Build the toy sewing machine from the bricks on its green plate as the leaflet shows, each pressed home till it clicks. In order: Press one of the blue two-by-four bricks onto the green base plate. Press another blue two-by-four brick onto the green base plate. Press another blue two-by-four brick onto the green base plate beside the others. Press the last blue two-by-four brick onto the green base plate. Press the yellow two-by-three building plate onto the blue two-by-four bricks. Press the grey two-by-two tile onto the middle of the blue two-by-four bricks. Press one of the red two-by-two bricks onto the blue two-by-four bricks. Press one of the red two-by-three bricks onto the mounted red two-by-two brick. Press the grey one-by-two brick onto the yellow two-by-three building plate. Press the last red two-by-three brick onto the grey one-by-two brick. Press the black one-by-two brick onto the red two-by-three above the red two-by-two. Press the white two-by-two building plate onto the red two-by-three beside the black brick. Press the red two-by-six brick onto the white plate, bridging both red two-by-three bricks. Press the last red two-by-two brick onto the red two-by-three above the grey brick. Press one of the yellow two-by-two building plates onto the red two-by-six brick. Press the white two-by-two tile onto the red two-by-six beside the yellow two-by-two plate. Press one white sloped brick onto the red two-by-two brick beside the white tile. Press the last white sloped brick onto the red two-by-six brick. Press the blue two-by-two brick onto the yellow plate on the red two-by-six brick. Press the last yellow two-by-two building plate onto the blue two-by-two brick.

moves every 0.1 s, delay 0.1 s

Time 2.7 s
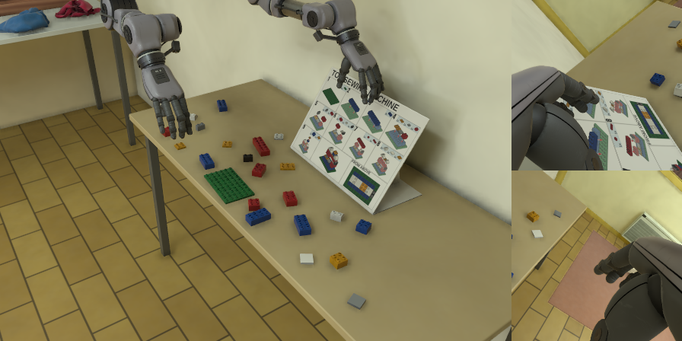C534 R452640517500600500556500417096t515488623i526605624m505606625r484606622l460602603e404601609 L571645574500600500444500583096t515512623i526395624m505394625r484394622l460398603e507595656

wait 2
Rr501490501l500498501
Rr504458494l505476507
Rr505437467l511447495
Rr503450447l512440467
Rr501478457l507462454
Rr500496480l501490466
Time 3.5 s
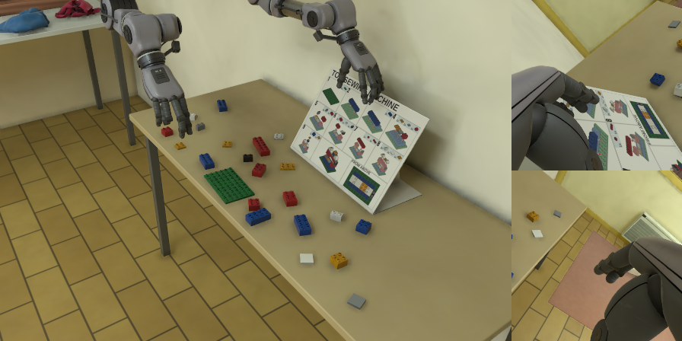C534 R452639517500600500556500417096t515488623i526605624m505606625r489540580l473540586e404601609 L571645574500600500444500583096t515512623i526395624m505394625r484394622l460398603e507595656

Rr500499493l499502485
Rr500500495l500501494
R496500495500499500500t500503501i500497501m500496500 L499497506
R489500488500498500500t500507501i499493501m500493500 L497491515
R480503478500497500500t500510501i499490501m500490500l500500499 L493486526
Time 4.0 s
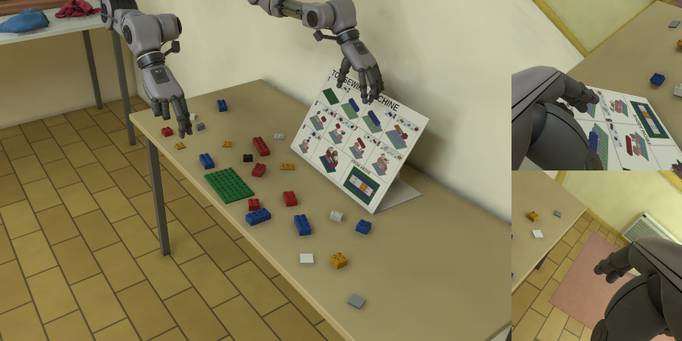C534 R451640516500600500557500418096t515489623i526604625m505604625r489540566l473537560e401600607 L571644575500600500444500583096t515512623i526395624m505394625r484394622l460398603e505596658

R473508471500496500500t500511501i499490500m500489500 L491481535
R469513466500495500500t500510500i499490500m500489500 L490479543
R468517465500495500500t500510500i499490500m500489500 L490478547
R471517468500496500500t500511500i499490500m500489500 L489479550
R477514476499497500500t500502500i500501500m500499500 L488480550
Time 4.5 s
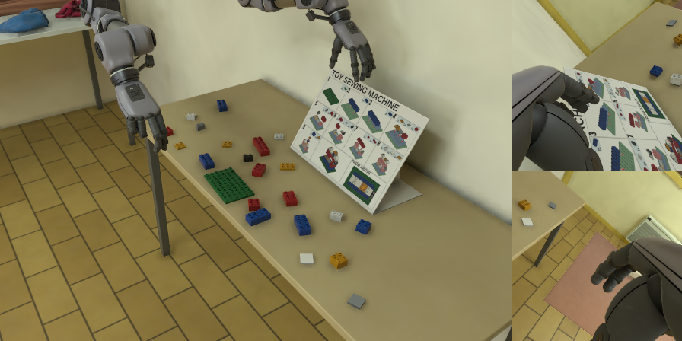C534 R437646500500600501563501422066t515506625i524586626m505587625r489540566l473538560e393593592 L566634595501600500444501583096t515512623i526395624m505394625r484394622l460398603e497602674

R485509485499498500500t500513499i500496499m500494499r500501499l500500499 L488480552
R494504494t500500499i500499500m500498500r500501500l500500499 L489480552
Rt500502500i500496500m500495500l500500501 L489479551
Rt500504500i500497500l500500501 L489479550
Rt501522497i499489499m500491498r500500498l500500499 L489480549
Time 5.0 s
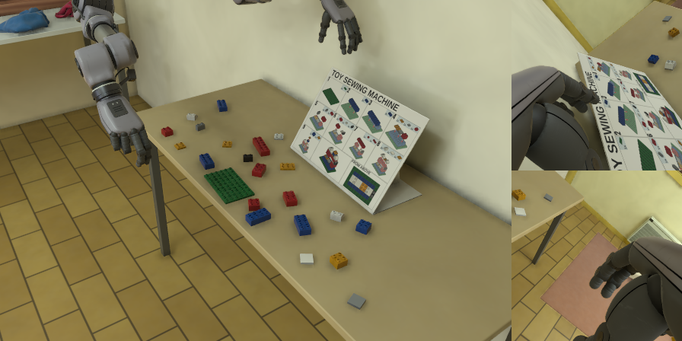C534 R432649495500600500565500424054t515512624i524582626m505580625r489541566l473538560e392591589 L560623621501600500444501583096t515512623i526395624m505394625r484394622l460398603e493603697

Rt500501500i500499500m500499500r500499500l500500499 L489482547
Ri500501500 L491487538
Rm500504501l500500501 L493494530
L496499518
hold
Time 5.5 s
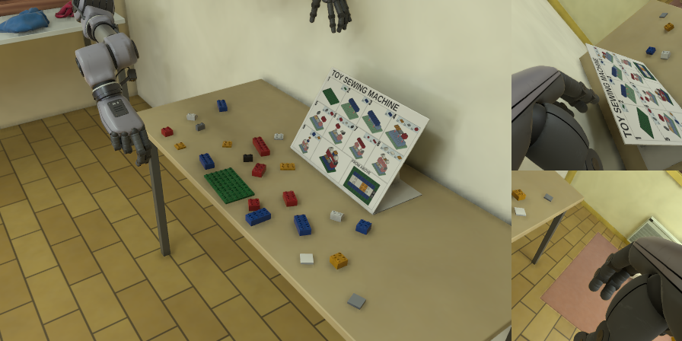C534 R432649495500600500565500424049t515515624i523579625m505579625r489540566l473538559e392591589 L555617642500600500444500583096t515512623i526395624m505394625r484394622l460398603e496599722

L500500501
hold
hold
B499499503
B498495509
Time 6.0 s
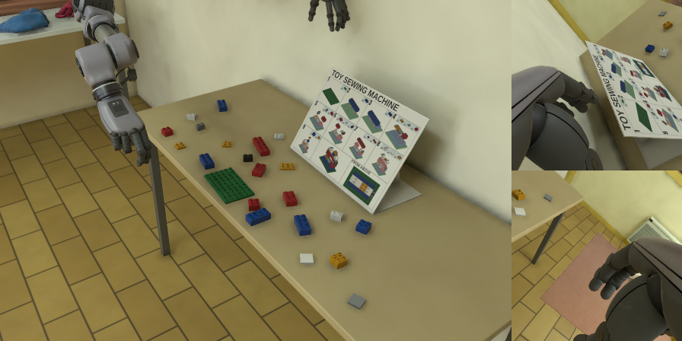C534 R432649495500600500565500424050t515515624i523579625m505579625r489540566l473538560e392591589 L555617643500600500444500583096t515512623i526395624m505394625r484394622l460398603e497598723

B497489519
B495483529
B494478538
B492473547
B491468556
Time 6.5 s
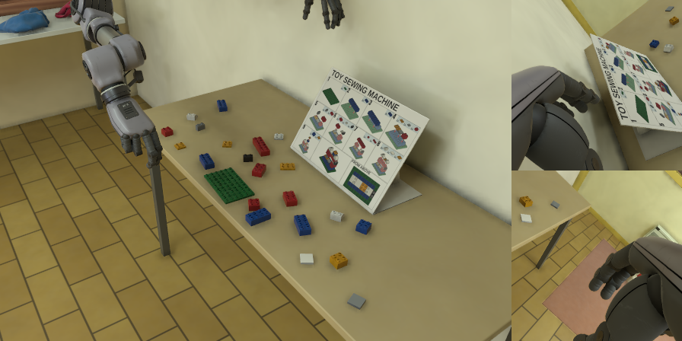C534 R441649491500600500572500430050t515515624i523579625m505579625r489540566l473538560e393591580 L549617650500600500437500577096t515512623i526395624m505394625r484394622l460398603e482598725

B490464564
B490461569
B490457575
B489454580
B488453582
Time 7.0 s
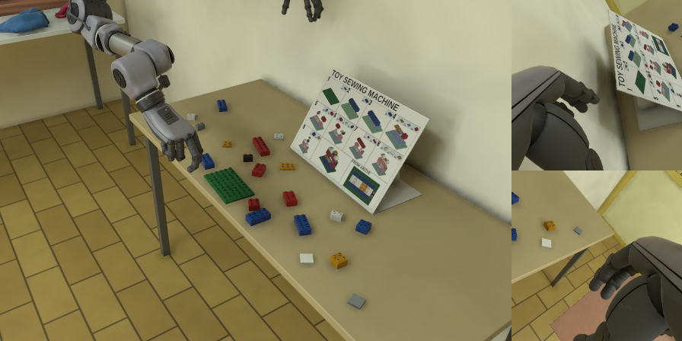C534 R465649487500600500586500450050t515515624i523579625m505579625r489540566l473538560e397591561 L532617667500600500420500560096t515512623i526395624m505394625r484394622l460398603e447598724

B488452586
B488451586
B488452584
B488451585
B489454582
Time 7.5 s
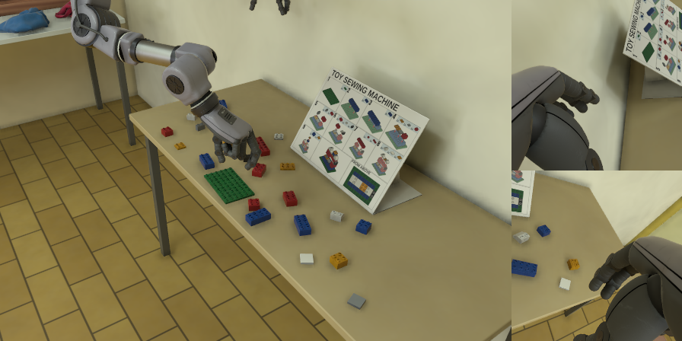C534 R496649490500600500597500478050t515515624i523579625m505579625r489540566l473538560e409591540 L506617682500600500406500533096t515512623i526395624m505394625r484394622l460398603e408598710

B489455579
B489459573
B490462567
B491466560
B492470553
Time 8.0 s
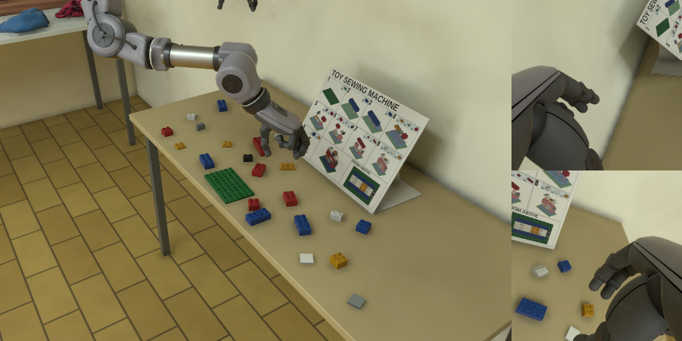C534 R521649500500600500600500504050t515515624i523579625m505579625r489540566l473538560e424591526 L480617688500600500400500507096t515512623i526395624m505394625r484394622l460398603e379598690

B493474545
B494480535
B496486526
B497492515
B499497506
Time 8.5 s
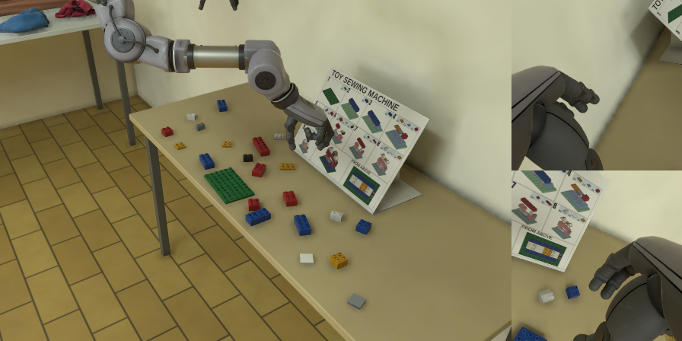C534 R533649507500600500598500518050t515515624i523579625m505579625r489540566l473538560e432591521 L467617688500600500400500493096t515512623i526395624m505394625r484394622l460398603e368598678

hold
hold
hold
hold
hold
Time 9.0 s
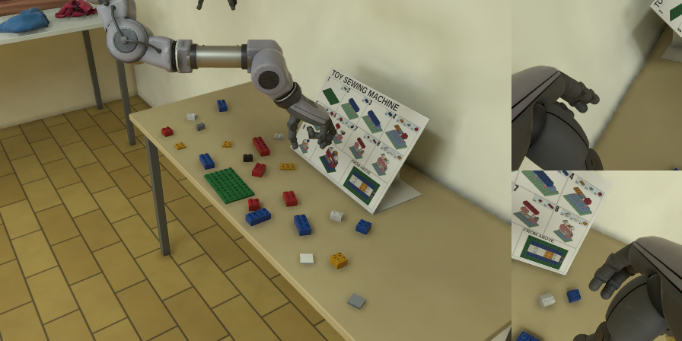C534 R534649508500600500598500518050t515515624i523579625m505579625r489540566l473538560e432591521 L467617688500600500400500493096t515512623i526395624m505394625r484394622l460398603e368598678

R500503500e500503500 L500503500e500503500
R500508500e500508500 L500508500e500508500
R500514500e500514500 L500514500e500514500
R500518500e500519500 L500518500e500519500
R500523500e500522501 L500523500e499521499
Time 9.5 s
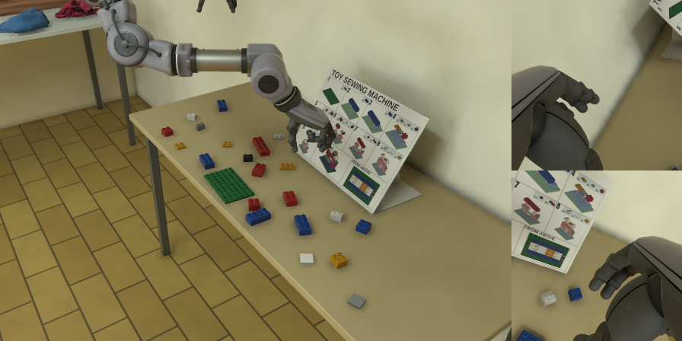C534 R534653508500600500598500518050t515515624i523579625m505579625r489540566l473538560e432597521 L467621688500600500400500493096t515512623i526395624m505394625r484394622l460398603e368603678

R500528500e501522502 L500527500e498521498
R500525500e501521502 L500525500e498521499
R500522500e500521500 L500522500e499521500
R500520500e500521500 L500520500e500521500
R500522500e500522500 L500522500e500522500
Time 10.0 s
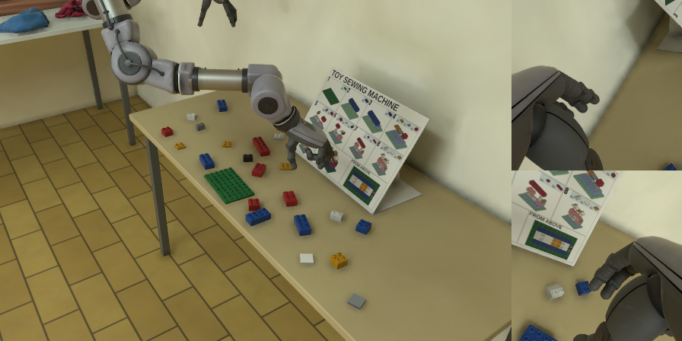C534 R534665508500600500598500518050t515515624i523579625m505579625r489540566l473538560e432608521 L467634688500600500400500493096t515512623i526395624m505394625r484394622l460398603e367614678

R500520500e500522500 L500521500e500522500
R500521500e500522500 L500522500e500522500
R500522500e500522500 L500522500e500522500
R500522500e500522500 L500521500e500522500
R500521500e500522500 L500521500e500522500
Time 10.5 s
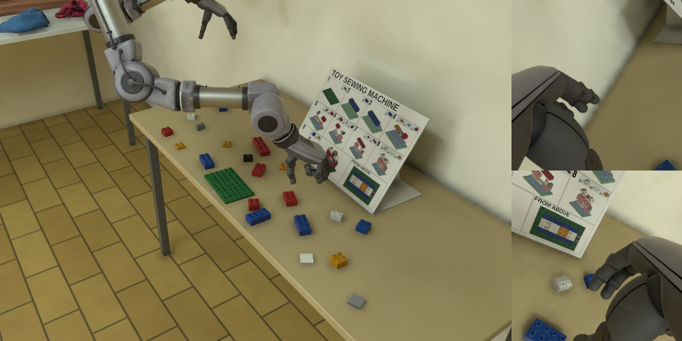C534 R534677508500600500598500518050t515515624i523579625m505579625r489540566l473538560e432619521 L467645688500600500400500493096t515512623i526395624m505394625r484394622l460398603e367626678

R500522500e500522500 L500522500e500522500
R500522500e500521500 L500522500e500521500
R500522500e500522500 L500522500e500522500
R500520500e500522499 L500521500e501522500
R500520500e500522499 L500520500e500522500
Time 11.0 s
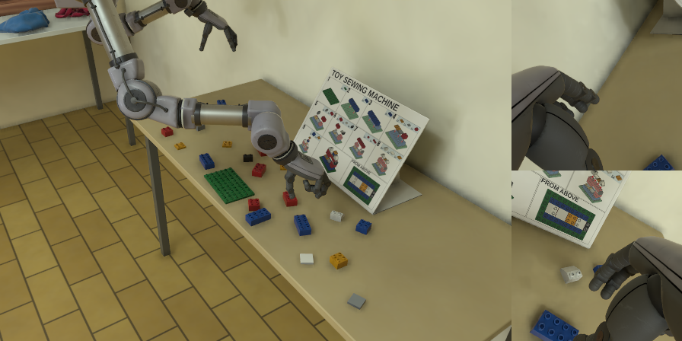C534 R534688508500600500598500518050t515515624i523579625m505579625r489540566l473538560e432630521 L467656688500600500400500493096t515512623i526395624m505394625r484394622l460398603e367637678

R500522500e500522500 L500521500e500522500
R500522500e500522500 L500521500e500522500
R500521500e500522500 L500521500e500522500
R500519500e499521499 L500519500e501522501
R500514500e499520498 L500514500e503521502
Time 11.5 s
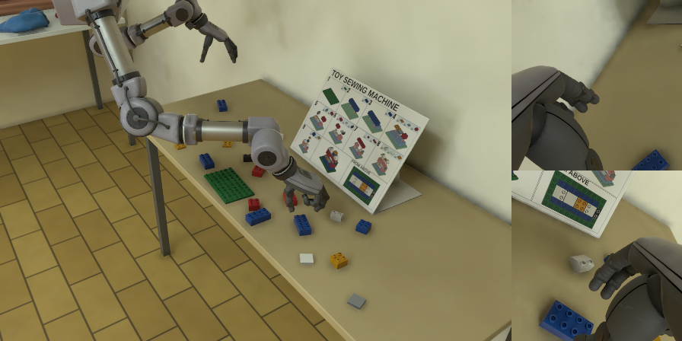C534 R534699508500600500598500518050t515515624i523579625m505579625r489540566l473538560e432642521 L467667688500600500400500493096t515512623i526395624m505394625r484394622l460398603e367648678

R500509500e499513498 L500509500e502514502
hold
hold
R500501500
hold
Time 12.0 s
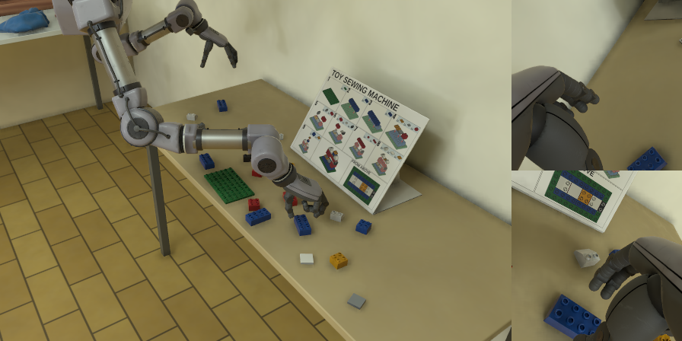C534 R534702508500600500598500518050t515515624i523579625m505579625r489540566l473538560e432645521 L467670688500600500400500493096t515512623i526395624m505394625r484394622l460398603e368652678

hold
R500502501
R501504501
R501508502
R501509502
R500507501
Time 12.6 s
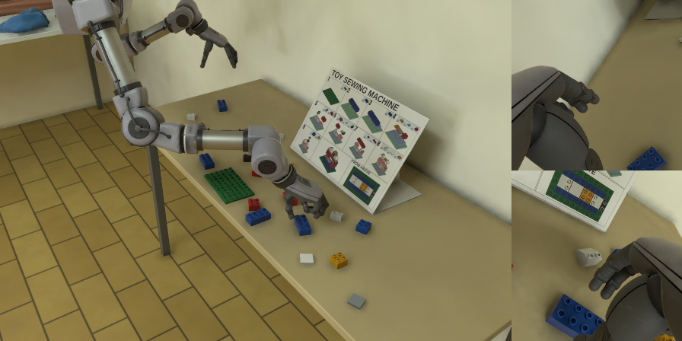C534 R534704508500600500598500518050t515515624i523579625m505579625r489540566l473538560e433645522 L467670688500600500400500493096t515512623i526395624m505394625r484394622l460398603e368652678

hold
hold
hold
R499504500t500504500i500497500m500497500
R499507500t500506500i500495500m500495500
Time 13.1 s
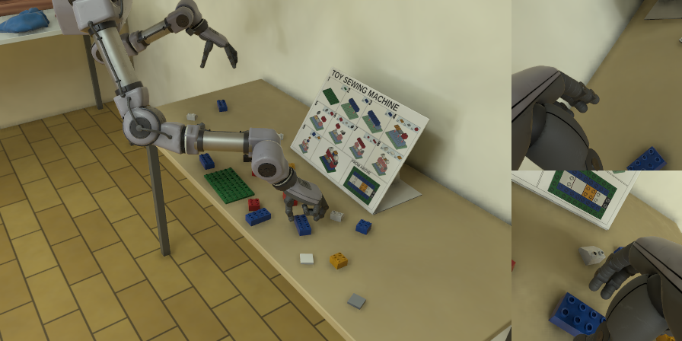C534 R534706508500600500598500518049t515515624i523579625m505579625r489540566l473538560e433645522 L467670688500600500400500493096t515512623i526395624m505394625r484394622l460398603e368652678

R500510500
R501510500t500504500i500495500m500495500
R500509500t500504500i500495500m500495500
R500506500i500495500m500495500
Rt500504500i500495500m500495500
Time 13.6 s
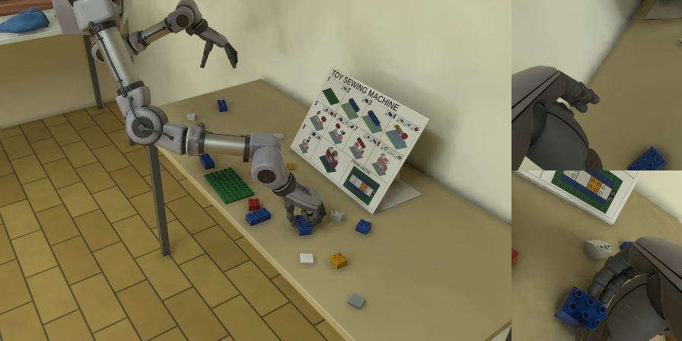C534 R534710508500600500598500518033t515522624i523571625m505570625r489540566l473538560e434645524 L467670688500600500400500493096t515512623i526395624m505394625r484394622l460398603e368652678

Rt500504500i500495500m500495500
Rt500504500i500495500m500495500
Rt500501500i500499500m500499500
Rt501518495i499492498m500493497r500501499l500500499
R499495500t503535487i499485495m500485493r500500497l500500497
R498490501t505544479i498478492m500479490
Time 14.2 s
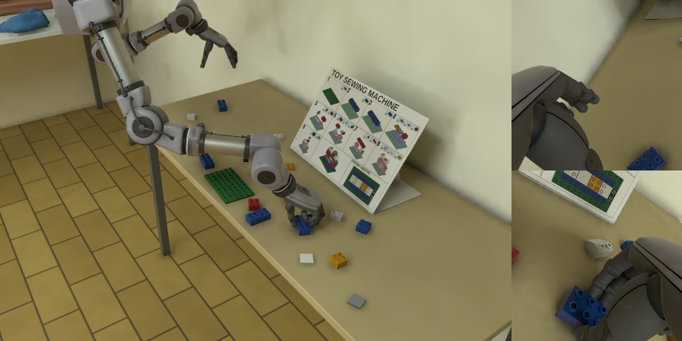C534 R534710508500600500598500518027t515525624i522567625m505567625r489540565l473538559e434645523 L467670688500600500400500493096t515512623i526395624m505394625r484394622l460398603e368652678

R493486505500499500500r500500497l500500497
R486486511500497500500t506543479i498476491m500477489r500500497l500500498
R477487518500496500500r500500497l500500498
R471489522500495500500r500500497l500500498
R466492526501494500500
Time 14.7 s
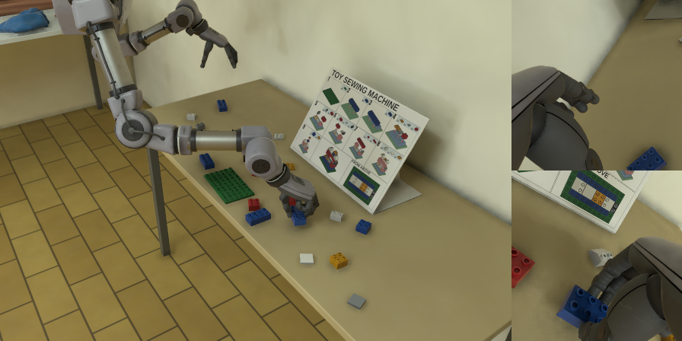C534 R527703514500600499598500522025t514527624i522567625m505567625r489540560l473538555e422648521 L467670688500600500400500493096t515512623i526395624m505394625r484394622l460398603e368652678

R464495528501493501500r500501497l500501498
R462498529501493501500
R462500530500493500500
R461501531500493500500t507543479r500501499l500501498
R461501530500493501500
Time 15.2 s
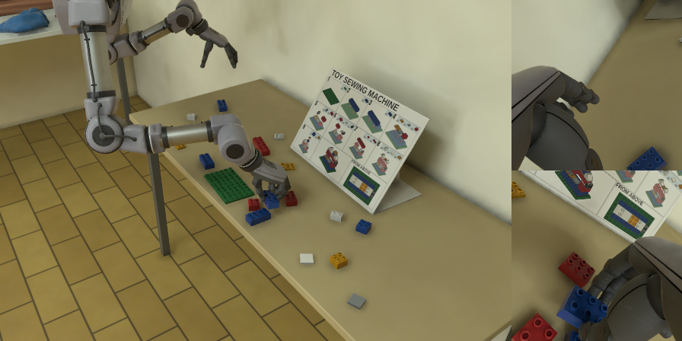C534 R508701528501600499594500534025t514527624i522567625m505567625r488541557l473539553e402651523 L467670688500600500400500493096t515512623i526395624m505394625r484394622l460398603e368652678

R463500529501493501500
R464501529501493500500r500501499l500501499
R464505528501494500500
R467510526500494501500
R475511520500495501500
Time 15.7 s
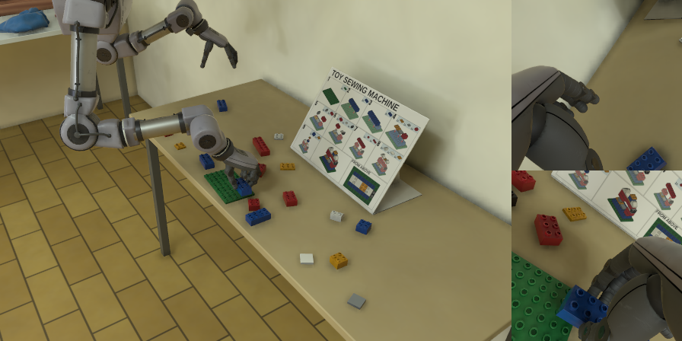C534 R488702543500600500590500544025t514527624i522567625m505567625r488542556l472540550e386652532 L467670688500600500400500493096t515512623i526395624m505394625r484394622l460398603e368652678

R481511515501496500500 L501500500
R490508507
R496505502
hold
hold
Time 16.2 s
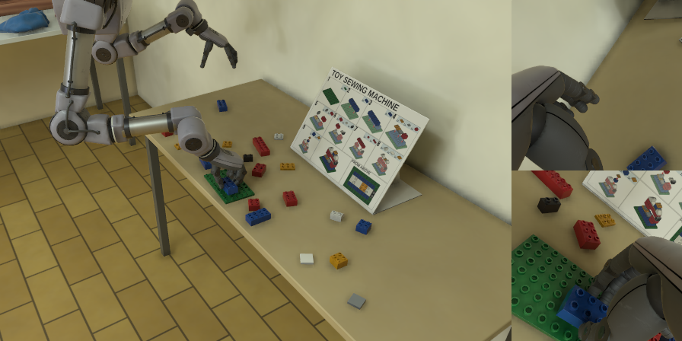C534 R482707548500600500588500548025t514527624i522567625m505567625r488543556l472540550e381652536 L467670688500600500400500493096t515512623i526395624m505394625r484394622l460398603e368652678

hold
R500501500501501500500
R500502500
R500503500501501499500
R500503500
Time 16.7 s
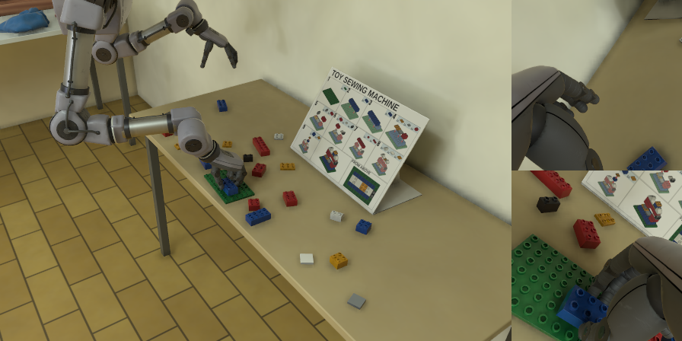C534 R482707548501600501588499547025t514527624i522567625m505567625r488543556l472540550e381652536 L467670688500600500400500493096t515512623i526395624m505394625r484394622l460398603e368652678

Rt508543479
R500502500
hold
hold
R499504500
R498507500
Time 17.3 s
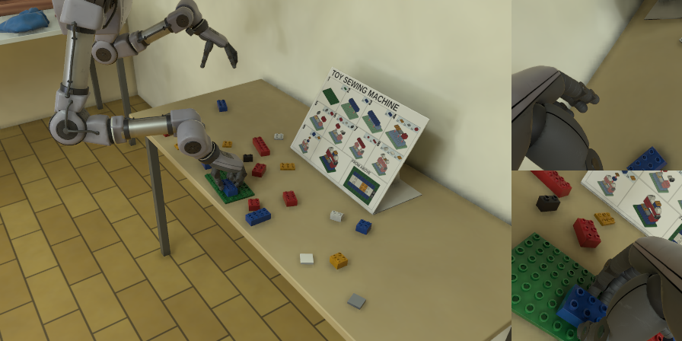C534 R482708548501600502588498547025t515527624i522567625m505566625r488543556l472540550e380652536 L467670688500600500400500493096t515512623i526395624m505394625r484394622l460398603e368652678

R497511500
R496514500
R496516500t505543479i498477491m500478490
R495515500
hold
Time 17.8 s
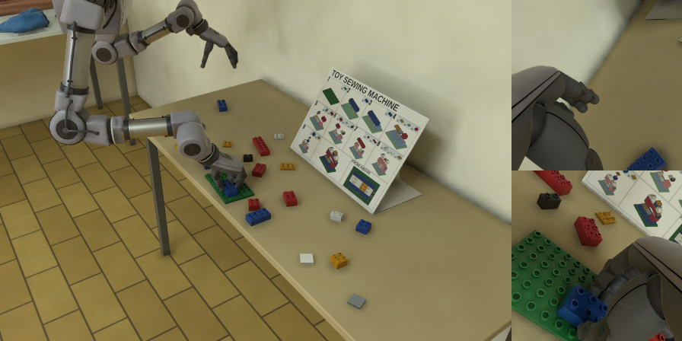C534 R482709548502600502588497547025t515526624i522566625m505566625r488543556l472540550e380652537 L467670688500600500400500493096t515512623i526395624m505394625r484394622l460398603e368652678

R495515500
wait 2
R498508500t502524493i499488497m500489496
R500502500t501500500i500499500m500499500
R500501500t500499500i500501500m500501500
R500501500
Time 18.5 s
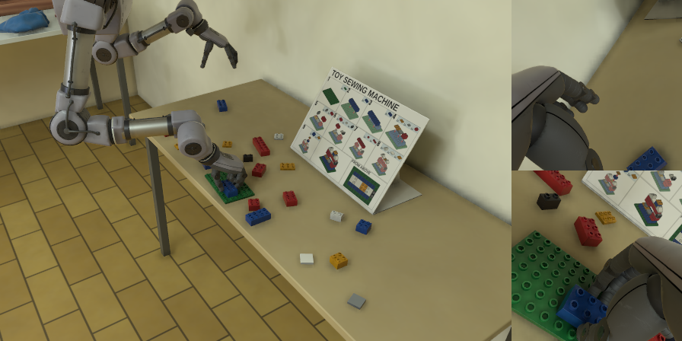C534 R482709548501600502588498547029t515524624i522567625m505567625r488543556l472540550e381652537 L467670688500600500400500493096t515512623i526395624m505394625r484394622l460398603e368652678

Rt500501500i500501500m500501500
Rt500500499i500501500
Rt500496500i500505500m500505500r500500501
Rt500493500i501508500m500509500r500498505l500499504
Rt500494500i501506500m500507500r500499505l501498506
R500499500t500499500i500502500m500502500r500499505l501498506
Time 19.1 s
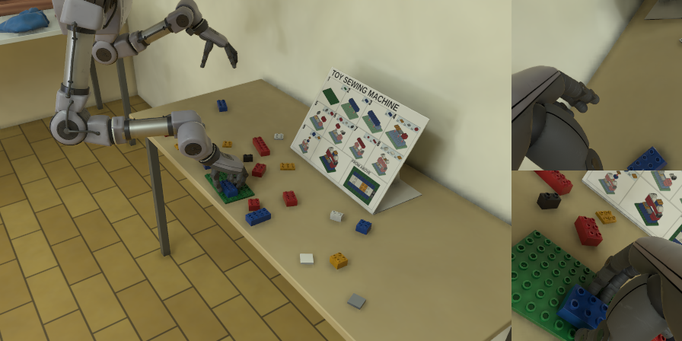C534 R482709548501600502588498547043t515518624i523575625m505576625r488541560l473539554e381652537 L467670688500600500400500493096t515512623i526395624m505394625r484394622l460398603e368652678

R500495500t500498500i500503500m500502500r500499505l500499504
R500489500t500497500i500504500m500504500r500499505l500500503
R500483499l500500502
R500479499500501500500m500502500
R503485496500506500500
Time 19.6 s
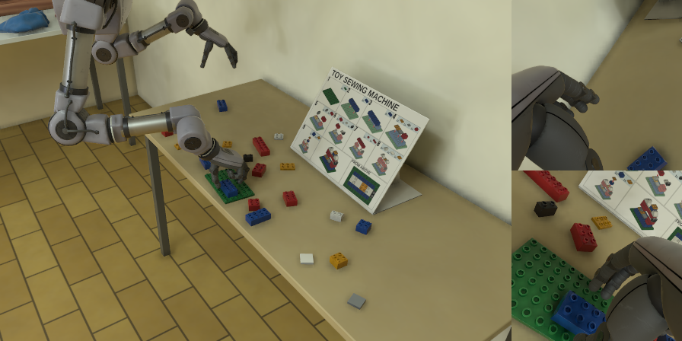C534 R482703548501600502588498547050t515515624i523579625m505580625r489540566l473538559e380652535 L467670688500600500400500493096t515512623i526395624m505394625r484394622l460398603e368652678

R506495492500511500500l500500501
R509500489500516501500
R510500486500519500500
R510500485499520500500
R509501485499521500500
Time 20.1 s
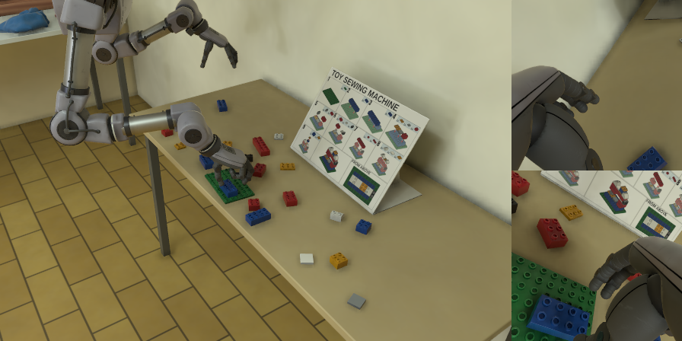C534 R486701542501600501598499521050t515515624i523579625m505580625r489540566l473538560e381652537 L467670688500600500400500493096t515512623i526395624m505394625r484394622l460398603e368652678

R510500486499521500500
R511500486499520500500
R511500485499520500500
R510500485500521500500
R510500486500520500500
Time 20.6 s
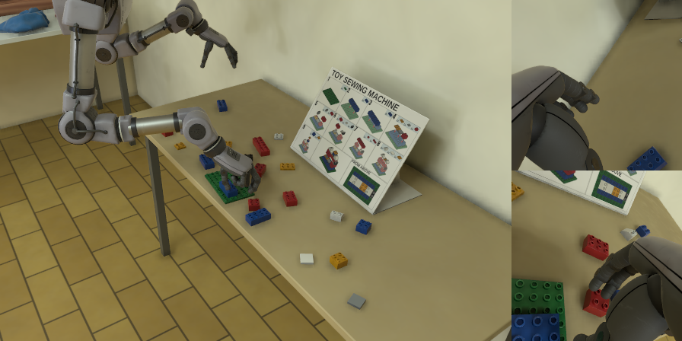C534 R491701535501600501599499484050t515515624i523579625m505580625r489540566l473538560e386654541 L467670688500600500400500493096t515512623i526395624m505394625r484394622l460398603e368652678

R510500486499520500500
R511500485499520500500
R511500485499521500500
R510500485500521501500
R510500486500520501500
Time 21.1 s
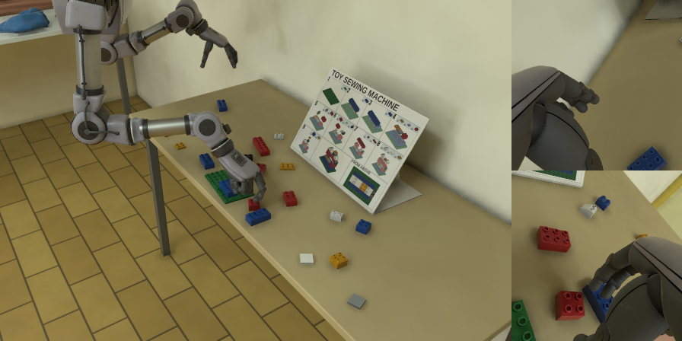C534 R497701527501600500586500449050t515515624i523579625m505580625r489540566l473538560e393656544 L467670688500600500400500493096t515512623i526395624m505394625r484394622l460398603e368652678

R511500485499520500500
R511500485499520500500
R510502486500521500500
R510505486500520500500
R509508487499518500500
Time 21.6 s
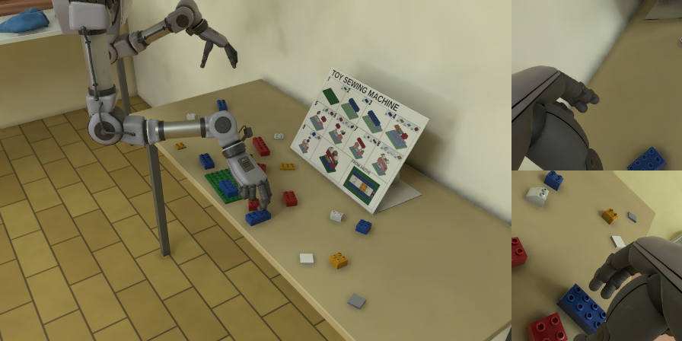C534 R502702520501600500563500422050t515515624i523579625m505580625r489540566l473538560e404657545 L467670688500600500400500493096t515512623i526395624m505394625r484394622l460398603e368652678

R507509489499515501500
R504506494
R502503498500503500500
R500500499
R499500500
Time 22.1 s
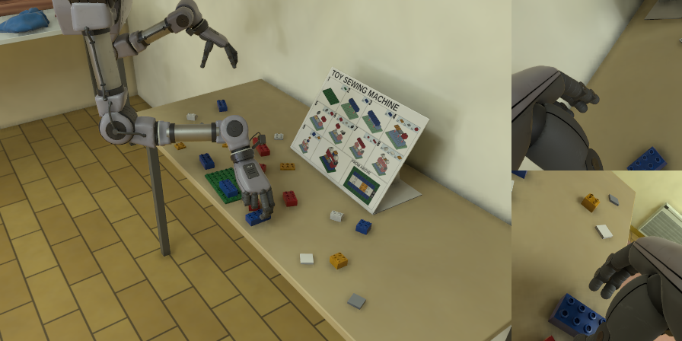C534 R504705517500600500551500414050t515515624i523579625m505580625r489540566l473538560e409657545 L467670688500600500400500493096t515512623i526395624m505394625r484394622l460398603e368652678

R499501500t500502500i500498500m500499500
R500505500t500505500i500495500m500495500
R500509501
R500511501t500504500i500495500m500495500
R500510500t500503500i500495500m500496500
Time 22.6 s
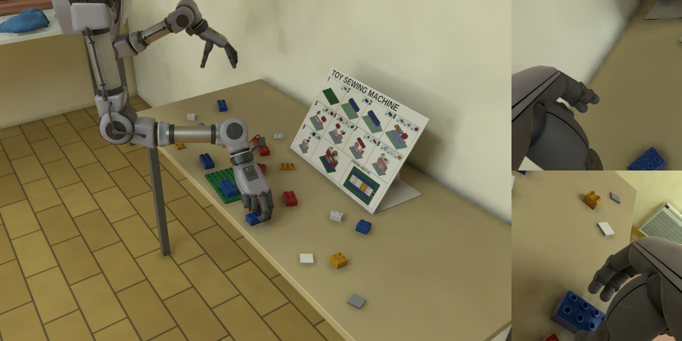C534 R504708517500600500551500414041t515519624i523574625m505575625r489540566l473538560e409657546 L467670688500600500400500493096t515512623i526395624m505394625r484394622l460398603e368652678

R500508499t500503500i500495500m500496500
R500506499t500503500i500495500m500496500
Rt500503500i500495500m500496500
Rt500503500i500495500m500496500
Rt500504500i500495500m500496500
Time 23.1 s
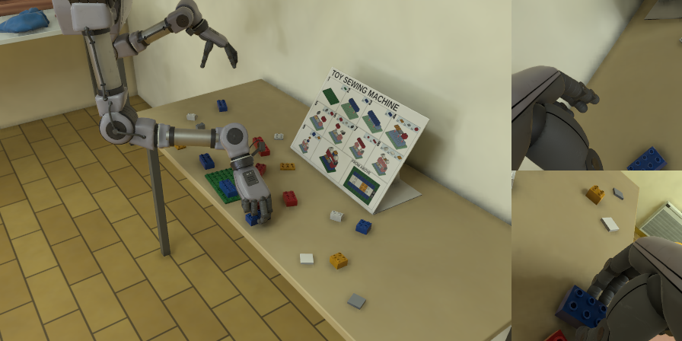C534 R504710517500600500551500414030t515523624i522567626m505568625r489540566l473538560e409657546 L467670688500600500400500493096t515512623i526395624m505394625r484394622l460398603e368652678

Rt500499500i500501500m500496500
Rt500501500i500498500m500500501
R500495501t501518496i499490497m500493497r500500499l500500498
R500489501t503535488i499482494m500486493r500500497
R500481500t505545480i498477491m500479490l500500497
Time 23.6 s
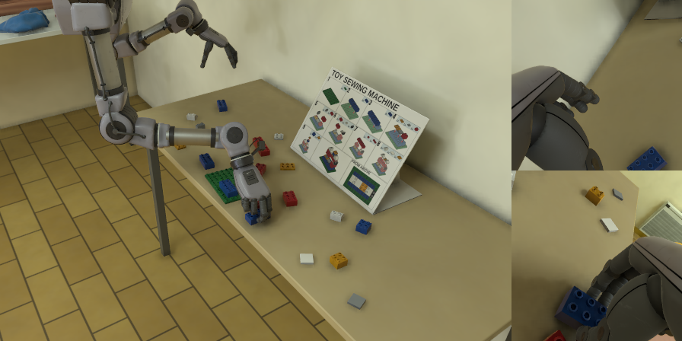C534 R504708517500600500551500414026t514524624i522565625m505566625r489540565l473538558e409657546 L467670688500600500400500493096t515512623i526395624m505394625r484394622l460398603e368652678

R499477500t506543480i498477491m500480491r500500497
R496479505500495500500t507544479i498476490m500479490r500500497l500500498
R493485512500489501500l500500498
R488493519500483501500r500500497l500500498
R487498521500481500500
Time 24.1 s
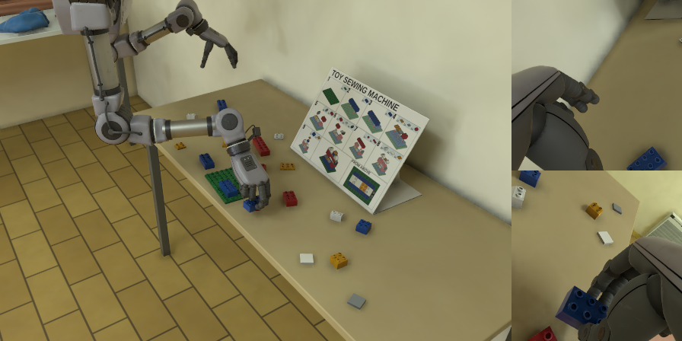C534 R501700521500600500563500422025t514526624i522565625m505566625r489540560l473538555e404657547 L467670688500600500400500493096t515512623i526395624m505394625r484394622l460398603e368652678

R486500522500480500500r500501497l500501498
R487500522501480500500
R487500521501480500500
R487500521500480500500r500501499l500501498
R486500522500480500500
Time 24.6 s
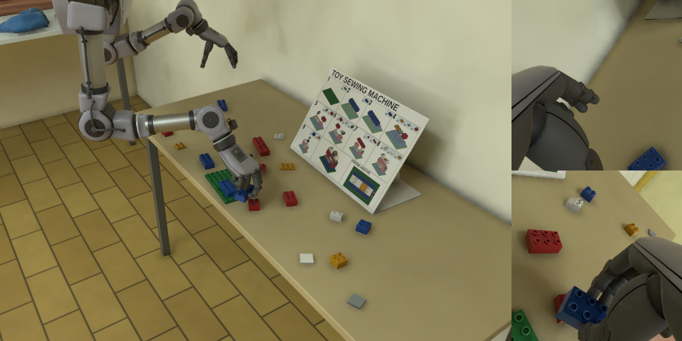C534 R494699532500600499586500449025t514526624i522565625m505566625r488541557l473539553e392656551 L467670688500600500400500493096t515512623i526395624m505394625r484394622l460398603e368652678

R486500522501481500500
R486501522501480500500
R487501521500480500500
R487500521500480500500
R487500522501480500500
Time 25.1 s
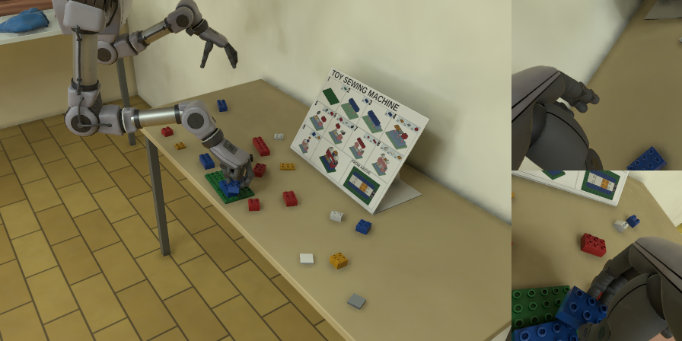C534 R487700544500600499598500483025t514526624i522565625m505566625r488542557l472540551e382655555 L467670688500600500400500493096t515512623i526395624m505394625r484394622l460398603e368652678

R486500521501480500500r500501499l500501499
R486500522501480500500
R486500522500480500500
R487500522500480500500
R487500521500480500500
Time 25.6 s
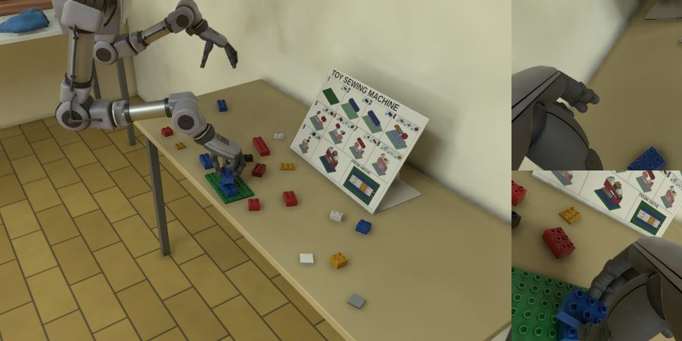C534 R480700555500600499598500518025t514526624i522565625m505566625r488543556l472540550e376653559 L467670688500600500400500493096t515512623i526395624m505394625r484394622l460398603e368652678

R487500520501481500500
R488500518501483501500
R490501515501486501500
R494508510500491500500
R498515504
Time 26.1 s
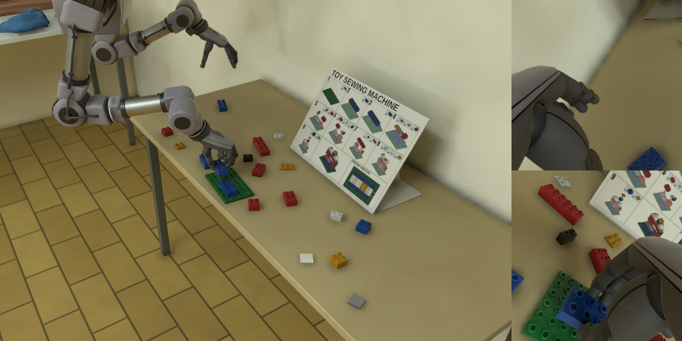C534 R474701563501600499590500544025t514526624i522565625m505566625r488543556l472540550e374652562 L467670688500600500400500493096t515512623i526395624m505394625r484394622l460398603e368652678

R500516500
R500512499t508543479
R500508499
R500505500
hold
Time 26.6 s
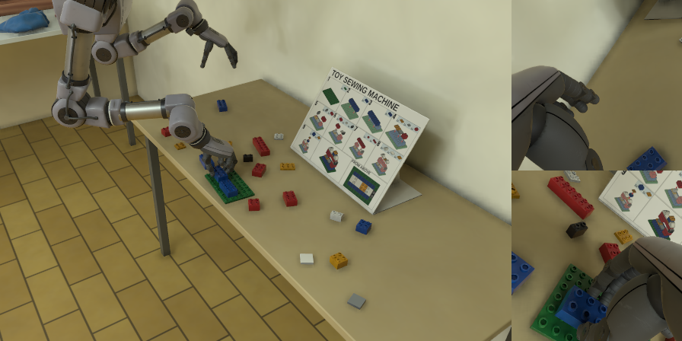C534 R474706563500600500590500544025t516525624i522565625m505565625r488543556l472540550e374652561 L467670688500600500400500493096t515512623i526395624m505394625r484394622l460398603e368652678

hold
hold
R501501499501498501500
R501502497502497501500
R501502497
R501502498
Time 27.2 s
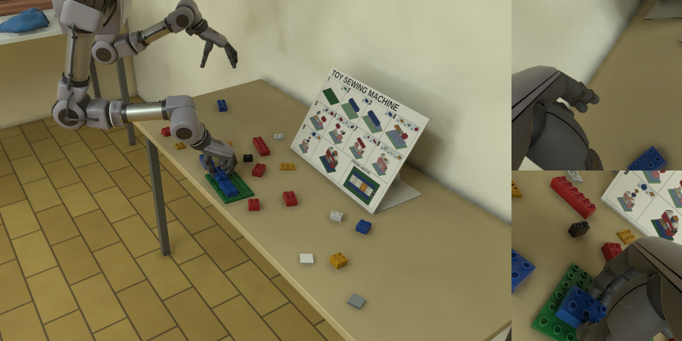C534 R475707563500600501588500547025t516525624i522565625m505565625r488543556l472540550e375652557 L467670688500600500400500493096t515512623i526395624m505394625r484394622l460398603e368652678

R500503501
hold
R500501500
hold
hold
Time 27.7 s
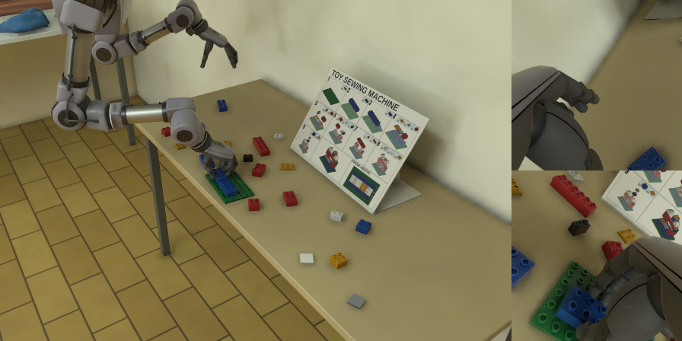C534 R475708563500600501588500547025t516525624i522565625m505565625r488543556l472540550e375652557 L467670688500600500400500493096t515512623i526395624m505394625r484394622l460398603e368652678

R499504500
R498507500
R497510500
R496514500
R496516500t504544479i498476491
R495515500
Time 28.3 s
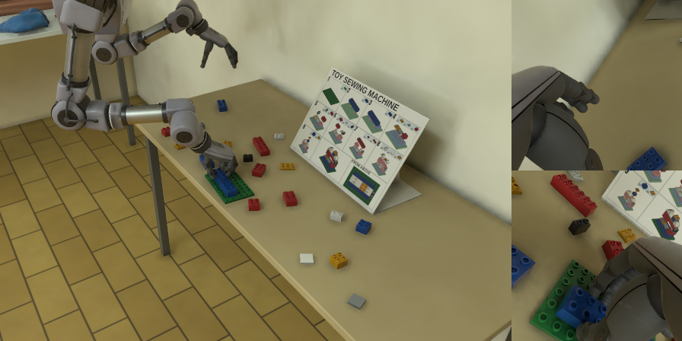C534 R475709563501600501588499547025t516525624i522565625m505565624r488543556l472540550e375652557 L467670688500600500400500493096t515512623i526395624m505394625r484394622l460398603e368652678

R495514500
hold
hold
R497507500t502524493i499488497m500490497
R499502500t501500500i500499500m500499500
R500501500t500499500i500501500m500500499
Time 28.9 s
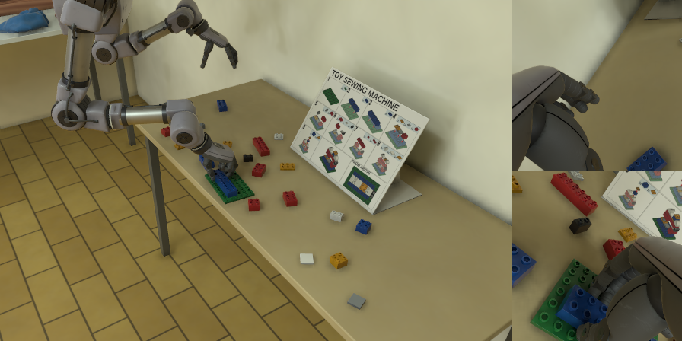C534 R475709563500600501588499547027t515524624i522565625m505565624r488543556l472540550e375652558 L467670688500600500400500493096t515512623i526395624m505394625r484394622l460398603e368652678

R500501500m500501500
Rt500501500i500501500
Rt500500499m500501500
Rt500496500i500504500m500504500
Rt500493500i501509500m500510501r500498505l500499504
Rt500495500i501510499r500497506
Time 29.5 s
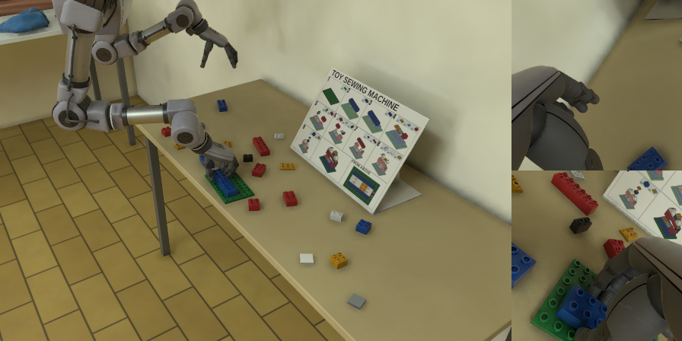C534 R475709563500600501588500547037t515519624i523570625m505571624r488542557l472540551e375652557 L467670688500600500400500493096t515512623i526395624m505394625r484394622l460398603e368652678

Rt500499500i501509500m500504501r500498508l500499504
Rt500502500i500502500l500499504 Lm500507500r500502500
Ri500498500r500500504l500499504 Lm500533494r502520501l502508504
Ri500497500l500499504 Lm500555473r504552487l508536505
Rl500499502 Li500501500m500550457r505561457l512560485
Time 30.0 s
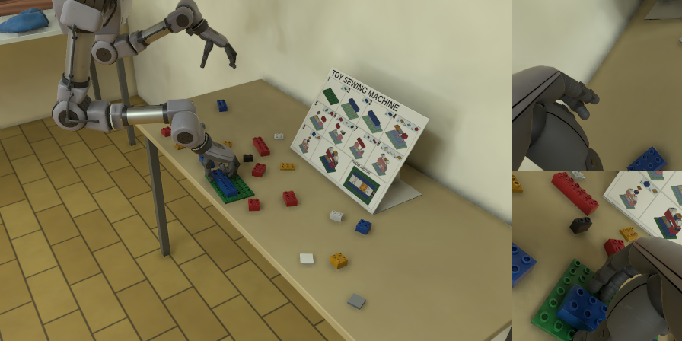C534 R475709563500600501588500547042t515518624i523576625m505575625r489540565l473538558e375652557 L467670688500600500400500493085t515512623i526395624m505429617r486419621l463411609e368652678

Rl500499501 Lm500527461r503541447l510553457
Lr500513461l505526455
Lm500503492r500501484
Lm500501495r500500495l500499490
R500499500 Lt500499500i499506501m500500496l500499496
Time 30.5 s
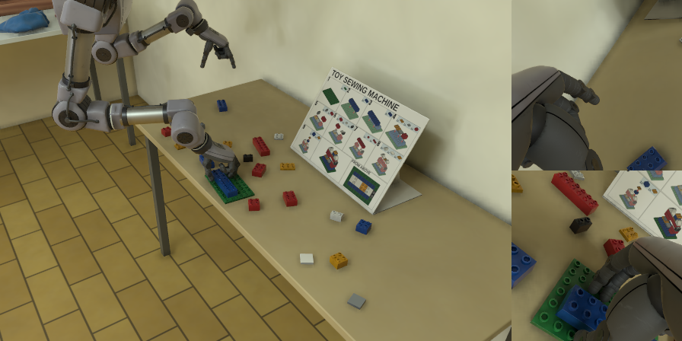C534 R475709563500600501588500547042t515518624i523575625m505575625r489540566l473537559e375652557 L467670688500600500400500493071t515512623i526396624m505457577r489460567l473463562e368652678

R500495500 L500502500500498500500t500495501i499509501
R500489499 L501505500500496500500t500492501i499511501
R500482494500503500500 L501512500500495500500t500490501i499510499
R501476487500507500500 L501518501500494500500t500490501i499511494
R502469483500511500500 L501522501500494500500t500490496i499510489
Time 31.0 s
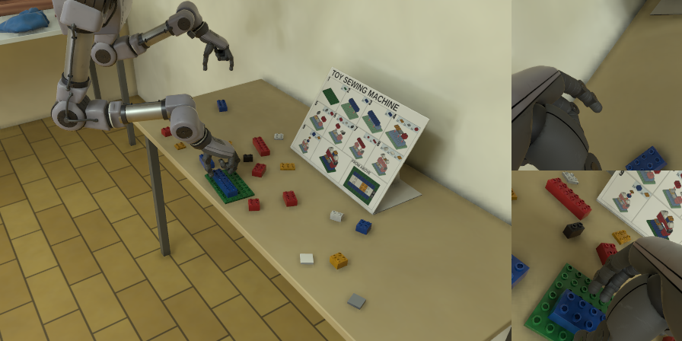C534 R475702560500600501590500543042t515518624i523575625m505575625r489540566l473537559e374652556 L467675688500600500401500486051t515501624i524413624m505456574r489460566l473462560e368652673

R502464480499513500500 L501522501500494500500t500489491i499510486
R502461479499513500500 L501521501500494500500t500489487i499509490
R503457478500513500500 L501522501500493500500t500490487i500504495
R503456478500513500500 L501522500500493500500t500490492i500504499
R503458479499513501500 L501521500501494500500t500496497i500503500
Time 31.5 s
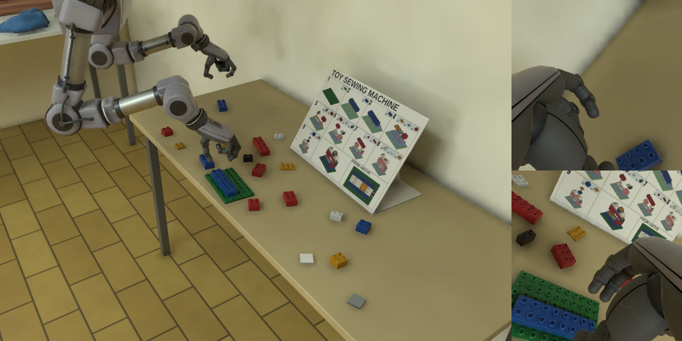C534 R476682549500600501598499521042t515518624i523575625m505575625r489540566l473537559e375652547 L468686689500600499403500475028t515483609i523425610m505456574r489460566l473462560e367652666

R502465483499511501500 L501521501501494500500t500497499
R502474485500509500500 L501522501500494500500t500497499i500502499
R501485490500506500500 L501526501500493500500t500498500i500501500
L501530501500493500500
R500500501 L501529502500494499500i500499500
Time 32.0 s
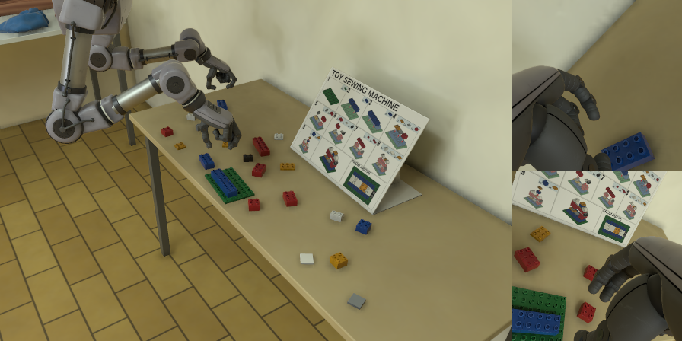C534 R477670543500600500600500507042t515518624i523575625m505575625r489540566l473537559e378652538 L468699689500600500407499464022t515479608i523428610m505456574r489460566l473462560e367652662

L501525501500494499500
L501518500501494500500
L501513500501495500500
L501507501
hold
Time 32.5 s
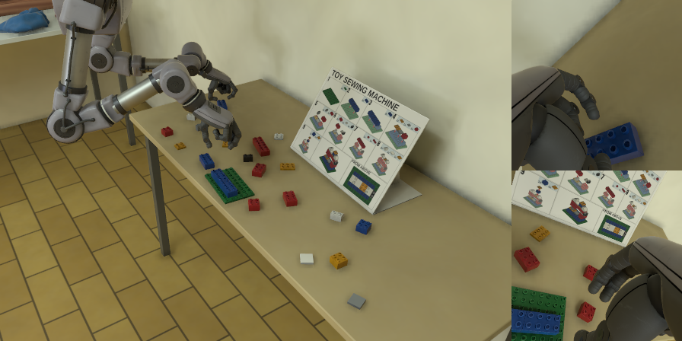C534 R477670543500600500600500507042t515518624i523575625m505575625r489540566l473537559e378652539 L469708690500600500410500456023t515479609i523427609m505456574r489460566l473462560e368652660

hold
hold
L500504500t500498500i500501500
L499508500499500500500t500495500i500505500
L499509500
L500506501i500505500
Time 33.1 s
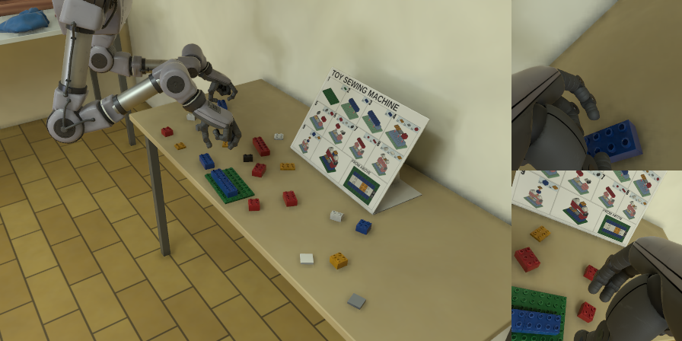C534 R477670543500600500600500507042t515518624i523575625m505575625r489540566l473537559e378652539 L469710690500600500410500456018t515476609i523430609m505456574r489460566l473462560e368653660

L500504500i500505500
L500502500
Lt500499500i500505501
Lt500497500i500505501
Li500505500
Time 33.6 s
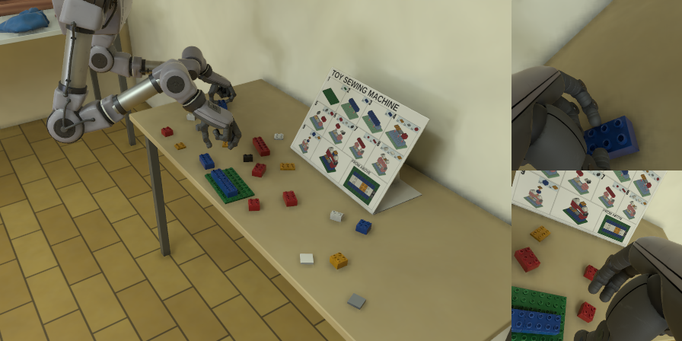C534 R477670543500600500600500507042t515518624i523575625m505575625r489540566l473537559e378652539 L469711690500600500410500456012t516474609i522437610m505456574r489460566l473462560e368653661

Lt500496500i500506500
Lt500496500i500506500
Lt500500499i500501499
L500496500t501497498i500503497m500500499r500500499l500500499
L501490500t501495497i500505496m500500497r500500497l500500497
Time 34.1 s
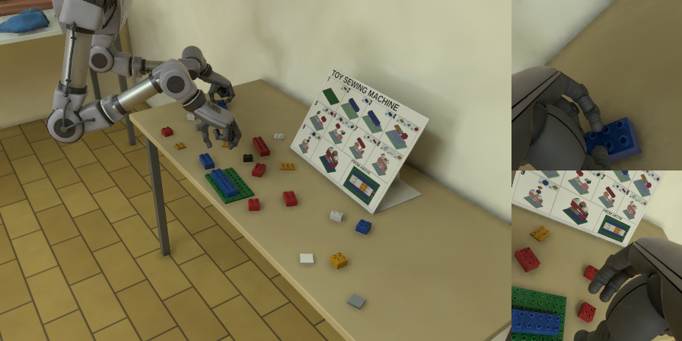C534 R477670543500600500600500507042t515518624i523575625m505575625r489540566l473537559e378652539 L469711690500600500410500456008t515472609i522442610m505456574r489460566l473462560e368653661

L509481501
L518476502t501493498i500506498m500500497r500500497l500500497
L523477503m500500497r500500497l500500498
L522481503t501494498m500500497r500500497l500500498
L514490502t501493498i499507497m500500497r500500497l500500498
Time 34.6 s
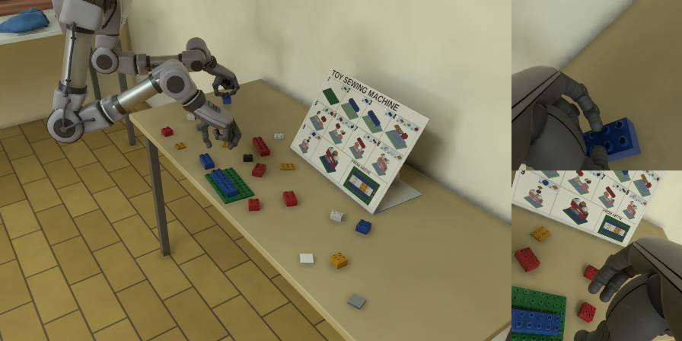C534 R477670543500600500600500507042t515518624i523575625m505575625r489540566l473537559e378652539 L476701691500600500410500456007t515471609i522442610m505456570r489460562l473462556e376655661

hold
L500500500m500500497r500499497l500499498
hold
Lt503493497m500500497r500499498l500499498
B500497501
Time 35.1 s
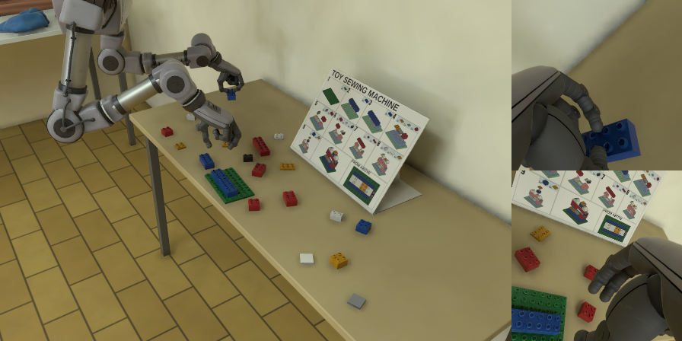C534 R477670543500600500600500507042t515518624i523575625m505575625r489540566l473537559e378652539 L478700691500600500410500456007t514471609i522442611m505456566r488459558l473461553e377655662

Lm500499498r500499499l500499499 B500491502
B501483504
B501475505
B501468507
B501461509
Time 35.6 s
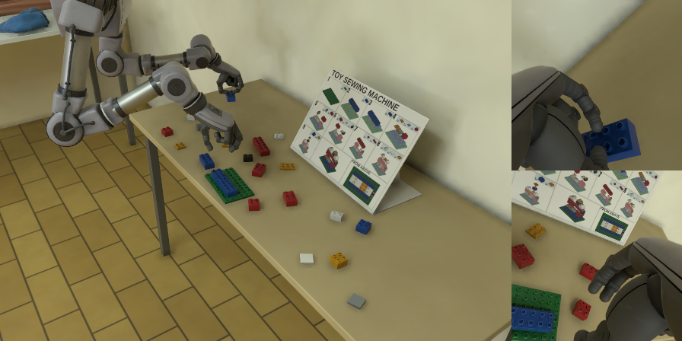C534 R479670537500600500600500508042t515518624i523575625m505575625r489540566l473537559e380652529 L478700685500600499411500455008t514471609i522442611m505455563r488458556l472460551e377655652

B501455511
B501450512
B501444512
B502439514
B502434515
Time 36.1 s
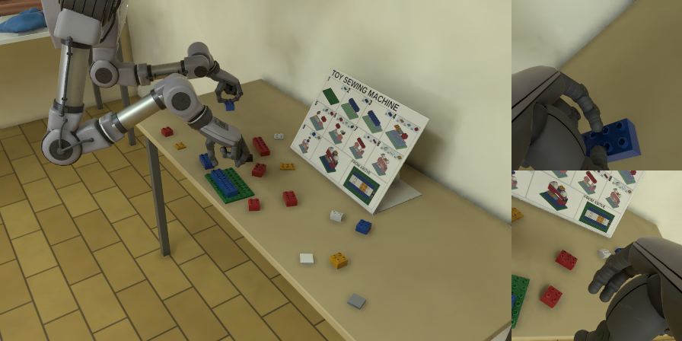C534 R484670516500600500599500512042t515518624i523575625m505575625r489540566l473537559e386652503 L477699664500600500413500452008t514471609i522442611m505455563r488458556l472460551e378655625

B502431516
B502429516
B503426517
B503426517
B502424517
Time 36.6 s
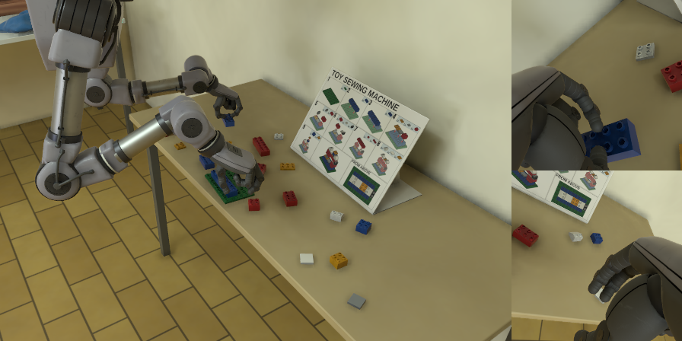C534 R494670485500600500598500518042t515518624i523575625m505575625r489540566l473537559e397652466 L478700632500600499416500446008t514471609i522442611m505455563r488458556l472460551e382655587

B502424518
B502424518
Lt504493497i500507495m500500499r500499499l500499499 B503426517
B503428516
B502430516
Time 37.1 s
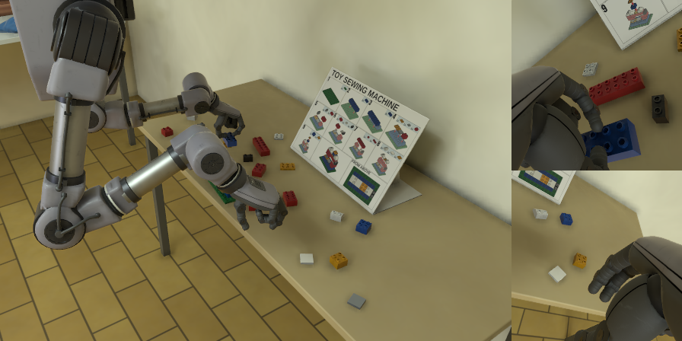C534 R506670453500600500597500524042t515518624i523575625m505575625r489540566l473537559e411652428 L481700598500600499419500441008t514472609i522442610m505455563r488457556l472460551e388655548

B502433515
B502438514
B502442513
B501448512
B501452511
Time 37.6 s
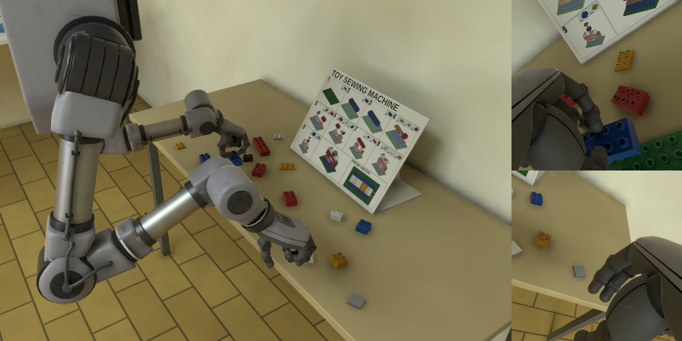C534 R518670426500600500596500529042t515518624i523575625m505575625r489540566l473537559e424652397 L486700570500600500422500437008t515472609i522442610m505455562r488457555l472460551e395655517

B501458510
B501465508
B501473506
B500479505
B500486504
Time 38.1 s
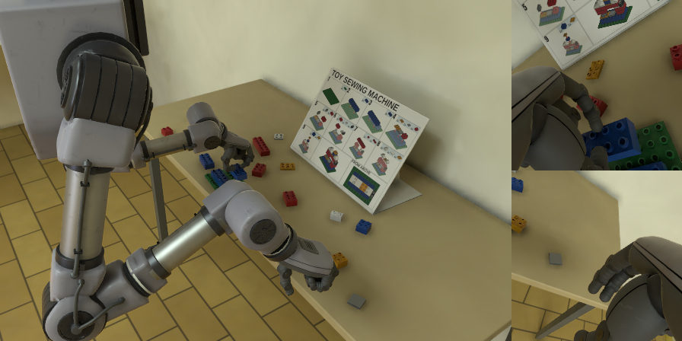C534 R525670412500600500595500532042t515518624i523575625m505575625r489540566l473537559e431652381 L489700555500600500424500435008t515472609i522442610m505455562r488457555l472460551e399655500

B500493502
hold
hold
hold
hold
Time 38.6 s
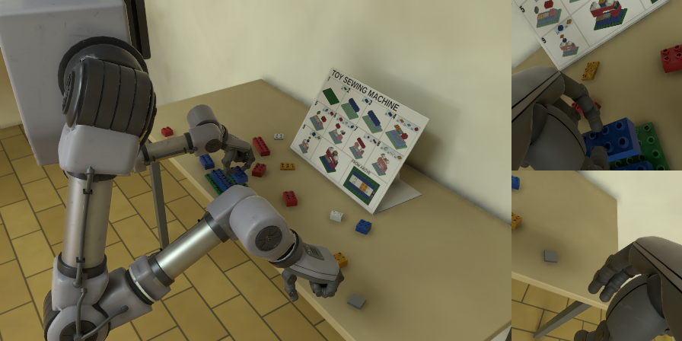C534 R526670410500600500595500532042t515518624i523575625m505575625r489540566l473537559e432652380 L489700553500600500425500434008t515472609i522442610m505455562r488457555l472460551e399655498

hold
hold
L500509501
L500518501
L499519501
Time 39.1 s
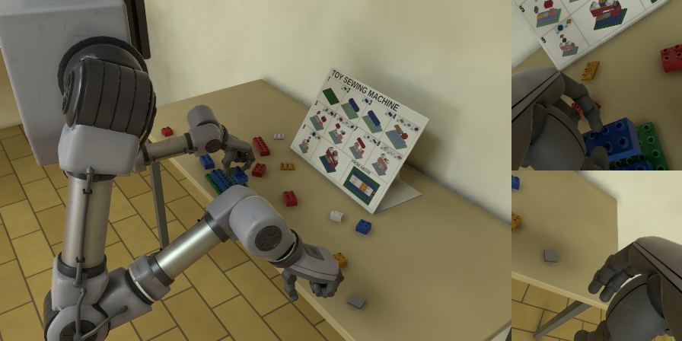C534 R526670410500600500595500532042t515518624i523575625m505575625r489540566l473537559e432652380 L489702553500600500424500434008t515472609i522442610m505455562r488457555l472460551e399655499

L499513501
L500508501
L500505500
hold
hold
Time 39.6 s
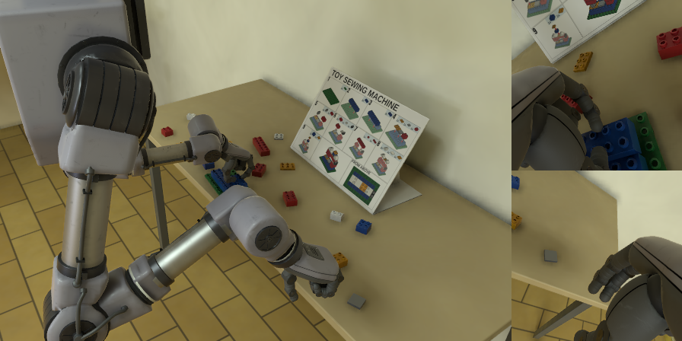C534 R526670410500600500595500532042t515518624i523575625m505575625r489540566l473537559e432652380 L489707553500600500424500434008t515472609i522442610m505455562r488457555l472460551e399655499

hold
L500501500501498502500
L500502500502497505500
L500503500
L500502500
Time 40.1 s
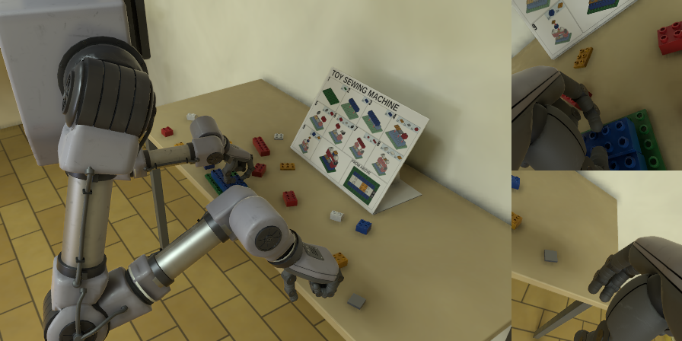C534 R527670410500600500595500532042t515518624i523575625m505575625r489540566l473537559e432652380 L489708553496600501426498432008t515472609i522442610m505455562r488457555l472460551e401655498

L500502501
L500502500
Lt504492497i500507497
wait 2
Lt502496499i500503499
L500502500t500500499i500500499
L500501500t500501500i500499500
L500500500t500501500
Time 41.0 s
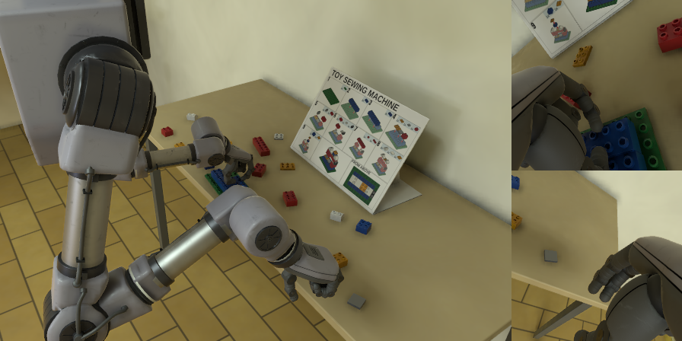C534 R526670410500600500595500532042t515518624i523575625m505575625r489540566l473537559e432652380 L489709553496600501426498432009t515472609i522442610m505455562r488457555l472460551e401655498

L501496500499500501500t500502500i500498500
L502494501497500502500i500498500
L506496504493500505500t500503500i500494500m500501502r500501502l500501502
L509499506490499508500t501501500i501494500m500501506r500501505l501502505
L509502506490499508500t501499500m500500507r500501506l501503505
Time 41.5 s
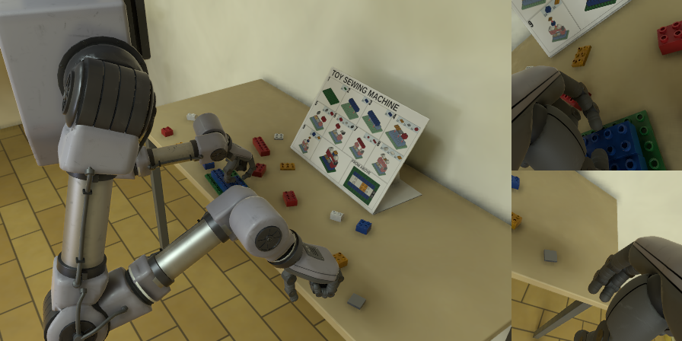C534 R526670410500600500595500532042t515518624i523575625m505575625r489540566l473537559e432652380 L490708554491599494427490433014t514475609i522438610m505456564r488458557l472460552e406657503

L506505504493500505500t501497500m500500506r500501505l500502505
L501509501m500500506r500501505l500501504
L499511499499500501500r500501504l500500503
L498513498m500500503r500501503
L497515498
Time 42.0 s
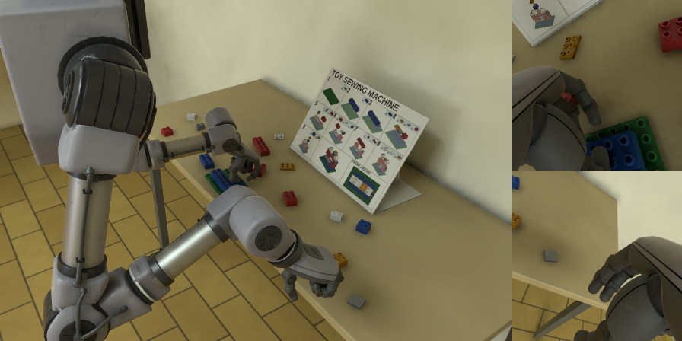C534 R526670410500600500595500532042t515518624i523575625m505575625r489540566l473537559e432652380 L492710555485598486428479434012t515473607i523435610m505456573r489459565l473463559e410657507

L496516497
L496516496t500498502
L496516496t500498503
L496516496t500498504
hold
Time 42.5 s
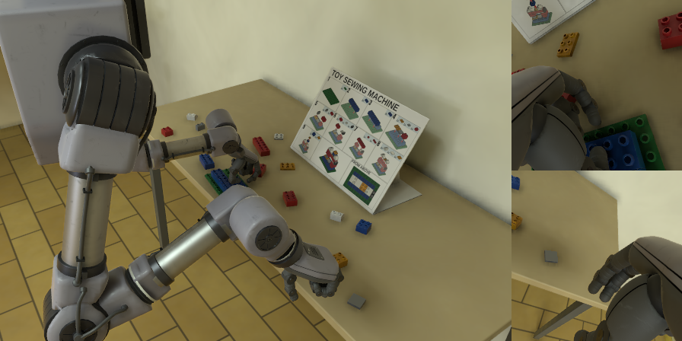C534 R527670410500600500595500533042t515518624i523575625m505575625r489540566l473537559e432652380 L492711555485598485428479434013t515473606i523435610m505456574r489460566l473463559e410657508

hold
L498503498t500503505i500495500
L500492499t500507506i501493500
L501486500t500509506
L500485501t500506501
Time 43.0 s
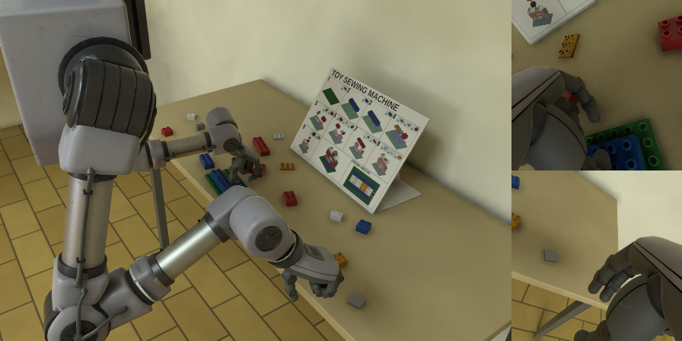C534 R526670410500600500595500532042t515518624i523575625m505575625r489540566l473537559e432652380 L492709555484598485428478434022t515479611i523428610m505456574r489460566l473463559e410657508

L495490507501501499500t500501498
L488495513502501498500t500499497
L480498521503502497500
L474500527503502496500t500499499
L471500532504503495500
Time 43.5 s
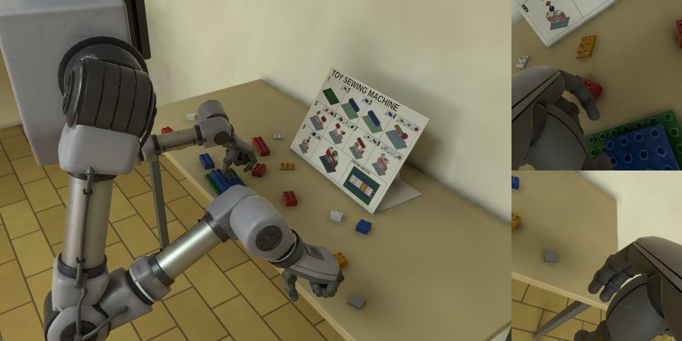C534 R527670410500600500595500533042t515518624i523575625m505575625r489540566l473537559e432652380 L485706563488599489426484435023t516480609i523428610m505456574r489460566l473463559e399655517

L469500534504503495500
L468500535504503495500
L468501535504502495500
L470500533504502495500
L472501530503503496500
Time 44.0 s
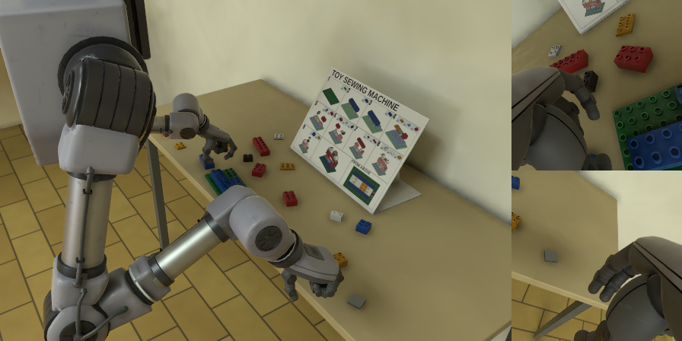C534 R526670410500600500595500533042t515518624i523575625m505575625r489540566l473537559e432652379 L469706581496600497422495438023t516480609i523428610m505456574r489460566l473463559e376641538

L477503524502502496500
L483505518502501497500
L491505509
hold
hold
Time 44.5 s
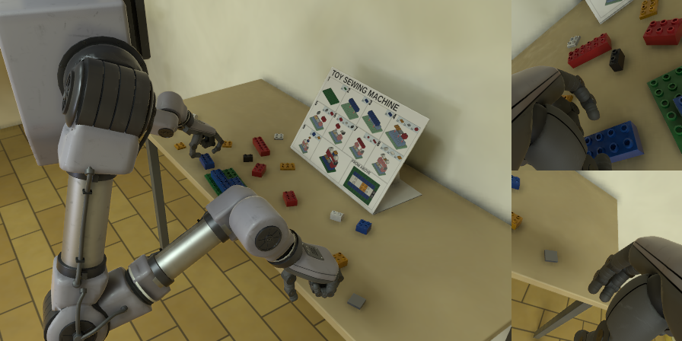C534 R526670410500600500595500532042t515518624i523575625m505575625r489540566l473537559e432652380 L462707588500600499420500440023t516480609i523428610m505456574r489460566l473463559e370632546

L500500500
Lt500498500i500502500
L500504500t500495500i500505500
L501508500
L501510500i500505500
L500507500i500505500
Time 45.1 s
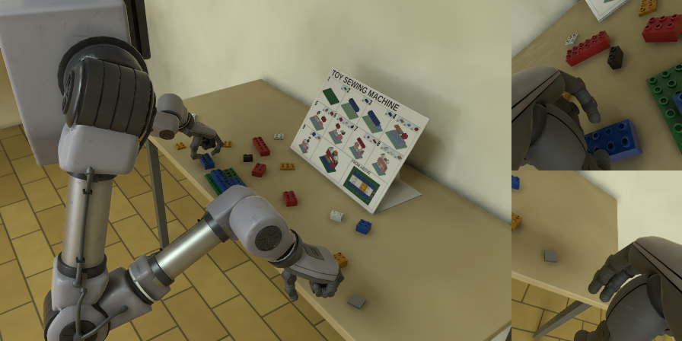C534 R526670410500600500595500532042t515518624i523575625m505575625r489540566l473537559e432652380 L462710588500600499420500440016t516475609i523433610m505456574r489460566l473463559e371635544

L499504500501501500500t500499500i500505500
L500502501t500498500i500505500
L500501500500500500500t500497500i500505500
Lt500496500i500505500
L500500500t500496500i500505500
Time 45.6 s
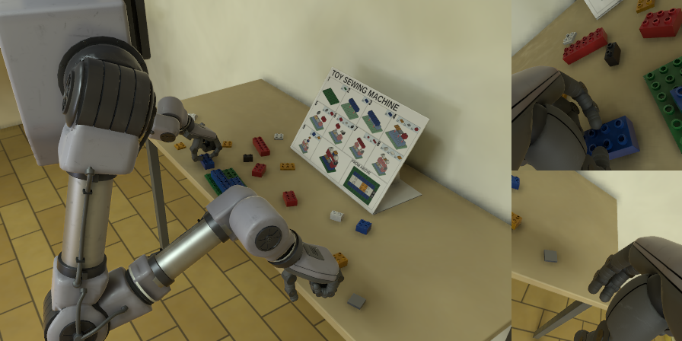C534 R526670410500600500595500532042t515518624i523575625m505575625r489540566l473537559e432652380 L462711588500600500420500440008t516472609i522441610m505456574r489460566l473463559e371635544

Lt500500499i500501499
L500500500t500498498i500503498m500500499r500500499
L500495500t501495497i500505497m500500497r500500497l500500497
L501489499i500504498
L506481493t501494498i500506497m500500497r500500497
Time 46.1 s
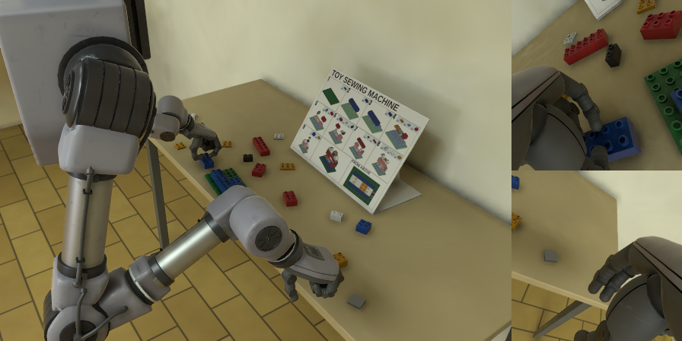C534 R526670410500600500595500532042t515518624i523575625m505575625r489540566l473537559e432652380 L462709588500600500420500440008t515472608i522441610m505456572r489460563l473463557e371634545

L513478486m500500497r500500497l500500498
L522480476500499500500m500500497l500500498
L528485470m500500497r500500497l500500498
L532492466500499499500m500500497l500499498
L531497467m500500497r500499497l500499498
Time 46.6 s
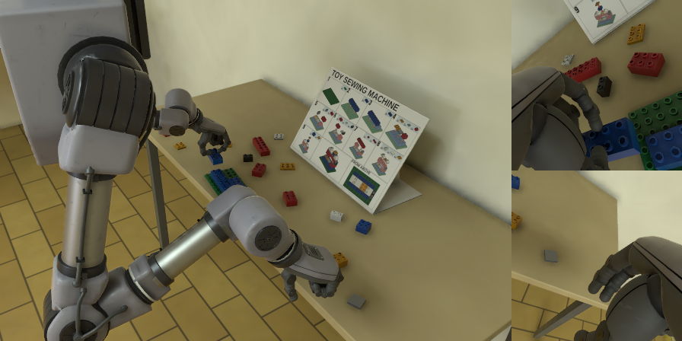C534 R526670410500600500595500532042t515518624i523575625m505575625r489540566l473537559e432652380 L473700576500600500421501439008t515472608i522442610m505456567r489460559l473462554e377643534

L526500472500499500500
L519501480m500500497r500499498l500499498
L510508490
L503515497
L499516500t502493498m500499499r500498499l500499499
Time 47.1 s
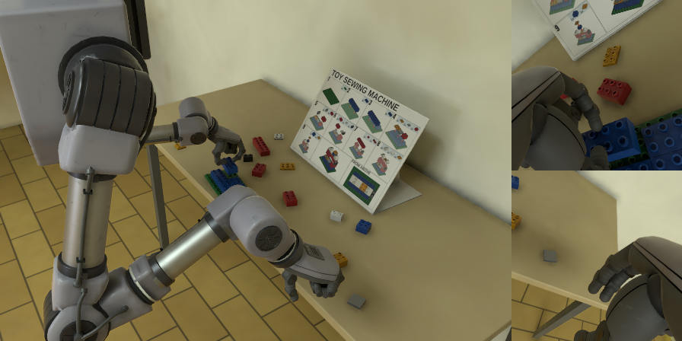C534 R527670410500600500595500532042t515518624i523575625m505575625r489540566l473537559e432652380 L482703568500600500421501438008t515472609i522442610m505456563r488459557l472461551e388652519

L499513500
L500508500
hold
L500501501
L500501500
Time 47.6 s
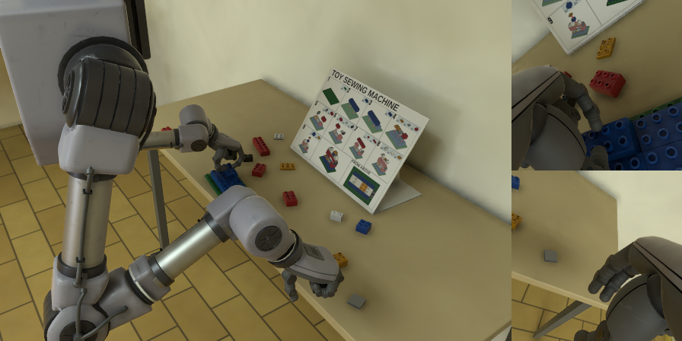C534 R526670410500600500595500532042t515518624i523575625m505575625r489540566l473537559e432652380 L482707568500600500421501438008t515472609i522442610m505455563r488457556l472460550e388652518

hold
hold
L499501499499498501500
L499503497498496502500
L500504497
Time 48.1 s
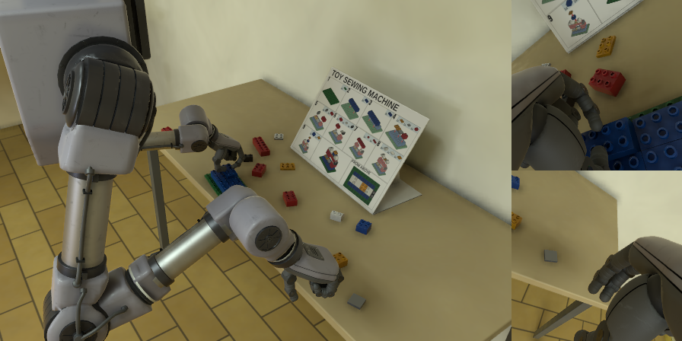C534 R526670410500600500595500532042t515518624i523575625m505575625r489540566l473537559e432652380 L481708567499600499423499436008t515472609i522442610m505455563r488457556l472460550e389652518

L500503499
L499502501
L499502501
hold
hold
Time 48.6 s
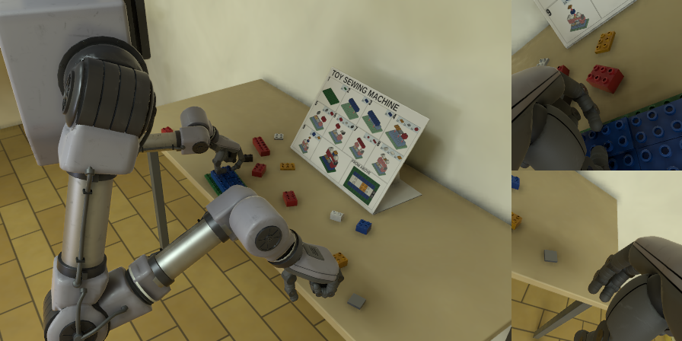C534 R526670410500600500595500532042t515518624i523575625m505575625r489540566l473537559e432652380 L481709567499600499424498435008t515472609i522442609m505455563r488457556l472460550e390652517

Lt502495498i500505498
L500502500t501498499i500502499
L500501500t500501500i500499500
L500500500
L501496500499500501500t500501500i500498500
L502493501498500502500t500502500i500498500
L506495504495500506500t500503500i500495500m500501503r500501503l500501503
L509500505492500510500t500502500i500495500m500501505r500502505l500501504
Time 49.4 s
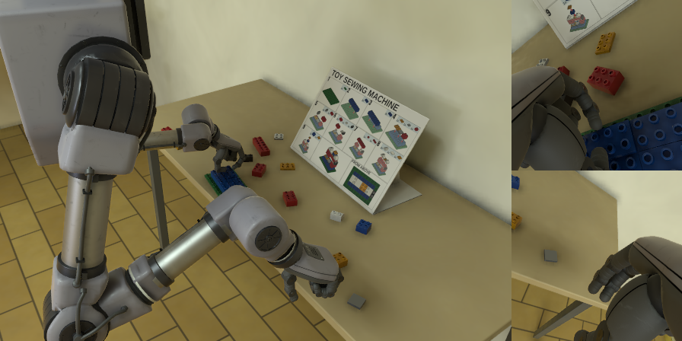C534 R526670410500600500595500532042t515518624i523575625m505575625r489540566l473537559e432652380 L482707567495600495424493436012t515474608i522439609m505456563r488457556l472460551e392653519

L510503505492500510500t500499500m500500506r500503506l501502505
L507505503494500507500t501498500m500500506r500502506l500501505
L502509501497500504500t501498500m500500506r500501505l500501504
L499511499l500500503
L498513498t500499500m500500503r500500502
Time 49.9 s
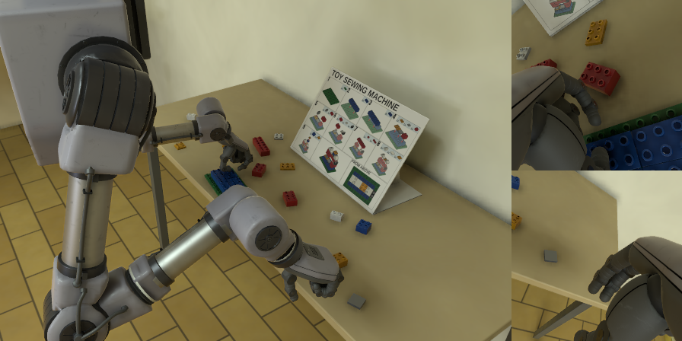C534 R526670410500600500595500532042t515518624i523575625m505575625r489540566l473537559e432652380 L484710568484598486425479437012t515473608i523435609m505456573r489460565l473462558e401654524

L497514497
L496516497
L495516497
L496516496
L496516496t500498503
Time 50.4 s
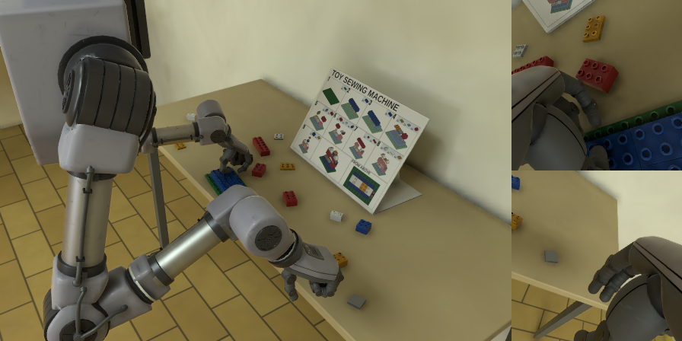C534 R526670410500600500595500533042t515518624i523575625m505575625r489540566l473537559e432652380 L484712569484598486425479437012t516473605i523435609m505456574r489460566l473462559e401654523

Lt500498504
hold
L496513497t500502506i500496500
L498503498t500507506i501493500
L500492499t500510506i501491500
L501486499t500512505
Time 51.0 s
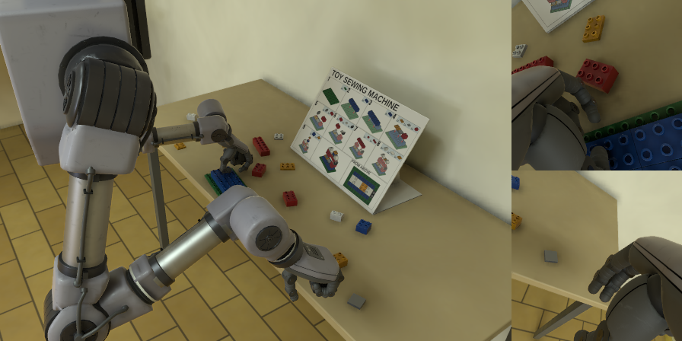C534 R527670410500600500595500532042t515518624i523575625m505575625r489540566l473537559e432652380 L484710568483598486425478437020t516477610i523428609m505456574r489460566l473462559e401654524

L502485500501499499500t500509502
L508490504502495498500t500501498
L516495506502489498500t500498497
L522498507502484498500t500497497
L526499508503482498500
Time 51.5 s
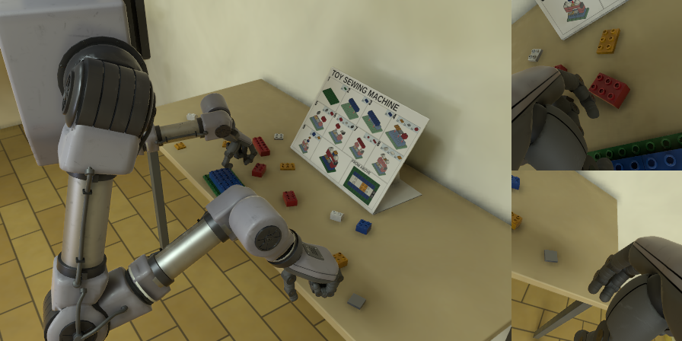C534 R526670410500600500595500532042t515518624i523575625m505575625r489540566l473537559e432652380 L490706570488598486435482427027t516483609i523425609m505456574r489460566l473462559e407655523

L527500509504481498500
L527500508504481498500
L527500508504481498500
L527500508504481498500
L527500509504481498500
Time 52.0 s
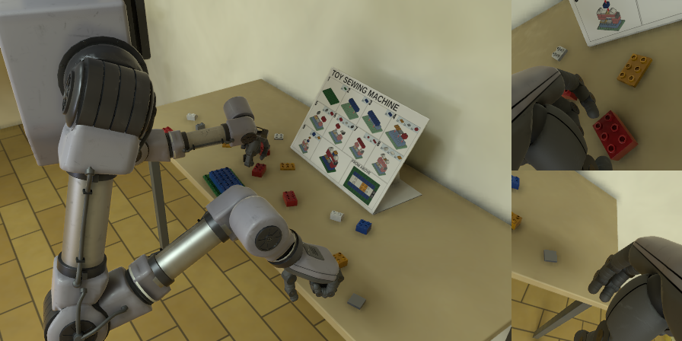C534 R526670410500600500595500532042t515518624i523575625m505575625r489540566l473537559e432652380 L504706575496599490463489408026t516482608i523425609m505456574r489460566l473462559e425656518

L527501508504481499500
L526502508504481499500
L527503508504481499500
L527505509504481500500
L527507509504481500500
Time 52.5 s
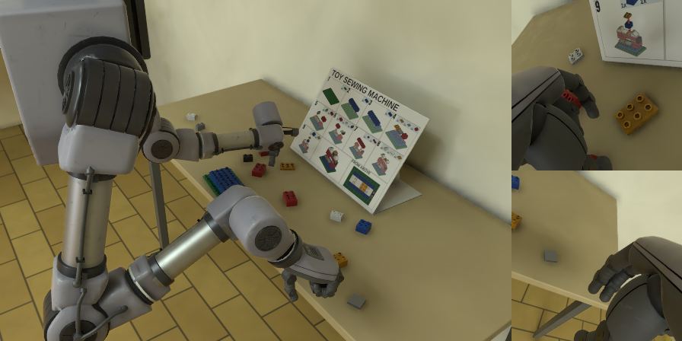C534 R526670410500600500595500532042t515518624i523575625m505575625r489540566l473537559e432652380 L518707580500600495496495400026t516482608i523425609m505456574r489460566l473462559e445651518

L525509508504482500500
L520510505503486500500
L510507503502492500500
hold
hold
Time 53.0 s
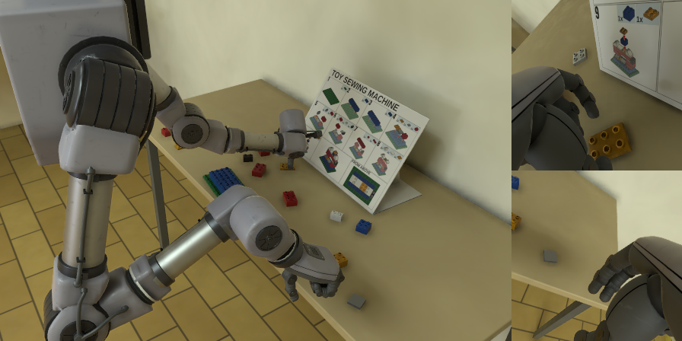C534 R527670410500600500595500532042t515518624i523575625m505575625r489540566l473537559e432652380 L527710583500600500517500401026t516482608i523425609m505456574r489460566l473462559e460644521

hold
L500504500t500498500i500501500
L500509501500499500500t500494500i500505500
L500510501
L500507500i500505500
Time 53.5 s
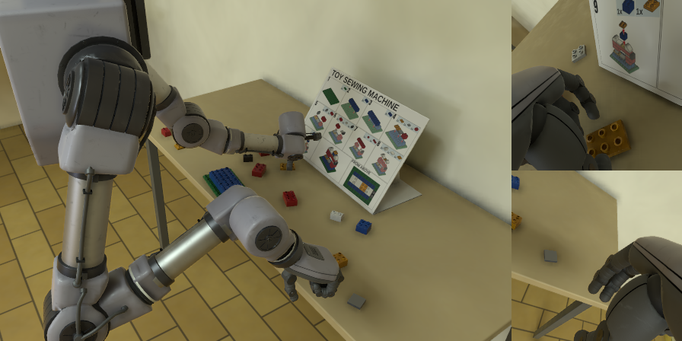C534 R526670410500600500595500532042t515518624i523575625m505575625r489540566l473537559e432652380 L526713583500600500517500402020t516478608i523429609m505456574r489460566l473462559e461644521

L500504500t500498500i500505500
Li500505500
L500501500t500499500i500505500
Lt500498500i500505500
Lt500497500i500505500
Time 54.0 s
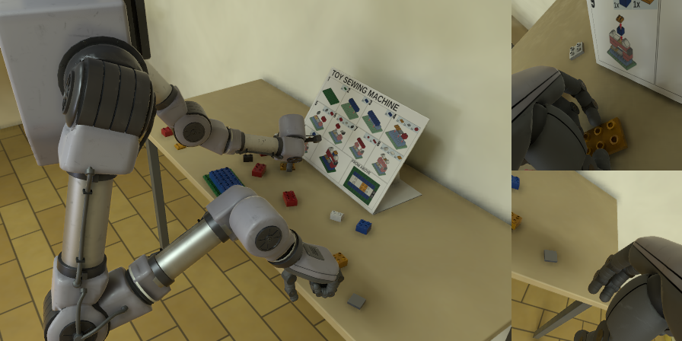C534 R526670410500600500595500532042t515518624i523575625m505575625r489540566l473537559e432652380 L526714583500600500517500402013t516475608i522437609m505456574r489460566l473462559e461643522

Lt500496500i500505500
Lt500498500i500500501
L500499500t500499499i500502499
L500495500t501497498i500504498m500500497r500500497l500500498
L499490499500501500500
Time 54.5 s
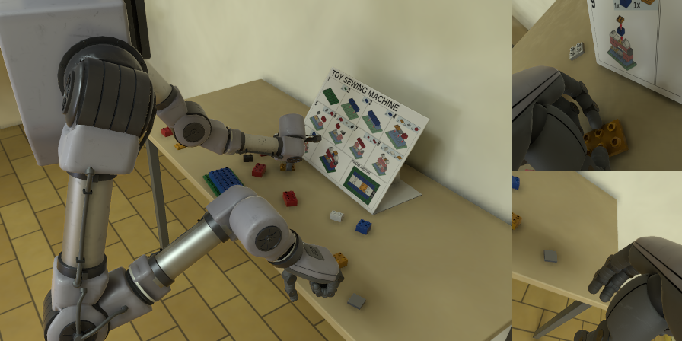C534 R526670410500600500595500532042t515518624i523575625m505575625r489540566l473537559e432652380 L526713583500600500517500402011t516473608i522439610m505456573r489460565l473462559e461644521

L493485494500505500500t500494498i499506497m500500497r500500497l500500497
L486483488500510500500m500500497r500500497
L479485484500515500500m500500497l500500498
L477487481500517500500t501494498m500500497r500500497l500500498
L475490480500518500500
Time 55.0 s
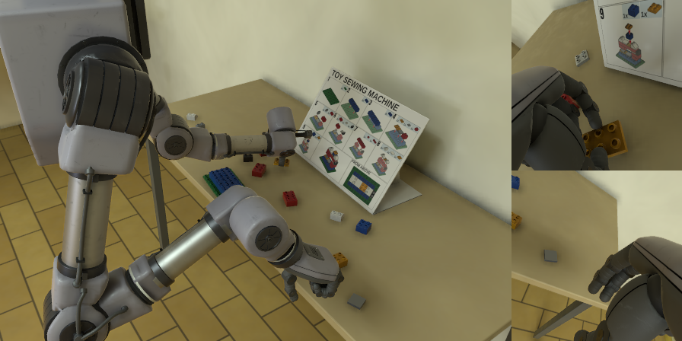C534 R526670410500600500595500533042t515518624i523575625m505575625r489540566l473537559e432652380 L519706577501600500498500400010t515473609i522439610m505456568r489460560l473462555e445652515

L476493479500519500500m500500497r500499497l500499498
L476496480500519500500
L476498480500518500500
L476500481500518500500t502494498m500500497r500499498l500499498
L476501480500518500500
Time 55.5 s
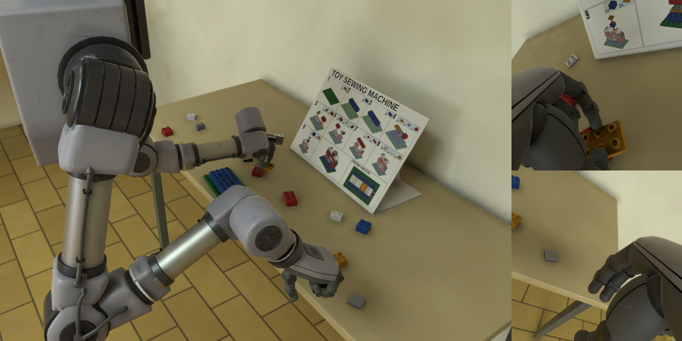C534 R526670410500600500595500533042t515518624i523575625m505575625r489540566l473537559e432652380 L507703566501600500466500406011t515473609i522439610m505456565r488459557l473461553e425657505

L475501480500519500500
L475501479500519500500
L476500480499518500500
L477500480499518500500m500499500r500499500l500499499
L476500481500518500500
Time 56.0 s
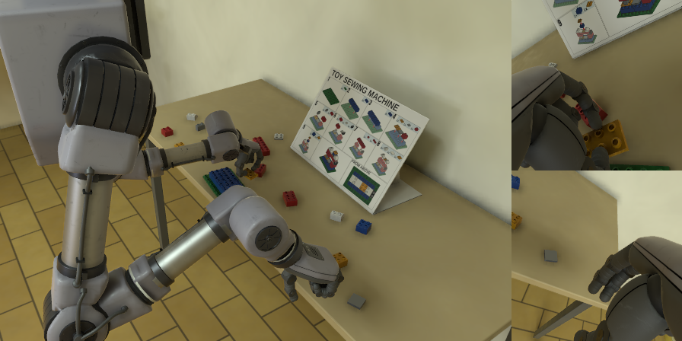C534 R526670410500600500595500532042t515518624i523575625m505575625r489540566l473537559e432652380 L494703556500600500437500422011t515473609i522439610m505456563r488458556l472460551e407656498

L476501481500518499500
L478503483499516499500
L482505486499513500500
L490506491499508500500
L497504497500503500500
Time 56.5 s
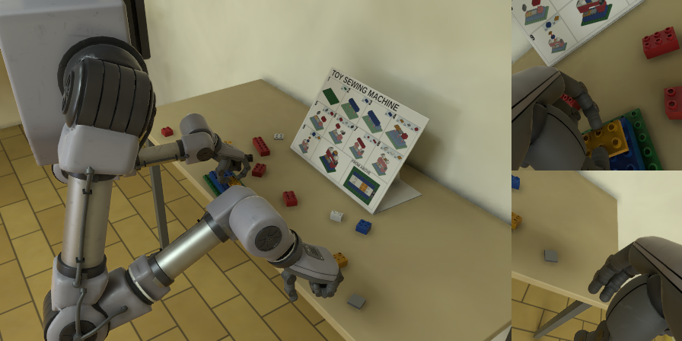C534 R526670410500600500595500533042t515518624i523575625m505575625r489540566l473537559e432652380 L484705548501600500420501441011t515473609i522439610m505455563r488457556l472459550e394653495

L500502500
hold
L500501500
hold
hold
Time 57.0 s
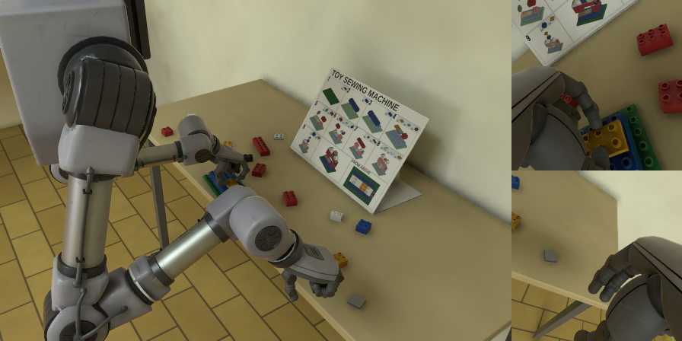C534 R526670410500600500595500532042t515518624i523575625m505575625r489540566l473537559e432652380 L484706548501600500419501441011t515473609i522439610m505455563r488457556l472459550e393653495

L501500500498500500500
L501501500497500501500
L500502501
L500503501
hold
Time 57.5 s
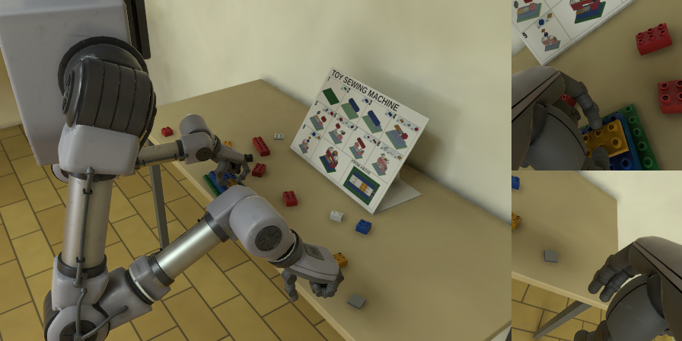C534 R526670410500600500595500532042t515518624i523575625m505575625r489540566l473537559e432652380 L485707548500600497419498441011t515473609i522439610m505455563r488457556l472459550e394654496

L500502499
hold
hold
L499504499
L499507499
L498510499
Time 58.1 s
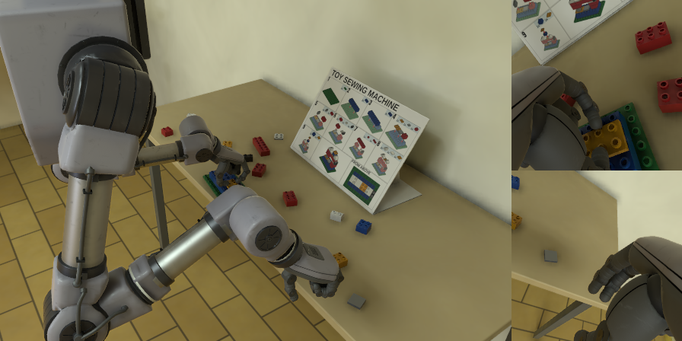C534 R526670410500600500595500532042t515518624i523575625m505575625r489540566l473537559e432652380 L485707548500600497419499441011t515473609i522439609m505455563r488457556l472459550e394653496

L497512498
L497513498
L497513498
hold
hold
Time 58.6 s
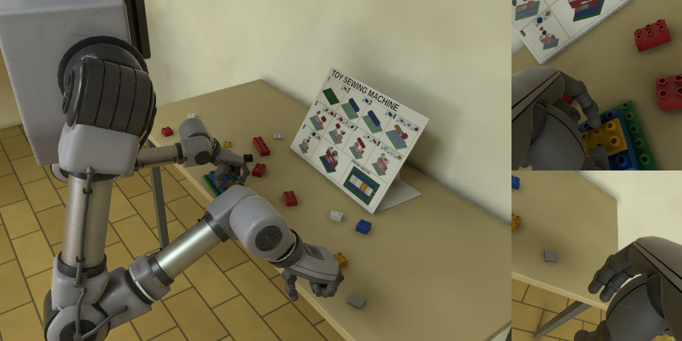C534 R526670410500600500595500532042t515518624i523575625m505575625r489540566l473537559e432652380 L484709548501600497419499441011t516473607i522438608m505455563r488457556l472459550e393653496

hold
L499506499t500497500i500504499
L500502500t500499500i500501500
L500501500t500501500i500499500
L500501500
Lt500502500i500498500
Lt500502500
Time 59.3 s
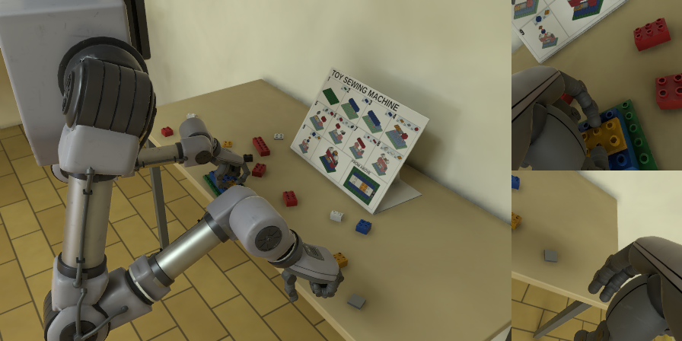C534 R526670410500600500595500532042t515518624i523575625m505575625r489540566l473537559e432652380 L484709548500600497419498441013t515474607i522437608m505455563r488457556l472459550e394654496

L500500500t500503500i500497500
Lt500501500
Lt500499500
Rt499497501i500504501m500496498
Rt499488502i501514502m500481487 Lt500499501i500498501m500501505r500502504l500502504
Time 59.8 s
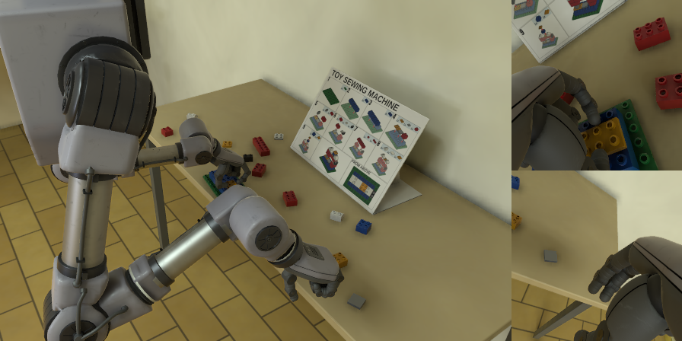C534 R526670410500600500595500532043t515518624i523576625m505574625r489540566l473537559e432652380 L484709548500600497419498441015t515475607i523434608m505455563r488457556l472459550e394654496

Rt500477500i502521501m500473471 Lt500500501m500502507r500503506l500501504
Rt500475498i502522499m500475456 Lt500501501i500498501m500502508r500502507l500501504
Rt501481497i502516497m500487468 Lm500500506r500500505l500501504
Rt500490498i501508498m500497481 Lr500500503l500501504
Rm500500493 Lt500501501l500501503
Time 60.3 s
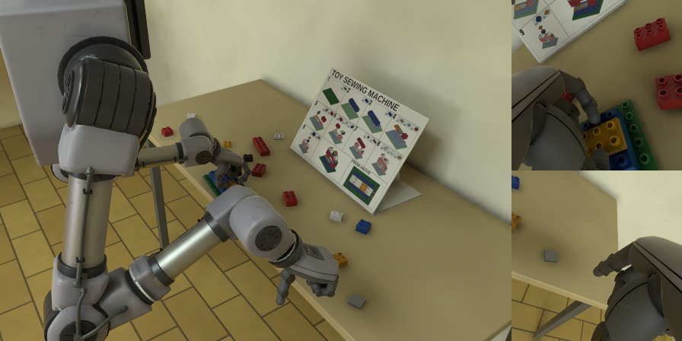C534 R526670410500600500595500532069t515489623i526602625m505543578r489540566l473537559e432652380 L484709548500600497419498441016t515475608i523432609m505457573r489460564l473462557e394654496

hold
Rm500500498
R501501501t500502501i500498501 L500500500
R505503505500498500500t500505502i499495501 L500496500
R511507511500496500500t500508501i499492500 L500489500500501500500
R518518517500493500500t500510501i499490500 L498481500500503500500
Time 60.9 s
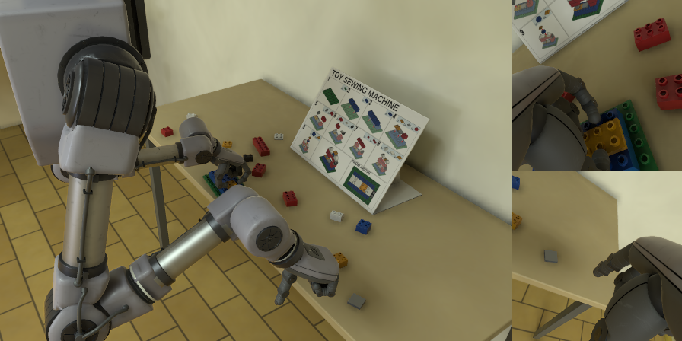C534 R528671411500600500594500534066t515491624i525599626m505544574r489540566l473537559e434653383 L484707548500600497419498441017t515476609i523432609m505457573r489460565l473462558e394654496

R523530522500491500500t500510500i499490497 L497475500501505500500m500500501r500500501l500500501
R526539526500490500500t500510496i499490493 L495469499501507500500
R528541528500489499500t500511491i499490489 L495465499500509500500r500500501
R529543529500489499500t500511487i499491487 L495460499500510500500
R529543529500489500500t500509487i500497493 L495457500501510500500
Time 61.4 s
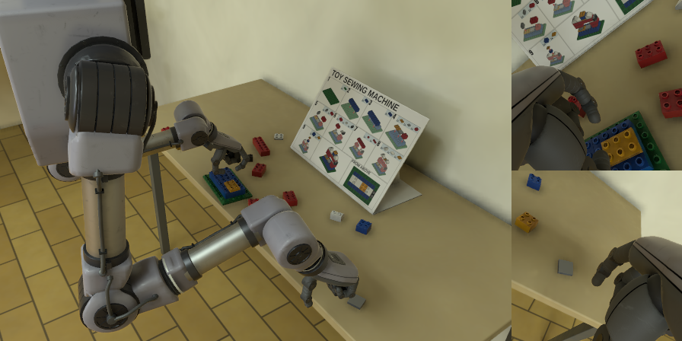C534 R540688423500600500587500550039t515509619i524581617m505544574r489540566l473537559e444657398 L482692547500600498413499451017t515476609i523432609m505457574r489460566l473462559e390653500

R529540528500489500500t500504493i500497495 L495457499501509500500
R529536527500489499500t500501500i500500499 L494459499500509500500
R527531526501489499500t500505501i499493497m500500499r500500499l500500499 L495467500500508500500
R525526525501490499500t500501499i500499500m500500501r500500501l500500501 L496476500500507500500
R521519520500492499500t501505498i500496499m500500499r500500499l500500499 L498487499500505500500
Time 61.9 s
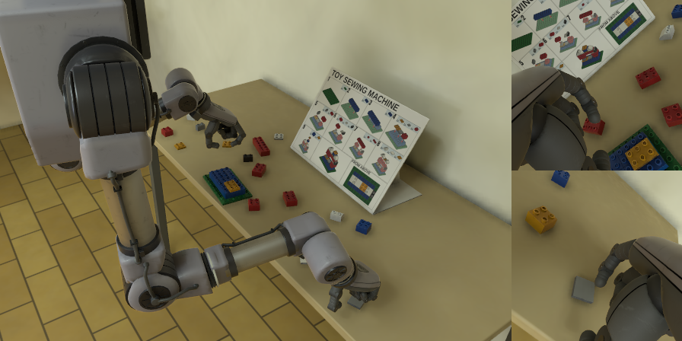C534 R555707438499600500575500566027t515517611i523574609m505544574r489540565l473537559e461657407 L479672547500600500406500465017t515476609i523432609m505457574r489460566l473462559e387652510

R516513514500495499500t500499498i500502500m500500501r500500501l500500501
R508507507500497500500i500502500
hold
hold
R499500500
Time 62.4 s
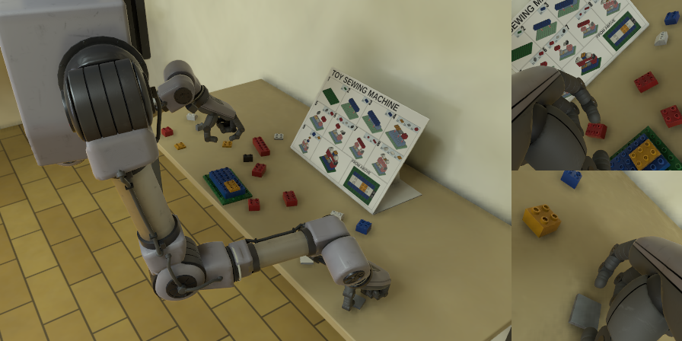C534 R560712443500600500570500571028t516517608i524576609m505544575r489540566l473537560e466656410 L479670547500600500405500468017t515476609i523432609m505457574r489460566l473462559e386652512

hold
hold
R500504500t500505500i500497500
R500508500t500507500i500495500
R500509500t500506500
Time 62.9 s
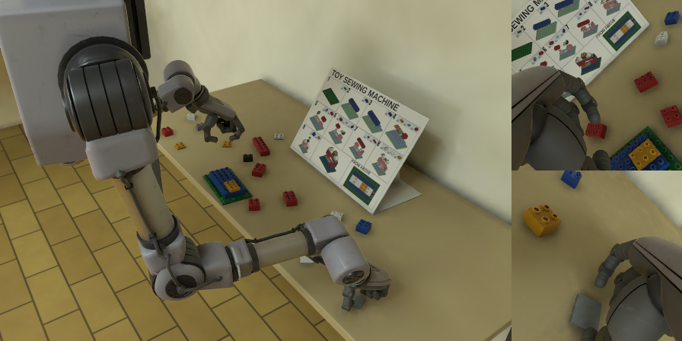C534 R560713443500600500571500571025t516519608i523575609m505544575r489540566l473537560e466656410 L479670547500600500405500468017t515476609i523432609m505457574r489460566l473462559e386652512

R500506500i500495500
R500504500i500495500
Rt500501500i500495500
R500501500t500502500i500495500
Rt500502500i500495500
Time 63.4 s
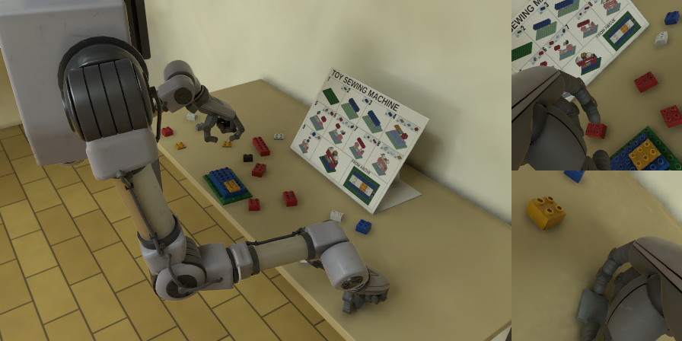C534 R560715443500600500570500571016t516524608i523567609m505544575r489540566l473537560e466656410 L479670547500600500405500468017t515476609i523432609m505457574r489460566l473462559e386652512

Rt500498500i500499500
Rt500501499i500498499m500500498r500500499l500500499
R500500500t500503498i500497498m500500497r500500497l500500497
R500495500t500504499m500500497
R499489498t500505499i499496499m500500497r500500497l500500497
R493482491500503500500i500494498m500500497r500500497l500500498
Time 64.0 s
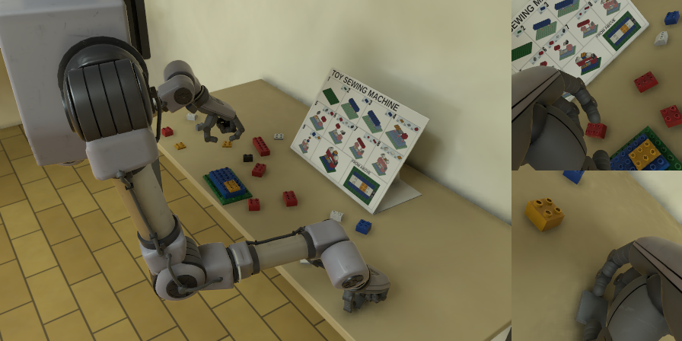C534 R560713443500600500571500571015t515525608i523565609m505544571r489540563l473537557e466656410 L479670547500600500405500468017t515476609i523432609m505457574r489460566l473462559e386652512

R487476482500506500500t501505499m500500497r500500497l500500498
R483475477500508500500m500500497r500500497l500500498
R484477478500508500500
R491485487m500500497r500501497l500501498
R497494495500502500500
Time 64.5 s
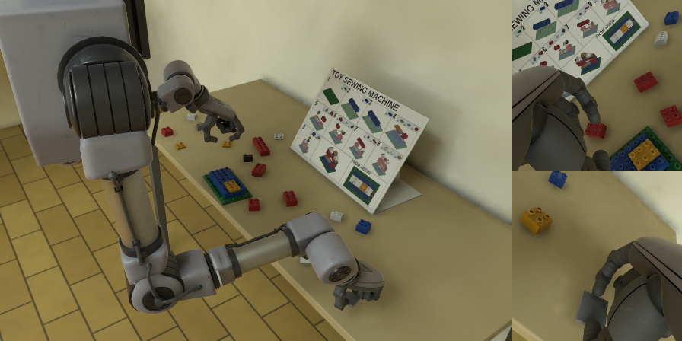C534 R553702433500600500578500562015t515525609i523565610m505544567r489541559l473538554e456657403 L479670547500600500405500468017t515476609i523432609m505457574r489460566l473462559e386652512

Rm500500497r500501498l500501498
hold
Rt501506498m500501498r500501499l500501498
B500504499
B499509498
R500500502 B498517496
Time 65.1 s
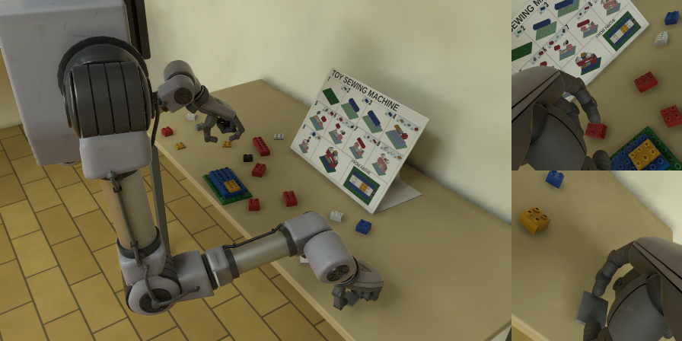C534 R553702433500600500578500562015t515525609i523565610m505545563r488542556l472539551e456657404 L479670547500600500405500468017t515476609i523432609m505457574r489460566l473462559e386652513

B497524495
B496530494
B495536492
B495543490
B495549489
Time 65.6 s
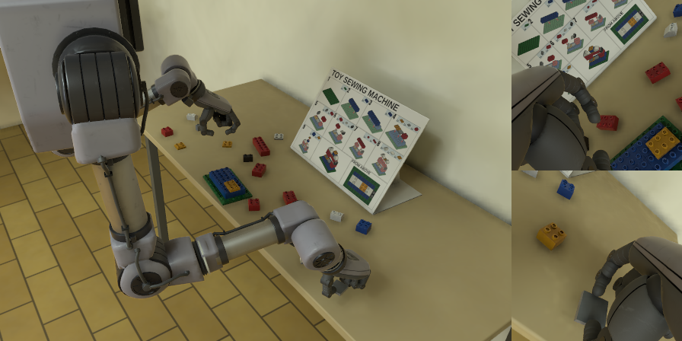C534 R546702444500600500580500560015t515525609i523565610m505545563r488542556l472539551e447657418 L475670559500600500405500470017t515476609i523432609m505457574r489460566l473462559e380652529

B494554488
B493558487
B493563486
B493565486
B492570485
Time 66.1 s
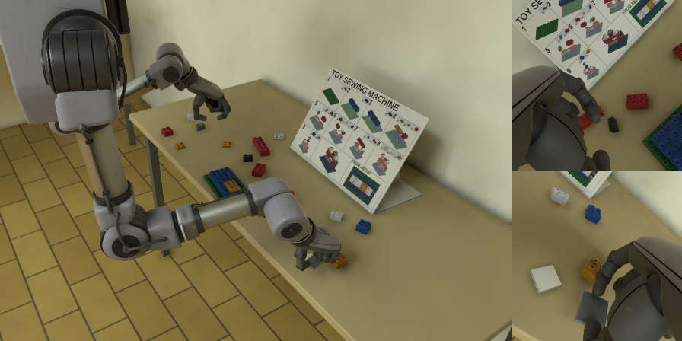C534 R533702466500600500582500557015t515525609i523565610m505545563r488542556l472539551e433657445 L467670584500600500403500474017t515476609i523432609m505457574r489460566l473462559e371652559

B491573484
B491576483
B492576483
B492576483
B492577483
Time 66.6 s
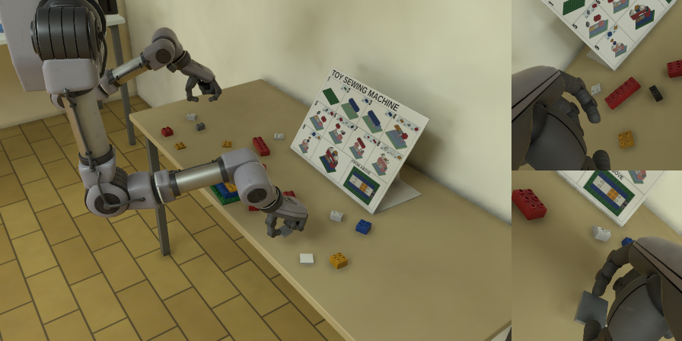C534 R518702494500600500586500552015t515525609i523565610m505545563r488542556l472539551e416657480 L459670616500600500402500480017t515476609i523432609m505457574r489460566l473462559e361652598

B492575484
B491575484
B492572484
B492571484
B493566485
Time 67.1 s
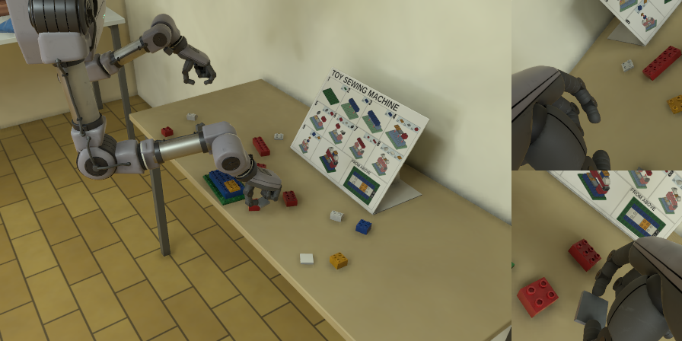C534 R504702524500600500589500547015t515525609i523565610m505545563r488542556l472539551e402657515 L452670649500600500401500486017t515476609i523432609m505457574r489460566l473462559e354652636

B493564486
B493559487
B493555488
B494549489
B495543491
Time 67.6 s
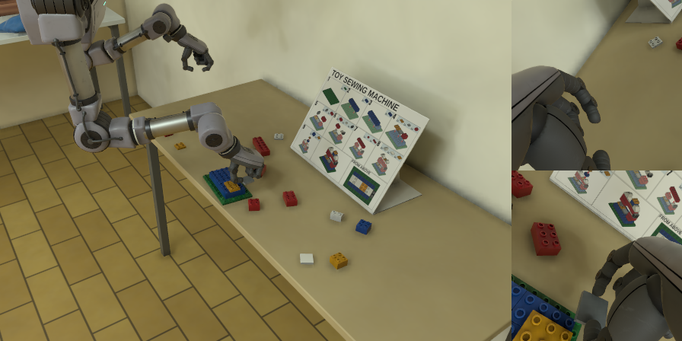C534 R494702549500600500591500542015t515525609i523565610m505545563r488542556l472539551e393657544 L449670676500600500400500491017t515476609i523432609m505457574r489460566l473462559e350652666

B496537492
B496531493
B497524494
B498517496
B499510498
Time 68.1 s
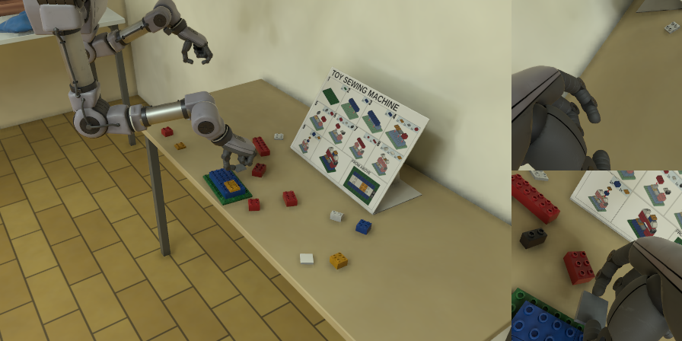C534 R490702562500600500592500540015t515525609i523565610m505545563r488542556l472539551e388657558 L447670690500600500400500493017t515476609i523432609m505457574r489460566l473462559e349652682

hold
hold
hold
hold
hold
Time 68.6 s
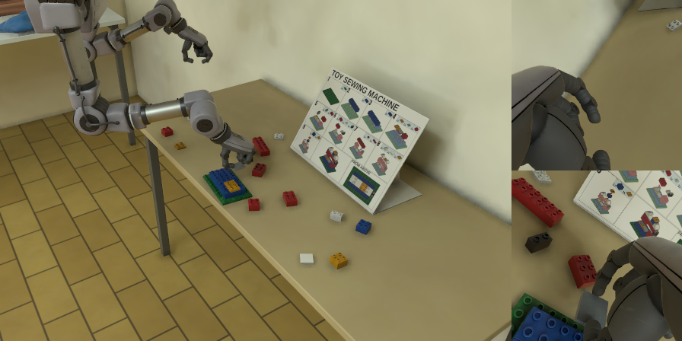C534 R489702563500600500592500540015t515525609i523565610m505545563r488542556l472539551e388657559 L447670691500600500400500493017t515476609i523432609m505457574r489460566l473462559e348652682

R482504487501506501500
R467507475501512501500
R470511478501510501500
R488510491500504500500
R502507500
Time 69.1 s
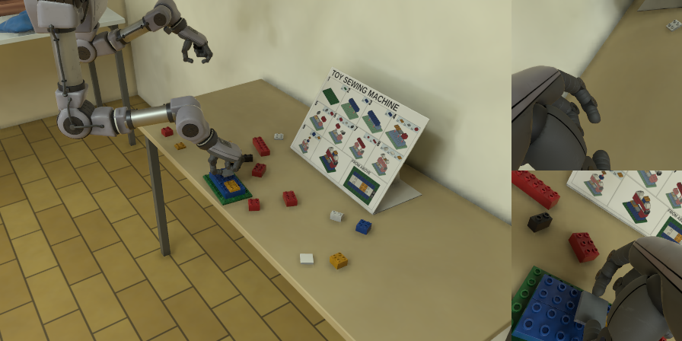C534 R479705556499600501596500529015t515525609i523565610m505545563r488542556l472539551e377657553 L446671691500600500400500493017t515476609i523432609m505457574r489460566l473462559e348652682

R503504501
hold
hold
hold
hold
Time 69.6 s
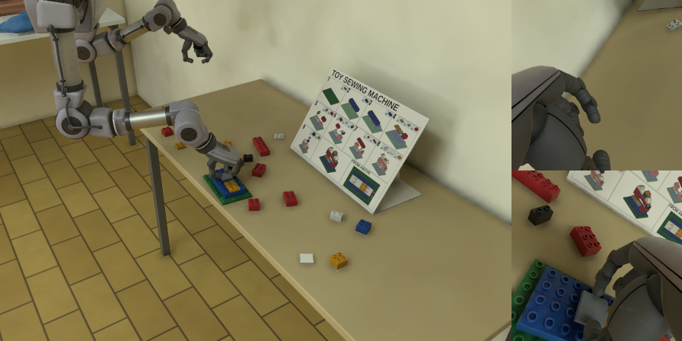C534 R480707556499600501596500529015t515525609i523565610m505545563r488542556l472539551e378657554 L447670692500600500400500493017t515476609i523432609m505457574r489460566l473462559e348652682

R501502499501499502500
R501503498501499503500
R502502498501499502500
R501501499
R500501499
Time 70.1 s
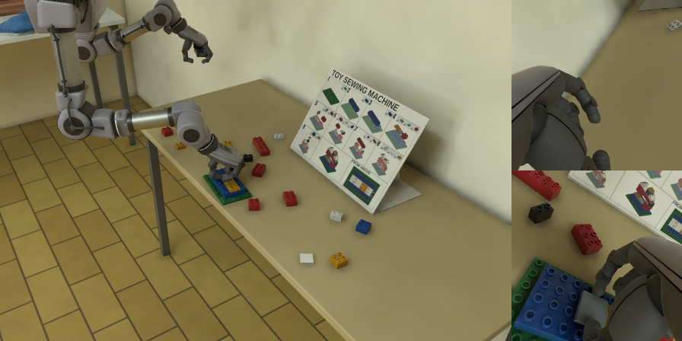C534 R481707555497600502595503530015t515525609i523565610m505545563r488542556l472539551e380657552 L447670692500600500400500493017t515476609i523432609m505457574r489460566l473462559e348652682

R500502499
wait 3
R500501500t501503499i500497499
Rt500499500i500499500
Ri500501500
R500499500t500499500
R498495500500500501500t500499500i500502500
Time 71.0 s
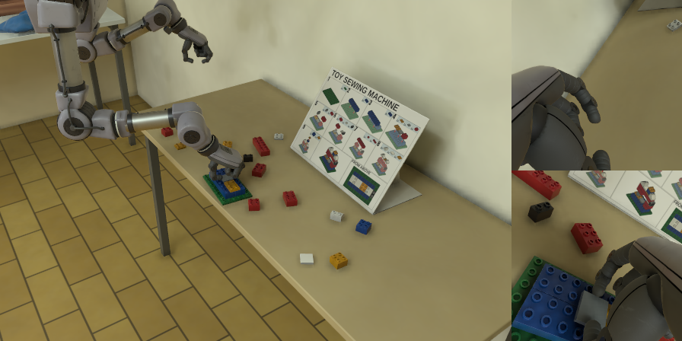C534 R481708555497600502595502530016t515524609i523565609m505545563r488542556l472539551e380657552 L447670692500600500400500493017t515476609i523432609m505457574r489460566l473462559e348652682

R496491499499500502500t500498500i500504500m500500502r500499501l500500501
R491491495497500505500t500497500i500505500m500499505r500499505l500499504
R487494493495500508500t500499500m500500506r500498506l501498505
R487499493495500508500m500500506r500499506l500498505
R491503496497500506500m500500505r500499505l500499505
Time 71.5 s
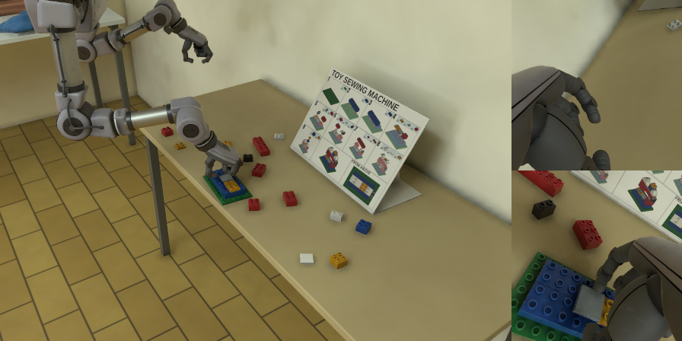C534 R476705553489599497595511530021t515521609i523571610m505544569r489540562l473538555e379657552 L447670692500600500400500493017t515476609i523432609m505457574r489460566l473462559e348652682

R496507498m500499504
R499509499m500499503
R500510500
R499510500m500500501
R497511500i500502502
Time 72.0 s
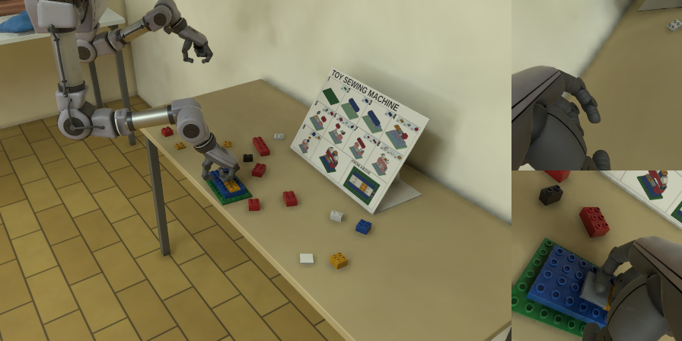C534 R475708552486599496594515529019t515522609i523569607m505543574r489540566l473537559e379657552 L447670692500600500400500493017t515476609i523432609m505457574r489460566l473462559e348652682

R497510500499500501500i500504503
R496509500i500505504
R496509500i500506505
Ri500508506
hold
R495507499i501510507
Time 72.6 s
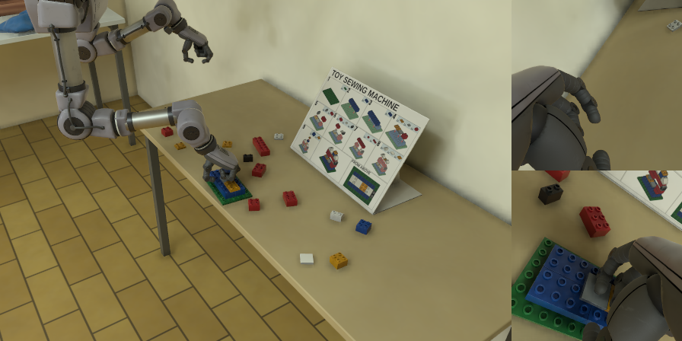C534 R476708552487599496595513530018t515522609i523567606m505543574r489540566l473537559e379657552 L448670692500600500400500493017t515476609i523432609m505457574r489460566l473462559e348652682

R494499499i501511508
R494491498i501511508
R496487499i501510505
R499486500
R500484500i500496497
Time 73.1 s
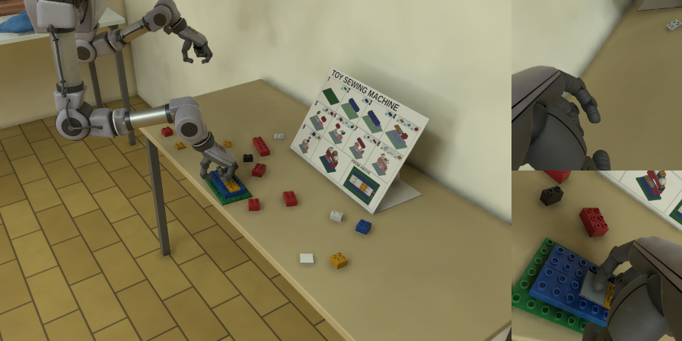C534 R474704552485599495594515529024t515522609i524578614m505543574r489540566l473537559e379657551 L447670692500600500400500493017t515476609i523432609m505457574r489460566l473462559e348652682

R500484499i499493496
R500486500
R500490500i500497498
R500494500
R500498500
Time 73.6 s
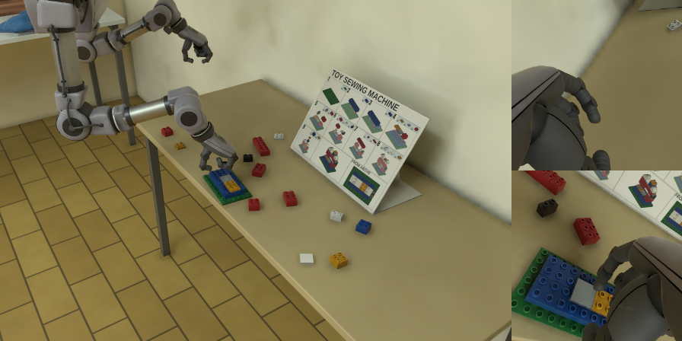C534 R474698552485599495594516529021t515522609i523572610m505543574r489540566l473537559e379657551 L447670692500600500400500493017t515476609i523432609m505457574r489460566l473462559e348652682

hold
hold
Rt500499501i500501502m500500501
Rt500495508i500508510m500501512
Rt500483514i502521515m500510531
Rt500472513i502527512m500538546
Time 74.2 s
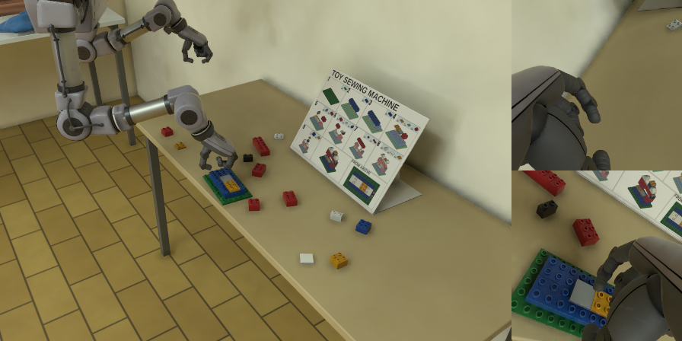C534 R474697552485599495594516529027t515519614i523577617m505543582r489540566l473537559e379657551 L447670692500600500400500493017t515476609i523432609m505457574r489460566l473462559e348652682

Rt500474506i502521504m500559536
Ri501510500m500546517
Rt500492499i501505499m500527502
Rm500511500
hold
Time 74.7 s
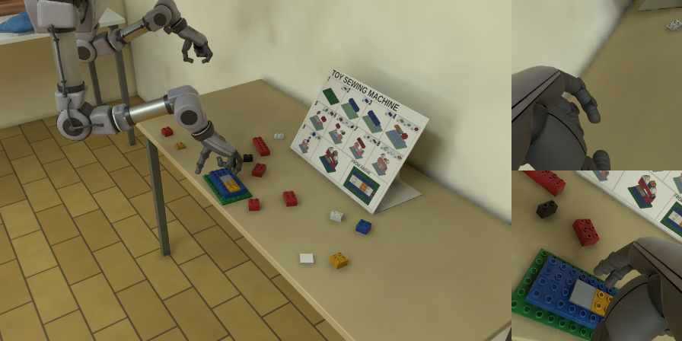C534 R474697552485599495594516529096t515488623i526605625m505602625r489540566l473537559e379657551 L447670692500600500400500493017t515476609i523432609m505457574r489460566l473462559e348652682

Rt500503501i500498501m500498500
R504500497500501500500t500506502i499494501m500492500
R509500492501502499500t500509501i499491501m500490500
R516500487501503497500t500510500i499490500m500489500
R521500482501505496500t500510500i499490500m500489500
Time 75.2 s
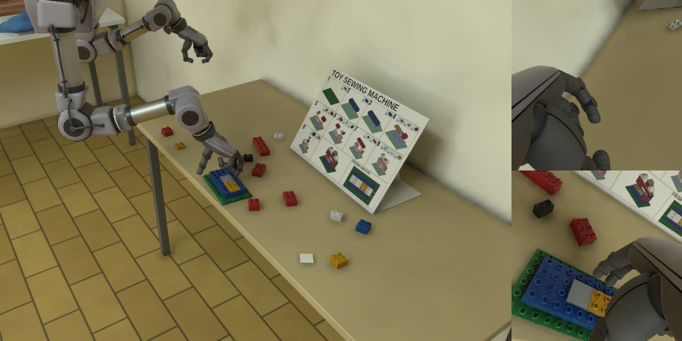C534 R476697550486599496595514528086t515496625i525597626m505597625r489540566l473537559e382656547 L447670692500600500400500493017t515476609i523432609m505457574r489460566l473462559e348652682

R524501480501506496500t500510500i499490500m500489500
R527503478501506496500t500510500i499490500m500489500
R527505478501506495500t500511500i499491500m500495500
R527506478500507495500t500503500i500497500m500495500
R525509479500507495500t500503500i500497500
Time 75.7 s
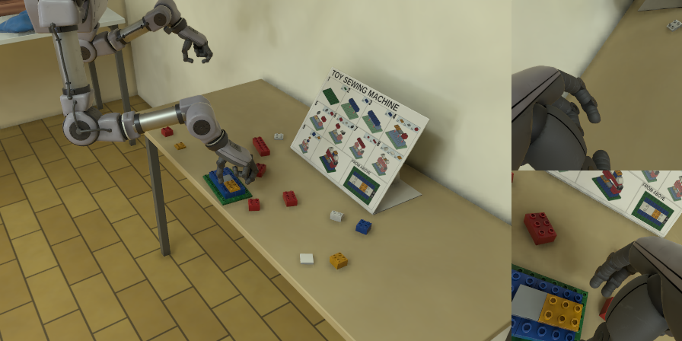C534 R490699539493600499598507518056t515511625i524581626m505582625r489540566l473537559e390655539 L447670692500600500400500493017t515476609i523432609m505457574r489460566l473462559e348652682

R524511481500505495500m500498500
R520512484500504496500t501516498i499491499m500493498r500500499l500501499
R515511487500504497500t500501500i500499500m500499500r500500501l500500501
R508507493t500499500l500500501
R503504497m500503501r500500501
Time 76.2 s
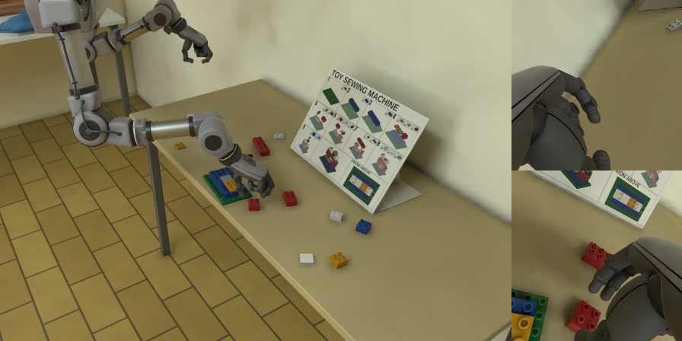C534 R500704531499600500600501509044t515518624i523577625m505577625r489540566l473538559e396653536 L447670692500600500400500493017t515476609i523432609m505457574r489460566l473462559e348652682

R500501500
hold
Rt500502500i500499500m500499500
R500504500t500505500i500495500m500495500
R500508500t500506500
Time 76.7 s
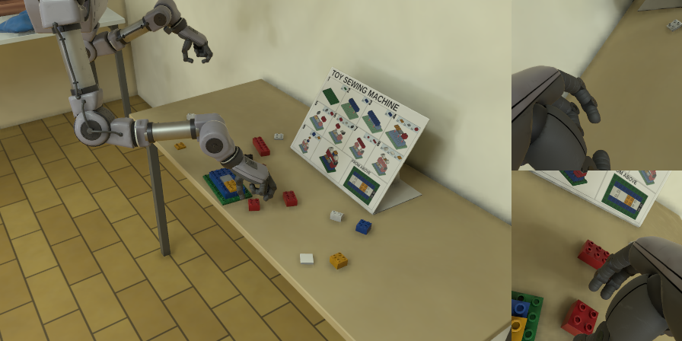C534 R501705531500600500600500509048t515516624i523579626m505579625r489540566l473537560e397653537 L447670692500600500400500493017t515476609i523432609m505457574r489460566l473462559e348652682

R500511500i499494500m500495500
R500511500t500504500i499494500m500495500
R500509500t500504500i499494500m500495500
R501506500500500499500t500504500i499493500m500495500
Rt500504500i499493500m500495500
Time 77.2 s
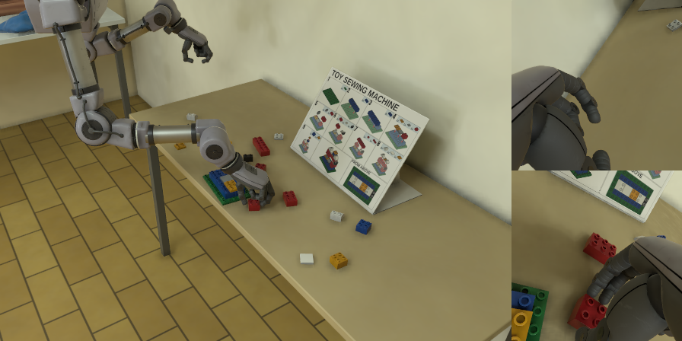C534 R501710531500600500600500509032t515523624i522569626m505570625r489540566l473537560e397654538 L447670692500600500400500493017t515476609i523432609m505457574r489460566l473462559e348652682

Rt500499500i500496500m500495500
Ri500499499m500498500
Rt501516496i499491497m500495497r500500499l500500499
Rt503534489i499484495m500488495r500500497l500500497
R500496500t505546479i498476491m500481491
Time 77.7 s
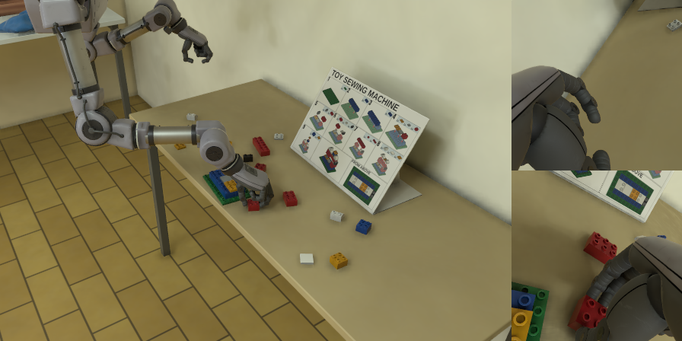C534 R501710531500600500600500509027t515524624i522565625m505566625r489540566l473537559e397654538 L447670692500600500400500493017t515476609i523432609m505457574r489460566l473462559e348652682

R500490500r500500497l500500497
R500483500t506544479i498474490m500479490r500500497l500500498
R499478501r500500497l500500498
R495476507500498500500t507543479r500500497l500500498
R489478516500495501500
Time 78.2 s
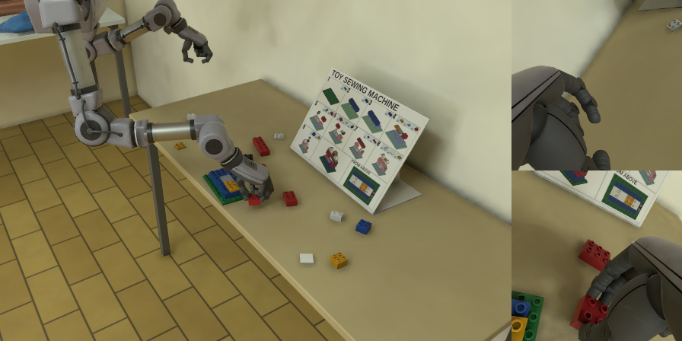C534 R501703531501600500600499509025t513526624i522565626m505566625r489540561l473538555e395653536 L447670692500600500400500493017t515476609i523432609m505457574r489460566l473462559e348652682

R481486528500492501500r500501497l500501498
R475494537500490500500
R469500544500489500500
R467501547500488500500t508543479r500501498l500501498
R467502547501487501500
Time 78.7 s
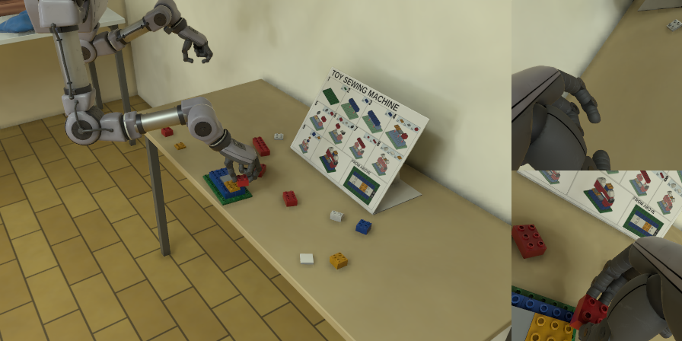C534 R489698548500600499597500525025t514526624i522565626m505566625r488541557l473538553e384657548 L447670692500600500400500493017t515476609i523432609m505457574r489460566l473462559e348652682

R470503544501487501500
R476506535500490500500r500502499l500501499
R482509528500493500500
R489508516500496501500
R496505505
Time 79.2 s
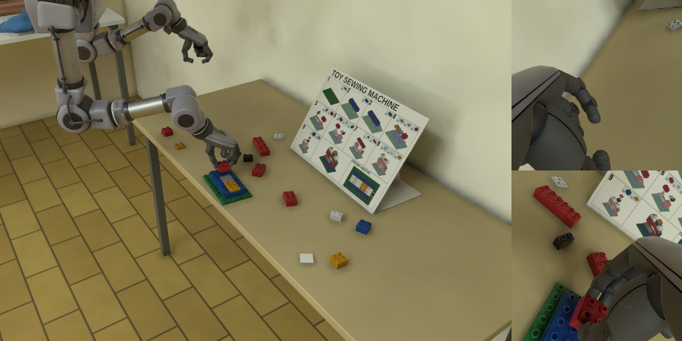C534 R476701567500600499591500541025t515526624i522565626m505566625r488543555l472540551e375657565 L447670692500600500400500493017t515476609i523432609m505457574r489460566l473462559e348652682

R500503500501499500500
hold
R500500500500500500500
hold
hold
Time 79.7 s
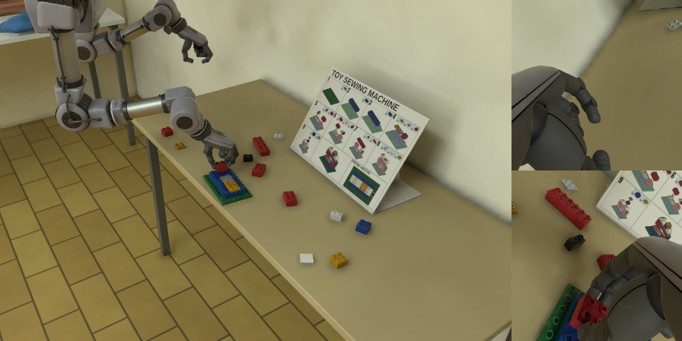C534 R475702567500600500591500543025t515526624i522565626m505566625r488543555l472540551e375657564 L447670692500600500400500493017t515476609i523432609m505457574r489460566l473462559e348652682

R499501499502500500500
R499502498504501500500
R499503498
R500503499502500499500
R500503500
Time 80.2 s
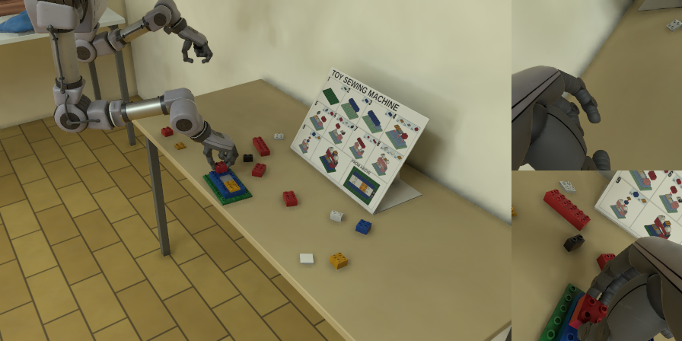C534 R475702567500600503591499542025t515526624i522565626m505566625r488543555l472540551e374657561 L447670692500600500400500493017t515476609i523432609m505457574r489460566l473462559e348652682

R500502500500500500500
R500501500
hold
hold
R499503500
R499505500
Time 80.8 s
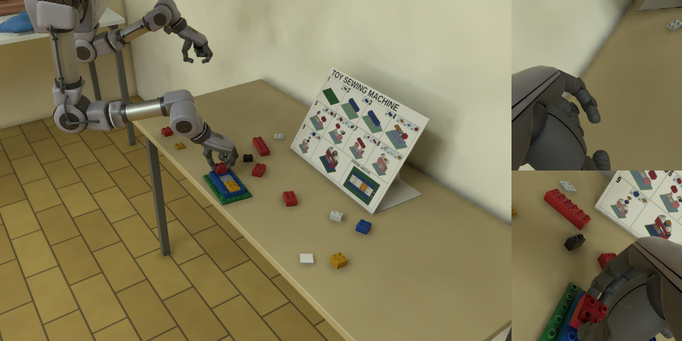C534 R475703567500600504591498542025t515526624i522565626m505566625r488543555l472540551e374657561 L447670692500600500400500493017t515476609i523432609m505457574r489460566l473462559e348652682

R498507500
R498509500
R497510500
R497510500
hold
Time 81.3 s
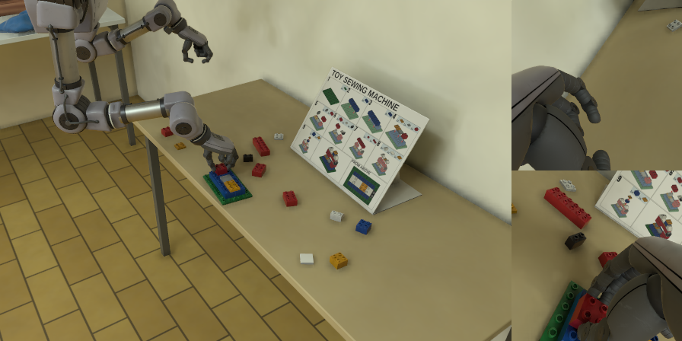C534 R475704567501600504591497542025t515526624i522565626m505566624r488543555l472540551e373656561 L447670692500600500400500493017t515476609i523432609m505457574r489460566l473462559e348652682

hold
R498505500t504534487i498480493m500484493
R500502500t501512497i499493498m500494498
R500501500t500499500i500501500m500499500
Rm500501500
Ri500501500
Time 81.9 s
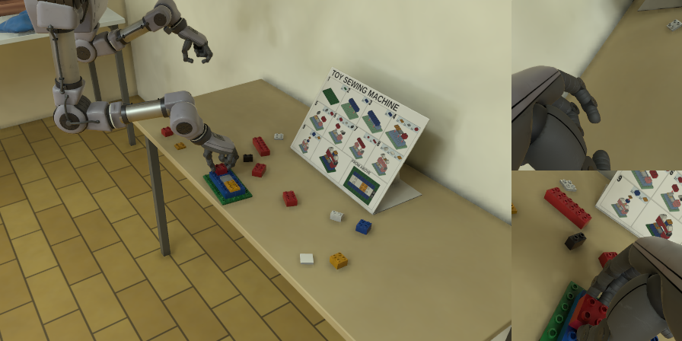C534 R475704567500600504591498542029t515523624i522567626m505567625r488543555l472540551e374657561 L447670692500600500400500493017t515476609i523432609m505457574r489460566l473462559e348652682

Rt500500499i500501500m500501500
Rt500498500i500503500m500503500
R500500500t500495500i501507499m500507500r500499503l500499502
Rt500494500i501508499m500509500r500499505l500499504
Rt500497500i500505499m500505500r500499505l500499505
R500497500i500502500m500502500r500499505l500499505
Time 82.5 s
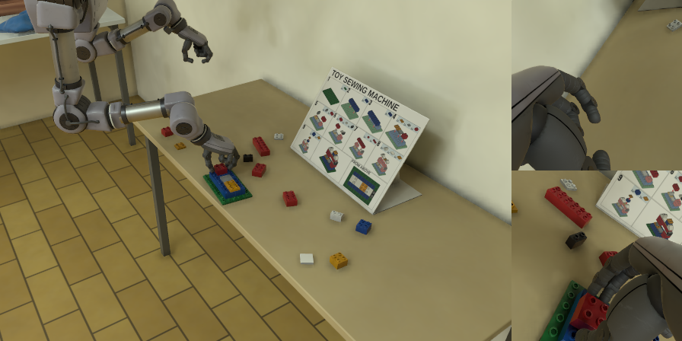C534 R475704567500600504591498542042t515518624i523575625m505576625r488542559l473539553e374657561 L447670692500600500400500493017t515476609i523432609m505457574r489460566l473462559e348652682

R500492500t500497500i500503500m500504500r500499505l500499504
R500486500i500504500r500499504l500499503
R500480500m500502500r500499503
R505482498r500499502l500500501
R513490493500502500500l500500501
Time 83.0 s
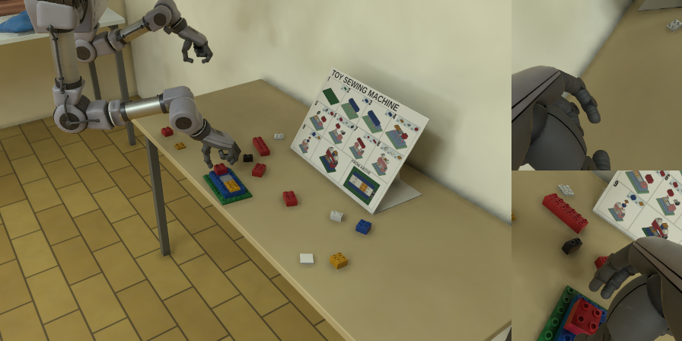C534 R475698567501600504591498542050t515515624i523579625m505580625r489541565l473538559e375657561 L447670692500600500400500493017t515476609i523432609m505457574r489460566l473462559e348652682

R523497486500503500500
R531500481499504500500
R538500477499505500500
R542502475499506500500
R545504473499506500500
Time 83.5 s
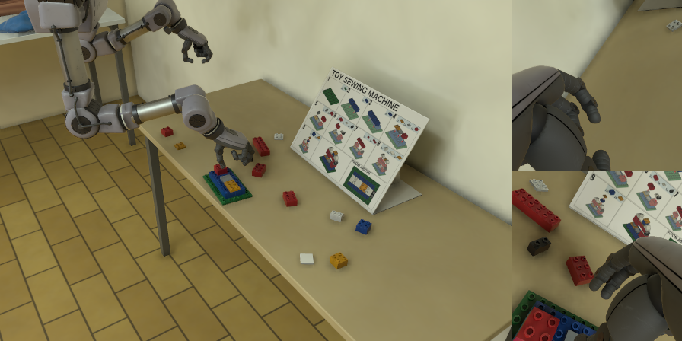C534 R490697558500600503593499536050t515515624i523579625m505579625r489540566l473538560e390657552 L447670692500600500400500493017t515476609i523432609m505457574r489460566l473462559e348652682

R545505473499506500500
R545505474499506500500
R544506474498505500500
R544508474498505500500
R541510476499505499500
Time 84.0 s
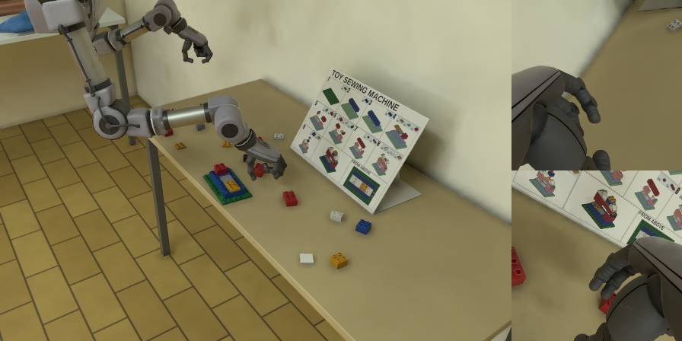C534 R513700545499600501596500526050t515515624i523579625m505579625r489540566l473538560e412651546 L447670692500600500400500493017t515476609i523432609m505457574r489460566l473462559e348652682

R535512480499505499500
R527512484499504499500
R517509490499503500500
hold
R501502500
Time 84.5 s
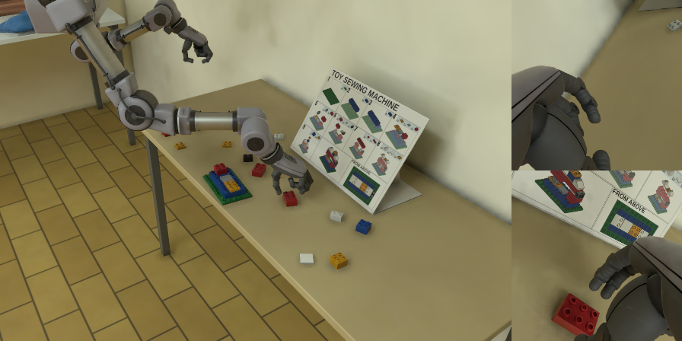C534 R527704536499600500598500519050t515515624i523579625m505579625r489540566l473538560e426645545 L447670692500600500400500493017t515476609i523432609m505457574r489460566l473462559e348652682

R499501501
hold
R500502500t500503500i500497500m500497500
R500507500t500505500i500495500m500495500
R500511500
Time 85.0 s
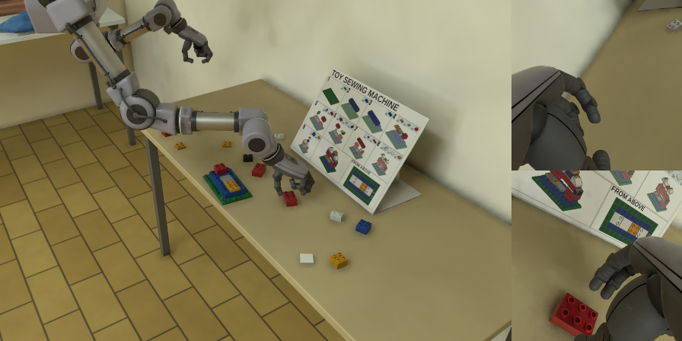C534 R527705536500600500598500519047t515516624i523578625m505578625r489540566l473538560e426645545 L447670692500600500400500493017t515476609i523432609m505457574r489460566l473462559e348652682

R500512500t500504500i500496500m500495500
R500510500t500503500i500496500m500495500
R500507500i500496500m500495500
Rt500503500i500496500m500495500
R500502500t500503500i500496500m500495500
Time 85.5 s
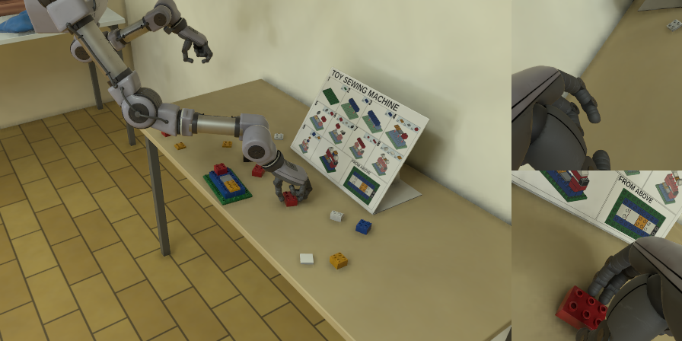C534 R527710536500600500598500519034t515521624i523571625m505570625r489540566l473538560e427645546 L447670692500600500400500493017t515476609i523432609m505457574r489460566l473462559e348652682

Ri500496500m500495500
Rt500500501i500496500m500500501
Rt500499500i500496500m500501500
R500497501t500501500i500501500m500499499
R500492500t502518495i500494498m500490496r500500499l500500499
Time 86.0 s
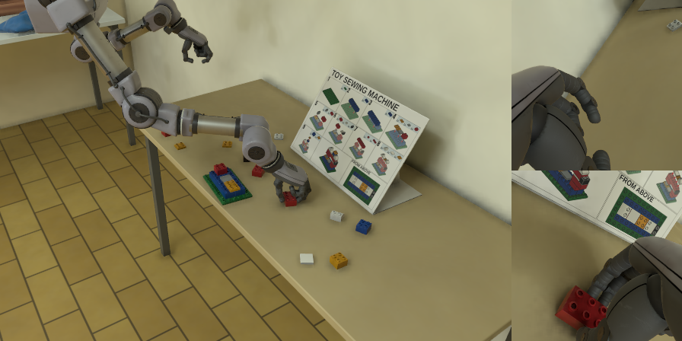C534 R527710536500600500598500519031t514521624i522566625m505567626r489540566l473538560e427645546 L447670692500600500400500493017t515476609i523432609m505457574r489460566l473462559e348652682

R496487503500499500500t504535488i499485495m500483493r500500497l500500497
R488485507500498500500t505544480i498478492m500478490
R477486513500496500500t505542481r500500497
R468488518500495500500i498478492m500478490r500500497l500500498
R461488523500494500500l500500498
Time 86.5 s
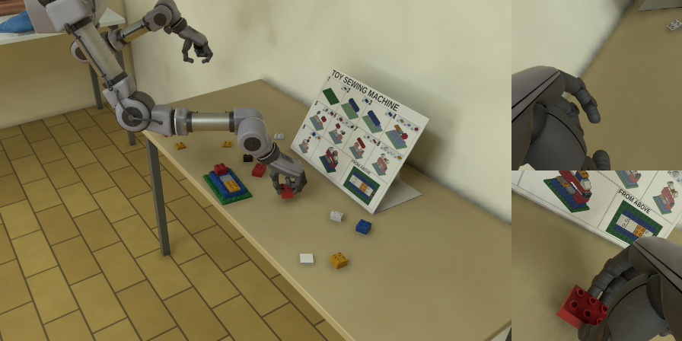C534 R521704540500600500597500523025t514526624i522566625m505566625r489540562l473538557e416650546 L447670692500600500400500493017t515476609i523432609m505457574r489460566l473462559e348652682

R457488526500493501500r500500497l500500498
R455487527500493501500t506542480m500477489l500500498
R455487527501493501500r500501497l500501498
R455489527501492501500
R455491527500492501500r500501498l500501498
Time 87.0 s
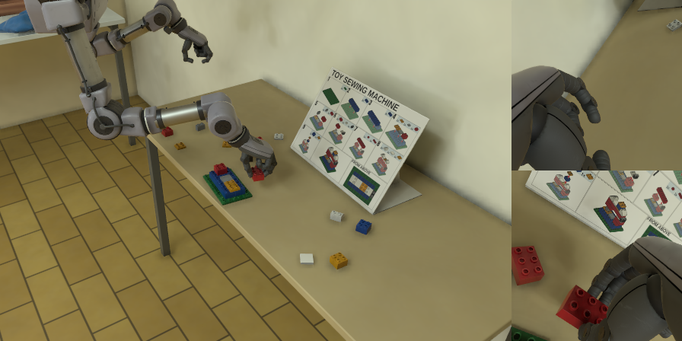C534 R499697553500600499594500534025t514526624i522566625m505566625r488541558l473538553e395656551 L447670692500600500400500493017t515476609i523432609m505457574r489460566l473462559e348652682

R456494526500493500500
R459498525501493500500
R464502522501494501500r500501499l500501499
R473505516500495501500
R483506511
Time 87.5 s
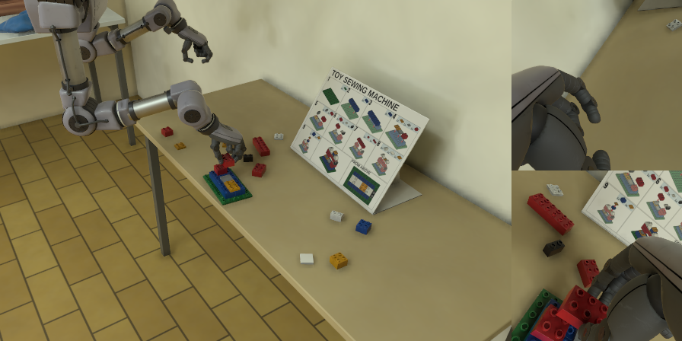C534 R478695565500600500589500545025t514526624i522566625m505566625r488542556l472539551e377657561 L447670692500600500400500493017t515476609i523432609m505457574r489460566l473462559e348652682

R493505505
R499503501
hold
hold
hold
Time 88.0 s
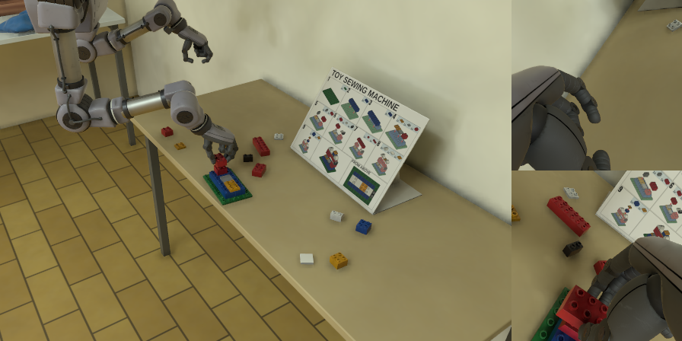C534 R475697567500600499589500546025t514526624i522566625m505566625r488542556l472540551e375657563 L447670692500600500400500493017t515476609i523432609m505457574r489460566l473462559e348652682

R500501500502500500500
R501502499503500500500
R500503499503500500500
R500503500
hold
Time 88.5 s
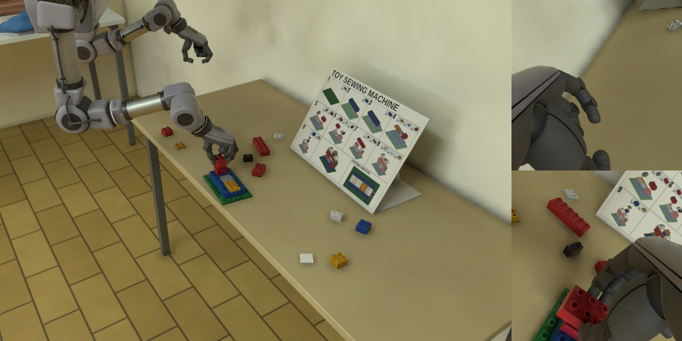C534 R475698567500600503589499546025t514526624i522566625m505566625r488542556l472540551e375657560 L447670692500600500400500493017t515476609i523432609m505457574r489460566l473462559e348652682

R500502500
hold
hold
R500501500
hold
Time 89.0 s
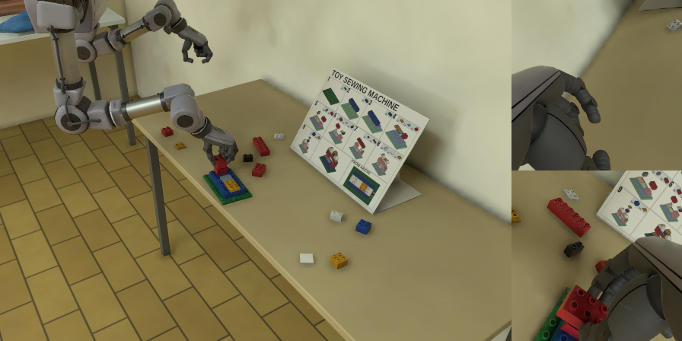C534 R475699567500600503589499546025t514526624i522566625m505566625r488542556l472540551e375657560 L447670692500600500400500493017t515476609i523432609m505457574r489460566l473462559e348652682

R500501500
R499503500
R499505500
R498507500
R498509500
R498510500
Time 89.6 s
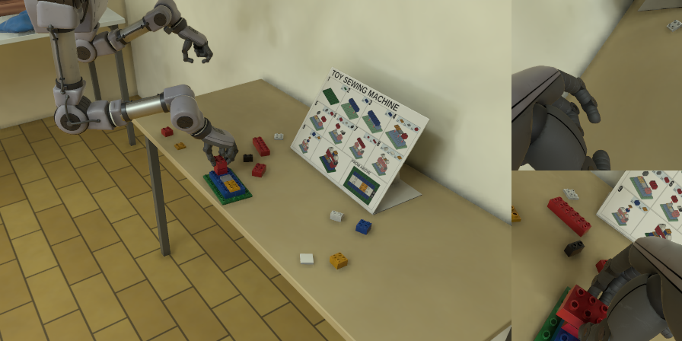C534 R475700567500600503589498546025t514526624i522566625m505565625r488542556l472540551e375657560 L447670692500600500400500493017t515476609i523432609m505457574r489460566l473462559e348652682

R497510500
hold
hold
R499505501t504533488i499483495m500483493
R500502501t501512497i500494498m500494498
R500501500t500499500i500501500m500499500
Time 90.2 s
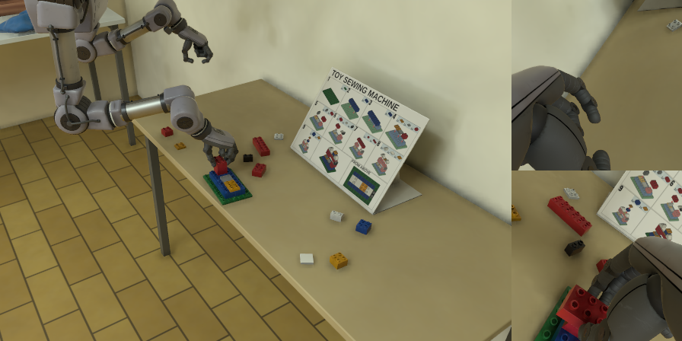C534 R475699567500600503589499546026t514525624i522566625m505566625r488542556l472540551e375657560 L447670692500600500400500493017t515476609i523432609m505457574r489460566l473462559e348652682

R500501500m500501500
Ri500501500
Rt500501500i500501500m500501500
Rt500498500i500503500m500503500
Rt500494500i501507500m500507500r500499503l500499502
Rt501493500i501507500m500508500r500499505l500499504
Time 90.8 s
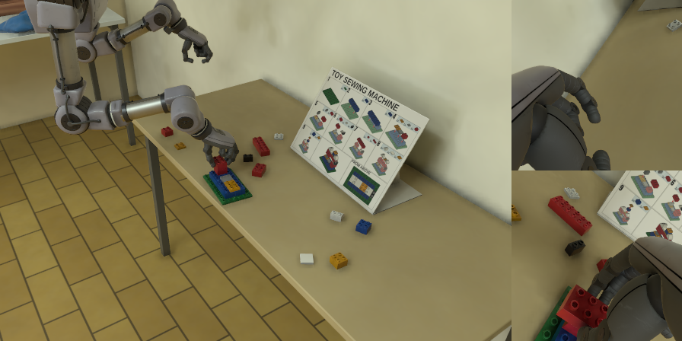C534 R475700567500600503589499546033t514522624i523570625m505569625r488542556l472540551e375657560 L447670692500600500400500493017t515476609i523432609m505457574r489460566l473462559e348652682

Rt501497500m500504500r500499505l500499504
R500499500m500502500r500499506l500499505
R500494500t500497500i500504500m500504500r500499505l500499504
R500489500l500499504
R500482500
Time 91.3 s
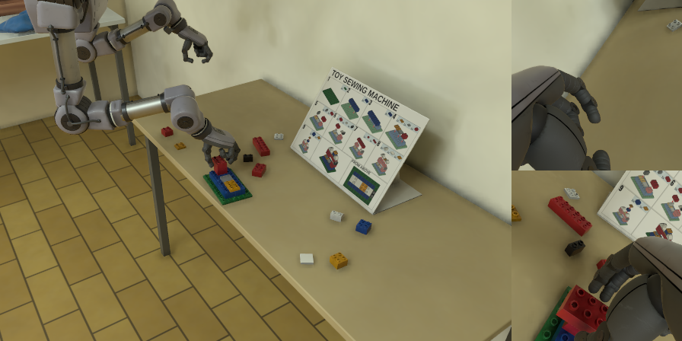C534 R475698567500600503589499546046t515516624i523578625m505577625r489540565l473538558e375657560 L447670692500600500400500493017t515476609i523432609m505457574r489460566l473462559e348652682

R500478500r500500501
R500483500
R500492500
hold
hold
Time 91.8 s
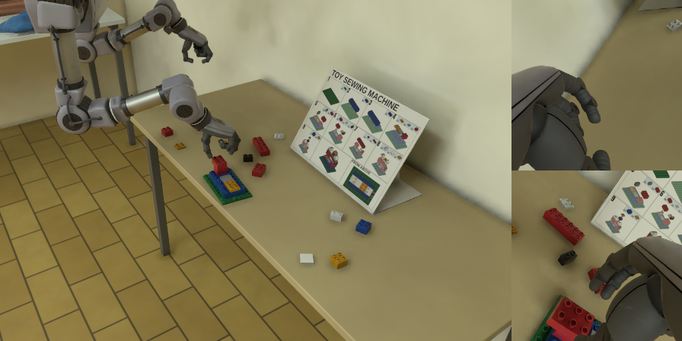C534 R475691567500600503589499546050t515514624i523579625m505579625r489540566l473537560e376657561 L447670692500600500400500493017t515476609i523432609m505457574r489460566l473462559e348652682

hold
B500502500
B499510500
B497523500
B496536500
R499501505 B494547501
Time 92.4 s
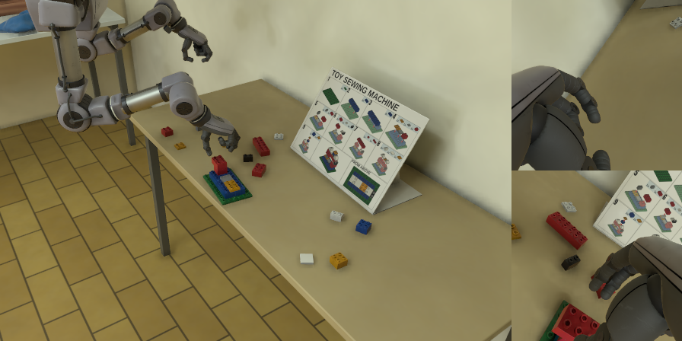C534 R474691574500600503589499546050t515514624i523579625m505579625r489540566l473537560e375657568 L446670699500600500400500493017t515476609i523432609m505457574r489460566l473462559e347652690

B493556501
B493563501
B493567500
B492568501
B492568501
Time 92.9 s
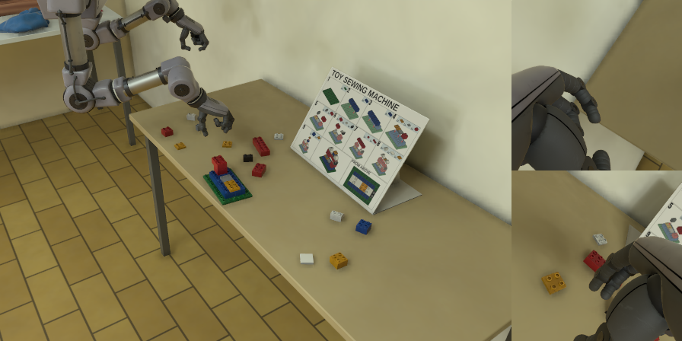C534 R468691607500600503588499547050t515514624i523579625m505579625r489540566l473537560e369657600 L440670731500600500400500493017t515476609i523432609m505457574r489460566l473462559e341652722

B493563501
B493558500
B494552500
B495542500
B496531501
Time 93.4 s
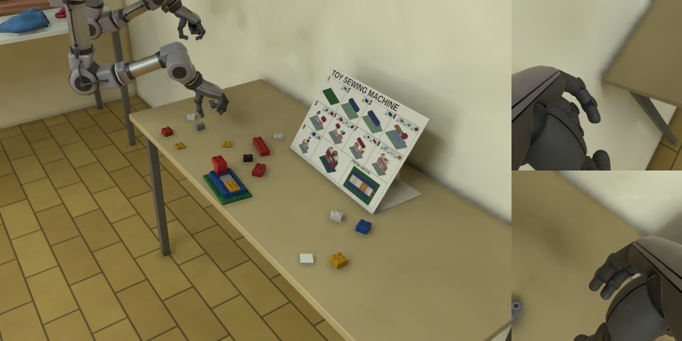C534 R462691636500600503588499547050t515514624i523579625m505579625r489540566l473537560e364657629 L434670761500600500400500493017t515476609i523432609m505457574r489460566l473462559e335652750

B498519501
hold
hold
hold
hold
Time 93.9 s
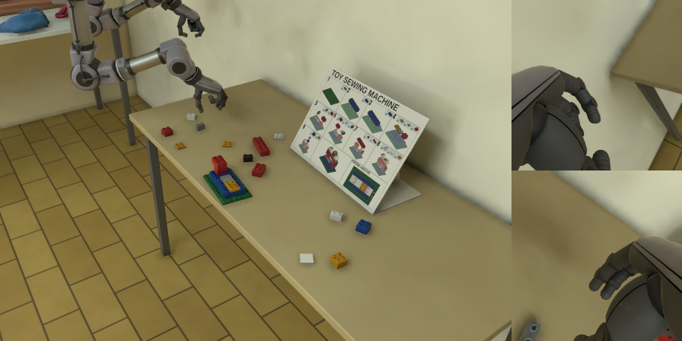C534 R462691640500600503588499547050t515514624i523579625m505579625r489540566l473537560e363657633 L433670764500600500400500493017t515476609i523432609m505457574r489460566l473462559e334652755

hold
hold
hold
hold
hold
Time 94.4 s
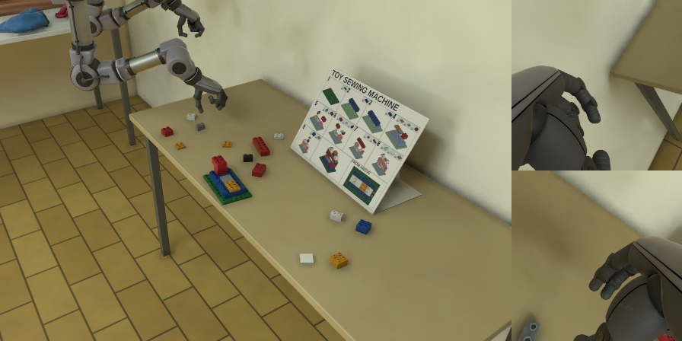C534 R462691640500600503588499547050t515514624i523579625m505579625r489540566l473537560e363657633 L433670765500600500400500493017t515476609i523432609m505457574r489460566l473462559e334652755

R494513503499497500500
R488526507499494500500
R482531510499492500500
R481526511499491500500
R482519510498492500500
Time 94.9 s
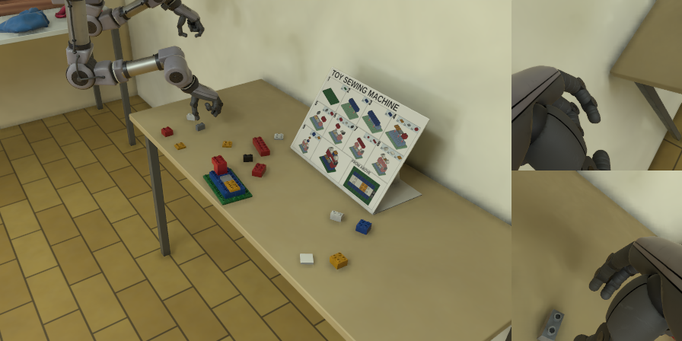C534 R455702644499600501583500556050t515514624i523579625m505579625r489540566l473537560e357656636 L433670765500600500400500493017t515476609i523432609m505457574r489460566l473462559e334652755

R486512509499493499500
R491507505
hold
hold
hold
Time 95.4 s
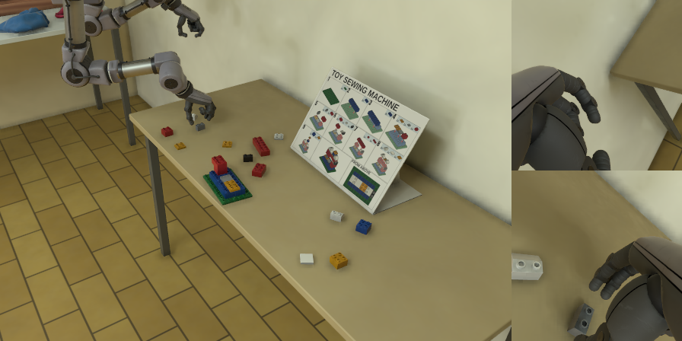C534 R451705646500600500579500561050t515514624i523579625m505579625r489540566l473537560e354655638 L433670765500600500400500493017t515476609i523432609m505457574r489460566l473462559e334652755

R500504501t500502500i500499500m500498500
R500508500t500505500i500495500m500495500
R500511500
R501510500t500504500i500496500m500495500
R500508500t500504500i500496500m500495500
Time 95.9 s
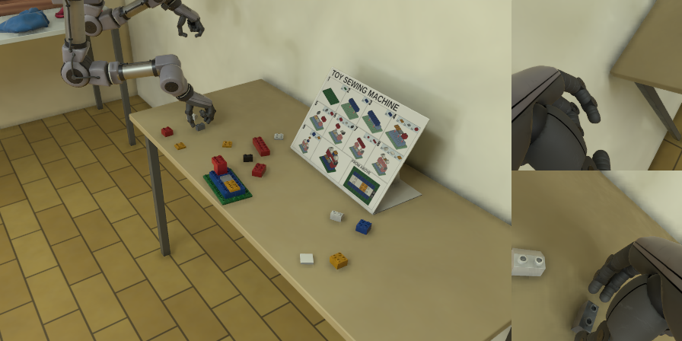C534 R451709646500600500579500561041t515519624i523575625m505574625r489540566l473537560e354655637 L433670765500600500400500493017t515476609i523432609m505457574r489460566l473462559e334652755

R500506500i500496500m500495500
Rt500503500i500496500m500495500
Rt500503500i500496500m500495500
Rt500503500i500496500m500495500
Rt500504500i500496500m500495500
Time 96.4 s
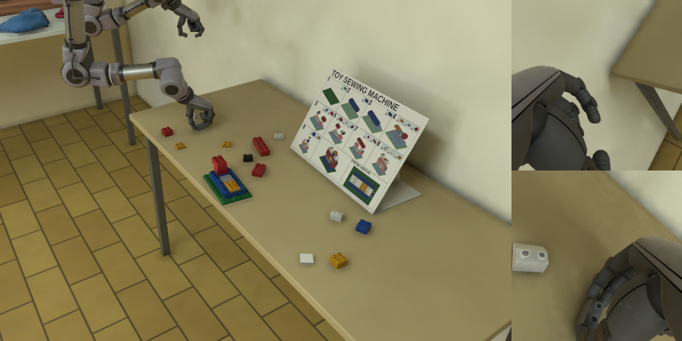C534 R452710646500600500579500561030t515523624i522568625m505567626r489540566l473537560e354656637 L433670765500600500400500493017t515476609i523432609m505457574r489460566l473462559e334652755

R500499500t500499500i500496500m500500499
R500495500i500496500m500501499
R501490499t500505499i500499500m500497499
R503486491t501513497i500498499m500493498r500500498l500500498
R506484481500501500500t501515497i500497499m500492498r500500497
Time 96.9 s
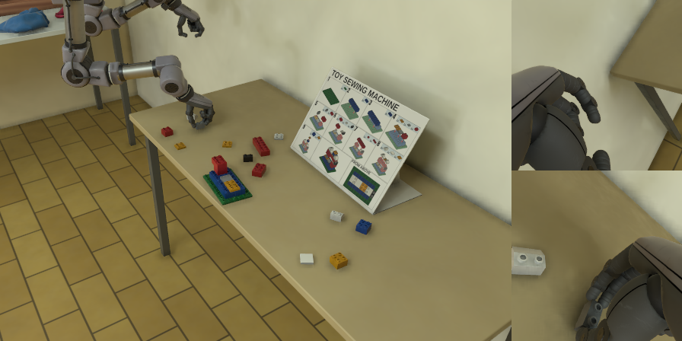C534 R452707645500600500579499561028t515523624i522566625m505565625r489540566l473538559e354656636 L433670765500600500400500493017t515476609i523432609m505457574r489460566l473462559e334652755

R510485469i500496499m500493498l500500497
R513487461500502500500t501512498i500495499r500500497
R515488454500503500500t501511498r500500497l500500498
R516488451500503500500l500500498
R516488450500502500500r500500497l500500498
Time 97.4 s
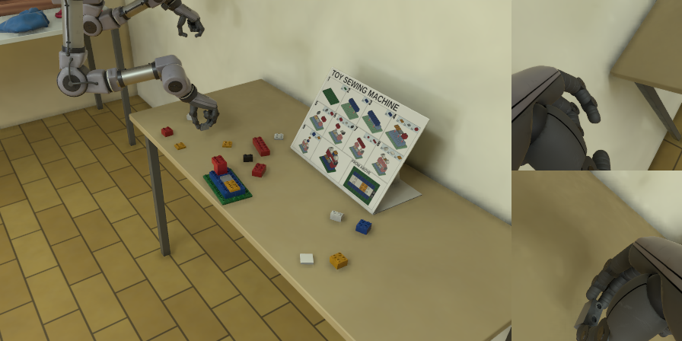C534 R459700625500600500582500558027t515524624i522566625m505565625r489540561l473538556e360654609 L433670765500600500400500493017t515476609i523432609m505457574r489460566l473462559e334652755

R516488451500502500500
R516488451500503500500r500501497l500501498
R517487450500503500500
R517488450500503500500
R516488450r500501498l500501498
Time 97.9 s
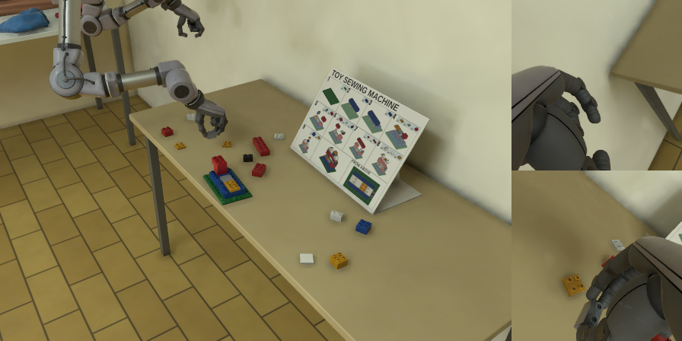C534 R467694599500600501584500554027t515524624i522566625m505565625r488541557l473538553e367640580 L433670765500600500400500493017t515476609i523432609m505457574r489460566l473462559e334652755

R516489450500503500500
R516491450499503499500
R516495451499503499500t500512497m500492497r500501500l500501499
R516499452500502500500t500514497i500494498
R516500451500502500500t501516496i500493498m500491496
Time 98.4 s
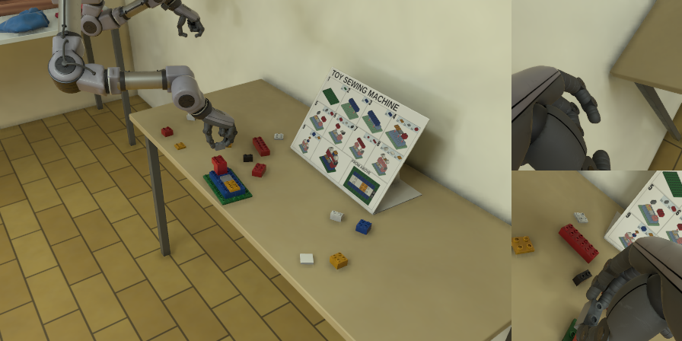C534 R476690573500600500586500550027t515524624i522566625m505565625r488543556l472540551e377628567 L433670765500600500400500493017t515476609i523432609m505457574r489460566l473462559e334652755

R516501451500502500500t501517496m500490496
R515507452500503500500
R515515457
R512518466499502500500
R508517476
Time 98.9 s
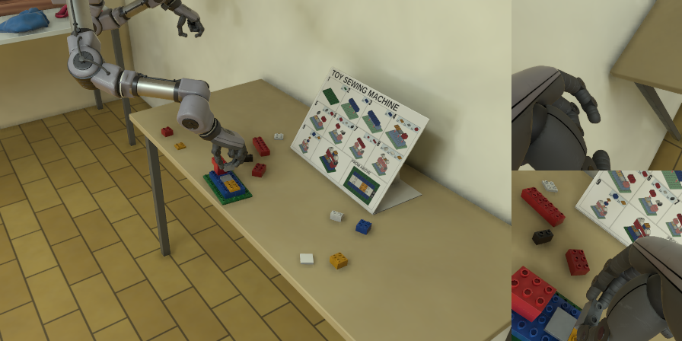C534 R484694551500600501588499547027t515524624i522566625m505565625r488543556l472540551e392627569 L433670765500600500400500493017t515476609i523432609m505457574r489460566l473462559e334652755

R504515487
R501512496
R500509500
R499505500
R500502500
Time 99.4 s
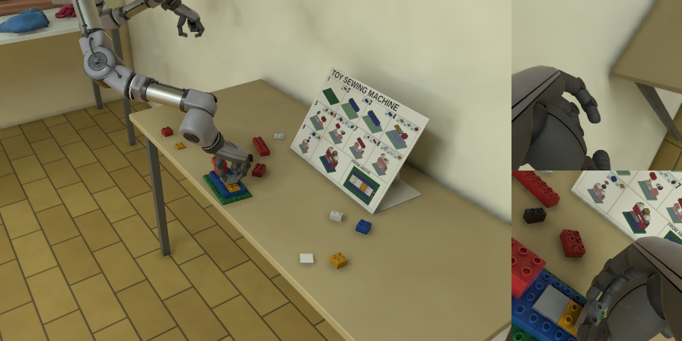C534 R485700547500600500588500547027t515524624i522566625m505565625r488543556l472540551e398627572 L433670765500600500400500493017t515476609i523432609m505457574r489460566l473462559e334652755

hold
hold
hold
R499501500499498498500
R499502501498496497500
R499503501498497497500
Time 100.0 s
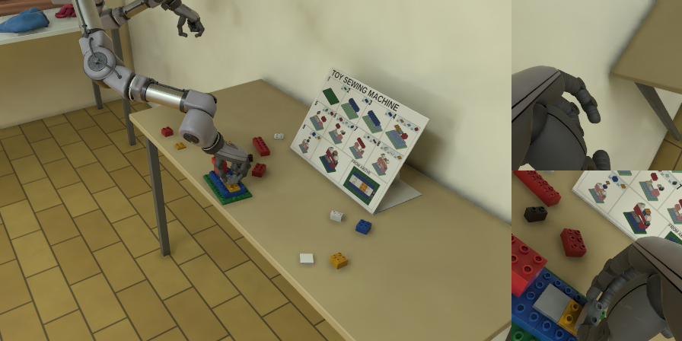C534 R485701547502600499587499549027t515524624i522566625m505565625r488543556l472540551e397628572 L433670765500600500400500493017t515476609i523432609m505457574r489460566l473462559e334652755

R500503500
R500502500
R501502500
hold
hold
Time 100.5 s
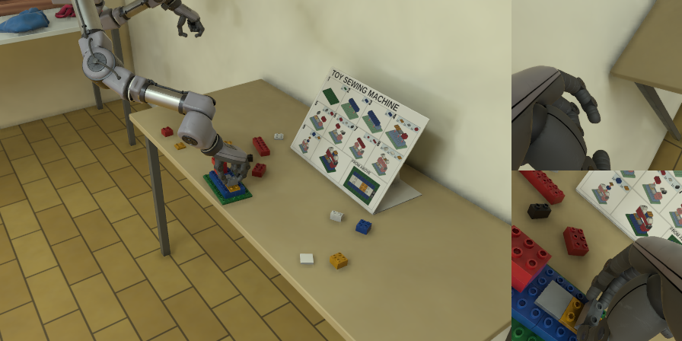C534 R485702547504600498587498550027t515524624i522566625m505565625r488543556l472540551e397628573 L433670765500600500400500493017t515476609i523432609m505457574r489460566l473462559e334652755

hold
R500502501
R499504501
R499505501
R499507501
R499506501
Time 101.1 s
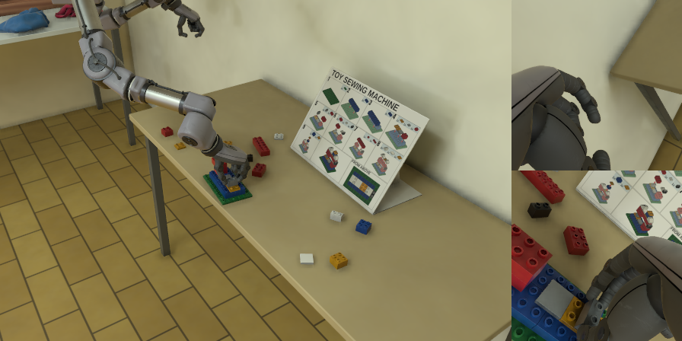C534 R485702548504600498587498550026t515524624i522566625m505565625r488543556l472540551e398628573 L433670765500600500400500493017t515476609i523432609m505457574r489460566l473462559e334652755

R498506501
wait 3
R499503501t501508498i500497499m500495498
R500501501t500499500i500499500m500499500
R500501500i500501500m500501500
R500501500
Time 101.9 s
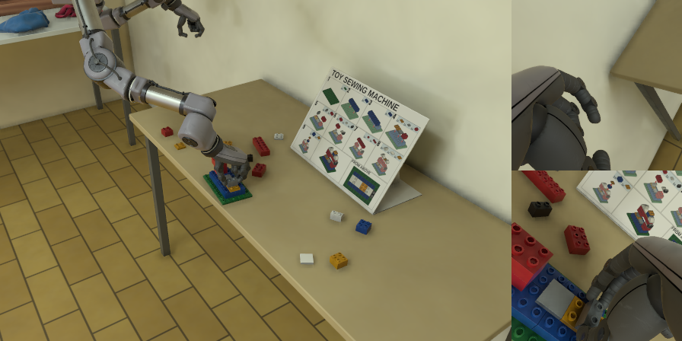C534 R485703548504600498587498550029t515522624i522566625m505565625r488543556l472540551e398628573 L433670765500600500400500493017t515476609i523432609m505457574r489460566l473462559e334652755

Rt500501500i500502500m500501500
Rt500499500m500501500
Rt500496500i500505500m500506500
Rt500495500i501506500m500508500r500498504l500499504
Rt500497500i501506500r500497506l501497505
R500499500t500501500i500502500m500502500r500497507l501498506
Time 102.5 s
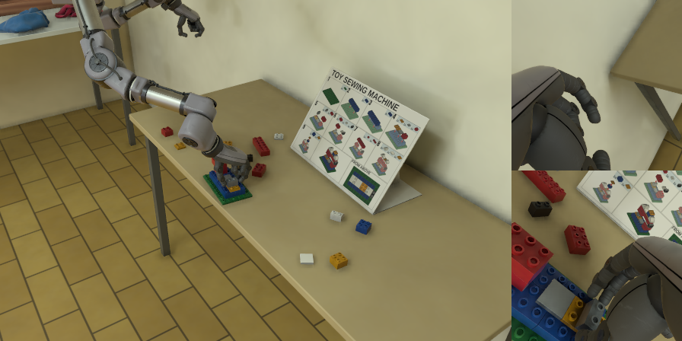C534 R485703548504600498587498550040t515518624i523572625m505573625r488542558l472539553e398628573 L433670765500600500400500493017t515476609i523432609m505457574r489460566l473462559e334652755

R500496500t500499500i500504500m500503500r500499506l500499505
R500491500t500496500i501505500m500505500
R499485499t500496500l500500502
R500480500r500500501
R503483503500503500500
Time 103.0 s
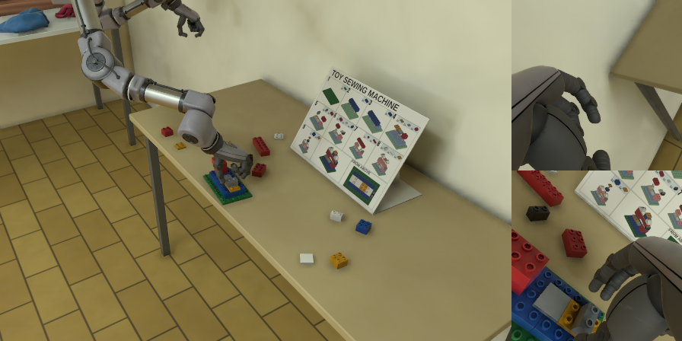C534 R485698548504600498587498550049t515515624i523578625m505578625r489540565l473538559e395627570 L433670765500600500400500493017t515476609i523432609m505457574r489460566l473462559e334652755

R507491510500508501500
R510499516500513501500
R514501520501517501500
R515502521501518500500
R516504521500519500500
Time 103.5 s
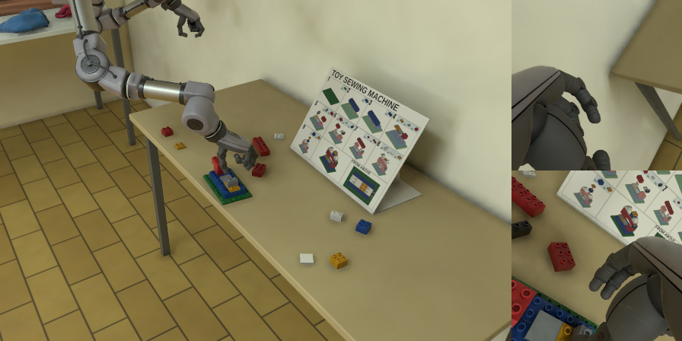C534 R489695554502600498595499531050t515514624i523579625m505579625r489540566l473537559e392632574 L433670765500600500400500493017t515476609i523432609m505457574r489460566l473462559e334652755

R516507521500519500500
R516508521501519500500
R516508521501519500500
R515508521500518501500
R515510521500518501500
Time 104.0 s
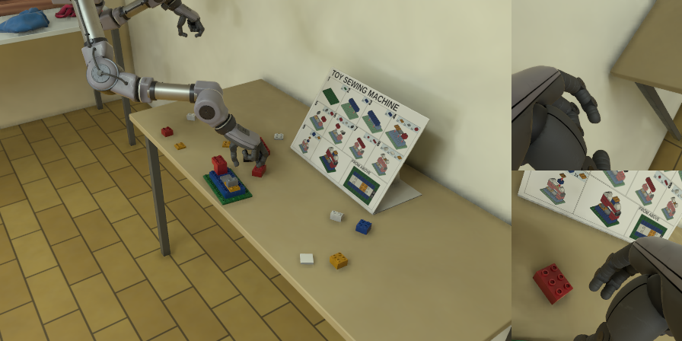C534 R497698565501600499600499498050t515514624i523579625m505579625r489540566l473537559e396641589 L433670765500600500400500493017t515476609i523432609m505457574r489460566l473462559e334652755

R516512521501519500500
R514512519500517500500
R513512517500515500500
R508509511500510500500
hold
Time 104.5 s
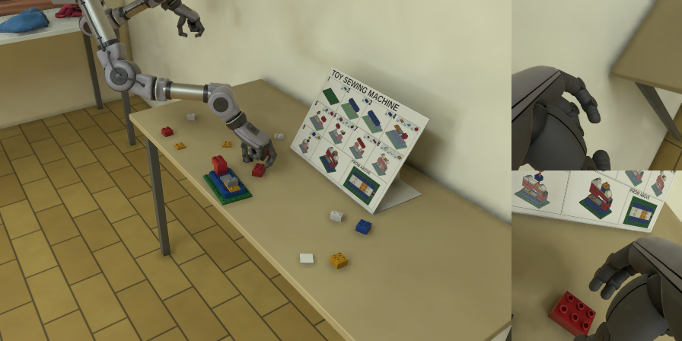C534 R504704575500600500595500469050t515514624i523579625m505579625r489540566l473537559e404645603 L433670765500600500400500493017t515476609i523432609m505457574r489460566l473462559e334652755

hold
R500500499
hold
Rt500501500
R500502500t500505500i500497500m500497500
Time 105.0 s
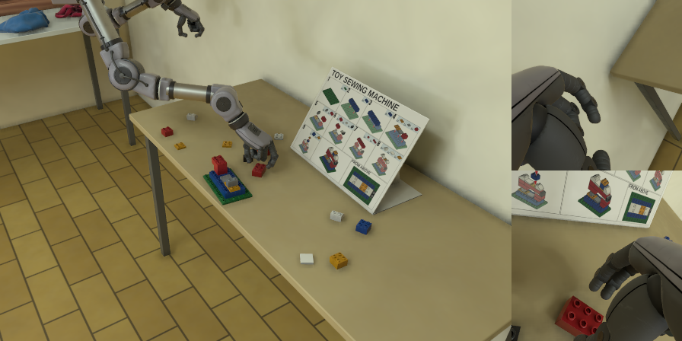C534 R505705575500600500595500468050t515514624i523579625m505579625r489540566l473537559e404645603 L433670765500600500400500493017t515476609i523432609m505457574r489460566l473462559e334652755

R500507500t500506500i500496500m500496500
R500510500500501500500i500496500m500496500
R500511500t500504500i500496500m500496500
R499509500t500504500i500496500m500496500
R500507500m500496500
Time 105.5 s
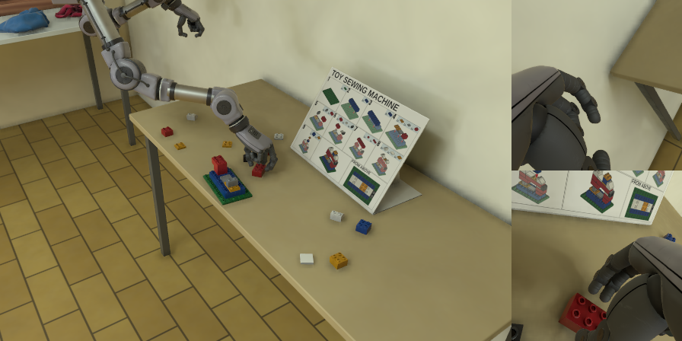C534 R505709575500600500594500467038t515521624i523573625m505574625r489540566l473537559e405645605 L433670765500600500400500493017t515476609i523432609m505457574r489460566l473462559e334652755

R500505500t500504500i500497500m500496500
Rt500504500i500497500m500496500
Rt500504500i500497500m500496500
Rt500499500i500497500m500501500
Ri500499501m500501500
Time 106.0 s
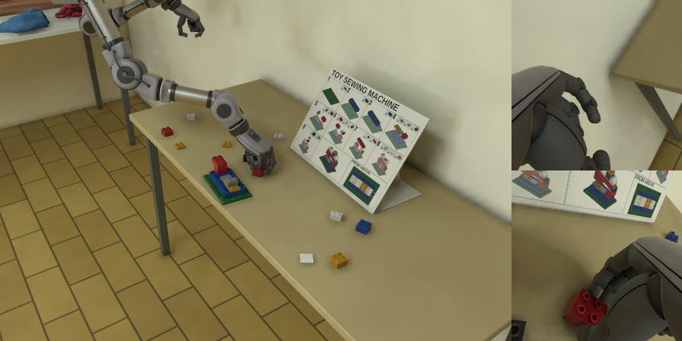C534 R505710575500600500594500467030t515525625i522569625m505569625r489540566l473537559e405645605 L433670765500600500400500493017t515476609i523432609m505457574r489460566l473462559e334652755

R500497500t502518495i500494499m500492497r500500499l500500499
R500491500t504535487i499485496m500483494r500500497l500500497
R497485495500496500500t505544479i498478492m500478491
R491480488500491500500t505541480r500500497
R486478481500485500500t505541480i498477491m500477490r500500497l500500498
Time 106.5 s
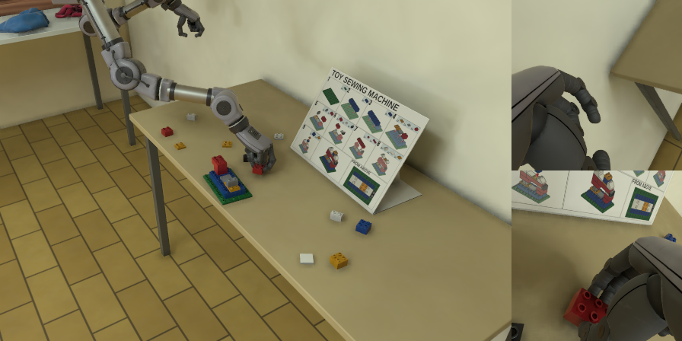C534 R504706574500600500595500470025t514528624i522568625m505568625r489540563l473537557e402645601 L433670765500600500400500493017t515476609i523432609m505457574r489460566l473462559e334652755

R483479477500481500500t506541480l500500498
R482480475500480500500r500500497l500500498
R482481475500480500500i498478492r500501497l500501498
R482484475500479501500
R481488474501479501500
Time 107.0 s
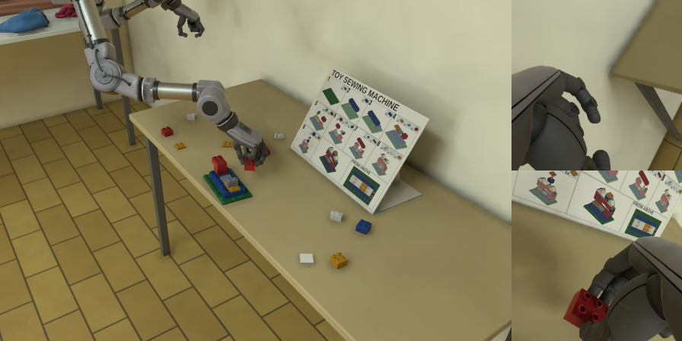C534 R495696562500600499600500503025t513528624i522567625m505568625r489540558l473538554e393637581 L433670765500600500400500493017t515476609i523432609m505457574r489460566l473462559e334652755

R481492474501479501500t507542479r500501498l500501498
R481497474500479500500
R483501477500482500500
R485504480501484500500r500502499l500501499
R490505486501489500500
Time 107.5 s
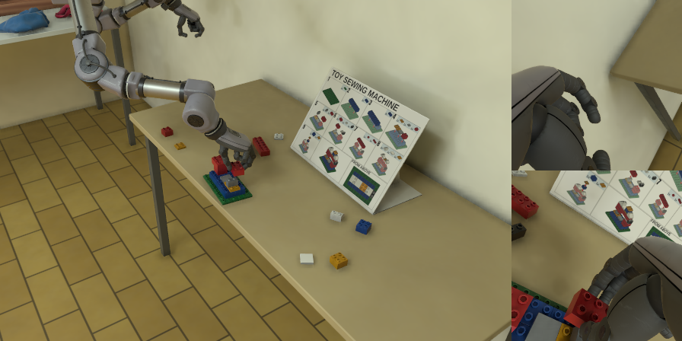C534 R486694550500600499593501537025t514528624i522568625m505568625r488542556l472539551e393627570 L433670765500600500400500493017t515476609i523432609m505457574r489460566l473462559e334652755

R496505493500494500500
hold
hold
hold
R500500500
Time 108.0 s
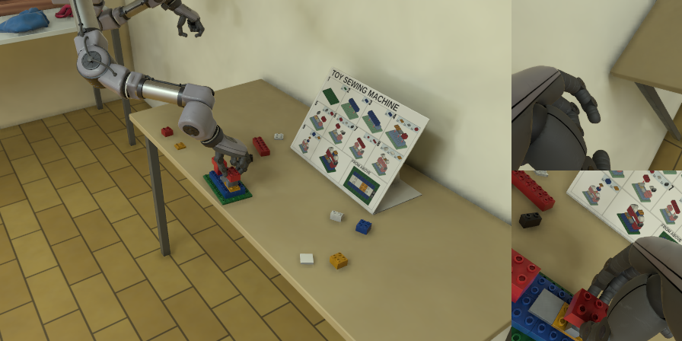C534 R484695547500600499589501545025t514528624i522568625m505568625r488543555l472540551e394626570 L433670765500600500400500493017t515476609i523432609m505457574r489460566l473462559e334652755

R499502500501502499500
R499503500501503498500
R499503500501502498500
R500503500
Rt508542479
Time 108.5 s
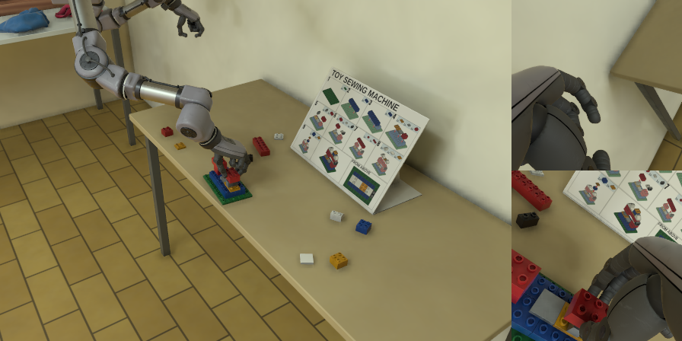C534 R484697547502600500591498542025t514528624i522568625m505568625r488543555l472540551e393627570 L433670765500600500400500493017t515476609i523432609m505457574r489460566l473462559e334652755

R500502500
R500501500
hold
hold
R499502501
R499504501
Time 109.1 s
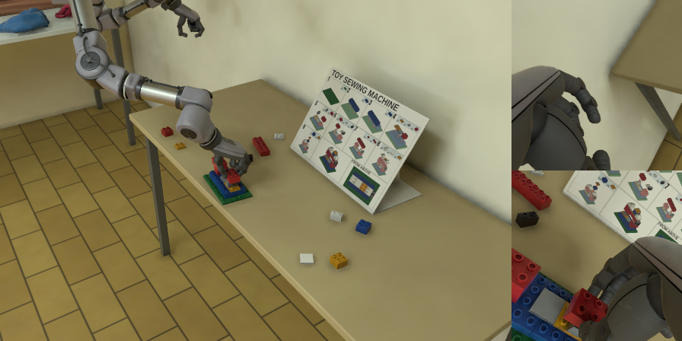C534 R484697547502600500591498542025t514528624i522568625m505568625r488543555l472540551e393627570 L433670765500600500400500493017t515476609i523432609m505457574r489460566l473462559e334652755

R499506501
R499507501
R499507501
R498507501
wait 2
R499504501t503523493i499489497m500488496
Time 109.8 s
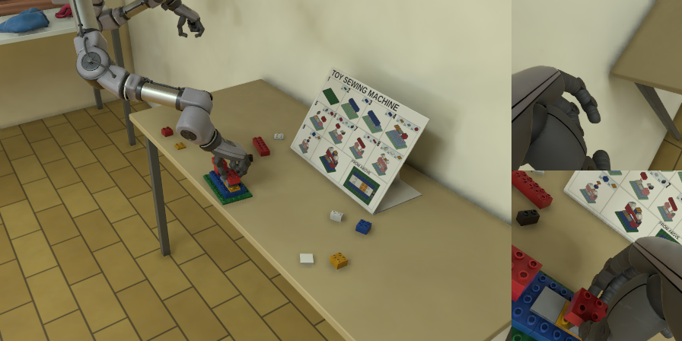C534 R484698547502600500590498543025t515528624i522568625m505568625r488543555l472540551e394627570 L433670765500600500400500493017t515476609i523432609m505457574r489460566l473462559e334652755

R500502500t500499500i500499500m500499500
R500501500i500501500m500501500
R500501500
Rt500501500i500501500m500501500
Rt500500499i500501500m500501500
Rt500496500i500505500m500505500
Rt500492500i501508500m500508500r500498504l500499504
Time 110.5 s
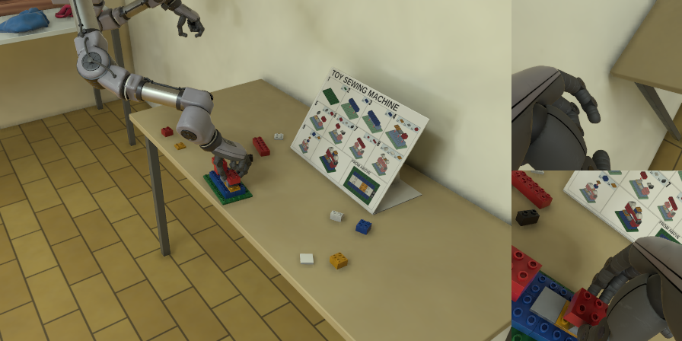C534 R484698547502600500591498542031t514524624i523570625m505570625r488543555l472540551e394627570 L433670765500600500400500493017t515476609i523432609m505457574r489460566l473462559e334652755

Ri501506500m500505500r500497506
R500499500t501497500i500502500m500501500r500498507l500499504
R500494500t501497500i500503500m500502500r500499506l500499504
R500489500t500496500i500504500m500504500l500499504
R500483500t500497500i500503500m500503500r500500503
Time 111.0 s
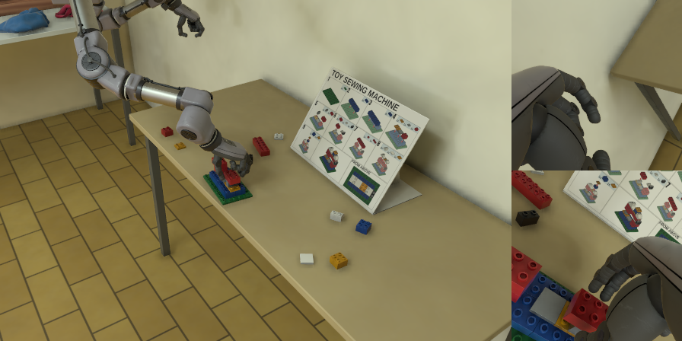C534 R484696547502600500591498542046t515517624i523578625m505577625r489540564l473538557e393626569 L433670765500600500400500493017t515476609i523432609m505457574r489460566l473462559e334652755

R500480501l500499502
R502485509500502500500i500499500r500500501
R505494518500504500500
R508500530500507501500
R510501538500509501500
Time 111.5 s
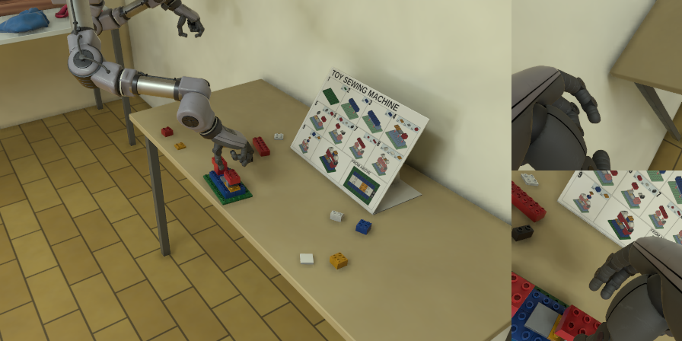C534 R486690552502600500592498539050t515515624i523579625m505579625r489540566l473537559e389627568 L433670765500600500400500493017t515476609i523432609m505457574r489460566l473462559e334652755

R511503544500510500500
R512507547500511500500
R513516549500511500500
R513524548500511500500
R512527545500511501500
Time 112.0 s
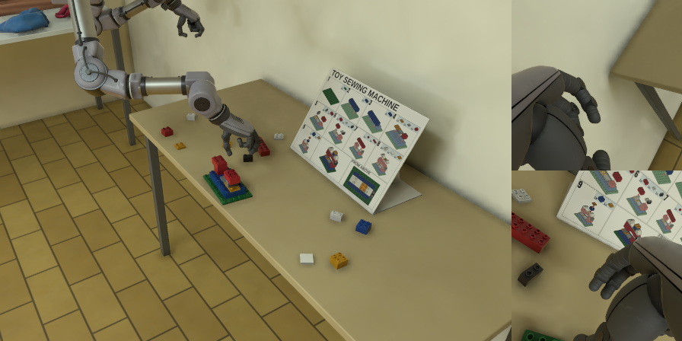C534 R491695575501600500598499521050t515515624i523579625m505579625r489540566l473537559e389642586 L433670765500600500400500493017t515476609i523432609m505457574r489460566l473462559e334652755

R510526541500510501500
R509519534500508500500
R506513524500505500500
R504507513
R501503504499501500500
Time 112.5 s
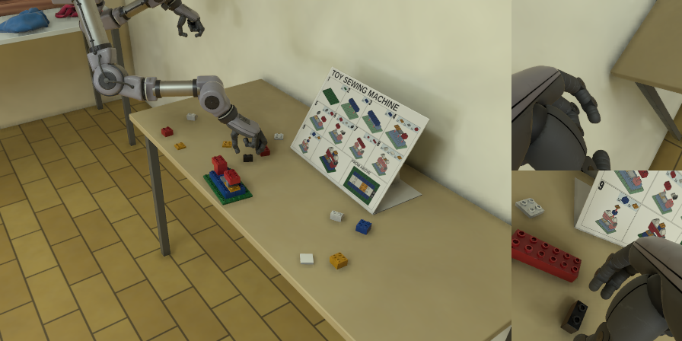C534 R496705593500600501600500507050t515515624i523579625m505579625r489540566l473537559e392650604 L433670765500600500400500493017t515476609i523432609m505457574r489460566l473462559e334652755

hold
R499500500500500500500
R500500500t500502500i500498500m500498500
R500504499t500505500i500495500m500495500
R500509499m500495500
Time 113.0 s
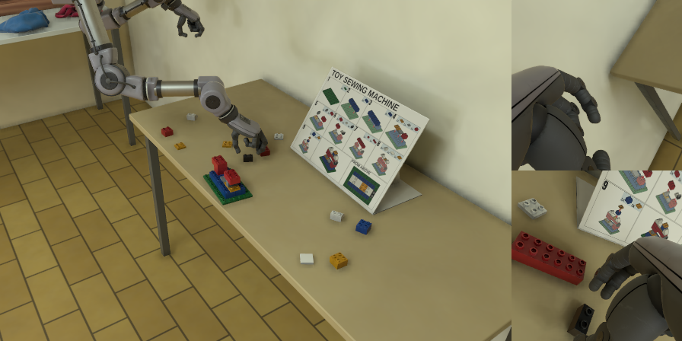C534 R496705593500600500600500506048t515515624i523578625m505578625r489540566l473537559e392650604 L433670765500600500400500493017t515476609i523432609m505457574r489460566l473462559e334652755

R500512500t500504500i500495500m500495500
R500511501t500504500i500495500m500495500
R500508500i500495500m500495500
R500506499t500503500i500495500m500495500
Rt500503500i500495500m500495500
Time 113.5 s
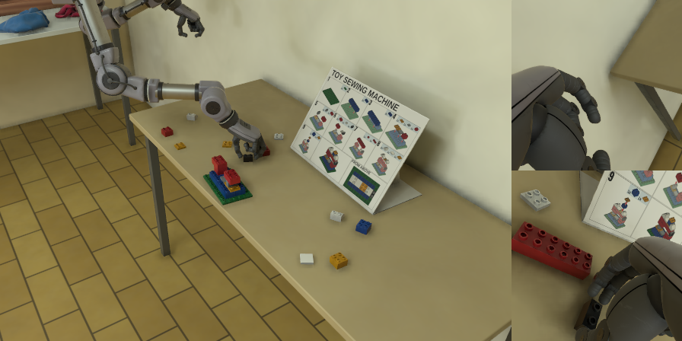C534 R496710593500600500600500506033t515522624i523570625m505570625r489540566l473537559e393650605 L433670765500600500400500493017t515476609i523432609m505457574r489460566l473462559e334652755

R500501500t500503500i500496500m500495500
Rt500499500i500495500m500495500
Rt500504499i500499499m500499499
R499500500t501511498i500497499m500497498r500500498l500501498
R499495500t501519496i500495498m500495497r500500497l500500497
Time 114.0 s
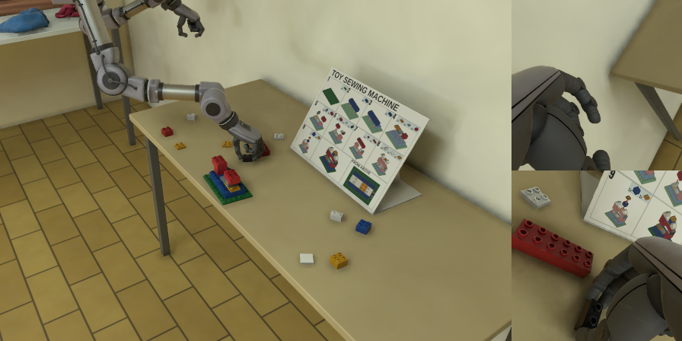C534 R496711593500600500600500506029t515523624i522566625m505566625r489540566l473537559e393650605 L433670765500600500400500493017t515476609i523432609m505457574r489460566l473462559e334652755

R499489499i499493498m500493497
R495482495500497500500i499491498m500491497r500500497l500500498
R489477490500494500500r500500497l500500498
R481473483500491500500t502516496l500500498
R475473478500488500500r500500497l500500498
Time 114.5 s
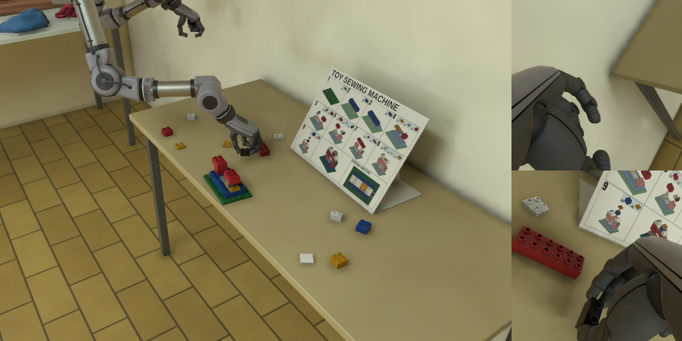C534 R492701589500600500599500514027t515524624i522566625m505566625r489540561l473537555e388648597 L433670765500600500400500493017t515476609i523432609m505457574r489460566l473462559e334652755

R471470474500486500500
R470471473501485500500r500501497l500501498
R470480474501485501500
R473493477501487501500
R479502482501489500500r500501498l500501499
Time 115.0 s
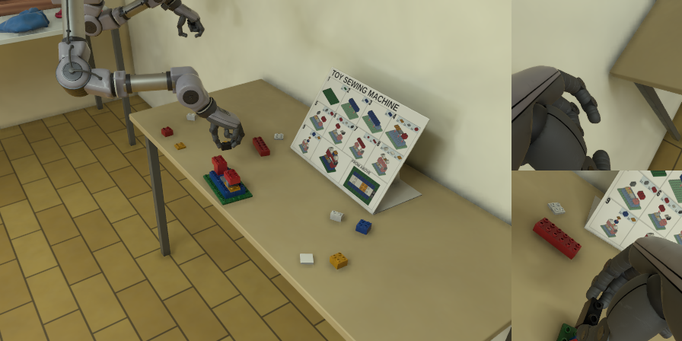C534 R477690576500600500593500538027t515524624i522566625m505566625r488541557l473538553e375632570 L433670765500600500400500493017t515476609i523432609m505457574r489460566l473462559e334652755

R484505486500492500500
R491505492500496500500
R497504497r500501500l500501499
hold
hold
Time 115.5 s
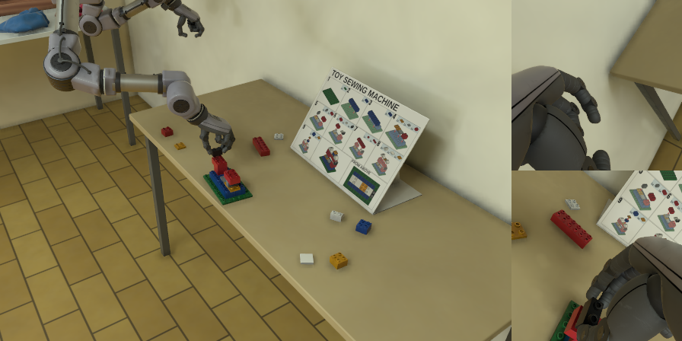C534 R473692573500600500590500544027t515524624i522566625m505566625r488543556l472540551e372627566 L433670765500600500400500493017t515476609i523432609m505457574r489460566l473462559e334652755

hold
R500502500501499501500
R501503500502499501500
R501503500
R500502499
R500502500
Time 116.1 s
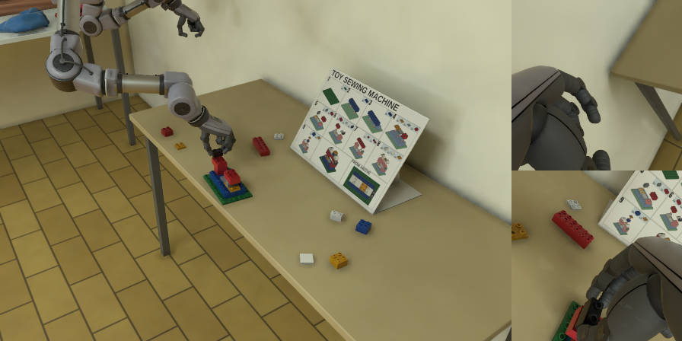C534 R473693573499600502589500545027t515524624i522566625m505566625r488543556l472540551e373627566 L433670765500600500400500493017t515476609i523432609m505457574r489460566l473462559e334652755

R500502500
hold
hold
hold
R500502500
R499504500
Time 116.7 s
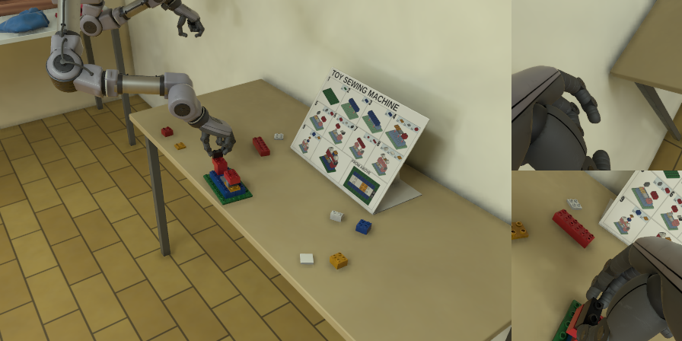C534 R473694573499600502589500545027t515524624i522566625m505566625r488543556l472540551e374628567 L433670765500600500400500493017t515476609i523432609m505457574r489460566l473462559e334652755

R499505500
R499505500
R499505500
R499505500
hold
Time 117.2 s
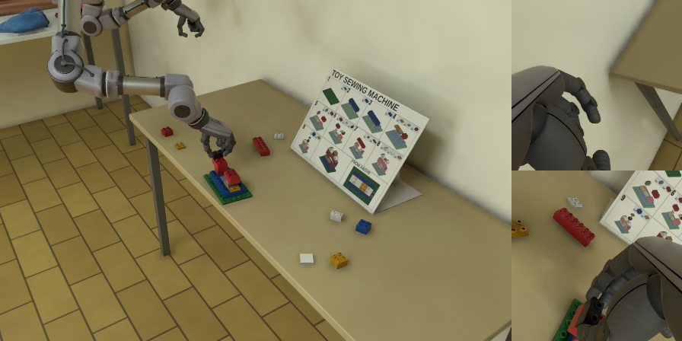C534 R473695572500600501589500545026t516525624i522565625m505566625r488543556l472540551e374629567 L433670765500600500400500493017t515476609i523432609m505457574r489460566l473462559e334652755

hold
R499503500t500513497i500495498m500495498
R500501500t500504499i500498499m500498499
Rt500499500i500499500m500501500
R500500500i500499500
Ri500499500m500501500
Rt500499500i500501500m500501500
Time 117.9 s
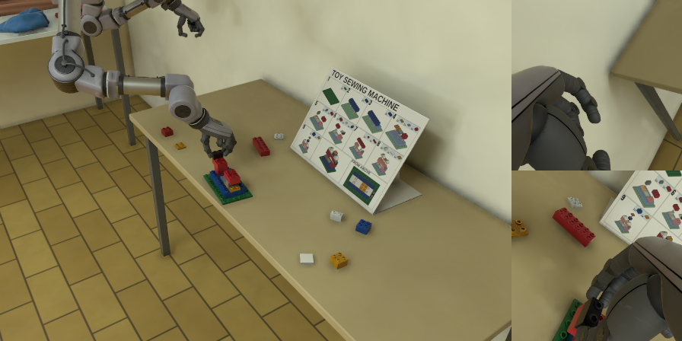C534 R473695572499600501589500545030t516522624i522567625m505567625r488543556l472540551e374629567 L433670765500600500400500493017t515476609i523432609m505457574r489460566l473462559e334652755

R500497500t500498500i500503500m500503500
R500494500t500495500i501508500m500507500r500499503l500499502
R500488500r500499505l500498505
R500484500t500498500r500499505l501498506
R500481500t500501500r500499505l500499505
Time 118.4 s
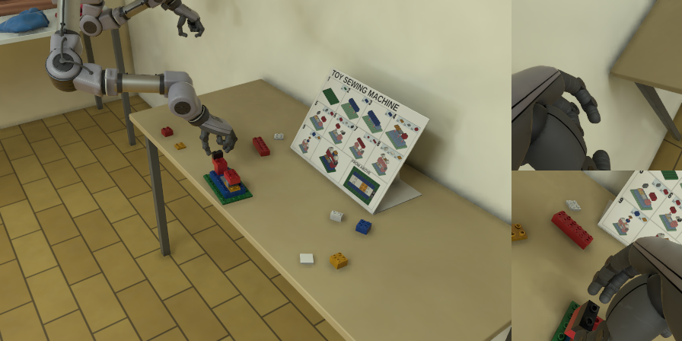C534 R473690573499600501589500545042t515518624i523575625m505574625r488542560l473538556e373625565 L433670765500600500400500493017t515476609i523432609m505457574r489460566l473462559e334652755

R500484500r500499505l500500503
R500490500r500499504l500500502
hold
Rr500499501
hold
Rm500501501
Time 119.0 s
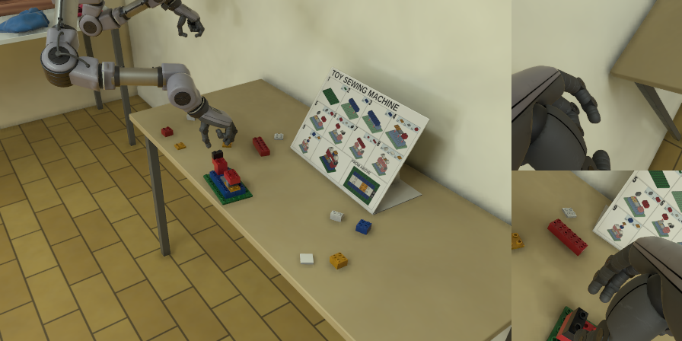C534 R473686572499600502589500545041t516519624i523575625m505574625r489540566l473538559e373621561 L433670765500600500400500493017t515476609i523432609m505457574r489460566l473462559e334652755

Rt499496501i500504501m500496499
Rt499487502i501514502m500483488
Rt499477501i502523501m500470468
Rt500475498i502524498m500476458
Rt501482497m500488465
Rm500498481
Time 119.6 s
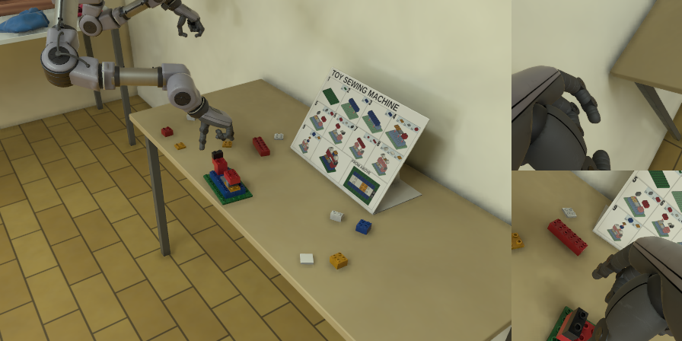C534 R473686572499600502589500545067t515491624i526602626m505544582r489540566l473538559e373621562 L433670765500600500400500493017t515476609i523432609m505457574r489460566l473462559e334652755

hold
hold
R506500507500503500500t500501500i500499500m500500499
R512500514500506500500t500504501i500496500
R519504523500509500500t500508501i500493500
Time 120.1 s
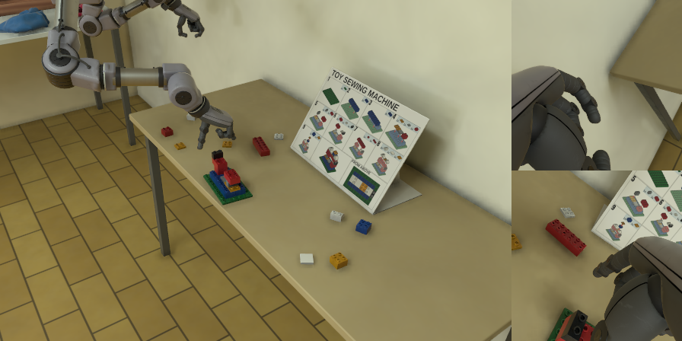C534 R475686575499600502591500542066t515490624i525598627m505544575r489540566l473538559e374626565 L433670765500600500400500493017t515476609i523432609m505457574r489460566l473462559e334652755

R524508528500511500500t500510501i500493499
R529512533499513500500t500511500
R531514536499514500500t500510496i500495497
R532515538499514500500t500511491i500493493
R532516537499514499500t500510487i500491489
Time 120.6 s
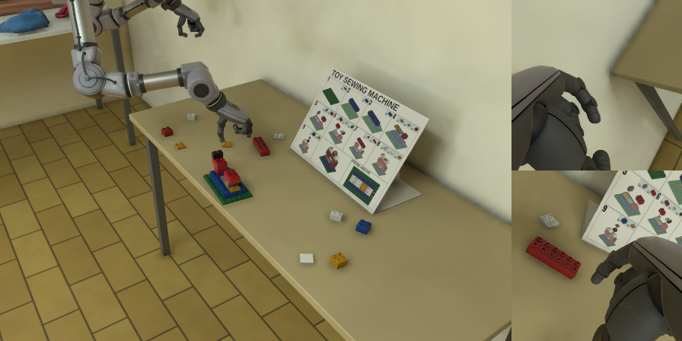C534 R490692592499600502598500520043t516507621i524587623m505544574r489540566l473538559e386646592 L433670765500600500400500493017t515476609i523432609m505457574r489460566l473462559e334652755

R532516536499514499500t500510488i500491487
R532516537499515500500t500509493i500491491
R531516537499515500500t500504496i500496495
R531516537499515500500t500503499i500497499
R531516536499514500500t500502499i500499499
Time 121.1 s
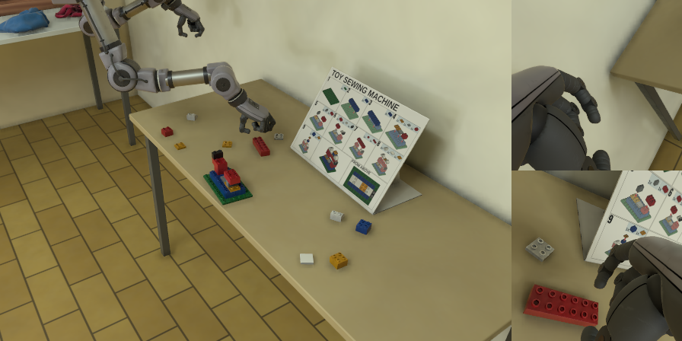C534 R506700611499600501600501494026t516519608i523575610m505544574r489540566l473538559e401651621 L433670765500600500400500493017t515476609i523432609m505457574r489460566l473462559e334652755

R531516536499514500500t500506499i500495499m500500499r500500499
R530518534499513499500t500501500i500499500m500500499r500500501
R527519531499512499500t500503499i500496499r500501500
R522517525499510499500t500498501i500500501m500500501r500500501
R516512518500508500500
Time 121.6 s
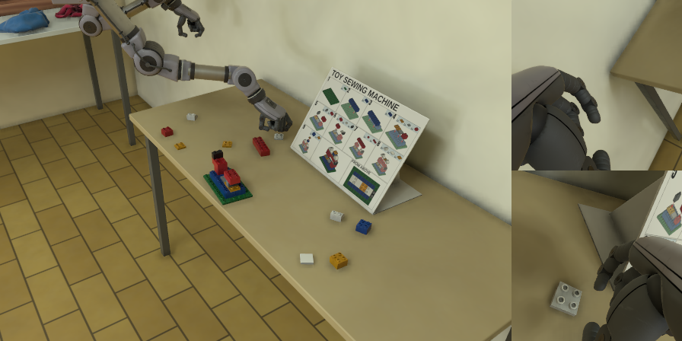C534 R520709628500600500596500472020t516522608i523571609m505544574r489540566l473538559e417643638 L433670765500600500400500493017t515476609i523432609m505457574r489460566l473462559e334652755

R508508510
Rt500499500i500501500
hold
hold
hold
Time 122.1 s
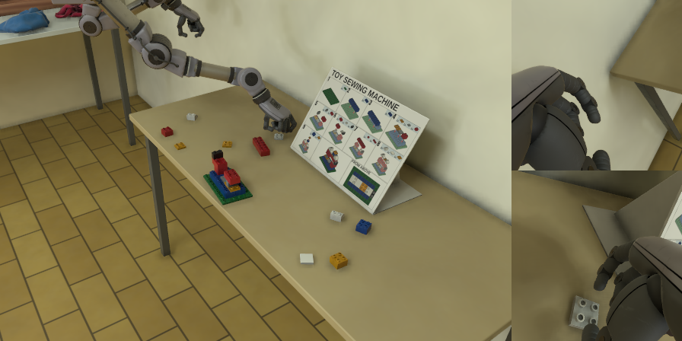C534 R522711630499600500595501469023t516520609i523573610m505544575r489540567l473538559e421640640 L433670765500600500400500493017t515476609i523432609m505457574r489460566l473462559e334652755

hold
R500505499t500504500i500496500
R500509499t500506500i500495500
R500509500i500495500
R501506500500500499500t500502500i500495500
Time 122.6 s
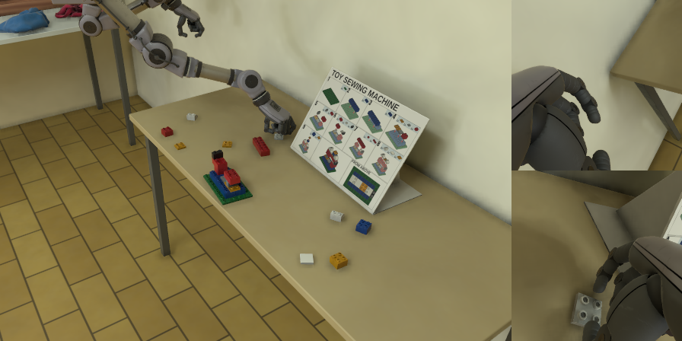C534 R522713630500600500595501469016t516525609i523568610m505544575r489540567l473538559e422640640 L433670765500600500400500493017t515476609i523432609m505457574r489460566l473462559e334652755

R500504500i500495500
R500502500t500501500i500495500
Rt500502500i500495500
R500501500t500503500i500495500
Rt500504500i500495500
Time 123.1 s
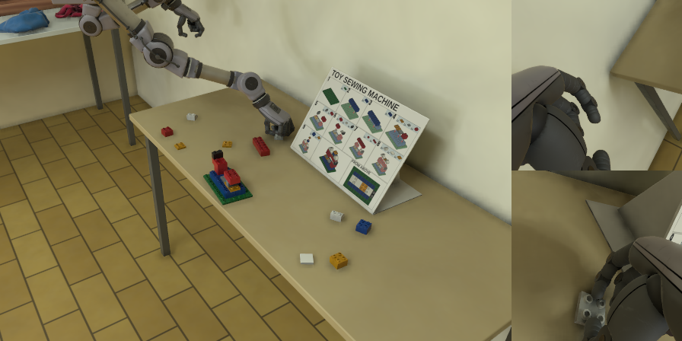C534 R522714630500600500595500469010t516528609i522560610m505544575r489540567l473538559e422639640 L433670765500600500400500493017t515476609i523432609m505457574r489460566l473462559e334652755

Rt500504500i500495500
R500499500t500500499i500499499
R499495500t500503498i500497497m500500498r500500498
R499490499t501505497i500495496m500500497r500500497l500500497
R495485492500498500500m500500497r500500497
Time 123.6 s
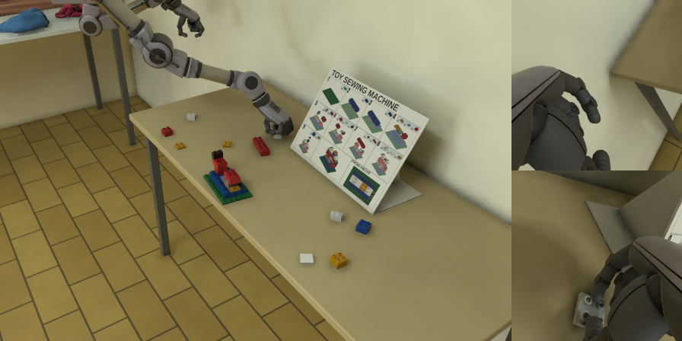C534 R522712630500600500595500469008t515528608i522559609m505544573r489540565l473538558e421640640 L433670765500600500400500493017t515476609i523432609m505457574r489460566l473462559e334652755

R489482484500496500500t501506498i499494498m500500497r500500497
R481481474500494500500m500500497r500500497l500500498
R477482469500493500500m500500497r500500497l500500498
R474484464500492501500
R472485460500491501500t502507498i500494497m500500497r500501497l500501498
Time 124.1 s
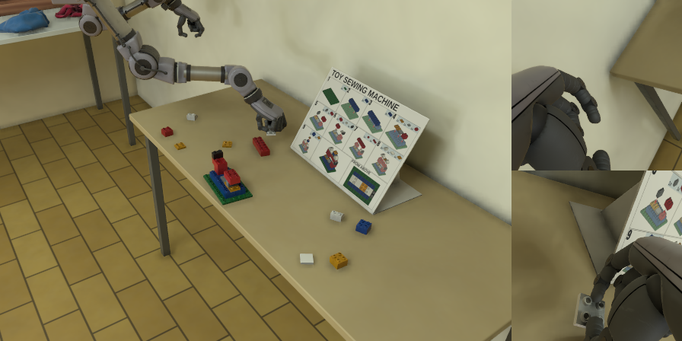C534 R513703617500600500598500479008t515528609i522558610m505544568r489540560l473538555e408648630 L433670765500600500400500493017t515476609i523432609m505457574r489460566l473462559e334652755

R470485458500490500500
R470485459500490500500m500500497r500501497l500501498
R470486459501491500500
R471486459501491500500m500500497r500501498l500501498
R471486458500491500500
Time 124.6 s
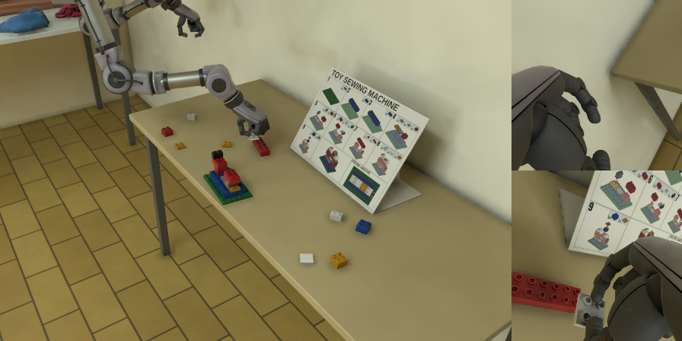C534 R498696595501600500600499496008t515528609i522558610m505544564r488541557l472539552e392650606 L433670765500600500400500493017t515476609i523432609m505457574r489460566l473462559e334652755

R471486459500491500500
R471486459501491501500m500501499r500501500
R471488460501491501500
R473492462501491500500
R475497465501492500500
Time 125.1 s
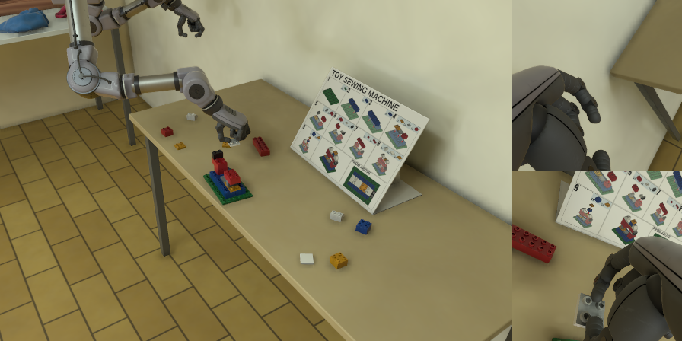C534 R483689574500600501599500512008t515528609i522558610m505545562r488543556l472540551e377637576 L433670765500600500400500493017t515476609i523432609m505457574r489460566l473462559e334652755

R480500472500494500500
R485502480500496500500
R492509489
R497515496501499500500
R500516501
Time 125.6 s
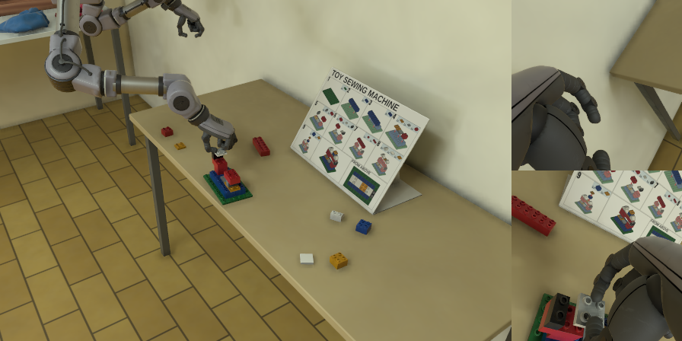C534 R476692565500600501598499519008t515528609i522558610m505545562r488543556l472540551e373628567 L433670765500600500400500493017t515476609i523432609m505457574r489460566l473462559e334652755

R500513501
R500508500
R500504499
hold
R500500500
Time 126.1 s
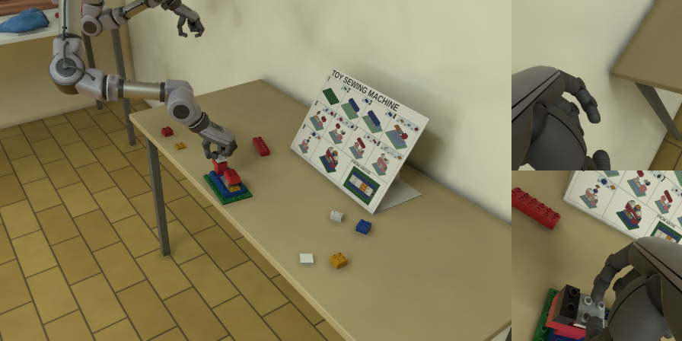C534 R476696565500600501598499519008t515528609i522558610m505545562r488543556l472540551e374631570 L433670765500600500400500493017t515476609i523432609m505457574r489460566l473462559e334652755

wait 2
R500501501499501501500
R500502503498501502500
R501503503
R501503501
R500502500
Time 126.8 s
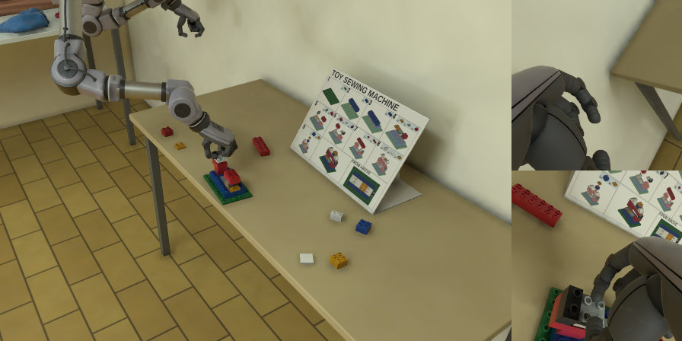C534 R476697566499600500598501518008t515528609i522558610m505545562r488543556l472540551e374633572 L433670765500600500400500493017t515476609i523432609m505457574r489460566l473462559e334652755

hold
R500501500
hold
Rt503507497i499493497l500501500
hold
hold
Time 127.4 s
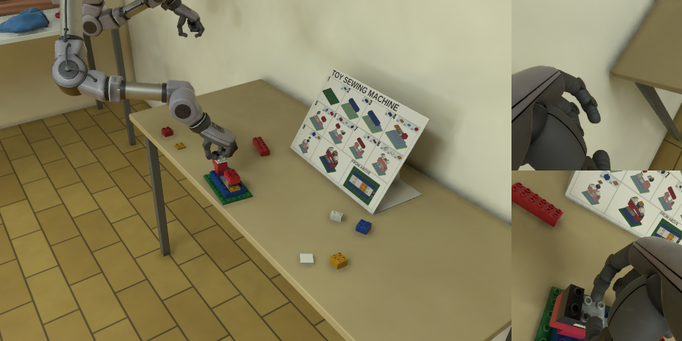C534 R476697566499600500598501518008t515528609i522558610m505545562r488543556l472540551e374633572 L433670765500600500400500493017t515476609i523432609m505457574r489460566l473462559e334652755

R499503500
R498506500
R498508501
R497510501
R497510501
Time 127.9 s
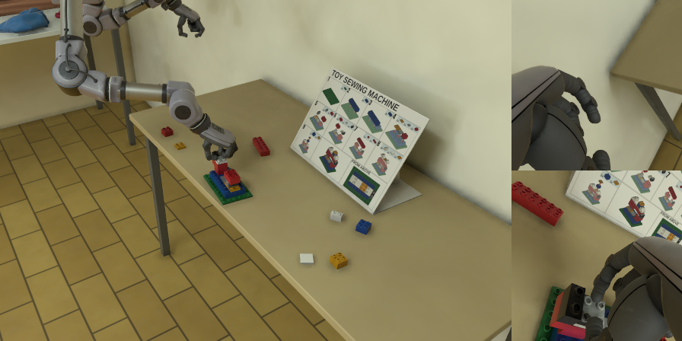C534 R476699566499600500598501519009t515528608i522558610m505545562r488543556l472541551e374634572 L433670765500600500400500493017t515476609i523432609m505457574r489460566l473462559e334652755

R496510501
Rt501507498
R496510501
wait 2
R498506501t501504499i500497499
R500502500t500500501i500499500
R500500500t500499500i500501500
hold
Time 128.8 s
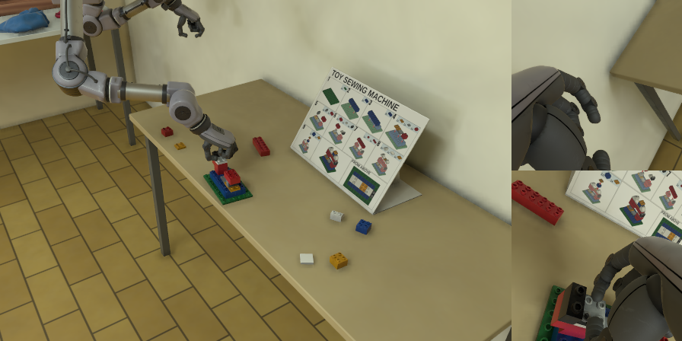C534 R476699566499600500598501518009t515528608i522558609m505545562r488543556l472541551e375634572 L433670765500600500400500493017t515476609i523432609m505457574r489460566l473462559e334652755

R500500500t500498500i500502500
R500499500t500498500i500502500
R500497500t500498500i500504500
R500494500t501500500i500504500m500499503r500499503l500499502
R500488500t500502500i500504500m500499506r500498506l501498505
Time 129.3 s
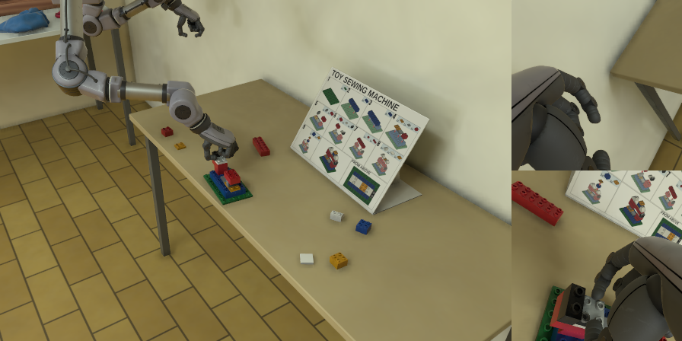C534 R476697566499600500598501518014t515525608i522562609m505544563r488542557l472540551e374633572 L433670765500600500400500493017t515476609i523432609m505457574r489460566l473462559e334652755

R500483500t500503500m500500507r500497507l501498506
R500482500t500502500m500500506r500499505l500498505
R500484500m500500506r500500504l500499504
R500490500
Rr500500502
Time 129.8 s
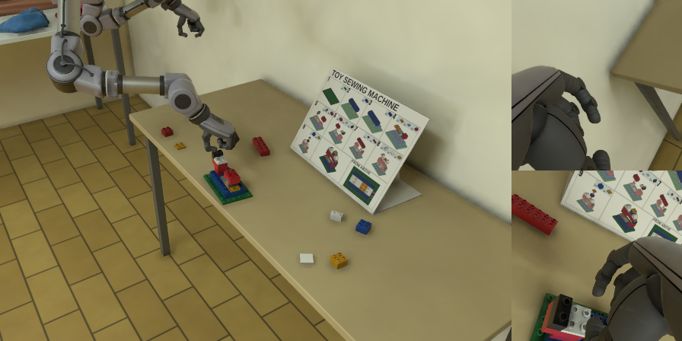C534 R476690566499600500598501518012t515528608i523565609m505544573r489540565l473537559e373628567 L433670765500600500400500493017t515476609i523432609m505457574r489460566l473462559e334652755

hold
hold
Rt500499501i500502502m500500501
Rt500493508i501510511m500501512
Rt500480515i502525516m500509532
Rt500467514i503533512m500538547
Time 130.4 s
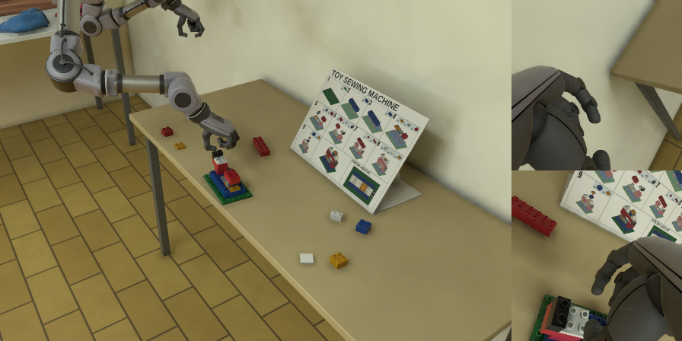C534 R476690566499600500598501518026t515520617i523577621m505544589r489540566l473538559e373628567 L433670765500600500400500493017t515476609i523432609m505457574r489460566l473462559e334652755

Rt500470507i502527504m500559537
Rt501481500i501513499m500546517
Rt500492498i501506499m500528502
Rt500496499m500511499
hold
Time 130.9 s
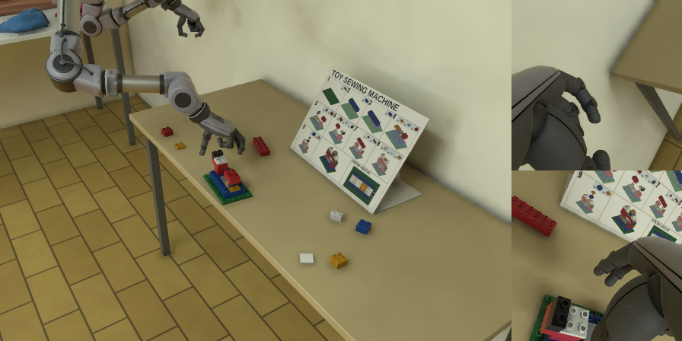C534 R476690566499600500598501518096t515489623i526605624m505604626r489540566l473538559e373628567 L433670765500600500400500493017t515476609i523432609m505457574r489460566l473462559e334652755

hold
R505495507t500506501i499494501m500498500
R510491516500499500500t500510501i499491501m500494500
R517492526500498500500t500512501i499489501m500491500
R520498532500497500500t500511500i499490500m500489500
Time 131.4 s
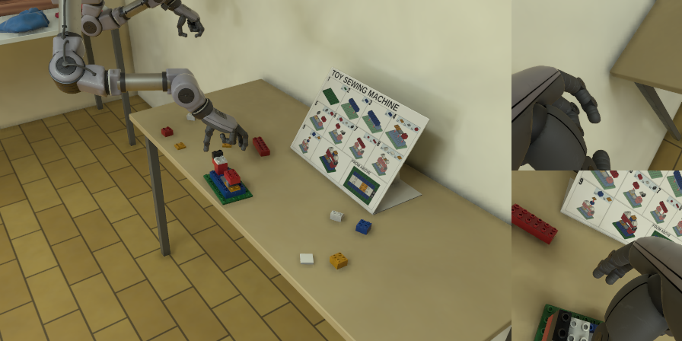C534 R480687572499600500598501520086t515497624i525596625m505601625r489540566l473538559e376632570 L433670765500600500400500493017t515476609i523432609m505457574r489460566l473462559e334652755

R524503537500497500500t500510500i499490500m500489500
R525507539500497499500t500510500i499489500m500489500
R526512541500497499500t500508500i499490500m500489500
R526517542500497500500t500506500i500495500m500490500
R526520541500497500500t500505500i500496500m500495500
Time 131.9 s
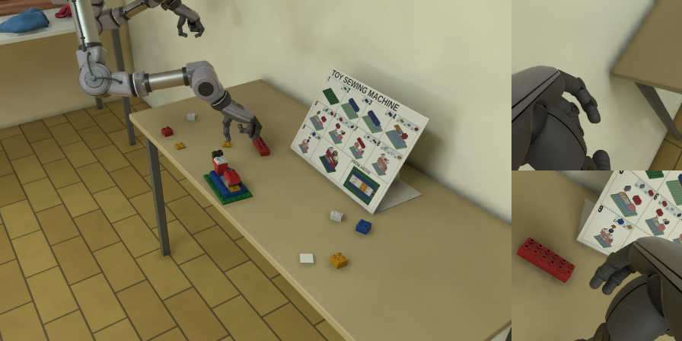C534 R492692592499600500597501525056t515511624i524581625m505583625r489540566l473538559e389646593 L433670765500600500400500493017t515476609i523432609m505457574r489460566l473462559e334652755

R526523540500497499500t500501500i500499500m500499500
R524524538500497499500t500511499i499493499m500495499r500500499l500500499
R522523535t499500500i500499500m500499500r500499500l500500501
R518518527500498500500t500506500i500497500m500496500r500500499l500500499
R513513520t500496500i500503500m500501500r500500501l500500501
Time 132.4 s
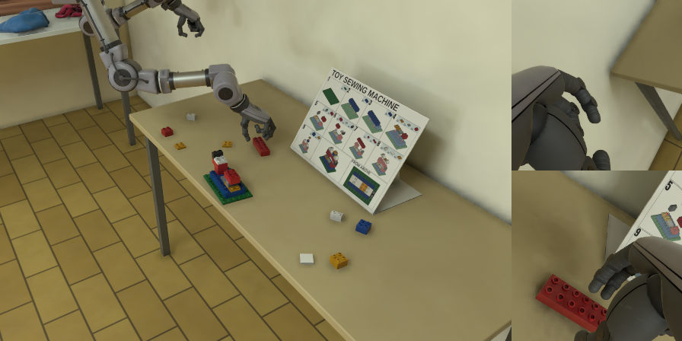C534 R504703610499600500596500529046t515517624i523577625m505579625r489540566l473538559e402649614 L433670765500600500400500493017t515476609i523432609m505457574r489460566l473462559e334652755

R507507511i500502500
Rm500501500
hold
hold
hold
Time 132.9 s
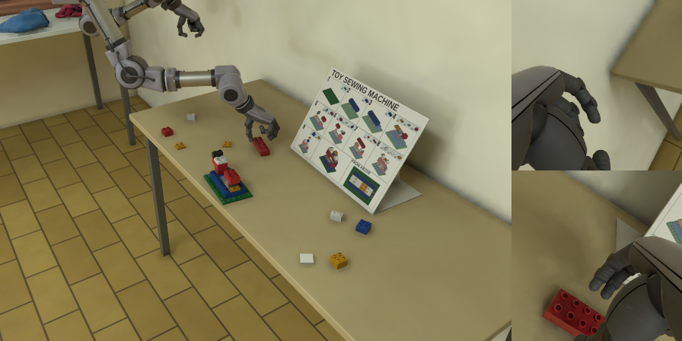C534 R506705613500600500595500530050t515514624i523579625m505579625r489540566l473538560e404649617 L433670765500600500400500493017t515476609i523432609m505457574r489460566l473462559e334652755

hold
R500500499
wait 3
R500504500t500502500i500498500m500499500
R500508499t500505500i500495500m500496500
R500511500m500496500
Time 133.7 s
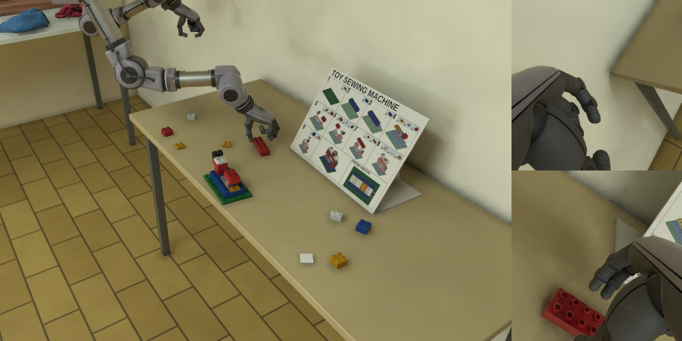C534 R506706613499600500595500530049t515515624i523578625m505579625r489540566l473538560e405649617 L433670765500600500400500493017t515476609i523432609m505457574r489460566l473462559e334652755

R500511500t500504500i500495500m500496500
R500509500t500504500i500495500m500496500
R500506500i500495500m500496500
Rt500503500i500495500m500496500
Rt500503500i500495500m500496500
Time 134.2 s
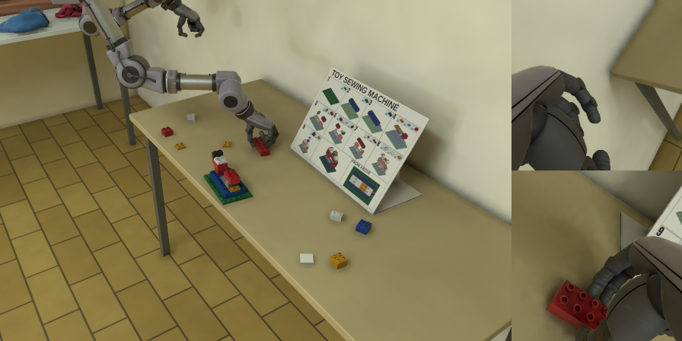C534 R506710613500600500595500530035t515521624i523570625m505572625r489540566l473538560e405649617 L433670765500600500400500493017t515476609i523432609m505457574r489460566l473462559e334652755

Rt500503500i500495500m500496500
Rt500504500i500495500m500496500
Rt500499500i500501500m500496500
R499495500i500501500m500496500
R499490499500499500500t501510498i500494498m500497499r500500499l500500499
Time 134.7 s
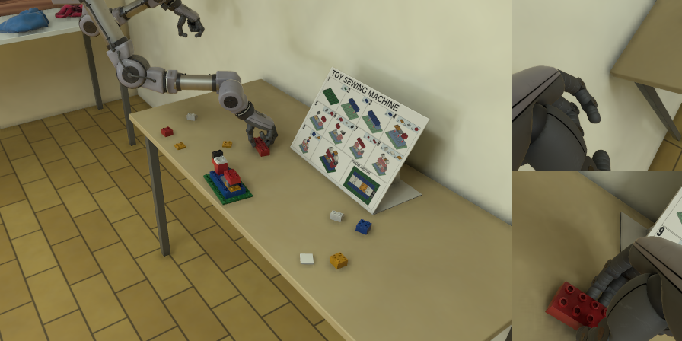C534 R506710613500600500595500530030t515522624i522567626m505567625r489540566l473538560e405649617 L433670765500600500400500493017t515476609i523432609m505457574r489460566l473462559e334652755

R496483492t503529492i499485496m500490496r500500497l500500497
R491480483500499500500t505542482i498478492m500483491
R486479472500498500500t505544480i498476491m500480490r500500497l500500497
R481480464500497500500i498475490m500479490r500500497l500500498
R478478457500497500500r500500497l500500498
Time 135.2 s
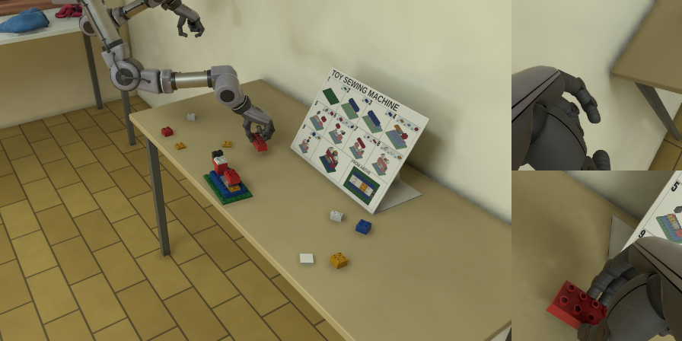C534 R502701605500600500595500532025t514526624i522565625m505566625r489540563l473538556e399648606 L433670765500600500400500493017t515476609i523432609m505457574r489460566l473462559e334652755

R476477455500497500500r500500497l500500498
R477477454500497500500r500500497l500500498
R477477454500497501500
R477478455501497501500t507543479r500501497l500501498
R477480456501497500500
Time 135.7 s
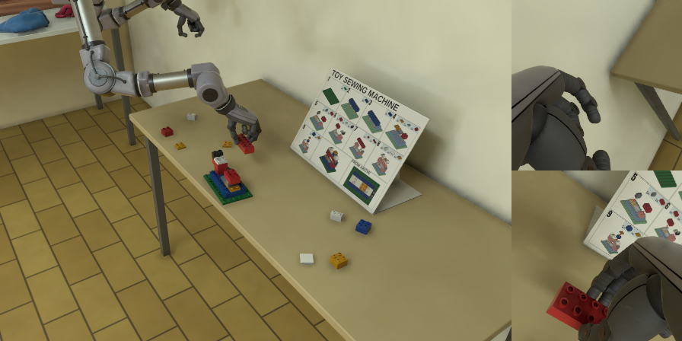C534 R490689582500600499593501537025t514525624i522565625m505566625r489540558l473538554e387637579 L433670765500600500400500493017t515476609i523432609m505457574r489460566l473462559e334652755

R477487458500497500500
R479495460500497500500r500501499l500501499
R484505469500498501500
R488510477500498501500
R493511488r500501500l500501499
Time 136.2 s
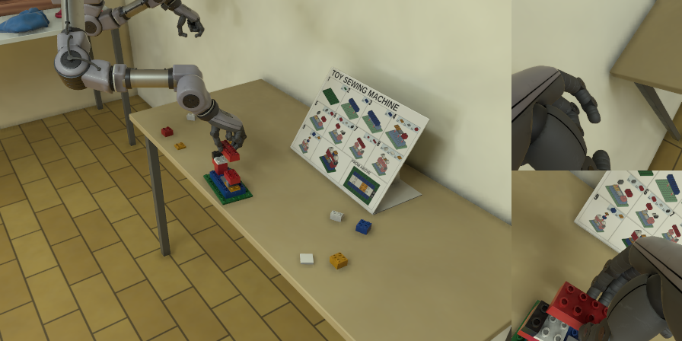C534 R480686562499600500591501542025t514526624i522565625m505566625r488542556l472539552e380624564 L433670765500600500400500493017t515476609i523432609m505457574r489460566l473462559e334652755

R497511496
R500508500
R501505501
hold
hold
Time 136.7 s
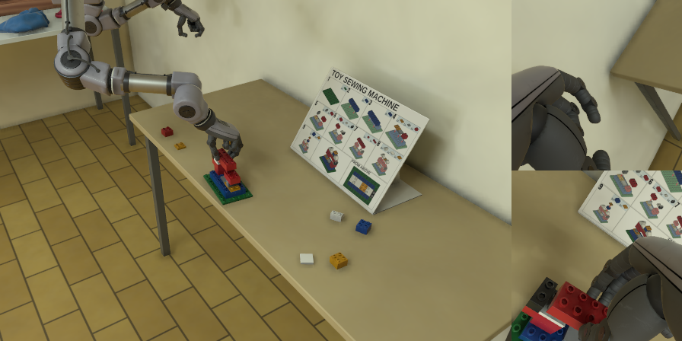C534 R479690560499600500591501543025t514526624i522565625m505566625r488543556l472540551e381625565 L433670765500600500400500493017t515476609i523432609m505457574r489460566l473462559e334652755

hold
R499501501501501499500
R498502502502502499500
R498503502
R499503501
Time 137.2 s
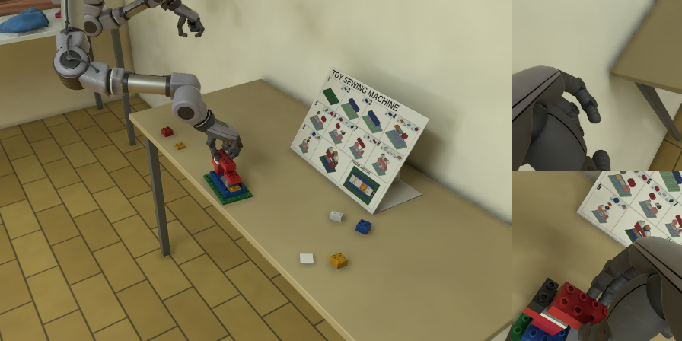C534 R478691561500600501591500541025t514526624i522565625m505566625r488543556l472540551e380625565 L433670765500600500400500493017t515476609i523432609m505457574r489460566l473462559e334652755

R500503500t508543479
hold
R500501500
hold
hold
R500501500500499499500
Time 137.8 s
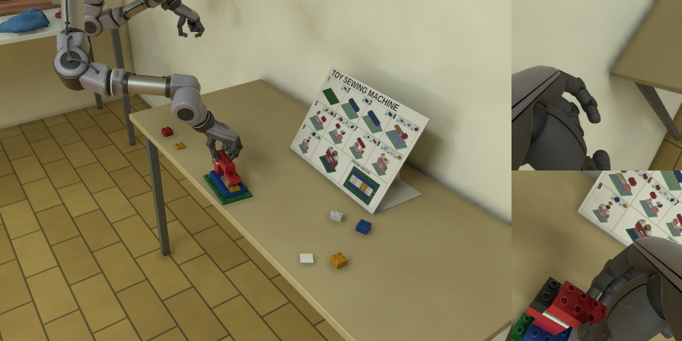C534 R478691561500600501591500541025t515526624i522565625m505566625r488543556l472540551e380625565 L433670765500600500400500493017t515476609i523432609m505457574r489460566l473462559e334652755

R501501501500498499500
R501501501500498500500
hold
R500501500
hold
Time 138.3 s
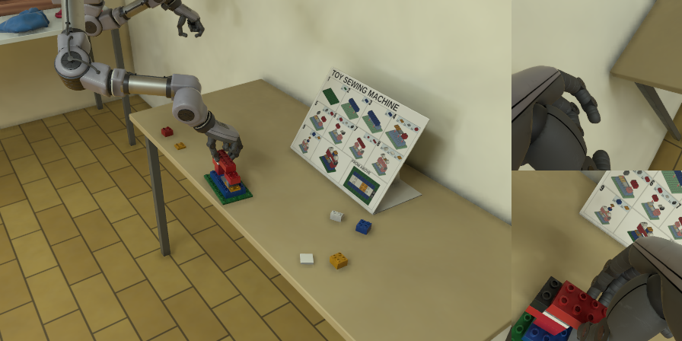C534 R479692561500600501590499543025t515526624i522565625m505566625r488543556l472540551e380626565 L433670765500600500400500493017t515476609i523432609m505457574r489460566l473462559e334652755

hold
R499504500
R498507500
R498510501
R497513501
R496514501
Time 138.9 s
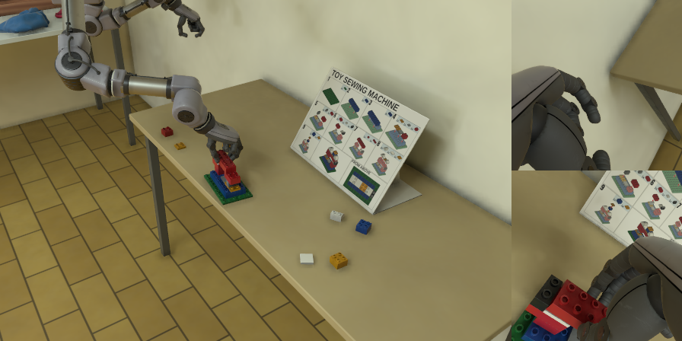C534 R479693561501600501590499543025t515525624i522565625m505565624r488543556l472540551e380626566 L433670765500600500400500493017t515476609i523432609m505457574r489460566l473462559e334652755

R496515501t505543480i498476491m500480491
hold
hold
hold
R498507500t502524493i499488497m500490497
R500502499t501500500i500499500m500499500
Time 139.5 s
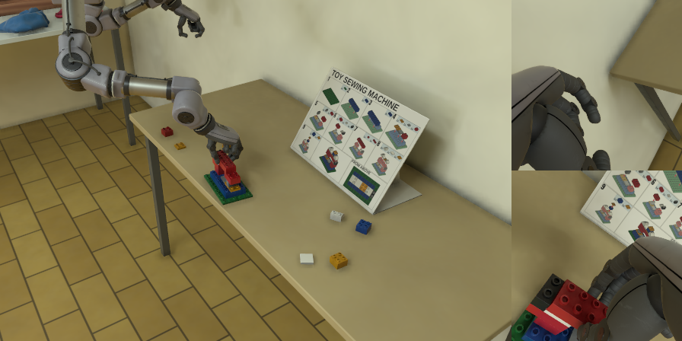C534 R479693561501600501590499543025t515525624i522565625m505565624r488543556l472540551e380627566 L433670765500600500400500493017t515476609i523432609m505457574r489460566l473462559e334652755

R500501499t500499500i500501500m500501500
R500501499
Rt500501500i500501500
Rt500500499m500501500
Rt500496500i500504500m500505500
Rt500493500i501509500m500510501r500498504l500499504
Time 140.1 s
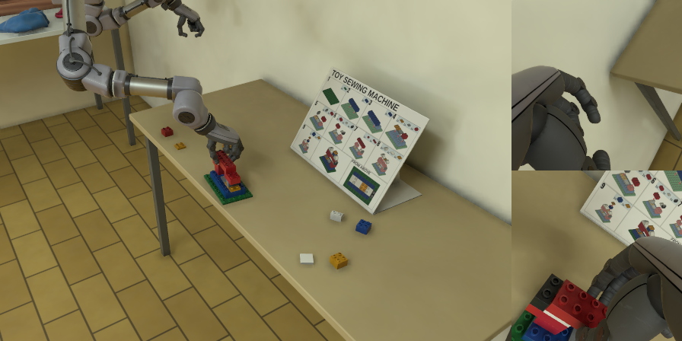C534 R479693561500600501590499543032t515521624i522568625m505568624r488543556l472540551e381627567 L433670765500600500400500493017t515476609i523432609m505457574r489460566l473462559e334652755

Rt500496501m500508501r500499505
R500499500t499500500i500503500m500503501r500499505l500499504
R500495500t500499500i500503500m500503500r500499506l500499504
R500489500t500497500i500504500m500504500l500499504
R500482500
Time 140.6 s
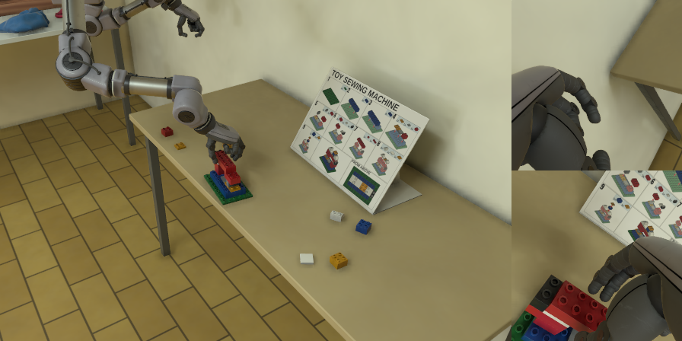C534 R479691561500600501590499543046t515516624i523577625m505578625r489540564l473538558e381625565 L433670765500600500400500493017t515476609i523432609m505457574r489460566l473462559e334652755

R499480502l500499502
R494486508r500500501
R489495516501499500500
R481500526500498500500
R476501533500497500500
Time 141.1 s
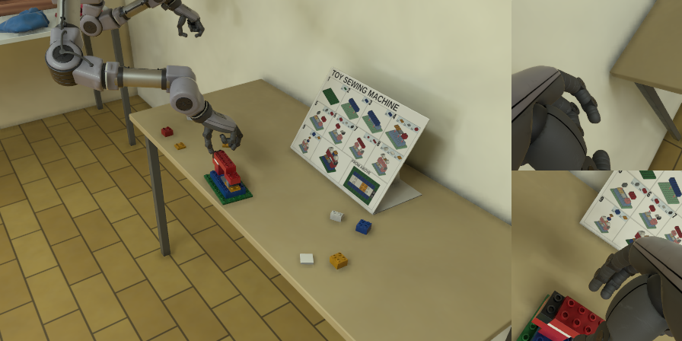C534 R475685567500600501590499544050t515514624i523579625m505579625r489540566l473537559e374619560 L433670765500600500400500493017t515476609i523432609m505457574r489460566l473462559e334652755

R471502538500497500500
R469504541500497500500
R468508543500497500500
R469512544501497501500
R469513543501497501500
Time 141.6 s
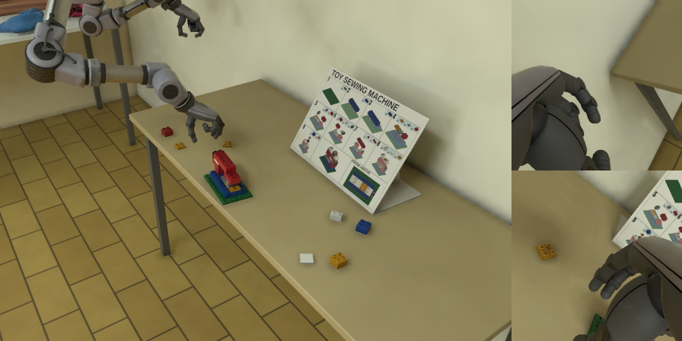C534 R459688588500600501587499549050t515514624i523579625m505579625r489540566l473537559e361619561 L433670765500600500400500493017t515476609i523432609m505457574r489460566l473462559e334652755

R469513542500497500500
R469512542500497500500
R469513543500496500500
R469513543500496500500
R469513543500497500500
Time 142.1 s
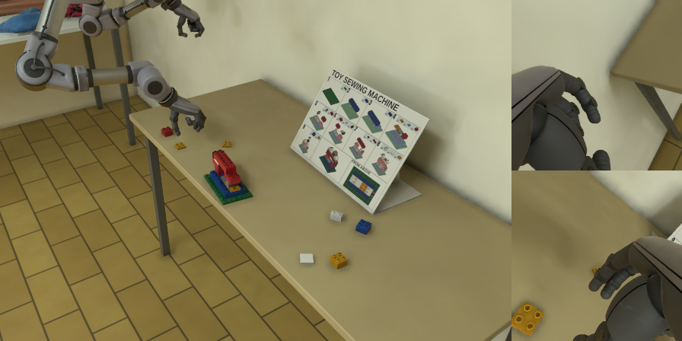C534 R443695609501600500584499554050t515514624i523579625m505579625r489540566l473537559e344635580 L433670765500600500400500493017t515476609i523432609m505457574r489460566l473462559e334652755

R469512543500497501500
R469513543500497501500
R470514541500497500500
R473514536500497500500
R479513529
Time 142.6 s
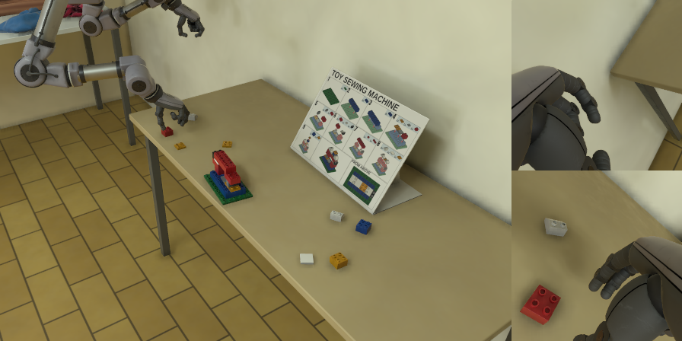C534 R427702630501600500581500558050t515514624i523579625m505579625r489540566l473537559e328644614 L433670765500600500400500493017t515476609i523432609m505457574r489460566l473462559e334652755

R485511522500498501500
R492507512
R497502503
hold
hold
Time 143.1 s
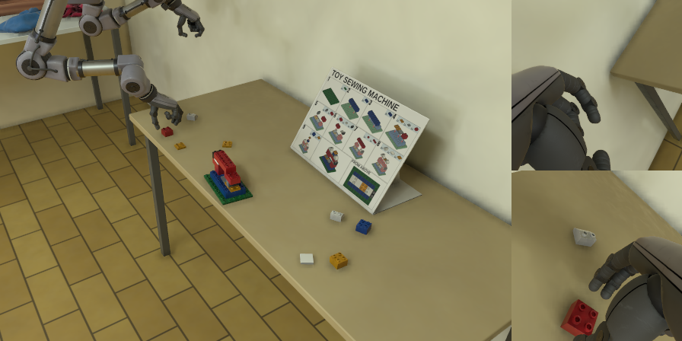C534 R423705636500600500580500560050t515514624i523579625m505579625r489540566l473537559e325644625 L433670765500600500400500493017t515476609i523432609m505457574r489460566l473462559e334652755

R501504500t500502500i500498500m500498500
R501509500500501500500t500505500i500495500m500495500
R501512500t500505500
R500511500t500505500i500495500m500495500
R500508500t500504500i500495500m500495500
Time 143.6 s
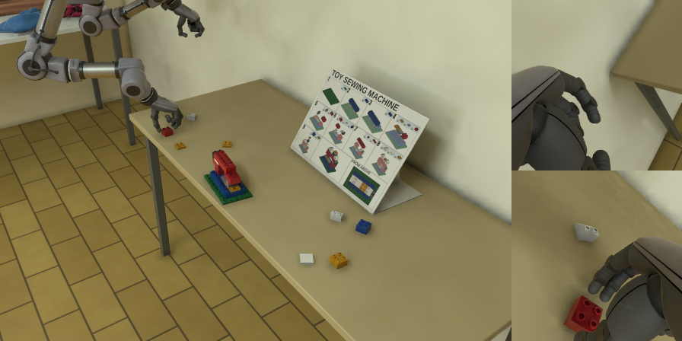C534 R423709636500600500581501559040t515519624i523574625m505574625r489540566l473537559e326645626 L433670765500600500400500493017t515476609i523432609m505457574r489460566l473462559e334652755

R500505500t500504500i500495500m500495500
R500503500t500504500i499495500m500495500
Rt500504500i499495500m500495500
Rt500505500i499495500m500495500
Rt500501500i500499500m500499500
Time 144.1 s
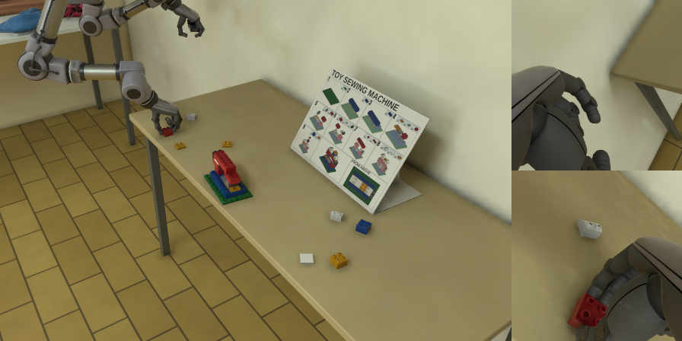C534 R423710636500600500581500559029t515523625i522567626m505567626r489540566l473537559e326645626 L433670765500600500400500493017t515476609i523432609m505457574r489460566l473462559e334652755

R499499500t501518495i499492497m500493497r500500499l500500499
R499495500t503534487i499484494m500485493r500500497l500500497
R501490498t505544479i498477491m500479490
R506485491r500500497l500500497
R513482482500501500500t506542480i498476491m500478490r500500497l500500498
R520482472500502500500l500500498
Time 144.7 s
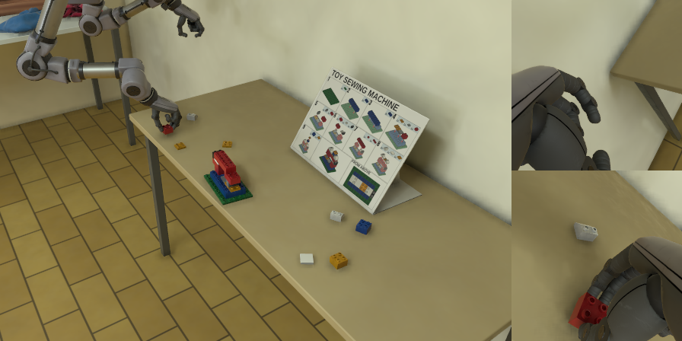C534 R424706634500600500581501559025t514527624i522566625m505567625r489540562l473537556e327645619 L433670765500600500400500493017t515476609i523432609m505457574r489460566l473462559e334652755

R525484464r500500497l500500498
R528485458500502500500
R531484454500503499500t507542479r500501497l500501498
R531483454500503499500
R532482454500503500500
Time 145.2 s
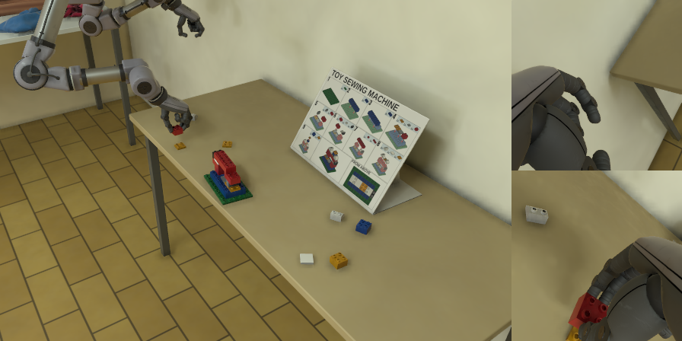C534 R438697614500600500583500555025t514527624i522566625m505567625r488541558l473538553e342636583 L433670765500600500400500493017t515476609i523432609m505457574r489460566l473462559e334652755

R532483453500503500500r500501498l500501499
R532484454500503500500
R531484454500503500500
R531483454500503499500r500501500l500501499
R532483453499503499500
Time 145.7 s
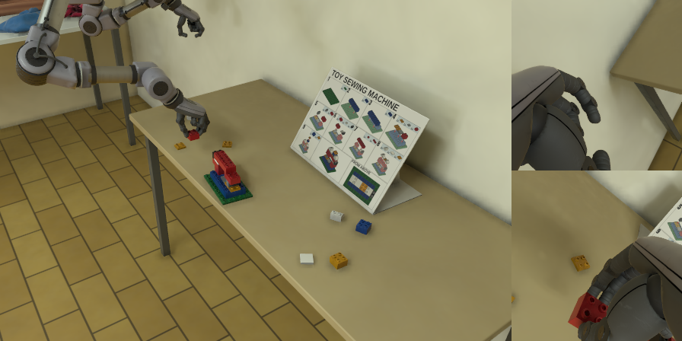C534 R455689590499600500586500551025t515527624i522567625m505567625r488542556l473539552e360615558 L433670765500600500400500493017t515476609i523432609m505457574r489460566l473462559e334652755

R532485453499503500500
R532491453
R531496454500503500500
R531500455500503500500
R531501455499503500500
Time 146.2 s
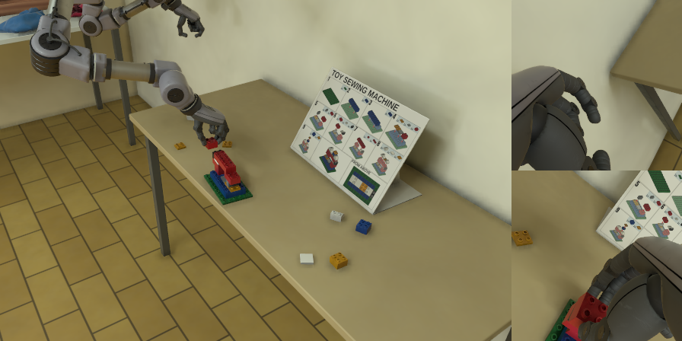C534 R471683566500600500589500546025t515527624i522567625m505567625r488543556l472540551e374614557 L433670765500600500400500493017t515476609i523432609m505457574r489460566l473462559e334652755

R530500458
R527500460499502500500
R522500468499502500500
R515502477499502500500
R508509488
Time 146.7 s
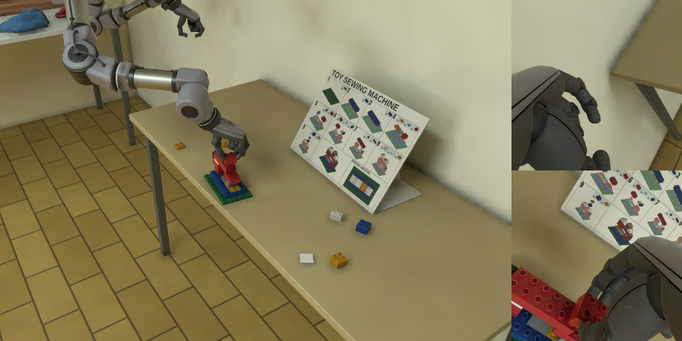C534 R485683547500600501590500543025t515527624i522567625m505567625r488543556l472540551e392621565 L433670765500600500400500493017t515476609i523432609m505457574r489460566l473462559e334652755

R503516495
R500516500
R500513500
R500508500
R500505500
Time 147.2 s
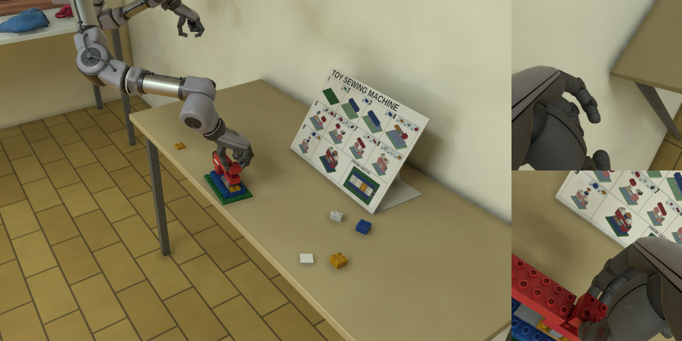C534 R486690544500600500590500543025t515527624i522567625m505567625r488543556l472540551e396624568 L433670765500600500400500493017t515476609i523432609m505457574r489460566l473462559e334652755

hold
hold
hold
R499501501
R498503501501500499500
R498504501
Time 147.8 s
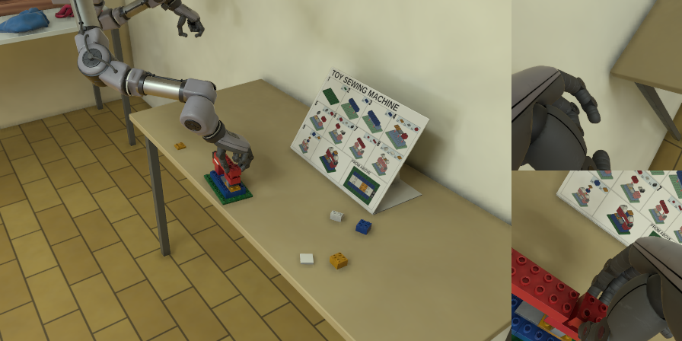C534 R486691545500600500591500543025t515527624i522567625m505567625r488543556l472540551e395624568 L433670765500600500400500493017t515476609i523432609m505457574r489460566l473462559e334652755

hold
R500502500
R500502500
hold
hold
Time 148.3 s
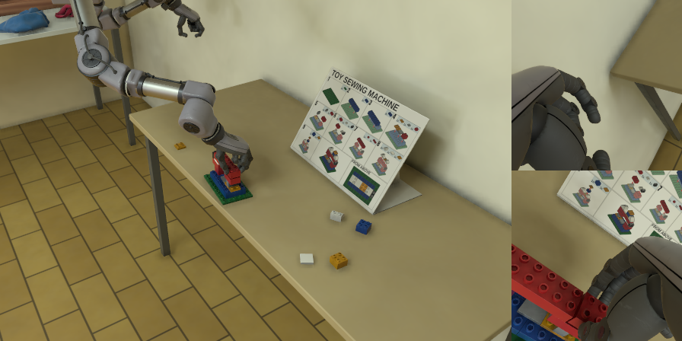C534 R486692545501600500591499543025t515527624i522567625m505567625r488543556l472540551e395625569 L433670765500600500400500493017t515476609i523432609m505457574r489460566l473462559e334652755

R499501501
hold
hold
R500501501
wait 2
R499503501
R499506501
R498509501
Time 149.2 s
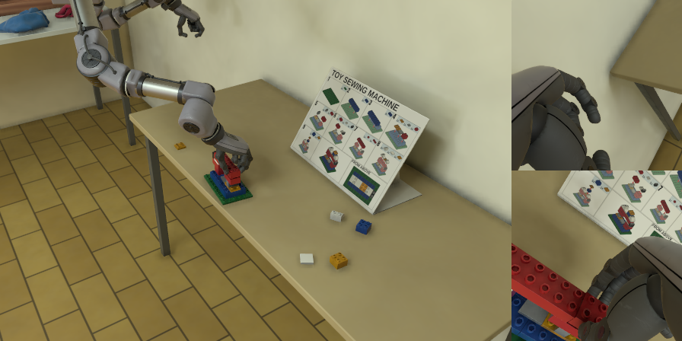C534 R486692545501600500591499542025t515527624i522567625m505567625r488543556l472540551e395625569 L433670765500600500400500493017t515476609i523432609m505457574r489460566l473462559e334652755

R498511502
R497511502
R497511502
hold
R496511502
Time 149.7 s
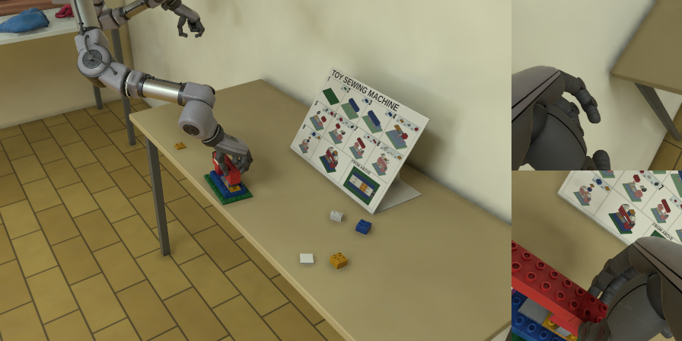C534 R486693545501600500590499543025t515526624i522566625m505566624r488543556l472540551e395625569 L433670764500600500400500493017t515476609i523432609m505457574r489460566l473462559e334652755

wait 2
R498506501t502523493i499488497m500489496
R500502500t500500501i500499500m500499500
R500501499t500499500i500501500m500501500
R500501499
Rt500501499i500501500m500501500
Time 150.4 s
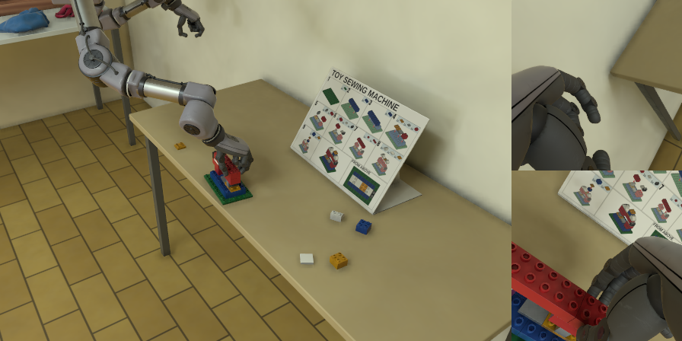C534 R486693545500600501591499543030t515523624i522568625m505568625r488543556l472540551e396625569 L433670765500600500400500493017t515476609i523432609m505457574r489460566l473462559e334652755

R500499500t500500499i500501500m500501500
R500497500t500496500i500505500m500504500
R500494500t500493500i501508500m500508500r500498504l500499504
R500488500t500494500i501506500r500497506l501498505
R500484500t500498500i500502500m500503500r500497507l501498506
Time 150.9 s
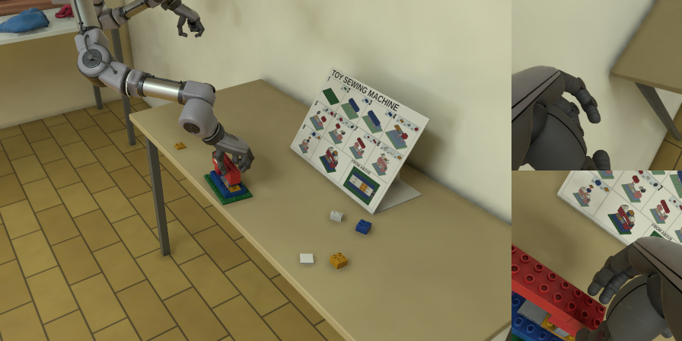C534 R486691545501600500591499542043t515518624i523575625m505575625r488541560l473539554e395624568 L433670765500600500400500493017t515476609i523432609m505457574r489460566l473462559e334652755

R500482499r500499506l500499504
R500483499t500501501l500500503
R500490500l500500502
hold
R500500501t500501500
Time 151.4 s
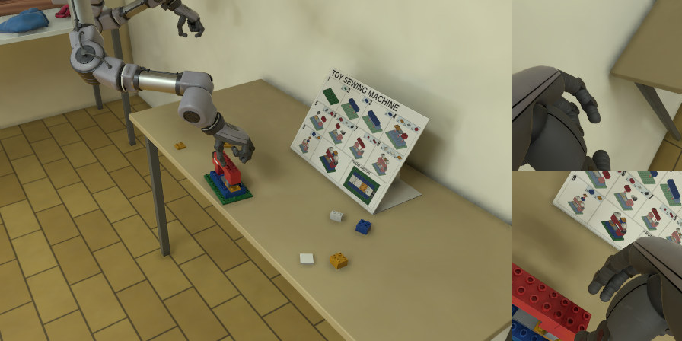C534 R486684545500600500591499543042t515518625i523575625m505575625r489540565l473537559e392621565 L433670765500600500400500493017t515476609i523432609m505457574r489460566l473462559e334652755

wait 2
Rt500497500i500505501m500495498
Rt500488501i501514502m500480487
Rt500477501i502523501m500473471
Rt500474498i502524498m500476457
Rt500481497m500488468
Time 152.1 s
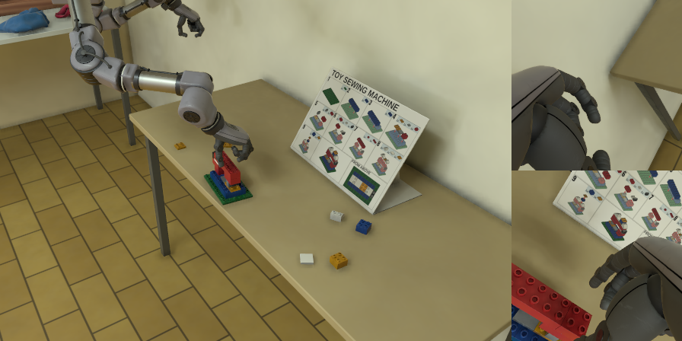C534 R486684545501600500591499543057t515501626i525595627m505550603r489540566l473537559e392621565 L433670765500600500400500493017t515476609i523432609m505457574r489460566l473462559e334652755

Rm500496481
Rm500500492
Rm500500496
R499500501t501502501i500498501
R495500508t500506501i499495501
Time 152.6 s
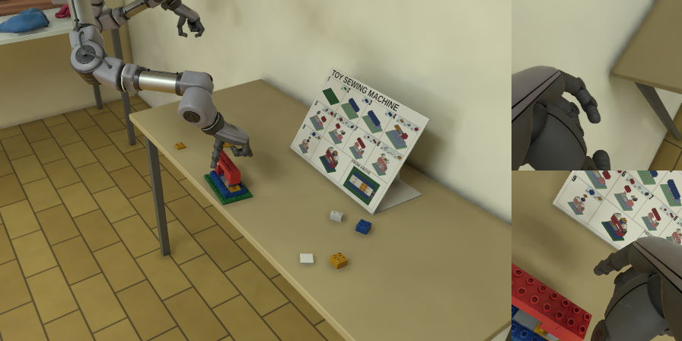C534 R486684545501600500591499543072t515488623i526605625m505544574r489540566l473537559e392621565 L433670765500600500400500493017t515476609i523432609m505457574r489460566l473462559e334652755

R489500516500501500500t500509501i499492501
R481502526500502500500t500511501i499491500
R475504533500503500500t500511501i499490500
R472508539500503500500i499490495
R471510543i499490490
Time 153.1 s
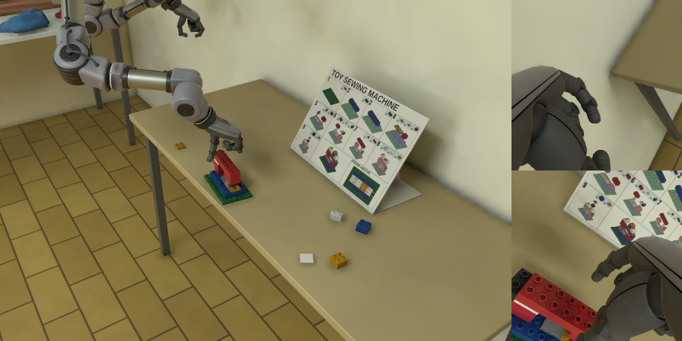C534 R478685556500600500592500540050t515502627i524591626m505544574r489540566l473537559e376618560 L433670765500600500400500493017t515476609i523432609m505457574r489460566l473462559e334652755

R470513545501502500500t500501496i499490486
R469516544501503500500t500505492i499491489
R468519544501503500500t501508488
R470520543500503500500t501509486i500497498
R471520543500503500500t500509490i500497499
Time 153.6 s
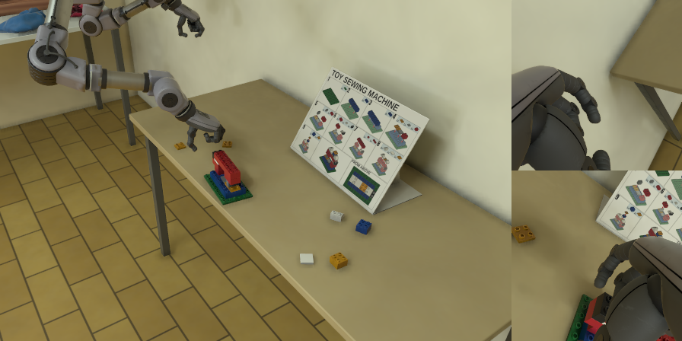C534 R462693579501600500594499535033t516511616i523575610m505543574r489540566l473537559e359624564 L433670765500600500400500493017t515476609i523432609m505457574r489460566l473462559e334652755

R469520545500503501500t500502501i500496499
R469520544500503501500t500510501i499487496m500500498r500500498l500500498
R470521543500503500500t500501498i500499500m500500501r500500501l500500501
R472522541501502500500i500503501m500500501r500500501l500500501
R474523538501502500500t500497498m500500501l500500501
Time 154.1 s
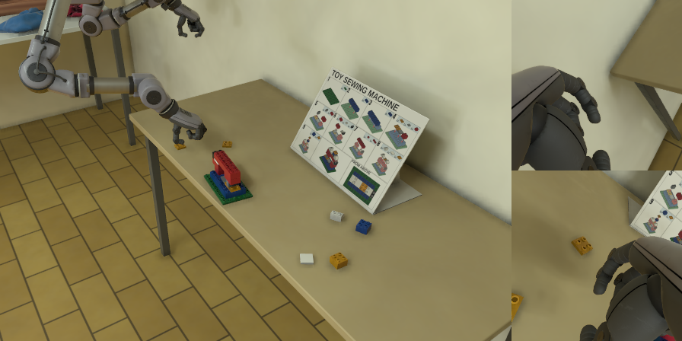C534 R446703601500600500595500530021t516520610i523568608m505543574r489540565l473537559e342640588 L433670765500600500400500493017t515476609i523432609m505457574r489460566l473462559e334652755

R479519530t500503499i500499500
R484513522500501500500t500502500i500501500
R492507511
hold
hold
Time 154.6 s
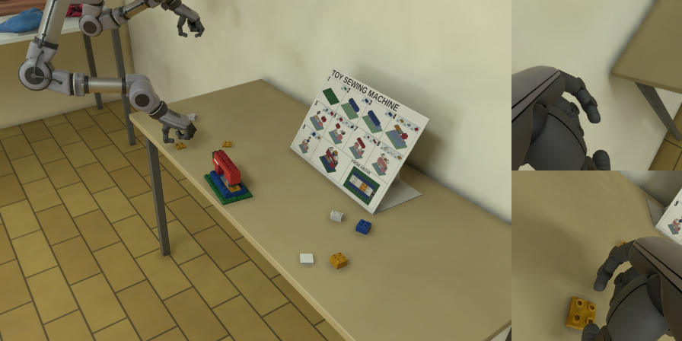C534 R437711613501600500596499528023t516520608i523572609m505543575r489540566l473537560e335645604 L433670765500600500400500493017t515476609i523432609m505457574r489460566l473462559e334652755

hold
R500505500t500502500i500499500
R500509501t500505500i500495500
R500509501
R500507500i500495500
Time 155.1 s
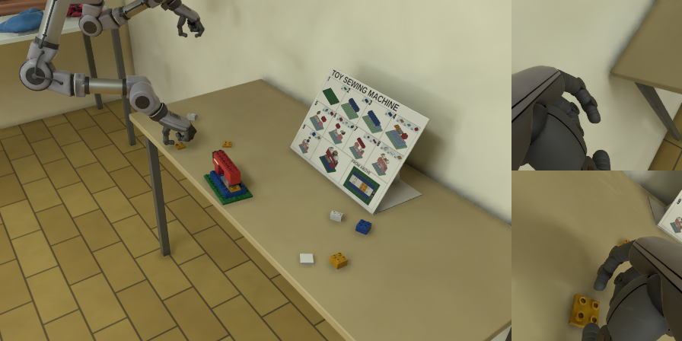C534 R438713613500600500596500528019t516523608i523570609m505543575r489540566l473537560e336646605 L433670765500600500400500493017t515476609i523432609m505457574r489460566l473462559e334652755

R500504499i500495500
R500502500t500501500i500495500
Rt500502500i500495500
Rt500503500i500495500
Rt500503500i500495500
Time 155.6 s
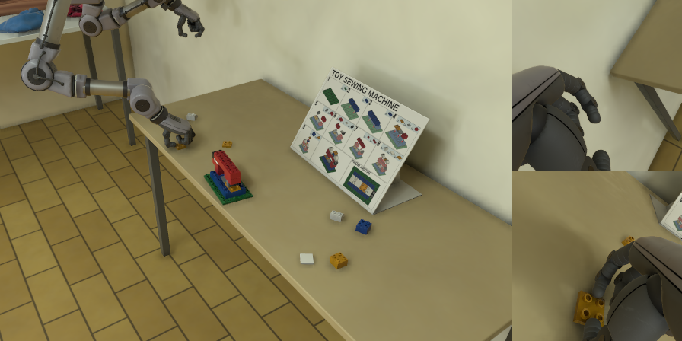C534 R438714613500600500596499528011t516527608i522562609m505543575r489540566l473537560e336646605 L433670765500600500400500493017t515476609i523432609m505457574r489460566l473462559e334652755

Rt500504500i500495500
Rt500504500i500495500
R500499500t500501499i500499499
R500495500t500503498i500496497m500500497r500500498l500500498
R501490499t501505497r500500497
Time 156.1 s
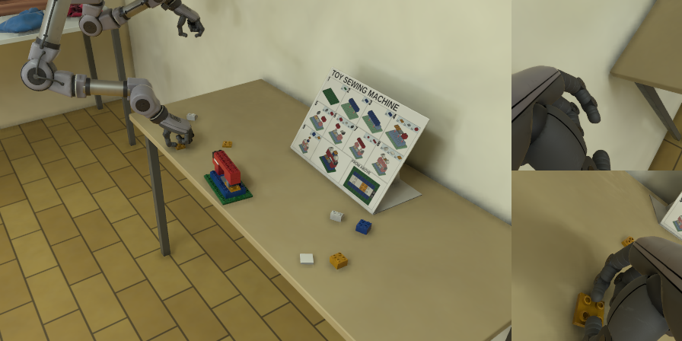C534 R438714613500600500596500528008t516528609i522559610m505544574r489540566l473537560e336646605 L433670765500600500400500493017t515476609i523432609m505457574r489460566l473462559e334652755

R506484492t501507498i500494498m500500497r500500497l500500497
R511480484m500500497r500500497
R519478475t501506498m500500497r500500497l500500498
R524479469500501500500i499494497m500500497r500500497l500500498
R528479464
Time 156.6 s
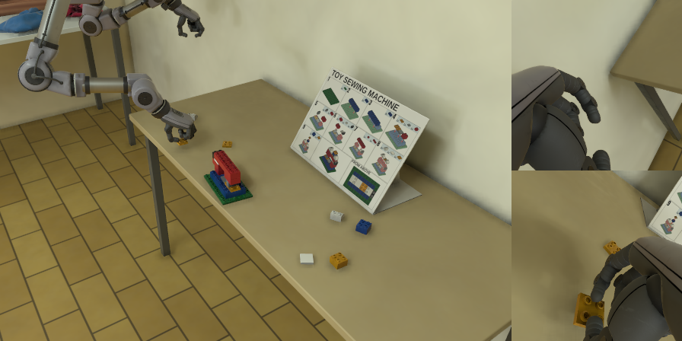C534 R443705606500600500596499528008t515529609i522558610m505544569r489540561l473537556e342641590 L433670765500600500400500493017t515476609i523432609m505457574r489460566l473462559e334652755

R530478461500502500500m500500497r500501497l500500498
R531477459
R531477460500501500500m500500497r500501498l500501498
R530477460500501500500
R530479461m500501498r500501498l500501498
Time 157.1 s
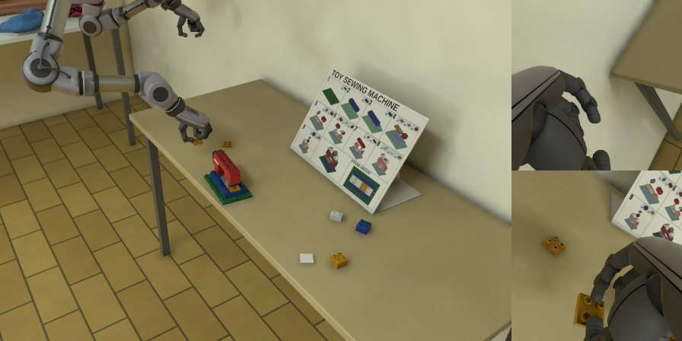C534 R459694586500600501597500526008t515529609i522558610m505544565r488541557l473538553e358627567 L433670765500600500400500493017t515476609i523432609m505457574r489460566l473462559e334652755

R530484460500501499500
R531490460500502499500
R528496463t502506498m500501499r500501500l500501499
R526499466500501500500
R521503473
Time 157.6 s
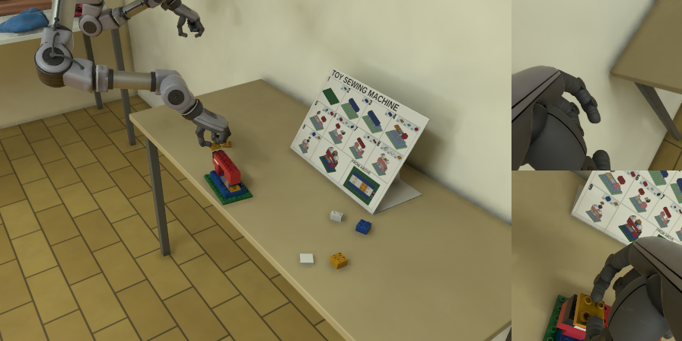C534 R474687566501600501597499524008t515529609i522558610m505545563r488542556l472539551e373623562 L433670765500600500400500493017t515476609i523432609m505457574r489460566l473462559e334652755

R515506480
R508506489
R502504497
R500502499
R500501500
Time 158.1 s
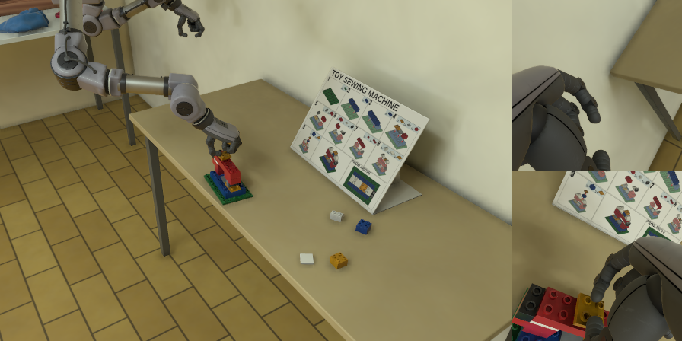C534 R480690559501600501597499523008t515529609i522558610m505545563r488543556l472540551e378626565 L433670765500600500400500493017t515476609i523432609m505457574r489460566l473462559e334652755

hold
R500500501500501500500
hold
hold
hold
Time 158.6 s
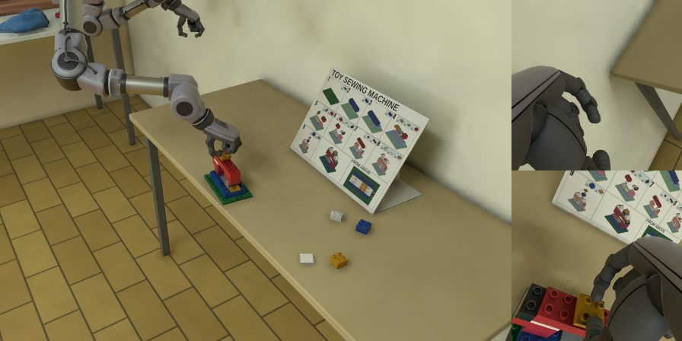C534 R480690559501600501597499523008t515529609i522558610m505545563r488543556l472540551e378626565 L433670765500600500400500493017t515476609i523432609m505457574r489460566l473462559e334652755

hold
R500501500499503499500
R500502500498505498500
R500503500498504498500
R500503500
hold
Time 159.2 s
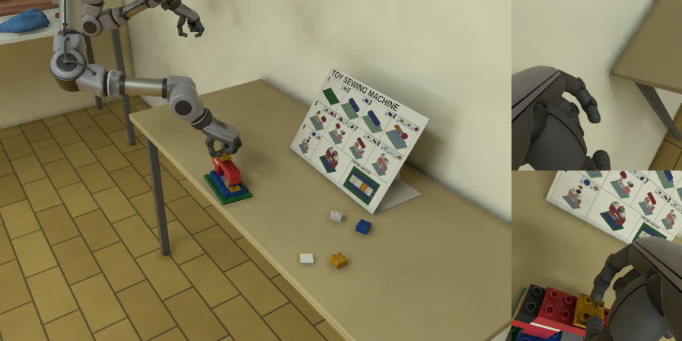C534 R480691559503600499598497518008t515529609i522558610m505545563r488543556l472540551e376627566 L433670765500600500400500493017t515476609i523432609m505457574r489460566l473462559e334652755

R500501500
R500501500
Rt503506498i499493496l500501500
hold
hold
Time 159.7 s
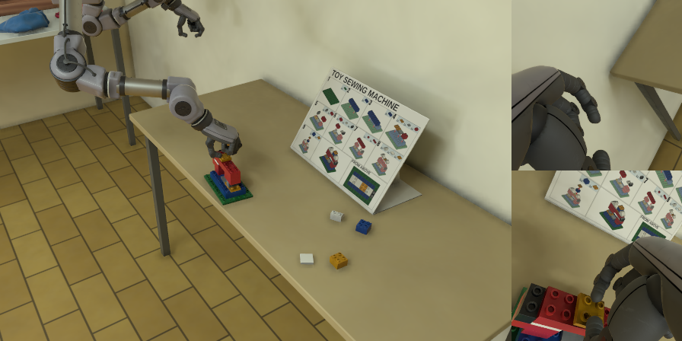C534 R480691559503600499598497518009t515529609i522558610m505545563r488543556l472540551e376628567 L433670765500600500400500493017t515476609i523432609m505457574r489460566l473462559e334652755

hold
R499503500
R499506500
R498508500
R497510501
R497511501
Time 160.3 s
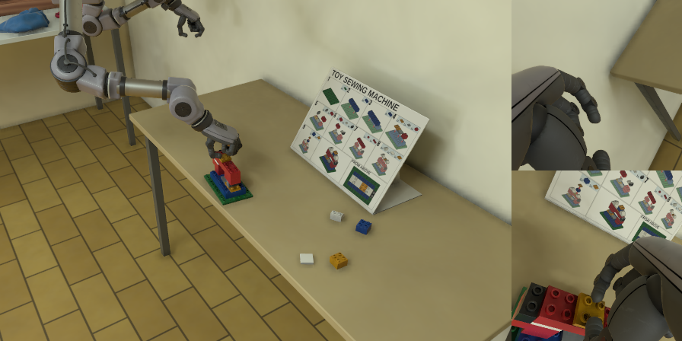C534 R480692559503600499598497518009t515528609i522558609m505545563r488543556l472540551e376628567 L433670765500600500400500493017t515476609i523432609m505457574r489460566l473462559e334652755

R496511501
Rt501506499i500494498
hold
R497510501
hold
Rt501505499i500495498
R498506500t500502500i500498500
R500502500t500499500i500500501
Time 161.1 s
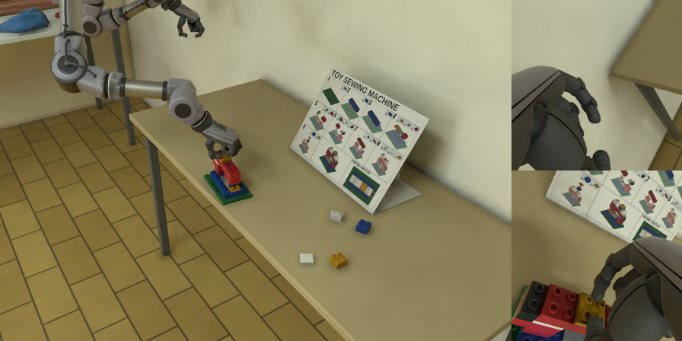C534 R480692559503600499598497518009t515528607i522559609m505545563r488543556l472540551e376629568 L433670765500600500400500493017t515476609i523432609m505457574r489460566l473462559e334652755

R500501500i500501500
R500500500t500498500
Rt500498500i500502500
Rt500497500i500503500
Rt500499500
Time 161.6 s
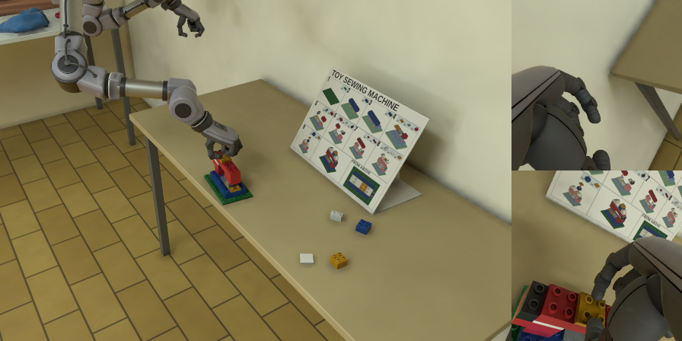C534 R480692559503600499598498518013t515526607i522561609m505545563r488543556l472540551e376629567 L433670765500600500400500493017t515476609i523432609m505457574r489460566l473462559e334652755

Rt500501500i500503500m500499503r500499502l500499502
R500499500t501500501i501506501m500499506r500499505l500499504
R500495499t501496501i501508501r500499505l500499504
R499490498t501492501i501510501m500500506r500499506l500499505
R495489494t500492500i501509500m500499505r500499505l500499504
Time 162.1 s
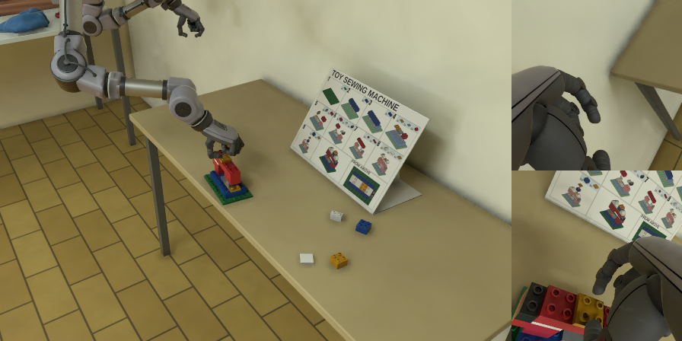C534 R480690558503600499598497518021t516522608i523570610m505544569r488541562l473539555e376627566 L433670765500600500400500493017t515476609i523432609m505457574r489460566l473462559e334652755

R488491488500499500500m500499505r500499504l500499504
R481495481500497500500l500499502
R476499475500496500500i500501500
R472505471500496500500
R469512469500496500500
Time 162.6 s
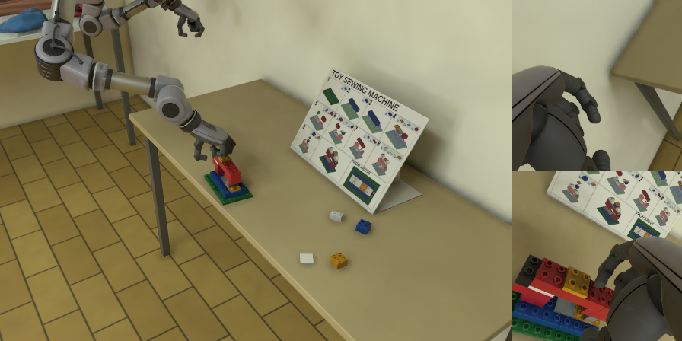C534 R470689548503600498597497522028t515517608i524576610m505543574r489540566l473538559e371611555 L433670765500600500400500493017t515476609i523432609m505457574r489460566l473462559e334652755

R468519468500495500500
R468524468500495500500
R469529468501496500500
R468531469501496501500
R470530471500495500500
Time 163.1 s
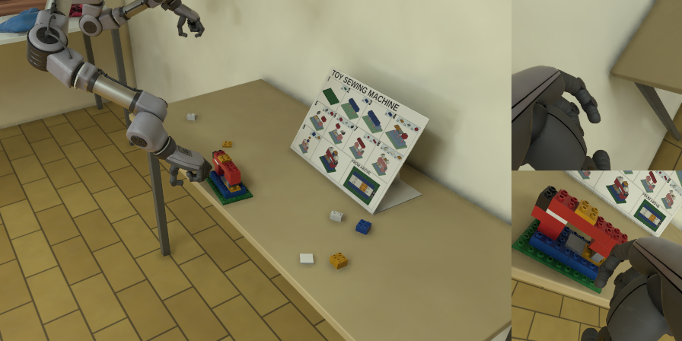C534 R454701531503600499595497530028t515517608i524576610m505543574r489540566l473538559e370609554 L433670765500600500400500493017t515476609i523432609m505457574r489460566l473462559e334652755

R473525474500495500500
R479519479
R485513484499498500500
R491507491499498500500
hold
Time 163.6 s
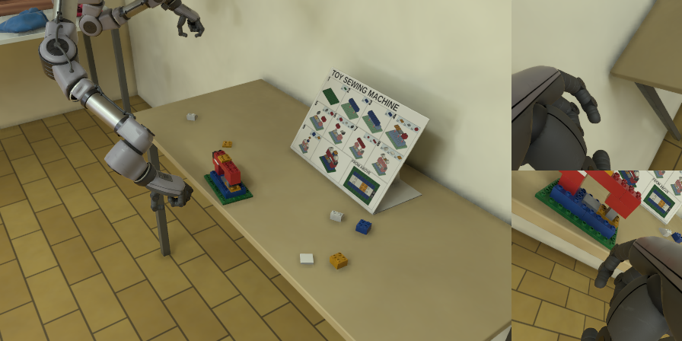C534 R444710521504600499594497535028t515517608i524576610m505543574r489540566l473538559e375616558 L433670765500600500400500493017t515476609i523432609m505457574r489460566l473462559e334652755

R500500500500500501500
hold
hold
hold
B498497502
B495493506
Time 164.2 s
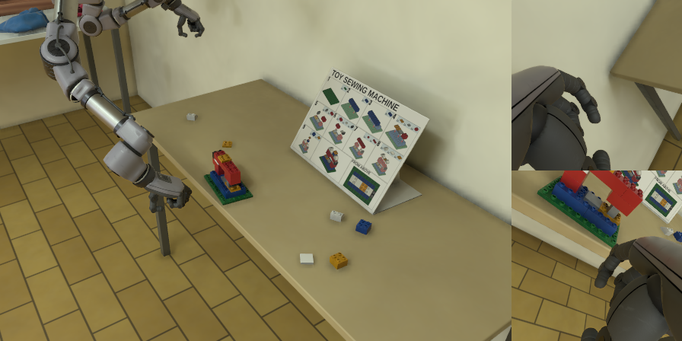C534 R444710521503600499594497535028t515517608i524576610m505543574r489540566l473538559e375616558 L433670765500600500400500493017t515476609i523432609m505457574r489460566l473462559e334652755

B492489510
B489484514
B485479518
B481474522
B478470526
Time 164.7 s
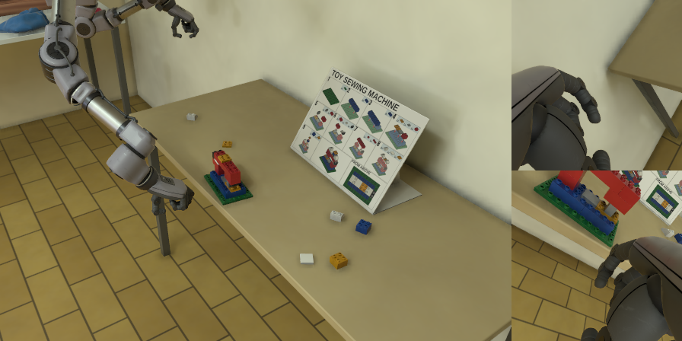C534 R447710518503600499592497539028t515517608i524576610m505543574r489540566l473538559e376616549 L425670761500600500401500488017t515476609i523432609m505457574r489460566l473462559e325652744

B476466529
B474461533
B471457536
B469454540
B466451542
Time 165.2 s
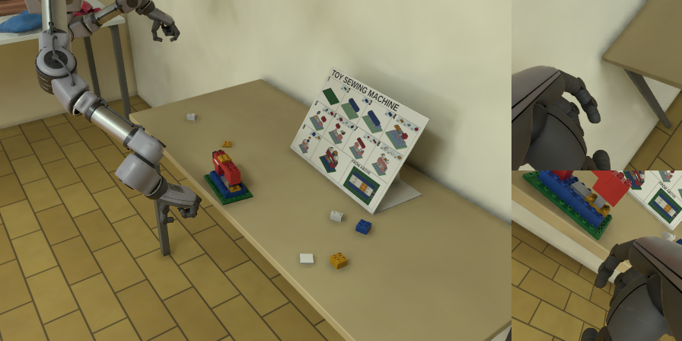C534 R454710508503600500587497550028t515517608i524576610m505543574r489540566l473538559e381616531 L404670747500600500403500477017t515476609i523432609m505457574r489460566l473462559e306652718

B464447546
B462444548
B461441550
B459439552
B459438552
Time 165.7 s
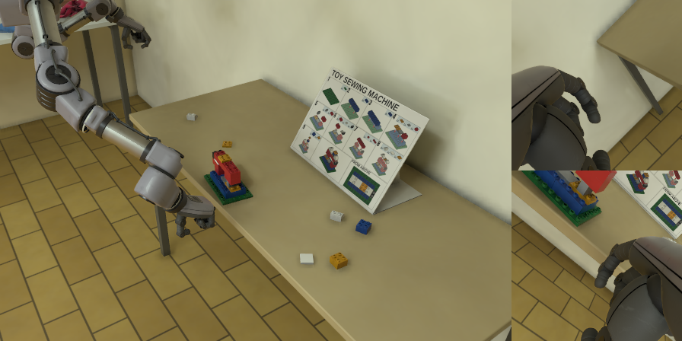C534 R467710497503600500577497564028t515517608i524576610m505543574r489540566l473538559e392616506 L377670724500600500408500461017t515476609i523432609m505457574r489460566l473462559e285652677

B458437553
B458436554
B457435556
B457436555
B457436555
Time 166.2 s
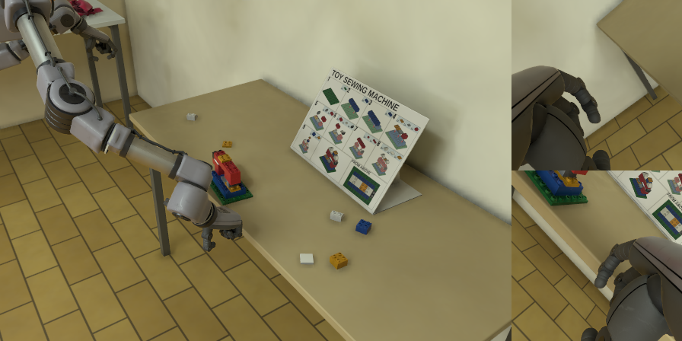C534 R484710486503600501563498577028t515517608i524576610m505543574r489540566l473538559e408616481 L352670691500600500418500443017t515476609i523432609m505457574r489460566l473462559e270652628

R500500500 B458436554
B457435554
B458437553
B460441550
B462443549
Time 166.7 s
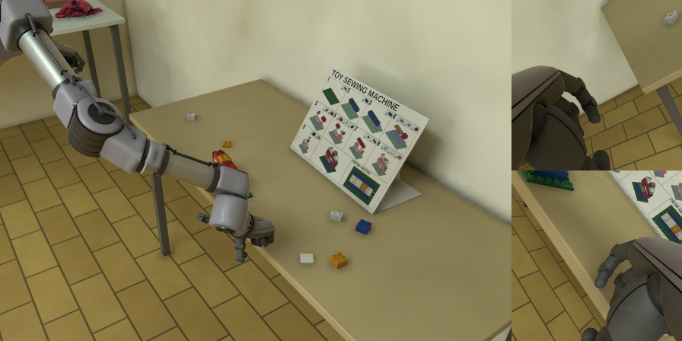C534 R503710479503600501547498588028t515517608i524576610m505543574r489540566l473538559e429616460 L333670655500600500430500429017t515476609i523432609m505457574r489460566l473462559e266652577

B464446547
B465447545
B466449543
B468454539
B470458537
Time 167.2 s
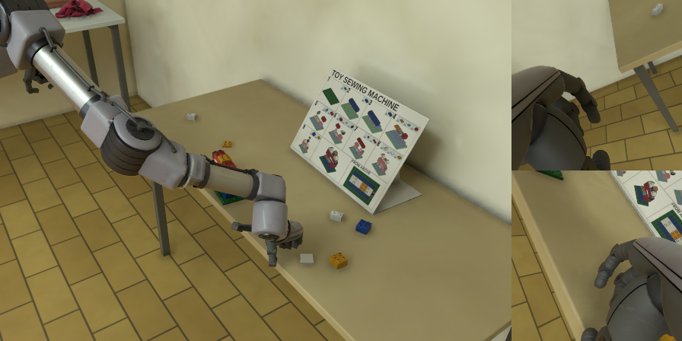C534 R519710477503600502532498595028t515517608i524576610m505543574r489540566l473538559e449616446 L324670622500600500443500418017t515476609i523432609m505457574r489460566l473462559e269652536

B474463533
B476465530
B479470525
B482475521
B485480518
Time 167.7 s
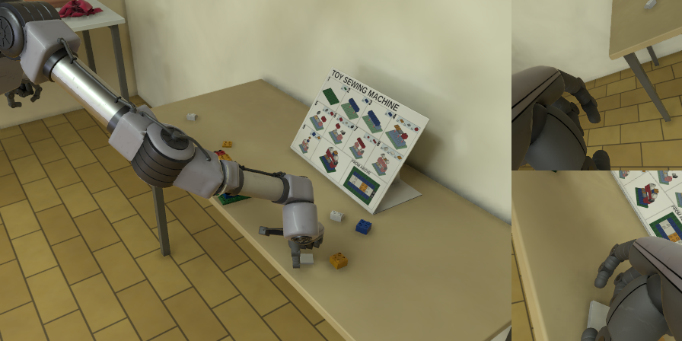C534 R530710476502600502522498598028t515517608i524576610m505543574r489540566l473538559e463616438 L320670600500600500452500412017t515476609i523432609m505457574r489460566l473462559e275652510

B489484514
B492489510
B496494506
hold
hold
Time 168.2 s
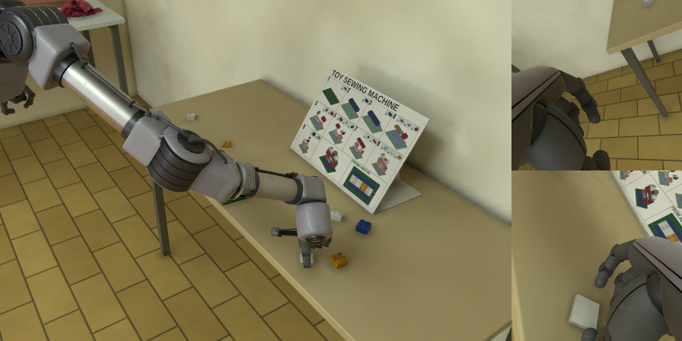C534 R534710477502600502518498598028t515517608i524576610m505543574r489540566l473538559e468616437 L319670592500600500455500411017t515476609i523432609m505457574r489460566l473462559e277652502

hold
hold
hold
hold
R502503501499499501500
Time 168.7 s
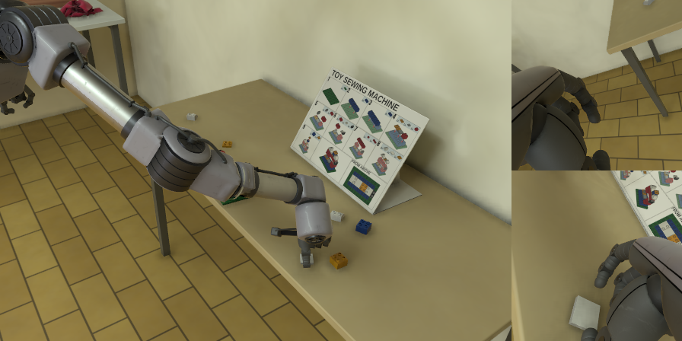C534 R534710477502600502518497598028t515517608i524576610m505543574r489540566l473538559e468616437 L319670592500600500455500411017t515476609i523432609m505457574r489460566l473462559e277652502

R503505501498499502500
R502504502498500502500
R500502501499500501500
hold
hold
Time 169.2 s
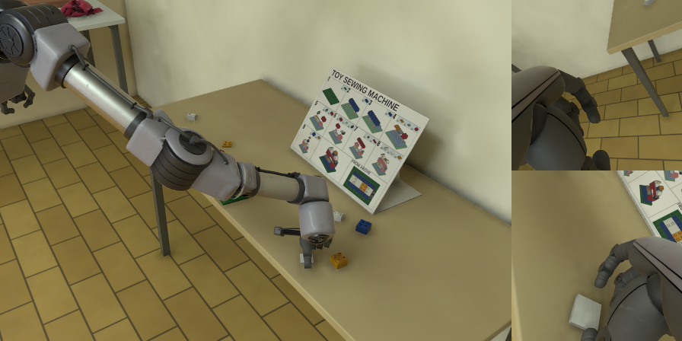C534 R535712477500600500517500599028t515517608i524576610m505543574r489540566l473538559e468618441 L319670592500600500455500411017t515476609i523432609m505457574r489460566l473462559e277652502

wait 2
R501503499t500505500i500496500
R502507499t500507500i499495500
R501509500i499495500
R500507501i499495500
R499505500i499495500
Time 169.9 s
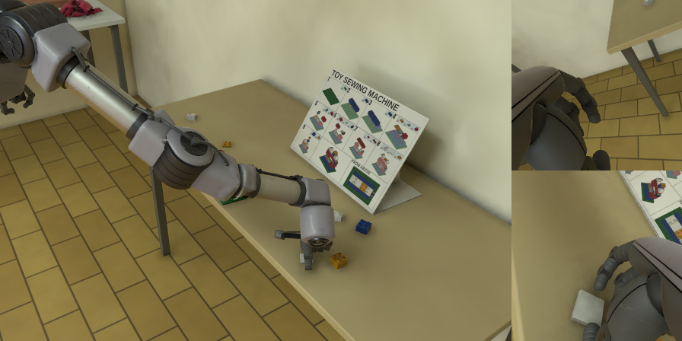C534 R535715477500600500517500599019t515523608i523571610m505543574r489540566l473538559e468621446 L319670592500600500455500411017t515476609i523432609m505457574r489460566l473462559e277652502

Rt500501500i499495500
Rt500502500i500495500
Rt500503500i500495500
Rt500499500i500499499
Rt500502499i500497498m500500498r500500499l500500499
R500500500t501503499i500497498m500500497r500500497l500500497
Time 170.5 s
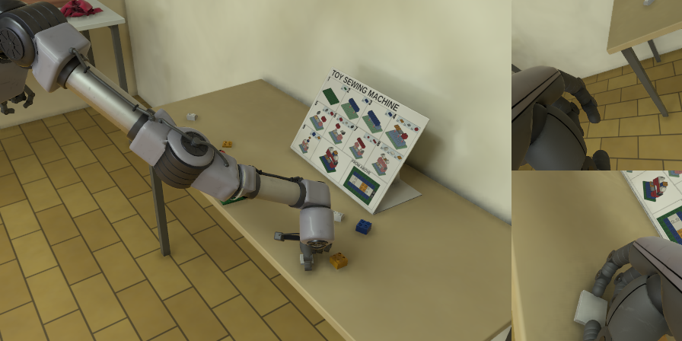C534 R535715477500600500517500599015t515524608i522565610m505543574r489540566l473538559e468621446 L319670592500600500455500411017t515476609i523432609m505457574r489460566l473462559e277652502

R501495500t501505499i500496499m500500497
R500490500i500494498m500500497r500500497l500500498
R498485505500503500500t500505498m500500497r500500497l500500498
R495484511500506500500m500500497l500500498
R492485519500510500500m500500497r500500497l500500498
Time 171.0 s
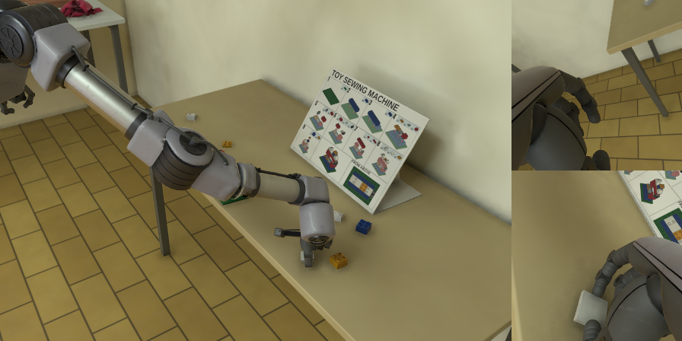C534 R535711479500600500520500598015t515525609i523565610m505543569r489540561l473538555e467616437 L319670592500600500455500411017t515476609i523432609m505457574r489460566l473462559e277652502

R489487524500513500500
R486488529500515500500m500500497r500501497l500501498
R484487531500516500500
R483487534501516500500m500500497r500501498l500501498
R481486535501516500500
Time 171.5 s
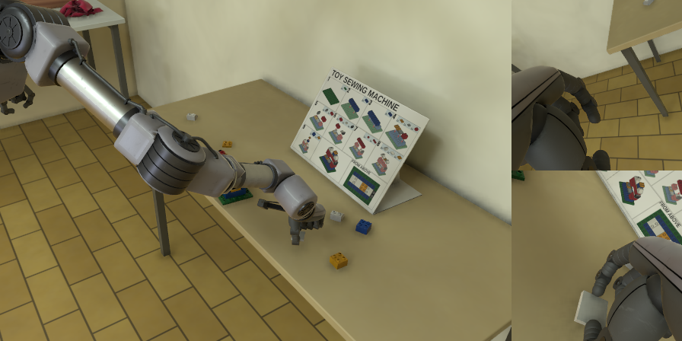C534 R528704492500600499542501591015t515525609i523565610m505543565r488541557l473539553e464612427 L319670592500600500455500411017t515476609i523432609m505457574r489460566l473462559e277652502

R480486536501517499500
R479486536501517499500m500501499r500502499l500501499
R478486537501517499500
R477487536500517499500
R474486538500517499500
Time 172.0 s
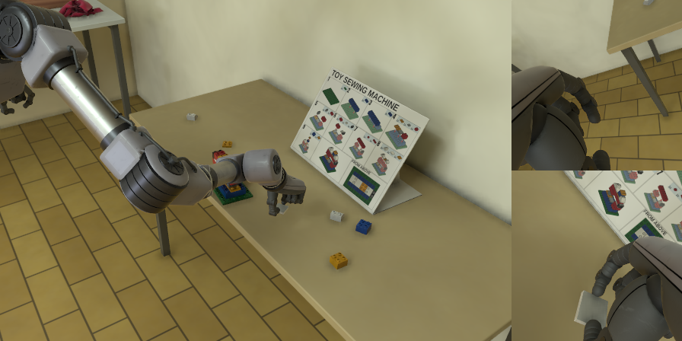C534 R517697510500600500567500575015t515525609i523565610m505544563r488543556l472540551e455625429 L319670592500600500455500411017t515476609i523432609m505457574r489460566l473462559e277652502

R471486540500517500500
R470486540500517500500
R468487541500517500500
R467491541500516500500
R466495541499515500500
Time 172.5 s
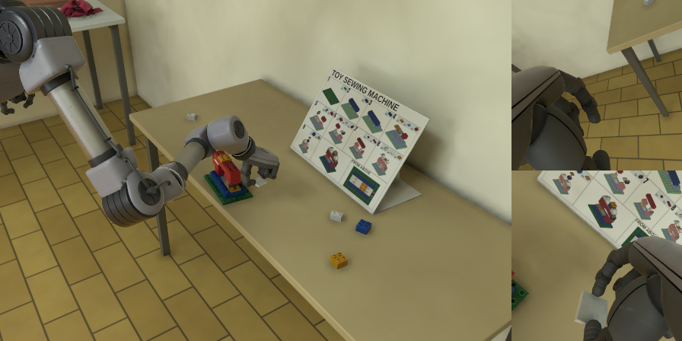C534 R501690530501600500586499551015t515525609i523565610m505544563r488543556l472540551e436648450 L319670592500600500455500411017t515476609i523432609m505457574r489460566l473462559e278652502

R465497541499515500500
R468499538499514499500
R474503530499511499500
R481506522500508500500
R490506511500504500500
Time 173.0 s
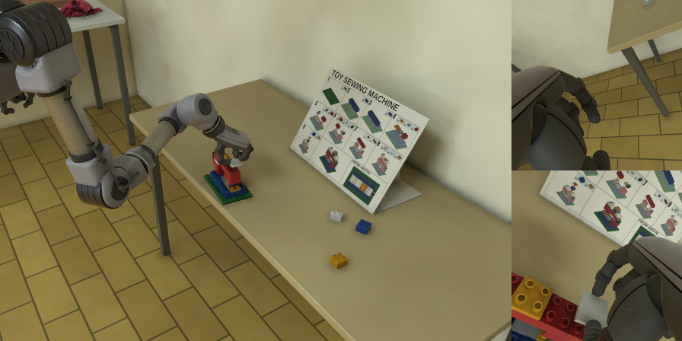C534 R485689549501600499596499529015t515525609i523565610m505544563r488543556l472540551e414656477 L319670593500600500455500411017t515476609i523432609m505457574r489460566l473462559e277652502

R497504503
R500502500
R501501500500500500500
hold
hold
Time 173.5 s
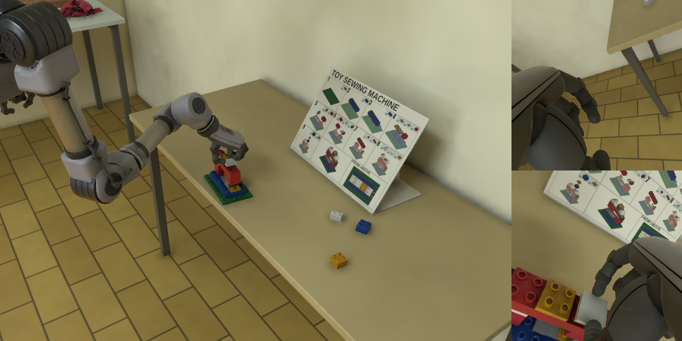C534 R484691551501600499596499527015t515525609i523565610m505544563r488543556l472540551e413656479 L319670592500600500455500411017t515476609i523432609m505457574r489460566l473462559e277652502

R500501500503499501500
R499501501505499502500
R499502501
R499502502
R499502502
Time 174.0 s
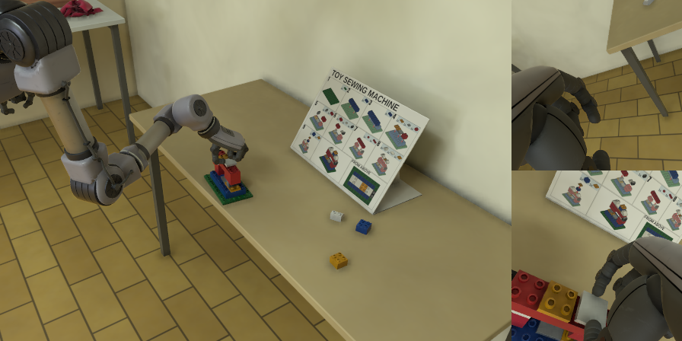C534 R483691551499600503596500527015t515525609i523565610m505544563r488543556l472540551e413656477 L319670592500600500455500411017t515476609i523432609m505457574r489460566l473462559e277652502

R499502501
hold
hold
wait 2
R499501499500499500500
hold
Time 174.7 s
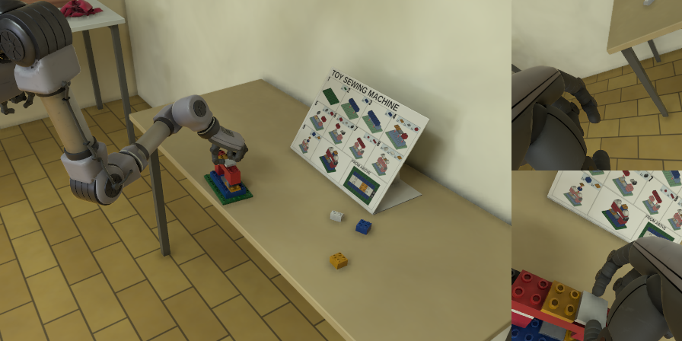C534 R483692552499600503596500528015t515525609i523565610m505544563r488543556l472540551e413656477 L319670592500600500455500411017t515476609i523432609m505457574r489460566l473462559e277652502

hold
R499501500
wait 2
R499503500
R499506499
R499509498
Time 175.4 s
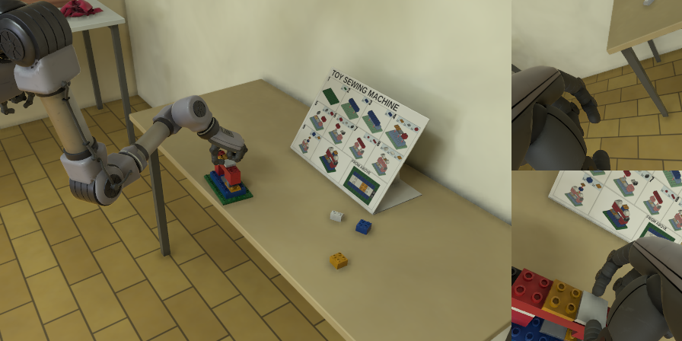C534 R483692552499600504596499528015t515525608i523565610m505544563r488543556l472540551e413656476 L319670592500600500455500411017t515476609i523432609m505457574r489460566l473462559e277652502

R499511498
R499510498
R499511498
R499511498
hold
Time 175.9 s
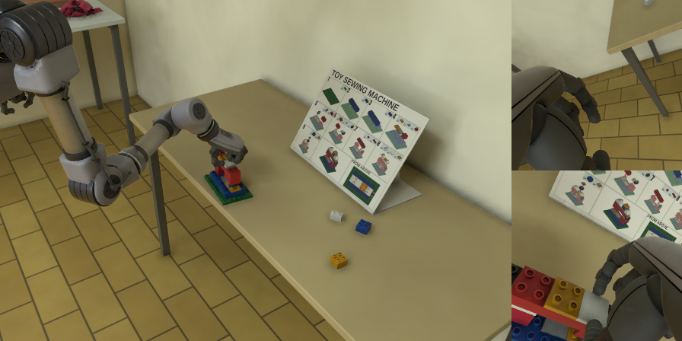C534 R483693552500600504596499528016t515525607i523566609m505544563r488543556l472540551e413656476 L319670592500600500455500411017t515476609i523432609m505457574r489460566l473462559e277652502

hold
R500506499t501502500i500496500
R501502500t500500501i500499500
R501501500t500499500i500501500
R501500500
Rt500498500i500502500
R500499500t500498500i500502500
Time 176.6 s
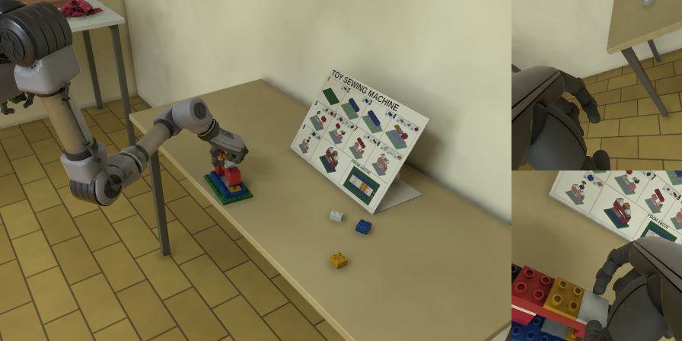C534 R483693552499600503596500528017t515524607i523567609m505544563r488543556l472540551e413656476 L319670592500600500455500411017t515476609i523432609m505457574r489460566l473462559e277652502

R500497500t500498500i500502500m500500501
R500494500i500503500m500499505r500498504l500499504
R500488500t500500501i500503501m500498507r500497506l501498505
R500483500m500499507r500498507l501498506
R500482500m500500506r500499506l500499505
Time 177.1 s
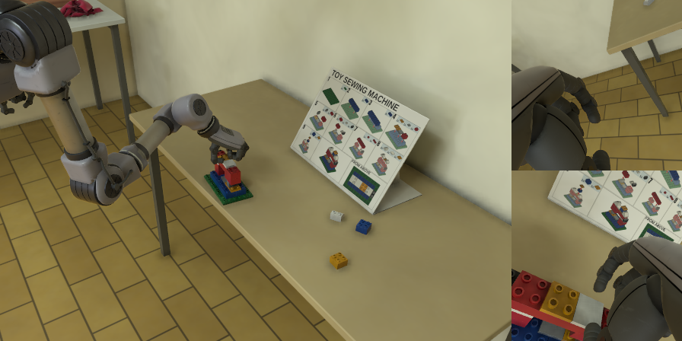C534 R483689551499600504596500528020t515522608i523571609m505543570r489541561l473538556e414656477 L319670592500600500455500411017t515476609i523432609m505457574r489460566l473462559e277652502

R500484500m500501504
R500490500r500499503
Rm500500501l500500501
Rm500500501r500500501
hold
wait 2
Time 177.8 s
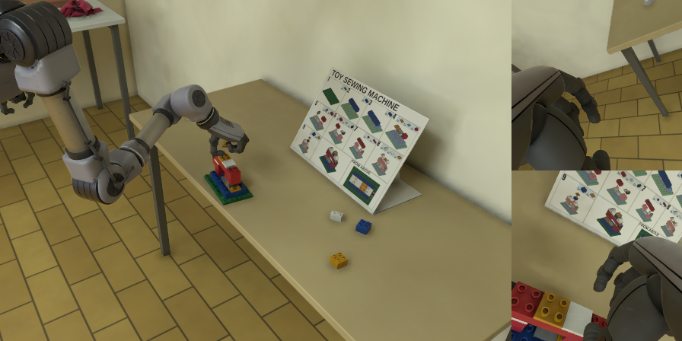C534 R483684551499600503596500528020t515522608i523571610m505543574r489540566l473538559e414656478 L319670592500600500455500411017t515476609i523432609m505457574r489460566l473462559e277652502

hold
R500500501
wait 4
Rt500498503i500504505m500500504
Rt500489512i501514514m500505523
Rt500476516i502526515m500522542
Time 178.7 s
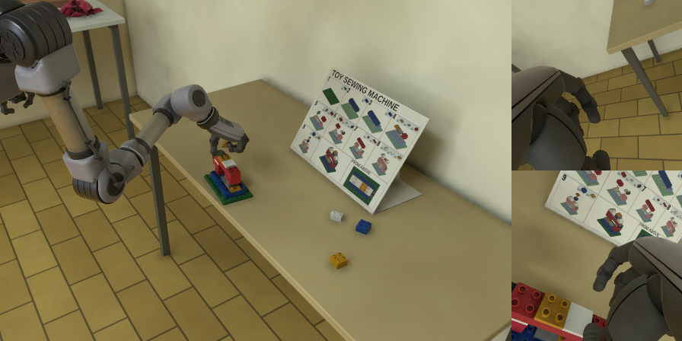C534 R483684552499600503596500528026t515519613i523577617m505543582r489540566l473538559e414656478 L319670592500600500455500411017t515476609i523432609m505457574r489460566l473462559e277652502

Rt500472511i502525509m500554544
Rt501478502i502519500m500552526
Rm500539507
Rt500495499m500517500
Ri500501500
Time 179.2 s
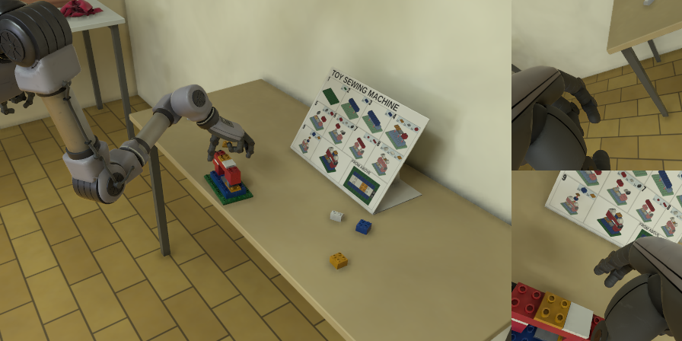C534 R483684552499600503596500528096t515489623i526606624m505604625r489540566l473538559e414656478 L319670592500600500455500411017t515476609i523432609m505457574r489460566l473462559e277652502

Rm500503500
hold
hold
R500497500t500506502i500498501m500498500
R500495500t500509501i499495501m500495500
R500496500t500512501i499492501m500492500
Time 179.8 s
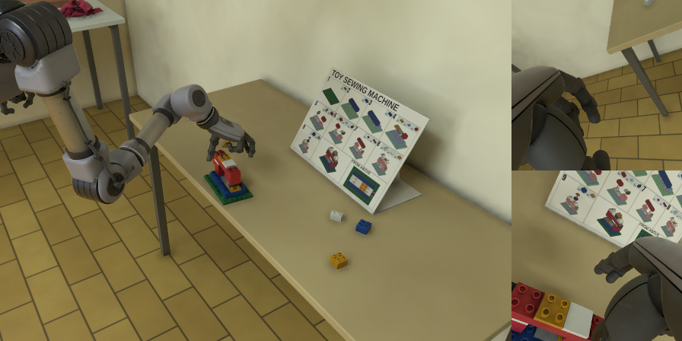C534 R483684552499600503596500528096t515491624i526605625m505605625r489540566l473538559e414656478 L319670592500600500455500411017t515476609i523432609m505457574r489460566l473462559e277652502

Rt500511500i499491500m500490500
Rt500510500i499490500m500489500
Rt500510500i499490500m500489500
Rt500506500i499490500m500489500
Rt500506500i500495500m500494500 B503500502
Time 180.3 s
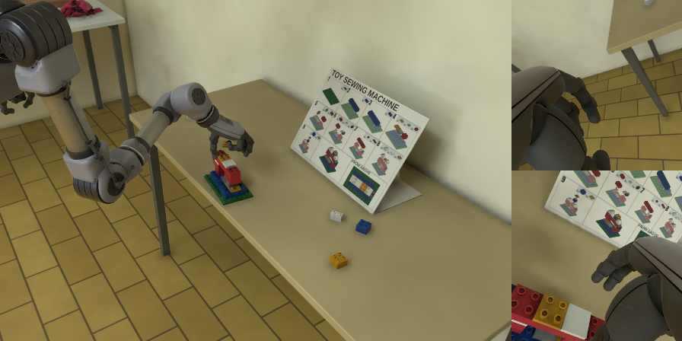C534 R483683552499600503596500528066t515508625i524589626m505589625r489540566l473538559e415656478 L319670592500600500455500411017t515476609i523432609m505457574r489460566l473462559e277652502

Ri500495500m500495500 B512501508
Ri500498500m500498500 B526503516
Rt501517498i499491500m500491499r500500498l500500498 B539504525
Rt500501500i500498500m500498500r500499500l500500501 B551505532
Rt500509499i500494499m500494499r500500499l500500499 B558506537
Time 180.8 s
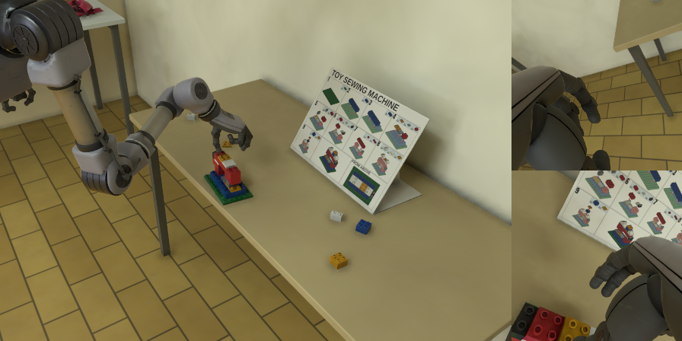C534 R483683570499600503594500533045t516520624i523579626m505579625r489540565l473538559e420656496 L318670602500600500460500408017t515476609i523432609m505457574r489460566l473462559e281652511

R500500500t499492501i500502500m500502501r500500501l500500501 B564507541
Rt500494500m500502500 B566508543
Rt500493500 B564508542
B561507539
B552505533
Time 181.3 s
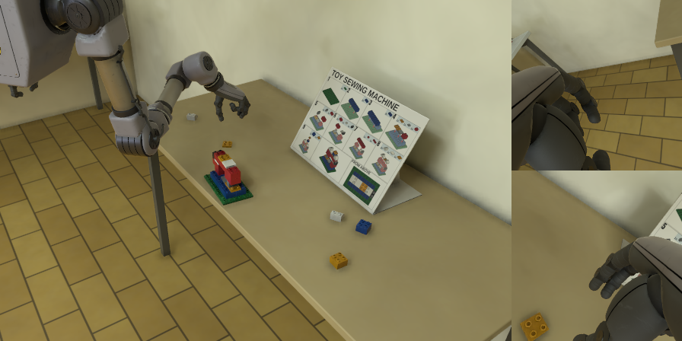C534 R480683621499600503588500547052t515513624i524581626m505581625r489540566l473538560e428656538 L311670628500600500474500403017t515476609i523432609m505457574r489460566l473462559e288652533

B543504528
B530503520
B516502511
hold
hold
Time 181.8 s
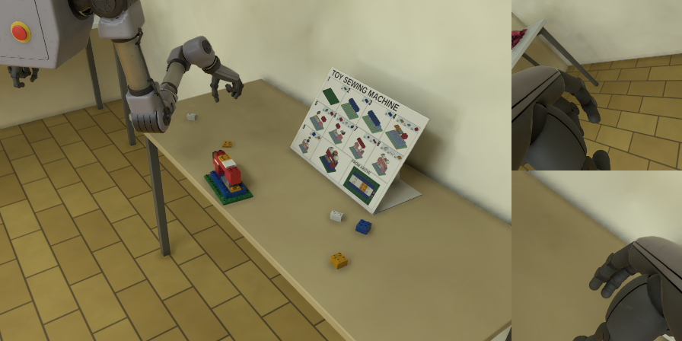C534 R475683646498600503585500553053t515513624i524581626m505581625r489540566l473538560e429656556 L306670641500600500481500402017t515476609i523432609m505457574r489460566l473462559e290652542

hold
hold
hold
hold
hold
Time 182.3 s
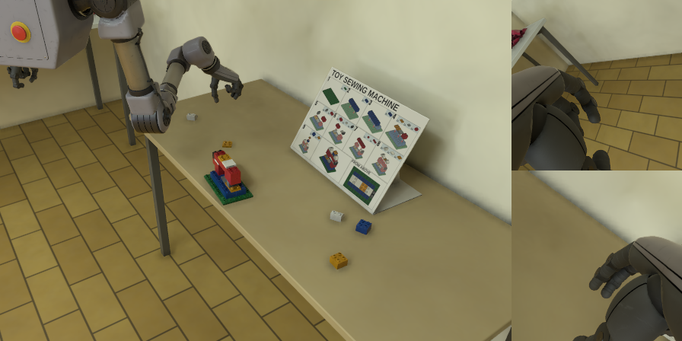C534 R475683645498600503585500553053t515513624i524581626m505581625r489540566l473538560e429656556 L306670640500600500481500402017t515476609i523432609m505457574r489460566l473462559e290652542

R497500502500495500500
R494500504500489500500
R492500505500484500500
R491501505500481500500
R491503506500480500500
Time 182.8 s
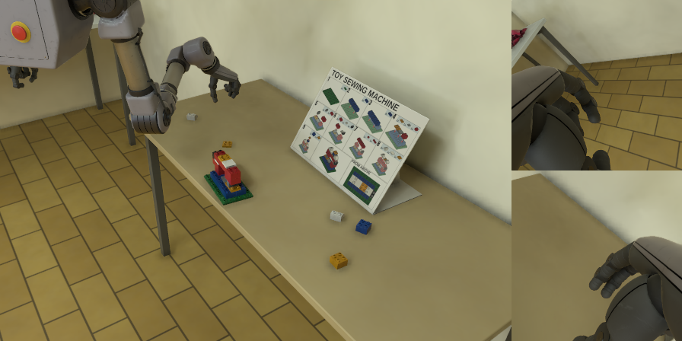C534 R473683647498600502574500567053t515513624i524581626m505581625r489540566l473538560e430656554 L306670640500600500481500402017t515476609i523432609m505457574r489460566l473462559e290652542

R490505506500481500500
R490506506500481500500
R490506506500480500500
R490506506500480500500
R491506507500481500500
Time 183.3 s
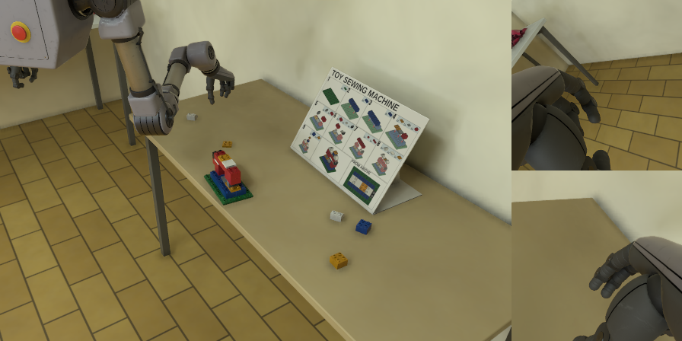C534 R467686650498600501546500589053t515513624i524581626m505581625r489540566l473538560e433656553 L306670640500600500481500402017t515476609i523432609m505457574r489460566l473462559e290652542

R490506507500481500500
R490505506500480500500
R490506506500480500500
R491506506500481500500
R490506507500481500500
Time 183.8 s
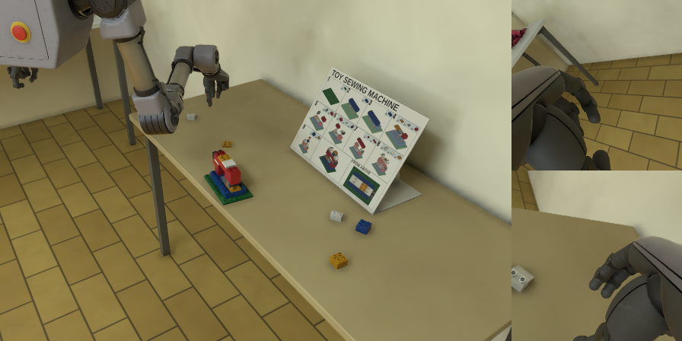C534 R462689653498600500513500599053t515513624i524581626m505581625r489540566l473538560e436655554 L306670640500600500481500402017t515476609i523432609m505457574r489460566l473462559e290652542

R490505506500481500500
R490506506500480500500
R490506506500480500500
R490506507500480500500
R490506507500481500500
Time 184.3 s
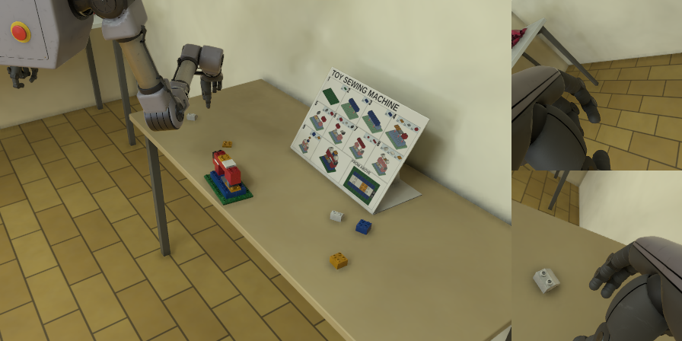C534 R457692656499600500478500597053t515513624i524581626m505581625r489540566l473538560e439654559 L306670640500600500481500402017t515476609i523432609m505457574r489460566l473462559e290652542

R491506506500481500500
R490506506500480501500
R490505506501480500500
R490506506500481500500
R490506506500481500500
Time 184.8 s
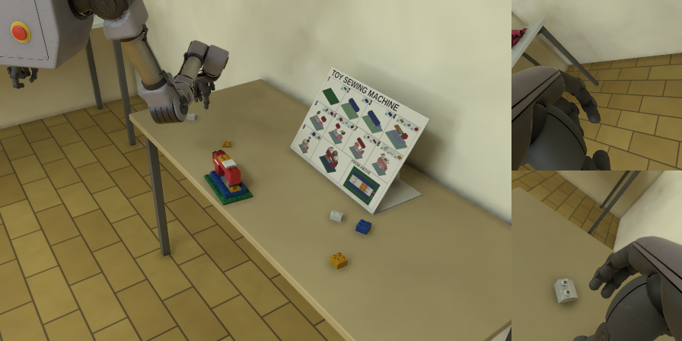C534 R452695660500600500445500584053t515513624i524581626m505581625r489540566l473538560e440652566 L307670640500600500481500402017t515476609i523432609m505457574r489460566l473462559e291652542

R490506507500480500500
R490506507500480500500
R490506506500480500500
R490505506500481500500
R490506506500481500500
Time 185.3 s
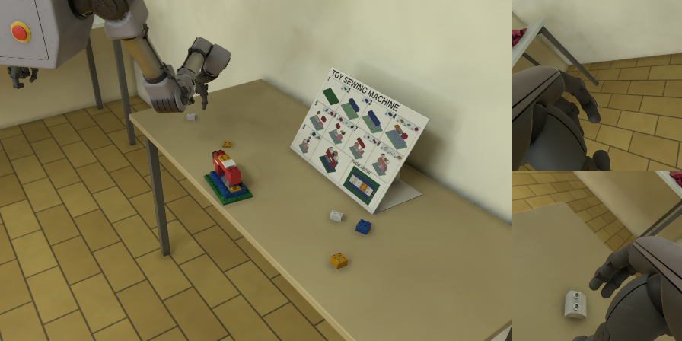C534 R447698663500600500420500559053t515513624i524581626m505581625r489540566l473538560e439648577 L306670640500600500481500402017t515476609i523432609m505457574r489460566l473462559e291652542

R490509506500481500500
R490512506500481500500
R491513506500483500500
R493511505500486500500
R496506503500492500500
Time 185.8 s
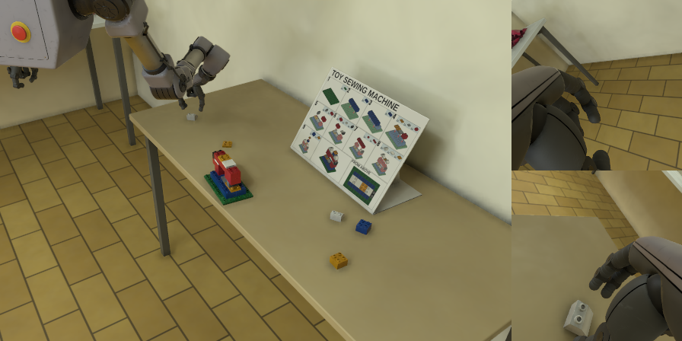C534 R442704666500600500405500531053t515513624i524581626m505581625r489540566l473538560e437643589 L306670640500600500481500402017t515476609i523432609m505457574r489460566l473462559e291652542

R499502500500497500500
hold
hold
hold
hold
hold
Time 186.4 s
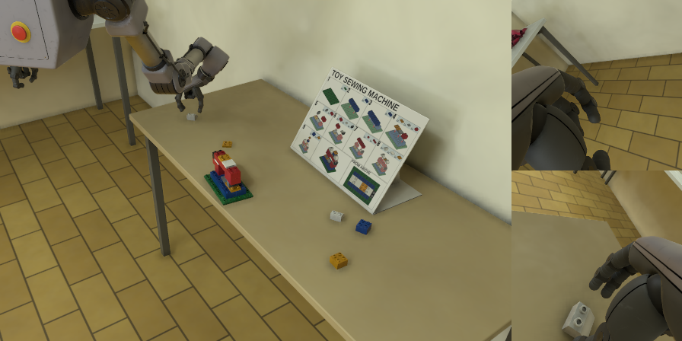C534 R441705666500600500403500526053t515513624i524581626m505581625r489540566l473538560e437642590 L306670640500600500481500402017t515476609i523432609m505457574r489460566l473462559e290652542

R501500500
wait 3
R500505500500501500500t500503500i500498500m500499500
R500509500t500506500i500495500m500495500
R500513500
R500514500t500505500i500495500m500495500
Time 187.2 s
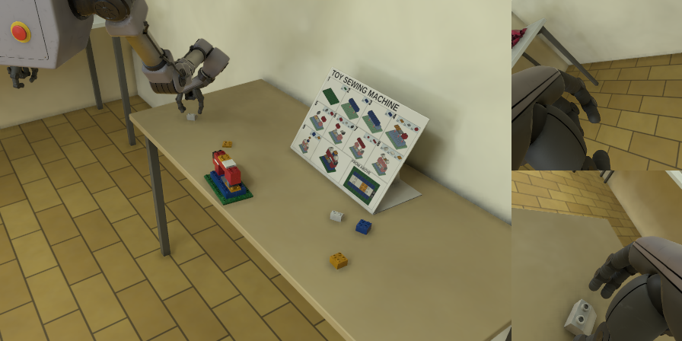C534 R441707666500600500404500527046t515517624i523577626m505578625r489540566l473538560e437642591 L306670640500600500481500402017t515476609i523432609m505457574r489460566l473462559e290652542

R500512500t500504500i499494500m500495500
R500507500m500495500
Rt500503500i499494500m500495500
Rt500504500i499494500m500495500
Rt500504500i499494500m500495500
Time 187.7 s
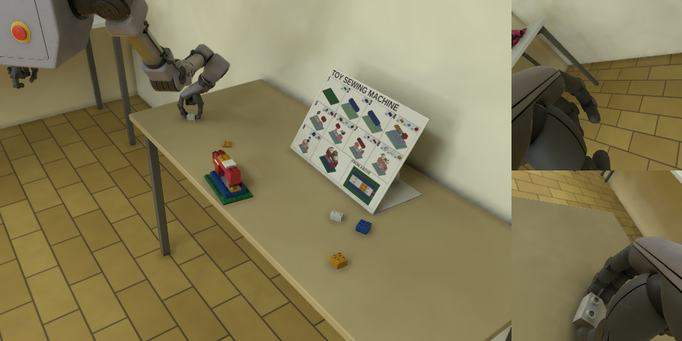C534 R441711666500600500404500527033t515522624i522569626m505570625r489540566l473538560e437641592 L306670640500600500481500402017t515476609i523432609m505457574r489460566l473462559e290652542

Rt500504500i499494500m500495500
R500499500t500499500i500499499m500495500
R500495500t501517496i499491497m500494497r500500499l500500499
R500490500t503534488i499484494m500487494r500500497l500500497
R500487500t505546478i498477491m500482490
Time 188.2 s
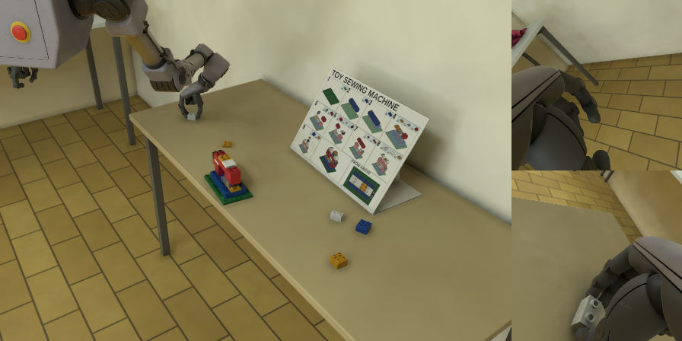C534 R441710666500600500404500527027t515523624i522565625m505566625r489540565l473538559e437642591 L306670640500600500481500402017t515476609i523432609m505457574r489460566l473462559e290652542

R500486500t506544479m500481491r500500497l500500497
R500491500i498476491m500480491r500500497l500500498
Rl500500498
Rm500479490r500500497l500500498
hold
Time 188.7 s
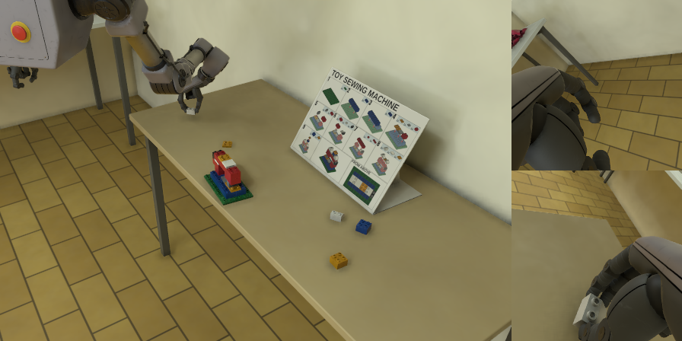C534 R441705666500600500404500527025t514526624i522566625m505566625r489540561l473538555e437642590 L306670640500600500481500402017t515476609i523432609m505457574r489460566l473462559e290652542

Ri498475490r500501497l500501498 B499500499
B497497490
B493492473
Rr500501498l500501498 B489487454
B485484441
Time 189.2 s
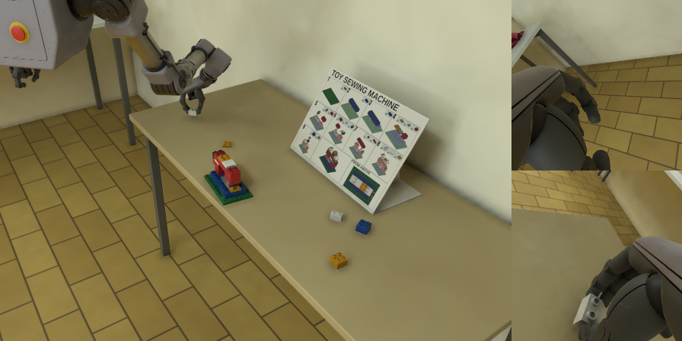C534 R448705661500600500405500532025t514526624i522566625m505566625r488541557l473539553e442642582 L312670641500600500476500403017t515476609i523432609m505457574r489460566l473462559e293652544

R502500498 B483482436
Rt507542480r500501500l500501499 B484483439
B487486449
B491490465
B496495484
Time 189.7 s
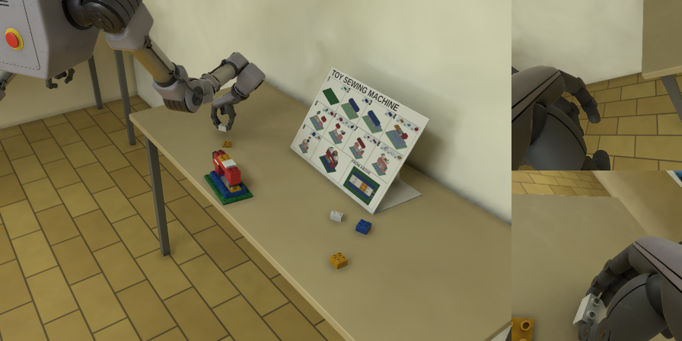C534 R477705630500600500414500550025t514526624i522566625m505566625r488542556l472540550e454642557 L340670639500600500457500410017t515476609i523432609m505457574r489460566l473462559e300652549

hold
hold
R499500502500500499500
R501500499
hold
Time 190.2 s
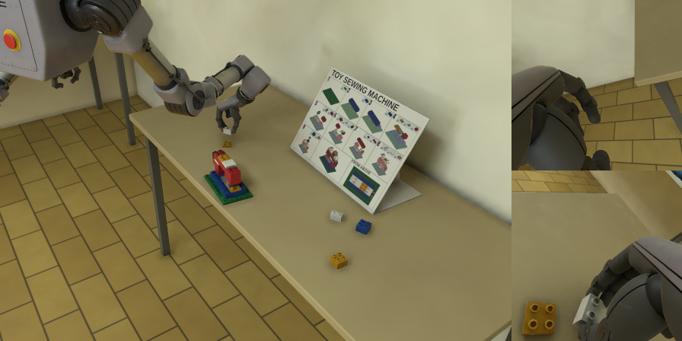C534 R478705629500600500414500551025t514526624i522566625m505566625r488543556l472540550e453642556 L341670639500600500456500410017t515476609i523432609m505457574r489460566l473462559e300652549

hold
hold
R501495493500506500500
R502490485500511500500
R502488477500516500500t508543480
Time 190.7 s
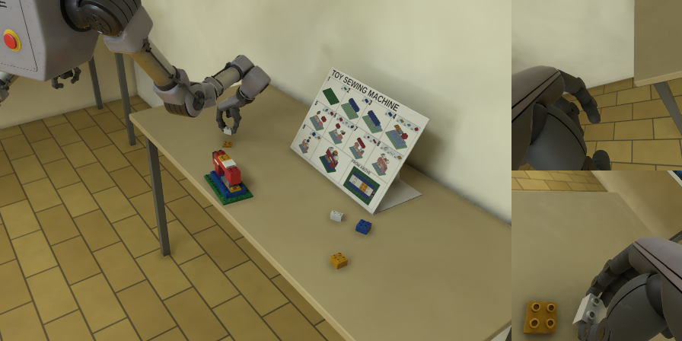C534 R479704627501600500417500556025t514526624i522566625m505566625r488543556l472540550e453645551 L341670639500600500456500410017t515476609i523432609m505457574r489460566l473462559e300652549

R501487474500518500500
R501488474500519500500
R502490474500519501500
R503491474500520501500
R502490473500520500500
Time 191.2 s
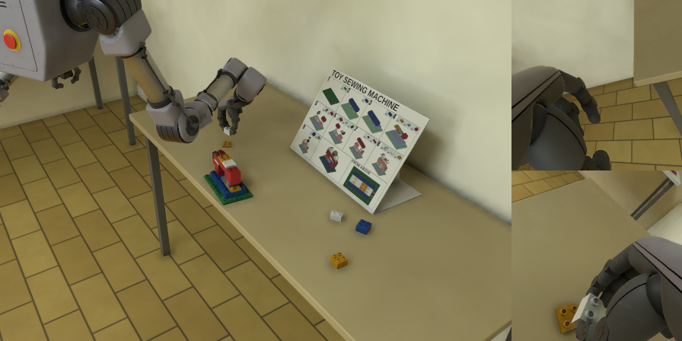C534 R480698614500600500440500580025t516526624i522566625m505566625r488543556l472540550e451652528 L341670639500600500456500410017t515476609i523432609m505457574r489460566l473462559e300652549

R502491474500519500500
R502491474500520500500
R502491474500520500500
R502490474500519500500
R502490474500519500500
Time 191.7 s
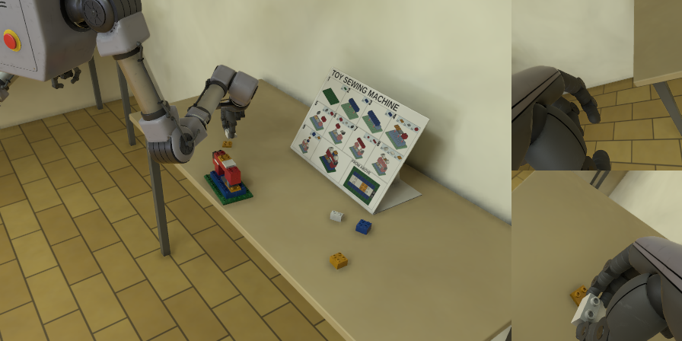C534 R481693600501600500471500596025t516526624i522566625m505566625r488543556l472540550e449653507 L341670639500600500456500410017t515476609i523432609m505457574r489460566l473462559e300652549

R503491474500520500500t505543479
R503491474500520500500
R502491474500520500500
R502490474500519500500
R502490474500519500500
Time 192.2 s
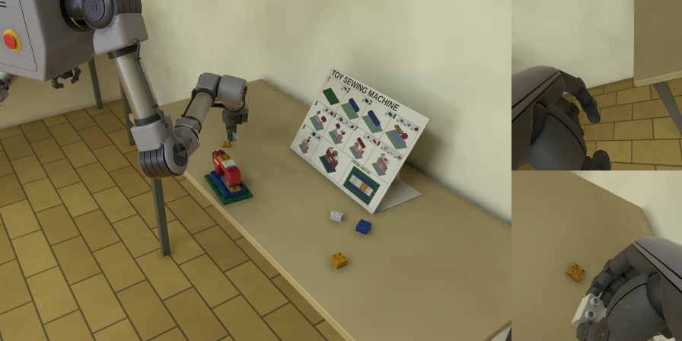C534 R482688587500600500506500600025t516526624i522566625m505566625r488543556l472540550e448649488 L341670639500600500456500410017t515476609i523432609m505457574r489460566l473462559e300652549

R502491474500519500500
R502491474500520500500
R502493474500520500500
R502495474500519500500
R502498474500519500500
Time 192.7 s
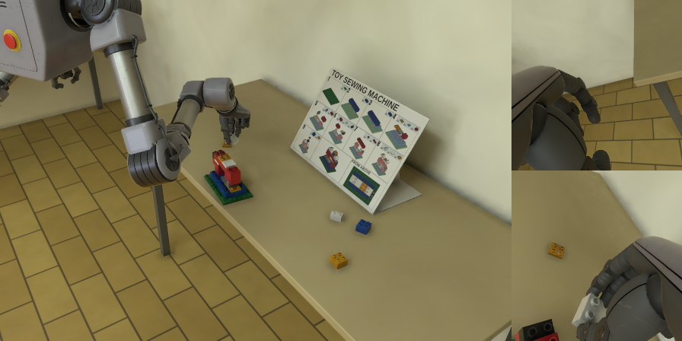C534 R483683573500600500540500592025t516526624i522566625m505566625r488543556l472540550e446642473 L341670639500600500456500410017t515476609i523432609m505457574r489460566l473462559e300652549

R503500474500520500500
R502501474500520500500
R502500474500520500500
R502500474499519500500
R502501473499520500500t504543480
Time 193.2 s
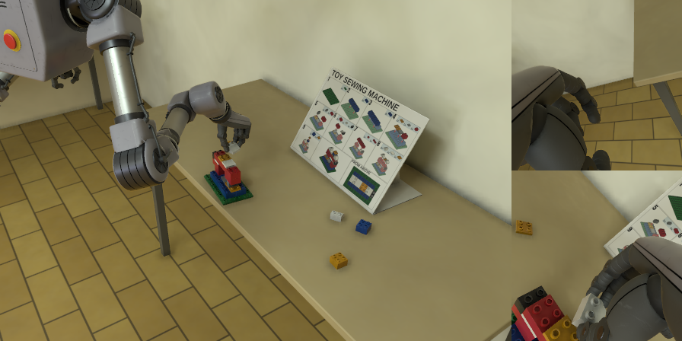C534 R485683560500600501569500572025t516526624i522566625m505566625r488543556l472540550e441636463 L341670639500600500456500410017t515476609i523432609m505457574r489460566l473462559e300652549

R502502474500519499500
R502504475500519499500
R502507477500517500500
R502509481500515500500
R501508489
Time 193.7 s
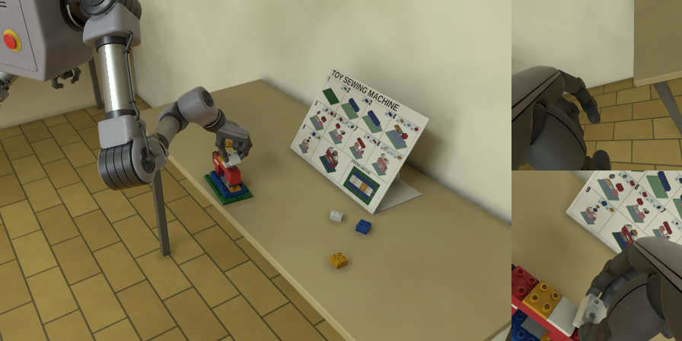C534 R486685547500600501589500546025t514526624i522565625m505566625r488543556l472540550e436632457 L341670639500600500456500410017t515476609i523432609m505457574r489460566l473462559e300652549

R500505496499503500500
hold
hold
hold
Rt507543480
hold
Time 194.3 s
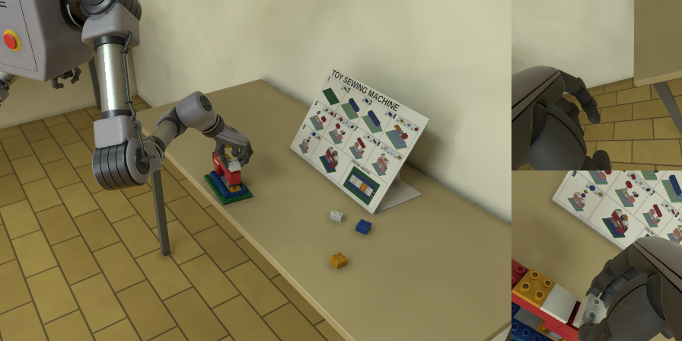C534 R486686545500600500591500541025t514526624i522565625m505566625r488543556l472540550e435632458 L341670639500600500456500410017t515476609i523432609m505457574r489460566l473462559e300652549

R500500501
hold
hold
hold
R500502501500499500500
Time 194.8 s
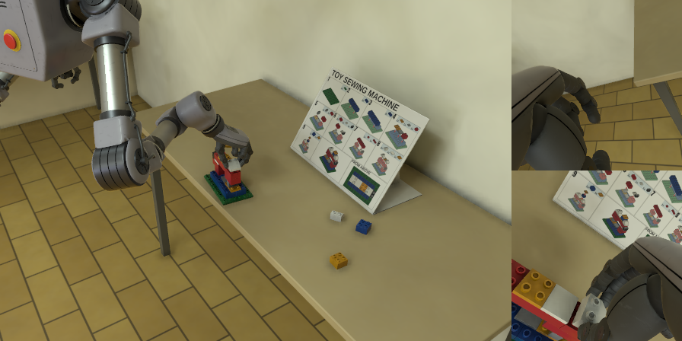C534 R486687545500600500591500541025t515526624i522566625m505566625r488543556l472540550e435633458 L341670639500600500456500410017t515476609i523432609m505457574r489460566l473462559e300652549

R500504502
R499504502
R499502502
R500501501
R500502500
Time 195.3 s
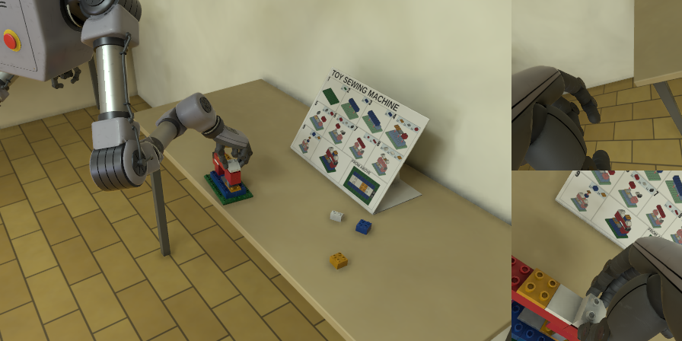C534 R486688546500600500591500542025t515526624i522566625m505566625r488543556l472540550e433634459 L341670639500600500456500410017t515476609i523432609m505457574r489460566l473462559e300652549

hold
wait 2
R500503500
R499505500
R499507500
R499509499
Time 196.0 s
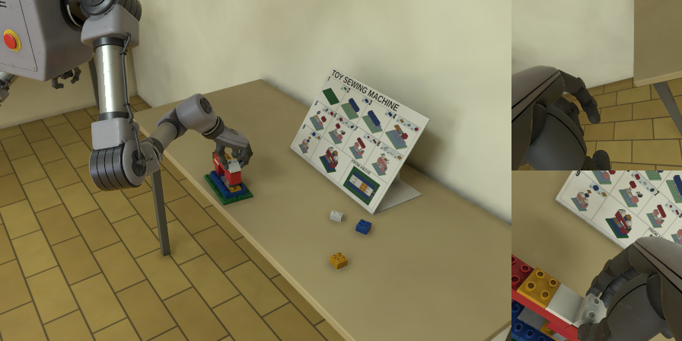C534 R486688546501600500591499542025t515526624i522565625m505566625r488543556l472540550e432635460 L341670639500600500456500410017t515476609i523432609m505457574r489460566l473462559e300652549

R499509499
R499509499
hold
hold
R499505500t502524492i499487496m500489496
R500502500t500501500i500499500m500499500
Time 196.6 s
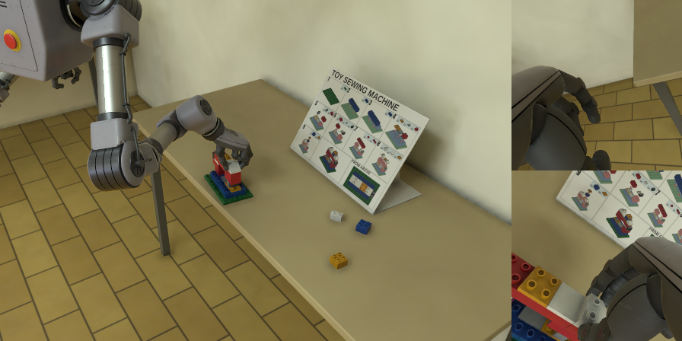C534 R486689546501600500591499542025t515525624i522565625m505566624r488543556l472540550e432635460 L341670639500600500456500410017t515476609i523432609m505457574r489460566l473462559e300652549

R500501500t500499500i500501500m500501500
hold
R499501500t500501500i500501500m500501500
Rt500500499i500501500m500501500
R500500500t500496500i500504500m500504500
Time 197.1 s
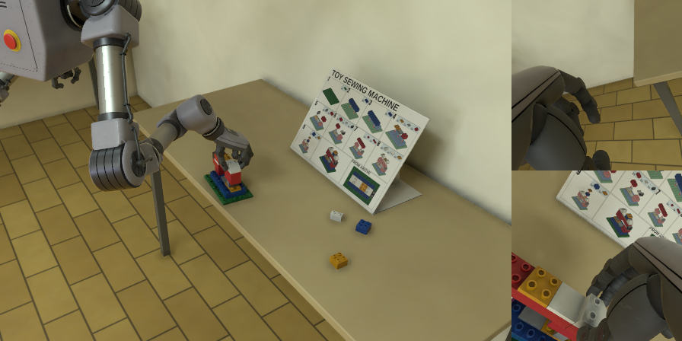C534 R486689546500600500591500542030t514523624i522568626m505568625r488543556l472540550e432635460 L341670639500600500456500410017t515476609i523432609m505457574r489460566l473462559e300652549

Rt501493500i501509500m500509500r500498505l500499504
Rt501495500i501507499r500497506l501497505
Rt500499500i500503500m500503500r500498507l501498506
R500498500t500500501i500501500m500501500r500500505l500499505
R500494500t500497500i500504500m500504500l500500504
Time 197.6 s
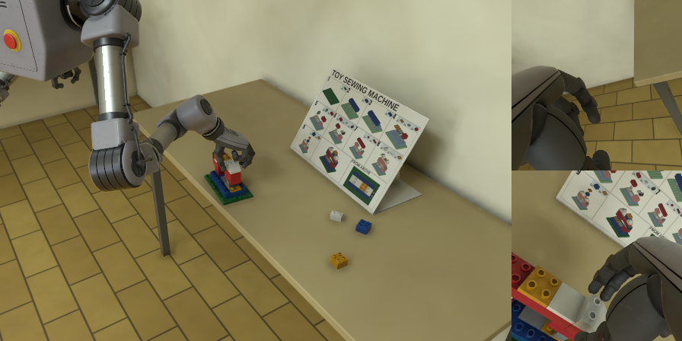C534 R486689546500600500591500542043t515518624i523575625m505576625r489540564l473537557e432635460 L341670639500600500456500410017t515476609i523432609m505457574r489460566l473462559e300652549

R500488500t500495500i501506500m500505500r500500502
R500480500
R503478499i500502500
R510485497500503500500
R520494493500507500500
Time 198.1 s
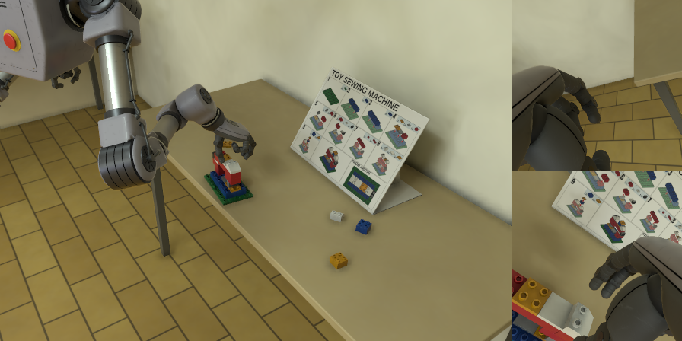C534 R487681546500600500591500541053t515513624i524581625m505581625r489540566l473538559e442629456 L341670639500600500456500410017t515476609i523432609m505457574r489460566l473462559e300652549

R529499488500511500500
R538501485500513500500
R544506483500516500500
R546511484500517500500
R546515483500517500500
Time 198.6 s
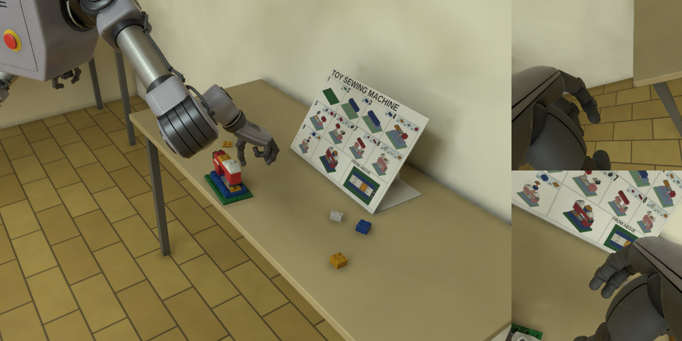C534 R507683538500600500598500518053t515513624i524581625m505581625r489540566l473538559e476605457 L342670639500600500456500410017t515476609i523432609m505457574r489460566l473462559e300652549

R546516482500517500500
R548516482500517499500
R546516483500517499500
R545516482500517500500
R547516482500517500500
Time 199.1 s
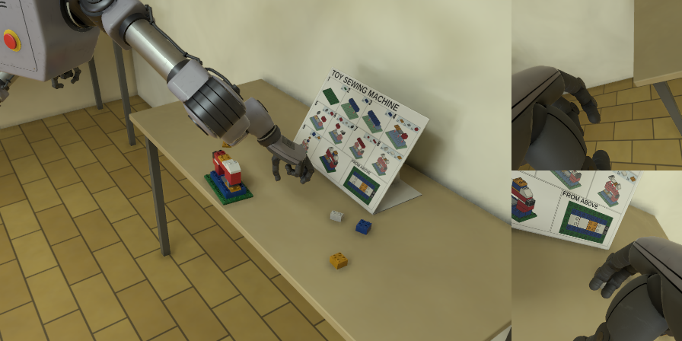C534 R530692530500600500599500488053t515513624i524581625m505581625r489540566l473538559e482605463 L341670639500600500456500410017t515476609i523432609m505457574r489460566l473462559e300652549

R547517482500517499500
R545520482500517499500
R541522484499515500500
R538523486499514500500
R530519489500511499500
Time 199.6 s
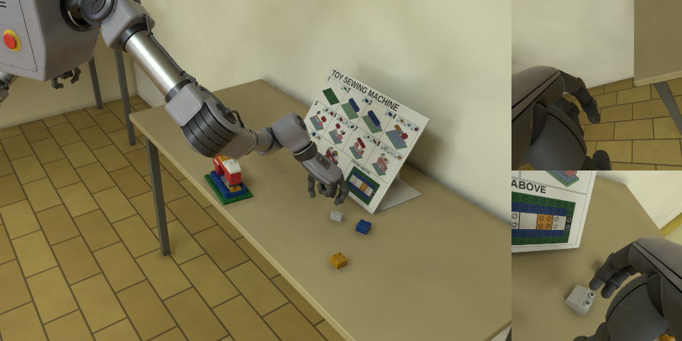C534 R554701521499600500592501460053t515513624i524581625m505581625r489540566l473538559e478623474 L341670639500600500456500410017t515476609i523432609m505457574r489460566l473462559e300652549

R519513493500507499500
R509507496499504499500
hold
hold
hold
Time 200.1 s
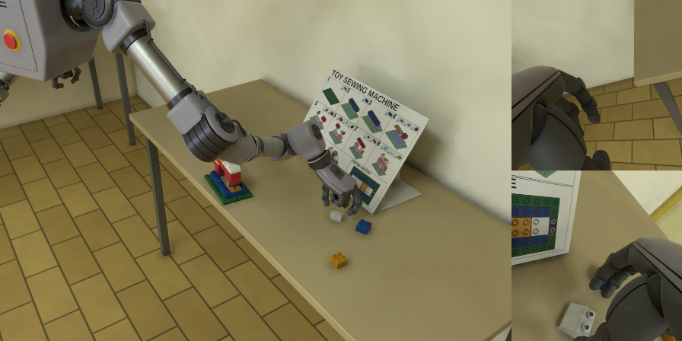C534 R559705519500600500589500454053t515513624i524581625m505581625r489540566l473538559e477628480 L341670639500600500456500410017t515476609i523432609m505457574r489460566l473462559e300652549

R499504501t500503500i500498500m500498500
R499509501t500506500i500495500m500495500
R499513501
R500514500t500505500i500495500m500496500
R500511500t500504500i500495500m500496500
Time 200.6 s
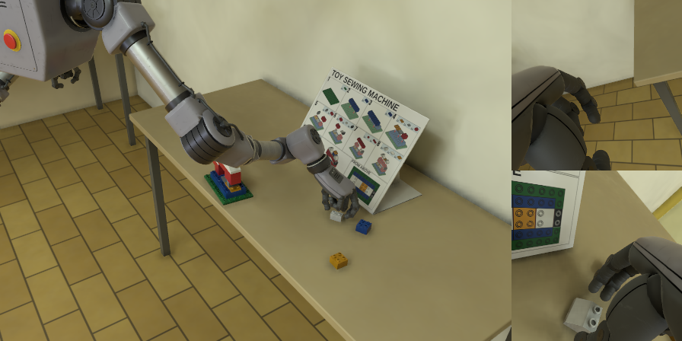C534 R559709519500600500589500454042t515518624i523576625m505576625r489540566l473538559e475632483 L341670639500600500456500410017t515476609i523432609m505457574r489460566l473462559e300652549

R500507500t500504500i500495500m500496500
R500503500t500504500i500495500m500496500
Rt500504500i500495500m500496500
Rt500504500i500495500m500496500
Rt500504500i500495500m500496500
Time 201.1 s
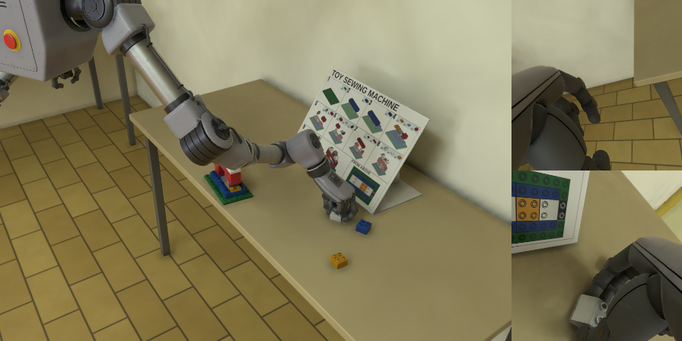C534 R559711519500600500589500454030t515524624i522568625m505569625r489540566l473538559e475633484 L341670639500600500456500410017t515476609i523432609m505457574r489460566l473462559e300652549

R500499500t500499500i500501500m500496500
R500495500t500502500i500499500m500501500
R499489501501499500500t502519495i499491497m500493497r500500499l500500499
R492484505501497500500t504536487i499482494m500486494r500500497l500500497
R483482510500495501500t506544479i498476491m500479491
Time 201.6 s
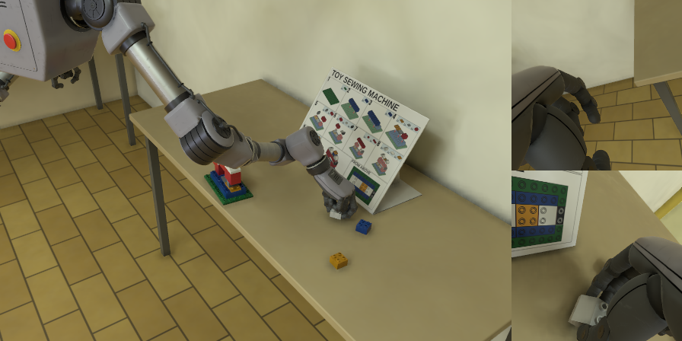C534 R558707520501600500589500455026t515526624i522567625m505568625r489540565l473538558e476630480 L341670639500600500456500410017t515476609i523432609m505457574r489460566l473462559e300652549

R472483516500491501500r500500497
R464484521500489500500i498476491m500479491r500500497l500500498
R457483524500487500500l500500498
R454483527500486501500r500500497l500500498
R454483528500485501500l500501498
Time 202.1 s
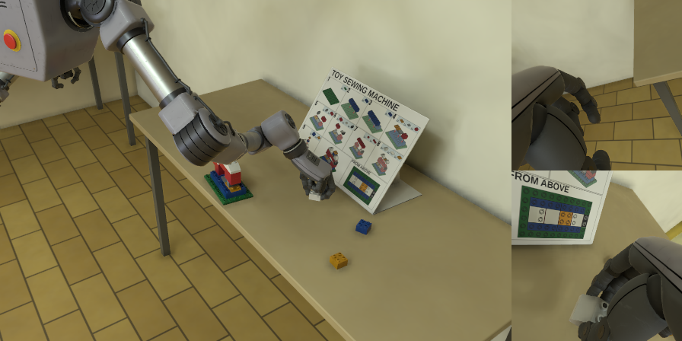C534 R539698531500600500597499474025t515527624i522567625m505567625r489540560l473538555e473624470 L341670639500600500456500410017t515476609i523432609m505457574r489460566l473462559e300652549

R454482528500485501500r500501497l500501498
R453482527500485501500
R453482527500485500500r500501498l500501498
R453483527500485500500
R454483528500485501500
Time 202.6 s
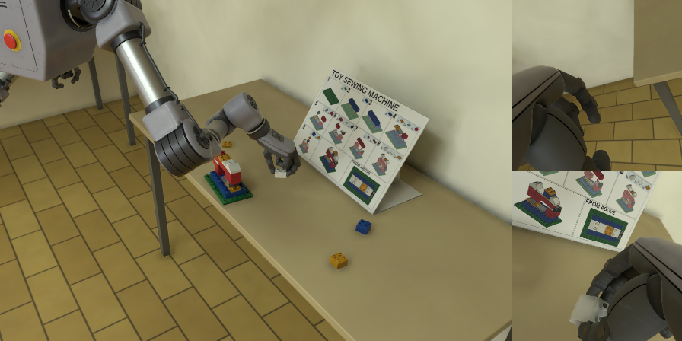C534 R514689544501600499600499500025t515527624i522567625m505567625r488541557l472539552e461631467 L341670639500600500456500410017t515476609i523432609m505457574r489460566l473462559e300652549

R454483528500485501500r500502499l500501499
R453485528500485501500
R453491528500486500500
R454497528500486500500
R456500526500486500500
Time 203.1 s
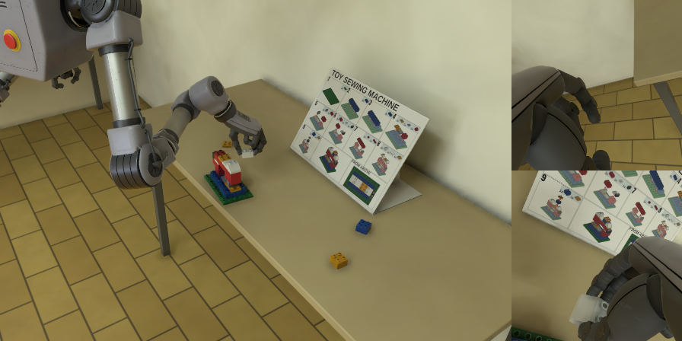C534 R491683558501600499597500526025t515527624i522567625m505567625r488543556l472540551e429649481 L341670639500600500456500410017t515476609i523432609m505457574r489460566l473462559e300652549

R459501524500487501500
R467502519500489501500
R476504514500492500500
R488507507500496500500
R496510502
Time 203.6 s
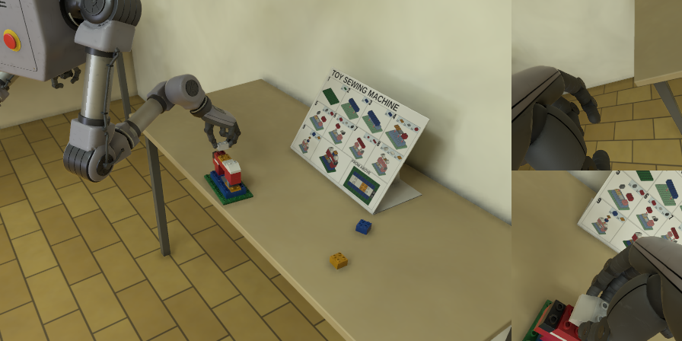C534 R475684567501600499591500541025t515527624i522567625m505567625r488543556l472540551e403651495 L341670639500600500456500410017t515476609i523432609m505457574r489460566l473462559e300652549

R500508499
R500504499
R500502500501500500500
hold
hold
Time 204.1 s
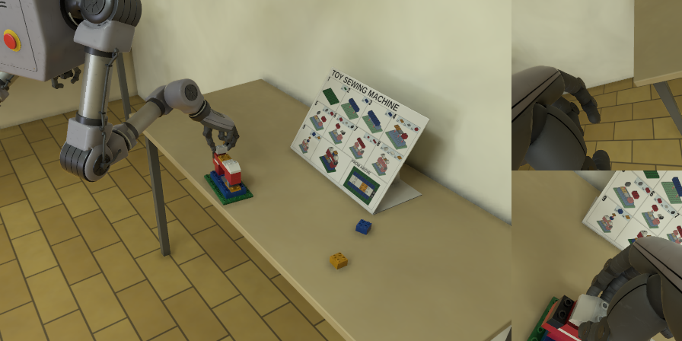C534 R475686567501600500591500542025t515527624i522567625m505567625r488543556l472540551e404651493 L341670639500600500456500410017t515476609i523432609m505457574r489460566l473462559e300652549

hold
R500502500
R500504499501500500500
hold
R501502498501500500500
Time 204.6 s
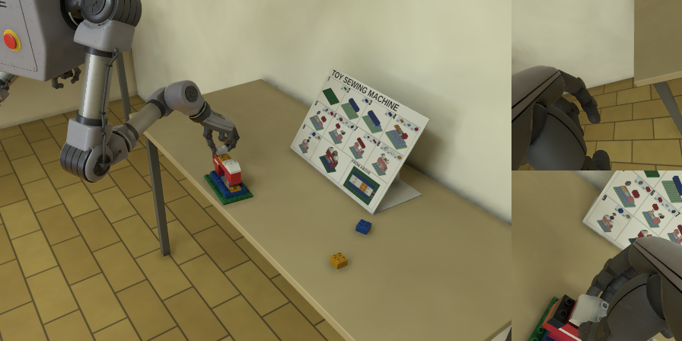C534 R476687567501600501591499542025t515527624i522567625m505567625r488543556l472540551e404651492 L341670639500600500456500410017t515476609i523432609m505457574r489460566l473462559e300652549

R501502499
R500502499
hold
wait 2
R500503500
R499505500
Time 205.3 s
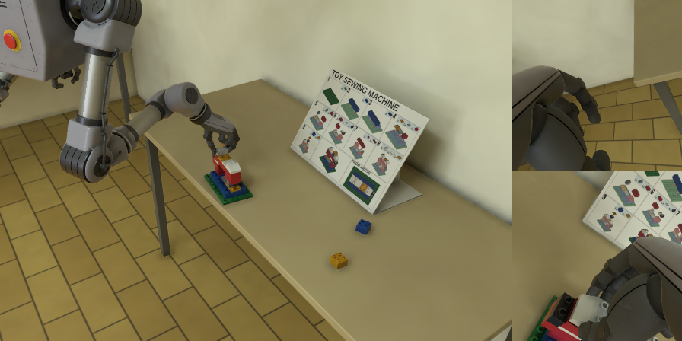C534 R476688567501600501591499542025t515527624i522567625m505567625r488543556l472540551e404651491 L341670639500600500456500410017t515476609i523432609m505457574r489460566l473462559e300652549

R499507499
R499509499
R498510499
R498509499
hold
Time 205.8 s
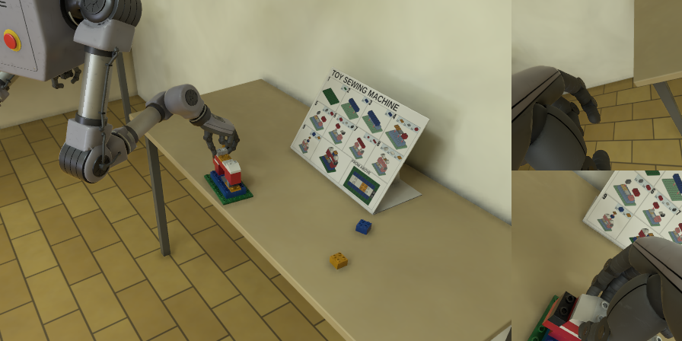C534 R476689567501600502591498541025t515527624i522567625m505567624r488543556l472540551e404650491 L341670639500600500456500410017t515476609i523432609m505457574r489460566l473462559e300652549

R498509499
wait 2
R499505500t502523492i499488496m500489496
R500502500t500500501i500499500m500499500
R500501500t500499500i500501500m500501500
R499500500
Rt500501499i500501500m500501500
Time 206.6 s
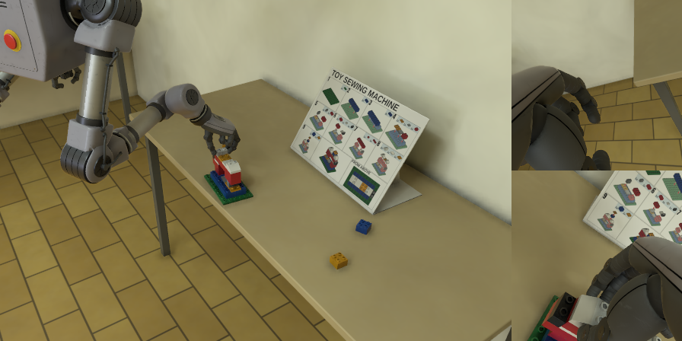C534 R476689567500600501591499541030t514524624i522568625m505569625r488543556l472540551e404651491 L341670639500600500456500410017t515476609i523432609m505457574r489460566l473462559e300652549

Rt500500499i500501500m500501500
Rt500496500i500505500m500504500
Rt501492500i501508500m500508500r500498505l500499504
Rt501494500i501505500m500506500r500499505l501497505
Rt501498500i500501500m500502500r500499505l501498506
R501495500t500498500i500502500m500503500r500499505l500499505
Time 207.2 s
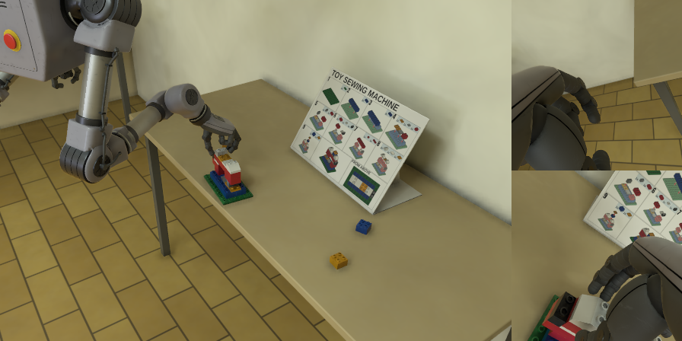C534 R476689567500600501591499542044t515518624i523576625m505576625r488542560l473538555e404651491 L341670639500600500456500410017t515476609i523432609m505457574r489460566l473462559e300652549

R500489500t500497500i500504500m500504500r500499505
R500481501m500503500r500499504l500500502
R501478499
R508483495500502500500
R518493490500505500500
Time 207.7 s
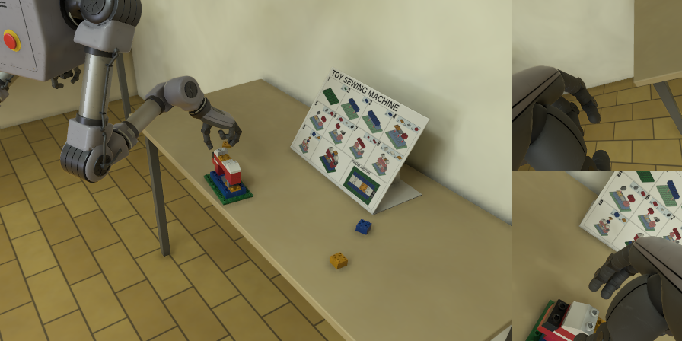C534 R476681566500600501591499541050t515515624i523579625m505579625r489540566l473537559e406651492 L341670639500600500456500410017t515476609i523432609m505457574r489460566l473462559e300652549

R528498483500508500500
R535499478500511500500
R540500475499512500500
R545500473499513500500
R546502472500513500500
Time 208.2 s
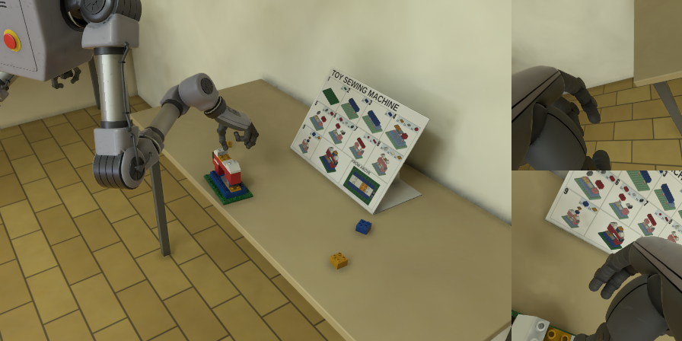C534 R492681557500600501597499525050t515515624i523579625m505579625r489540566l473537559e439644473 L341670639500600500456500410017t515476609i523432609m505457574r489460566l473462559e300652549

R545505472500514500500
R545509472500514500500
R546511473500514499500
R546512473500513499500
R545512472500513500500
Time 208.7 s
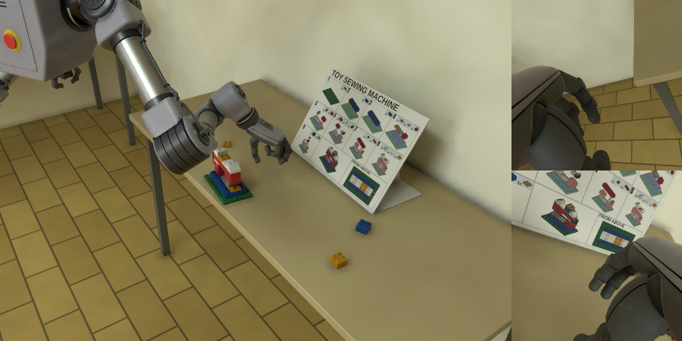C534 R516685542500600501600500501050t515515624i523579625m505579625r489540566l473537559e473617463 L341670639500600500456500410017t515476609i523432609m505457574r489460566l473462559e300652549

R545512472500514500500
R545512473499514500500
R544513474500513500500
R544512473500513499500
R544512472500513499500
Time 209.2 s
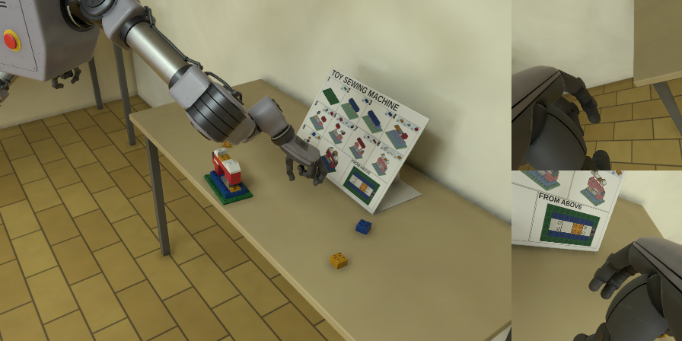C534 R540691528500600501597500478050t515515624i523579625m505579625r489540566l473537559e484607466 L341670639500600500456500410017t515476609i523432609m505457574r489460566l473462559e300652549

R545512472499514500500
R544513473499513500500
R545514473500513499500
R541516474500512499500
R538519476499512500500
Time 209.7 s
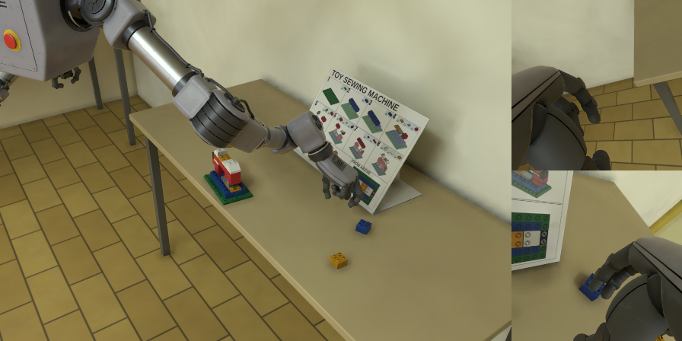C534 R563698514500600501589500455050t515515624i523579625m505579625r489540566l473537559e483618475 L341670639500600500456500410017t515476609i523432609m505457574r489460566l473462559e300652549

R530518482499510500500
R522515488499507499500
R512509493
hold
R499501500500500500500
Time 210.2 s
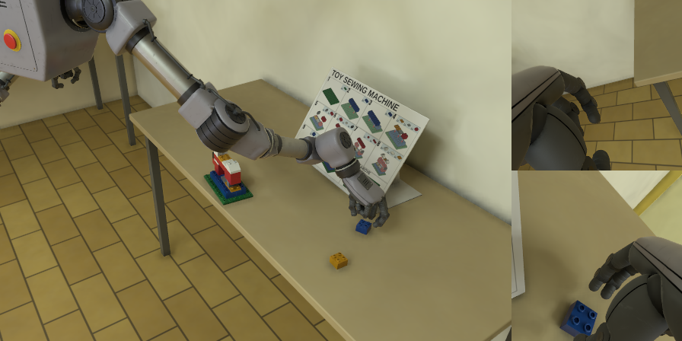C534 R575704507500600500583500444050t515515624i523579625m505579625r489540566l473537559e483627488 L341670639500600500456500410017t515476609i523432609m505457574r489460566l473462559e300652549

hold
hold
R500504501t500502500i500498500m500499500
R499509501t500505500i500495500m500496500
R499512501
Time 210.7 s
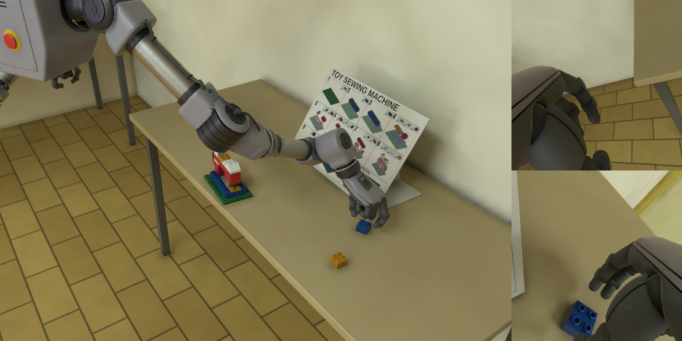C534 R575706507500600500583500444048t515516624i523578625m505579625r489540566l473537559e483628490 L341670639500600500456500410017t515476609i523432609m505457574r489460566l473462559e300652549

R500511500t500504501i500495500m500496501
R500509500t500503501i500495500m500496501
R500505500t500503500i500495500m500495500
R500503500t500505500i500495500m500494500
Rt500505500i500495500m500494500
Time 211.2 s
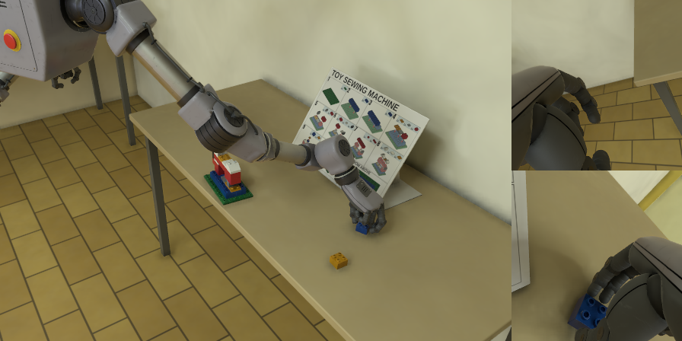C534 R575710507500600500583500444034t515522624i523570625m505572626r489540566l473537559e482631493 L341670639500600500456500410017t515476609i523432609m505457574r489460566l473462559e300652549

Rt500504500i500495500m500495500
Rt500499500i500499500m500494500
R499499500t501517496i499492498m500492497r500500499l500500499
R499495500t503534487i499484494m500486493r500500497l500500498
R499489501500499500500t505546478i498478492m500480490l500500497
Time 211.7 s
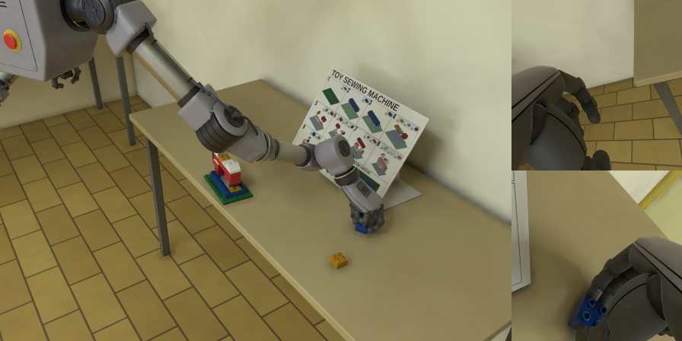C534 R575710507500600500583500444027t515524625i522566625m505566626r489540565l473537559e482630493 L341670639500600500456500410017t515476609i523432609m505457574r489460566l473462559e300652549

R493484504500497500500i498478492m500480490r500500497
R483482509500494500500i498477491m500478489r500500497l500500498
R470483516500491500500t507543479l500500498
R462485521500489500500i498476491r500500497l500500498
R456485525500486501500
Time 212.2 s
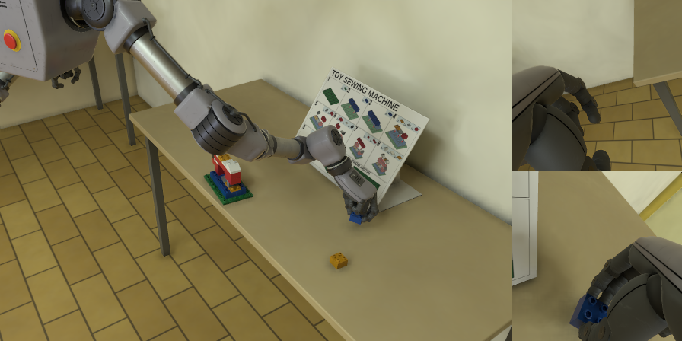C534 R566702511501600500588499452025t514527624i522566625m505567625r489540561l473538555e481621476 L341670639500600500456500410017t515476609i523432609m505457574r489460566l473462559e300652549

R453484526500485501500r500501497l500501498
R452484526500485501500
R451483528501485501500
R451483528501484501500r500501498l500501498
R452484527500484501500
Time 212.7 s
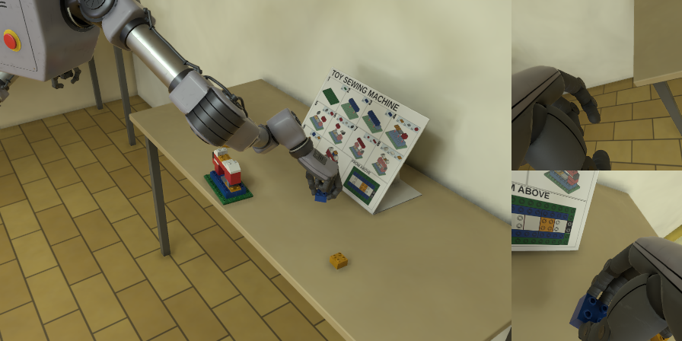C534 R542693525501600500597499476025t514527624i522566625m505567625r488541557l473538553e484605465 L341670639500600500456500410017t515476609i523432609m505457574r489460566l473462559e300652549

R453484527500485501500
R451484529500485501500
R452484528500485501500
R452484527500485501500
R453484527500485501500
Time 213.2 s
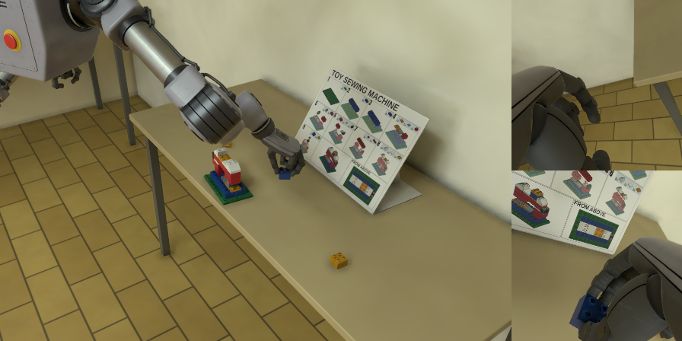C534 R517685538500600499600500503025t514527624i522566625m505567625r488542556l472539551e475611460 L341670639500600500456500410017t515476609i523432609m505457574r489460566l473462559e300652549

R452484528500485501500
R451488528500485501500
R452492527500485500500
R455496525500485500500
R458500523500486500500
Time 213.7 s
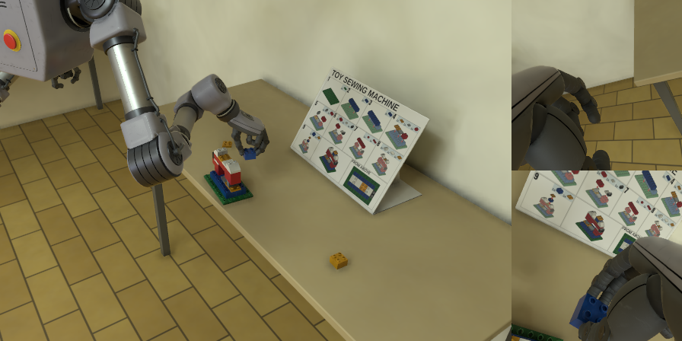C534 R492678552500600499596500529025t514527624i522566625m505567625r488542556l472539551e436642470 L341670639500600500456500410017t515476609i523432609m505457574r489460566l473462559e300652549

R467505519500489500500
R475510514500492501500t508543479r500501500l500501500
R487512507
R496511501
R500508499
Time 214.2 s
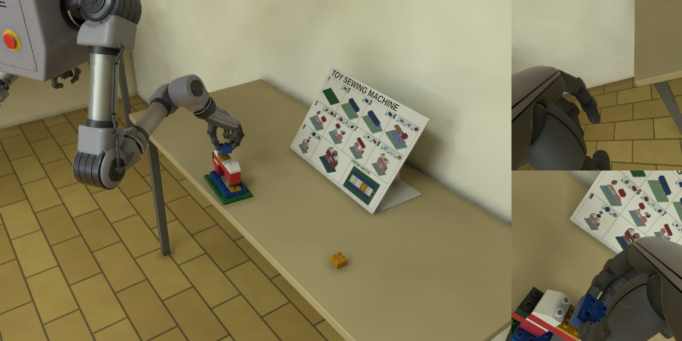C534 R479682559500600499590501543025t515527624i522567625m505566625r488543556l472540551e414649481 L341670639500600500456500410017t515476609i523432609m505457574r489460566l473462559e300652549

R500505499
R500502500501500500500
hold
hold
R500502502502498501500
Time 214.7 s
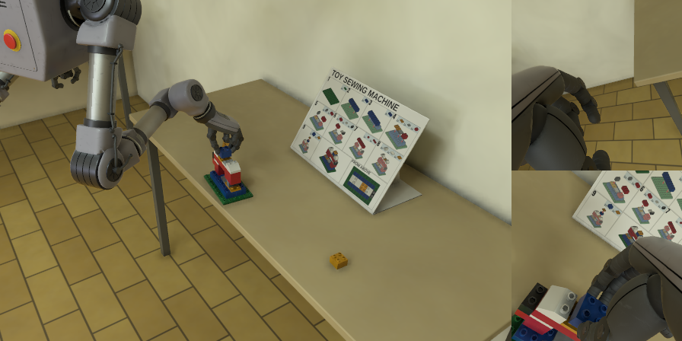C534 R479684559500600500590501543025t516527624i522567625m505566625r488543556l472540551e414648480 L341670639500600500456500410017t515476609i523432609m505457574r489460566l473462559e300652549

R500504503503496501500
R500504501
R500503500
hold
R500502501
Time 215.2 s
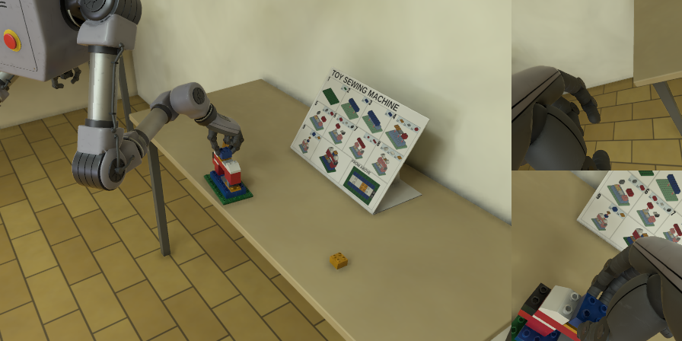C534 R479685560499600502589500546025t516527624i522567625m505566625r488543556l472540551e416647478 L341670639500600500456500410017t515476609i523432609m505457574r489460566l473462559e300652549

hold
hold
hold
R499503499
R499505499
R499507499
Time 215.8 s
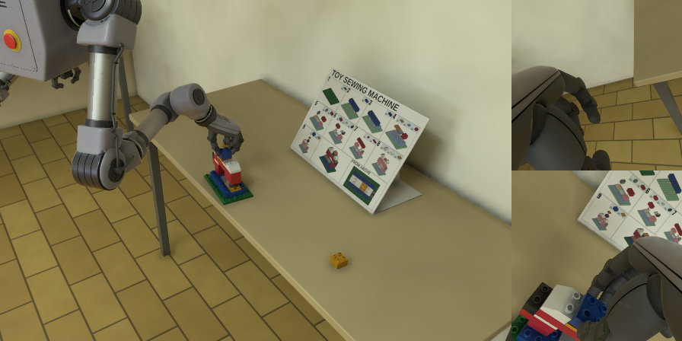C534 R479686560499600503589500546025t516526624i522566625m505566625r488543556l472540551e415647478 L341670639500600500456500410017t515476609i523432609m505457574r489460566l473462559e300652549

R499509499m500479491
R499509499
R498509499
R498509499500500501500
Rt505543478i498477491m500479490
hold
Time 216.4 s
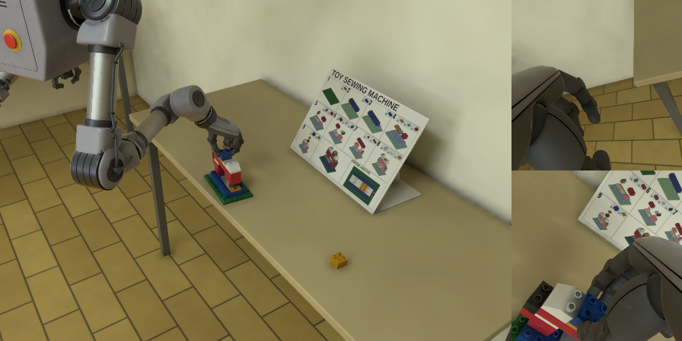C534 R479687560499600503589500546025t516526624i522566625m505566625r488543556l472540551e415647477 L342670639500600500456500410017t515476609i523432609m505457574r489460566l473462559e300652549

hold
R499505500t502524493i499488497m500489496
R500501500t500500501i500500501m500500501
R500500500i500501500
Rt501500500m500501500
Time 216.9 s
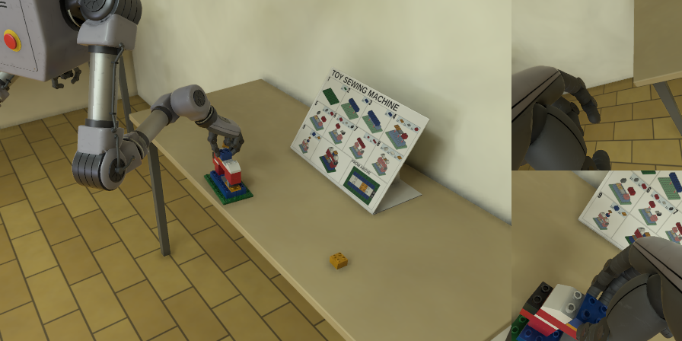C534 R479686560498600503589500546029t515523625i522568626m505567626r488543556l472540551e416647478 L341670639500600500456500410017t515476609i523432609m505457574r489460566l473462559e300652549

Rt500501499i500501499m500501499
R499500500t500500499i500501500m500501499
R500497500t500496499i500505500m500505499
R500494500t500493500i501509500m500509500r500498505l500499504
R500488500t500495500i501506500m500507500r500497506
R500484500i500502500m500502500r500497507l500499504
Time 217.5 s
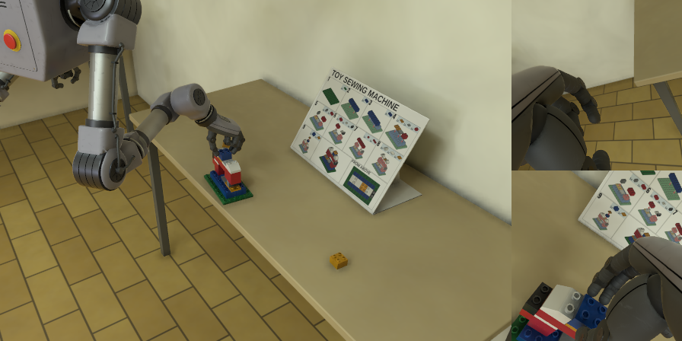C534 R479685560498600503589500546041t516519624i523575625m505575625r488542558l472539553e417647478 L341670639500600500456500410017t515476609i523432609m505457574r489460566l473462559e300652549

R500482501t499500500m500499500r500499505l500499504
R500483500i500499500r500500504l500499504
R500490500t500501500l500499503
hold
hold
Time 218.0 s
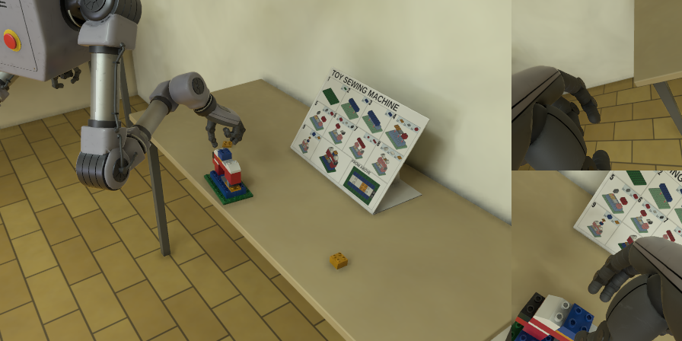C534 R479678560498600503589500546042t515518624i523575625m505575625r489540565l473538559e418648478 L341670639500600500456500410017t515476609i523432609m505457574r489460566l473462559e300652549

hold
Rt500497501i501504501m500496499
Rt499488502i501514502m500481488
Rt500477501i502523501m500473471
Rt500475498i502524498m500475456
Rt501482497m500487468
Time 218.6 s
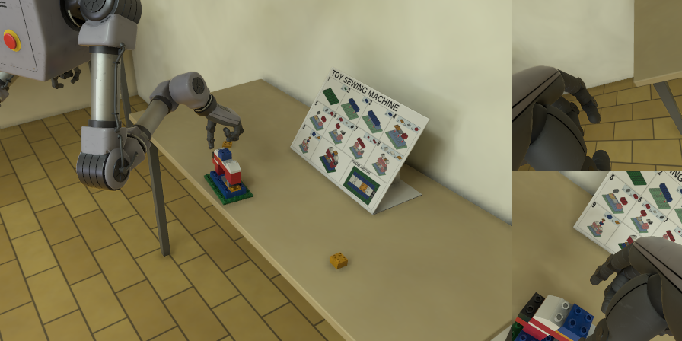C534 R479678560498600503589500546061t515497625i525599627m505546594r489540566l473538559e418648478 L341670639500600500456500410017t515476609i523432609m505457574r489460566l473462559e300652549

Rm500499483
Rt500496499m500500492
hold
hold
R500499511500496500500t500502501i500498501
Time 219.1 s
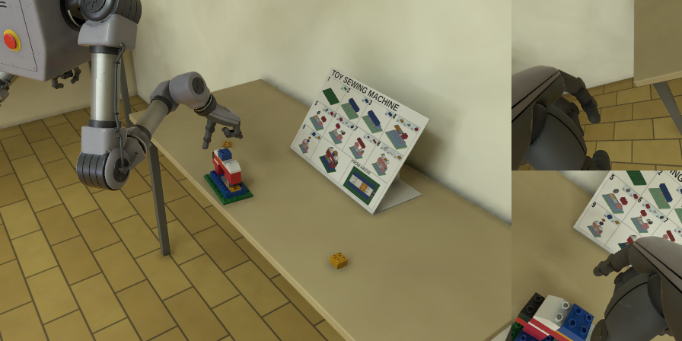C534 R479678560498600503589500546071t515488623i526603625m505543574r489540566l473538559e418648478 L341670639500600500456500410017t515476609i523432609m505457574r489460566l473462559e300652549

R500500522500491500500t500505501i500495500
R500501532500488499500t500508501i499491500
R500503536499486499500t500510501i499491500
R499505538499485500500t500510500i499491497
R499508538500485500500t500510496i499490493
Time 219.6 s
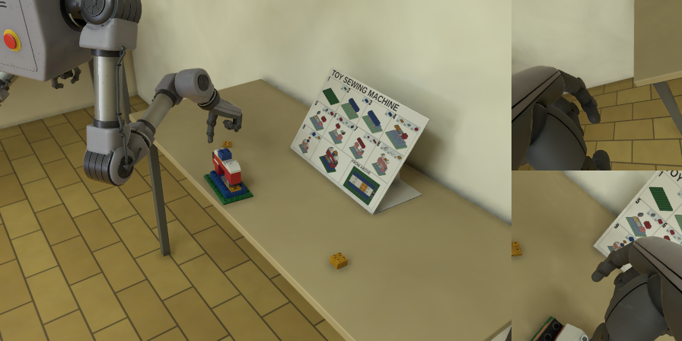C534 R479679575498600501577500564053t515500625i524591625m505543574r489540566l473538559e417654495 L341670639500600500456500410017t515476609i523432609m505457574r489460566l473462559e300652549

R500517537500485500500t500511490i499490488
R500528537500485499500t500511486i500490487
R500537537500485499500t500510488i499491491
R499541537500485500500t500509493i500496496
R499541538500484500500t500504497i500497499
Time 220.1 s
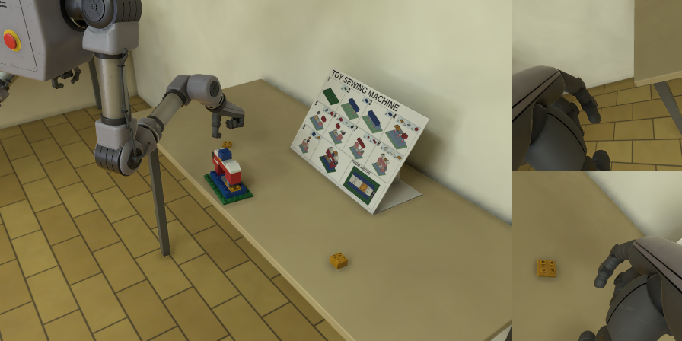C534 R478693595499600500557501582027t516517609i523575610m505543574r489540566l473538559e419657509 L341670639500600500456500410017t515476609i523432609m505457574r489460566l473462559e300652549

R499537538501485499500t500503499i500498500
R500531537501485499500t500504499i500497499
R499527536500485499500t500502500i500499500
R500519532500487499500t500503499i500496499
R500513527501490500500t500499500i500500501
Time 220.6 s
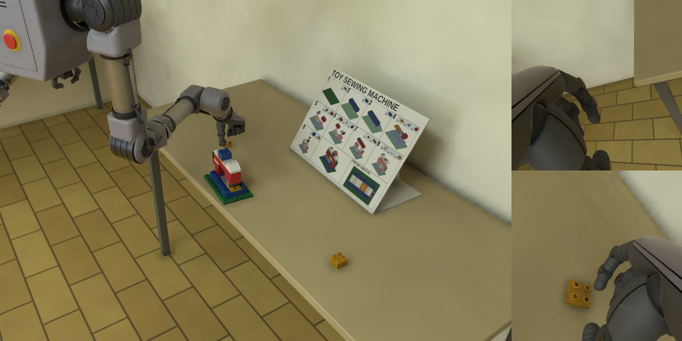C534 R478709614500600499534500594021t516522608i523572609m505543574r489540566l473538559e425657525 L341670639500600500456500410017t515476609i523432609m505457574r489460566l473462559e300652549

R500506515501494500500
R500503505
Ri500501500
hold
hold
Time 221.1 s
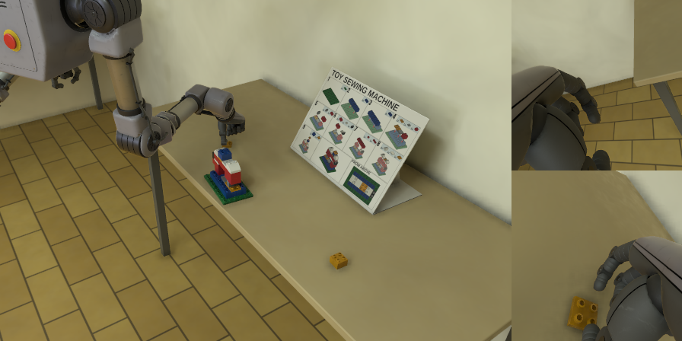C534 R478710617500600500528500596023t516520608i523573610m505543574r489540566l473538559e426657528 L341670639500600500456500410017t515476609i523432609m505457574r489460566l473462559e300652549

hold
R500505500t500504501i500496500
R500510501t500505501i500495500
R500510501t500505500i500495500
R500507500i500495500
Ri500495500
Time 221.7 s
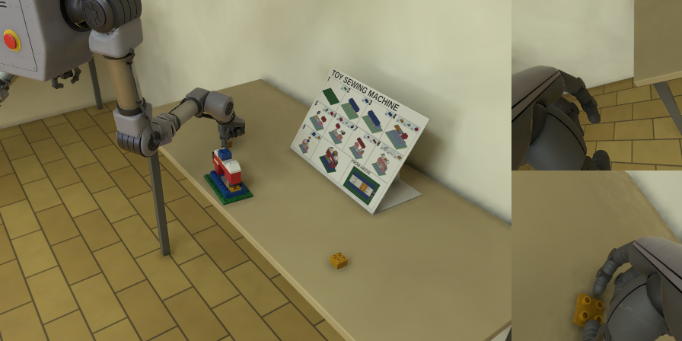C534 R478714618500600500529500596015t516526608i523567610m505543574r489540566l473538559e427656529 L341670639500600500456500410017t515476609i523432609m505457574r489460566l473462559e300652549

R500502500i500495500
Rt500502500i500495500
Rt500503500i500495500
Rt500504500i500495500
Rt500504500i500495500
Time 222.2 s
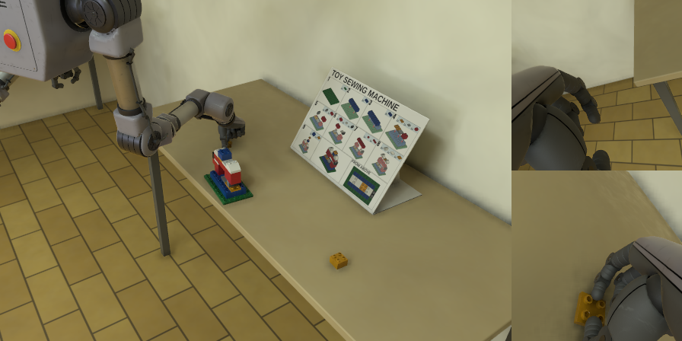C534 R478714618500600500529500596008t516528608i522559610m505543574r489540566l473538559e427656529 L341670639500600500456500410017t515476609i523432609m505457574r489460566l473462559e300652549

R500499500t500500499i500499499
R500495499t500503498i500497497m500500499r500500499l500500499
R500490498500501500500t501505497i500495496m500500497r500500497l500500497
R501482489500506500500t501505498
R500476479499511500500t501506498m500500497r500500497
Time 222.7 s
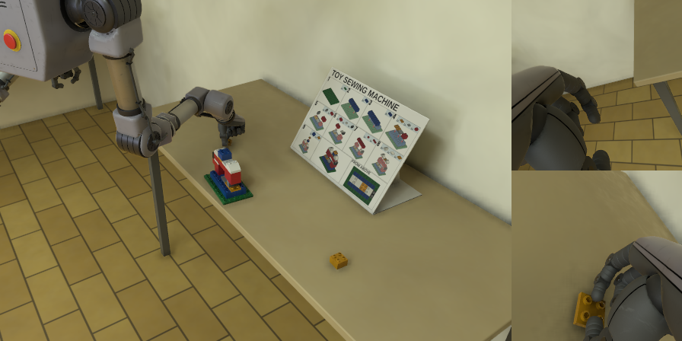C534 R478710616500600500532500595008t515528608i522559609m505543572r489540563l473538557e425657527 L341670639500600500456500410017t515476609i523432609m505457574r489460566l473462559e300652549

R500471469500516500500m500500497r500500497l500500498
R500471464500518500500m500500497l500500498
R501471462500520500500i500494498m500500497r500500497l500500498
R501472462499520500500m500500497l500501498
R501473462499520500500m500500497r500501497l500501498
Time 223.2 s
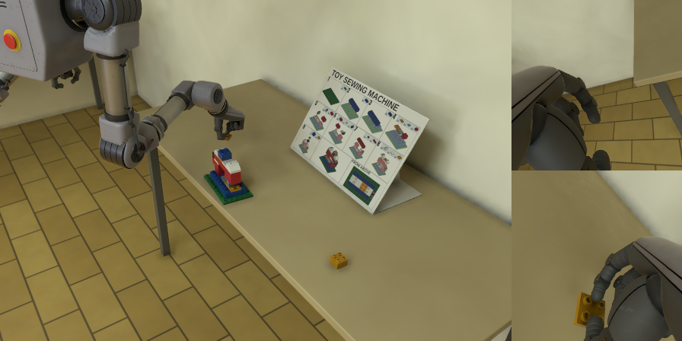C534 R479695598500600500560500580008t515528608i522558610m505543567r489540559l473538554e417657514 L341670639500600500456500410017t515476609i523432609m505457574r489460566l473462559e300652549

R501474462499520500500
R501474462500520500500m500501497l500501498
R501474461500520500500r500501499
R501480462499520500500
R501487462499520500500
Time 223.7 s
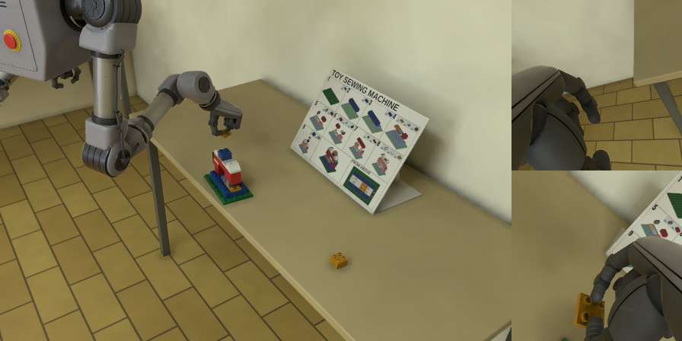C534 R479682578500600500584500554008t515528608i522558610m505544563r488542556l472539551e411655502 L341670639500600500456500410017t515476609i523432609m505457574r489460566l473462559e300652549

R500495462499520500500t502506498r500501499l500501500
R500499462499520500500
R501503466499518500500
R501505473499514499500
R501506484500508500500
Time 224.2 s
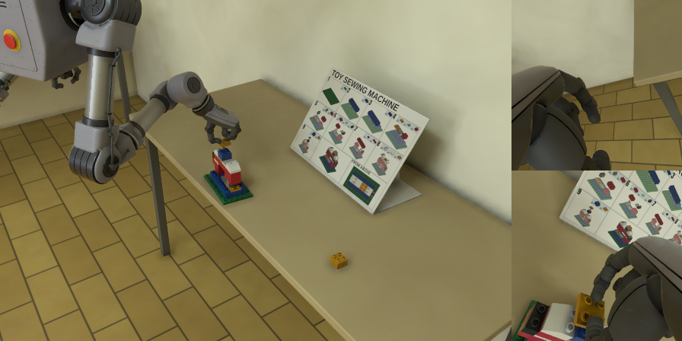C534 R480682561501600500597500524008t515528608i522558610m505544563r488543556l472540551e408651490 L341670639500600500456500410017t515476609i523432609m505457574r489460566l473462559e300652549

R500505494500503500500
hold
hold
hold
hold
R501501501499502499500
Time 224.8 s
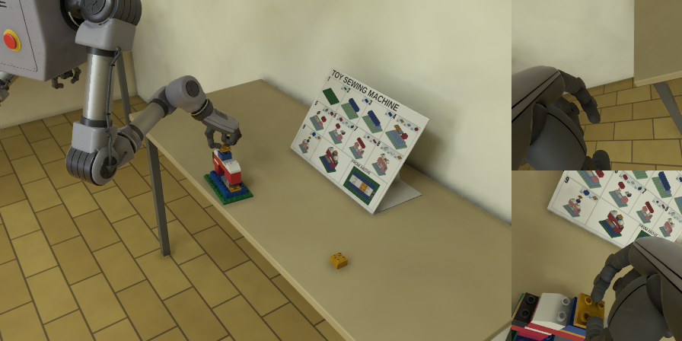C534 R480683559501600500598500522008t515528608i522558610m505544563r488543556l472540551e408651489 L341670639500600500456500410017t515476609i523432609m505457574r489460566l473462559e300652549

R501503501498504498500
R500504501
R500503500
R500502499
R500502500
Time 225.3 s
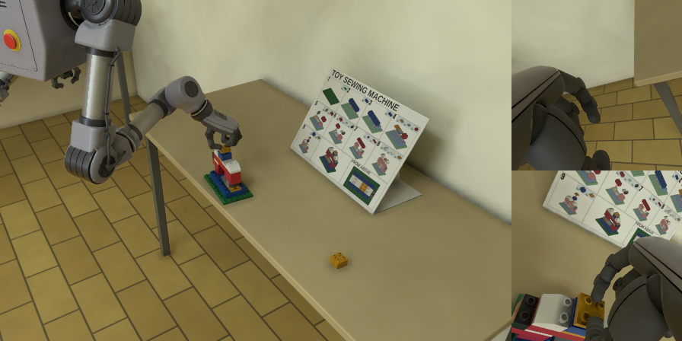C534 R480684559502600498598498518008t515528608i522558610m505544563r488543556l472540551e407651491 L341670639500600500456500410017t515476609i523432609m505457574r489460566l473462559e300652549

R500501500500501500500
hold
hold
R500503500t503507498
R499505500
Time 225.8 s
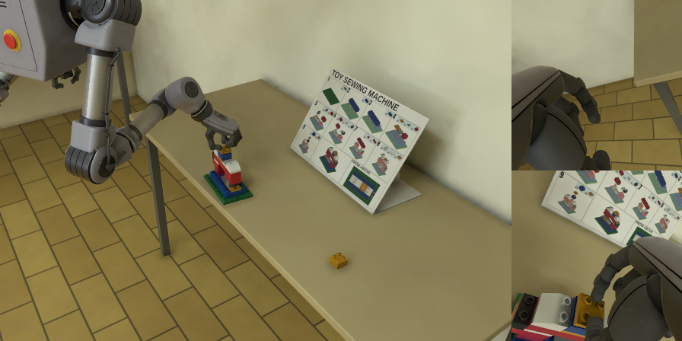C534 R480685559502600498598498518008t515528608i522558610m505544563r488543556l472540551e407651491 L341670639500600500456500410017t515476609i523432609m505457574r489460566l473462559e300652549

R499507500
R499509499
R498509499
R498509499
hold
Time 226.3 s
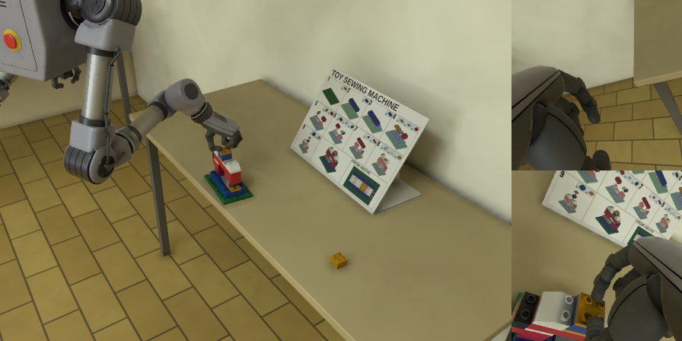C534 R480686559503600498598498518008t515528608i522559609m505544563r488543556l472540551e406651490 L341670639500600500456500410017t515476609i523432609m505457574r489460566l473462559e300652549

Rt501506499
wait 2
R499505500t501503500i500497499
R500502500t501500500i500499500
R500501500t500499500i500501500
R500500501
Rt500498500i500502500
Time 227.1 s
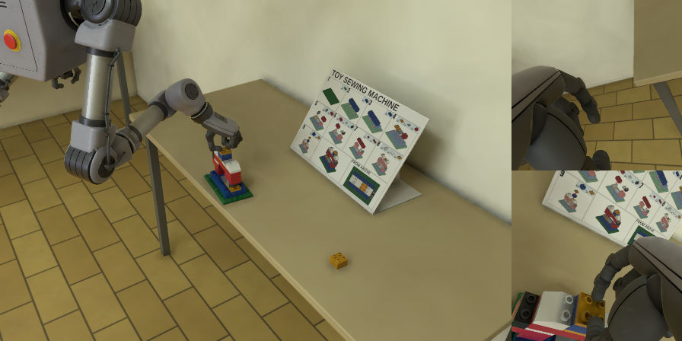C534 R480686559502600498598498517009t514528607i522559609m505544563r488543556l472540551e407651491 L341670639500600500456500410017t515476609i523432609m505457574r489460566l473462559e300652549

R500499500t500498500i500502500
R500497500t500497500i500502500
R500494500t500499500i500504500m500499503r500499503l500499502
R500488500t501501501m500500506r500499505l500499504
R500483500t501503501m500500506r500499505l500499504
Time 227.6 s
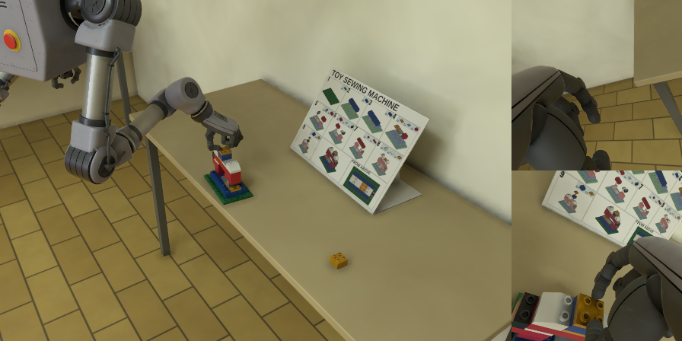C534 R480684559502600498598498518014t514525607i522563609m505544565r488542557l472540552e407651492 L341670639500600500456500410017t515476609i523432609m505457574r489460566l473462559e300652549

R500482500i500501501m500500506r500499506l500499505
R500483499m500499505r500499505
R499484494500503500500i500501500m500500504r500499504l500499503
R499486487500506500500l500499502
R498488477500510500500m500500501
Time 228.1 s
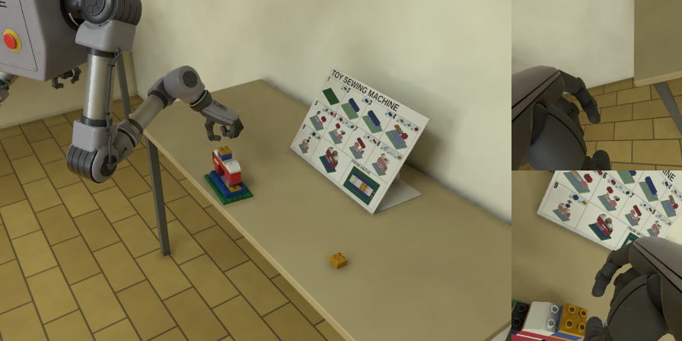C534 R480675558502600498599498515012t515528608i523565610m505544573r489540565l473538558e407652493 L341670639500600500456500410017t515476609i523432609m505457574r489460566l473462559e300652549

R497489470499513500500r500500501
R496491466499515500500
R496492465500516500500
R497494468500514500500
R498496476500511500500
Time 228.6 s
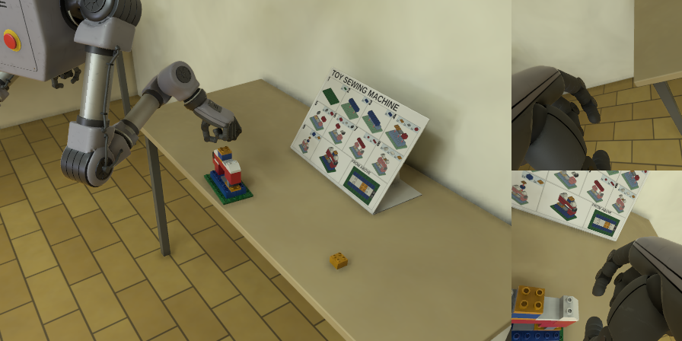C534 R478670542502600498600498491012t515528608i523565609m505543574r489540566l473538559e408647480 L341670639500600500456500410017t515476609i523432609m505457574r489460566l473462559e300652549

R499497488
R499499496
hold
hold
hold
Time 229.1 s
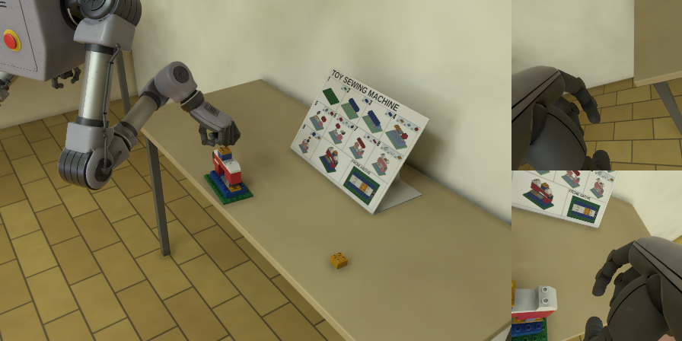C534 R478669537501600497599498483012t515528608i523565609m505543574r489540566l473538559e409646477 L341670639500600500456500410017t515476609i523432609m505457574r489460566l473462559e300652549

hold
hold
hold
hold
hold
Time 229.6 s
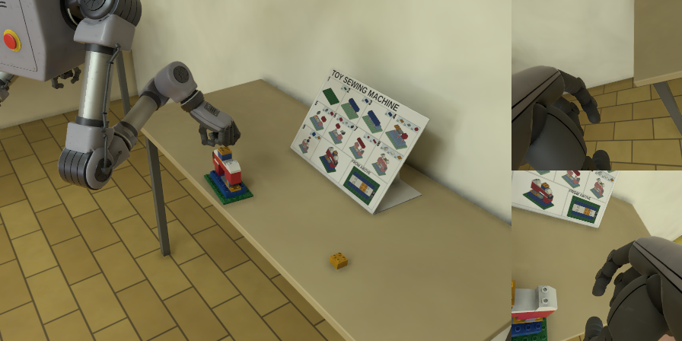C534 R478669537501600497599498483012t515528608i523565609m505543574r489540566l473538559e409646477 L341670639500600500456500410017t515476609i523432609m505457574r489460566l473462559e300652549

hold
hold
hold
hold
hold
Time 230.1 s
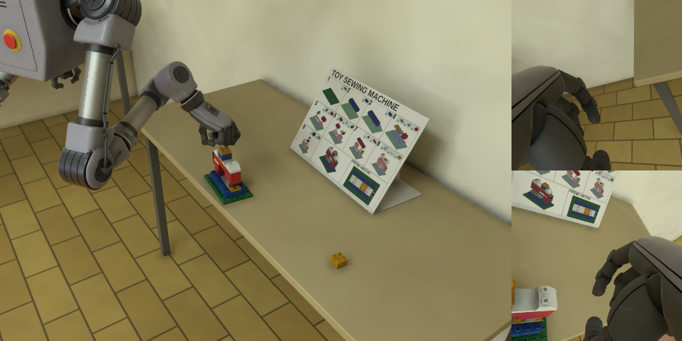C534 R478669537501600497599498483012t515528608i523565609m505543574r489540566l473538559e409646477 L341670639500600500456500410017t515476609i523432609m505457574r489460566l473462559e300652549

done
